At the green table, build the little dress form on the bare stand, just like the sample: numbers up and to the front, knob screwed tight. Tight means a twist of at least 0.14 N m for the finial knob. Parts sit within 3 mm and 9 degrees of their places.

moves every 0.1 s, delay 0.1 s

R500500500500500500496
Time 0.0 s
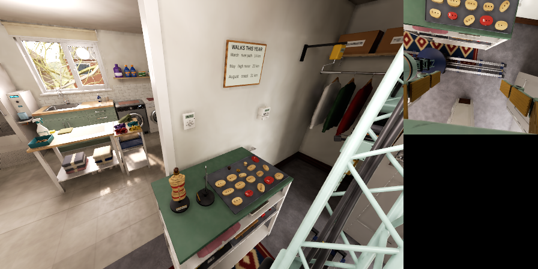C528 R664625369500600500585500553176e595464312

R500502505501505500500
R499504514502513501491
R499507522503521501500
R499509526504525501495
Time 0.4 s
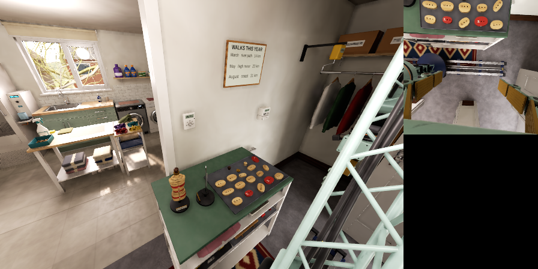C528 R664626373499600502591500541167e596464313

R499510528504527501500
R499510529505528501495
R499510529506528500500
R498509528506527499494
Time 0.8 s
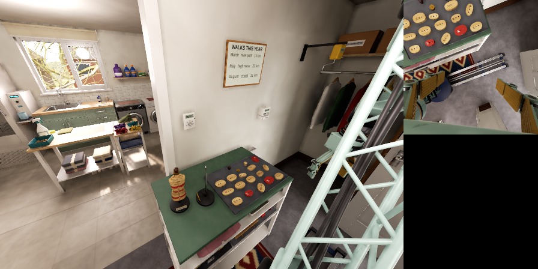C528 R663630385500600507600500500157e598467319

R498509529506527499500
R499509529506527498495
R499509528505527498500
R498509528505526498500
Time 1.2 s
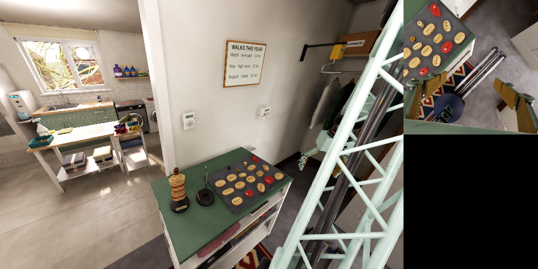C528 R662634398506599512591500459146e598470325

R499509527505525497495
R499508524504524496500
R498507524504523496495
R499507523503521497500
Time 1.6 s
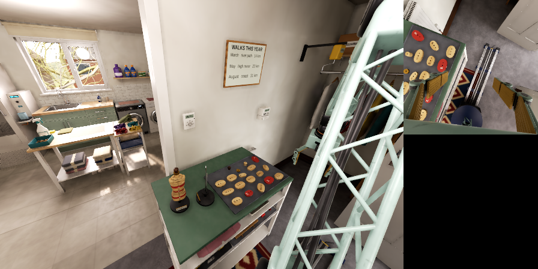C528 R662638409514598513569500428138e596472332

R499507522503521497500
R499508522502521496495
R499507522502521496500
R499507522502521496494
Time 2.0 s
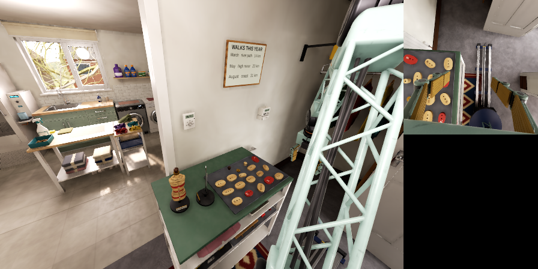C528 R661641419523597510542500409131e594476341

R499508522501522496500
R499508524501523495495
R499509526501525495500
R499510527500526495495
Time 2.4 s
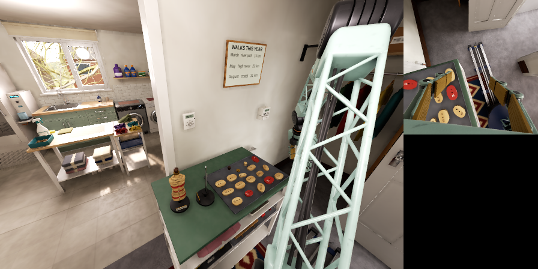C528 R661645429530595502508500400120e592482352

R499510528499527495500
R499510528499527494495
R499510528499527494500
R499510528499527495495
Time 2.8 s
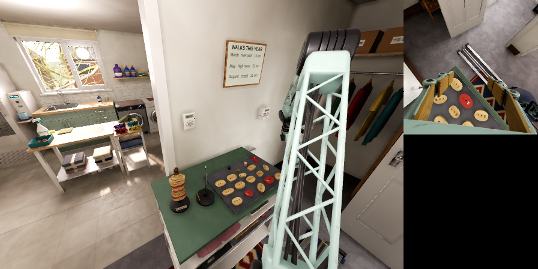C528 R660649441534593487466499406110e591494367

R499511528498527495500
R499511527497527495496
R499515526497525496500
R499520523498523497500
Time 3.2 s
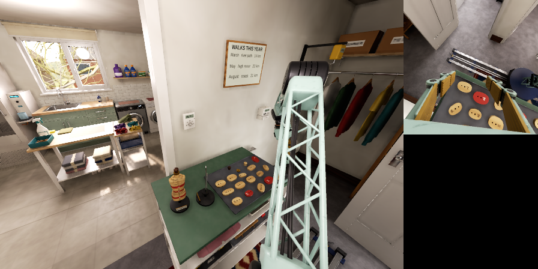C528 R660653453530590470431499428100e593513384

R499524516499515498500
R500527509499506499500
R500520503
R500509501501499499500
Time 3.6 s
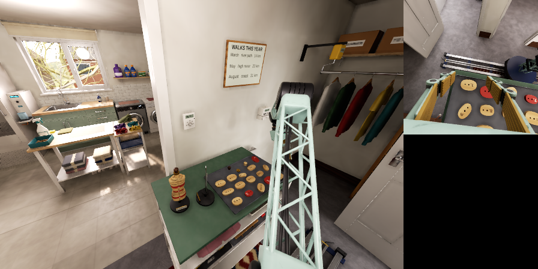C528 R659663459525589462418499443100e596531396

hold
hold
hold
hold
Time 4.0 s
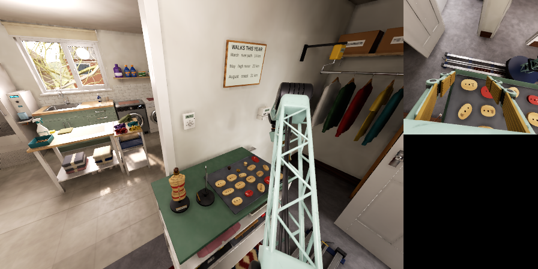C528 R659664459526589463419500442100e596532396

R500500500
R500505500e500504499
R500511500e500511499
R500519499e500518500
R500524500e500522501
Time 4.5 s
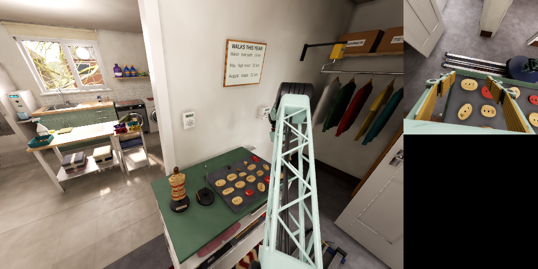C528 R659664460526589463419500442100e596532396

R500527500e501524501
R500524500e500522500
R500521500e500521500
R500519500e500519500
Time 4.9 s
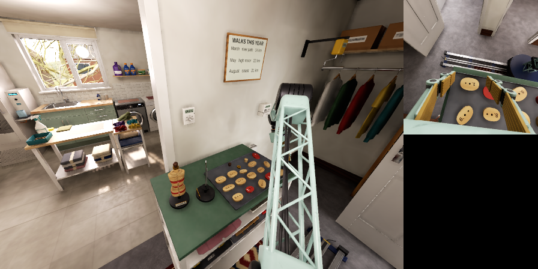C528 R659666459526589463419500442100e596533396

R500520500e500519500
R500518500e500518499
R500519500e500519499
R500519500e500519499
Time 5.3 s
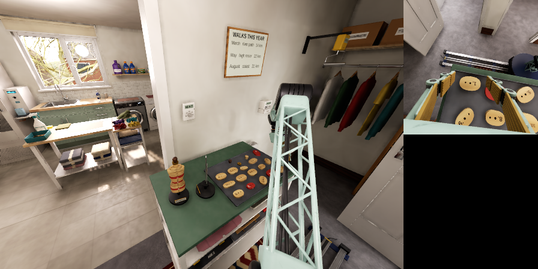C528 R659666459526589463419500442100e596533396

R500518500e500519499
R500513500e499516498
hold
hold
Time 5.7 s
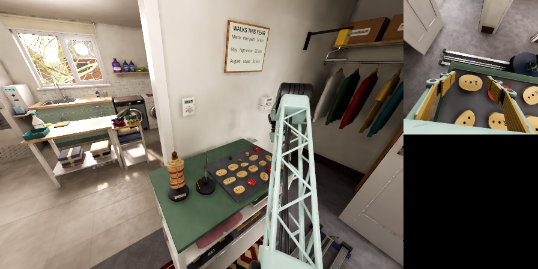C528 R659665459526589463419500442101e596532396

hold
hold
hold
R499508499500499500496
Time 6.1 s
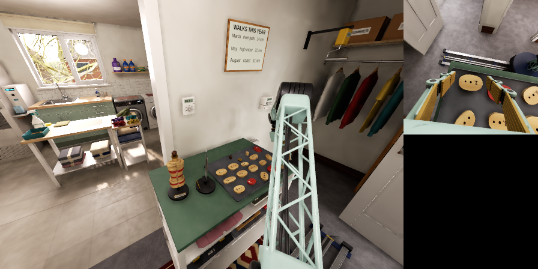C528 R659664459526589463419500442100e596532396

R498515498
R499518498
R500515499
R500509500
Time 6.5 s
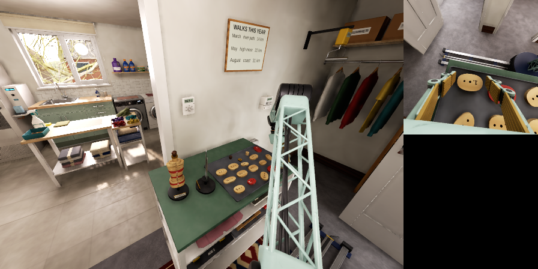C528 R659669459527589463419500441096e596533397

hold
hold
R500500500500500500479
hold
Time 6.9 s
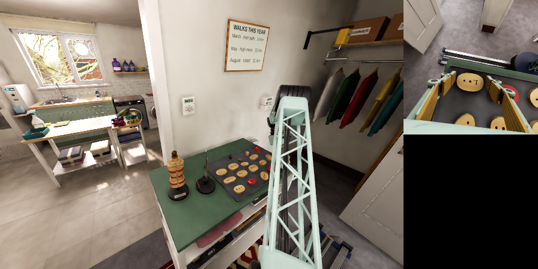C528 R659671459527589463419500441096e596534397

hold
hold
hold
hold
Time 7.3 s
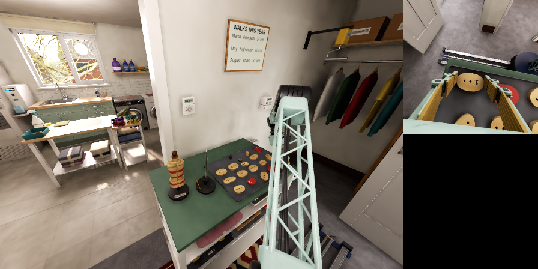C528 R659671459527589463419500441084e596535397

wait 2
R500491500
R499480500501499500500
R492472498501495501500
R484470495501489502500
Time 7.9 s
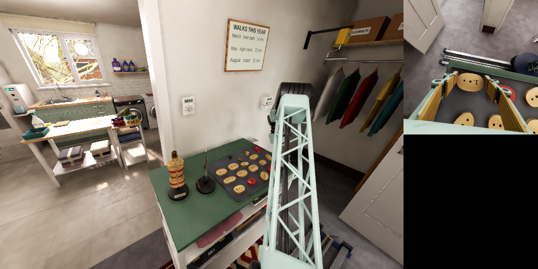C528 R658666459527589464420501440084e595532396

R475474492502481502500
R469479491503476503500
R467483490503474504500
R467483490502473505500
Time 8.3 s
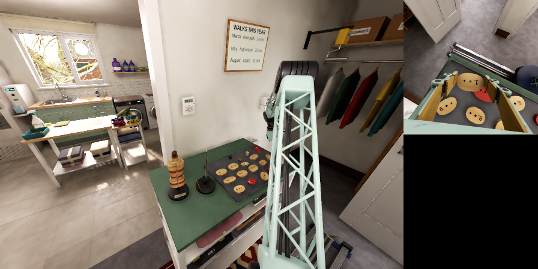C528 R647656455534591477442501418084e586512387

R467483490501473506500
R467483490500474506500
R467483490500474506500
R467483490500474506500
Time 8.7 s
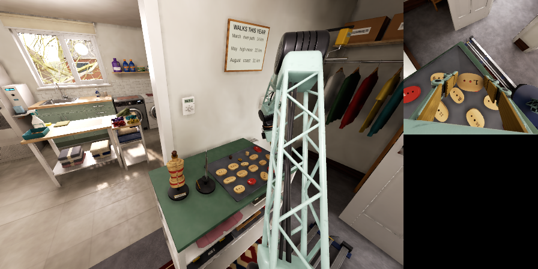C528 R633649450536593494481501402084e575494373

R467484490499474506500
R468484490499474505500
R468484490499473505500
R467484490498473505500
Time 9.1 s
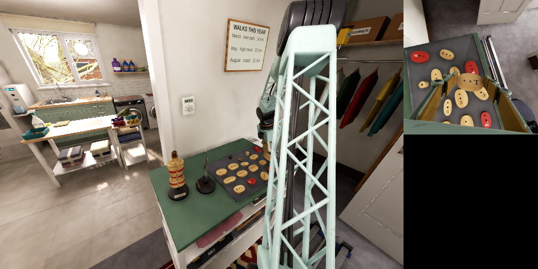C528 R618642446531595507522500402084e568480360

R467484490498473505500
R467484490497473504500
R467483490497473504500
R467484491498473504500
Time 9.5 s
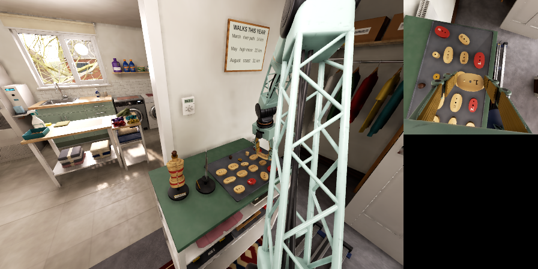C528 R603634441522596516560499420084e562471348

R468484490498473503500
R467484490498473503500
R466484491498473502500
R467484490498472502500
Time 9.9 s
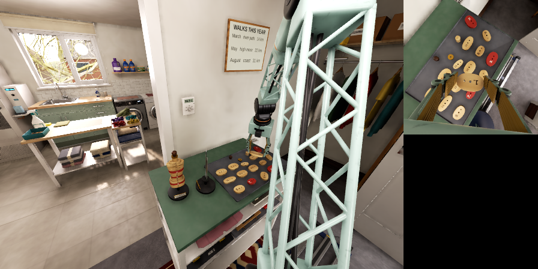C528 R589627436513597521587499451084e557464337

R467484490499472502500
R467484490499472502500
R466484491500472502500
R466484491500473502500
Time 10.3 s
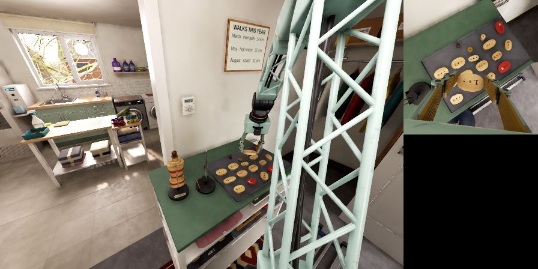C528 R574620431504597524600498492084e553459327

R466484491500473503500
R466483491500472503500
R466483491501472503500
R465483491501472503500
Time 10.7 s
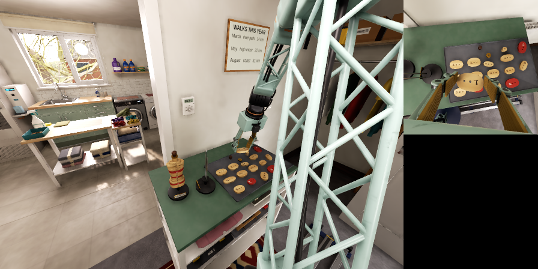C528 R560613427493597525594498533084e549456318

R466484490501472503500
R466484491501472504500
R466483491501472505500
R466484491501472505500
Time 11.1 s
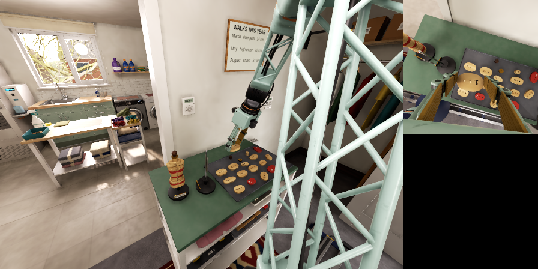C528 R545606422482596522573498569084e546453312

R466485490501472505500
R465485490501472506500
R464487491500472506500
R463491491500472506500
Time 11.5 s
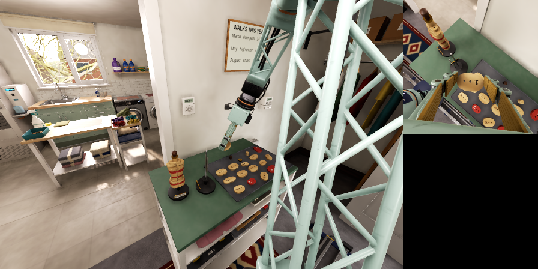C528 R530600417470594514538498592084e544452309

R463494490499472507500
R463495490499472507500
R463498490499472507500
R464500490498474507500
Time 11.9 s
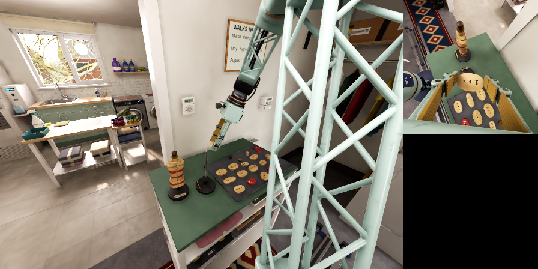C528 R514598412461592500497499600084e542453313

R471502492498479506500
R480502495498485505500
R490501498499492504500
hold
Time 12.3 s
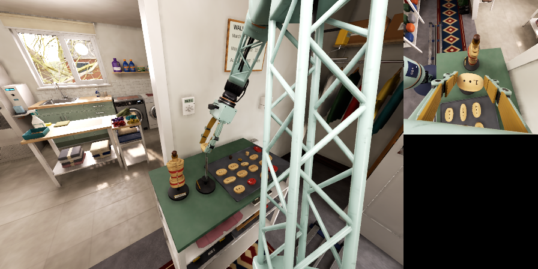C528 R504599408458590487469500595084e539456321

hold
hold
hold
R501502500499498500500
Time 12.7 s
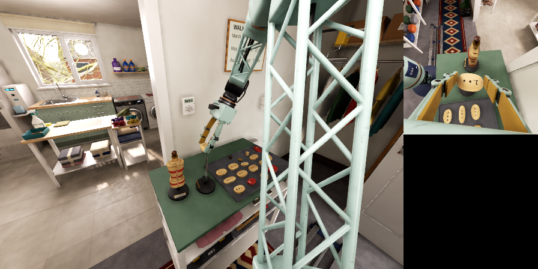C528 R503598408457589486468499595084e539457322

R503505500499497500500
R503506500
R502504500500499500500
R500502500
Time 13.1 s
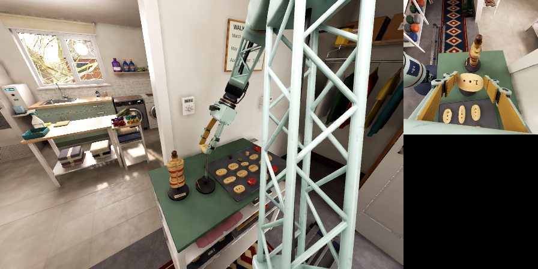C528 R504600408457589484466500594084e539458325

R500502500500500499500
R500502500
R500503500
hold
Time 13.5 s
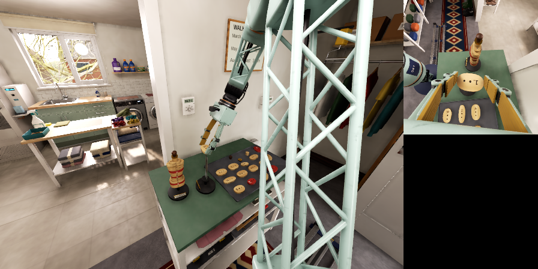C528 R504601408458589484465501594084e539458325

hold
hold
R500506500
R500513500
R500520501
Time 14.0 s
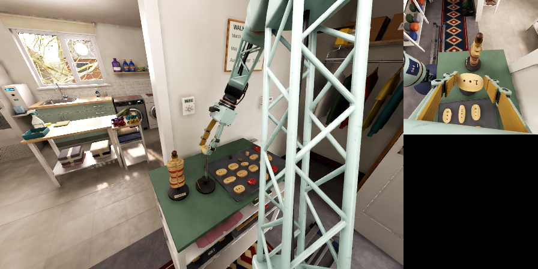C528 R504602408458589484465501594084e539458326

R500524500
R500528500
R500529500
R500535500
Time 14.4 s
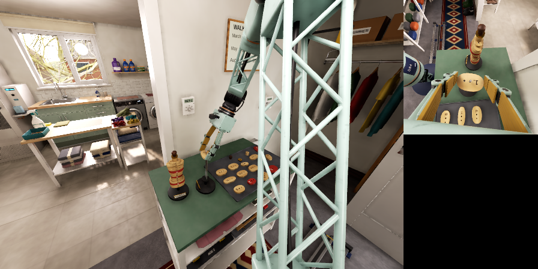C528 R504613408457589483465501594084e539461332

R500541499
R500546500
R500548500
R500546500
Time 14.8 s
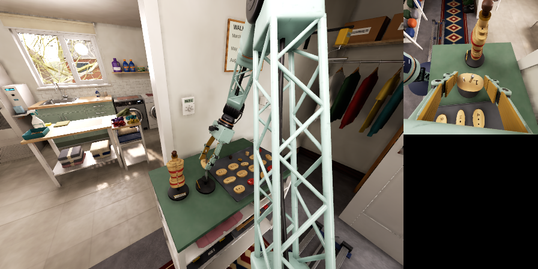C528 R504630408458589483465501594084e539467344

R500544499
R500537499
R500530500
R500520500
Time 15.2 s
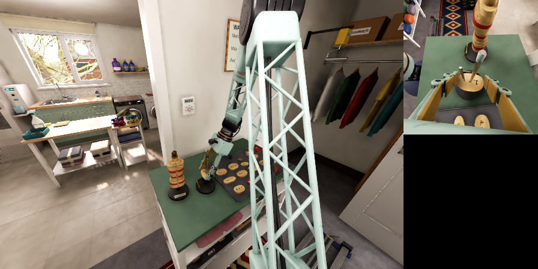C528 R505649408457589483465501594084e540475357

R500512500
R500505500
hold
hold
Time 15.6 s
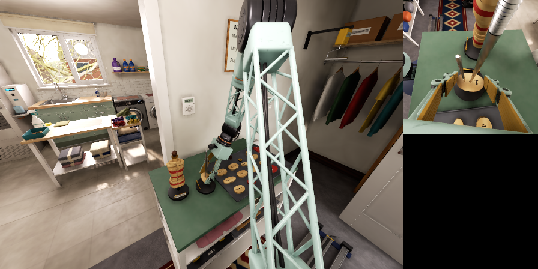C528 R505655408458589484465501594084e540478362

R500501500500500500513
hold
hold
hold
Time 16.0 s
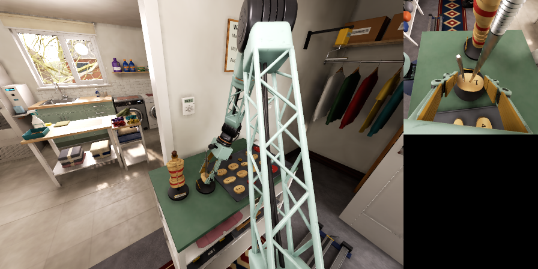C528 R505655408457589484465500594088e540478362

hold
hold
R500495500
R501488500
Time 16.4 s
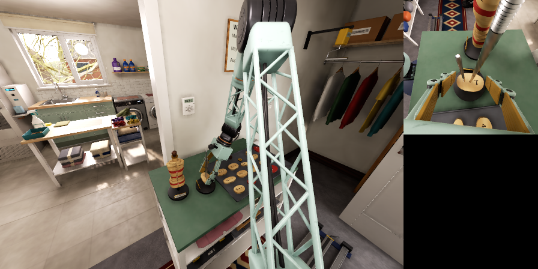C528 R505656408458589484466501594098e540478362

R511486504
R527490510
R538497518501499497497
R541501523502498492497
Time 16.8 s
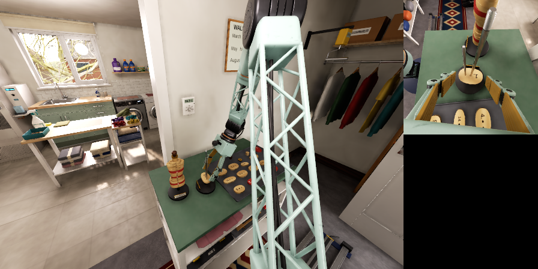C528 R512651411458590485465500594098e543476359

R539503527505497485500
R538505531508496478494
R534504532510495475492
R531504534510495476500
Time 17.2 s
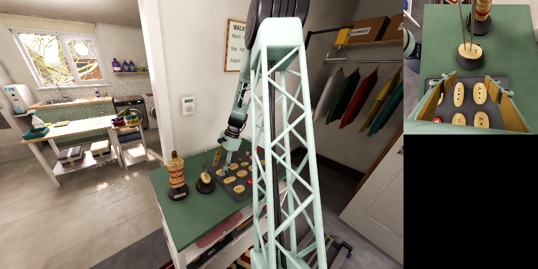C528 R529652423478597490461500592088e545477359

R529503530510496477495
R525503527510496479500
R522502525510496481500
R522502524510496482495
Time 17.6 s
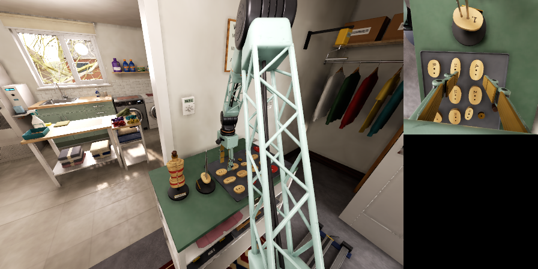C528 R541653436506600502455501589082e538477360

R521502522509497483500
R519502521509497483500
R519502521509497484500
R518504520509497485497
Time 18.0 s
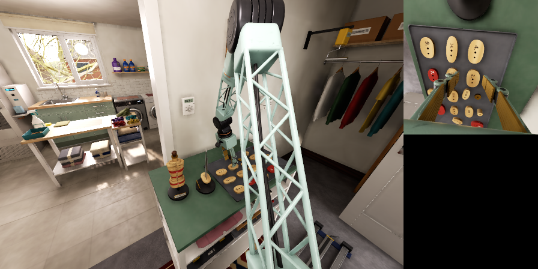C528 R551654445527595515451500587077e533479362

R519509519508497486500
R518512520508497486500
R513516516507497489500
R505520508
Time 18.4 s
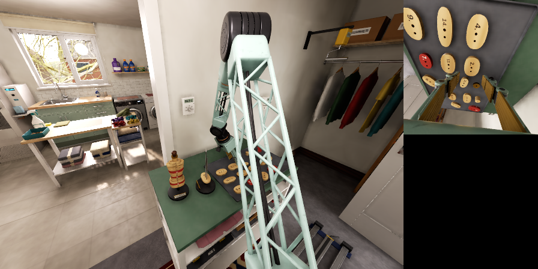C528 R559659454542587525447501585074e529484369

R501516502
R500508501
hold
hold
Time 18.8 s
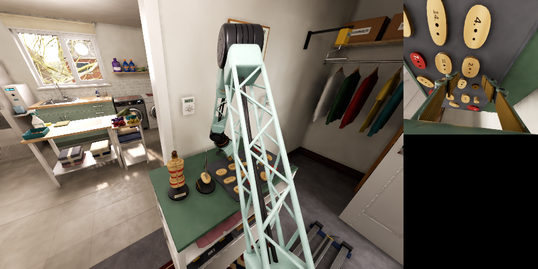C528 R560664455545585528447500585074e528489374

R500507497500501500500
R501514495
R501517497
R501514499
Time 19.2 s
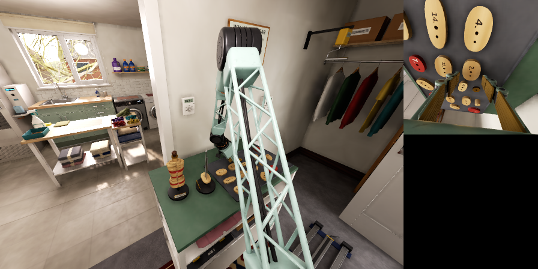C528 R560668454545585528447500585074e527491376

R500508500
hold
hold
R500500500500500500475
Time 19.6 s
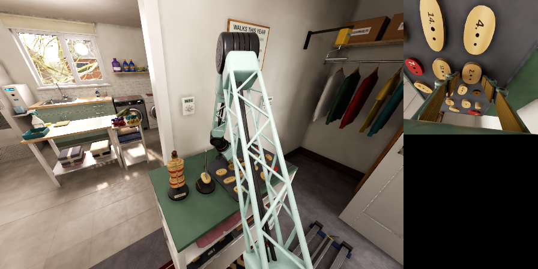C528 R560671454545585528447500585074e527493379

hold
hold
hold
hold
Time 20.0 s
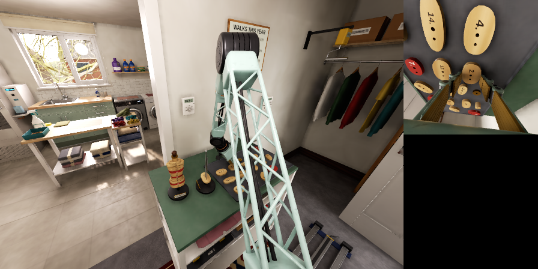C528 R560671454545585528447500585058e527493378

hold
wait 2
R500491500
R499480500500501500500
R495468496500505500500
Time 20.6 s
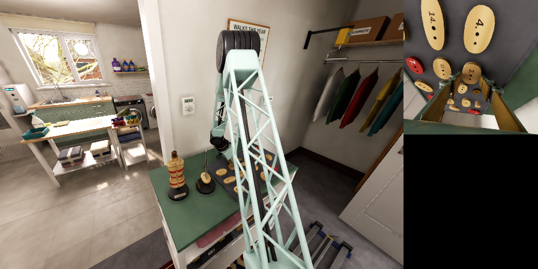C528 R560668454546585528447500585058e527492377

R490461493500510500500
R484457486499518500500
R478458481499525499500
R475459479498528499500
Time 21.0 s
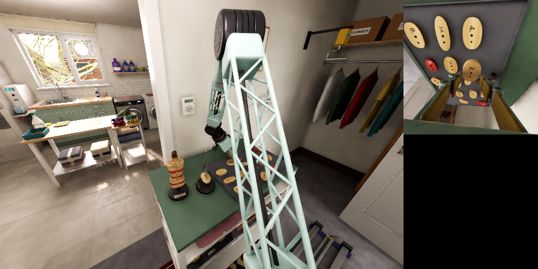C528 R555651449549585520465498594059e524483367

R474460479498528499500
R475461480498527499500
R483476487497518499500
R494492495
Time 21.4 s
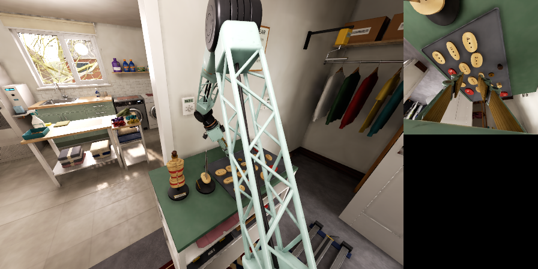C528 R544634441553585501502498600049e518478360

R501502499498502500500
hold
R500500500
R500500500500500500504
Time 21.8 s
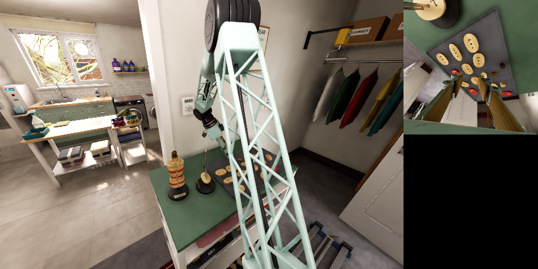C528 R544634440553585497505500600049e517479360

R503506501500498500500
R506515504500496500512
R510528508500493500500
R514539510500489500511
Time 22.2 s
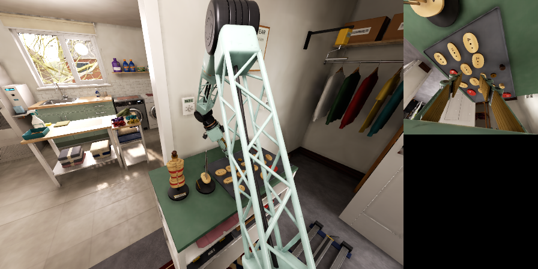C528 R546638441553585499501500600061e518480362

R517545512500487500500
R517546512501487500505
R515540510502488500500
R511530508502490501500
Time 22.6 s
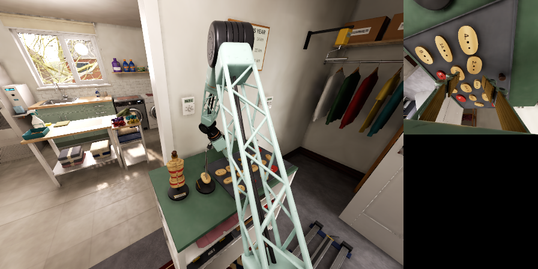C528 R553657446553584507484502599073e519488372

R506517504501494501500
R502506502
hold
hold
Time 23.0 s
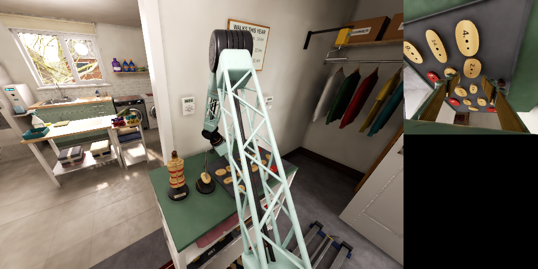C528 R555664448552585512477501597073e521492377

R500508500501500500500
R501515501
R501517501
R500513500
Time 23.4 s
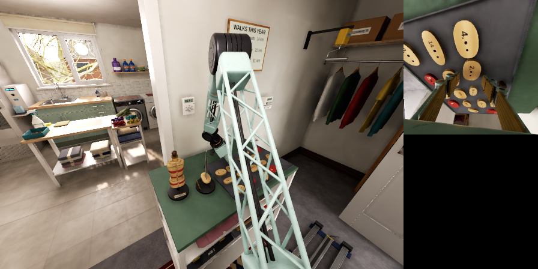C528 R556668448552585512477500597073e521494378

R499508500
hold
hold
R500499500500500500475
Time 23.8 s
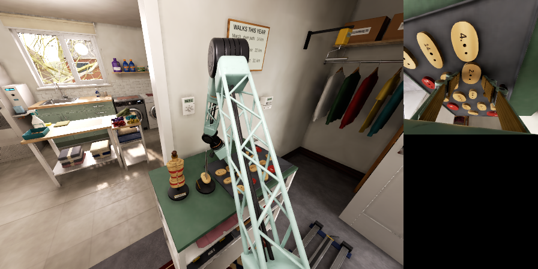C528 R555671449552585513477500597073e520497381

hold
hold
hold
hold
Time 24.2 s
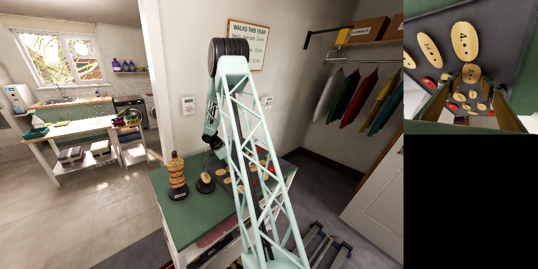C528 R555671449552585512477500597058e520496381

hold
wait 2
R500492499
R500482499500501501500
R496470496500503501500
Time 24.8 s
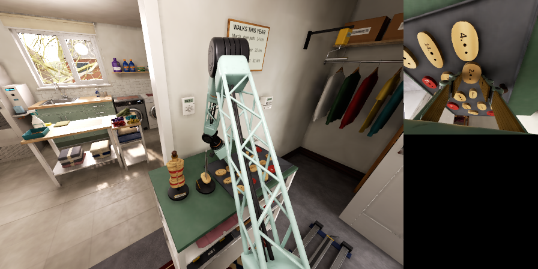C528 R555670448552584513477500597058e520496380

R492462494500507500500
R486458489499514500500
R481457485499520500500
R479458483498523499500
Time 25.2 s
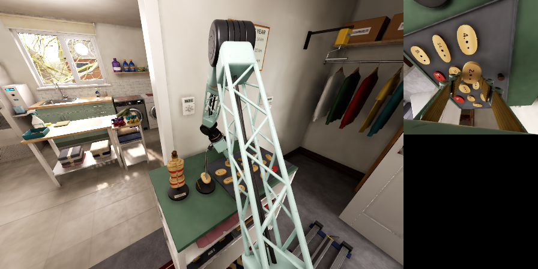C528 R552654446552585508487498599058e520487370

R477458482498524499500
R478459482498524500500
R478458482498524500500
R478458482497524500500
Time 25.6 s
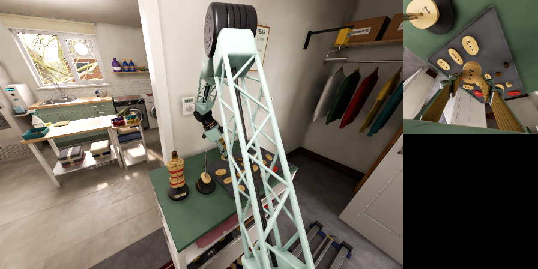C528 R543636438552585491521498598058e517481363

R477458482497524500500
R478458482497524500500
R477458482497524500500
R476460481497523500500
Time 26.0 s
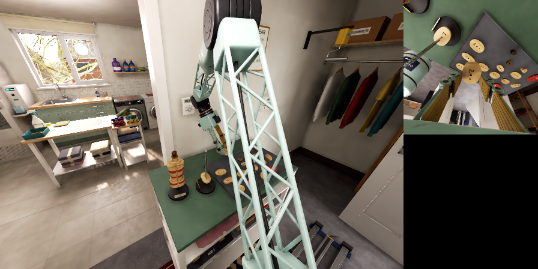C528 R533617430545586474552498585058e517477357

R474463479497524500500
R470469475498524500500
R466477473498523501500
R464487472497522501500
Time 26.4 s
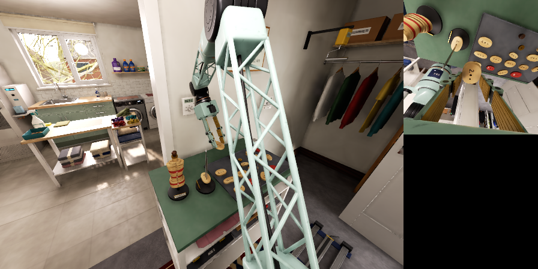C528 R521601420534586461578498563058e517473352

R466495474497520501500
R473500480497516501500
R483501487498511502500
R492502495499506502500
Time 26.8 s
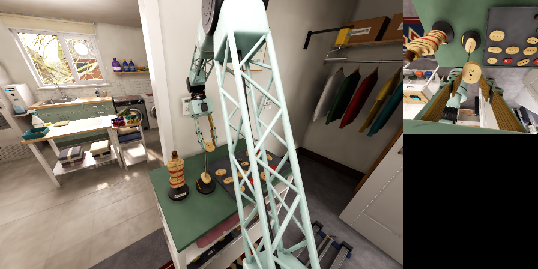C528 R508597409523585453592498540058e516471348

R498501498499503501500
hold
hold
R500502501500499500500
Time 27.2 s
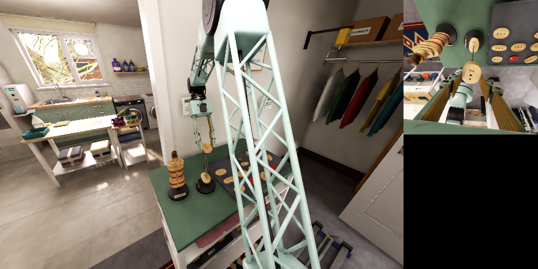C528 R505598408518585450594500535058e516471348

R500504501500498500500
R500504500
R500503500
R500503500
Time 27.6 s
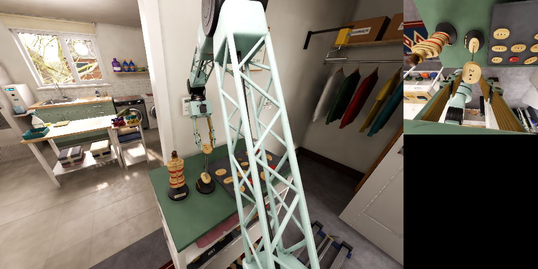C528 R506599408519585450593500536058e516472349

R499503500
R500502500
R500502500
hold
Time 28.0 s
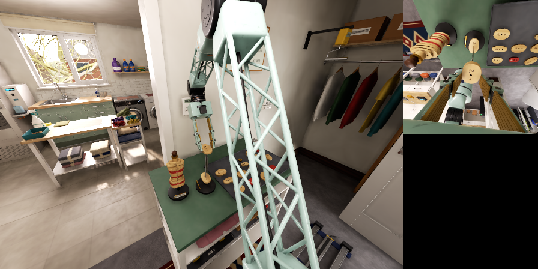C528 R505600408519585450593500536058e516472350

hold
hold
R500507500
R500516500
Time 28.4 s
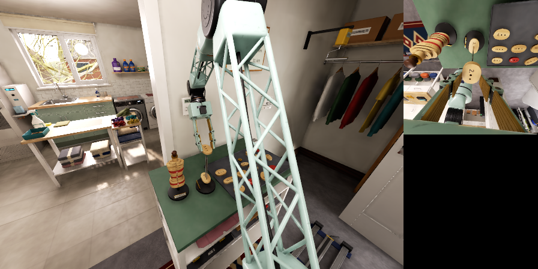C528 R505601408519585451593500536058e516472350

R500523500
R500527500
R500531500
R500535500
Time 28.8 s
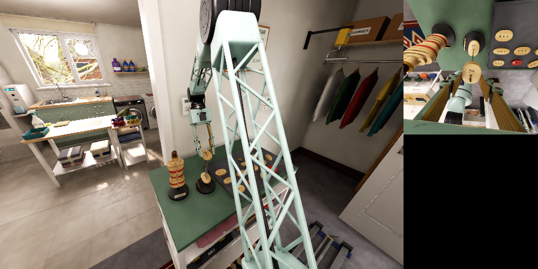C528 R505612408519584450593500536058e515475354

R500543500
R500548501
R500551501
R500550501
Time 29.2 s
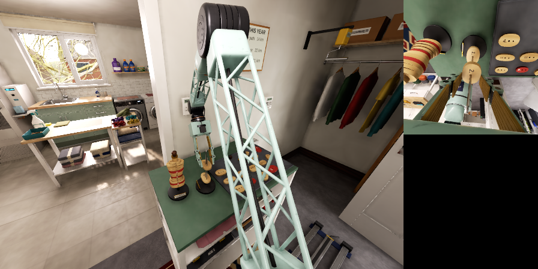C528 R505631408520584449593500536058e512482363

R499543500
R499535500
R500524500
R500515500
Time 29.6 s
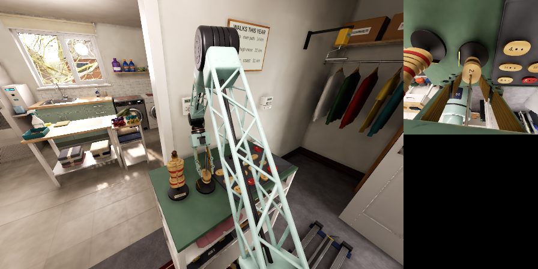C528 R505649408520584449593500536058e510491373

R500506500
R500502500
hold
hold
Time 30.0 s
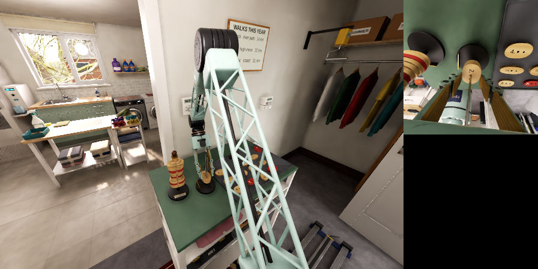C528 R505652408519585451593500536058e509492374

R500500500500500500513
hold
hold
hold
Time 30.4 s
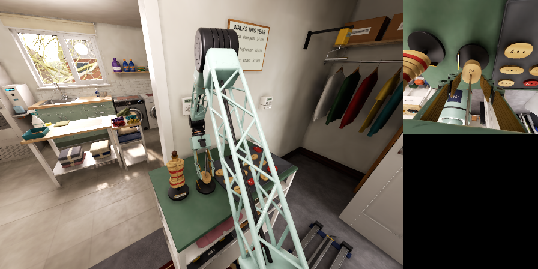C528 R505652408519585451593500536069e509492374

hold
hold
R500495500
R500487500
R500475500
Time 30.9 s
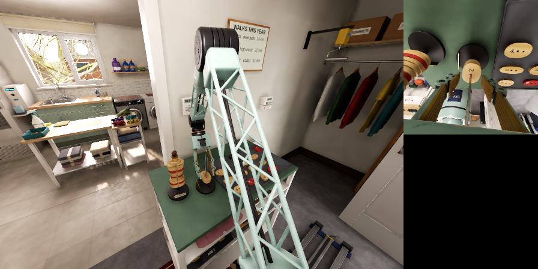C528 R505650408519585451593500536071e509491373

R500465500
R501459499
R501458498
R504463489
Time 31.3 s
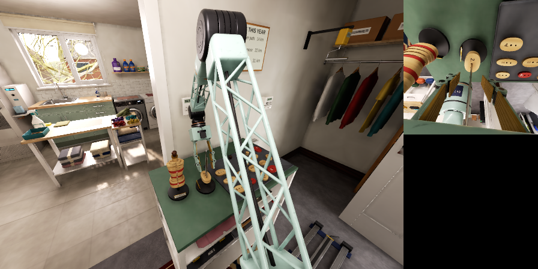C528 R506635408519585452593500536071e512484366

R509472474
R517484463
R523495459
R531503472499495500500
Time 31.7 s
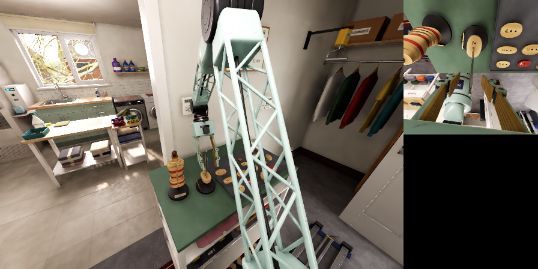C528 R511625396519586452593500536071e516474353

R541508494499487500500
R547511512500481500500
R547512520500479499500
R546512522501479499500
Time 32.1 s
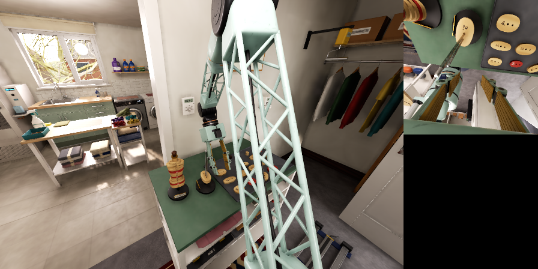C528 R529628394526586456584502554071e521471349

R546513525502478499500
R547512524503478499500
R546511524503478499500
R546512524503478500500
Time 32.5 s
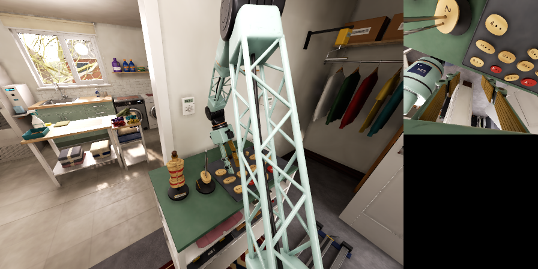C528 R549633405536587467564502577071e527473353

R546512524503477500500
R546512523503478499500
R546512524503478500500
R546512524503478500503
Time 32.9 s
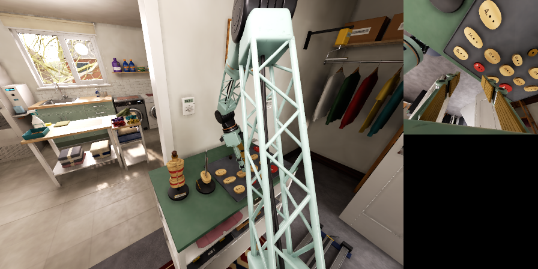C528 R569638415542588480537503593071e534474355

R546511523503478500500
R546512524503478500500
R546512524503478500500
R546511524503478501500
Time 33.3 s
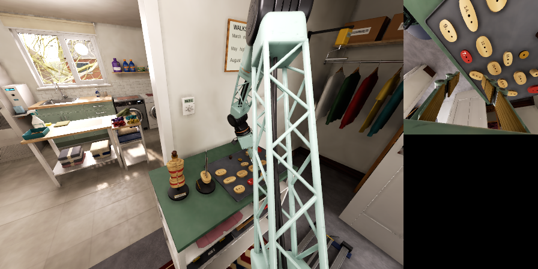C528 R589644425544590495507502600074e544475356

R546511523503478501500
R547511523502478500500
R546512524502478500500
R546511524502479501500
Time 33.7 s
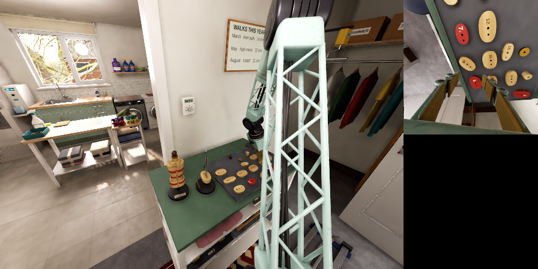C528 R608649435541591509475502597074e557477358

R547511524502479501500
R544515522502480500500
R540520521502482500500
R530523516502486500500
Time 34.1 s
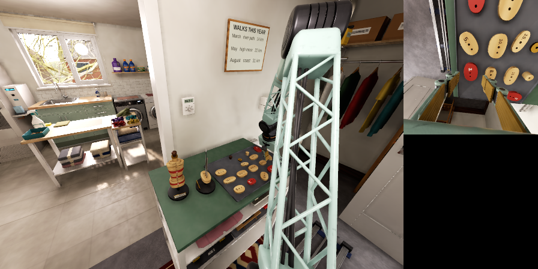C528 R627655445534592519448501586074e572482361

R517524509
R506519503
hold
hold
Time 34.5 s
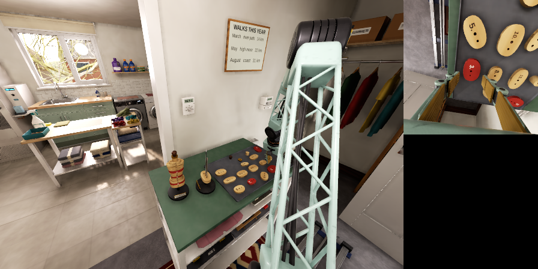C528 R633664448532592523441500581074e581489366

hold
R500501501
R500505501
R500511501
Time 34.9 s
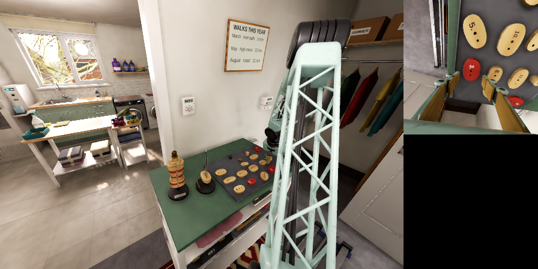C528 R633664448532592524441499581074e581489366

R500516501
R500516500
R500511500500500500500
hold
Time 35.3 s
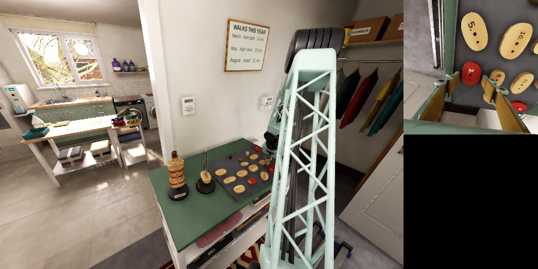C528 R633671448532592524441500581074e582493370

hold
R500499500500500500475
hold
hold
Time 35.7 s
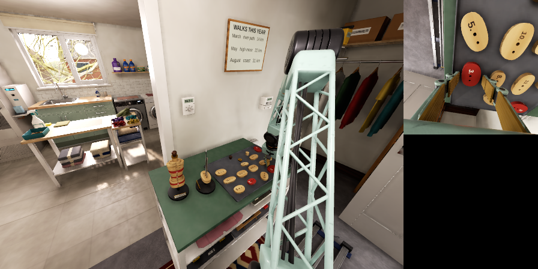C528 R633671448532592524441500581074e582493370

hold
hold
hold
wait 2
R500491500
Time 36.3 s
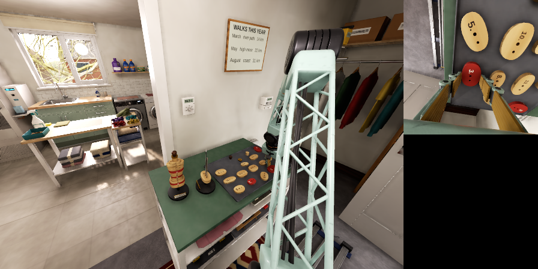C528 R633671448532592524441500581059e582493370

R498480500
R490470496500504500500
R480466494499508500500
R467467490499513500500
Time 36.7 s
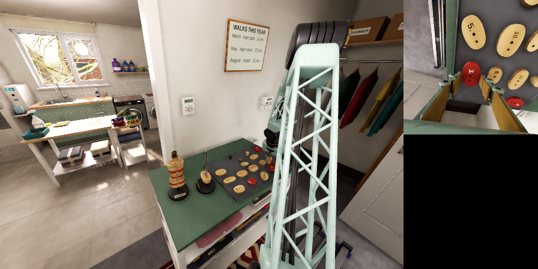C528 R631663448532592524443499582059e579488366

R459472487499517500500
R455474487499519500500
R455474486498520500500
R455474486497520501500
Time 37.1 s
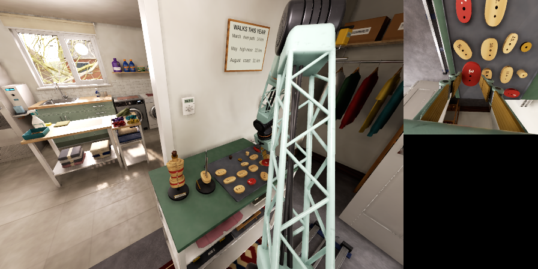C528 R615650443537591517463498593059e565479359

R455474486498520501500
R455473486498520501500
R455473486498519501500
R455474486498520501500
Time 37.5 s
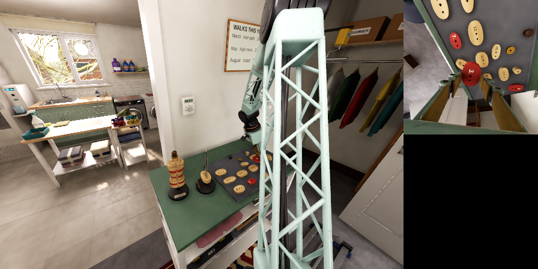C528 R596638437540591505491498600059e551473353

R455474487498520501500
R455474487498520501500
R455474486498520502500
R455474487498520502500
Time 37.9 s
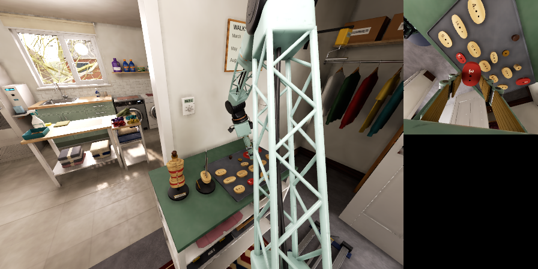C528 R577626430540591494520498598059e541469348

R454473486498520501500
R454474486497520501500
R455474486497520501500
R456474487498520502500
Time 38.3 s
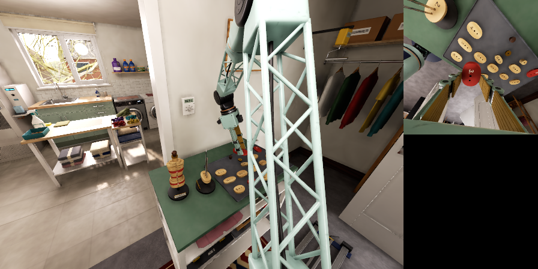C528 R557614424536592483547498588059e533467344

R455473487498520502500
R454475486498520502500
R452478486498520501500
R451483485498521501500
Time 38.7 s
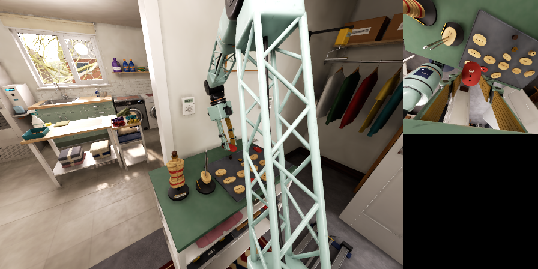C528 R537603418529592474570498571059e527465340

R450489485498520502500
R452495486498519502500
R455499487498518502500
R465502490498514502500
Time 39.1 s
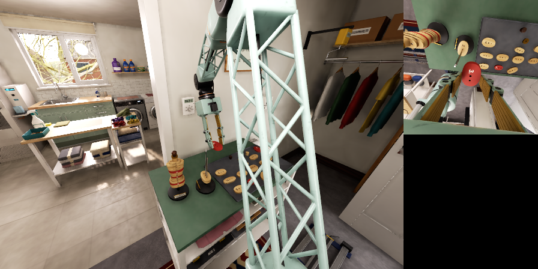C528 R516597412521592467588498548059e522465338

R478502493499509502500
R489502497499505502500
hold
hold
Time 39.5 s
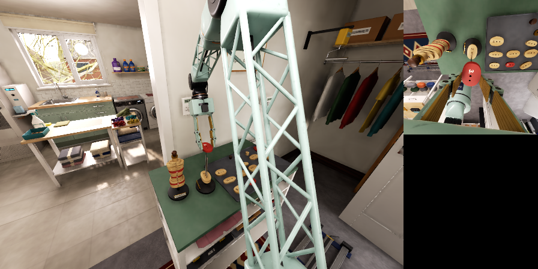C528 R505598408515592463594499535059e519465339

hold
R500503499
R500505499501501500500
R500505499
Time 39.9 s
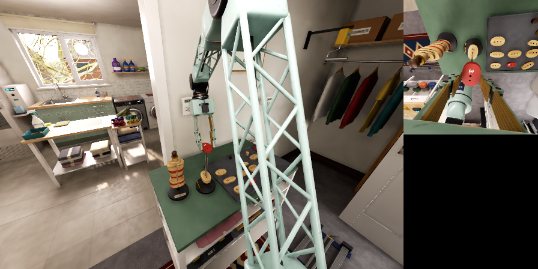C528 R505598408514592462594500535059e519465339

R500503500
R500502500
R500502500
R500503500
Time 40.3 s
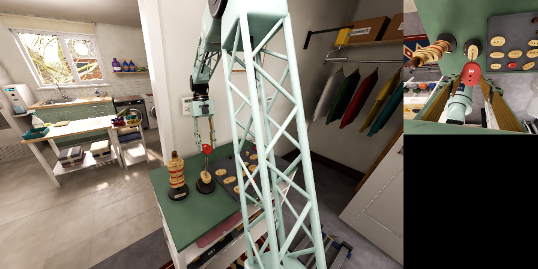C528 R505600408513592463594500534059e520465339

R500503500
hold
hold
hold
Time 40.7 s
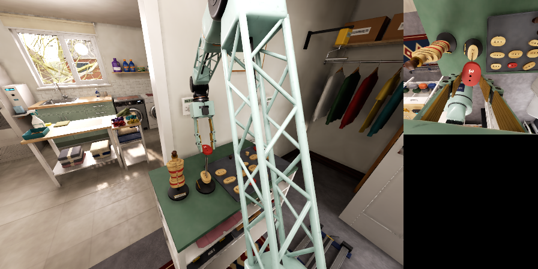C528 R506601408513592463594500534059e519466339

R500507500
R500515500
R500522501
R500525500
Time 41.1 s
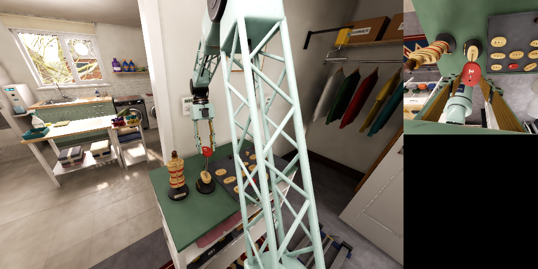C528 R506605408514592463594500534059e519466341

R500528500
R500533500
R500540500
R500546500
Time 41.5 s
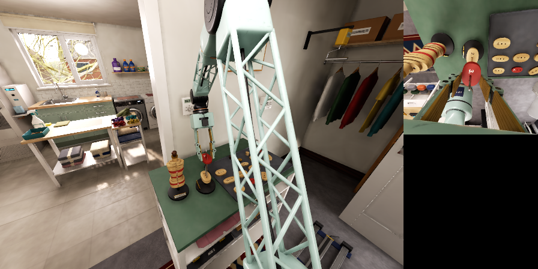C528 R506619408514591462594500534059e517470347

R500548501
R500547500
R500541500
R500532500
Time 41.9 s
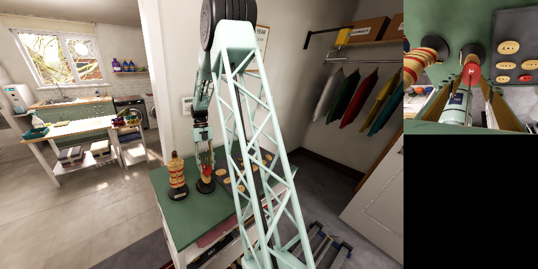C528 R506640408514591461594500534059e515478358

R500521500
R500514500
R500506500
hold
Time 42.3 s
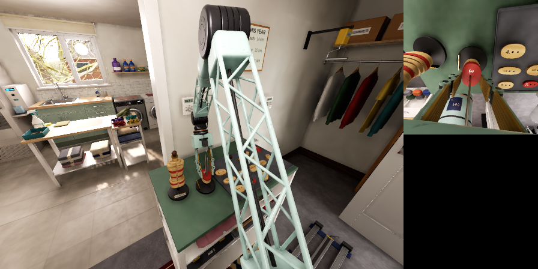C528 R506649408514592463594500534059e513483364

hold
R500500500500500500513
hold
hold
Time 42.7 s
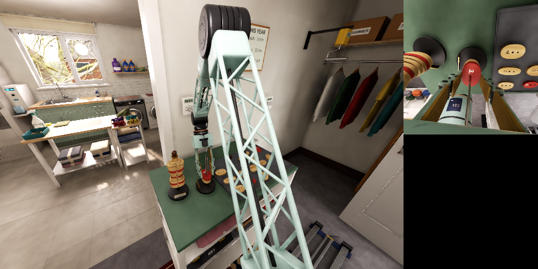C528 R506649408513592463594500534066e513482364

hold
R500499500
R500491500
R500481500
R498471504
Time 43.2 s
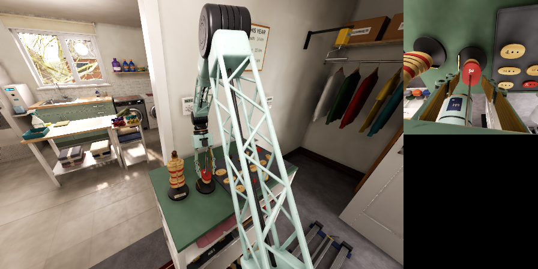C528 R506647408513592463594500534072e514482363

R496467511
R493475524
R493490534499499500500
R499503532500492500500
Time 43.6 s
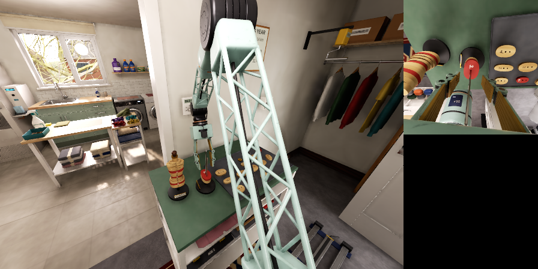C528 R504635414513592464594500534072e514478359

R507508523502485501500
R512510515505479502500
R516512512506474503500
R517511509507472504500
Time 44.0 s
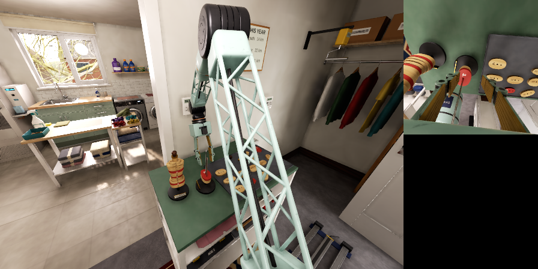C528 R506637424518593469586501552072e513482363

R518511508507473505500
R518511507506473505500
R518511508505473505500
R518511508505473505500
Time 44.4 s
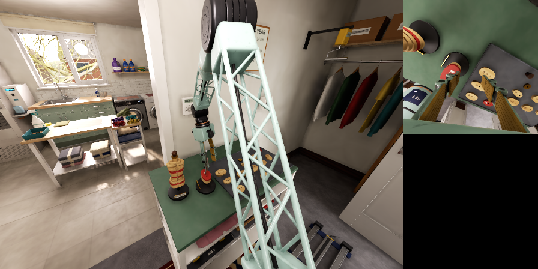C528 R513642428520597484557502582072e516478359

R518510508504473506500
R517510507503473506500
R517510507503473506500
R517510507502473507500
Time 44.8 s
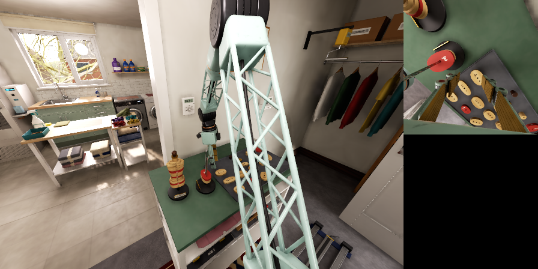C528 R521647431516599495519501598072e522476357

R518510508501474507500
R517512508500475506500
R515513506499475506500
R514516505499478505500
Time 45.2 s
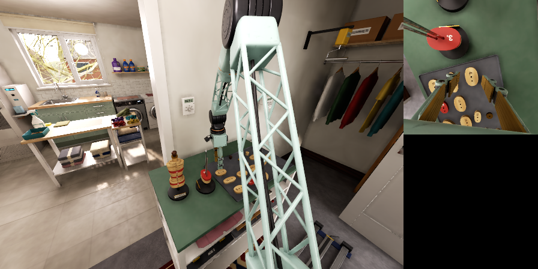C528 R528652435506600501479501598072e530477359

R512519505499482504500
R507522503500490503500
R504523502
R502514500501500500500
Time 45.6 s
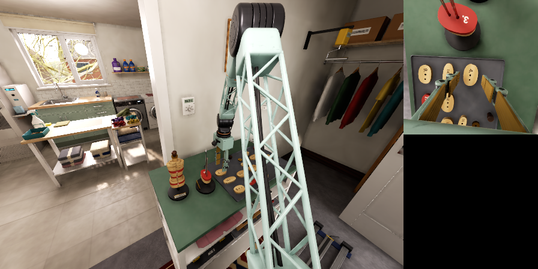C528 R533660437500600499454501589072e535482366

R501505500
hold
hold
R499507500
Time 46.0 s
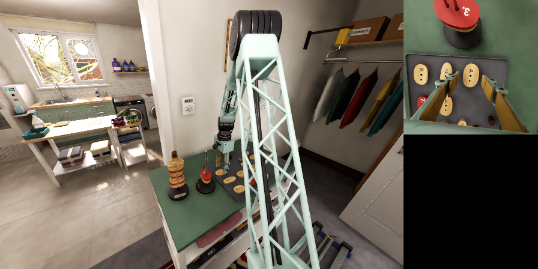C528 R534664437500600500454500589072e536483368

R499514500
R499517501
R500514500
R500508500
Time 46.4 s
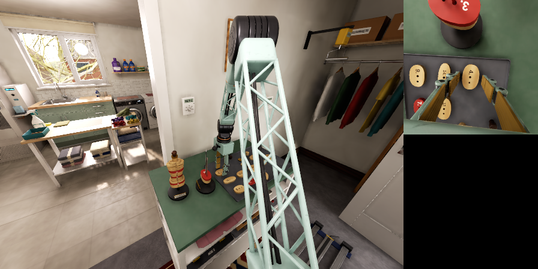C528 R533669437500600500454500589072e535486371

hold
R500499500
R500500500500500500474
hold
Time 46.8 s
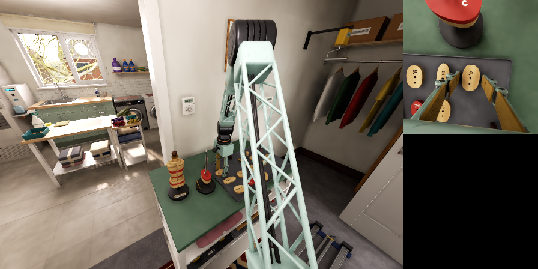C528 R533671437500600500454500589072e535487373

hold
hold
hold
hold
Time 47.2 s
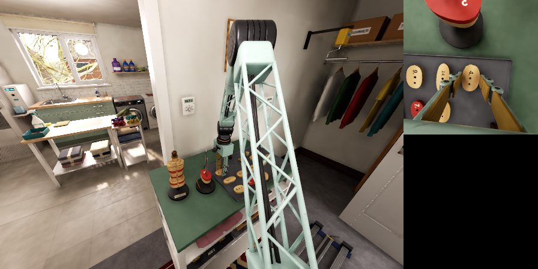C528 R534671437500600500454500589056e535487373

hold
hold
R500490500
R500479500500501500500
R498466498500505500500
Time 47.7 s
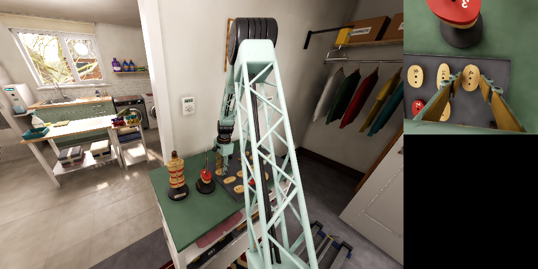C528 R534668437500600500454500589056e535486371

R496460496500511500500
R493455492499519500500
R491453491499526500500
R490454490499528500500
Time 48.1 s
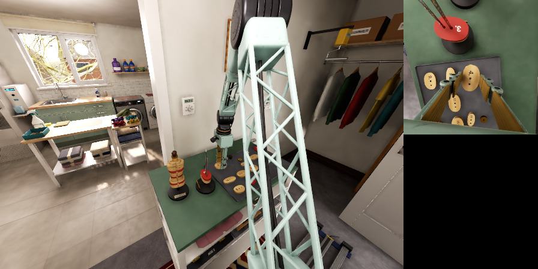C528 R531650435500600502475498597056e535477359

R490454490498528500500
R489454490498528501500
R489454490498528501500
R490454489499529501500
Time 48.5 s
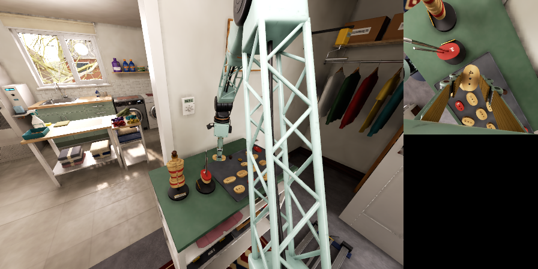C528 R527629430500600501517499598056e533467344

R490454489499529501500
R488455488498528500500
R486456487498529500500
R481462482498529500500
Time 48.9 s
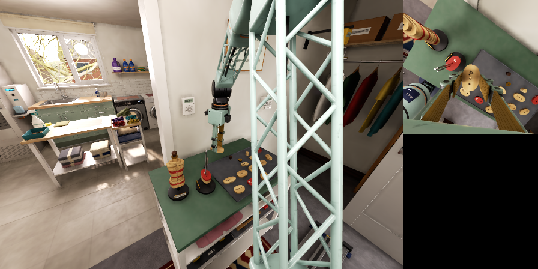C528 R522609425500600502558499582056e532459328

R476469476498528501500
R471481471498527501500
R470491470499526501500
R476498476499520501500
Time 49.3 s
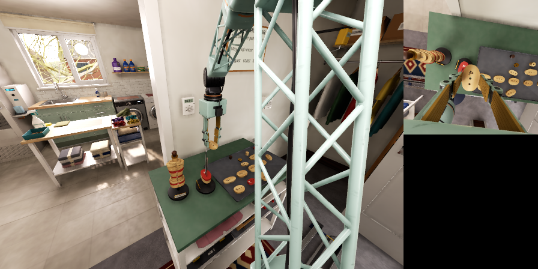C528 R511598414501600502586498550056e530454314

R484501483498513502500
R492502493498507502500
R497502498
R500501500
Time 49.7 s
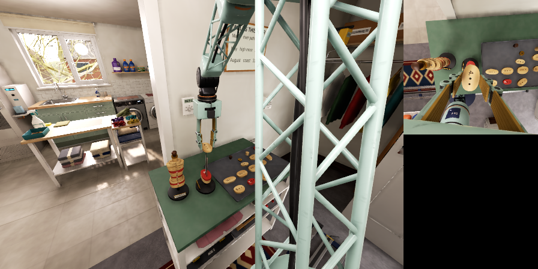C528 R505597408500600501594499534056e528452309

hold
hold
hold
R500502500
R500505499
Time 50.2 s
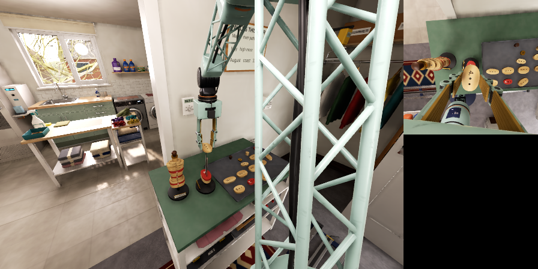C528 R505598408500600500594500535056e528453309

R500505500
R500503500
R500502500
R500503500
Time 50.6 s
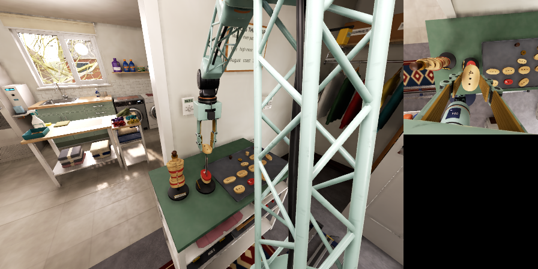C528 R505599408500600500594500535056e528453310

R500503500
R500502500
R500501500
hold
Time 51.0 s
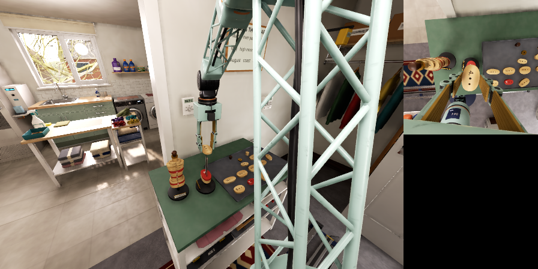C528 R505601408500600500594500535056e528453311

hold
hold
R500506500
R500514500
R500521501
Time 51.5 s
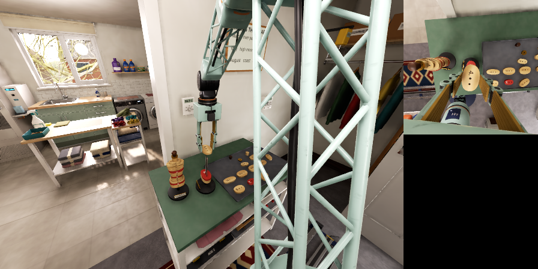C528 R505602408500600500594500535056e528453311

R500524500
R500527500
R500530500
R500537500
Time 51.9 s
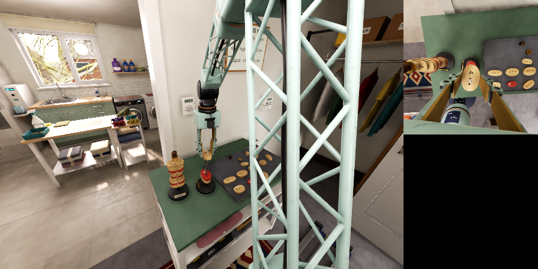C528 R505612408500600500594500535056e526455318

R500542500
R500546500
R500545500
R500538500
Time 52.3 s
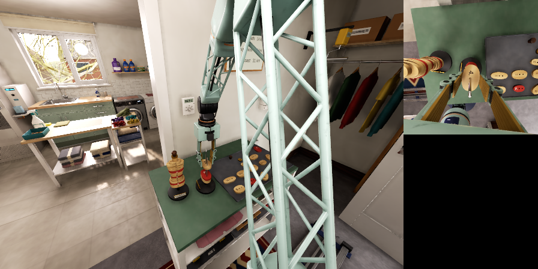C528 R505630408500600499594500535056e523460330

R500530500
R500521499
R500512500
R500505499
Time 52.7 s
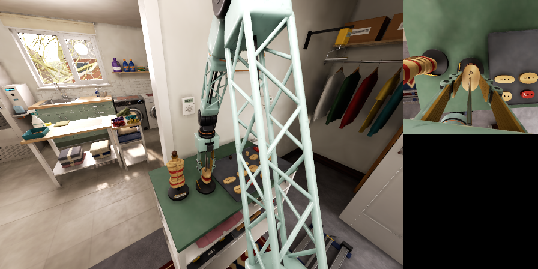C528 R505644408500600500594500535056e521465339

R500502500
hold
hold
R500500500500501500513
hold
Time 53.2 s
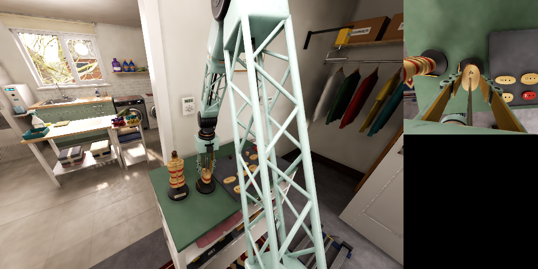C528 R505646408500600500594500535056e521466340

hold
hold
hold
hold
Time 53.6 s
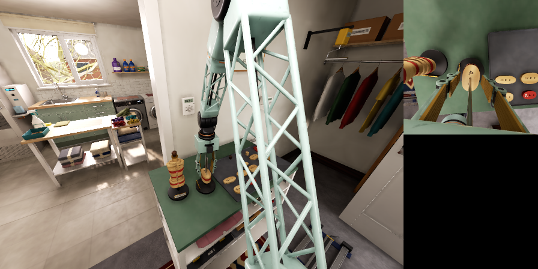C528 R505646408500600500594500534069e521466340

R501495499
R501487497
R506485486
R515492470
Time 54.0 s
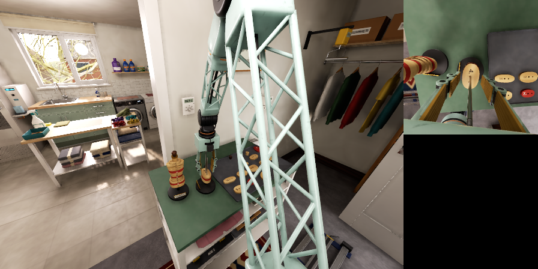C528 R506642407500600500594500534069e522464338

R528499469500497500503
R541504485500493500500
R549507503499490500505
R552507513498488499500
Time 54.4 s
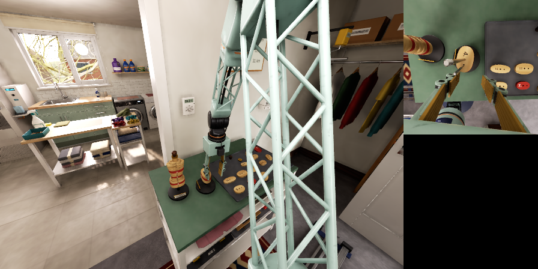C528 R520642398499600501592500540074e528460330

R552507517499487498503
R552508518500488498500
R552508518500488498500
R552508518500488497500
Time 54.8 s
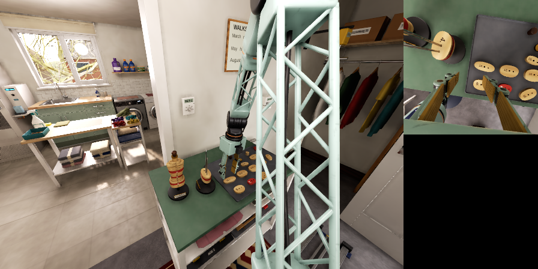C528 R542645405498600500582502557078e540463337

R552508519501488497506
R552507518501487497500
R553508519501487497500
R553509518501488497500
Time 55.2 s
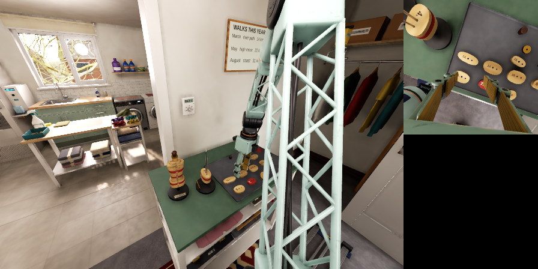C528 R564648413498600499570502572084e552468344

R553508518501488498505
R552507518501488498500
R552508519501488497503
R552508519501488497500
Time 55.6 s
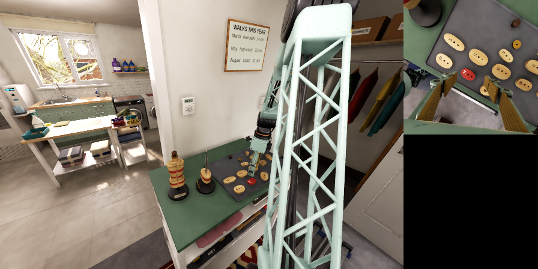C528 R586652421498600499555502583091e565473351

R551511518501488498500
R548517516501489498500
R537522513501492497500
R519525508501496497500
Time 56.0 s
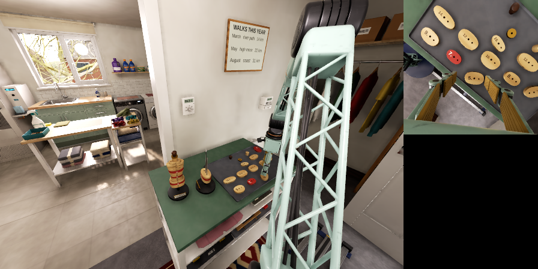C528 R607657428498600499540502591092e577481358

R506520503501499498503
R502510501
hold
hold
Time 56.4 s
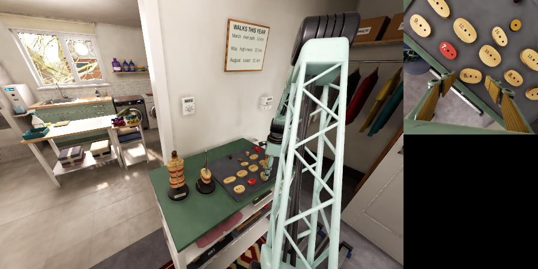C528 R610664429499600499539501592095e582487363

R500500501501500499500
hold
hold
hold
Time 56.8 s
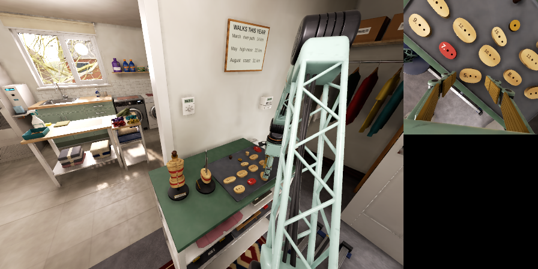C528 R610664429500600500539500592095e581486363

R500508500
R500515500
R500518500
R500513500
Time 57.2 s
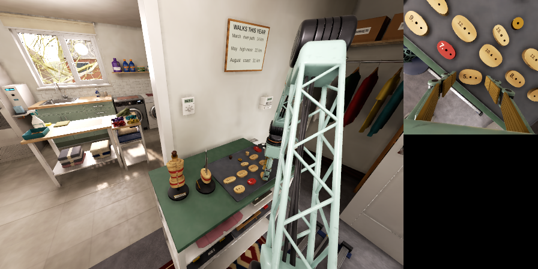C528 R610668429500600500539500592095e582488364

R500508500
hold
hold
R500499500500500500475
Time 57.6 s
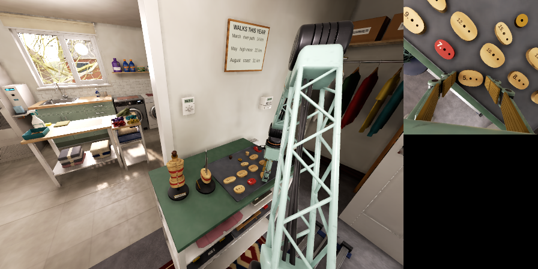C528 R610671429500600500539500592095e583490367

hold
hold
hold
hold
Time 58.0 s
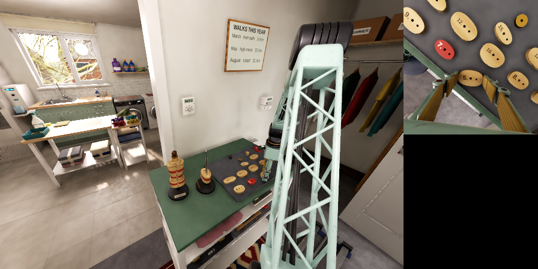C528 R610671429500600500539500592079e583490366

hold
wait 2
R500492500
R498482500500501500500
R492470498500505500500
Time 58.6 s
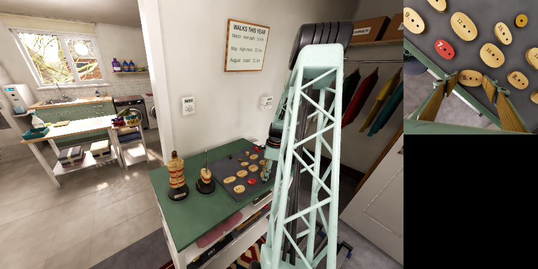C528 R610670429500600500539500592078e583489366

R484465497500509500500
R474465495499517500500
R465469494499524500500
R460471493499526501500
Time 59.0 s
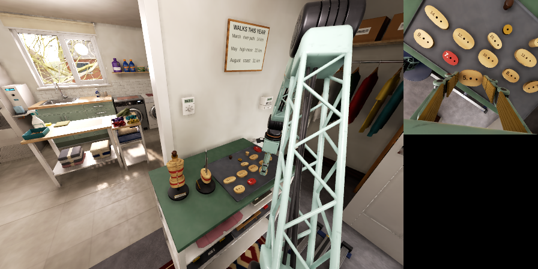C528 R604656428501600501552499585078e575480357

R460470492499526501500
R461470492499526502500
R461470493499527502500
R461470492499527502500
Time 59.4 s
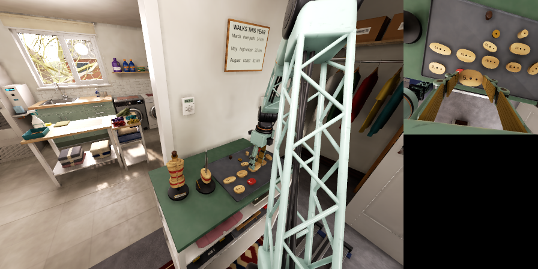C528 R586643424502600501582498558078e563471347

R461471493499527502500
R460470492499527502500
R460470493499526503500
R461470493499526503500
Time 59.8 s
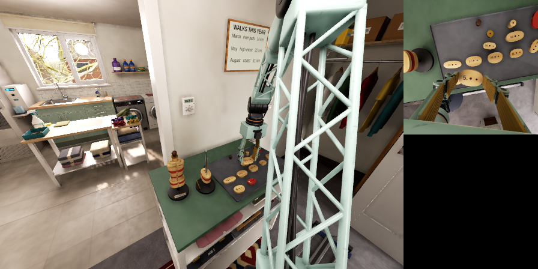C528 R569629421502600501598498519078e552463336

R461471493499527502500
R461471493499527502500
R461470493499526502500
R461470493499526502500
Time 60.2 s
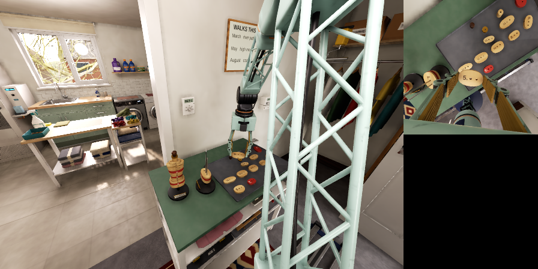C528 R552616418502600501598499478078e543458325

R460471493499527502500
R458473493499527502500
R457477492499526502500
R454482492499526502500
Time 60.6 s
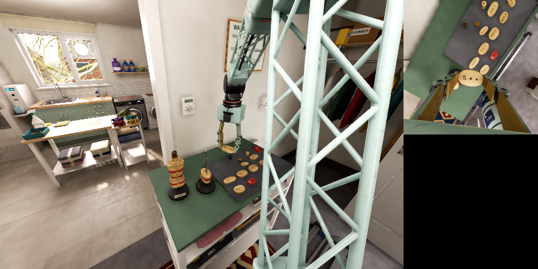C528 R535603414502600501581499441078e537454314

R453487492499526503500
R454494492499525503500
R457498492499523503500
R467502494499518502500
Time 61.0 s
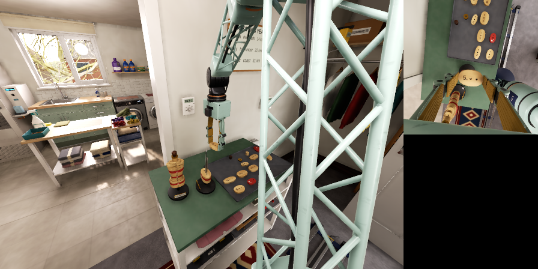C528 R515597410502600501552500415078e531453309

R479503496499512502500
R490502499
R498501500500501502500
hold
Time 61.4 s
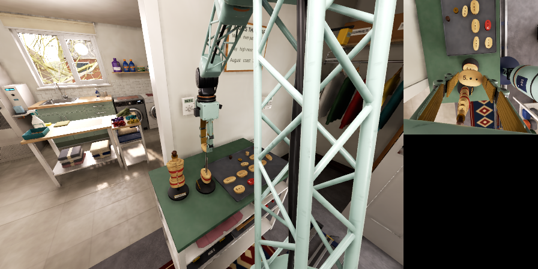C528 R505598408501600500535500406078e528453310

R500500500
hold
R500502500
R500505500500501500500
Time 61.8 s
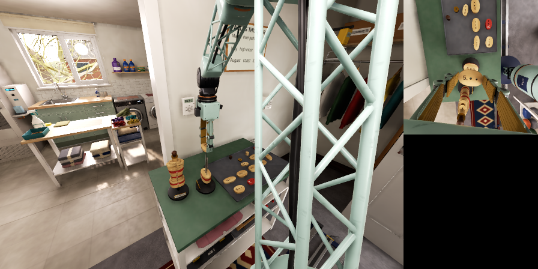C528 R505598408500600500535500406078e528453309

R500505500
R500503500
R500502500
R500503500
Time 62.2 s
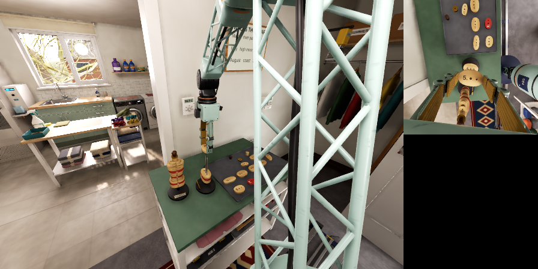C528 R505600408500600500534500406078e528453310

R500503500
R500502500
R500501500
hold
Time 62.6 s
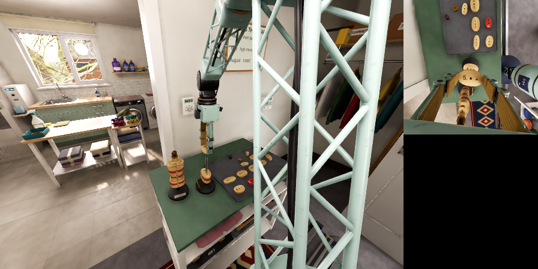C528 R505601408500600500534500406078e528453311

hold
R500506500
R500513500
R500520500
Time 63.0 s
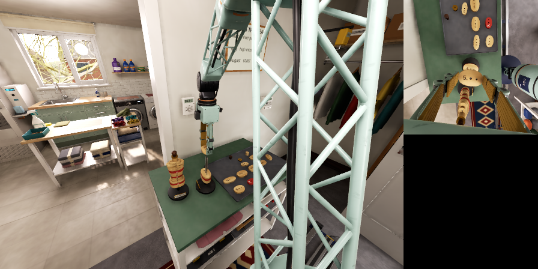C528 R505603408500600500534500406078e528453311

R500523500
R500525500
R500527500
R500535500
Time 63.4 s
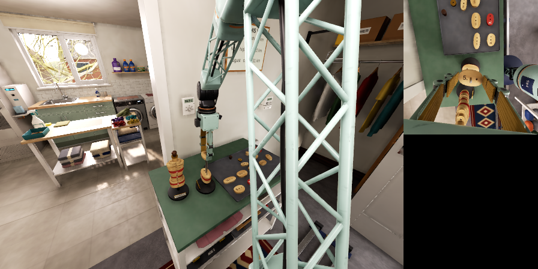C528 R505613408500600500534500406078e526455317

R500540500
R500543500
R499541500
R500536500
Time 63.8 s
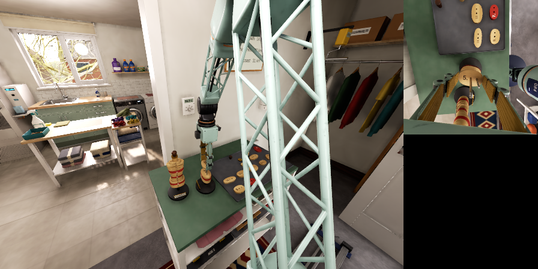C528 R505631408500600499534499406078e524460328

R500528499
R500519499
R500511500
R500504500
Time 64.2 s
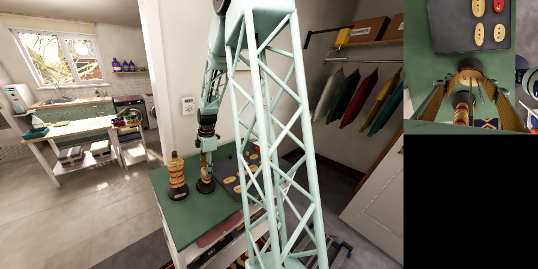C528 R505642408500600500534500406078e521464337

hold
hold
R500500500500500500514
hold
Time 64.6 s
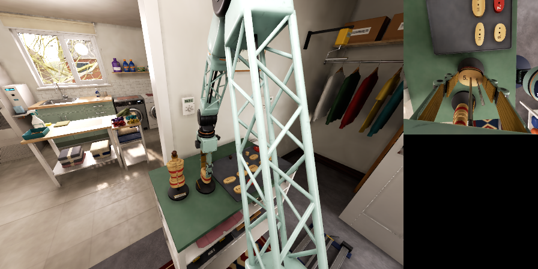C528 R505643408500600500534500406078e521465338

hold
hold
R500499500
R502492500
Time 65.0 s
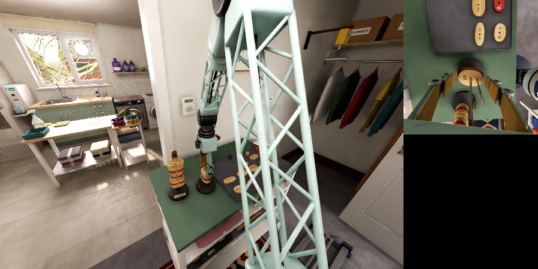C528 R505643408500600500534500406093e521465338

R506485502
R521487507
R536495514500499500497
R545502519499497500500
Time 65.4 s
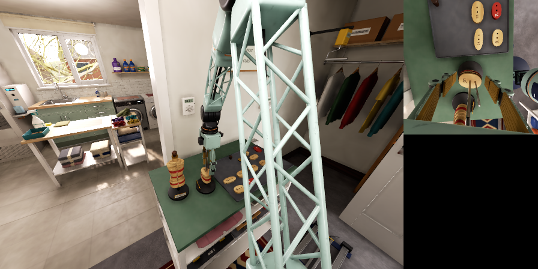C528 R511638410500600501534501406093e524463335

R547504522500494499500
R547506525501491498500
R546506525501489498496
R545507526501488498500
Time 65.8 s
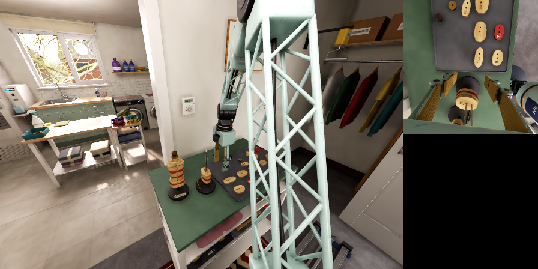C528 R531640420498600499544500410087e534466342

R545507525501488498500
R546507525501488497500
R546507526501488497495
R545507526501488498500
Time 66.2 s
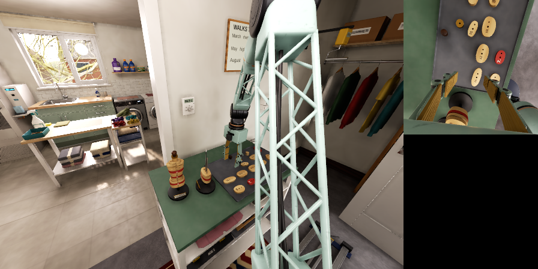C528 R551643431498600499560500420083e544471351

R545507526502488498500
R545508526502488498500
R545507526501488498495
R546508526501488498500
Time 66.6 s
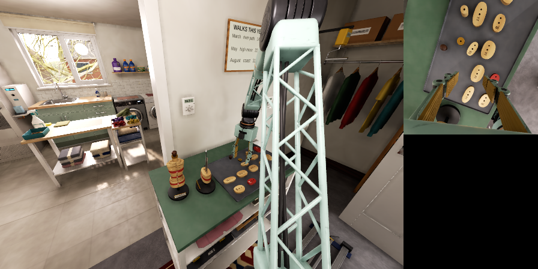C528 R570645443498600499574501433078e555478359

R545508526501488498500
R545507526502488498500
R545507526502488498495
R545507526502488498500
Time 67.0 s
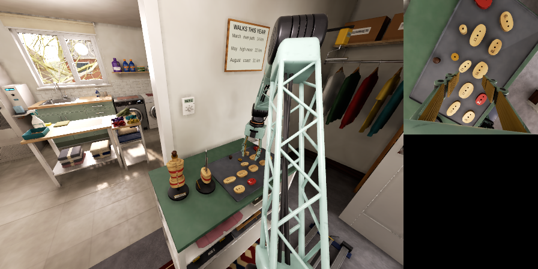C528 R590648454498600499585501447073e566486368

R546508527502488498500
R545508526501488498500
R545507526501488498495
R545508526502488498500
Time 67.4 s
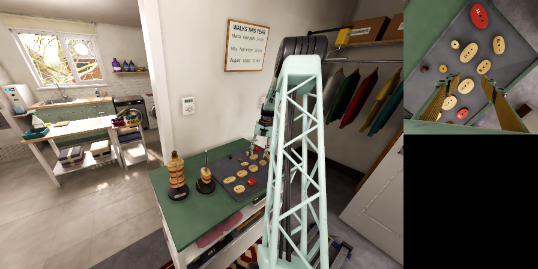C528 R609651466499600498593501464068e577496375

R546508526502488499500
R545507526502488499500
R544509526502489498496
R542514524502489498500
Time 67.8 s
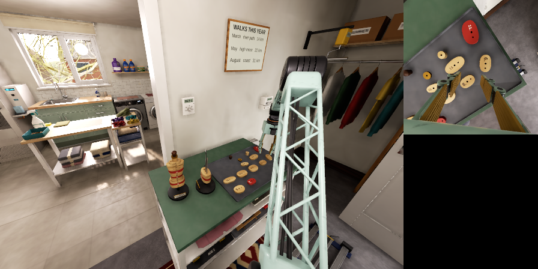C528 R629654477498600499598502481063e588509383

R536520521502491498500
R522524514502495498500
R509523506502498498500
R502515502
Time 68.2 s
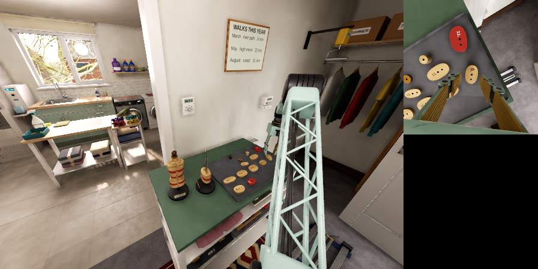C528 R641662484498600499600502492062e597523390

hold
hold
hold
hold
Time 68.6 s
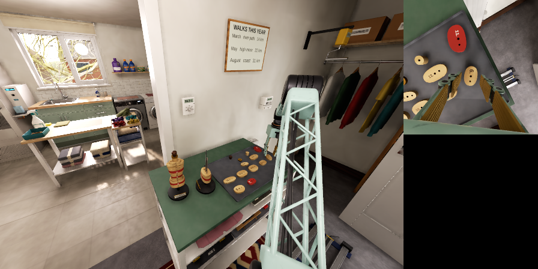C528 R642665484500600500600500492062e598524390

R500508501
R500515501
R499518500
R499513499
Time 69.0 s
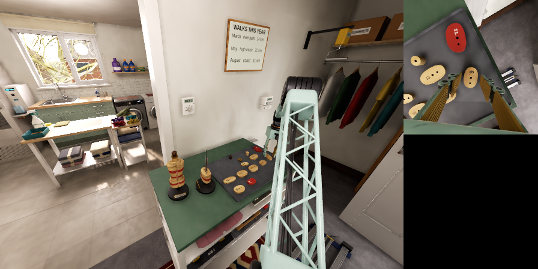C528 R641669484500600500600500492062e598526391

R500507500
hold
hold
R500499500500500500475
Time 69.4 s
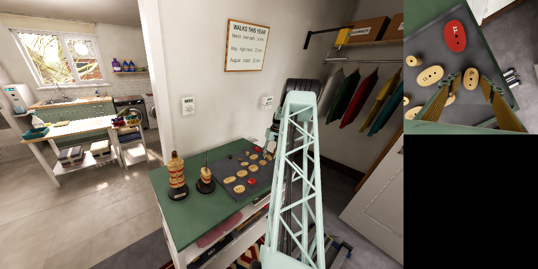C528 R641672484500600500600500492062e598528392

hold
hold
hold
hold
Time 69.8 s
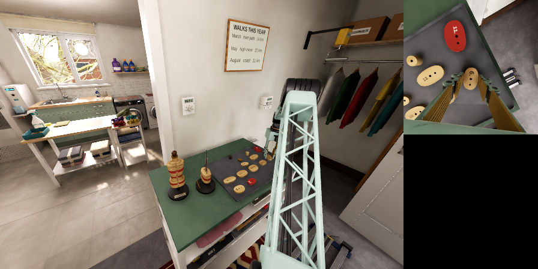C528 R641672484500600500600500492046e598527392

hold
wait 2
R500491500
R499481499
R491470495
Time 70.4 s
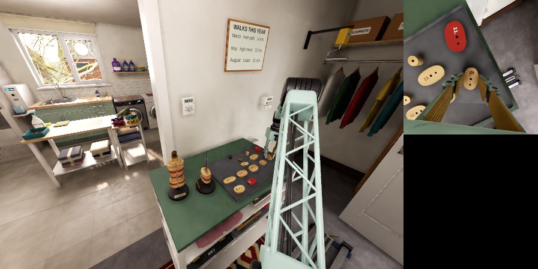C528 R641669484500600500600500492046e598527391

R481467490500499500500
R469470483499497500500
R462474479498496500500
R458477477498496501500
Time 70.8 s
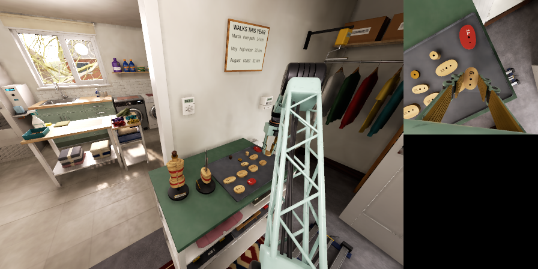C528 R632657479501600502600499495046e592514385

R457476477498496501500
R458477477498496502500
R458477477498496502500
R458477477498496502500
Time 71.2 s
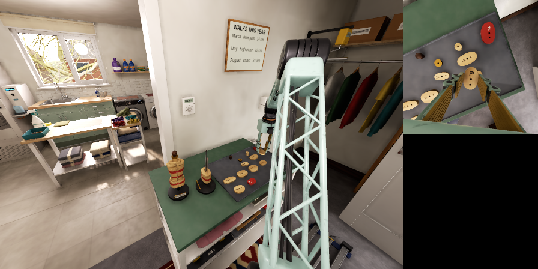C528 R613646469501600502600499501046e580498376

R457477477498496501500
R458477477497496501500
R458477477497496502500
R458477477498496502500
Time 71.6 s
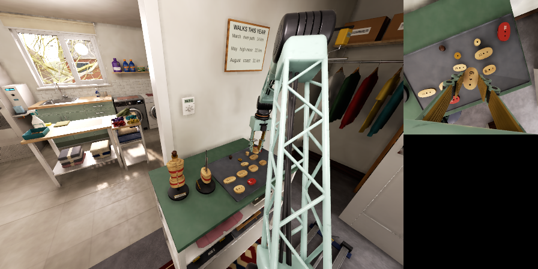C528 R595636458501600502600498507046e569485366

R458477478498496502500
R457477478498496501500
R458477478498496501500
R458477477498496502500
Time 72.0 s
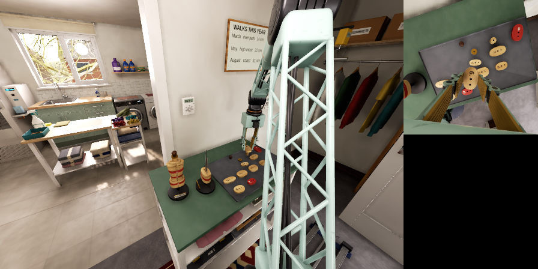C528 R577626448501600502599498513046e558474354

R458477477498496502500
R458477477498496502500
R458476477498496501500
R458477478498496501500
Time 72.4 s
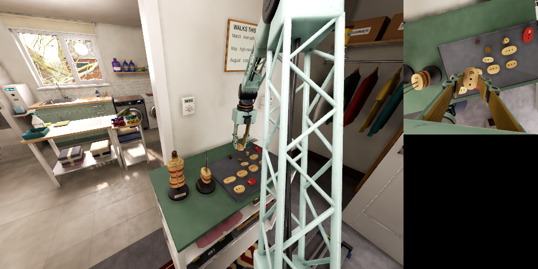C528 R559616438501600502598499519046e548466342

R457478478498496502500
R457477477498496502500
R458477477498496502500
R457479478498496502500
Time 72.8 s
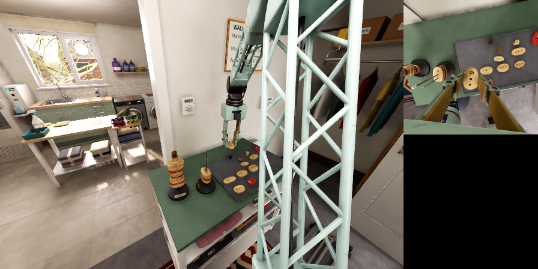C528 R541606428501600501597498524046e540459329

R456482477498496502500
R455486476498496501500
R455490476499496502500
R455496477499496502500
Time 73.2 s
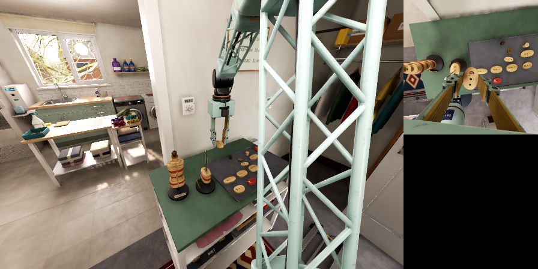C528 R522599417502600501595498530046e533455317

R459500478498497502500
R469502484498497502500
R481502490
R491502495
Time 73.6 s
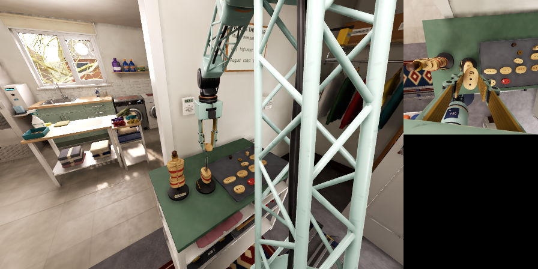C528 R506598409502600501594498535046e528453310

R497501500
R500500501
hold
hold
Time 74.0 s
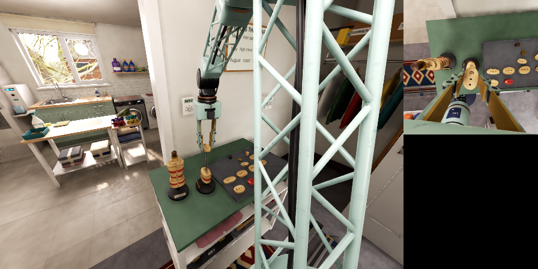C528 R505599408500600500594500534046e528453310

R500502500
R500505500500499500500
R499505500
R499503500
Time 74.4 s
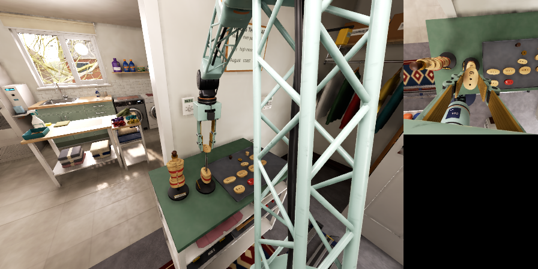C528 R505600408500600500594500535046e528453311

R500502500
R500503500
R500503500
R500503500
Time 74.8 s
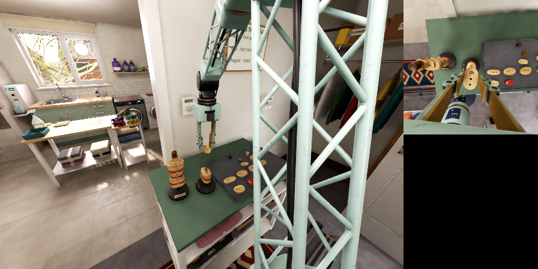C528 R505601408500600500594500535046e527453311

hold
hold
hold
R500507500
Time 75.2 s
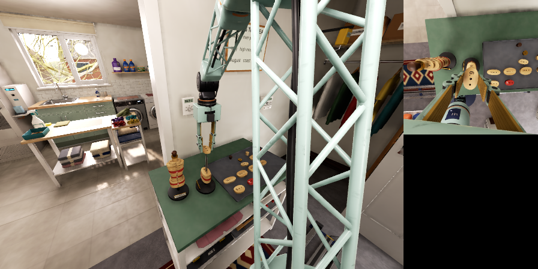C528 R505602408500600500594500535046e527453312

R500515500
R500523500
R500526500
R500530500
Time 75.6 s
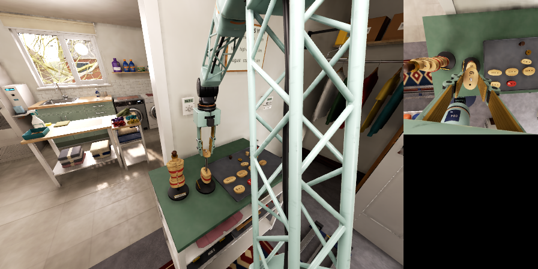C528 R505609408500600499594500535046e527455315

R500535500
R500542500
R500546500
R500543500
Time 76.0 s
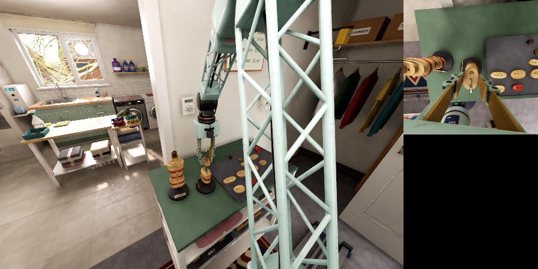C528 R505626408500600499594500535046e524458325

R500534500
R500523500
R500514499
R500506500
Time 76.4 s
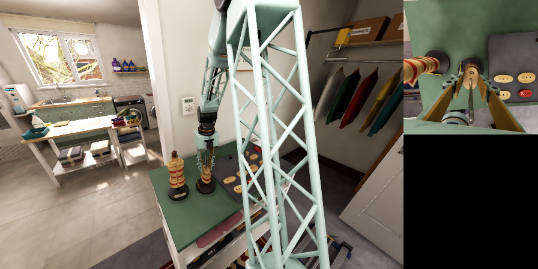C528 R505640408500600500594500535046e522463335

hold
R500500500
hold
R500500500500500500513
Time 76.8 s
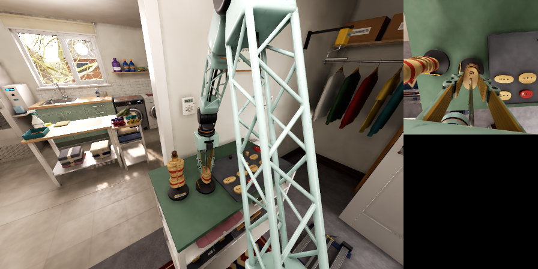C528 R505641408500600500594500535046e522464337

hold
hold
hold
hold
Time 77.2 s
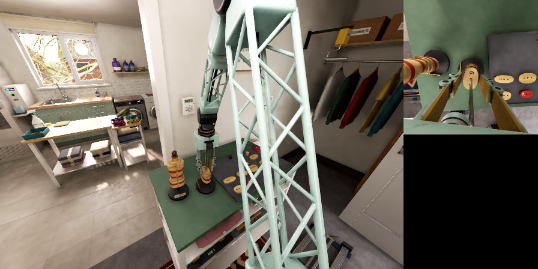C528 R505641408500600500594500535059e522464337

hold
R500499500
R501492498
R503485494
R509487480
R516496469500499500500
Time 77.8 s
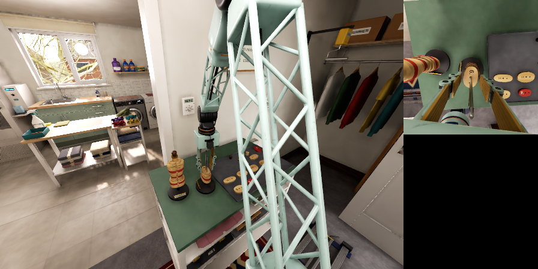C528 R505637407500600500594500535059e522462333

R526503472500492500500
R534506484500484500500
R539509498499478499500
R540510507499474499500
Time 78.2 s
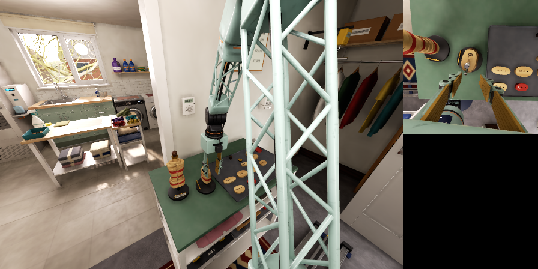C528 R516638397499600501589500546059e528458326

R539512512499473498500
R539511512499473498500
R538511511500473498500
R539511512500474498500
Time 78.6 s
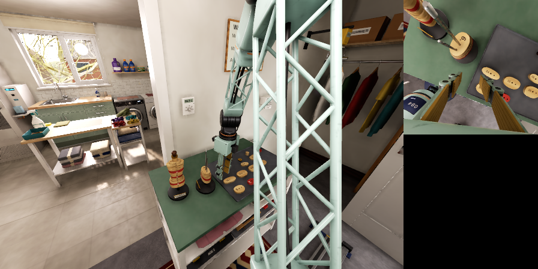C528 R533642401498600500563501577059e536461333

R539511512501473498500
R540511512501473498500
R540511511501473498500
R539511512501473498500
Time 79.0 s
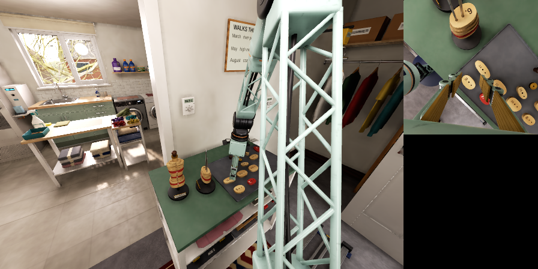C528 R549647406498600499527501596059e545465340

R539511512501473498500
R539511512501473498497
R539511512501473498497
R539512512501474498500
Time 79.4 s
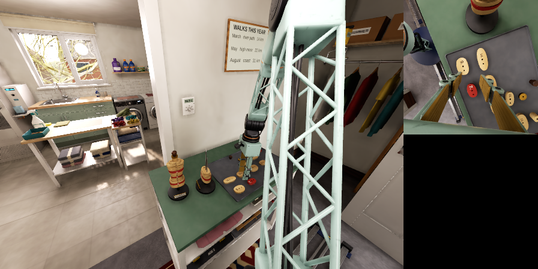C528 R566651411498600499487500599059e555469346

R536516511501476498500
R530522509501480498500
R519525506501488498500
R508523503
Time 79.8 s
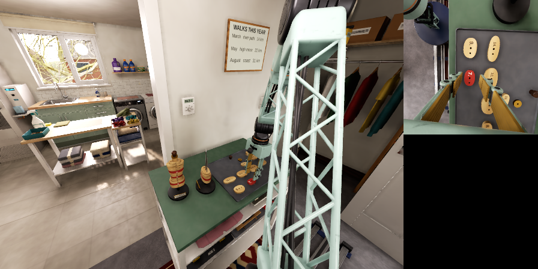C528 R581659415498600499452500588056e565475354

R502515501
R500505501501500498500
hold
hold
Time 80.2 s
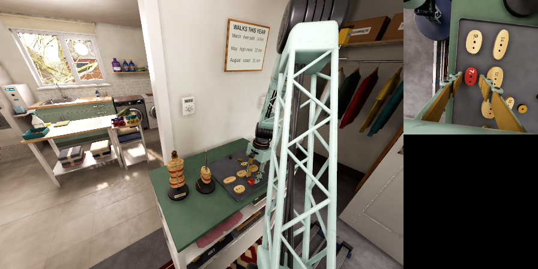C528 R583665416499600500449500586056e567479358

R500508500
R500515500
R500517501500501500500
R500513500
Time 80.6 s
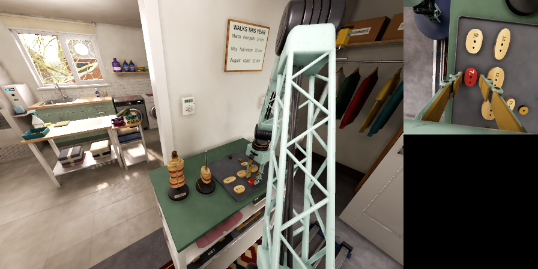C528 R583668416500600500449500586056e567481361

R500508500
hold
hold
R500499500500500500476
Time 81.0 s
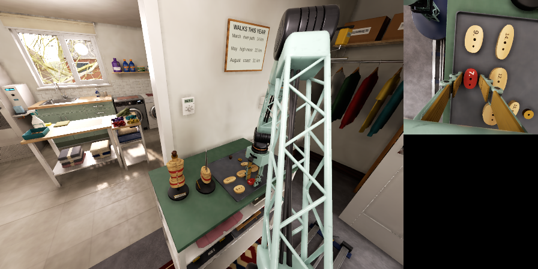C528 R583672416500600500450500587056e568483363

hold
hold
hold
hold
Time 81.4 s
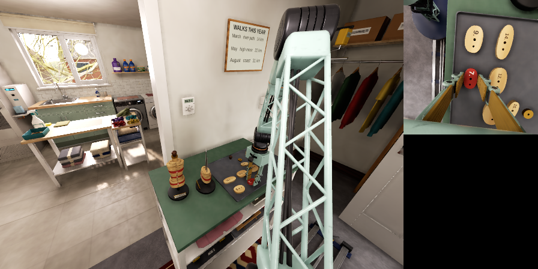C528 R583672416500600500450500587042e568483363

hold
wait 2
R500492500
R499482500500501500500
R494470499500504500500
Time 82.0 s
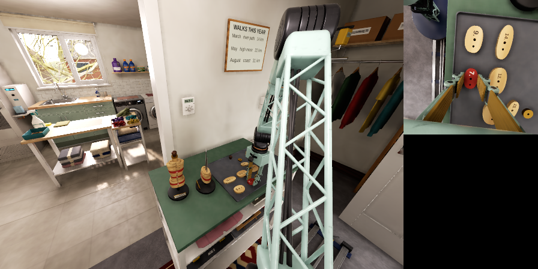C528 R583671416500600500450500587042e568482362

R488464499500507500500
R478461497499514500500
R471462497499521500500
R467463497499523501500
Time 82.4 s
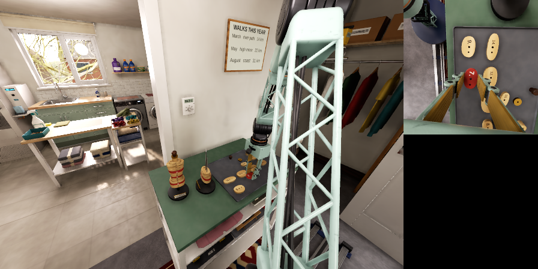C528 R578656415500600501461499592042e561473351

R466463497499523501500
R466463497499524502500
R466463497499524502500
R466463497499524502500
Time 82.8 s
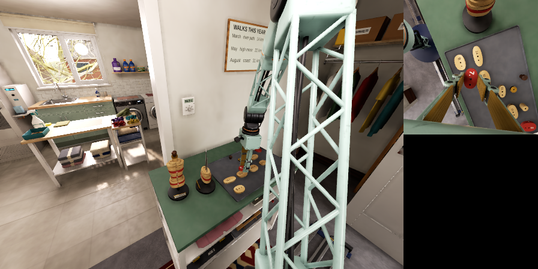C528 R564639414501600501496499600042e551464338

R466463498499524502500
R466463498499524502500
R466463497499524502500
R466463497499524502500
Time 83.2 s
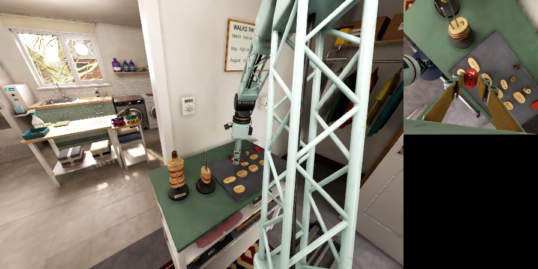C528 R549623413501600501532498595042e542458325

R466463498499524502500
R464465498499524502500
R461469497499523502500
R457475496499524502500
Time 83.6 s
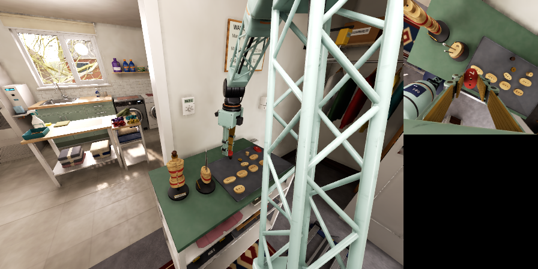C528 R534607411501600501564498577042e537454314

R454483496499524502500
R454491497499522502500
R458497497499520502500
R468501498499515502500
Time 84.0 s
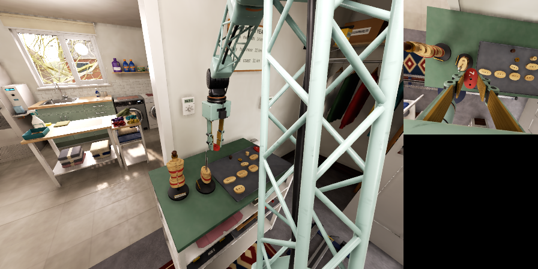C528 R515598409502600501587498550042e531452309

R479502498499510502500
R490502499
R497501500
hold
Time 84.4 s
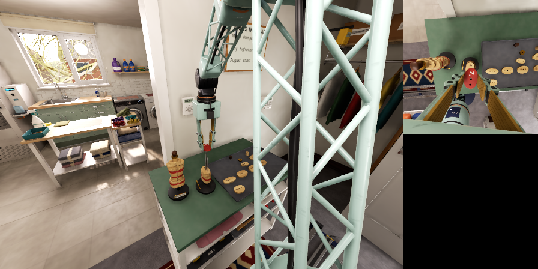C528 R505599408501600500594499535042e527453310

R500500500500500501500
R500500500
hold
R500501500
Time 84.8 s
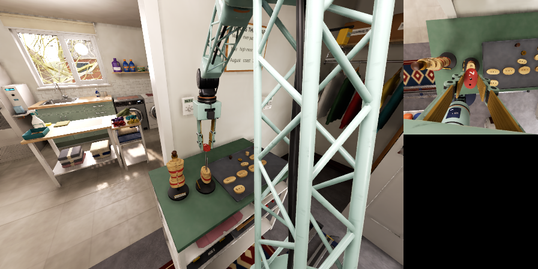C528 R505599408500600500594500535042e528453310

R500503500500501500500
R500505500
R501504500
R501503500
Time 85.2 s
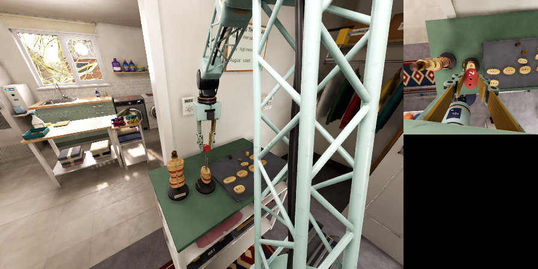C528 R505600408500600500594500534042e528453311

R500503500
R499503500
R500502500
R500502500
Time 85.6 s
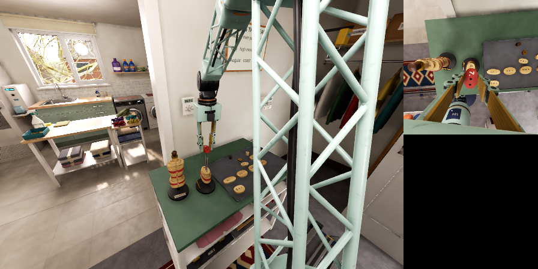C528 R505601408500600500594500534042e528453311

R500502500
hold
hold
R500507500
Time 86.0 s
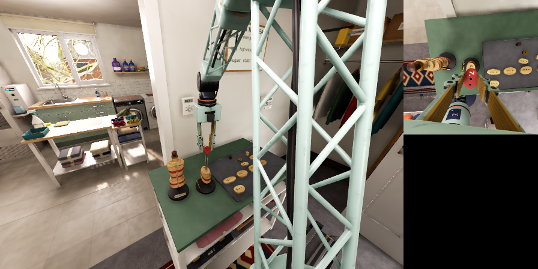C528 R505602408500600500594500534042e528453312

R500514500
R500521501
R500525500
R500529500
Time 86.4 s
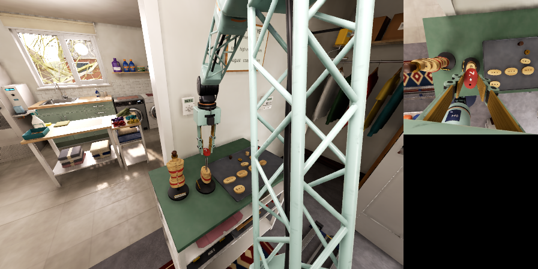C528 R505608408500600499594500534042e527455315

R500532499
R500537500
R500541500
R500539500
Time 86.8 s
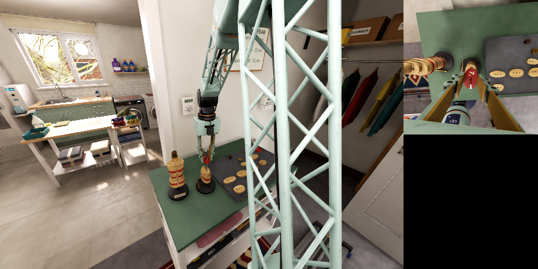C528 R505622408500600499594500534042e525458324

R500532499
R500522500
R500514500
R500505499
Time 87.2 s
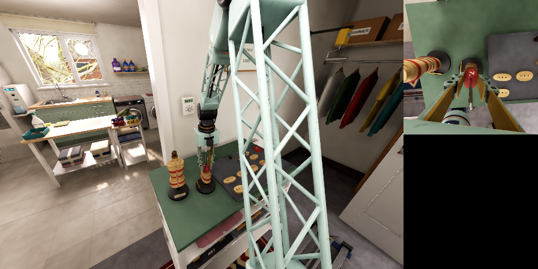C528 R505637408500600500594500534042e522462333

hold
hold
hold
R500500500500500500513
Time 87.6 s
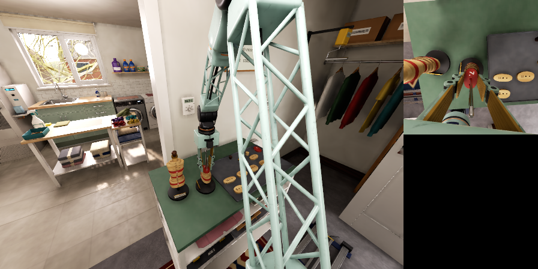C528 R505638408500600500594500534042e522463334

hold
hold
hold
hold
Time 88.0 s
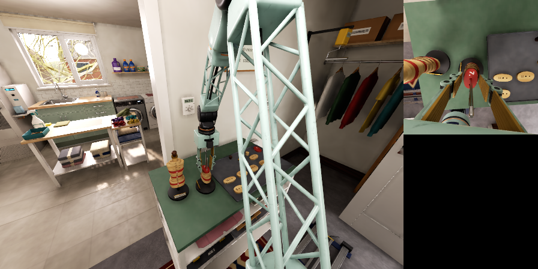C528 R505638408500600500594500534055e522463334

hold
R500496502
R499487503
R495485513
R489491530
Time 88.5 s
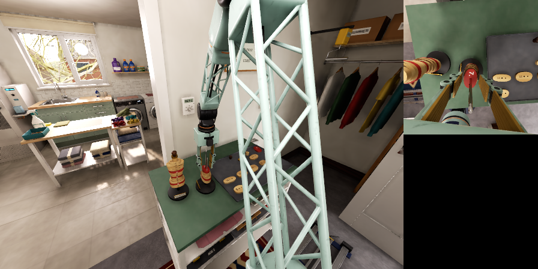C528 R504634409500600500594500534055e522462333

R490499545500499500500
R497503549500497500500
R513505542500492500500
R532509531501485500500
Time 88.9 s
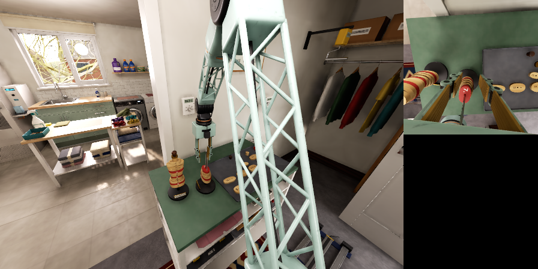C528 R502633427500600499593500538055e521467342

R546509520502480501500
R551509515502478501500
R552510514502478500500
R552510514502478499500
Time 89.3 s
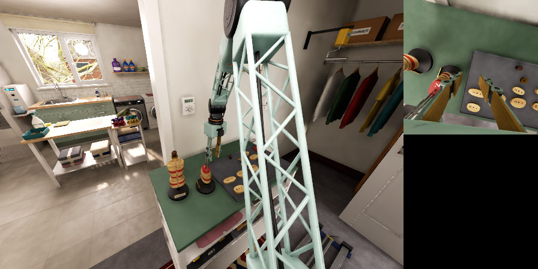C528 R521638436499600499577502564055e529471351

R552509514502478498503
R551510514501478498500
R551510514501478498500
R552510514501479498500
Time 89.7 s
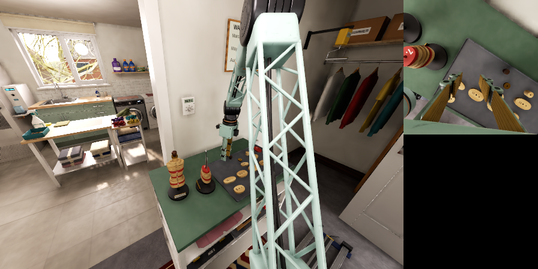C528 R543641443498600499552501585058e540475357

R552510514501479498500
R551510514501478498500
R551510515501478498500
R551511515501478498500
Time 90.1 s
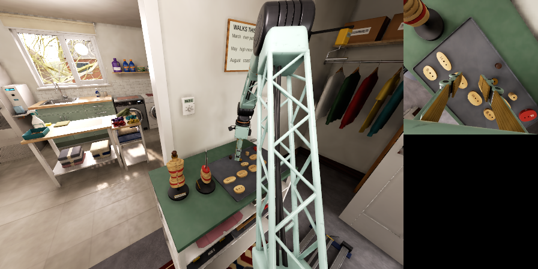C528 R565646449498600499521501598058e552480363

R552510514501478498500
R552510514501478498500
R552510514501479498500
R551510514501479498500
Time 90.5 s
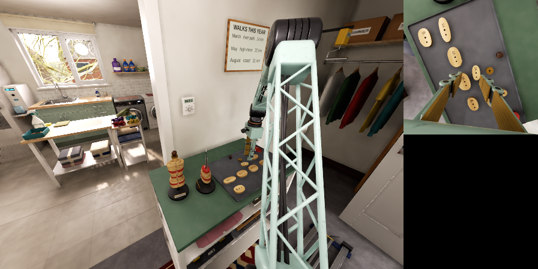C528 R587650456499600499488501599058e565487370

R551510514502478499500
R551510515502478499500
R550513513501479498500
R546519513501481498500
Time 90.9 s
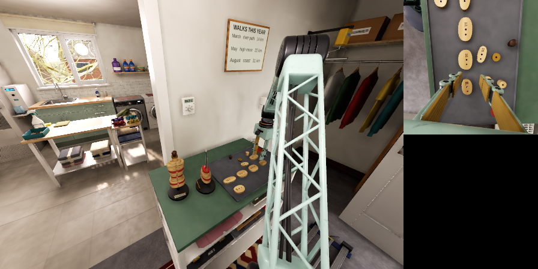C528 R609654462498600499456500590058e577496375

R534524510501486498500
R519526505
R505520501
R501509500502500498500
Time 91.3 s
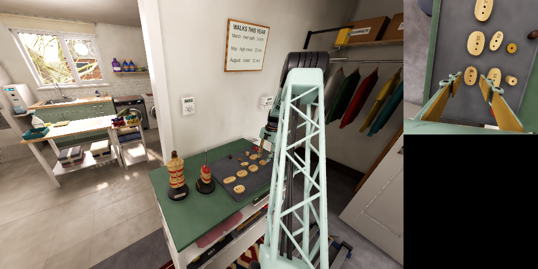C528 R622664466498600499442500582058e587506381

R500502500
hold
hold
R500507500
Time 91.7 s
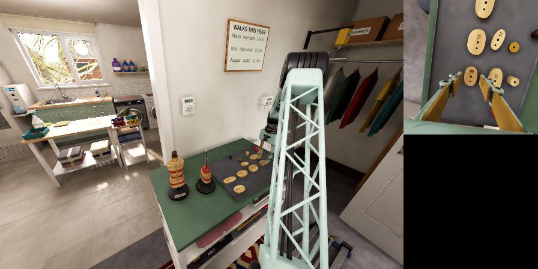C528 R622665466500600500442500582058e587506381

R500514500500501500500
R500517500
R500514500
R500508500
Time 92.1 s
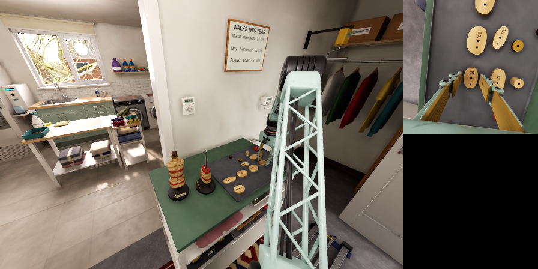C528 R622670466500600500443500582058e588509383

R500503500
hold
R500500500500500500477
R500500500
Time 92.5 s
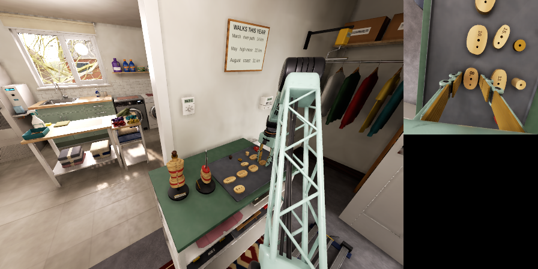C528 R622672466500600500443500582058e588510384

hold
hold
hold
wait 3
R500491500
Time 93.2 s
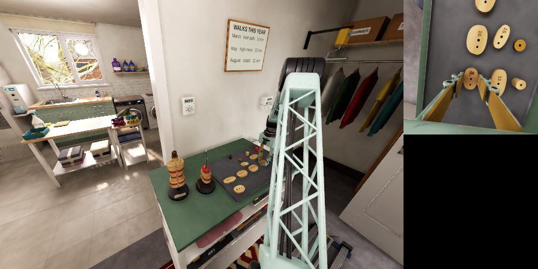C528 R622672466500600500443500582045e588510384

R498480499500501500500
R491470496500504500500
R482467491500507500500
R471467486499512500500
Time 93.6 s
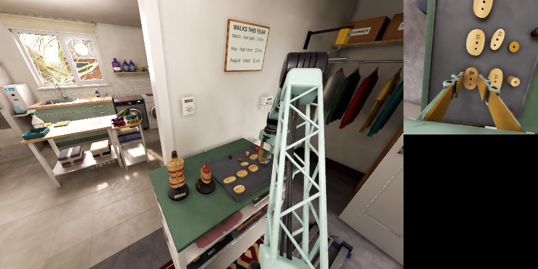C528 R620664465500600501445499584045e586505380

R462469482499517500500
R459473481498519501500
R459473480498518501500
R459473480498518502500
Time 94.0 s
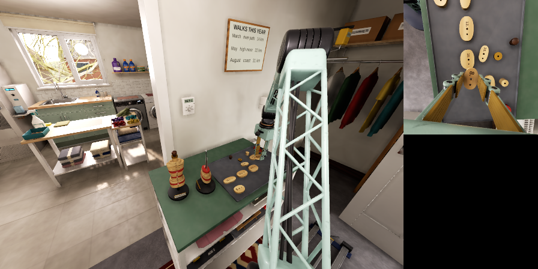C528 R605651458501600502466499594045e575491371

R458473480498519502500
R459473481498519502500
R458473481498519502500
R459473480498519502500
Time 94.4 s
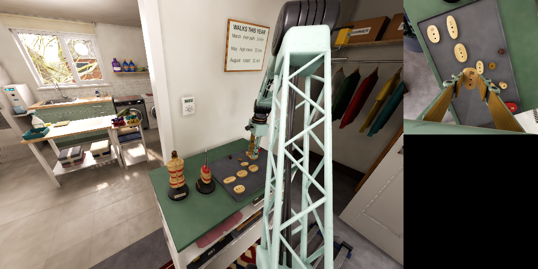C528 R588639449501600502494498600045e564479360

R459473480498519501500
R459473481498519501500
R458473480498518502500
R459473480498518502500
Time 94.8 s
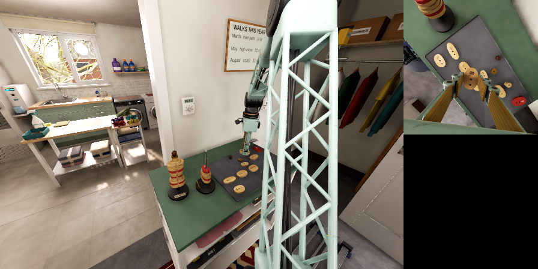C528 R570627440502600501523498597045e553470348

R459473480499519502500
R458473481499519502500
R458473481498519502500
R459473481498519502500
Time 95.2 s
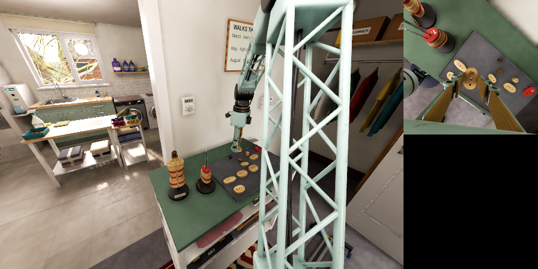C528 R552615431501600502549498587045e544462334

R459474480498519502500
R458475479499518502500
R456478480499518502500
R454483479498519502500
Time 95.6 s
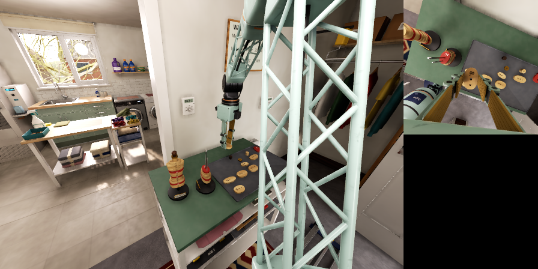C528 R534604422501600502572498570045e536456321

R454489478498519502500
R455495479498518502500
R459498480499516502500
R468502486499512502500
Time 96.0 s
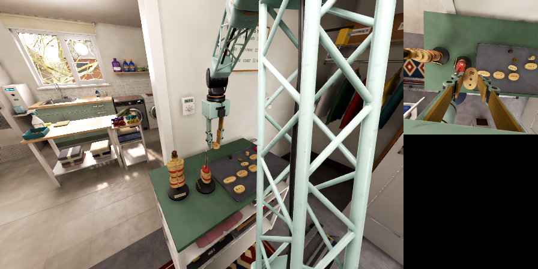C528 R514598413502600501589498546045e530453312

R479503491499508502500
R490502496
R497500499499501502500
hold
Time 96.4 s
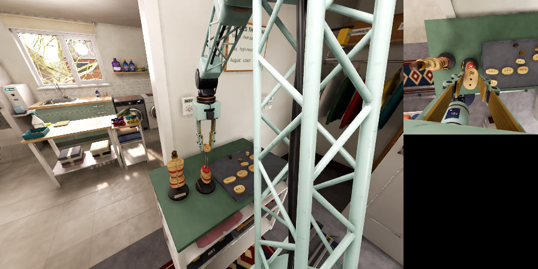C528 R505599408501600501594498535045e528453309

R500501501499500501500
R500501500
R500500500500500500500
R500500500
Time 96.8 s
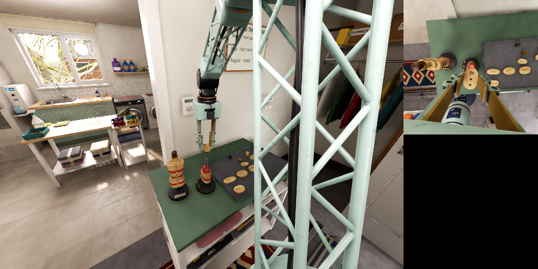C528 R505599408500600500594500535045e528453310

R500503500
R501505500500501500500
R501504500
R500503500
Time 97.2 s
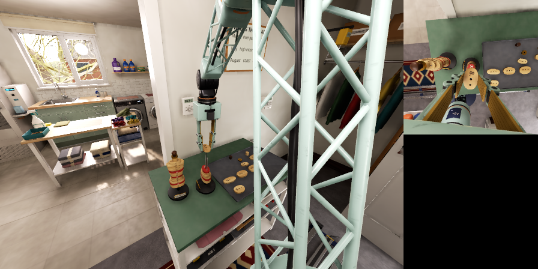C528 R505600408500600500594500534045e528453311

R500503500
R500503500
R500503500
hold
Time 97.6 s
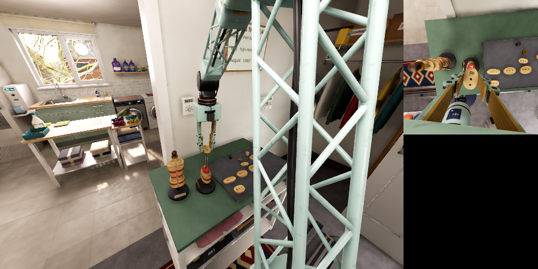C528 R505601408500600500594500534045e528453311

R500501500
hold
hold
R500507500
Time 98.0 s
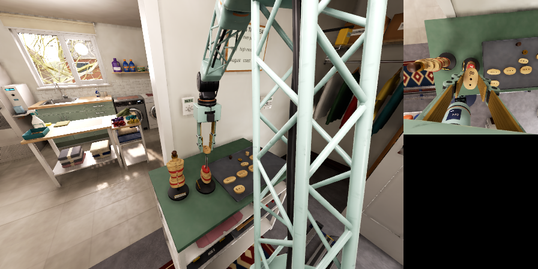C528 R505602408500600500594500534045e528453311

R500514500
R500520500
R500523500
R500526500
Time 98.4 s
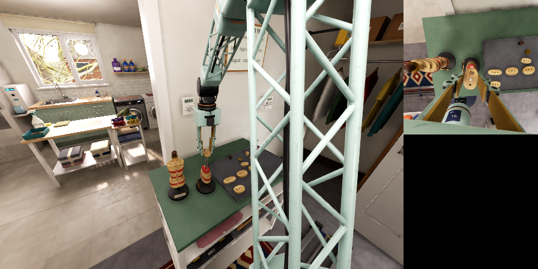C528 R505609408500600499594500534045e527454315

R500529500
R500534500
R500538500
R500536500
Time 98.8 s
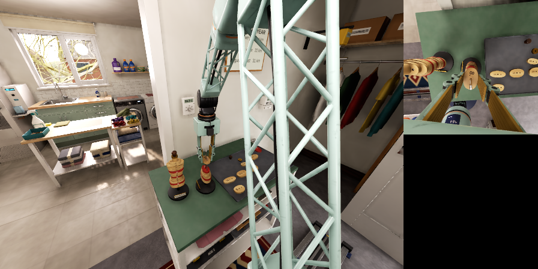C528 R505623408500600499594500534045e525457323

R500529500
R500519499
R500512500
R500505500
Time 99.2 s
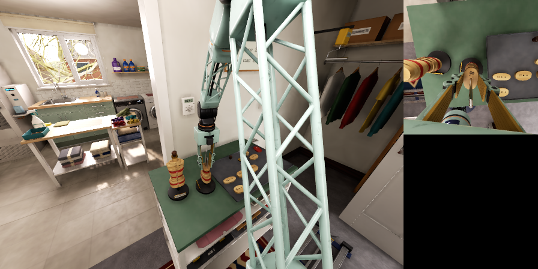C528 R505634408500600500594500534045e523461331

R500502500
hold
hold
R500500500500500500513
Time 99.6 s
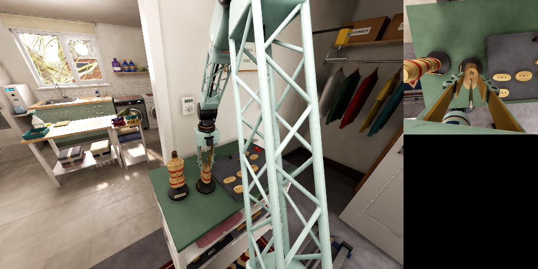C528 R505635408500600500594500534045e523462332

hold
hold
hold
R500496499
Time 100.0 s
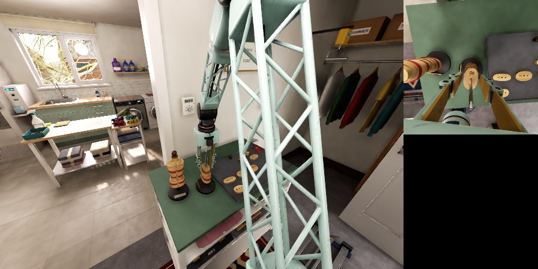C528 R505635408500600500594500534058e523462332

R501488497
R505486488
R511491473
R517499468500497500500
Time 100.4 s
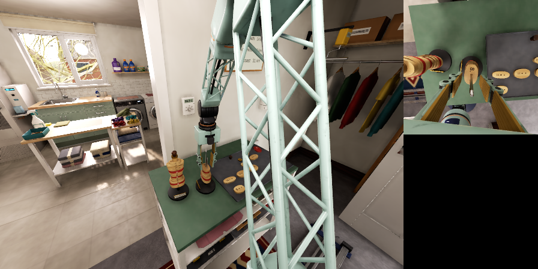C528 R506631404500600500594500534058e524460328

R522505474500490500500
R525511486499483500500
R526513494498477499500
R526513501499474499503
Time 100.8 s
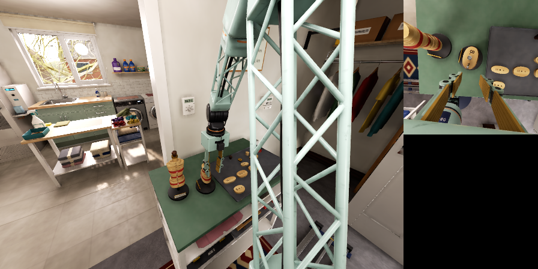C528 R516634395499600501586501551058e528457321

R526514503499473499500
R527514503500473498500
R526514503500473498500
R526514502500473498500
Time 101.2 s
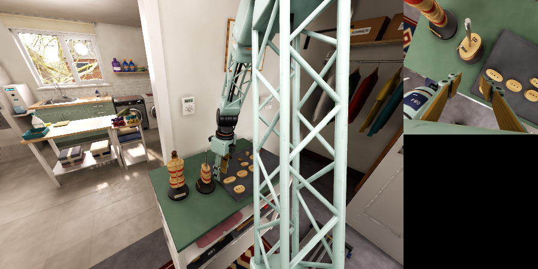C528 R528640396499600500558501581061e533459327

R527514503501474499500
R526513503501473499500
R526513503501473499500
R526514504501474498503
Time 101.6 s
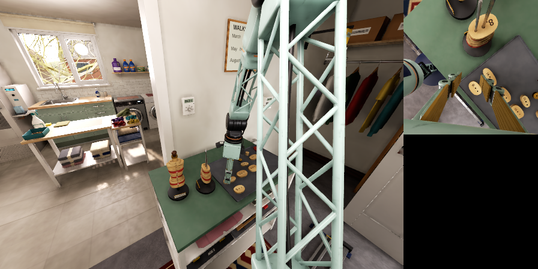C528 R539646397498600500521501598061e539461333

R527514502500474498500
R526514502500473498500
R526515503501473499500
R524516503501475499500
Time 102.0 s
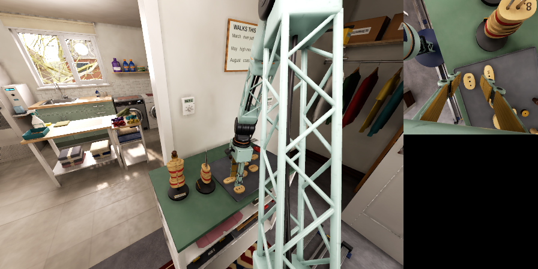C528 R551652399499600499480500598064e545465340

R520521502501479498500
R514524502501486498500
R508525500500494498500
R503519500500499499500
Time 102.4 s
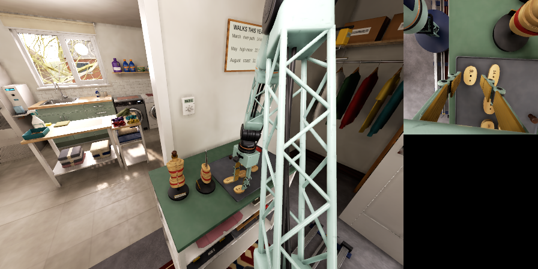C528 R558661400499600500454500589064e551470348

R500508500
R500500499501500499500
R500500500
hold
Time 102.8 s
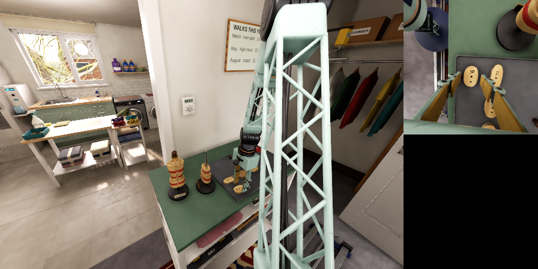C528 R559665400500600500454500589064e552472352

R500504501
R500511500
R500516500
R500515500
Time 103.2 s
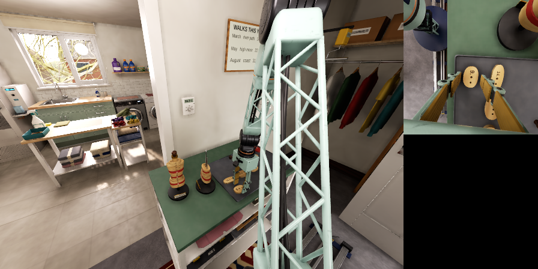C528 R559668400500600500454500589064e552474354

R500510500
R500505500
hold
hold
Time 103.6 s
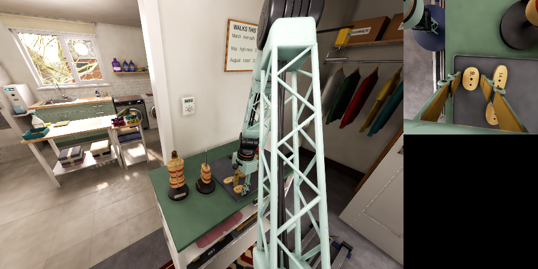C528 R559672400500600500454500589064e553477359

R500500500500500500476
hold
hold
hold
hold
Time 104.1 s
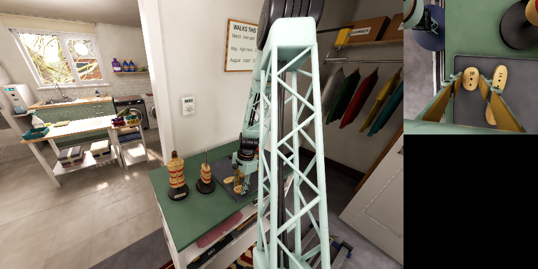C528 R559672400500600500454500589050e553477359

hold
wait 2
R500490500
R499479500
R495466500500505500500
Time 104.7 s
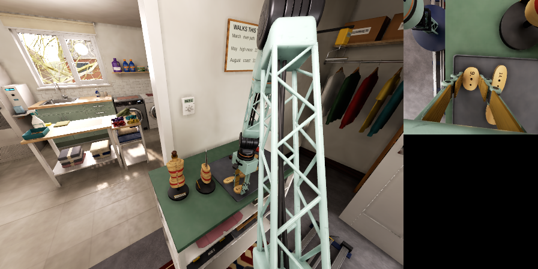C528 R559671400500600500454500589050e552476357

R490459502500512500500
R483454502499519500500
R477453504499525501500
R474453504499529501500
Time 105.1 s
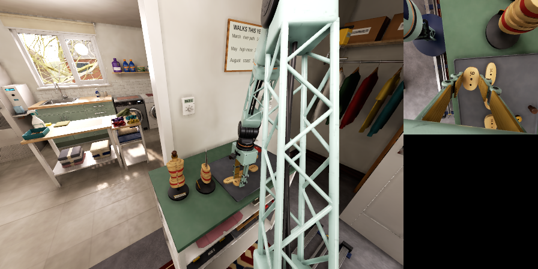C528 R554653400501600501470499595050e547466342

R475454505499529501500
R475454504499529501500
R475454504499528502500
R475454504499528502500
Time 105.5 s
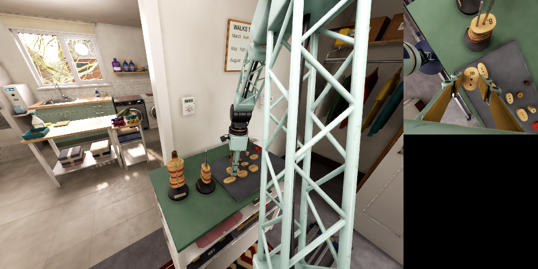C528 R544633402501600501513499599050e540458325

R475454505499529502500
R473455505499529501500
R471457505499529501500
R465463506499529501500
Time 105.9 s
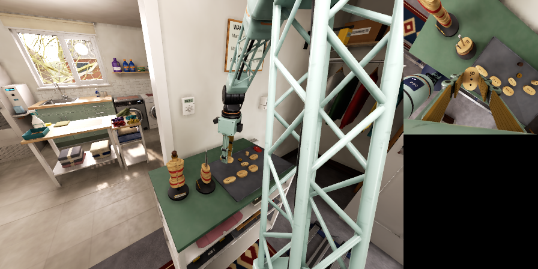C528 R532612404501600501554499584050e536453311

R459470507499528502500
R454482508499527502500
R455492508499526502500
R464499507500520502500
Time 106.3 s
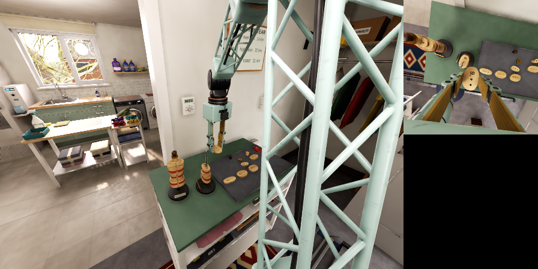C528 R516599406502600501584498554050e531452307

R476502504500513502500
R488502502
R496501501500502502500
hold
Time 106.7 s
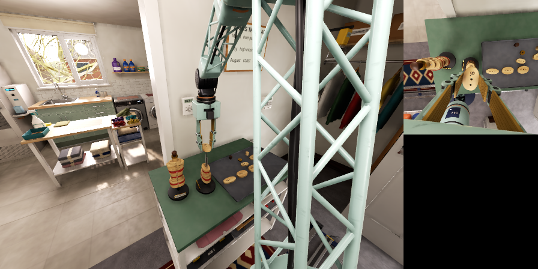C528 R505599408501600500594499535050e527453310

hold
R500503500
R500505500500499500500
R500505500
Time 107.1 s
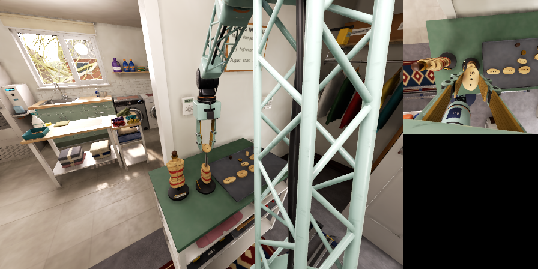C528 R504599408500600500594500534050e528453310

R500504500
R500503500
R500503500
R500502500
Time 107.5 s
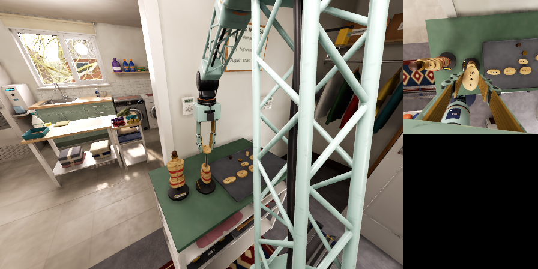C528 R504601408500600500594500535050e527453311

R500502500
R500502500
hold
hold
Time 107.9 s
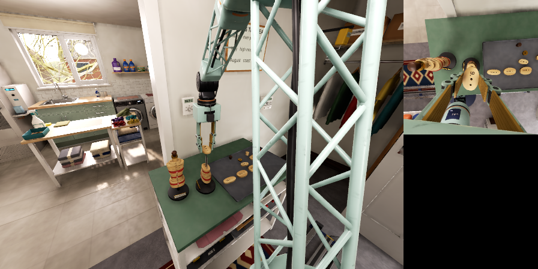C528 R504602408500600500594500535050e527453312

hold
R500505500
R500512500
R500519500
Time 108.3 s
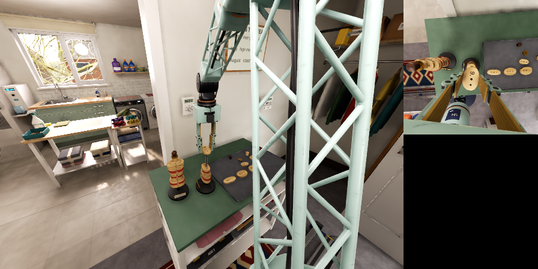C528 R504604408500600500594500535050e527454312

R500522500
R500524500
R500526500
R500531500
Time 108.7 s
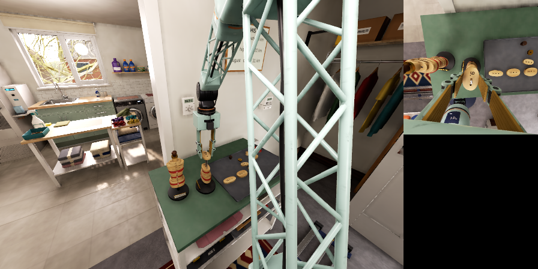C528 R504614408500600500594500535050e526455318

R500534500
R500532499
R500526500
R500518500
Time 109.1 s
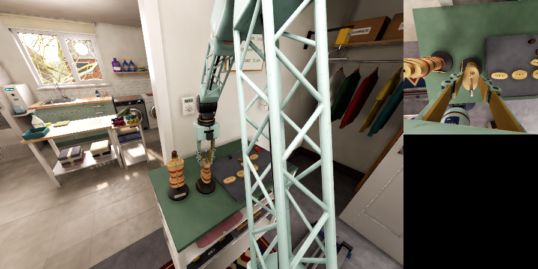C528 R504628408500600499594500535050e524459327

R500511500
R500504499
hold
hold
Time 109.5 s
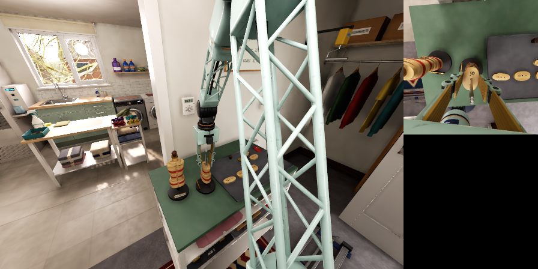C528 R504632408500600500594500535050e523461330

R500500500500500500513
hold
hold
hold
R500499501
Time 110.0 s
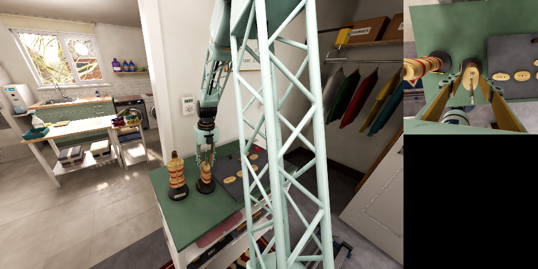C528 R504632408500600500594500535063e523461330

R499492502
R498485506
R492487521
R488495538
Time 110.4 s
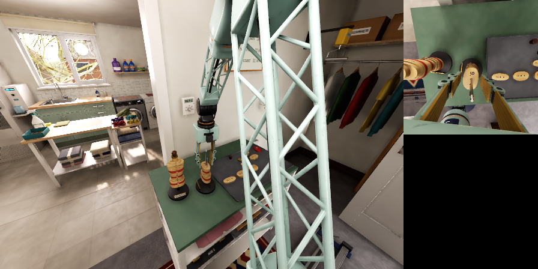C528 R504629409500600500594500535063e523460329

R492503547499498500500
R502505545500495500500
R522510534501486500500
R540514520501478501500
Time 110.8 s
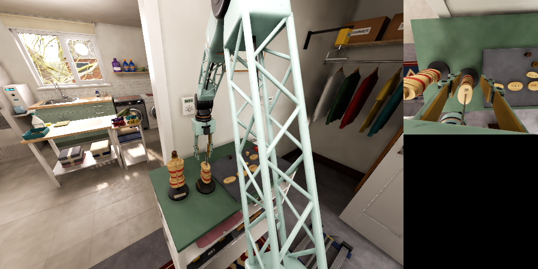C528 R501628427500600499592500538063e521466341

R550514512502475501500
R551515510502474500500
R551515509502474499500
R551515509502474499500
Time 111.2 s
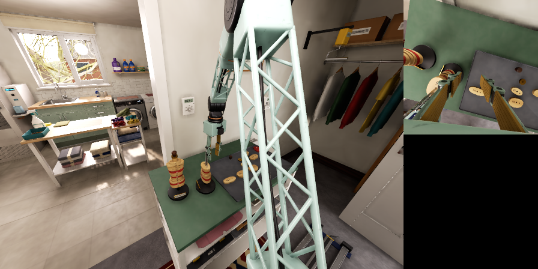C528 R520634434499600499573502569063e530470349

R551514509501474499500
R551514509501474498500
R551515510501474498500
R551515509501475498500
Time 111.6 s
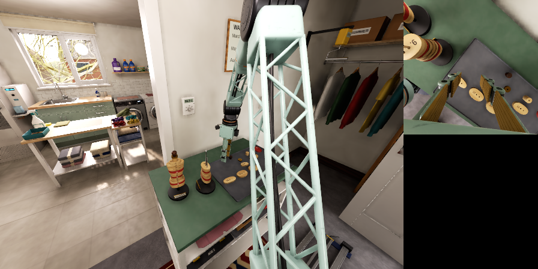C528 R542640438498600499540501591063e541473354

R551515510501475498500
R551515509501474498500
R551515509501474498500
R551515510501474498500
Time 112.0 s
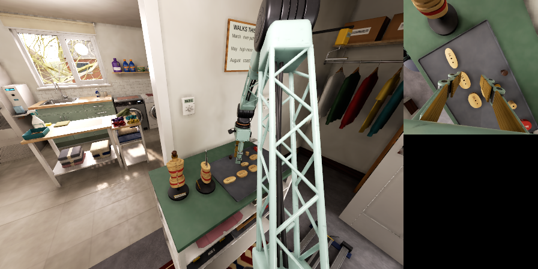C528 R564647443498600499502501600063e553478361

R551515510501474498503
R551516510501475498500
R547520508501477498500
R540525507502480498500
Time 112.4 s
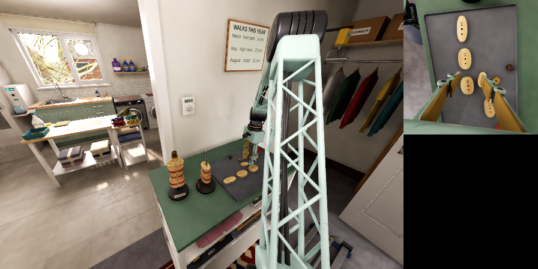C528 R586653447498600499464501593066e565485367

R525527504502488498500
R511524502501496498500
R502514500
R500506500
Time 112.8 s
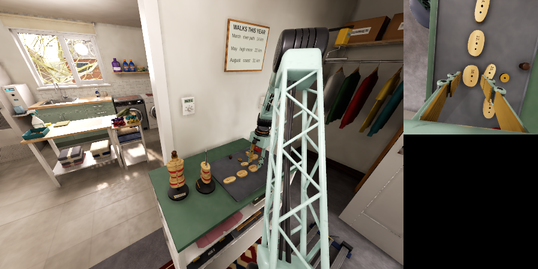C528 R597663449499600499447500585066e574493373

hold
hold
R500508500
R500515500
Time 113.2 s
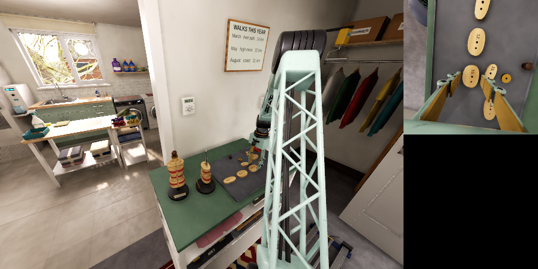C528 R597665449500600500447500585066e573493373

R500517501
R500513500
R500508500
hold
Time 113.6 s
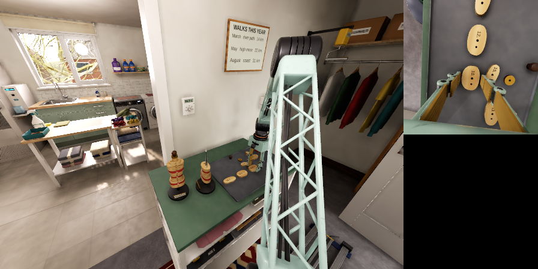C528 R597671450500600500447500585066e574497377

hold
R500500500500500500481
hold
hold
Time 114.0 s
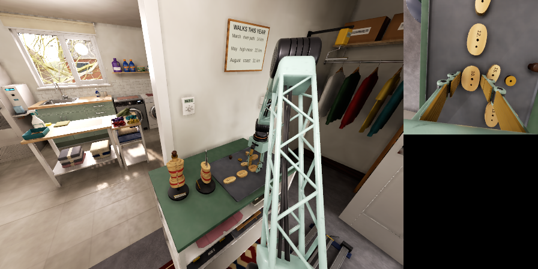C528 R597672450500600500447500585065e574497377

hold
hold
hold
R500490500
R499480499
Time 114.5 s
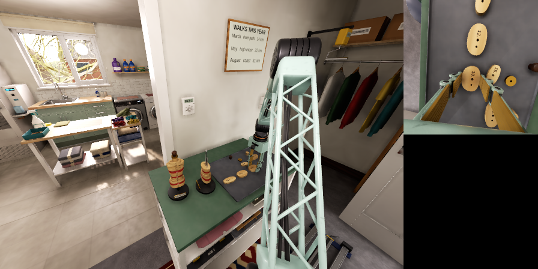C528 R597672449500600500447500585057e574497377

R493469496500504500500
R484465493500508500500
R473462488499514500500
R465465486499519500500
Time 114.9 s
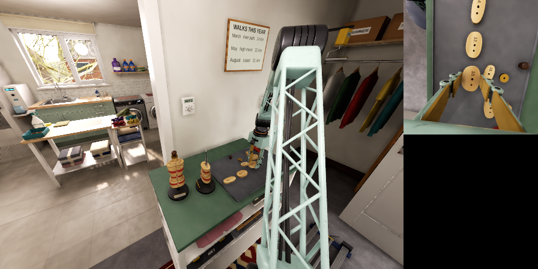C528 R594660448500600501452499588057e570489370

R462468484499521501500
R462467484499522501500
R462466483498522502500
R461467483498522502500
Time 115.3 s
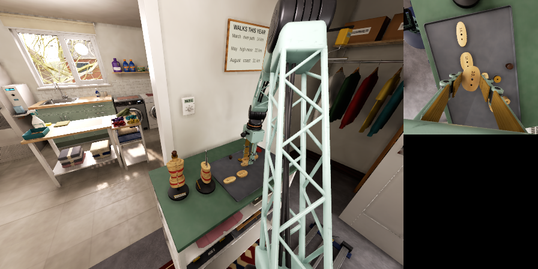C528 R578645441502600502482498598057e559477358

R462468484498522502500
R462468484498521502500
R462467484498521502500
R462466484499522501500
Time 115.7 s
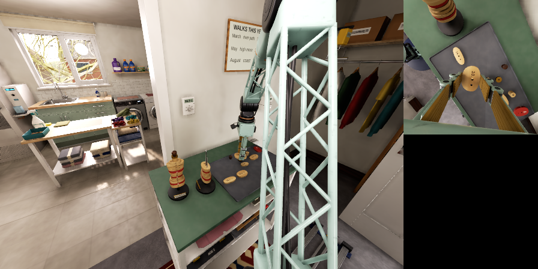C528 R562631433501600501515499599057e549468345

R462467484499522501500
R461467484499522502500
R461467484498522502500
R462468484498521502500
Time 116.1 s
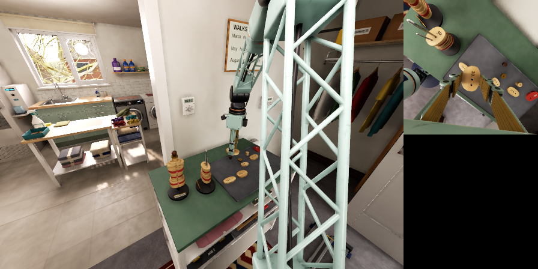C528 R545616426502600502547498588057e541460331

R461470484498521502500
R459472483499522502500
R456478482499522502500
R454484481499521502500
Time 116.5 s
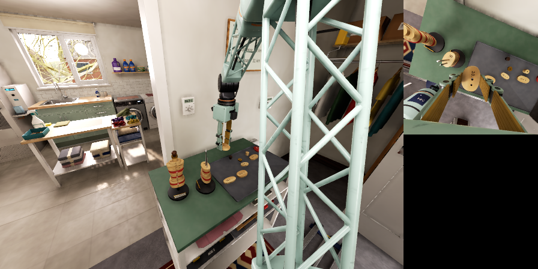C528 R528603419501600501573498568057e535455318

R454491481498521502500
R458497482498519502500
R468502487499514502500
R479502491499509503500
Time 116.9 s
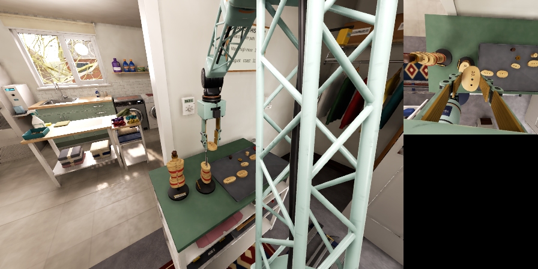C528 R509598410502600501591498542057e529453310

R490501496
R497501500499501502500
hold
hold
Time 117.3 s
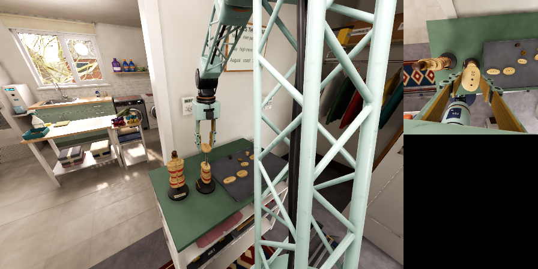C528 R504599408500600500594500534057e528453310

R500502500
R500505500
R500506500500501500500
R500504500
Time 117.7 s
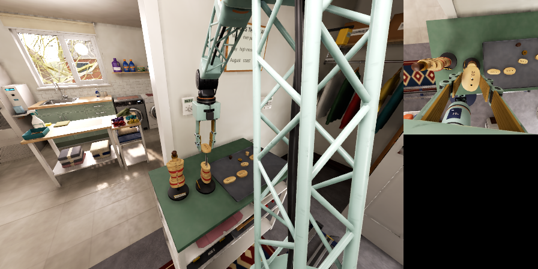C528 R504600408500600500594500534057e527453310

R500502500
R500502500
R500503500
R500503500
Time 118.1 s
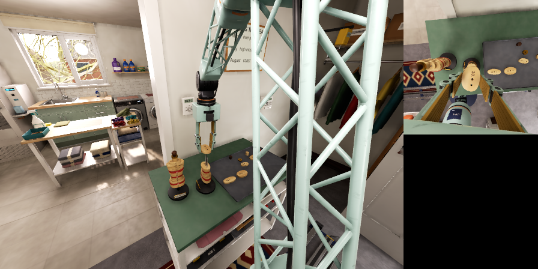C528 R504601408500600500594500533057e527453311

hold
hold
hold
R500507500
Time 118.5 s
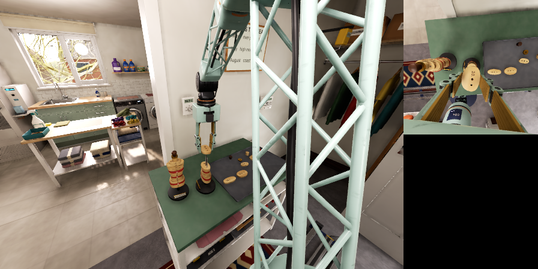C528 R504602408500600500594500533057e527453312

R500515500
R500522500
R500525499
R500529500
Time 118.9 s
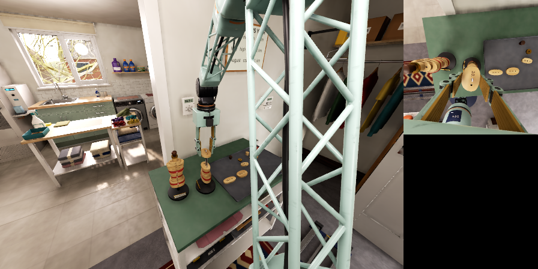C528 R504609408500600499594500533057e526455315

R500533500
R500534500
R500531500
R500523500
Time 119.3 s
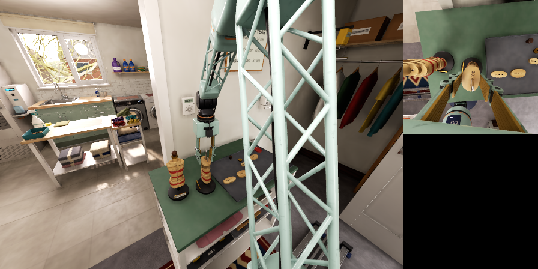C528 R504624408500600499594500533057e524458324

R500514499
R500506499
hold
hold
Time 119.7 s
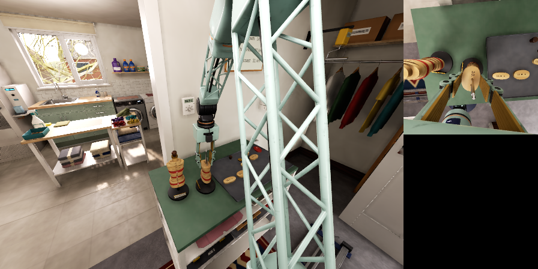C528 R504629408500600500594500533057e523460328

hold
R500500501500500500513
hold
hold
hold
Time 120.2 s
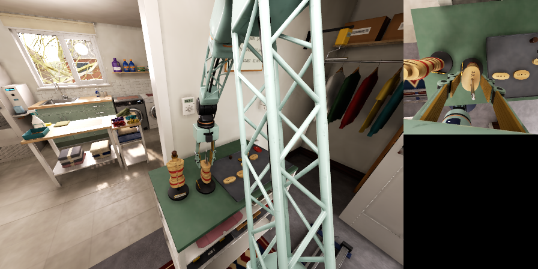C528 R504629408500600500594500534070e523460328

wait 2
R500496501
R499487503
R496485514
R492492531
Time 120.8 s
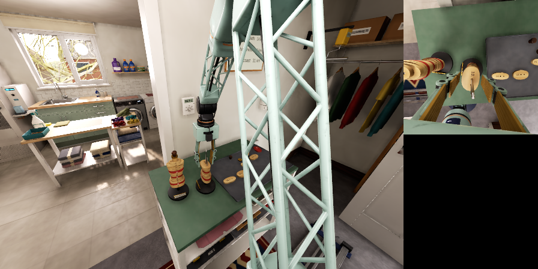C528 R504627408500600500594500533070e524459327

R499502544
R515507544
R531509539
R539511535501501500500
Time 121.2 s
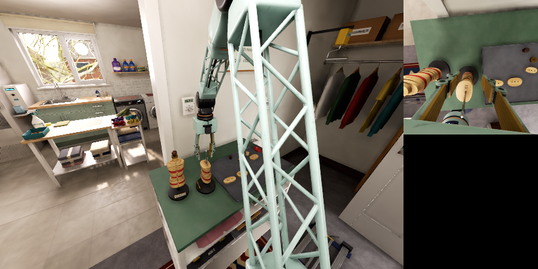C528 R505625424500600499594500534070e523464337

R543511531
R545511531502502499500
R545512531
R545512531502501499500
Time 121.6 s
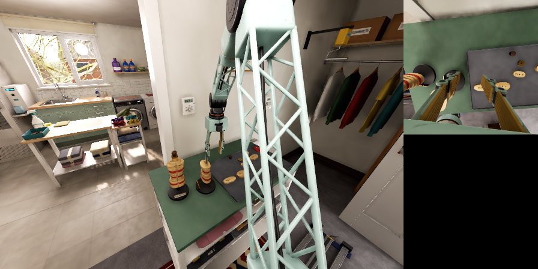C528 R522630439499600498595501532070e531470349

R545512530
R545511530502501498500
R544511531502502498500
R544512531
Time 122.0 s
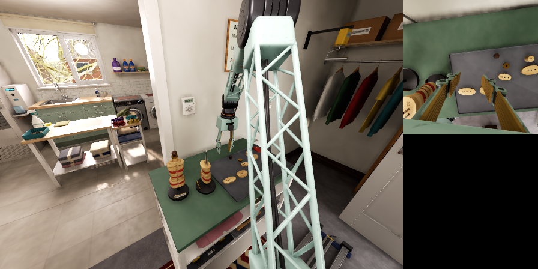C528 R541634452499600499595502531070e540477360

R545512531
R545512530501501499500
R544512530502502499503
R544512530502501498500
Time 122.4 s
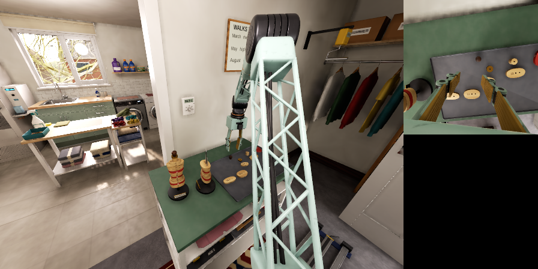C528 R560639466498600498596502529070e550486371

R544512531502501498500
R544512531
R545512531502501498500
R545512530
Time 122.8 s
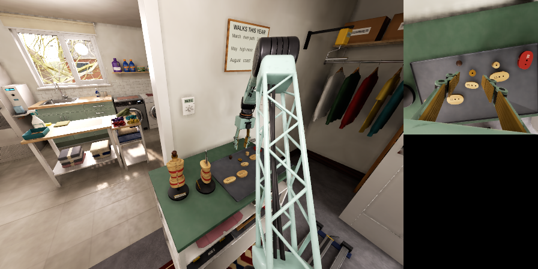C528 R578644479499600499596502527073e560498381

R544513530502501499500
R544513531502502499500
R544512531
R544512531
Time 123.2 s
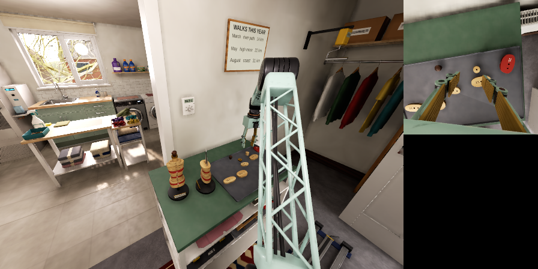C528 R597648493499600499597502525073e571512391

R545512531502501498500
R545513531
R542516529502501499500
R540521527502501499500
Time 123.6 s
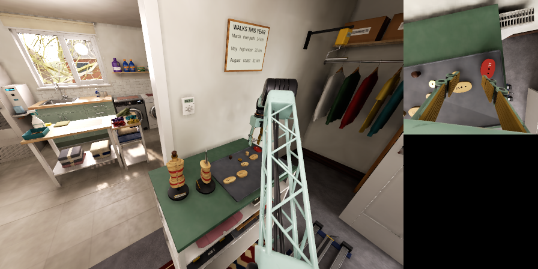C528 R616652506499600499597501524073e582531400

R530526521
R516528512
R505522504502501498500
R501511501
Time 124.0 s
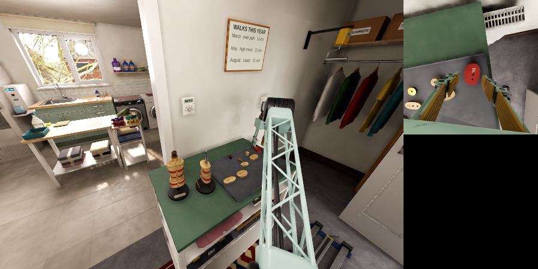C528 R628662514498600499597502523073e590551407

hold
hold
hold
R500508501
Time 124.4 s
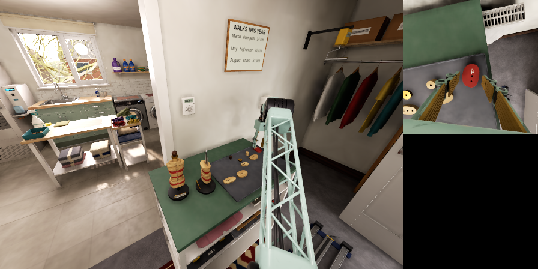C528 R628665515500600500597500523073e590550407

R500514501
R500518501
R500514500
R500509500
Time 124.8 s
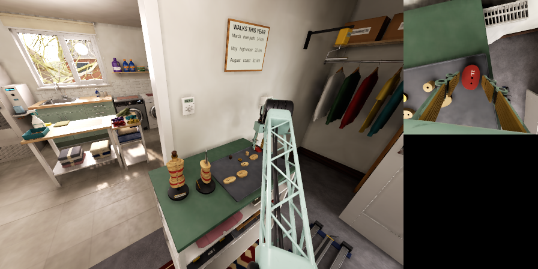C528 R628670515500600500597500523073e590553408

R500503500
hold
R500499500500499500476
hold
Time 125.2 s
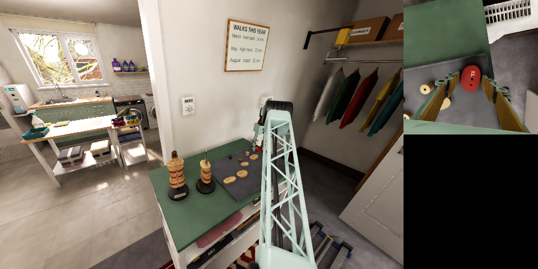C528 R628672515500600500597500523073e590554408

R500500500500500500500
hold
hold
hold
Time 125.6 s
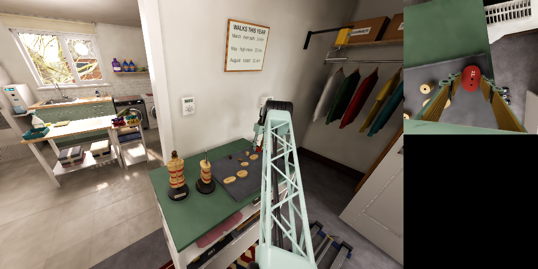C528 R628672515500600500597500523059e590554408

hold
hold
R500490500
R498480499
R491469492
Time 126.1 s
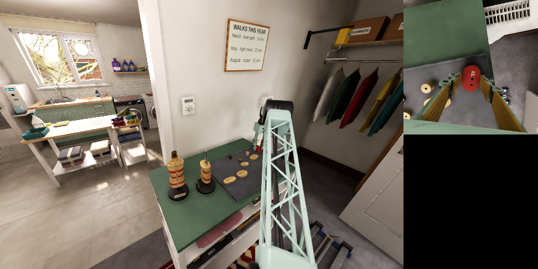C528 R628669515500600500597500523059e590553408

R481468484
R471468475499499500500
R465473470
R462476468
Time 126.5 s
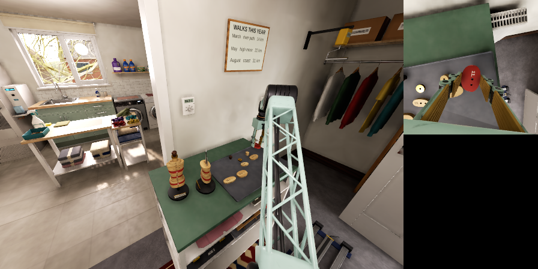C528 R619656507501600502597499524059e585535402

R461476467498499501500
R461476467
R461477468497498501500
R461477468
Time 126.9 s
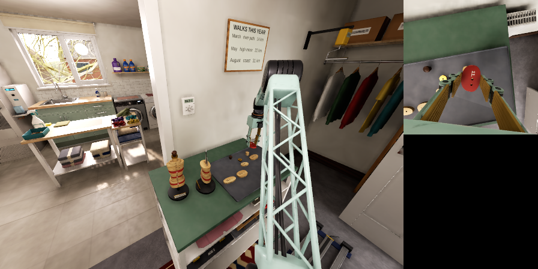C528 R602646493501600502597498525059e574512390

R462477468
R462476468498499502500
R462477469
R462477468497499502500
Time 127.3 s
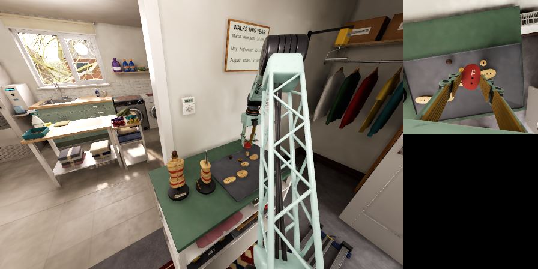C528 R586636478501600502596498527059e564495378

R462477468497499501500
R462476468498498501500
R461477468
R461477468
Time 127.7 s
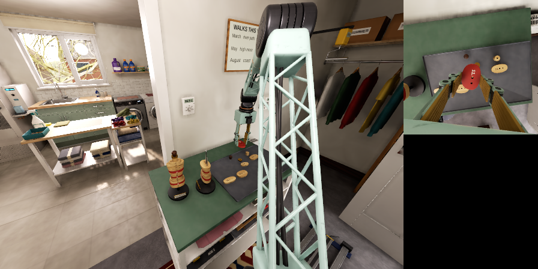C528 R569626464501600502596498529059e555481364

R462477469497499501500
R462477469
R462477469497499502500
R461477468498498502500
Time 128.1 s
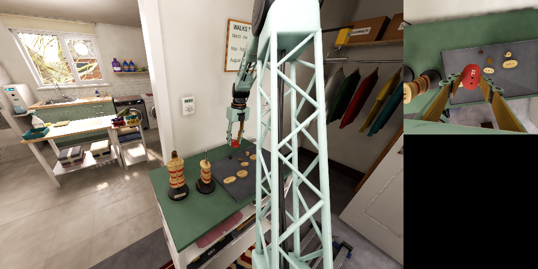C528 R553616450501600502596498529059e545471350

R461477468
R461477468498499501500
R462477469
R461479468497499501500
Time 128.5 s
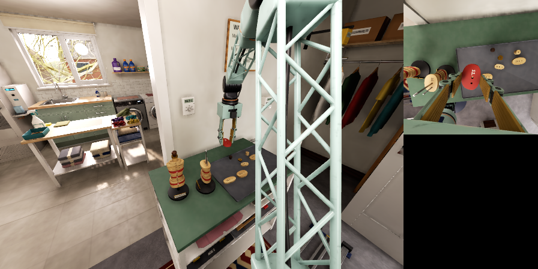C528 R536606435501600502595498531059e538462334

R461481468498498501500
R459485467
R459489466498499502500
R460495468
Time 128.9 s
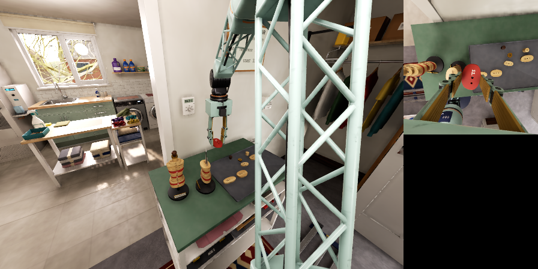C528 R519599421502600502594498533059e532456319

R463499470497499502500
R471502477
R481502486498499502500
R491502494
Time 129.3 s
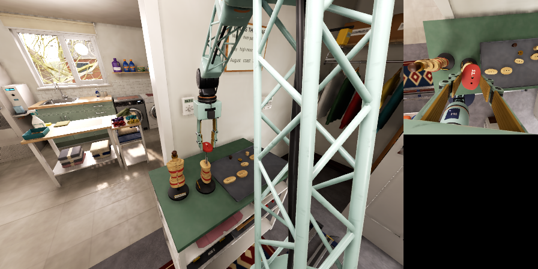C528 R505599409502600501594498534059e528453310

hold
hold
hold
R500502499500499500500
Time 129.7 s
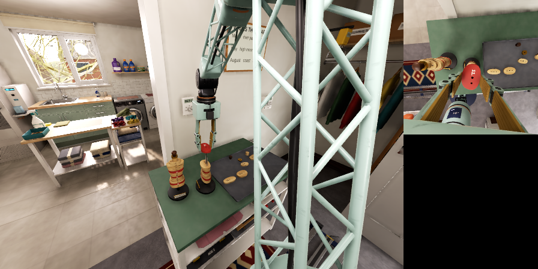C528 R504599408500600500594500534059e528453310

R501504498
R501505499
R500503500
R500503500
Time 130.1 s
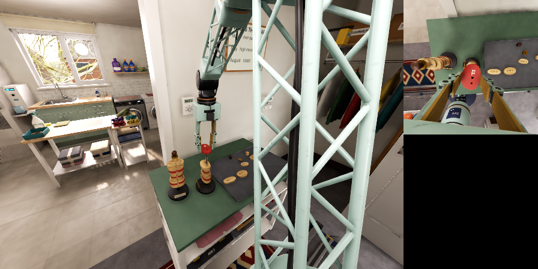C528 R504600407500600500594500535059e528453310

R500505500
R500506500
R500507500
hold
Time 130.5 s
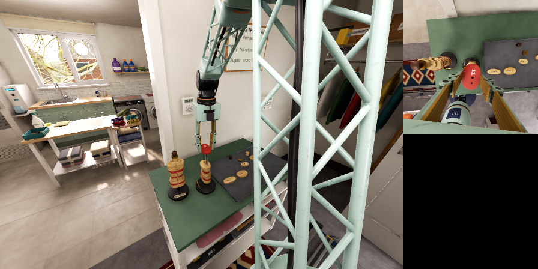C528 R504600407500600500594500535059e527453310

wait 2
R500506500
R500504500
hold
R501503499
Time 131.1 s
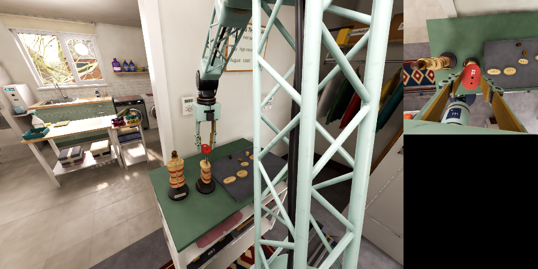C528 R504600407500600500594500535059e528453310

R500503499
R499503499
hold
R501500501
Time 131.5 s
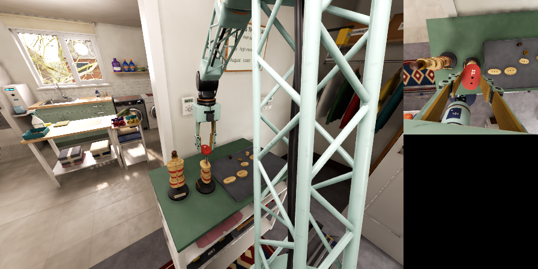C528 R504601407500600500594500535059e527453310

R501502501
R500504500
R500504500
R500503500
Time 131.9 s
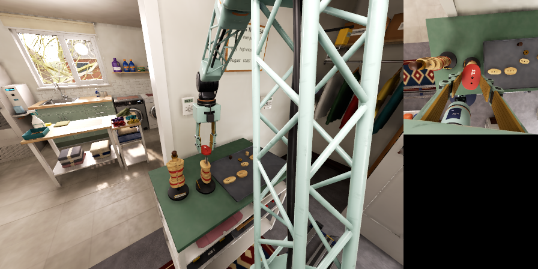C528 R504602407500600500594500535059e527453311

R500503500
R500504500
R500504500
R500504500500500501500
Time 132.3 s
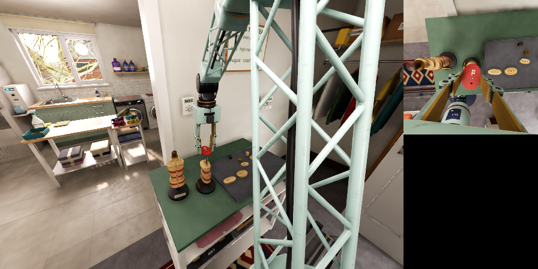C528 R504604407500600500594500535059e527453312

R500505500
hold
hold
R500504500
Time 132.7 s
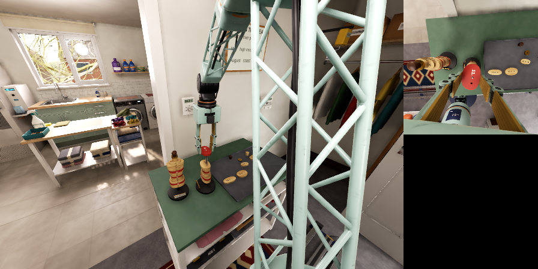C528 R504604407499600500594501535059e527453312

hold
hold
hold
R500500500
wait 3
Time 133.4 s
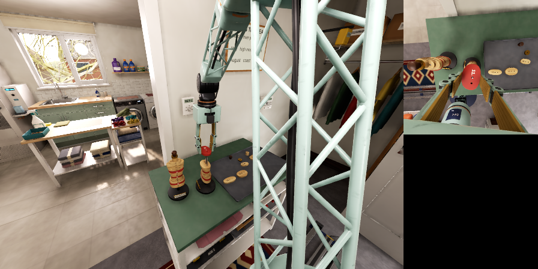C528 R504604407499600500594501535059e527453312

hold
R500506500501500499500
R500512500
R500518500
R500522500
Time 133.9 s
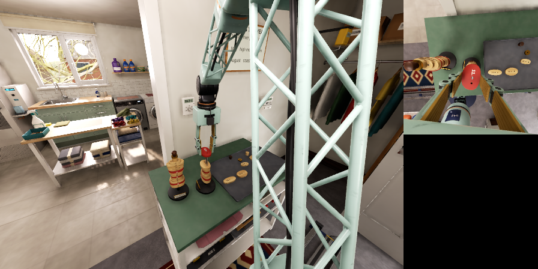C528 R504606407500600500594500535059e527454313

R500526500500499500500
R500528501
R500527500
R500524500
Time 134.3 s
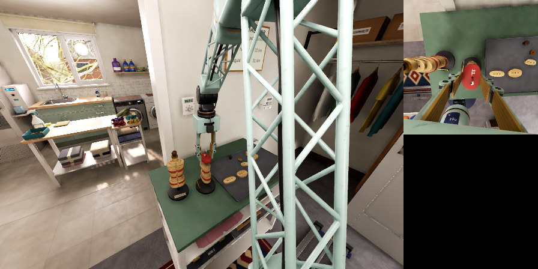C528 R504617407500600500593500536059e525456320

R500518500
R500512500
R500505500
hold
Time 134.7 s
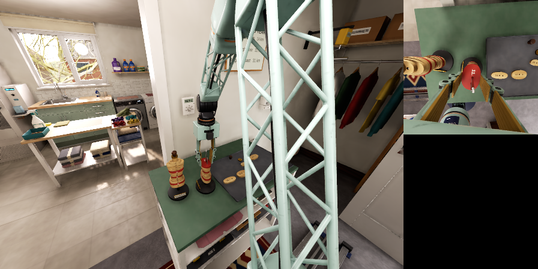C528 R504625407500600500593500536059e524458325

hold
R500500500
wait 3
R500500500500500500513
hold
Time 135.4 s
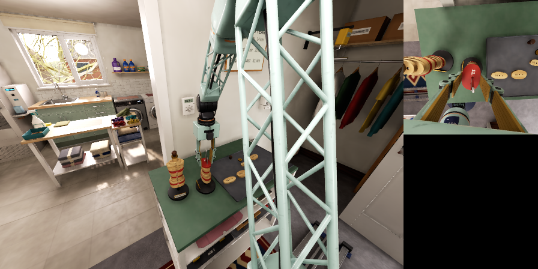C528 R504625407500600500593500536059e524458325

hold
hold
R500498500
R501491498
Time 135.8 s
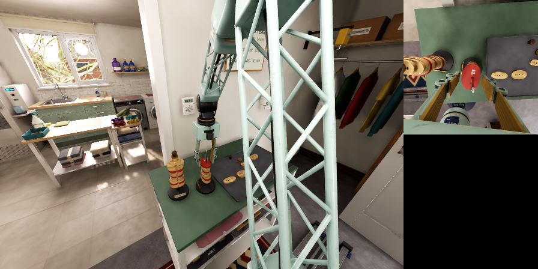C528 R504625407500600500593500536072e524458324

R504487489
R510490472
R517498461500499500500
R525504462500497500500
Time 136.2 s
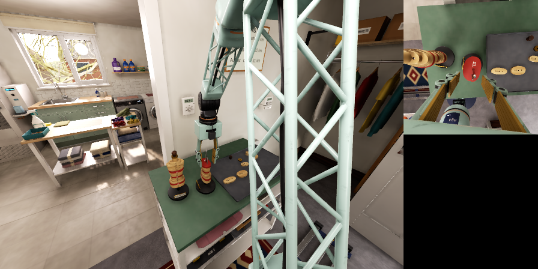C528 R507621399500600501593500536072e526455317

R530509475499491499500
R533515499499482499500
R534518518498475499500
R535520526498472498500
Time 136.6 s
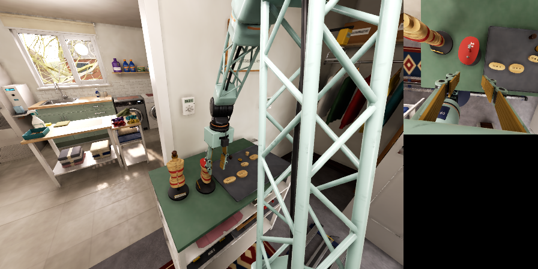C528 R521626393499600502585500553072e531453312

R534520527500471498500
R533519527501472498500
R534519527501472498500
R534519528501472498500
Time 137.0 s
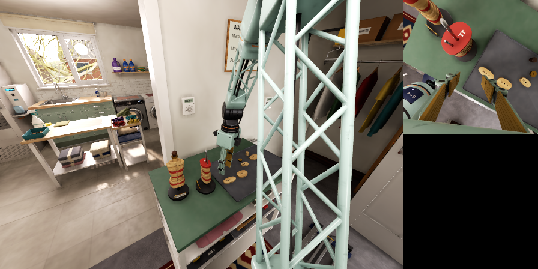C528 R535634404498600500554501584072e537459327

R534520528501472498500
R533520527502472498500
R533520527502472498497
R534519527502472498500
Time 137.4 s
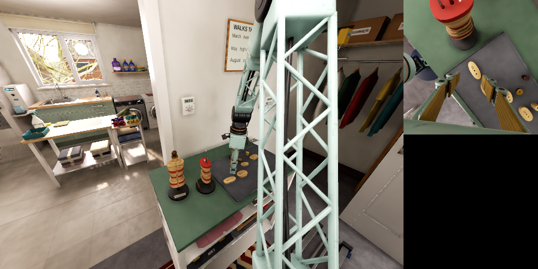C528 R549643416499600499514501599072e544465341

R534519528502472498500
R534519527502472498500
R533522526502473498500
R530526524501475498500
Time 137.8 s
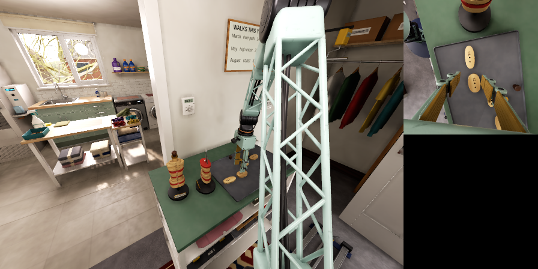C528 R564651428499600499472500596069e552473354

R523528519501480499500
R513528512502490499500
R506523505
R501512502502500498500
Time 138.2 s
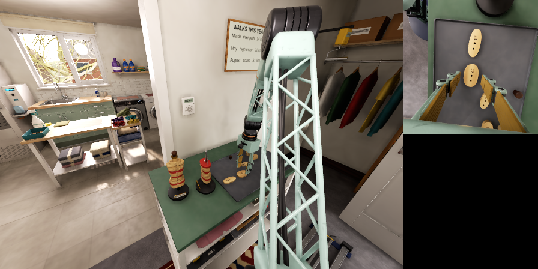C528 R572663434499600499451500587069e559483365

hold
hold
hold
R499505500
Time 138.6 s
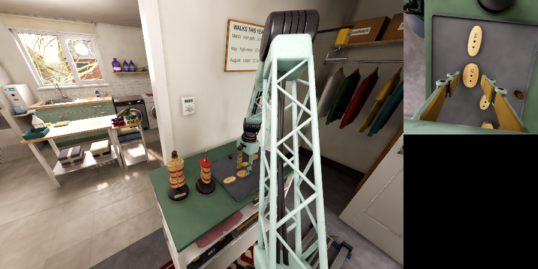C528 R572665434500600500451500587069e559484367

R499509499
R499513500500501500500
R499514500
R499513500
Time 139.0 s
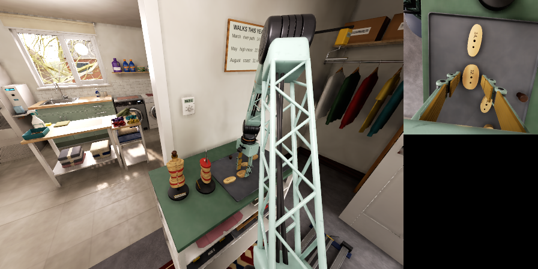C528 R572669434500600500451500587069e559486369

R500509500
R500504500
R500501500
hold
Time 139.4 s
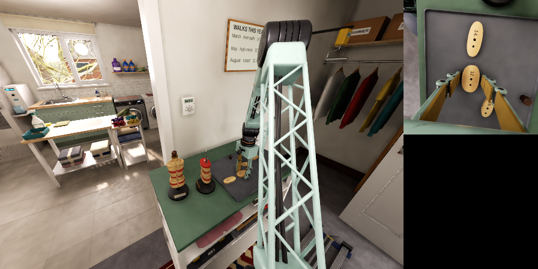C528 R572672434500600500451500587069e559488371

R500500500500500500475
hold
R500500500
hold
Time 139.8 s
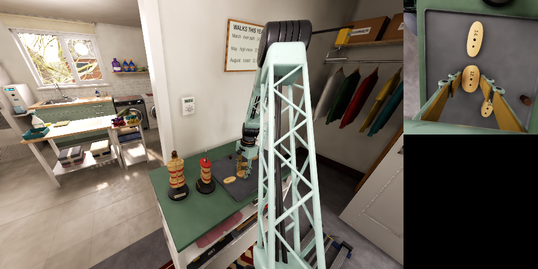C528 R572672434500600500451500587055e559488372

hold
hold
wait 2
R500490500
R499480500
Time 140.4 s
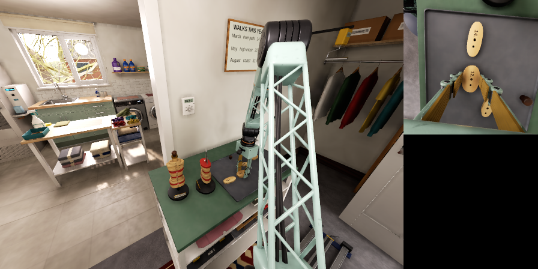C528 R572672434500600500451500587054e559488371

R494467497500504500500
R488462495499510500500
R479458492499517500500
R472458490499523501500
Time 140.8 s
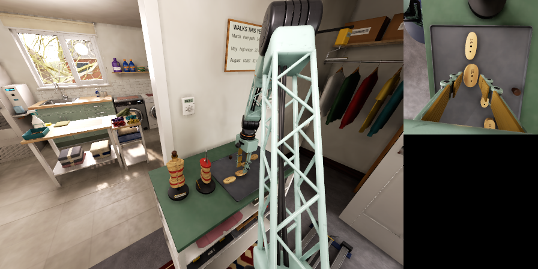C528 R568657433501600501461499592054e556480363

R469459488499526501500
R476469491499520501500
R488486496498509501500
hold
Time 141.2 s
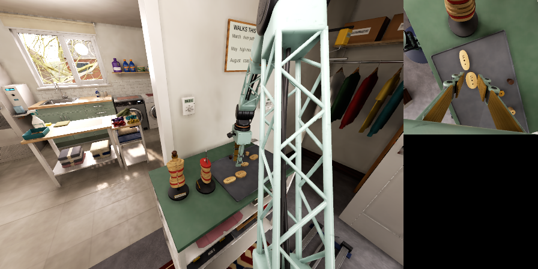C528 R557641429501600502492498600044e548470349

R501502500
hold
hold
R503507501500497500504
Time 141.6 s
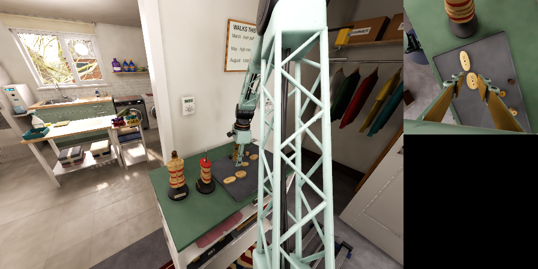C528 R557642428500600500492500600044e548470349

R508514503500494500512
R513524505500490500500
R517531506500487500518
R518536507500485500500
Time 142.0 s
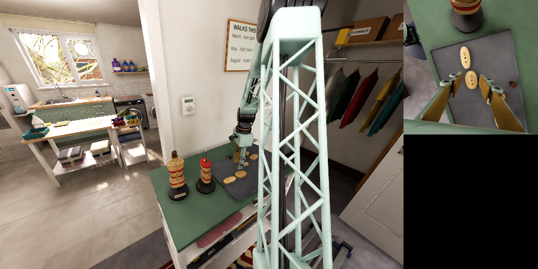C528 R561649430500600500480500598059e550473354

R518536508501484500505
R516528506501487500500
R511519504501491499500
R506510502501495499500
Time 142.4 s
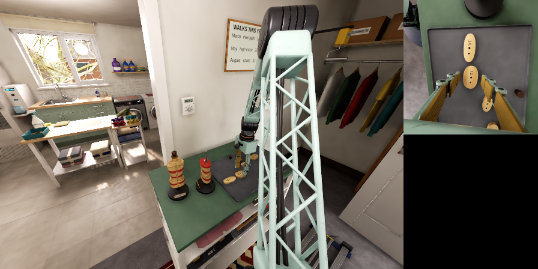C528 R568663433499600499460501592069e556482365

hold
hold
hold
R500508500
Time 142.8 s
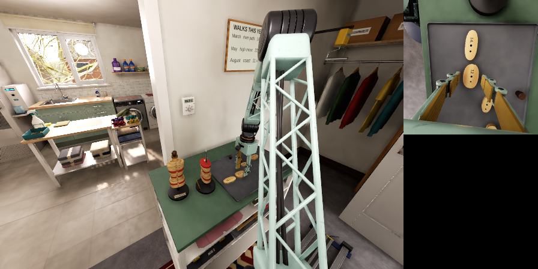C528 R569665433500600499458500591069e557484367

R500515500
R500517501
R500513500
R500508500
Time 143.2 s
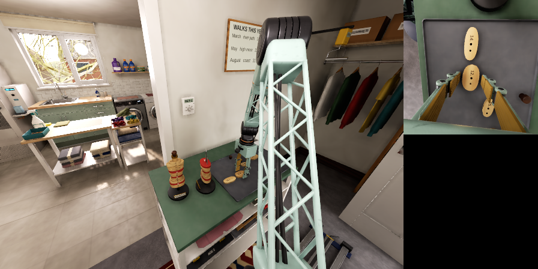C528 R569670433500600499458501591069e558486370

hold
hold
R500500500501500499475
hold
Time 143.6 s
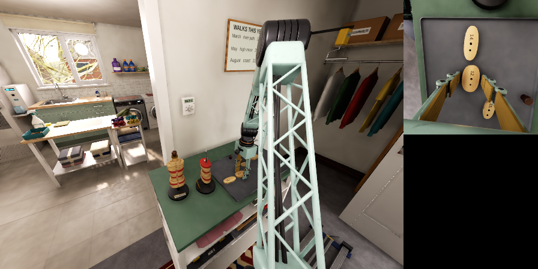C528 R569672433500600500458500591069e558488371

hold
R500500500
hold
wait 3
R500491500
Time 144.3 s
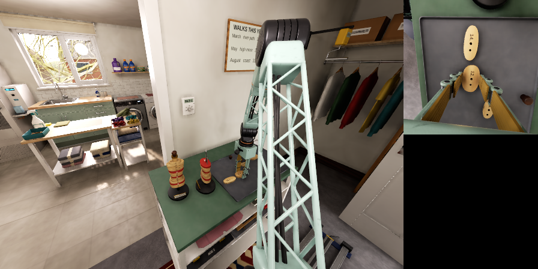C528 R569672433501600500458500591054e558487371

R499480499500501501500
R494468497499505501500
R489462496499509500500
R480458493499516500500
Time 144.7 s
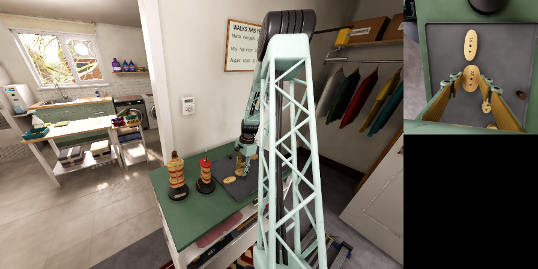C528 R568664433500600501461499592054e556483366

R473458490499522500500
R470459489499524501500
R470459489499525501500
R470458489499525501500
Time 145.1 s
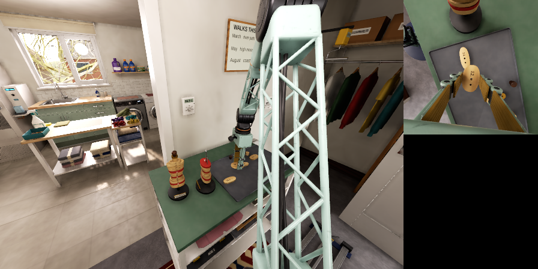C528 R558646429501600501490499599054e548471351

R470458490498525501500
R471458490498525502500
R470459490499525502500
R470459489499525502500
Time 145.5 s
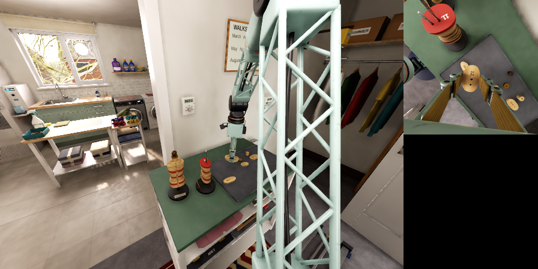C528 R545627424501600501528499596054e541463336

R469459489499525501500
R468460489498525501500
R466463488498525502500
R462470487499525502500
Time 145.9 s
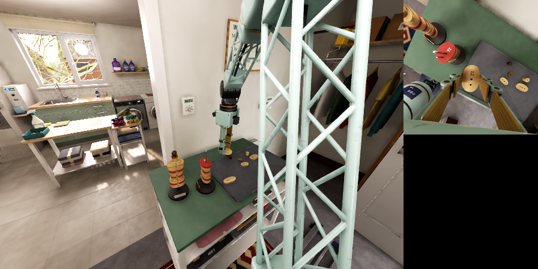C528 R532609419501600502562498578054e536456321

R457477484499524502500
R455487484499523501500
R458494485498522502500
R467500489499516502500
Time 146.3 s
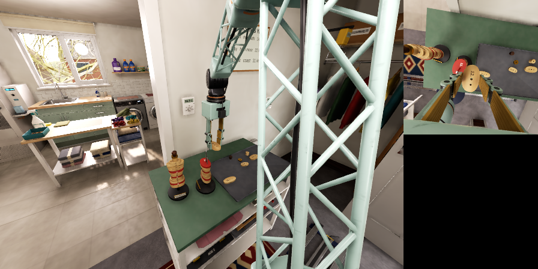C528 R514599412502600501586498550054e530453311

R479502492499510502500
R490502496499505503500
hold
R500501501
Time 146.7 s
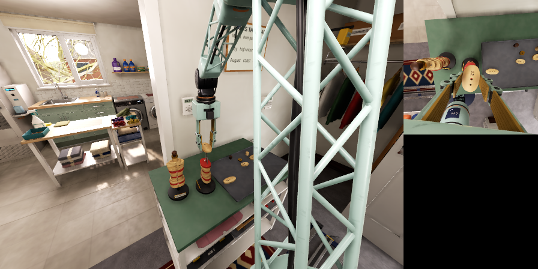C528 R504599408501600501594499535054e528453309

hold
hold
hold
R500502499
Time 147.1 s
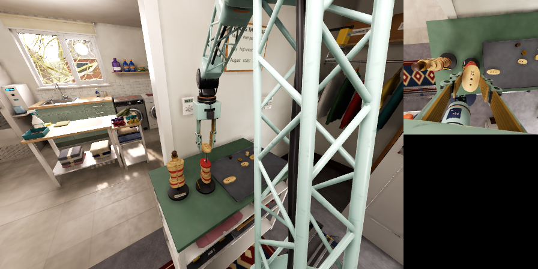C528 R504599408500600500594500534054e528453310

R500505499
R500505500
R500504500
hold
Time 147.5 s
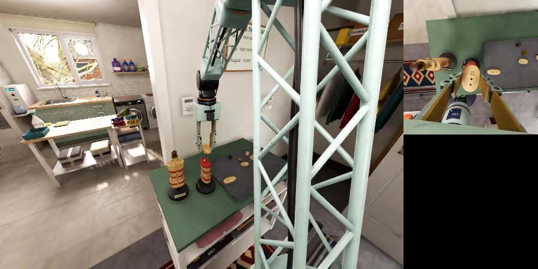C528 R504601408500600500594500535054e528453311

R500502500
R500503500
R500503500
hold
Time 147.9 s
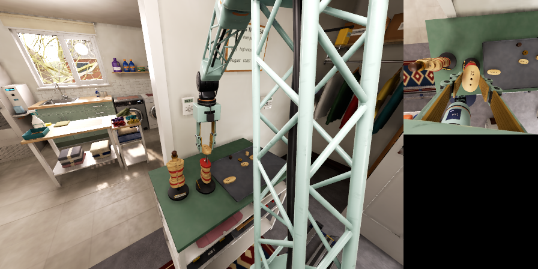C528 R504602408500600500594500535054e527453311

hold
R500506500
R500513500
R500519500
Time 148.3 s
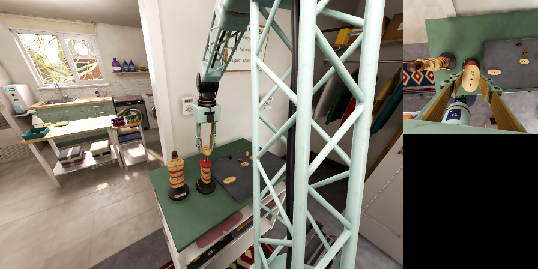C528 R504604408500600500594500535054e527453312

R500521500
R500523500
R500524500
R500525500
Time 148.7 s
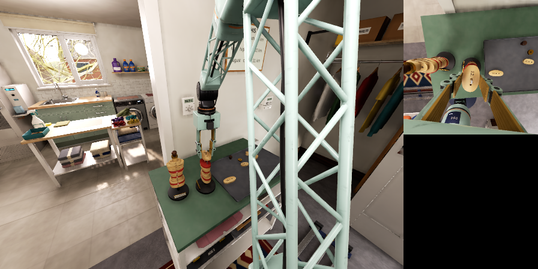C528 R504613408500600500594500535054e526455317

R500523500
R500517500
R500511500
R500505500
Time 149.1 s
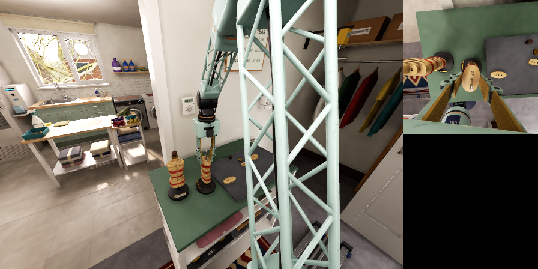C528 R504622408500600500594500535054e525458323

R500501500
hold
hold
R500500500500500500513
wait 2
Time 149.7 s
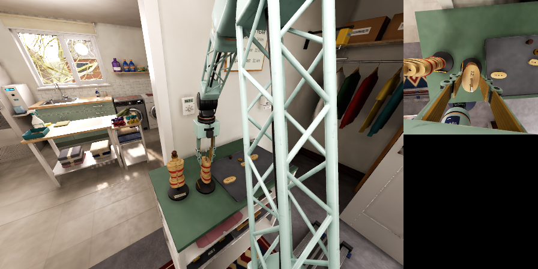C528 R504623408500600500594500535054e524458324

hold
hold
hold
R500496501
R499487503
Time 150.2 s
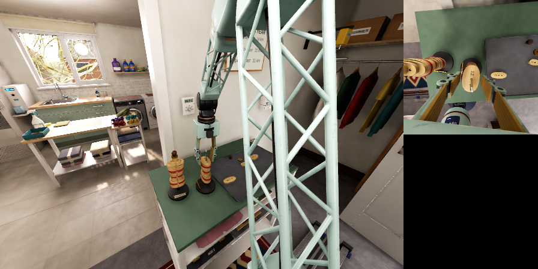C528 R504623408500600500594500535067e524458324

R495485514
R489491531
R488500545
R494504550
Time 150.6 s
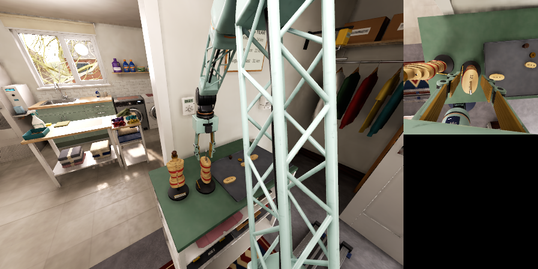C528 R502618415500600501594500534067e524459326

R510508545501499500504
R529514536501498500500
R542515527502497501508
R546517524502497500500
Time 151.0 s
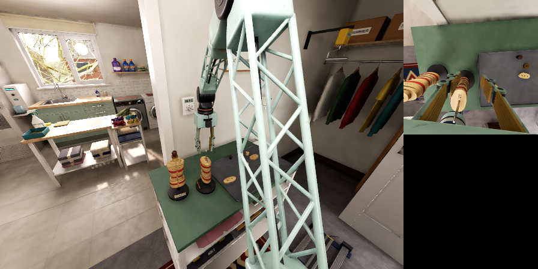C528 R506621433500600498593500536068e524466342

R547516522502497499504
R548517523502497499500
R548516522502497499503
R548517522
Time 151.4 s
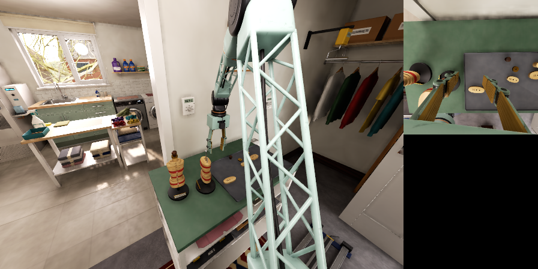C528 R525628444499600499591501541079e533471351

R548517523501498498504
R548517522501497498500
R547517522502497499504
R547516522502497499500
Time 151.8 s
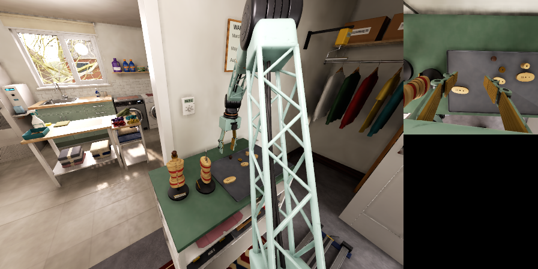C528 R546635453499600499590502544086e543478361

R548516523501497498504
R547517523501497498500
R548518522502497498503
R548517522502497498500
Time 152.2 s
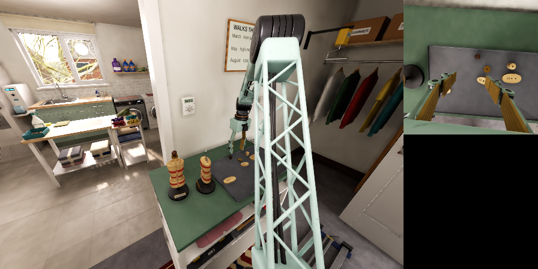C528 R566642463498600499588502548094e554487371

R547517522502497498504
R547517522501497498500
R548517522501497499504
R548517523502497499500
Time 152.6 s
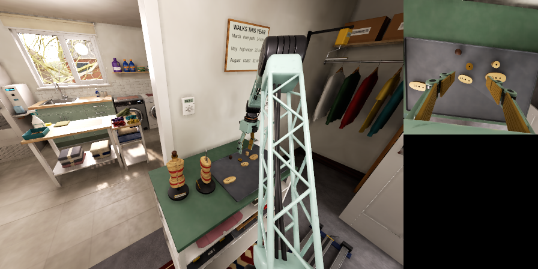C528 R586648473499600499585502552102e565497380

R546520521502498498500
R541524520502498498503
R530528515
R516529507
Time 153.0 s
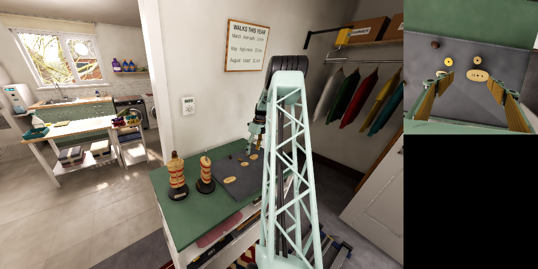C528 R605657483498600499583502556109e577510388

R505521502
R501510501
R500502500
hold
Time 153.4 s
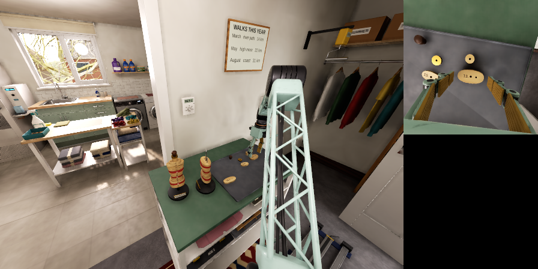C528 R610665485499600500583501556109e580516391

hold
R500508500
R500515500
R500518500
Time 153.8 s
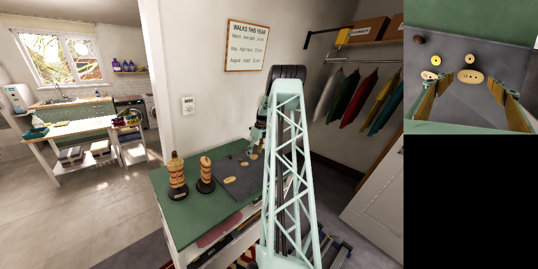C528 R610666485500600500583500556109e580516392

R500514500
R500507500
hold
R500500500
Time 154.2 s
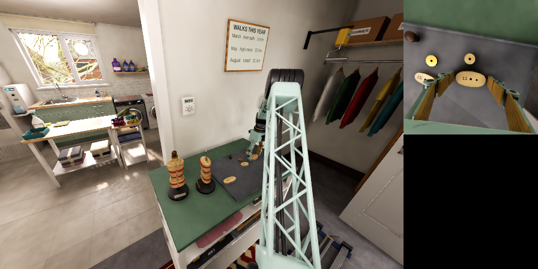C528 R610673485500600500583500556109e580519393

R500500500500500500475
hold
hold
hold
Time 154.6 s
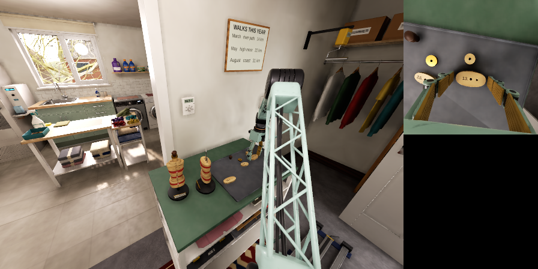C528 R610673485500600500583500556107e580519393

hold
hold
hold
hold
R500491500
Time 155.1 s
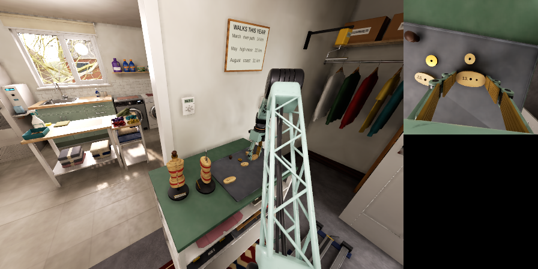C528 R610672485500600500583500556092e580519393

R499481499
R492470495500503500500
R484466489499508500500
R474467481499513500500
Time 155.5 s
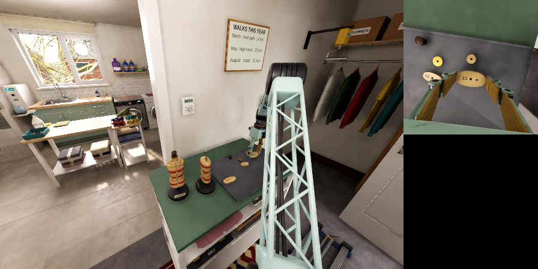C528 R607663483500600501585500553092e579514390

R466470476499516500500
R462472474499518501500
R463473473498519501500
R464473473497519502500
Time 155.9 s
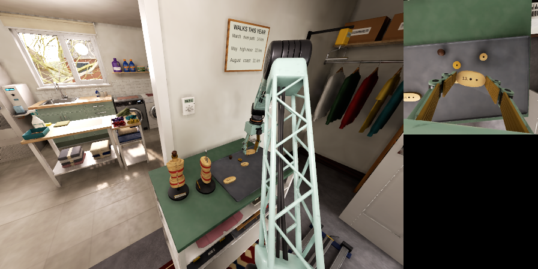C528 R593650473501600502595498530092e569498380

R462473474497518502500
R463473474498518501500
R463473474498519501500
R463472473498519502500
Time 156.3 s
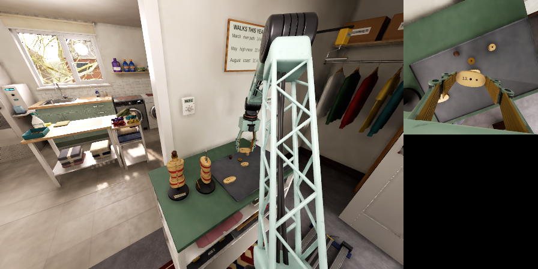C528 R577638461501600502600499501092e560485368

R463473473498518502500
R463473473498518501500
R463473474498518501500
R463473474498519502500
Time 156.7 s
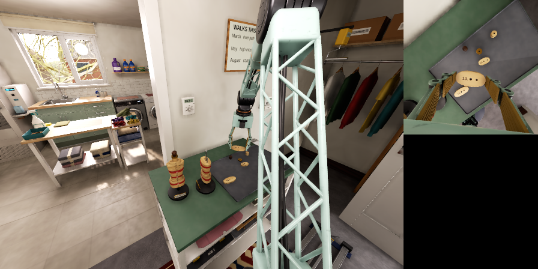C528 R561626449501600502596499473092e550474354

R463472474498519502500
R463473474498518502500
R463473474498518501500
R463473474498519501500
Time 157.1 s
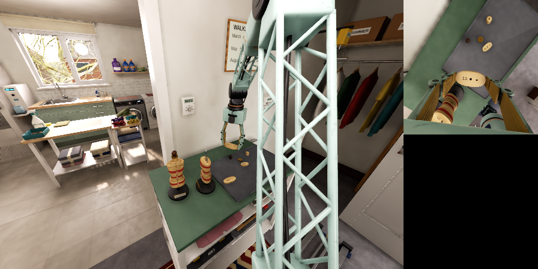C528 R545615438501600502585500447092e542465340

R462473473498519502500
R462475473498518502500
R461478473498518502500
R459483472498518502500
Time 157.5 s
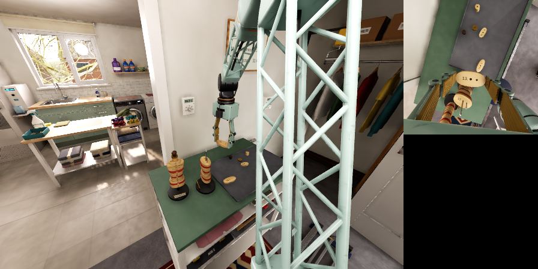C528 R529603426501600502566501425092e535458325

R458488470498518502500
R460494471498518502500
R463499474498516501500
R472502481498512502500
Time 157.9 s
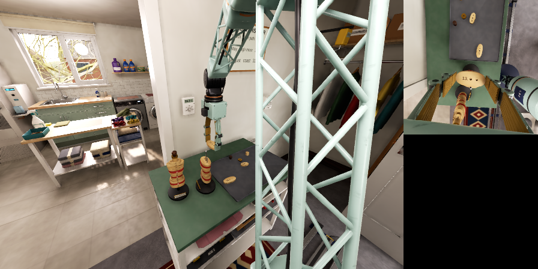C528 R512599413501600501543501410092e530454313

R482502488498508502500
R492502494
R497501499
hold
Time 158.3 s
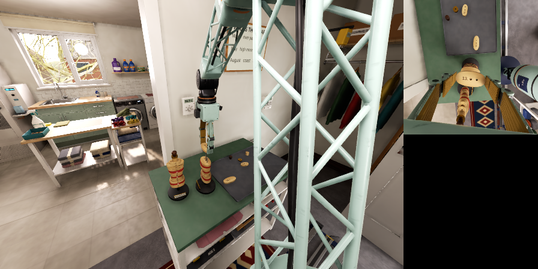C528 R505600408500600500535500406092e528453310

hold
R500502500501501500500
R500504499501502500500
R500504500
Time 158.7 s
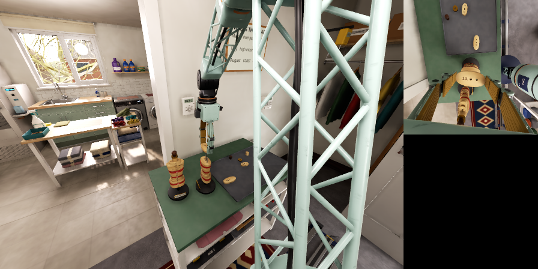C528 R505600408500600500534500406092e528453311

R500503500
R500503500
R500503500
R500503500
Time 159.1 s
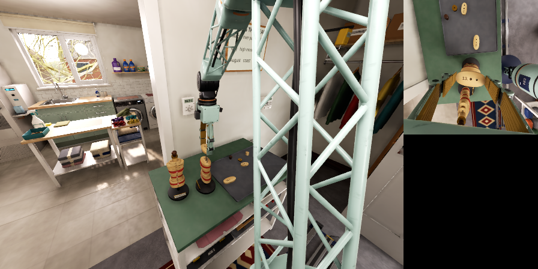C528 R505602408500600500533500406092e528453311

R500502500
hold
R500501500
hold
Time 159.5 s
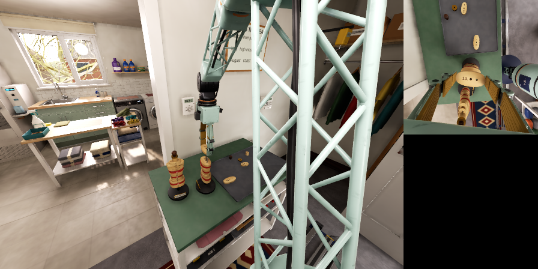C528 R505602408500600500533500406092e528453312

hold
R500506500
R500514500
R500522500
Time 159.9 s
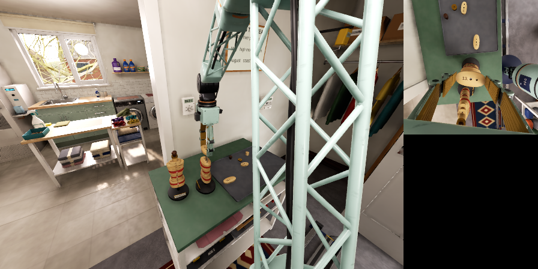C528 R505604408500600500533500406092e527454312

R500525500
R500526500
R500526500
R500520500
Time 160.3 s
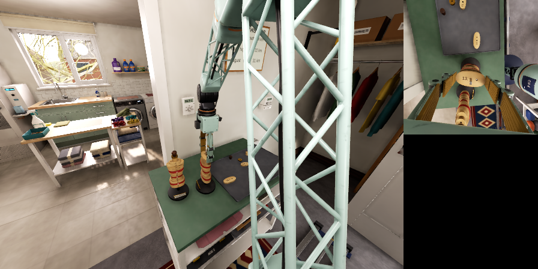C528 R505616408500600499533500406092e526456319

R500513500
R500506499
hold
R500500500
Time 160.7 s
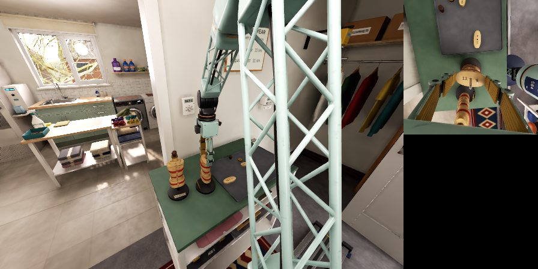C528 R505621408500600500533500406093e525457322

hold
R500500501500500500513
hold
R500500500
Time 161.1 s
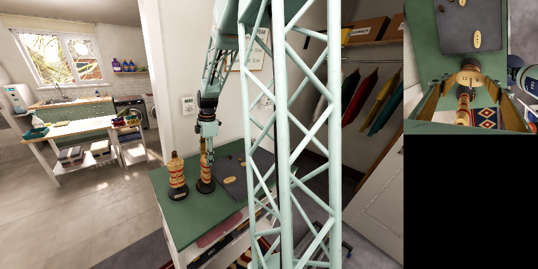C528 R505621408500600500533500406093e525457322

hold
R500499500
R500491500
R500481500
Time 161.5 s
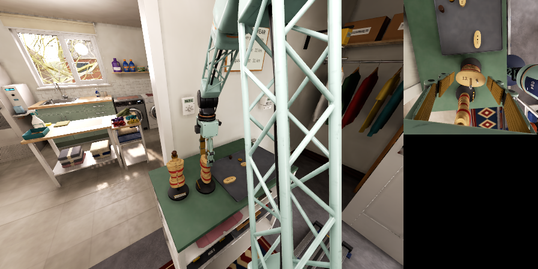C528 R505620408500600500533500406106e525457322

R500468499
R500459500
R502456500
R506463501499498500497
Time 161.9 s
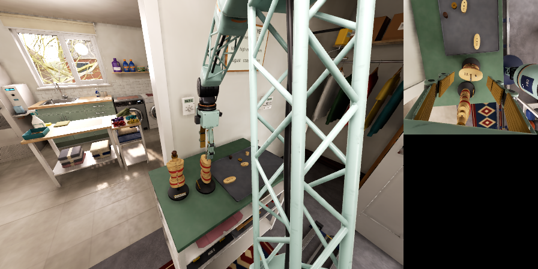C528 R505605408500600501533501406106e527454314

R513478504499489500500
R519490505499479499494
R521499506499473499500
R522503506499472499491
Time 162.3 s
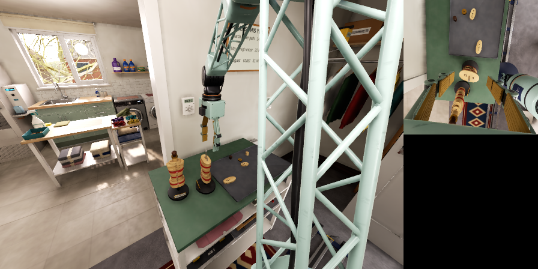C528 R511596410500600501553501415106e530452309

R522506506500473499500
R522508505500473499496
R520510504500473499500
R519513505500473499497
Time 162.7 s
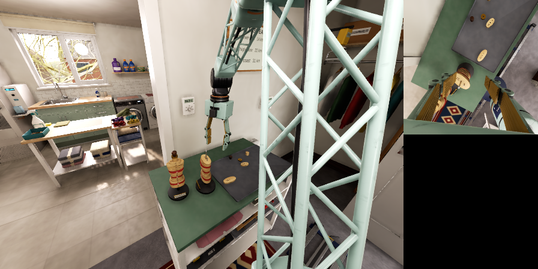C528 R521599412499600500583500445093e533453312

R516516504501473499500
R515518504501473499497
R512519503501473499500
R510520503501473499496
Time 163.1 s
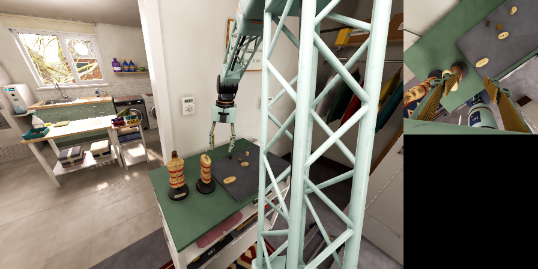C528 R528606414499600500599501483087e535455317

R509521501501473499500
R509522502501473499497
R508521502500474499500
R508521502500474499497
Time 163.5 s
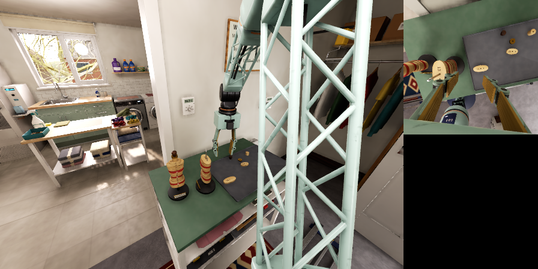C528 R532616415500600500597501525080e536457323

R508522502501473500500
R509522501501473500497
R508522502501473500500
R508521502501473499497
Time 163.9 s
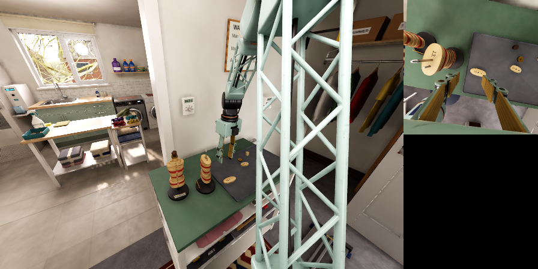C528 R535626416499600499579501562074e537460329

R508521502501473499500
R508521502500473500496
R509521502500473500500
R509521502501473500497
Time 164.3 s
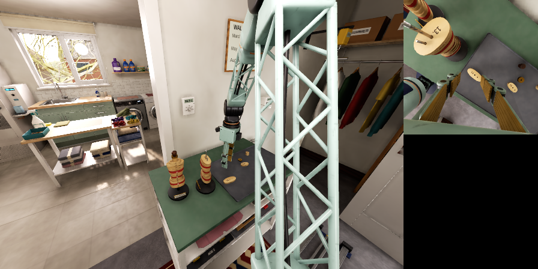C528 R539635417500600499546501589067e538463337

R508522502501473500500
R508521502501473499497
R508522502501473499500
R508521501501473500497
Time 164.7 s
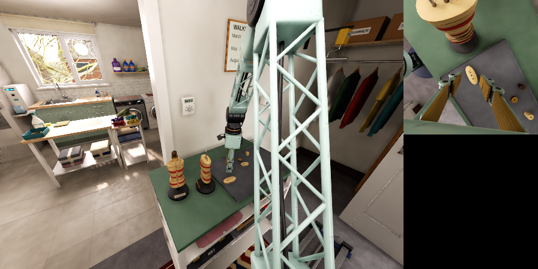C528 R542645418500600499506501600060e540467344

R508521502501473500500
R507522502501474499500
R505524501500478499500
R505525501500484500500
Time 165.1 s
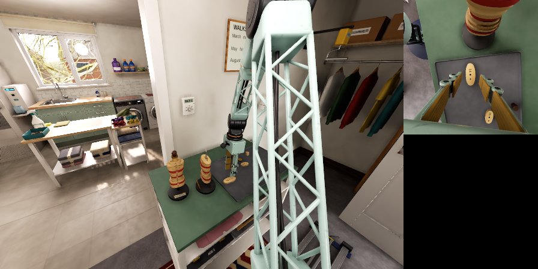C528 R545654419500600500466500594057e542471352

R503525501501492500500
R502523500501498500497
R500514500
hold
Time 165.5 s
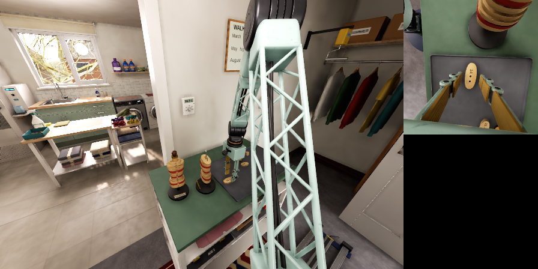C528 R547665419499600499456500590056e544477360

hold
hold
hold
hold
R500508500
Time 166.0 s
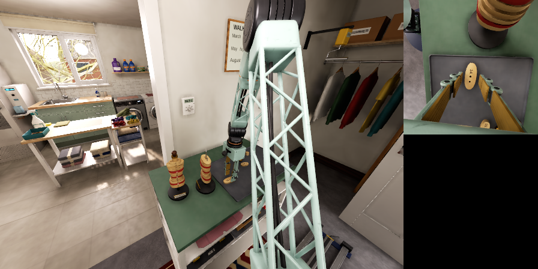C528 R547665419500600500456500590054e544478361

R500515500
R500517500
R500514499
R501508500
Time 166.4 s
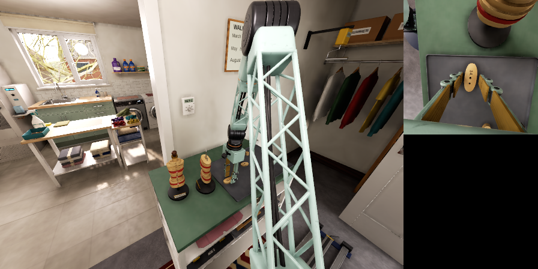C528 R546670419500600499456500590054e544481365

hold
hold
hold
R499500500500499499500
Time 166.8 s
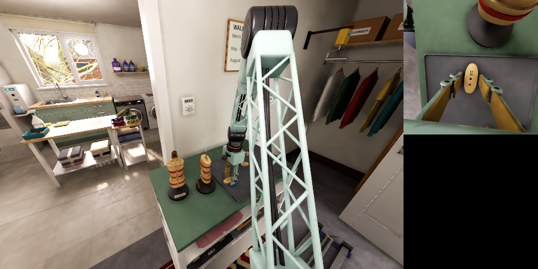C528 R547672419500600500456500590054e544482366

R499500500500499499476
R500500500500500500500
hold
hold
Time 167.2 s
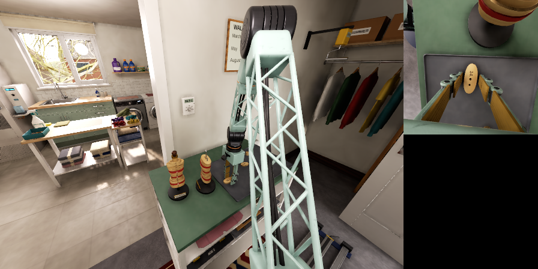C528 R547672419500600500456500590051e544482366

hold
hold
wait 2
R500491500
R499479500500501500500
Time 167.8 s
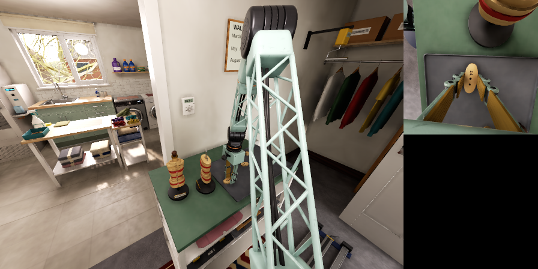C528 R547672419500600500456500590040e544482366

R496466499500505500500
R493459499500511500500
R489455497499519500500
R486454497499525500500
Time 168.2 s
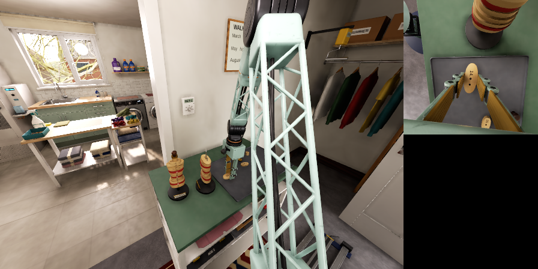C528 R545659419500600501464499593040e542474355

R484454497499527500500
R484453496499528501500
R484454496499528501500
R484454496499528501500
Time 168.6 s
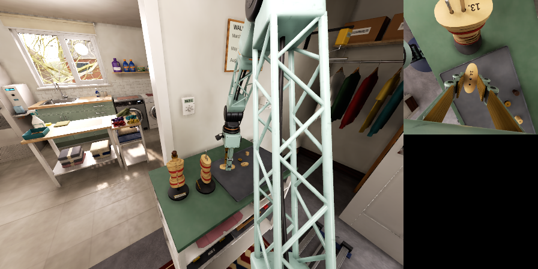C528 R539638417501600501503499600040e538464339

R484454496498528501500
R484454497498528501500
R482455496499529501500
R479457496499529501500
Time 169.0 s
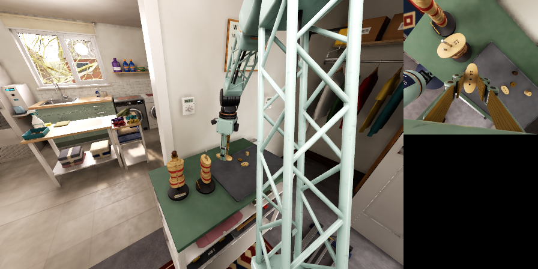C528 R532618415501600501545499589040e536457324

R472462493499528501500
R465469492499528501500
R459481490499527501500
R458491491499525501500
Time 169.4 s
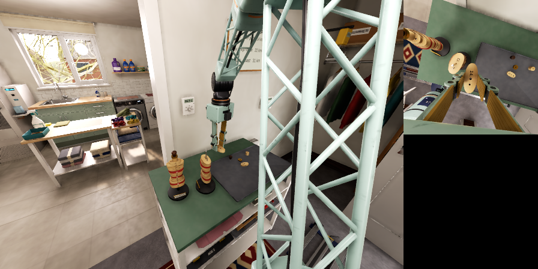C528 R520601412501600501579498562040e532453312

R466499493499519502500
R477501495499513502500
R489502498499507503500
hold
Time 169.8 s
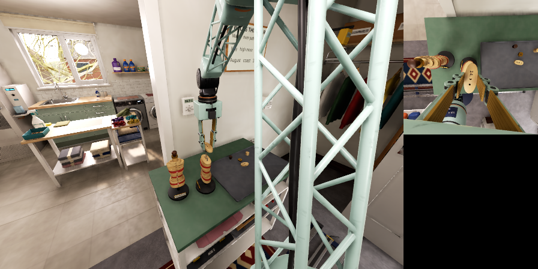C528 R506598408502600501593498536040e528453309

R500501500
hold
hold
hold
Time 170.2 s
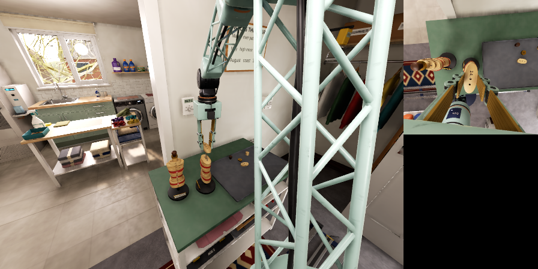C528 R505599408500600500594500534040e528453310

R500502500
R501504499
R501505499
R500504500
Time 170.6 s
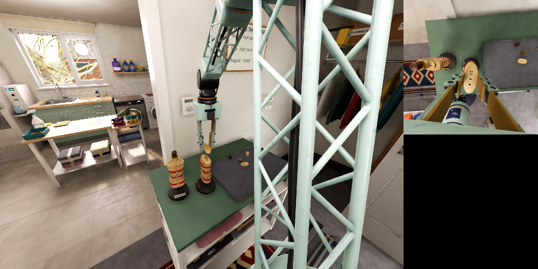C528 R505600408500600500594500534040e528453310

R500503501
R500502500
R500502499
R500503500
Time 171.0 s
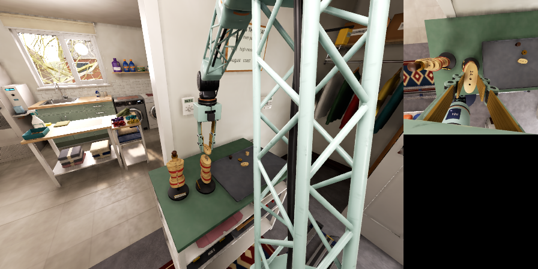C528 R505601408500600500594500534040e528453311

R500502500
hold
hold
hold
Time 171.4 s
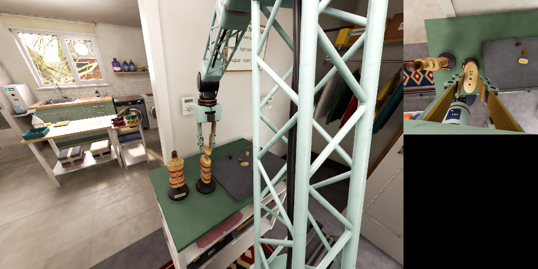C528 R505602408500600500594500534040e528453311

R500506500
R500512500
R500519501
R500521500
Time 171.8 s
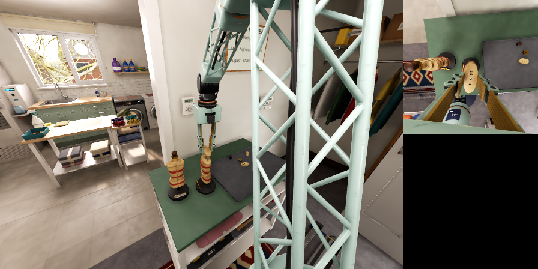C528 R505605408500600500594500534040e527454313

R500522500
R500521499
R500517500
R500511500
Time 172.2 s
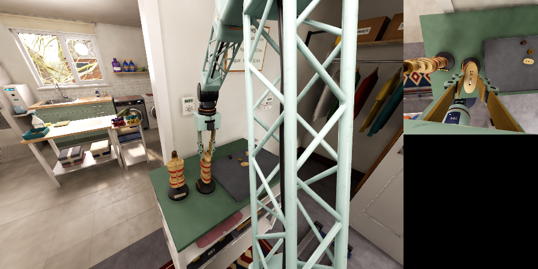C528 R505614408500600500594500534040e526456319

hold
R500501500
hold
hold
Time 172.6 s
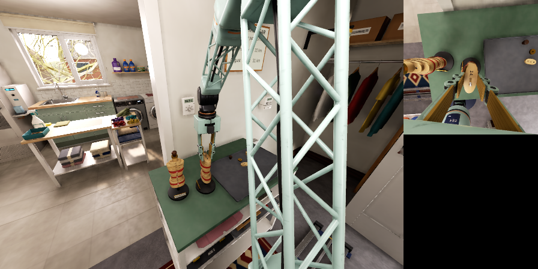C528 R505617408500600500594500534040e526456320

R500500500500500500513
hold
hold
hold
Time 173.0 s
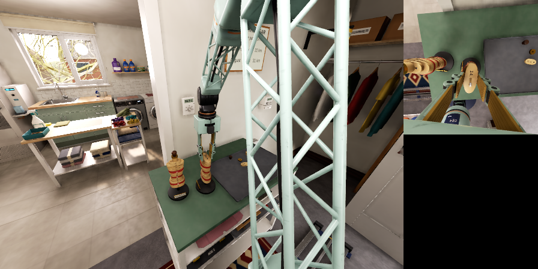C528 R505617408500600500594500534051e526456320

hold
hold
R500496501
R499488502
R496485512
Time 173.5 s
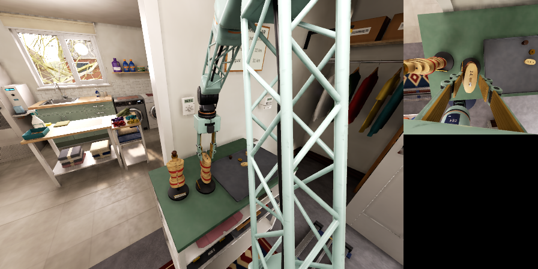C528 R505616408500600500594500534053e526456320

R490490528
R488499542499499500500
R491504548499498500500
R505510543500493500500
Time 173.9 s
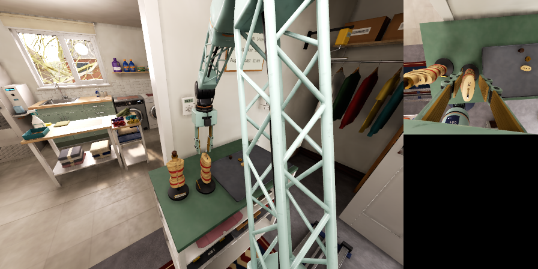C528 R501612421500600499594500535053e524459326

R524518533501485500500
R539522523502479501500
R544522518503477501500
R545523516502477500500
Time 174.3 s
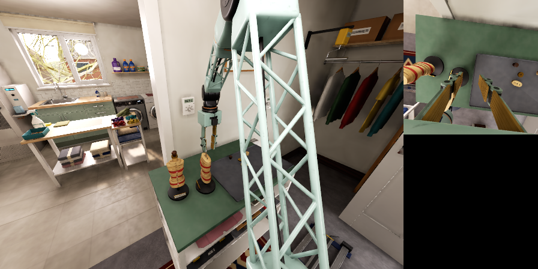C528 R512620435499600498582501557053e526465340

R545523516502477499500
R545523516502477499497
R545523515502477499500
R545523515501477499500
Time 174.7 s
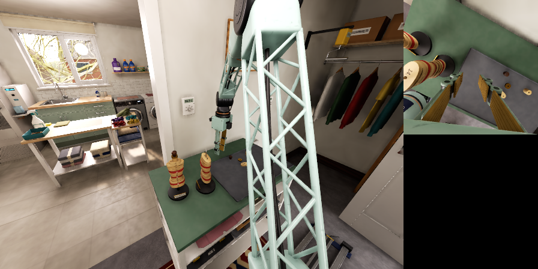C528 R531629442498600499558502581050e534470350

R545523516501477498500
R545523516502477498500
R544523516502477498500
R545523515501477498500
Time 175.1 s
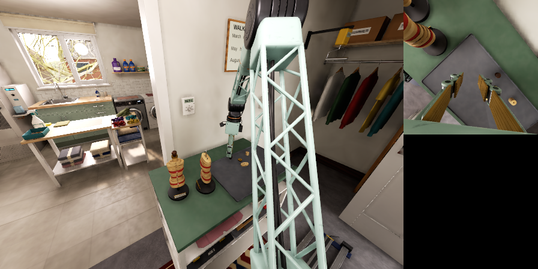C528 R550639449499600499526501596050e544477359

R545523516501477499500
R545523516502477499500
R545523516502478498500
R542525515502479498500
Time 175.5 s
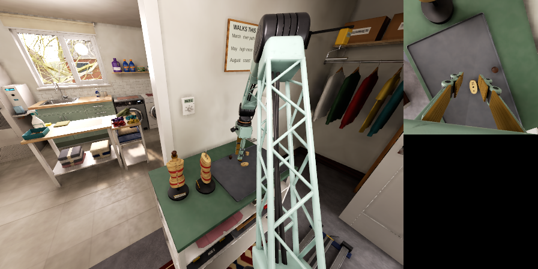C528 R569649456498600499492501600050e555485369

R537530513501481498500
R527531509501487499500
R513529505502494499500
R505520501
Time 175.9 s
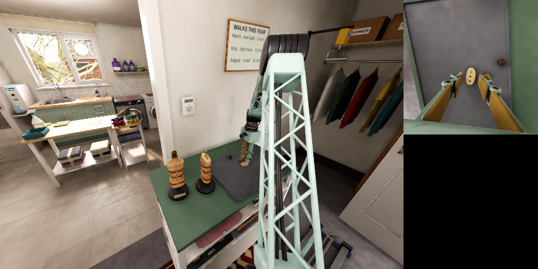C528 R583661461498600498468501595050e564495377

R500509500
hold
hold
R500500500500500499500
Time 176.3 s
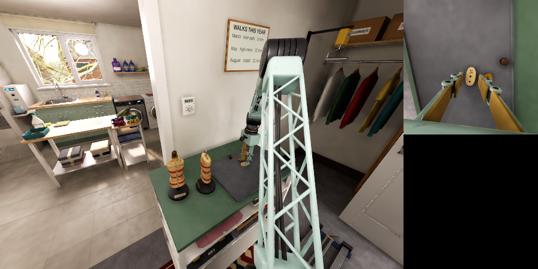C528 R584665461499600500468500595050e565497380

hold
hold
R500508500
R500515500
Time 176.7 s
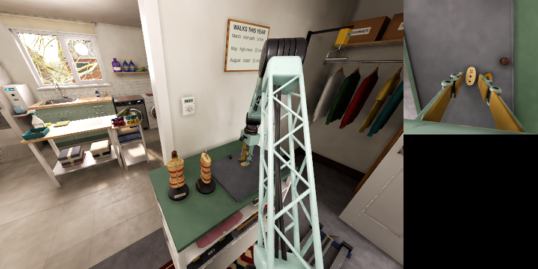C528 R584665461500600500468500595050e565497380

R500518500
R500513500
R500508500
R500503500
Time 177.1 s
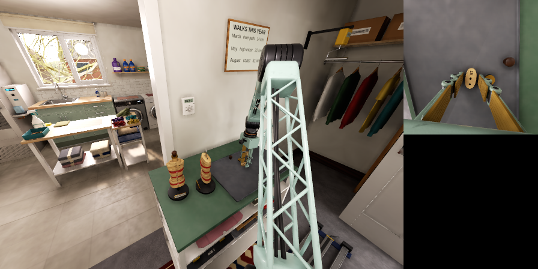C528 R584672461500600500468500595050e566500383

hold
R500499500500500500474
R500500500
hold
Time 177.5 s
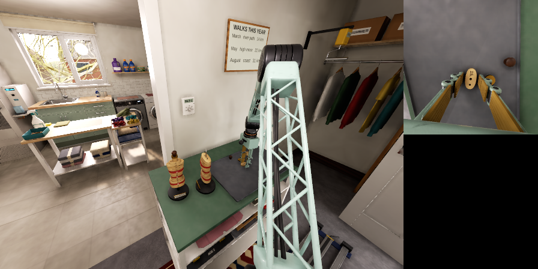C528 R584672461500600500468500595047e566501383

hold
hold
hold
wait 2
R500492500
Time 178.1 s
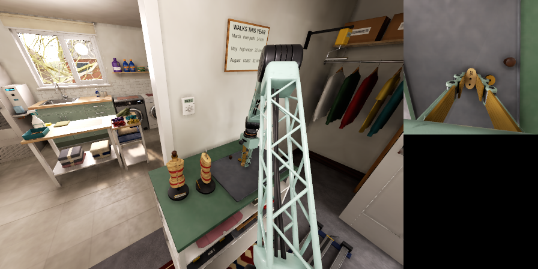C528 R584672461500600500468500595034e566501383

R499482500500501500500
R494470496500503500500
R488465492500506500500
R479463486499512500500
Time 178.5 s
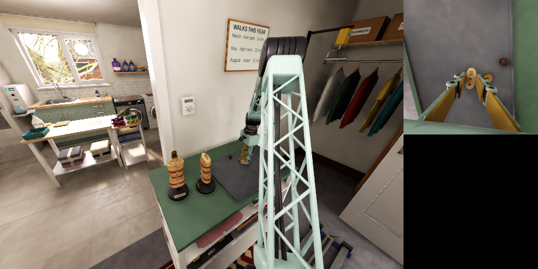C528 R582663460500600501471499596034e564496379

R472465482499517500500
R469467480499518500500
R468466478498519501500
R468467479498519502500
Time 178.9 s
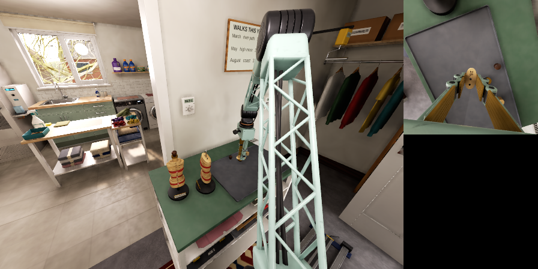C528 R570647452501600502496498600034e556484367

R468467479498519502500
R468467479498519501500
R468466479498519501500
R468467479498519501500
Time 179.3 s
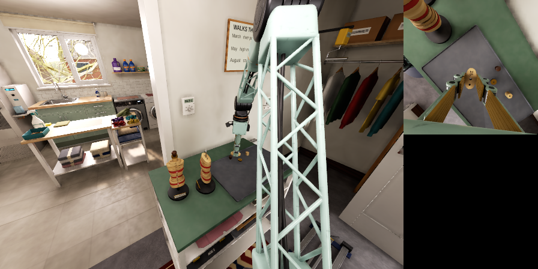C528 R556633443501600502525498597034e548473353

R469467479498519501500
R468467479498519502500
R468467479498519502500
R468467479498519501500
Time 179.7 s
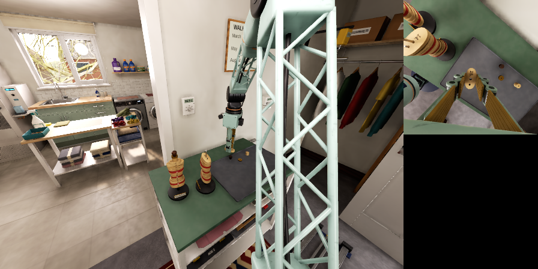C528 R542618433501600502552498586034e541464339

R468467479498519501500
R467469478498519501500
R465473477498519502500
R462480476499519502500
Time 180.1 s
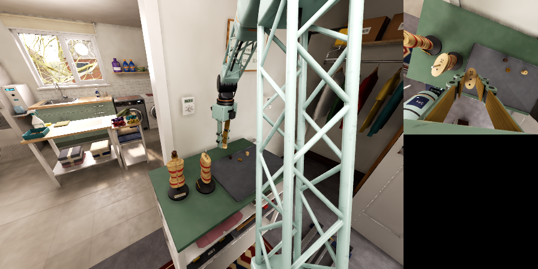C528 R528604424501600501574498567034e535457324

R460485474499519502500
R461491475498518501500
R464498477498516501500
R473502483498512502500
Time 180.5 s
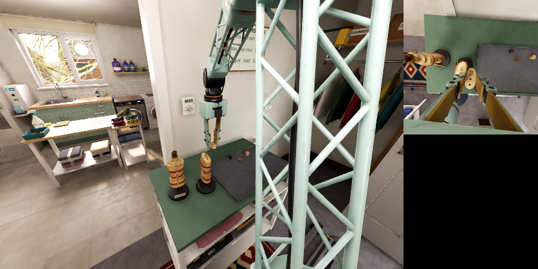C528 R512598413502600501590498544034e530453313

R483502489499508502500
R492502495
R497501499499501502500
hold
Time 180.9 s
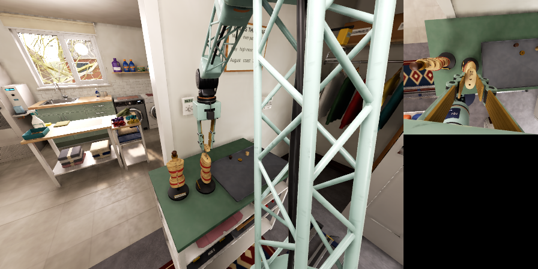C528 R505599408501600501594499535034e528453310

hold
R500503500
R501505499
R500505500
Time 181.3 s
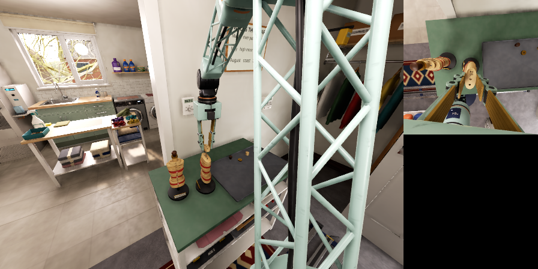C528 R505600408500600500594500534034e528453310

R500503500
R500503500
R500503500
R500502500
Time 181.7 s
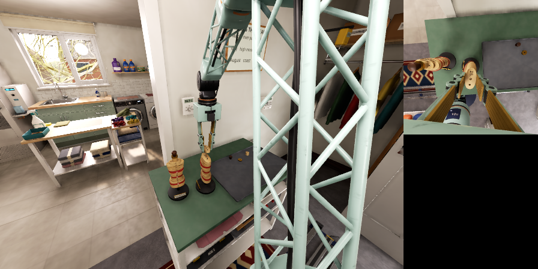C528 R505601408500600500594500534034e528453311

R500502500
hold
R500501500
hold
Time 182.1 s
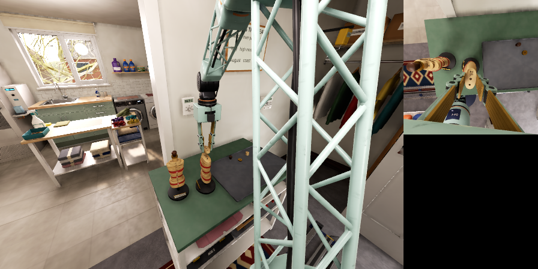C528 R505602408500600500594500534034e528453311

hold
R500507500
R500515500
R500522500
R500523499
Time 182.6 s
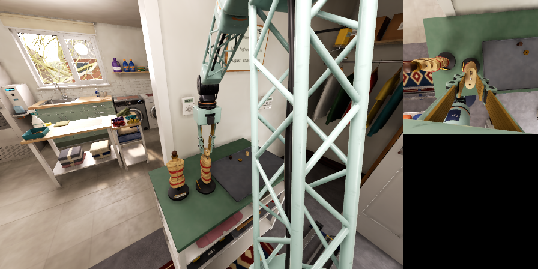C528 R505607408500600500594500534034e527454313

R500519500
R500514500
R500507500
hold
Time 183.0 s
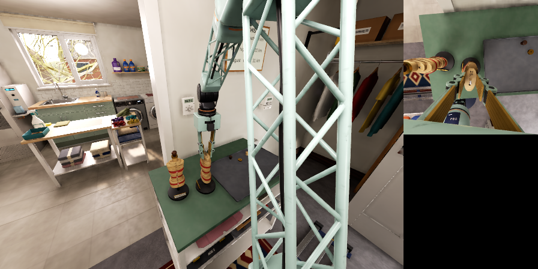C528 R505614408500600500594500534034e526456318

hold
hold
R500500500500500500513
hold
hold
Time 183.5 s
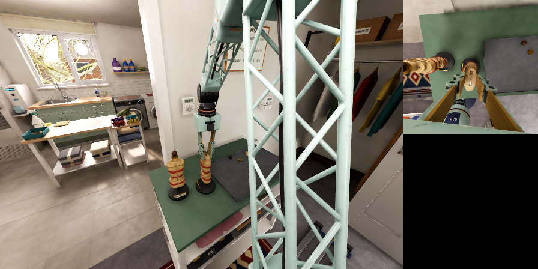C528 R505614408500600500594500534036e526456318

hold
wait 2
R500496501
R499488503
R496485513
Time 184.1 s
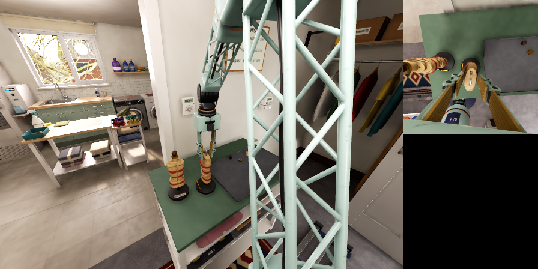C528 R505614408500600500594500534047e526456318

R492491528
R497502541
R510510543499501500500
R524515539500502500500
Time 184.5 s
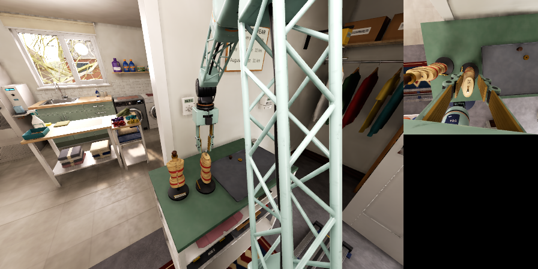C528 R503610419500600500594500534047e525458324

R533518534501502500500
R539519530502502500500
R541519529502502500500
R540519528502502499500
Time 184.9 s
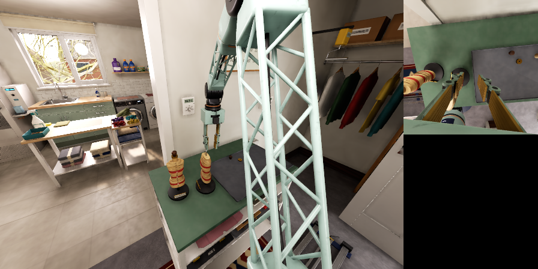C528 R516617434499600498595501532047e529465340

R540519529502502499500
R540519529502502499500
R540518529502503499500
R540519528
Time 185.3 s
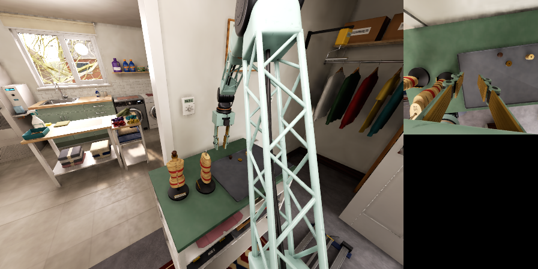C528 R533624447498600499596502529047e536472352

R541519528501502498500
R540519529501502498500
R540519529502502498500
R540519528502502498497
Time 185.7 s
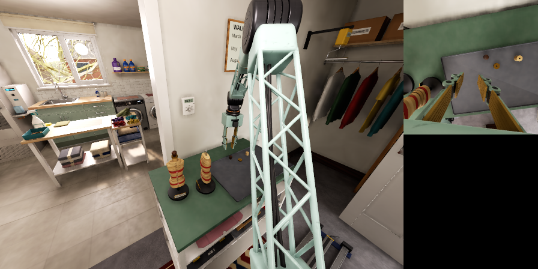C528 R550632460499600498597502526047e545480364

R540519528502502499500
R540519529502502499500
R541519529502502498500
R540520529502503498500
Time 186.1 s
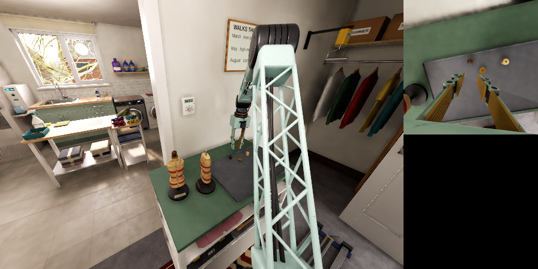C528 R567640472498600498597502523044e554491375

R540520528
R540519528502502499500
R540519529502502499500
R538522527502502499500
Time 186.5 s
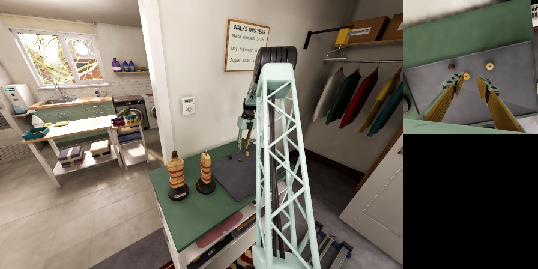C528 R584648485499600498598502520044e564504386

R534528524502502498500
R525530518
R513529510
R504520503
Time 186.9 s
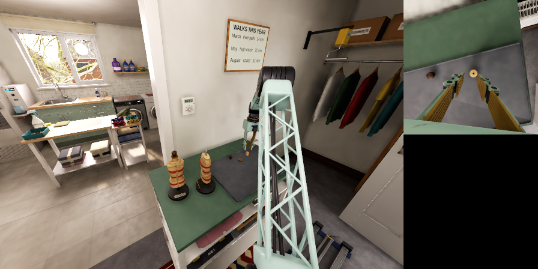C528 R598658495499600498598501517044e572518395

R500509500502500499500
hold
hold
hold
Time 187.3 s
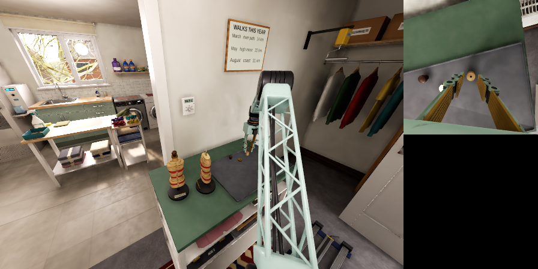C528 R599663496500600500599500517044e573521397

R500508500
R500515501
R500518501
R500514500
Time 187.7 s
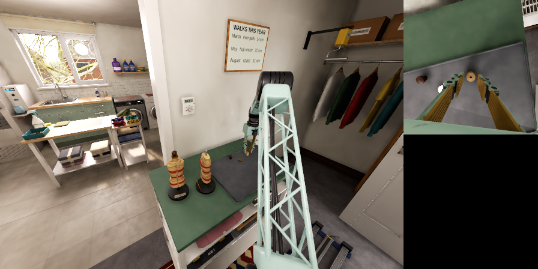C528 R599667496500600500598500517044e573522398

R500507500
hold
R500500500
R500500500500500500475
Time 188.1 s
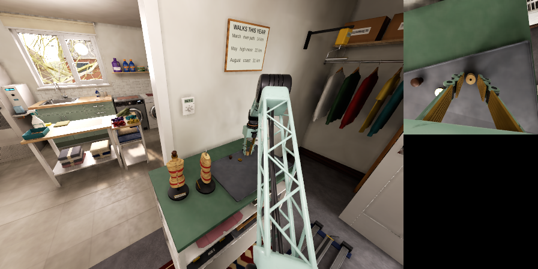C528 R599670496500600500598500517044e574524399

hold
hold
hold
hold
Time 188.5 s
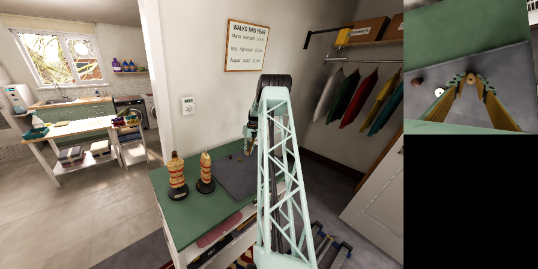C528 R599670496500600500598500517029e574524399

hold
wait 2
R500491500
R499481499
R493470493
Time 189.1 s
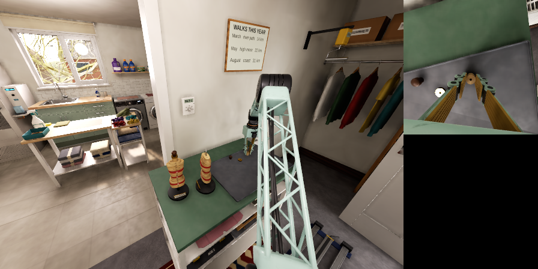C528 R599669496500600500598500517029e573523398

R485466487500498500500
R476466479499496500500
R471470473498496500500
R468473470498495500500
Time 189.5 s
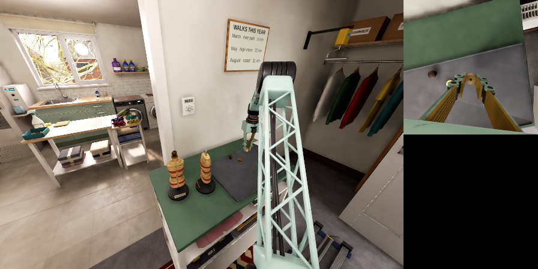C528 R593656491500600502598500520029e569511391

R466472469498495501500
R466472469498495501500
R467473469497495501500
R467473470497495501500
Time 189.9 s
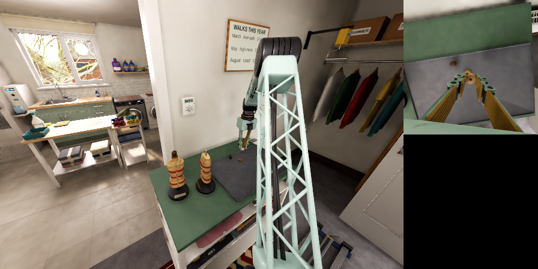C528 R579644477501600502596498527029e560494378

R467473470497495501500
R467472469498495501500
R467473469498495501500
R467473470498495501500
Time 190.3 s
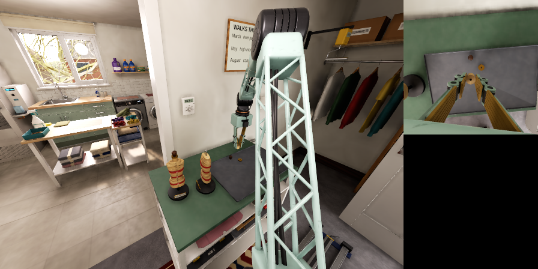C528 R564632464501600502594498534029e551481365

R467473471497495501500
R467473470497495501500
R467473470498495502500
R467472469498495502500
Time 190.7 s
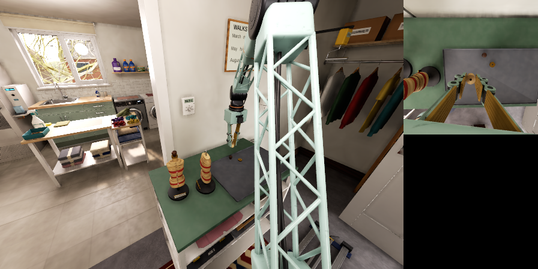C528 R550620450501600502591498541029e543471350

R467472470498495501500
R466473470497495501500
R466473470497495501500
R466475469498495501500
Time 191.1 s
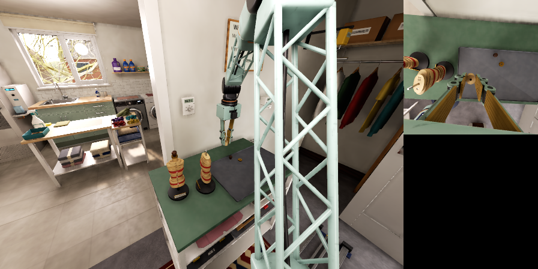C528 R536608437501600502588498548029e537462335

R465478468498495501500
R464483467498495501500
R463488467498495502500
R464494467498495502500
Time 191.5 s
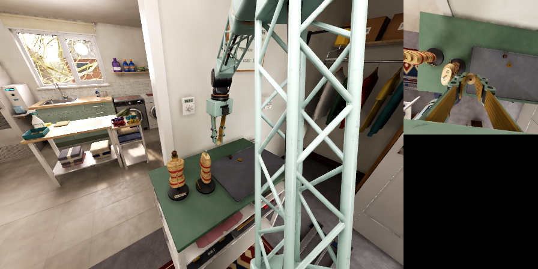C528 R521598423501600502584498555029e532456319

R467499470498496501500
R475501478498497501500
R484502486498498502500
R492502493
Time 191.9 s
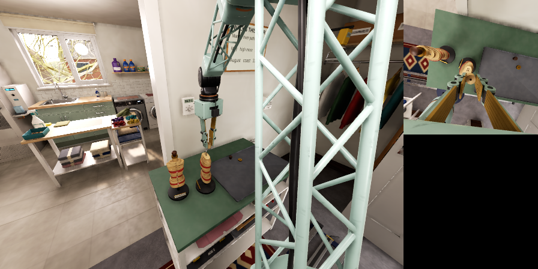C528 R507597410502600502580497560029e528453309

hold
hold
hold
R500502500
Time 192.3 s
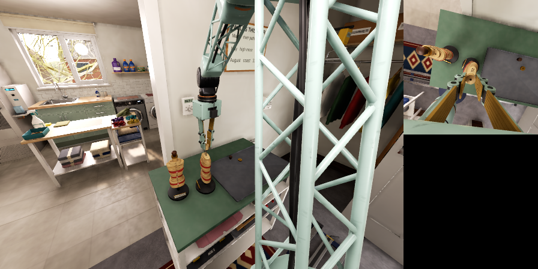C528 R505598408500600500580500560029e528453309

R500504500
R500505500
R500504500
R500503500
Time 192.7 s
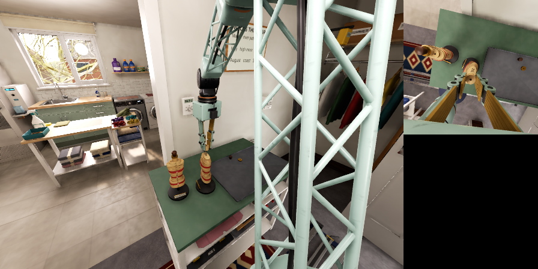C528 R505599408500600500580500560029e528453310

R500502501
R500502501
R500502500
R500502500
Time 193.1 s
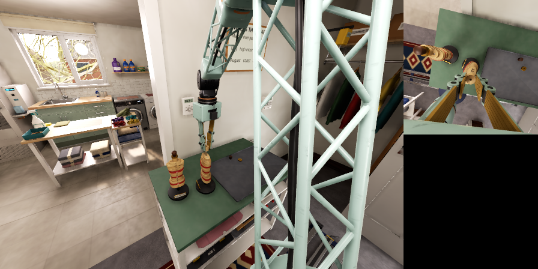C528 R505600408500600500580500560029e528453311

hold
R500500500
hold
R500501500
R500505500
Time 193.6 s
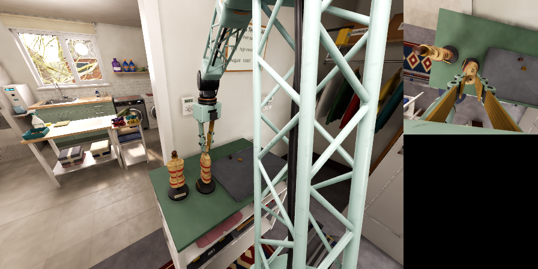C528 R505601408500600500580500560029e528453311

R500511500
R500516500
R500519500
R500515499
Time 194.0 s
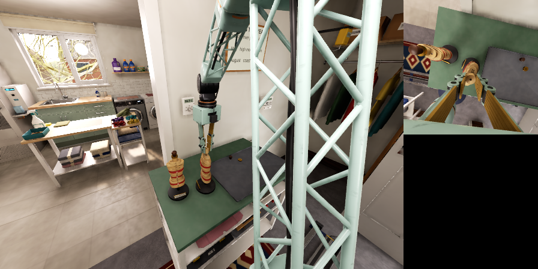C528 R505605408500600500580500560029e527454313

R500510500
R500504500
hold
hold
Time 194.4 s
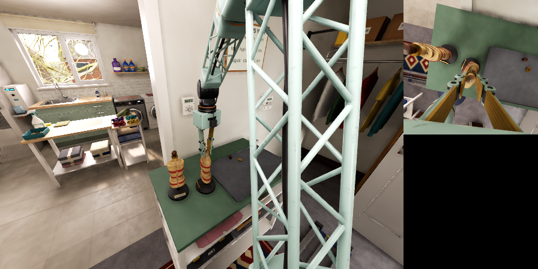C528 R505610408500600500580500560029e527455316

hold
R500500500500500500513
hold
hold
hold
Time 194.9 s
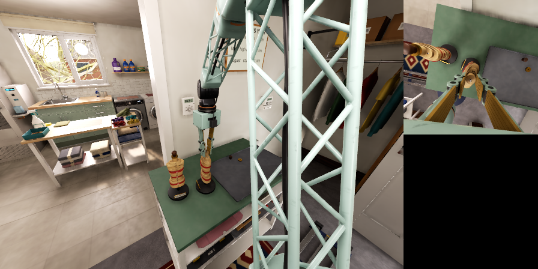C528 R505610408500600500580500560037e527455316

hold
hold
R500496500
R500487500
R504477503
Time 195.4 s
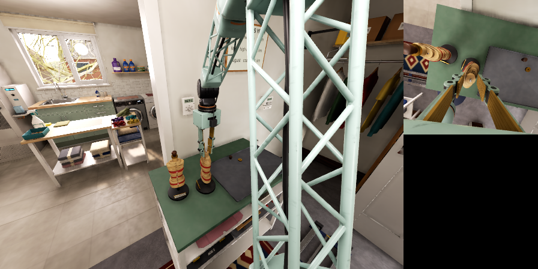C528 R505608408500600500580500560042e527455315

R511471510
R521481518
R529501527499501500500
R534518532
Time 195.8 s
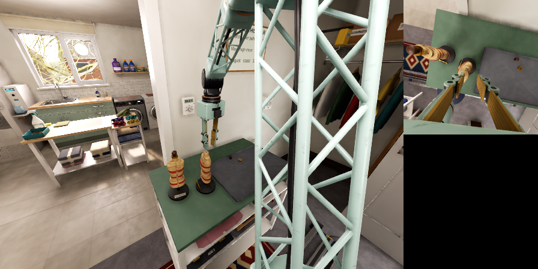C528 R511599414499600500580500560042e529454313

R535526532500501499500
R534528530
R533529529501501498500
R533529529501502498503
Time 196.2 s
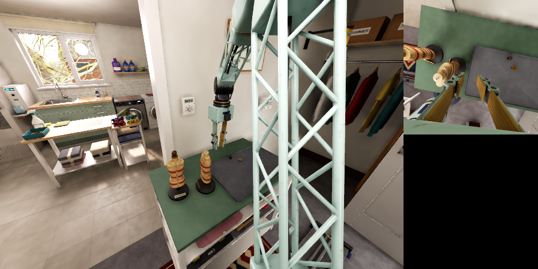C528 R526610427499600498581502559042e533459328

R533529530
R533529530
R532529530502501499500
R533529529
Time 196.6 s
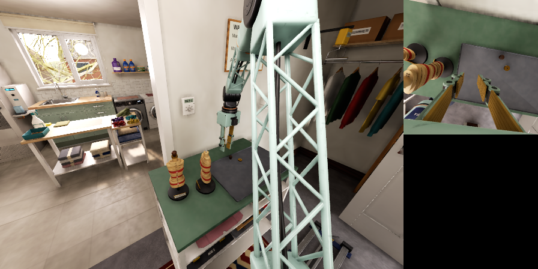C528 R540622440499600498582502557045e539467345

R534530529
R533530530503501498500
R533529530502502498500
R533529529502501499503
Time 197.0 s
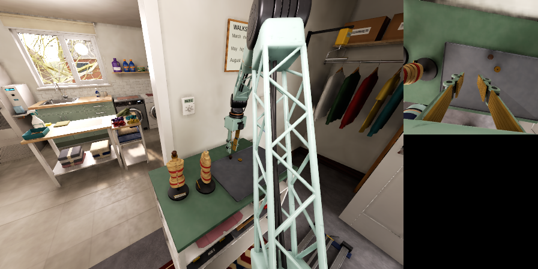C528 R554635453499600498583502556045e546477360

R533530530502501499503
R533529529502501498503
R532530530502501498500
R530531527
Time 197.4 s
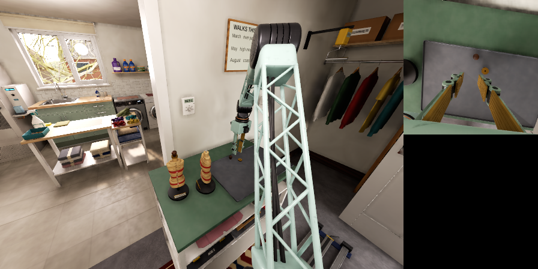C528 R568647466499600498584502555048e554489373

R527535524503501499500
R520535518
R510530509
R503520503
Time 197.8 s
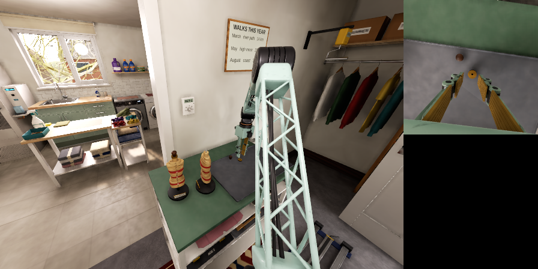C528 R578661475499600498584502554048e561502385

R500509500
hold
hold
hold
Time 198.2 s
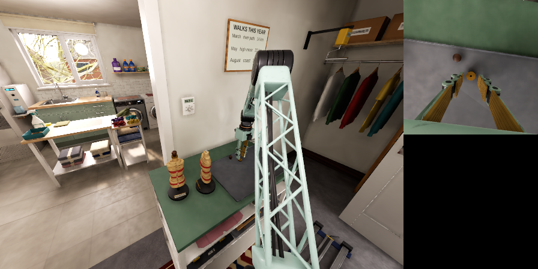C528 R578665475500600500584500554048e562504387

R500508500
R500515500
R500518501
R500514500
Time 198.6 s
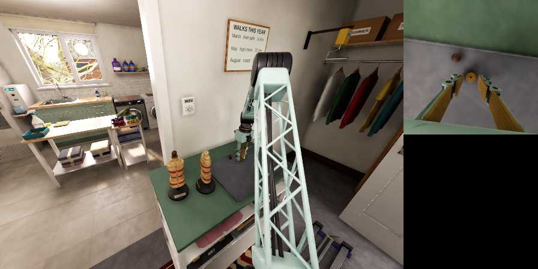C528 R578669475500600500584500554048e562506388

R500508500
hold
hold
R500500500500500500475
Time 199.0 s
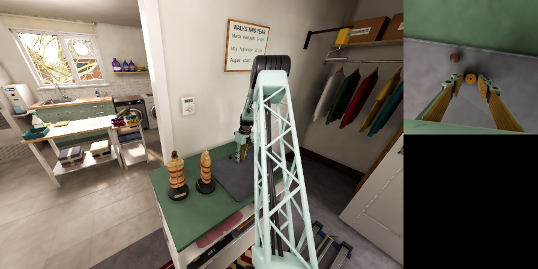C528 R578672476500600500584500554048e562508390

hold
hold
hold
hold
hold
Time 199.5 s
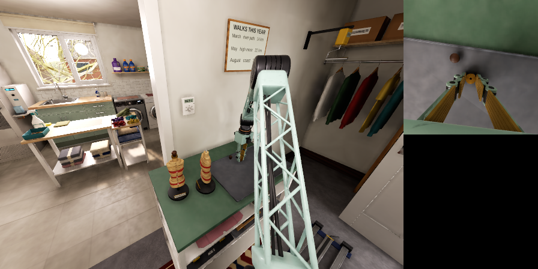C528 R578672476500600500584500554033e562508390

hold
hold
R500491500
R499481499
R494469494
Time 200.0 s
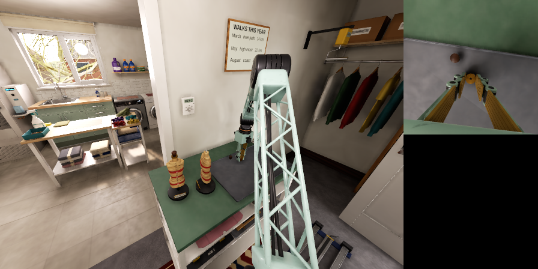C528 R578670475500600500584500554033e562507389

R488463489499498500500
R480462482499497500500
R474465477499496500500
R470467473499495500500
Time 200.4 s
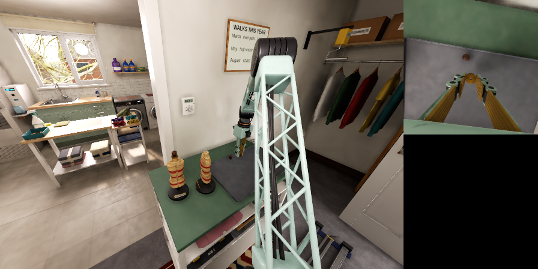C528 R572655469500600501583499556033e558496380

R469466473498495500500
R470466473498495501500
R470466473498494501500
R470467473498495501500
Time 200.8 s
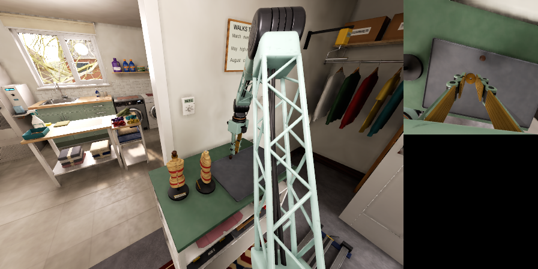C528 R559640457501600502578498563033e550482366

R469467474497495501500
R470467474497495501500
R470466473498495501500
R470466473498495501500
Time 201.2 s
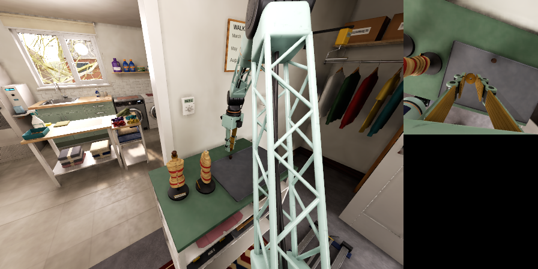C528 R546626446501600501573498568033e542472352

R470466473498494501500
R470467474498494501500
R470467472498495501500
R469469472498495501500
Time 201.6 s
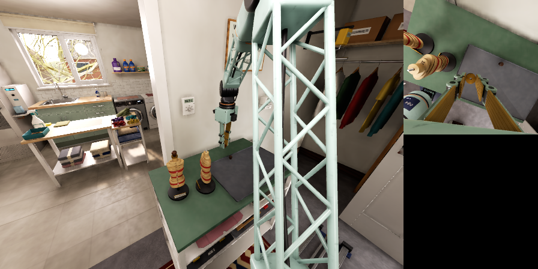C528 R533611434501600502567498574033e536463336

R468472471498495501500
R465478470498495501500
R463484468498495502500
R464491468498495502500
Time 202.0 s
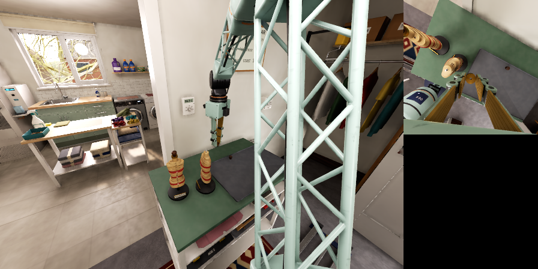C528 R519600421501600502562498579033e532456320

R467497470498495501500
R475501478
R483502486498498502500
R492502494
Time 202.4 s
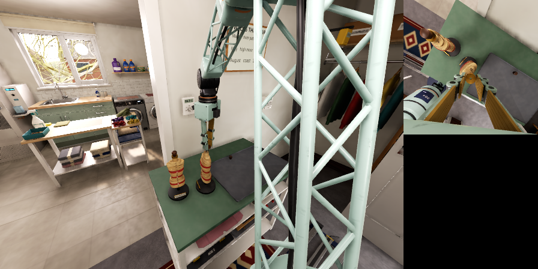C528 R506599409502600501557498582033e528453310

hold
R500500501
hold
R500500500
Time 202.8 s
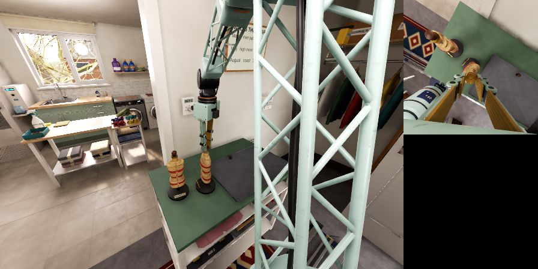C528 R505599408499600500557500582033e528453310

R500503500
R500505500
R500505500
R500503500
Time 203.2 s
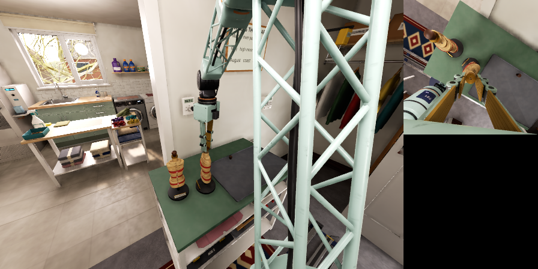C528 R505601408500600500557500582033e528453311

R500502500
R500502500
R500503500
R500503500
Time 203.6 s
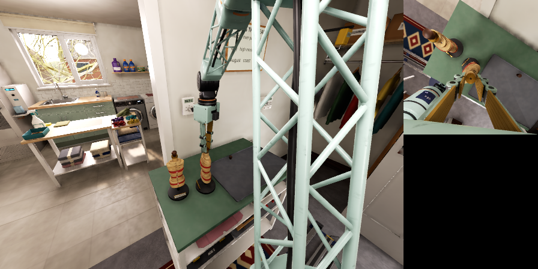C528 R505602408500600500557500582033e528453311

hold
hold
hold
R500504500
R500507500
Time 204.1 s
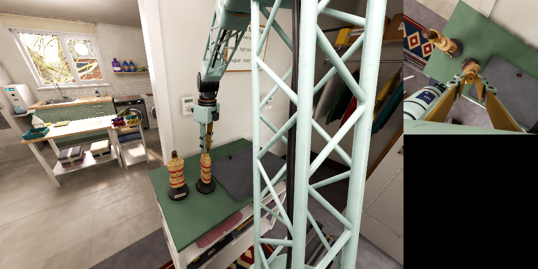C528 R505602408500600500557500582033e528453312

R500508500
R500505500
R500503500
hold
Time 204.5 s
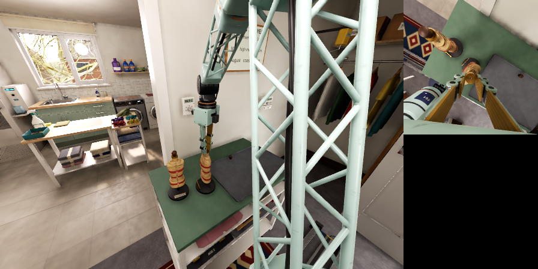C528 R505605408500600500557500582033e527454313

hold
hold
R500500500500500500513
hold
hold
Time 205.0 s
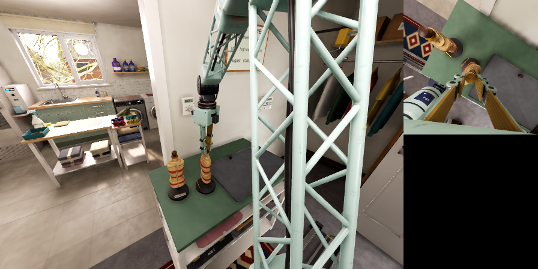C528 R505605408500600500556500583033e527454313

hold
hold
hold
R500495500
R501487500
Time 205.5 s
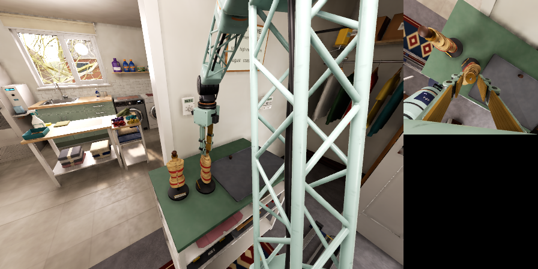C528 R505605408500600500557500583046e527454313

R506484507
R516487521
R523499532
R527514536
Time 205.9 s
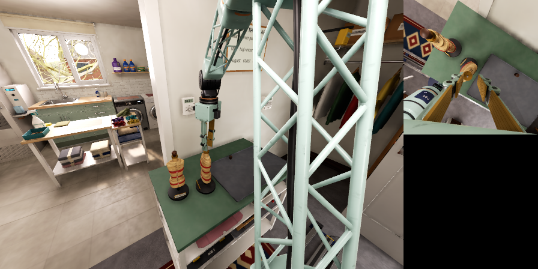C528 R508600412500600501556500583046e529454313

R527525536
R527529535
R526530534
R526531534
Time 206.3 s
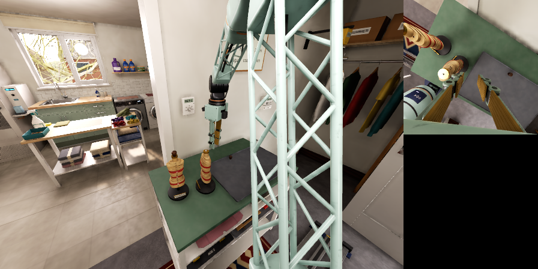C528 R519608427499600498556502583046e531460330

R526531534502501498500
R527530534
R526530534
R526531534
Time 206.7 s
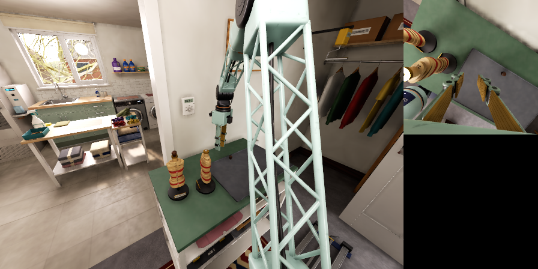C528 R530621442499600498557502582046e535469347

R526531534502500499497
R526531534
R526531534
R526531534
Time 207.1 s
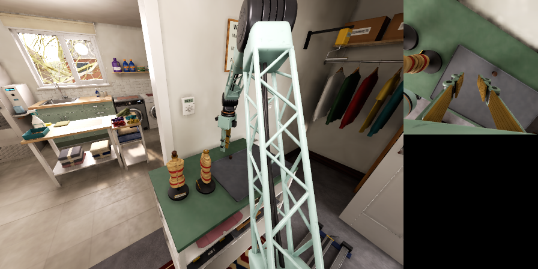C528 R541634457499600498557502582044e540480363

R527531534
R526531534
R524533532
R521537528
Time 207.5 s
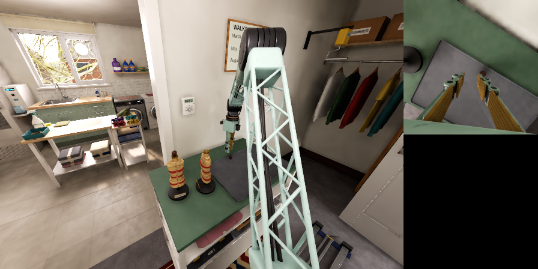C528 R552647472499600498557502582043e546493378

R515535520
R508531510
R502520503
R500510500
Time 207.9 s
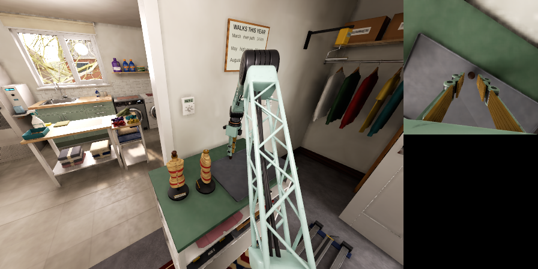C528 R559661480499600498557502582043e550505389

hold
hold
hold
R500507501
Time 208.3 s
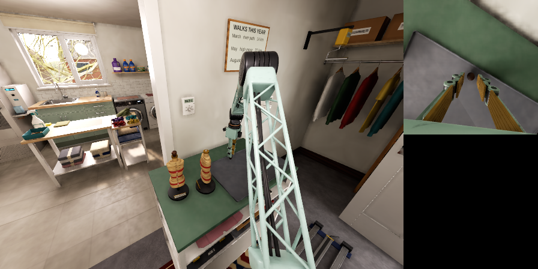C528 R559664480500600500557500582043e550505389

R500515501500501500500
R500518500
R500514499
R500508499
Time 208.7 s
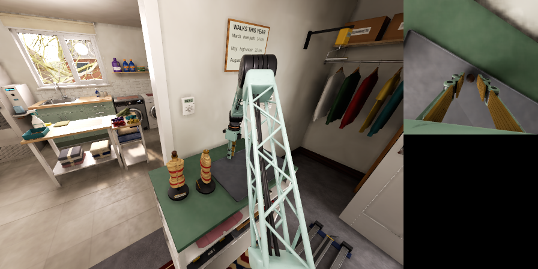C528 R559669480500600499558500582043e550508391

hold
hold
R500499501500500500474
hold
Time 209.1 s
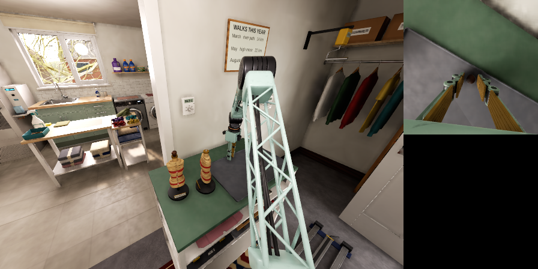C528 R559671480500600500558500582043e550508392

R500500500
hold
hold
hold
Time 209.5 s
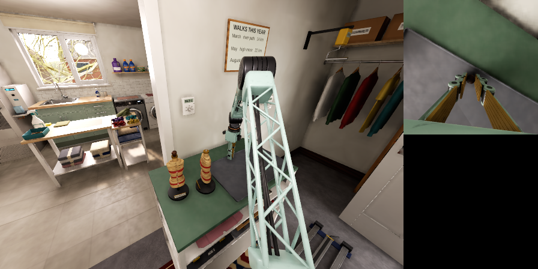C528 R559671481500600500558500582026e550509392

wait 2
R500491500
R499480499500499500500
R495468493500495500500
R490463486500490500500
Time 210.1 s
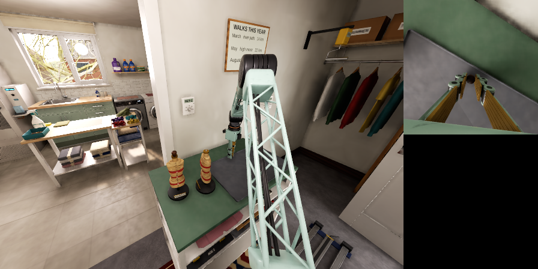C528 R559666480500600500557500582026e550506390

R483460478500483500500
R478461472499477500500
R476463469498475500500
R476463469497475500500
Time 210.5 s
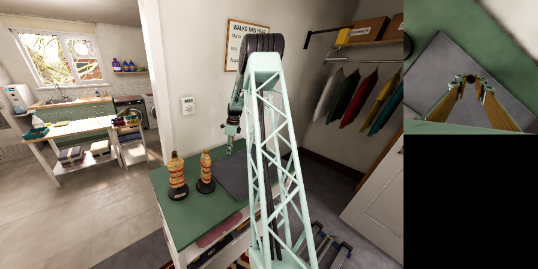C528 R552650471500600502536498593026e546492377

R477464469497475501500
R476464469497474501500
R476463469498474501500
R476463469498474500500
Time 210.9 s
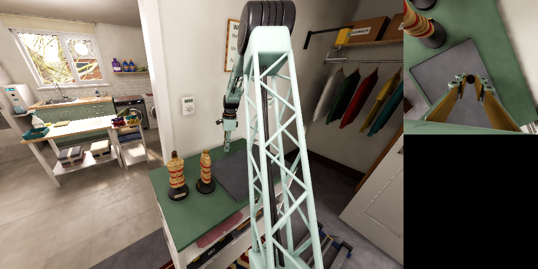C528 R542634458500600502498498600026e540478362

R476463469498474500500
R476463469497475500500
R476463469497475501500
R476464469497474501500
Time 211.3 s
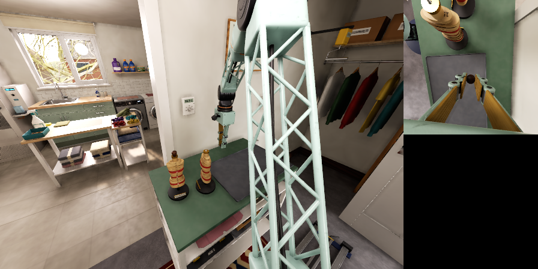C528 R532618444501600502460498592026e535467344

R475466467497474501500
R474468466498474500500
R472473464498475500500
R470480462498475501500
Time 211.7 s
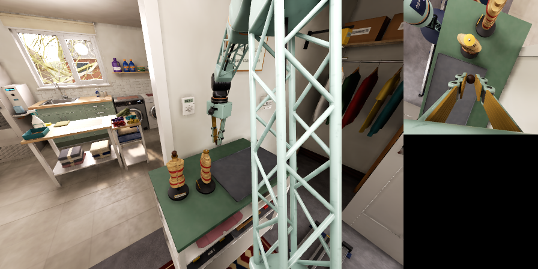C528 R521603430501600502428499569026e532459327

R470489461497475501500
R472496464497478501500
R478501473498483501500
R486502482498489501500
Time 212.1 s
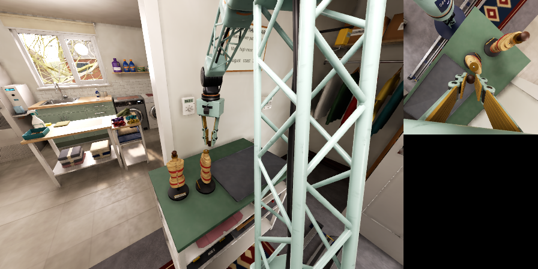C528 R509597413501600502408500539026e529453312

R494501492498495502500
hold
R500500500
R500501500499500500500
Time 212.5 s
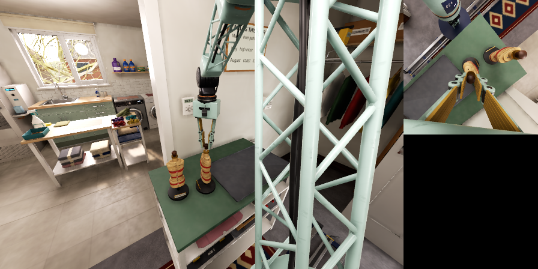C528 R505597408500600500404500529026e528453309

hold
hold
R500502500
R500505500
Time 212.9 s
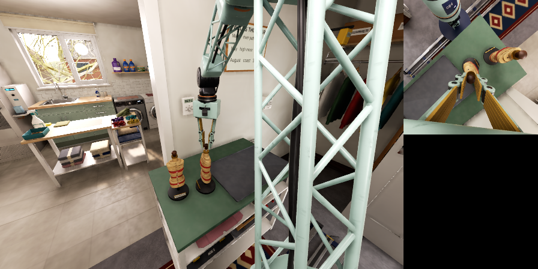C528 R505598408500600499404500529026e528453310

R500506500
R500504500
R500502500
R500503500
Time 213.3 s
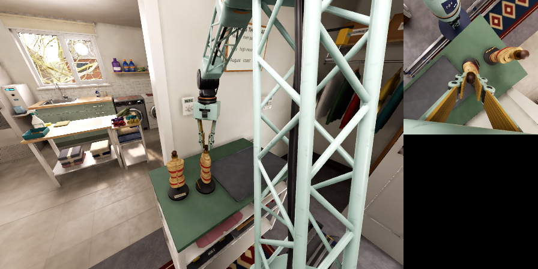C528 R505600408500600499404500529026e528453311

R500504500
R500505500
hold
hold
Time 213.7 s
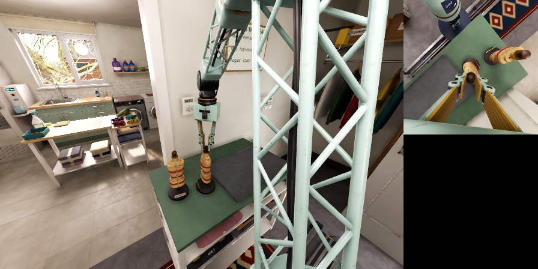C528 R505601408500600500404500529026e528453311

R500503500500517500500
R500503500500534500500
R500503500500540500500
R500503500500540500500
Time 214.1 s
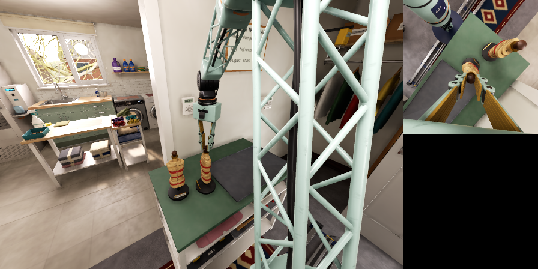C528 R505601408500600500415500552026e528453311

R500503500500540500500
R500503500500540500500
R500503500500540500500
R500503500500540500500
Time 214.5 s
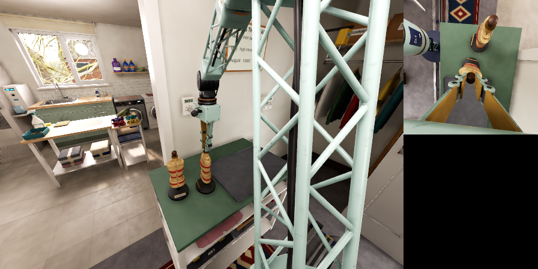C528 R505601408500600500460500592026e528453311

R500503500500540500500
R500503500500540500500
R500503500500540500500
R500503500500540500500
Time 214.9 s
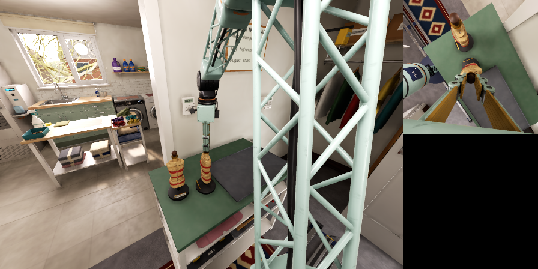C528 R505601408500600500519500598026e528453311

R500503500500541500500
R500503500500540500500
R500503500500540500500
R500503500500540500500
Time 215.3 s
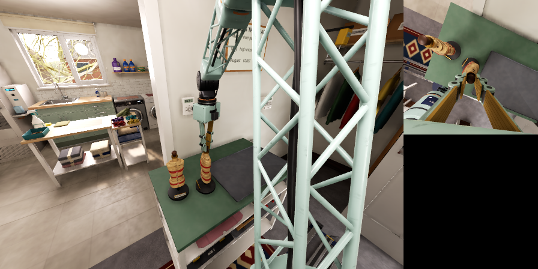C528 R505601408500600500572500569026e528453311

R500503500500540500500
R500503500500540500500
R500503500500540500500
R500503500500540500500
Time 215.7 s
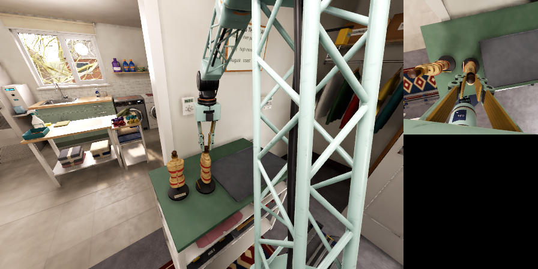C528 R505601408500600500599500516026e528453311

R500503500500541500500
R500503500500541500500
R500503500500540501500
R500503500500540501500
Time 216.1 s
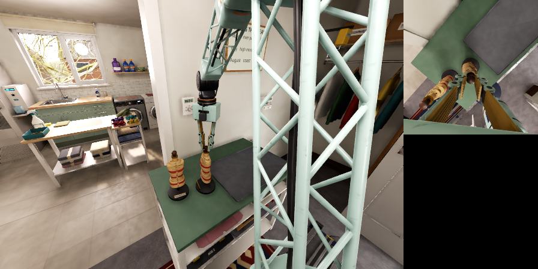C528 R505601408500600500590500456026e527453311

R500503500500540500500
R500502500500540500500
R500502500500540500500
R500502500500540500500
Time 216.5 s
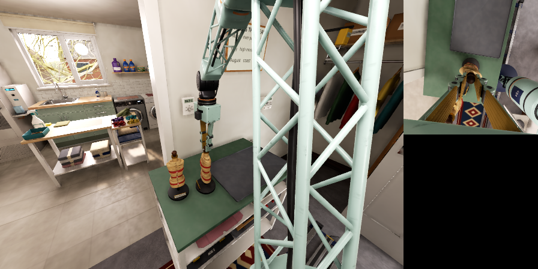C528 R505601408500600500549500413026e528453311

R500503500500540500500
R500503500500540501500
R500503500500540501500
R500503500500541500500
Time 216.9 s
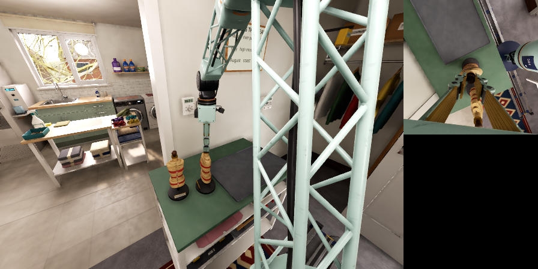C528 R505601408500600500490500400026e528453311

R500502500500541500500
R500502500500540500500
R500502500500540500500
R500502500500540500500
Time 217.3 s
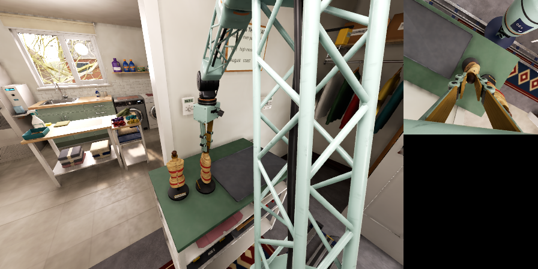C528 R505601408500600500435500424026e528453311

R500502500500529500500
R500502500500513500500
hold
hold
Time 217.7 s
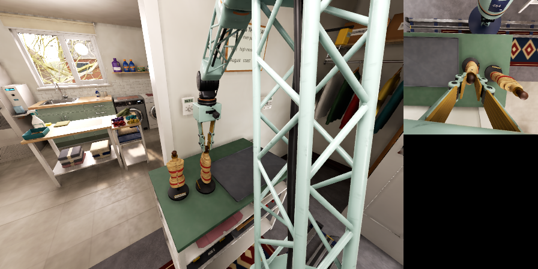C528 R505601408500600500410500457026e528453311

R500500500
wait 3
R500500500500500500510
hold
hold
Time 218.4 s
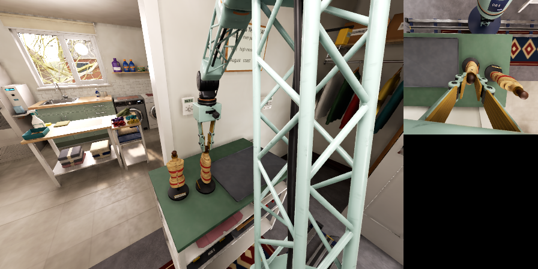C528 R505601408500600500409500457030e528453311

hold
R500500500500498500500
R500501500500485500500
R500502500500470500500
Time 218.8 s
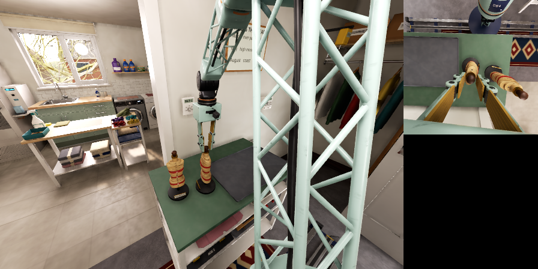C528 R505601408500600500411500454036e528453311

R500502500500462500500
R500501500500460500500
R500500500500460500500
R500500500500460500500
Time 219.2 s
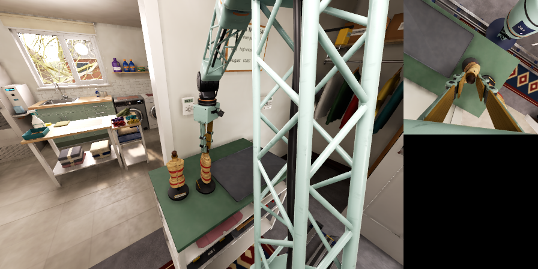C528 R505602408500600500451500413036e528453311

R500500500500460500500
R500500500500460500500
R500500500500460500500
R500500500500460500500
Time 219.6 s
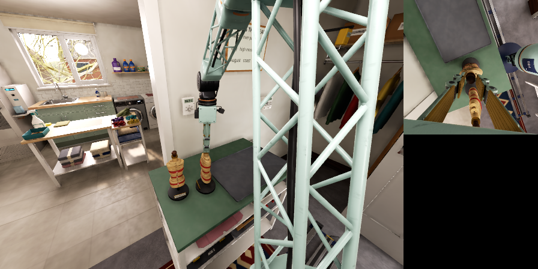C528 R505602408500600500510500401036e528453311

R500500501500460500500
R500500501500460500500
R500500500500460499500
R500500499500460499500
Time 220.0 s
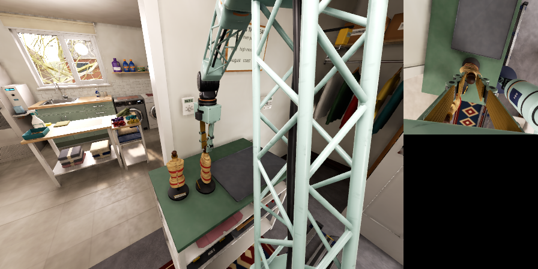C528 R505602408500600500566500425036e528453311

R500500500500459500500
R500500500500459500500
R500500500500460500500
R500500500500460500500
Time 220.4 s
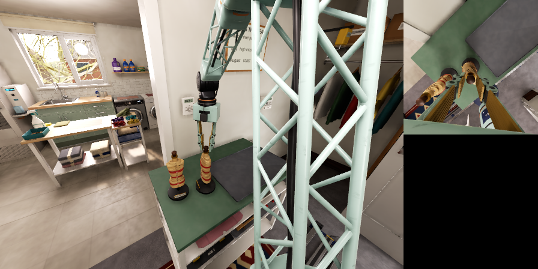C528 R505602408500600500598500478036e527453311

R500500500500460500500
R500500500500460500500
R500500500500460500500
R500500500500460500500
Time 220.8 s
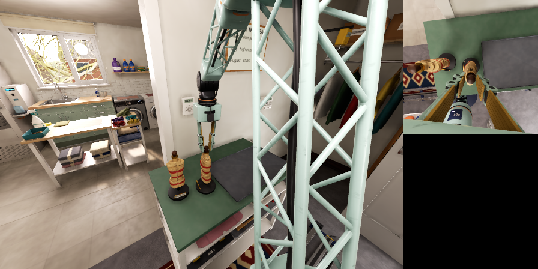C528 R505602408500600500592500539036e528453311

R500500500500460500500
R500500500500460500500
R500500500500460500500
R500500500500460500500
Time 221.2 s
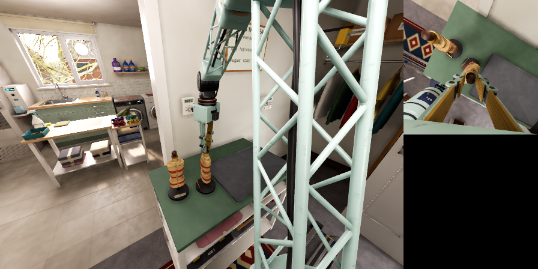C528 R505602408500600500553500585036e528453311

R500500500500459500500
R500500500500460500500
R500500500500460500500
R500500500500460500500
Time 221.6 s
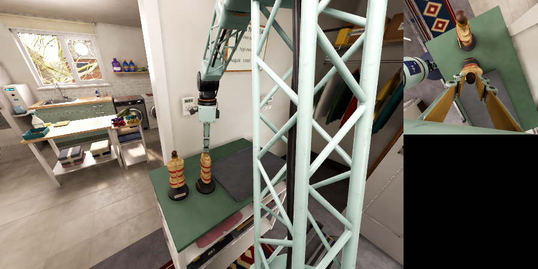C528 R505602408500600500494500600036e528453312

R500501500500460500500
R500500500500460500500
R500500500501459500500
R500500500501459500500
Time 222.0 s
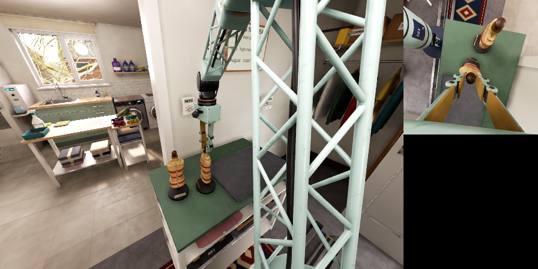C528 R505602408500600500437500577036e527453312

R500500500500460500500
R500500500500460500500
R500500500500460500500
R500500500500463500486
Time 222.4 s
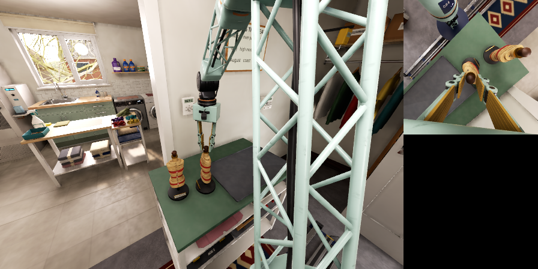C528 R505602408500600500403500526036e528453311

R500500500500477500500
hold
hold
hold
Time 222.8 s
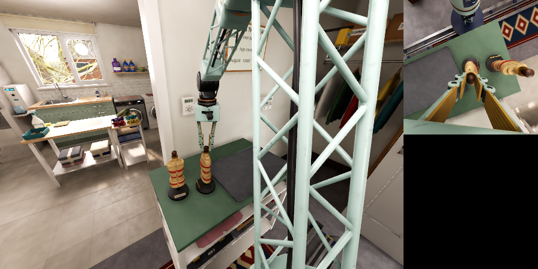C528 R505602408500600500400500498027e528453311

hold
R500500501500503500495
R500500501500517500500
R500500501500532500500
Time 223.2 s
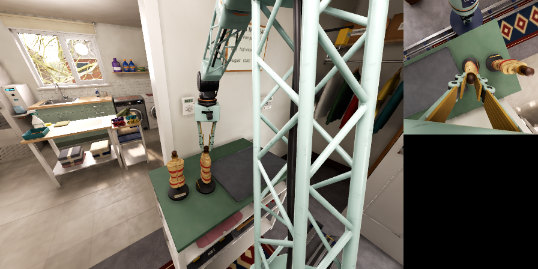C528 R505602408500600500400500503026e528453311

R500501500500539500500
R500500500500541500500
R500500500500541500500
R500500501500541500500
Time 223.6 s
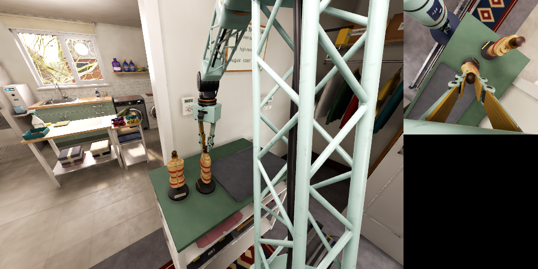C528 R505602408500600500419500558026e528453311

R500500501500541500500
R500500500500540500500
R500500500500540500500
R500501500500540500500
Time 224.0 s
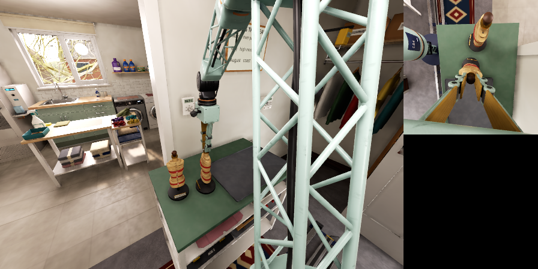C528 R505602408500600500468500595026e528453311

R500501500500540500500
R500500500500540500500
R500500500500540500500
R500500500500541500500
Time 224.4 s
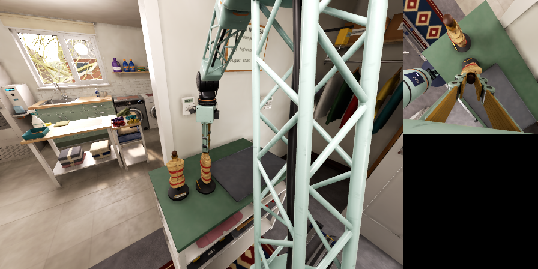C528 R505602408500600500529500596026e527453311

R500500500500541500500
R500500500500540500500
R500500500500540500500
R500500500500540500500
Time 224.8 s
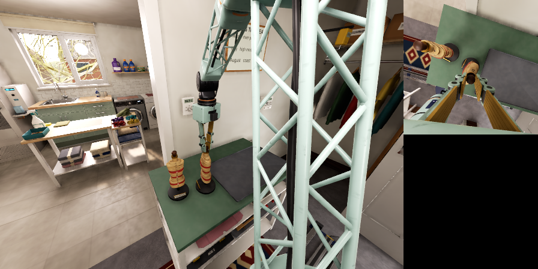C528 R505602408500600500579500561026e527453311

R500501500500540500500
R500500500500540500500
R500500500500540500500
R500500500500541500500
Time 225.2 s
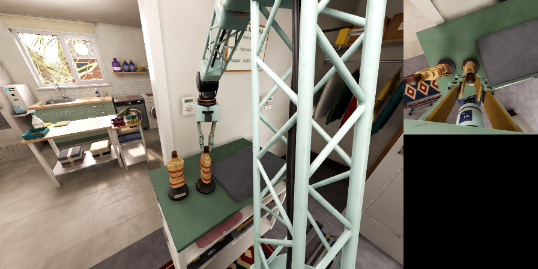C528 R505602408500600500600500504026e527453312

R500500500500541500500
R500500500500540500500
R500500500500540500500
R500500500500541500500
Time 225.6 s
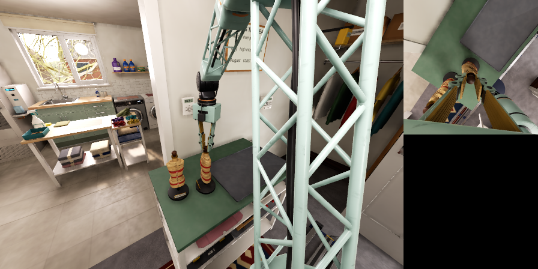C528 R505602408500600500583500445026e527453312

R500501500500540500500
R500500500500540500500
R500500500500540500500
R500500500500540500500
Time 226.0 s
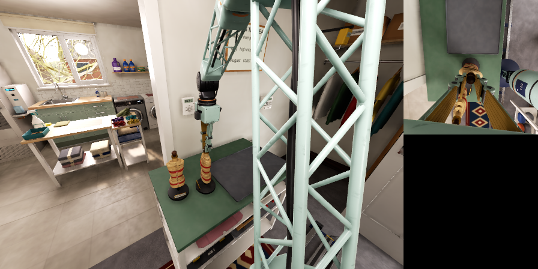C528 R505602408500600500535500406026e527453312

R500500500500540500500
R500500500500541500500
R500500500500541500500
R500500500500540500500
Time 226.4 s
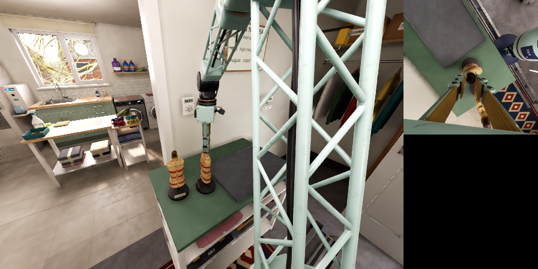C528 R505602408500600500474500403026e528453312

R500501500500540500500
R500500500500540500500
R500500500500540500500
R500500500500535500500
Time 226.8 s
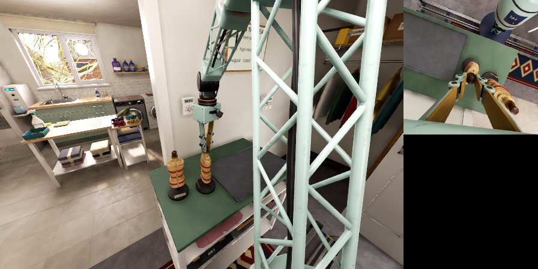C528 R505602408500600500423500436026e528453312

R500500500500520500500
hold
hold
R500500500500500500510
hold
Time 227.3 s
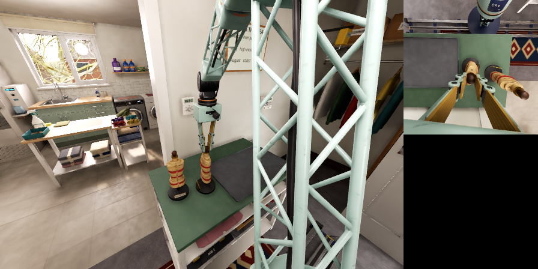C528 R505602408500600500409500458026e528453312

hold
hold
R500500500500499500500
R500500500500487500500
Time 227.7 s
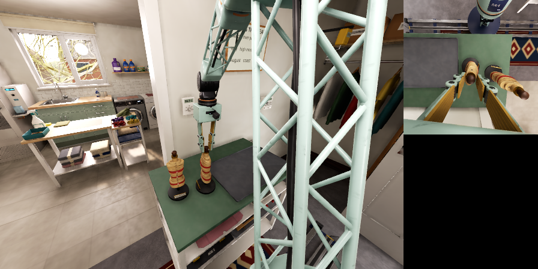C528 R505602408500600500409500458037e528453312

R500500500500471500500
R500500500500462500500
R500500500500460500500
R500500500500460500500
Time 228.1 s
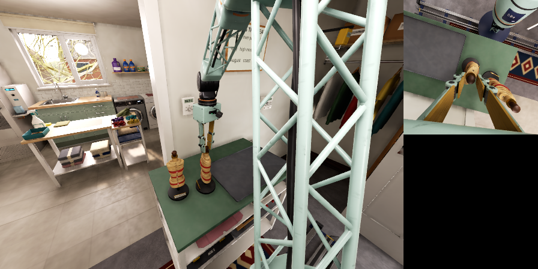C528 R505602408500600500431500428037e528453312

R500500501500460500500
R500500501500460500500
R500501500500459500500
R500500499500459500500
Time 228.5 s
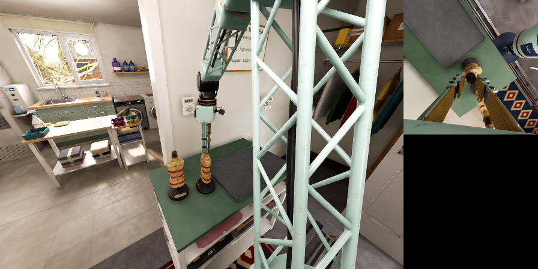C528 R505602408500600500485500401037e527453312

R500500500500460500500
R500500500500460500500
R500500500500460500500
R500500500500460500500
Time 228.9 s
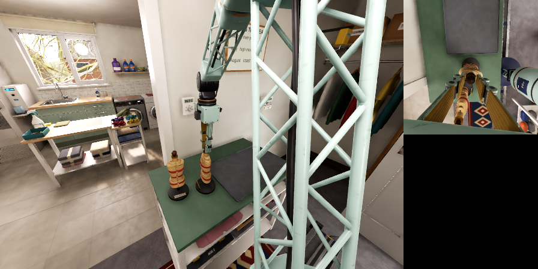C528 R505602408500600500546500411037e527453312

R500500500500460500500
R500500500500460500500
R500500500500460500500
R500500500500460500500
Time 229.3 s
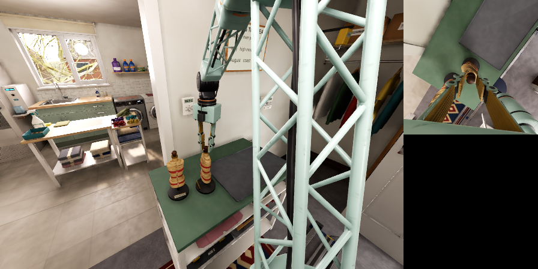C528 R505602408500600500589500454037e527453312

R500500500500460500500
R500500500500460500500
R500500500500460500500
R500500500500460500500
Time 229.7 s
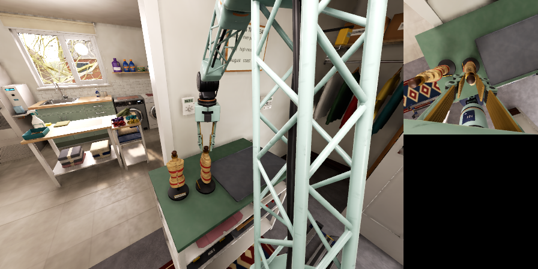C528 R505602408500600500599500514037e527453312

R500500500500460500500
R500500500500460500500
R500500500500460500500
R500500500500460500500
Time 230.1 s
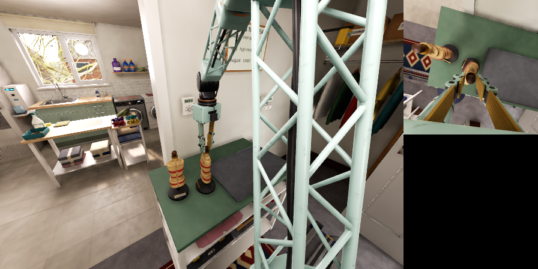C528 R505602408500600500572500569037e528453311

R500500500500459500500
R500500500500460500500
R500500500500460500500
R500500500500460500500
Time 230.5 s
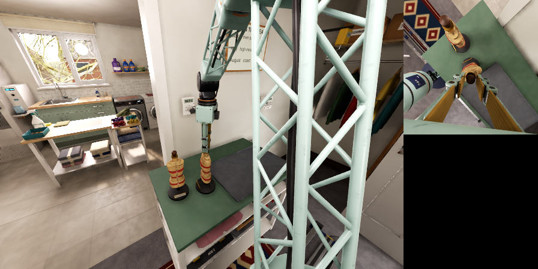C528 R505602408500600500519500598037e528453312

R500500500500460500500
R500500500500460500500
R500500500500460500500
R500500500500460500500
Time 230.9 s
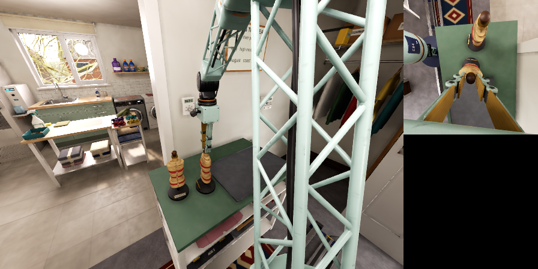C528 R505602408500600500459500591037e527453312

R500500500500460500500
R500500500500460500500
R500500500500460500500
R500500500500460500500
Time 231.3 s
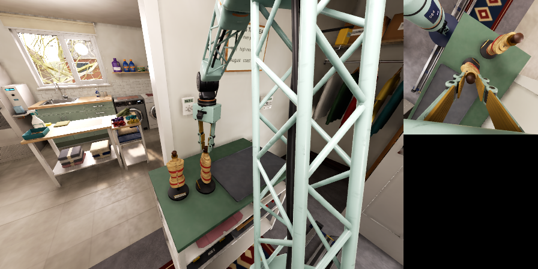C528 R505602408500600500413500550037e527453312

R500500500500462500485
R500500500500475500500
hold
hold
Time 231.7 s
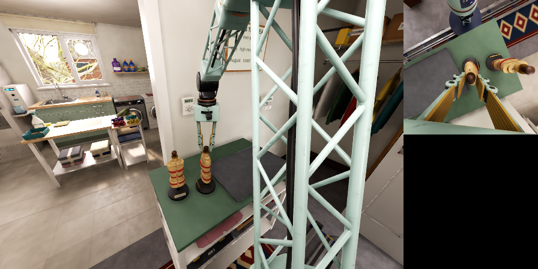C528 R505602408500600500400500500036e527453312

hold
hold
R500500500500502500500
R500500500500515500500
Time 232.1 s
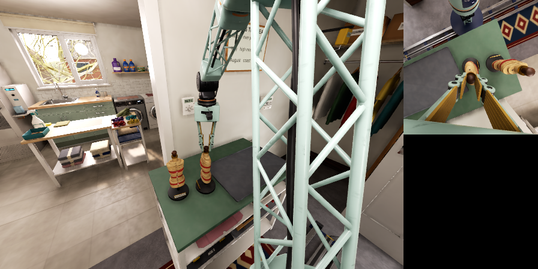C528 R505602408500600500400500500026e527453312

R500500500500531500500
R500500500500539500500
R500500500500540500500
R500500500500540500500
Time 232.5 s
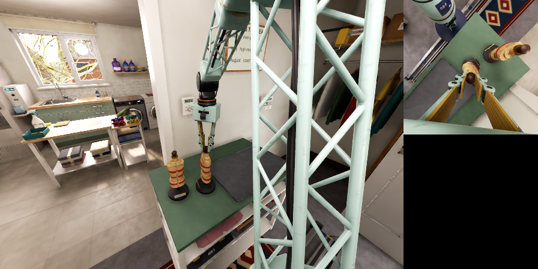C528 R505602408500600500411500545026e527453312

R500500500500541500500
R500500500500541500500
R500500500500540500500
R500500500500540500500
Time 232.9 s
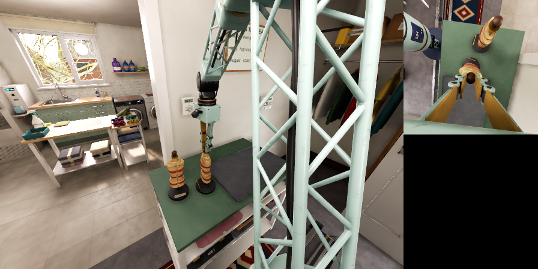C528 R505602408500600500454500589026e527453312

R500500500500540500500
R500500500500541500500
R500500500500540500500
R500500500500540500500
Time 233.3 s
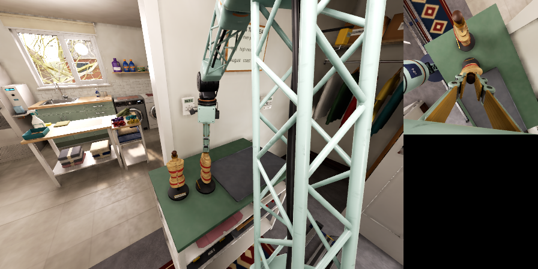C528 R505602408500600500514500599026e528453312

R500500500500540500500
R500500500500540500500
R500500500500541500500
R500500500500540500500
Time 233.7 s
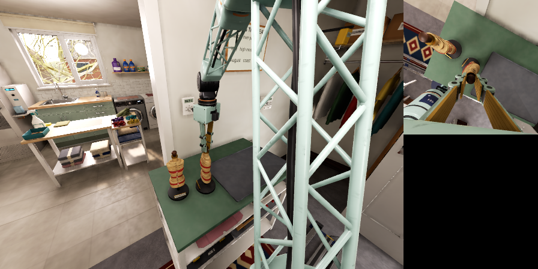C528 R505602408500600500569500572026e528453312

R500500500500540500500
R500500500500540500500
R500500500500540500500
R500500500500540500500
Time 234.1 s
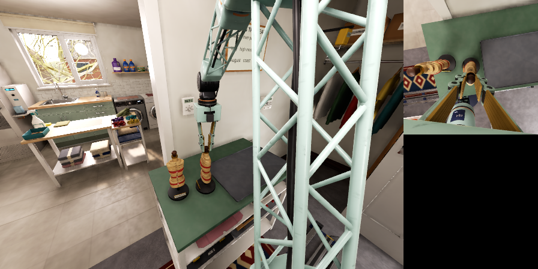C528 R505602408500600500598500519026e528453311

R500500500500541500500
R500500500500541500500
R500500500500540500500
R500500500500540500500
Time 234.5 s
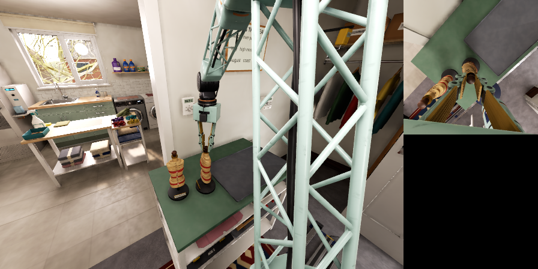C528 R505602408500600500591500458026e528453311

R500500500500540500500
R500500500500540500500
R500500500500540500500
R500500500500541500500
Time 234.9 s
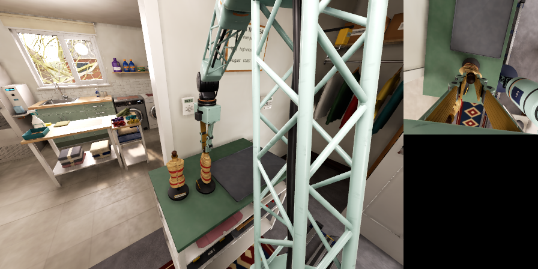C528 R505602408500600500550500413026e528453311

R500500500500541500500
R500500500500540500500
R500500500500540500500
R500500500500540500500
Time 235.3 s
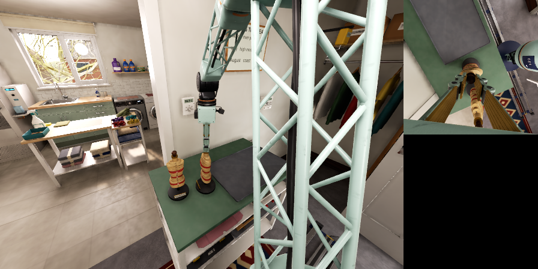C528 R505602408500600500490500401026e527453311

R500500500500540501500
R500500500500541501500
R500500500500541500500
R500500500499540500500
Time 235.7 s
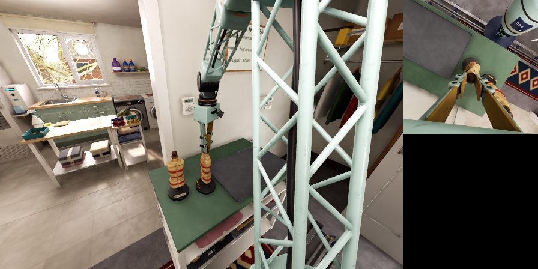C528 R505602408500600500434500425026e528453311

R500500500500536500500
R500500500500521500500
hold
R500500500500501500500
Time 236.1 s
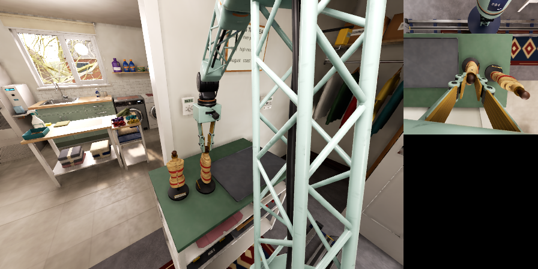C528 R505602408500600500409500459026e527453312

hold
hold
R500500500500500500510
hold
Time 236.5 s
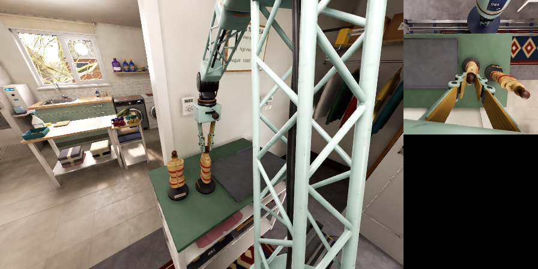C528 R505602408500600500409500459026e527453312

hold
hold
R500500500500496500500
R500500500500481500500
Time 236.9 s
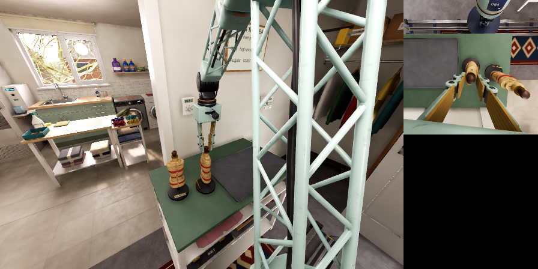C528 R505602408500600500409500459037e527453312

R500500500500467500500
R500500500500462500500
R500500500500461500500
R500500500500461500500
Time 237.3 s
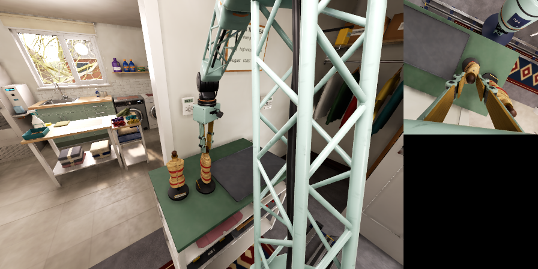C528 R505602408500600500439500421036e527453311

R500500500500461500500
R500500500500461500500
R500500500500461500500
R500500500500461500500
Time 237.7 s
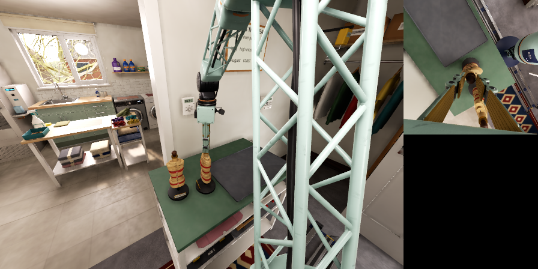C528 R505602408500600500495500400036e528453311

R500500500500461500500
R500500500500461500500
R500500500500461500500
R500500500500461500500
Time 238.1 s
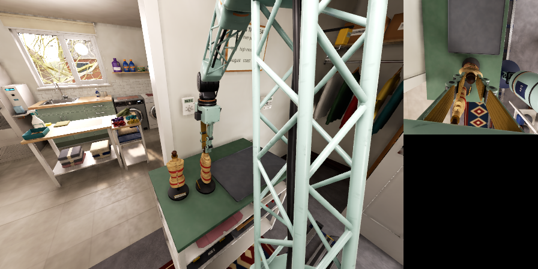C528 R505602408500600500552500415036e528453311

R500500500500460500500
R500500500500461499500
R500500500500461499500
R500500500500461500500
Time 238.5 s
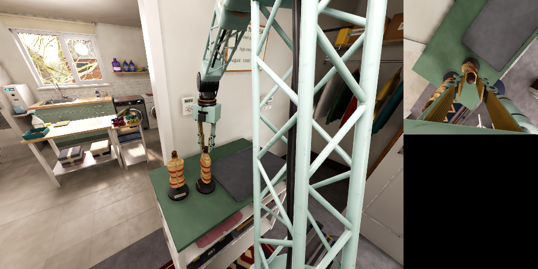C528 R505602408500600500591500460037e527453311

R500500500500461500500
R500500500500461500500
R500500500500461500500
R501500500500461500500
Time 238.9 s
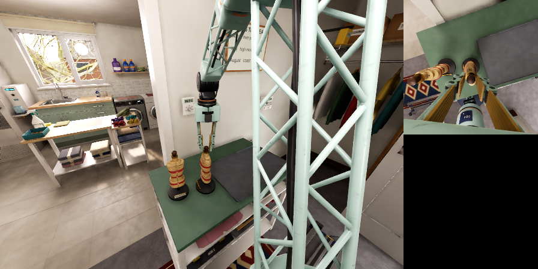C528 R505602408500600500598500519037e528453312

R500500500500461500500
R500500500500461500500
R500500500500461500500
R500500500500461500500
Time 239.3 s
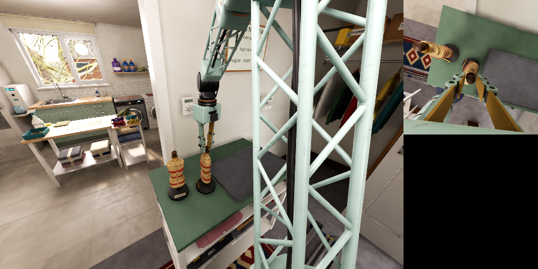C528 R505602408500600500570500571036e528453312

R500500500500461500500
R500500500500461500500
R500500500500461500500
R500500500500461500500
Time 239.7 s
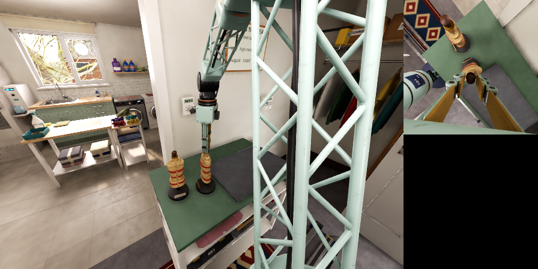C528 R505602408500600500518500598036e528453312

R500500500500461500500
R500500500500461500500
R500500500500461500500
R500500500500461500500
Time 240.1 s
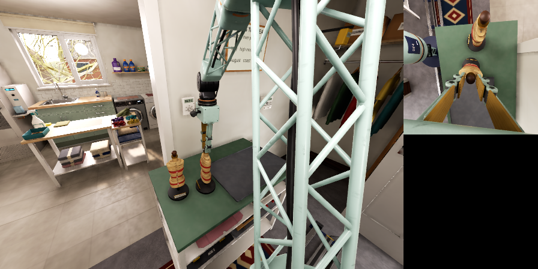C528 R505602408500600500459500591036e528453312

R500500500500461500500
R500500500500461500500
R500500500501461500500
R500500500501461500500
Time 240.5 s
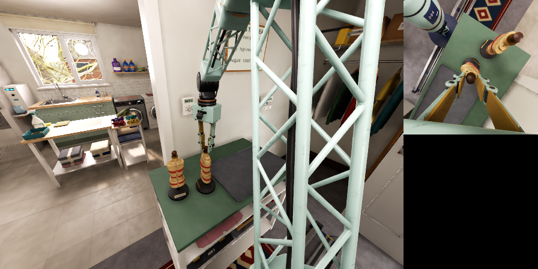C528 R505602408500600500414500551036e527453312

R500500500500461500500
R500500500500465500485
R500500500500480500500
R500500500500494500500
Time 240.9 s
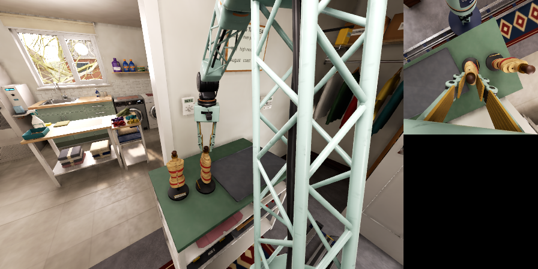C528 R505602408500600500400500500036e527453311

hold
hold
hold
R500500500500504500500
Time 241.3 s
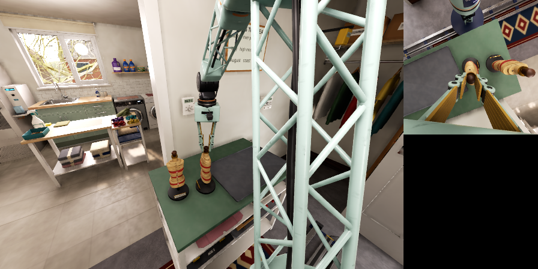C528 R505602408500600500400500498026e527453312

R500500500500519500500
R500500500500534500500
R500500500500540500500
R500500500500540500500
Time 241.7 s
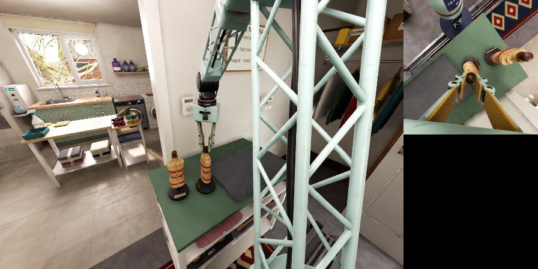C528 R505602408500600500406500533026e527453312

R500500500500540500500
R500500500500540500500
R500500500500540500500
R500500500500541500500
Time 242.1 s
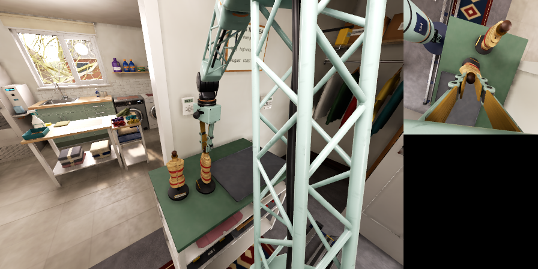C528 R505602408500600500442500581026e527453312

R500500500500541500500
R500500500500540500500
R500500500500540500500
R500500500500540500500
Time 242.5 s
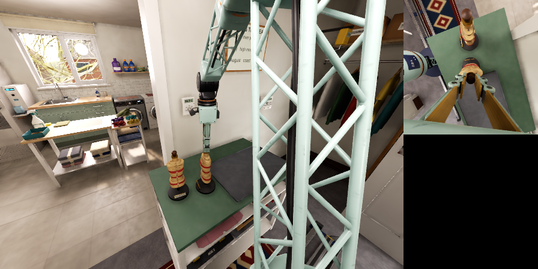C528 R505602408500600500500500600026e527453312

R500500500500541500500
R500500500500541500500
R500500500500540500500
R500500500500540500500
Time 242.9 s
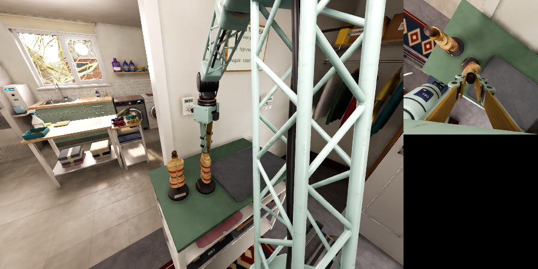C528 R505602408500600500558500581026e527453312

R500500500500540500500
R500500500500540500500
R500500500500541500500
R500500500500541500500
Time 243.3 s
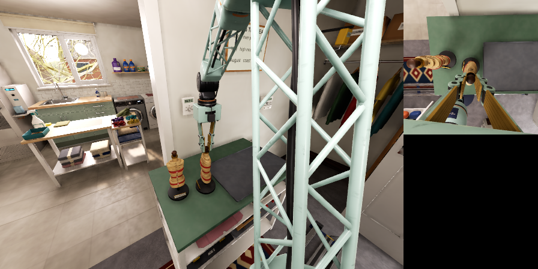C528 R505602408500600500595500532026e527453312

R500500500500540500500
R500500500500540500500
R500500500500540500500
R500500500500540500500
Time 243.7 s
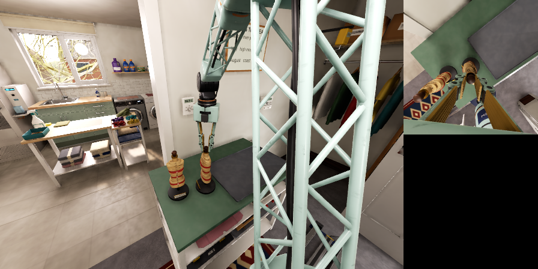C528 R505602408500600500596500471026e527453312

R500500500500540500500
R500500500500541500500
R500500500500541500500
R500500500500540500500
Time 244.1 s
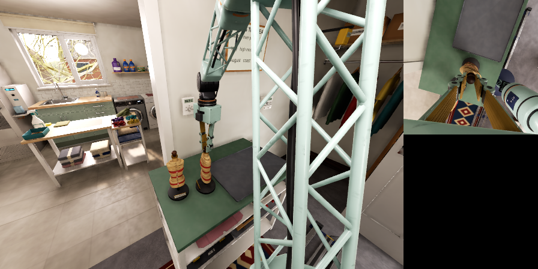C528 R505602408500600500561500420026e528453312

R500500500500540500500
R500500500500540500500
R500500500500540500500
R500500500500540500500
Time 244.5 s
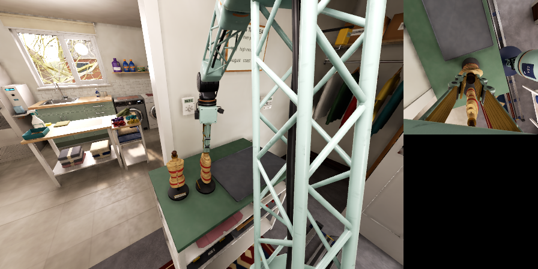C528 R505602408500600500504500400026e527453312

R500500500500540500500
R500500500500541500500
R500500500500541500500
R500500500500540500500
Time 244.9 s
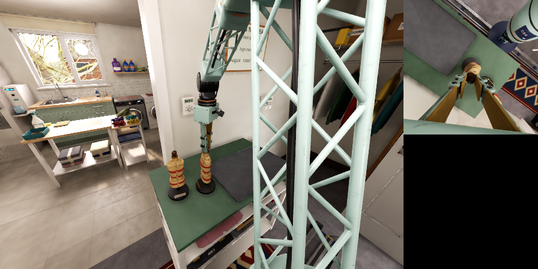C528 R505602408500600500444500417026e527453312

R500500500500540500500
R500500500500534500500
R500500500500518500500
hold
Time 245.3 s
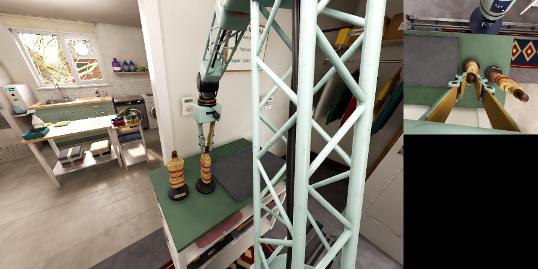C528 R505602408500600500410500457026e527453312

hold
R500500500500500500510
hold
hold
hold
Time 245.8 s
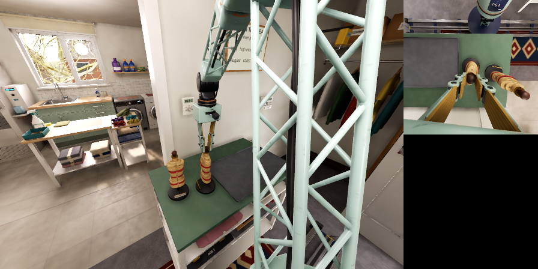C528 R505602408500600500409500458034e527453312

R500500500500499500500
R500500500500486500500
R500500500500469500500
R500500500500461500500
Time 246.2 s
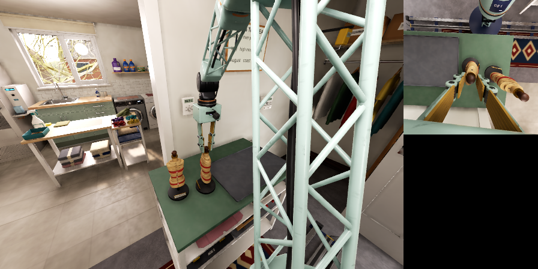C528 R505602408500600500413500450036e527453312

R500500500500459500500
R500500500500460500500
R500500500500460500500
R500500500500460500500
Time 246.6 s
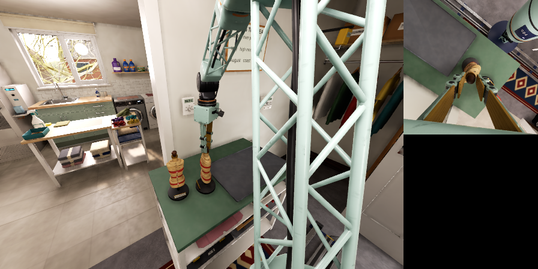C528 R505602408500600500457500409036e527453312

R500500500500460500500
R500500500500460500500
R500500500500459500500
R500500500500459500500
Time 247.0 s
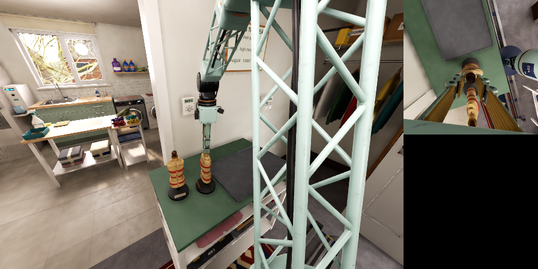C528 R505602408500600500518500402036e527453312

R500500500500460500500
R500500500500460500500
R500500500500459500500
R500500500500460500485
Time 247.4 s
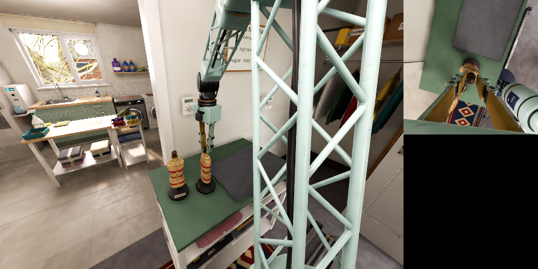C528 R505602408500600500572500431036e528453312

R500500500500474500500
hold
R500500500500499499500
hold
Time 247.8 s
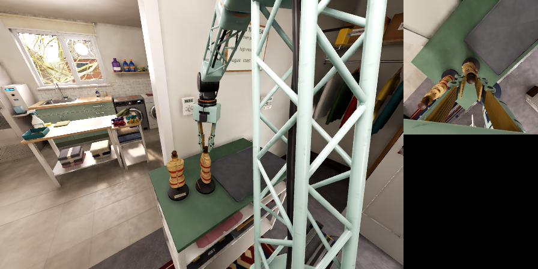C528 R505602408500600500593500464027e528453312

hold
R500500501500501500500
R500500500500514500500
R500500500500530500500
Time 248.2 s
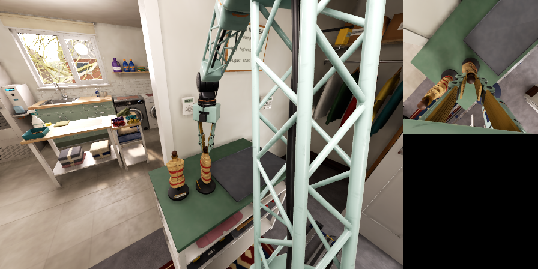C528 R505602408500600500593500464026e527453312

R500500500500538500500
R500500500500540500500
R500500500500540500500
R500500500500539500500
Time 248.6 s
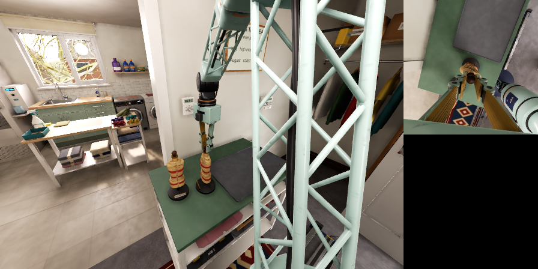C528 R505602408500600500562500422026e527453312

R500500500500540500500
R500500500500540500500
R500500500500539500500
R500500500500539500492
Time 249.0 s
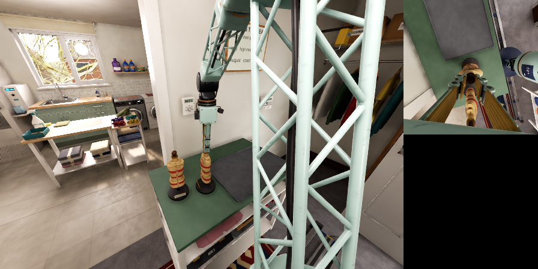C528 R505602408500600500506500400026e527453312

R500500500500534500500
R500500500500526500500
R500500500500522500500
R500500500500520500500
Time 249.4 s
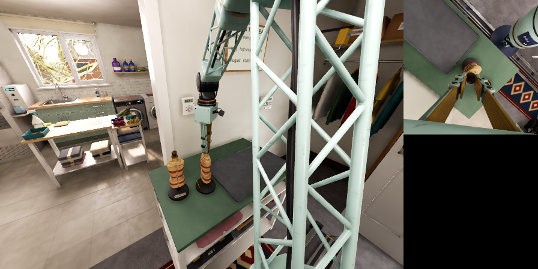C528 R505602408500600500457500410026e527453312

R500500500500521500500
R500500500500521500500
R500500500500521500500
R500500500500522500500
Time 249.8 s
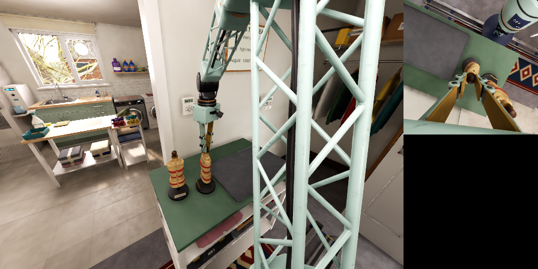C528 R505602408500600500431500427026e527453312

R500500500500522500500
R500500500500521500500
R500500500500514500500
hold
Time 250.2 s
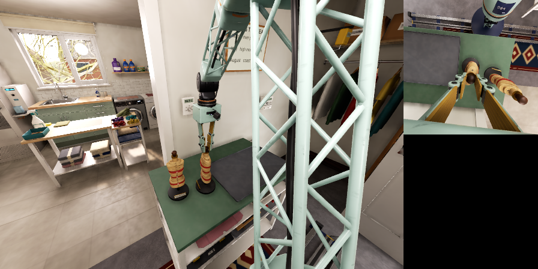C528 R505602408500600500412500453026e527454312

hold
R500500500500501500519
hold
hold
hold
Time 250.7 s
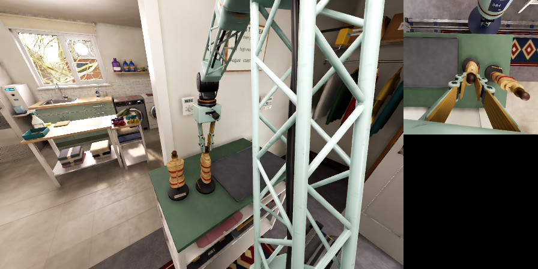C528 R505602408500600500410500457026e527454312

hold
hold
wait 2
R500492500
R500482500
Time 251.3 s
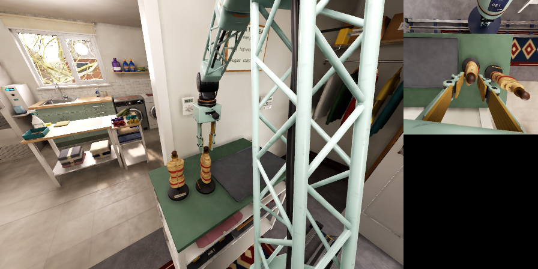C528 R505602408500600500410500457045e527454312

R500471499
R500464500
R500461500
R500463500
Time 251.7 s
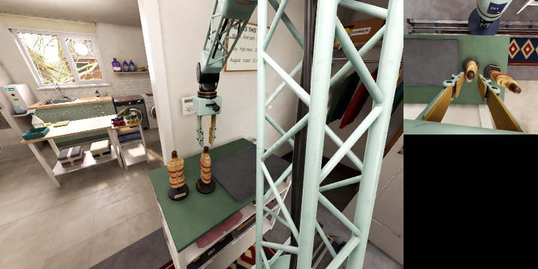C528 R505591408500600500410500457045e529452306

R500472501
R500481501
R500492501
hold
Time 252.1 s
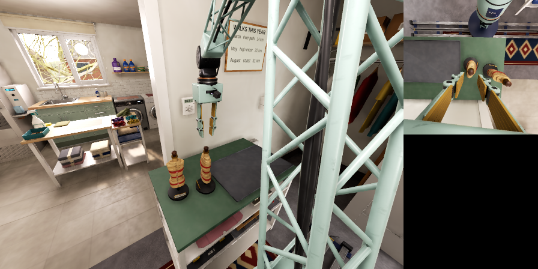C528 R505578408500600500410500457045e530450301

hold
R500500500
hold
hold
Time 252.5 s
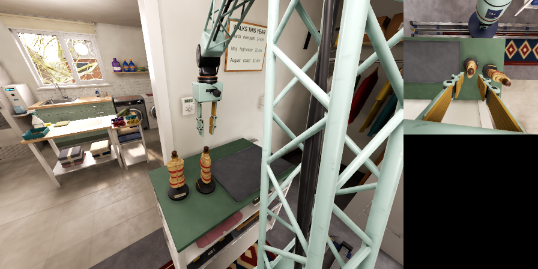C528 R505577408500600500410500457045e530450301

hold
hold
hold
hold
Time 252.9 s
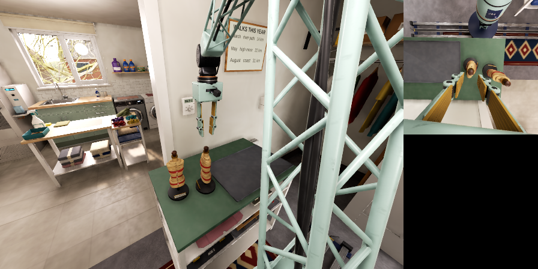C528 R505577408500600500410500457045e530450301

hold
hold
hold
hold
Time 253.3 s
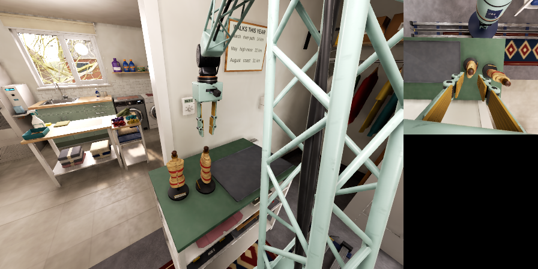C528 R505577408500600500410500457045e530450301

done
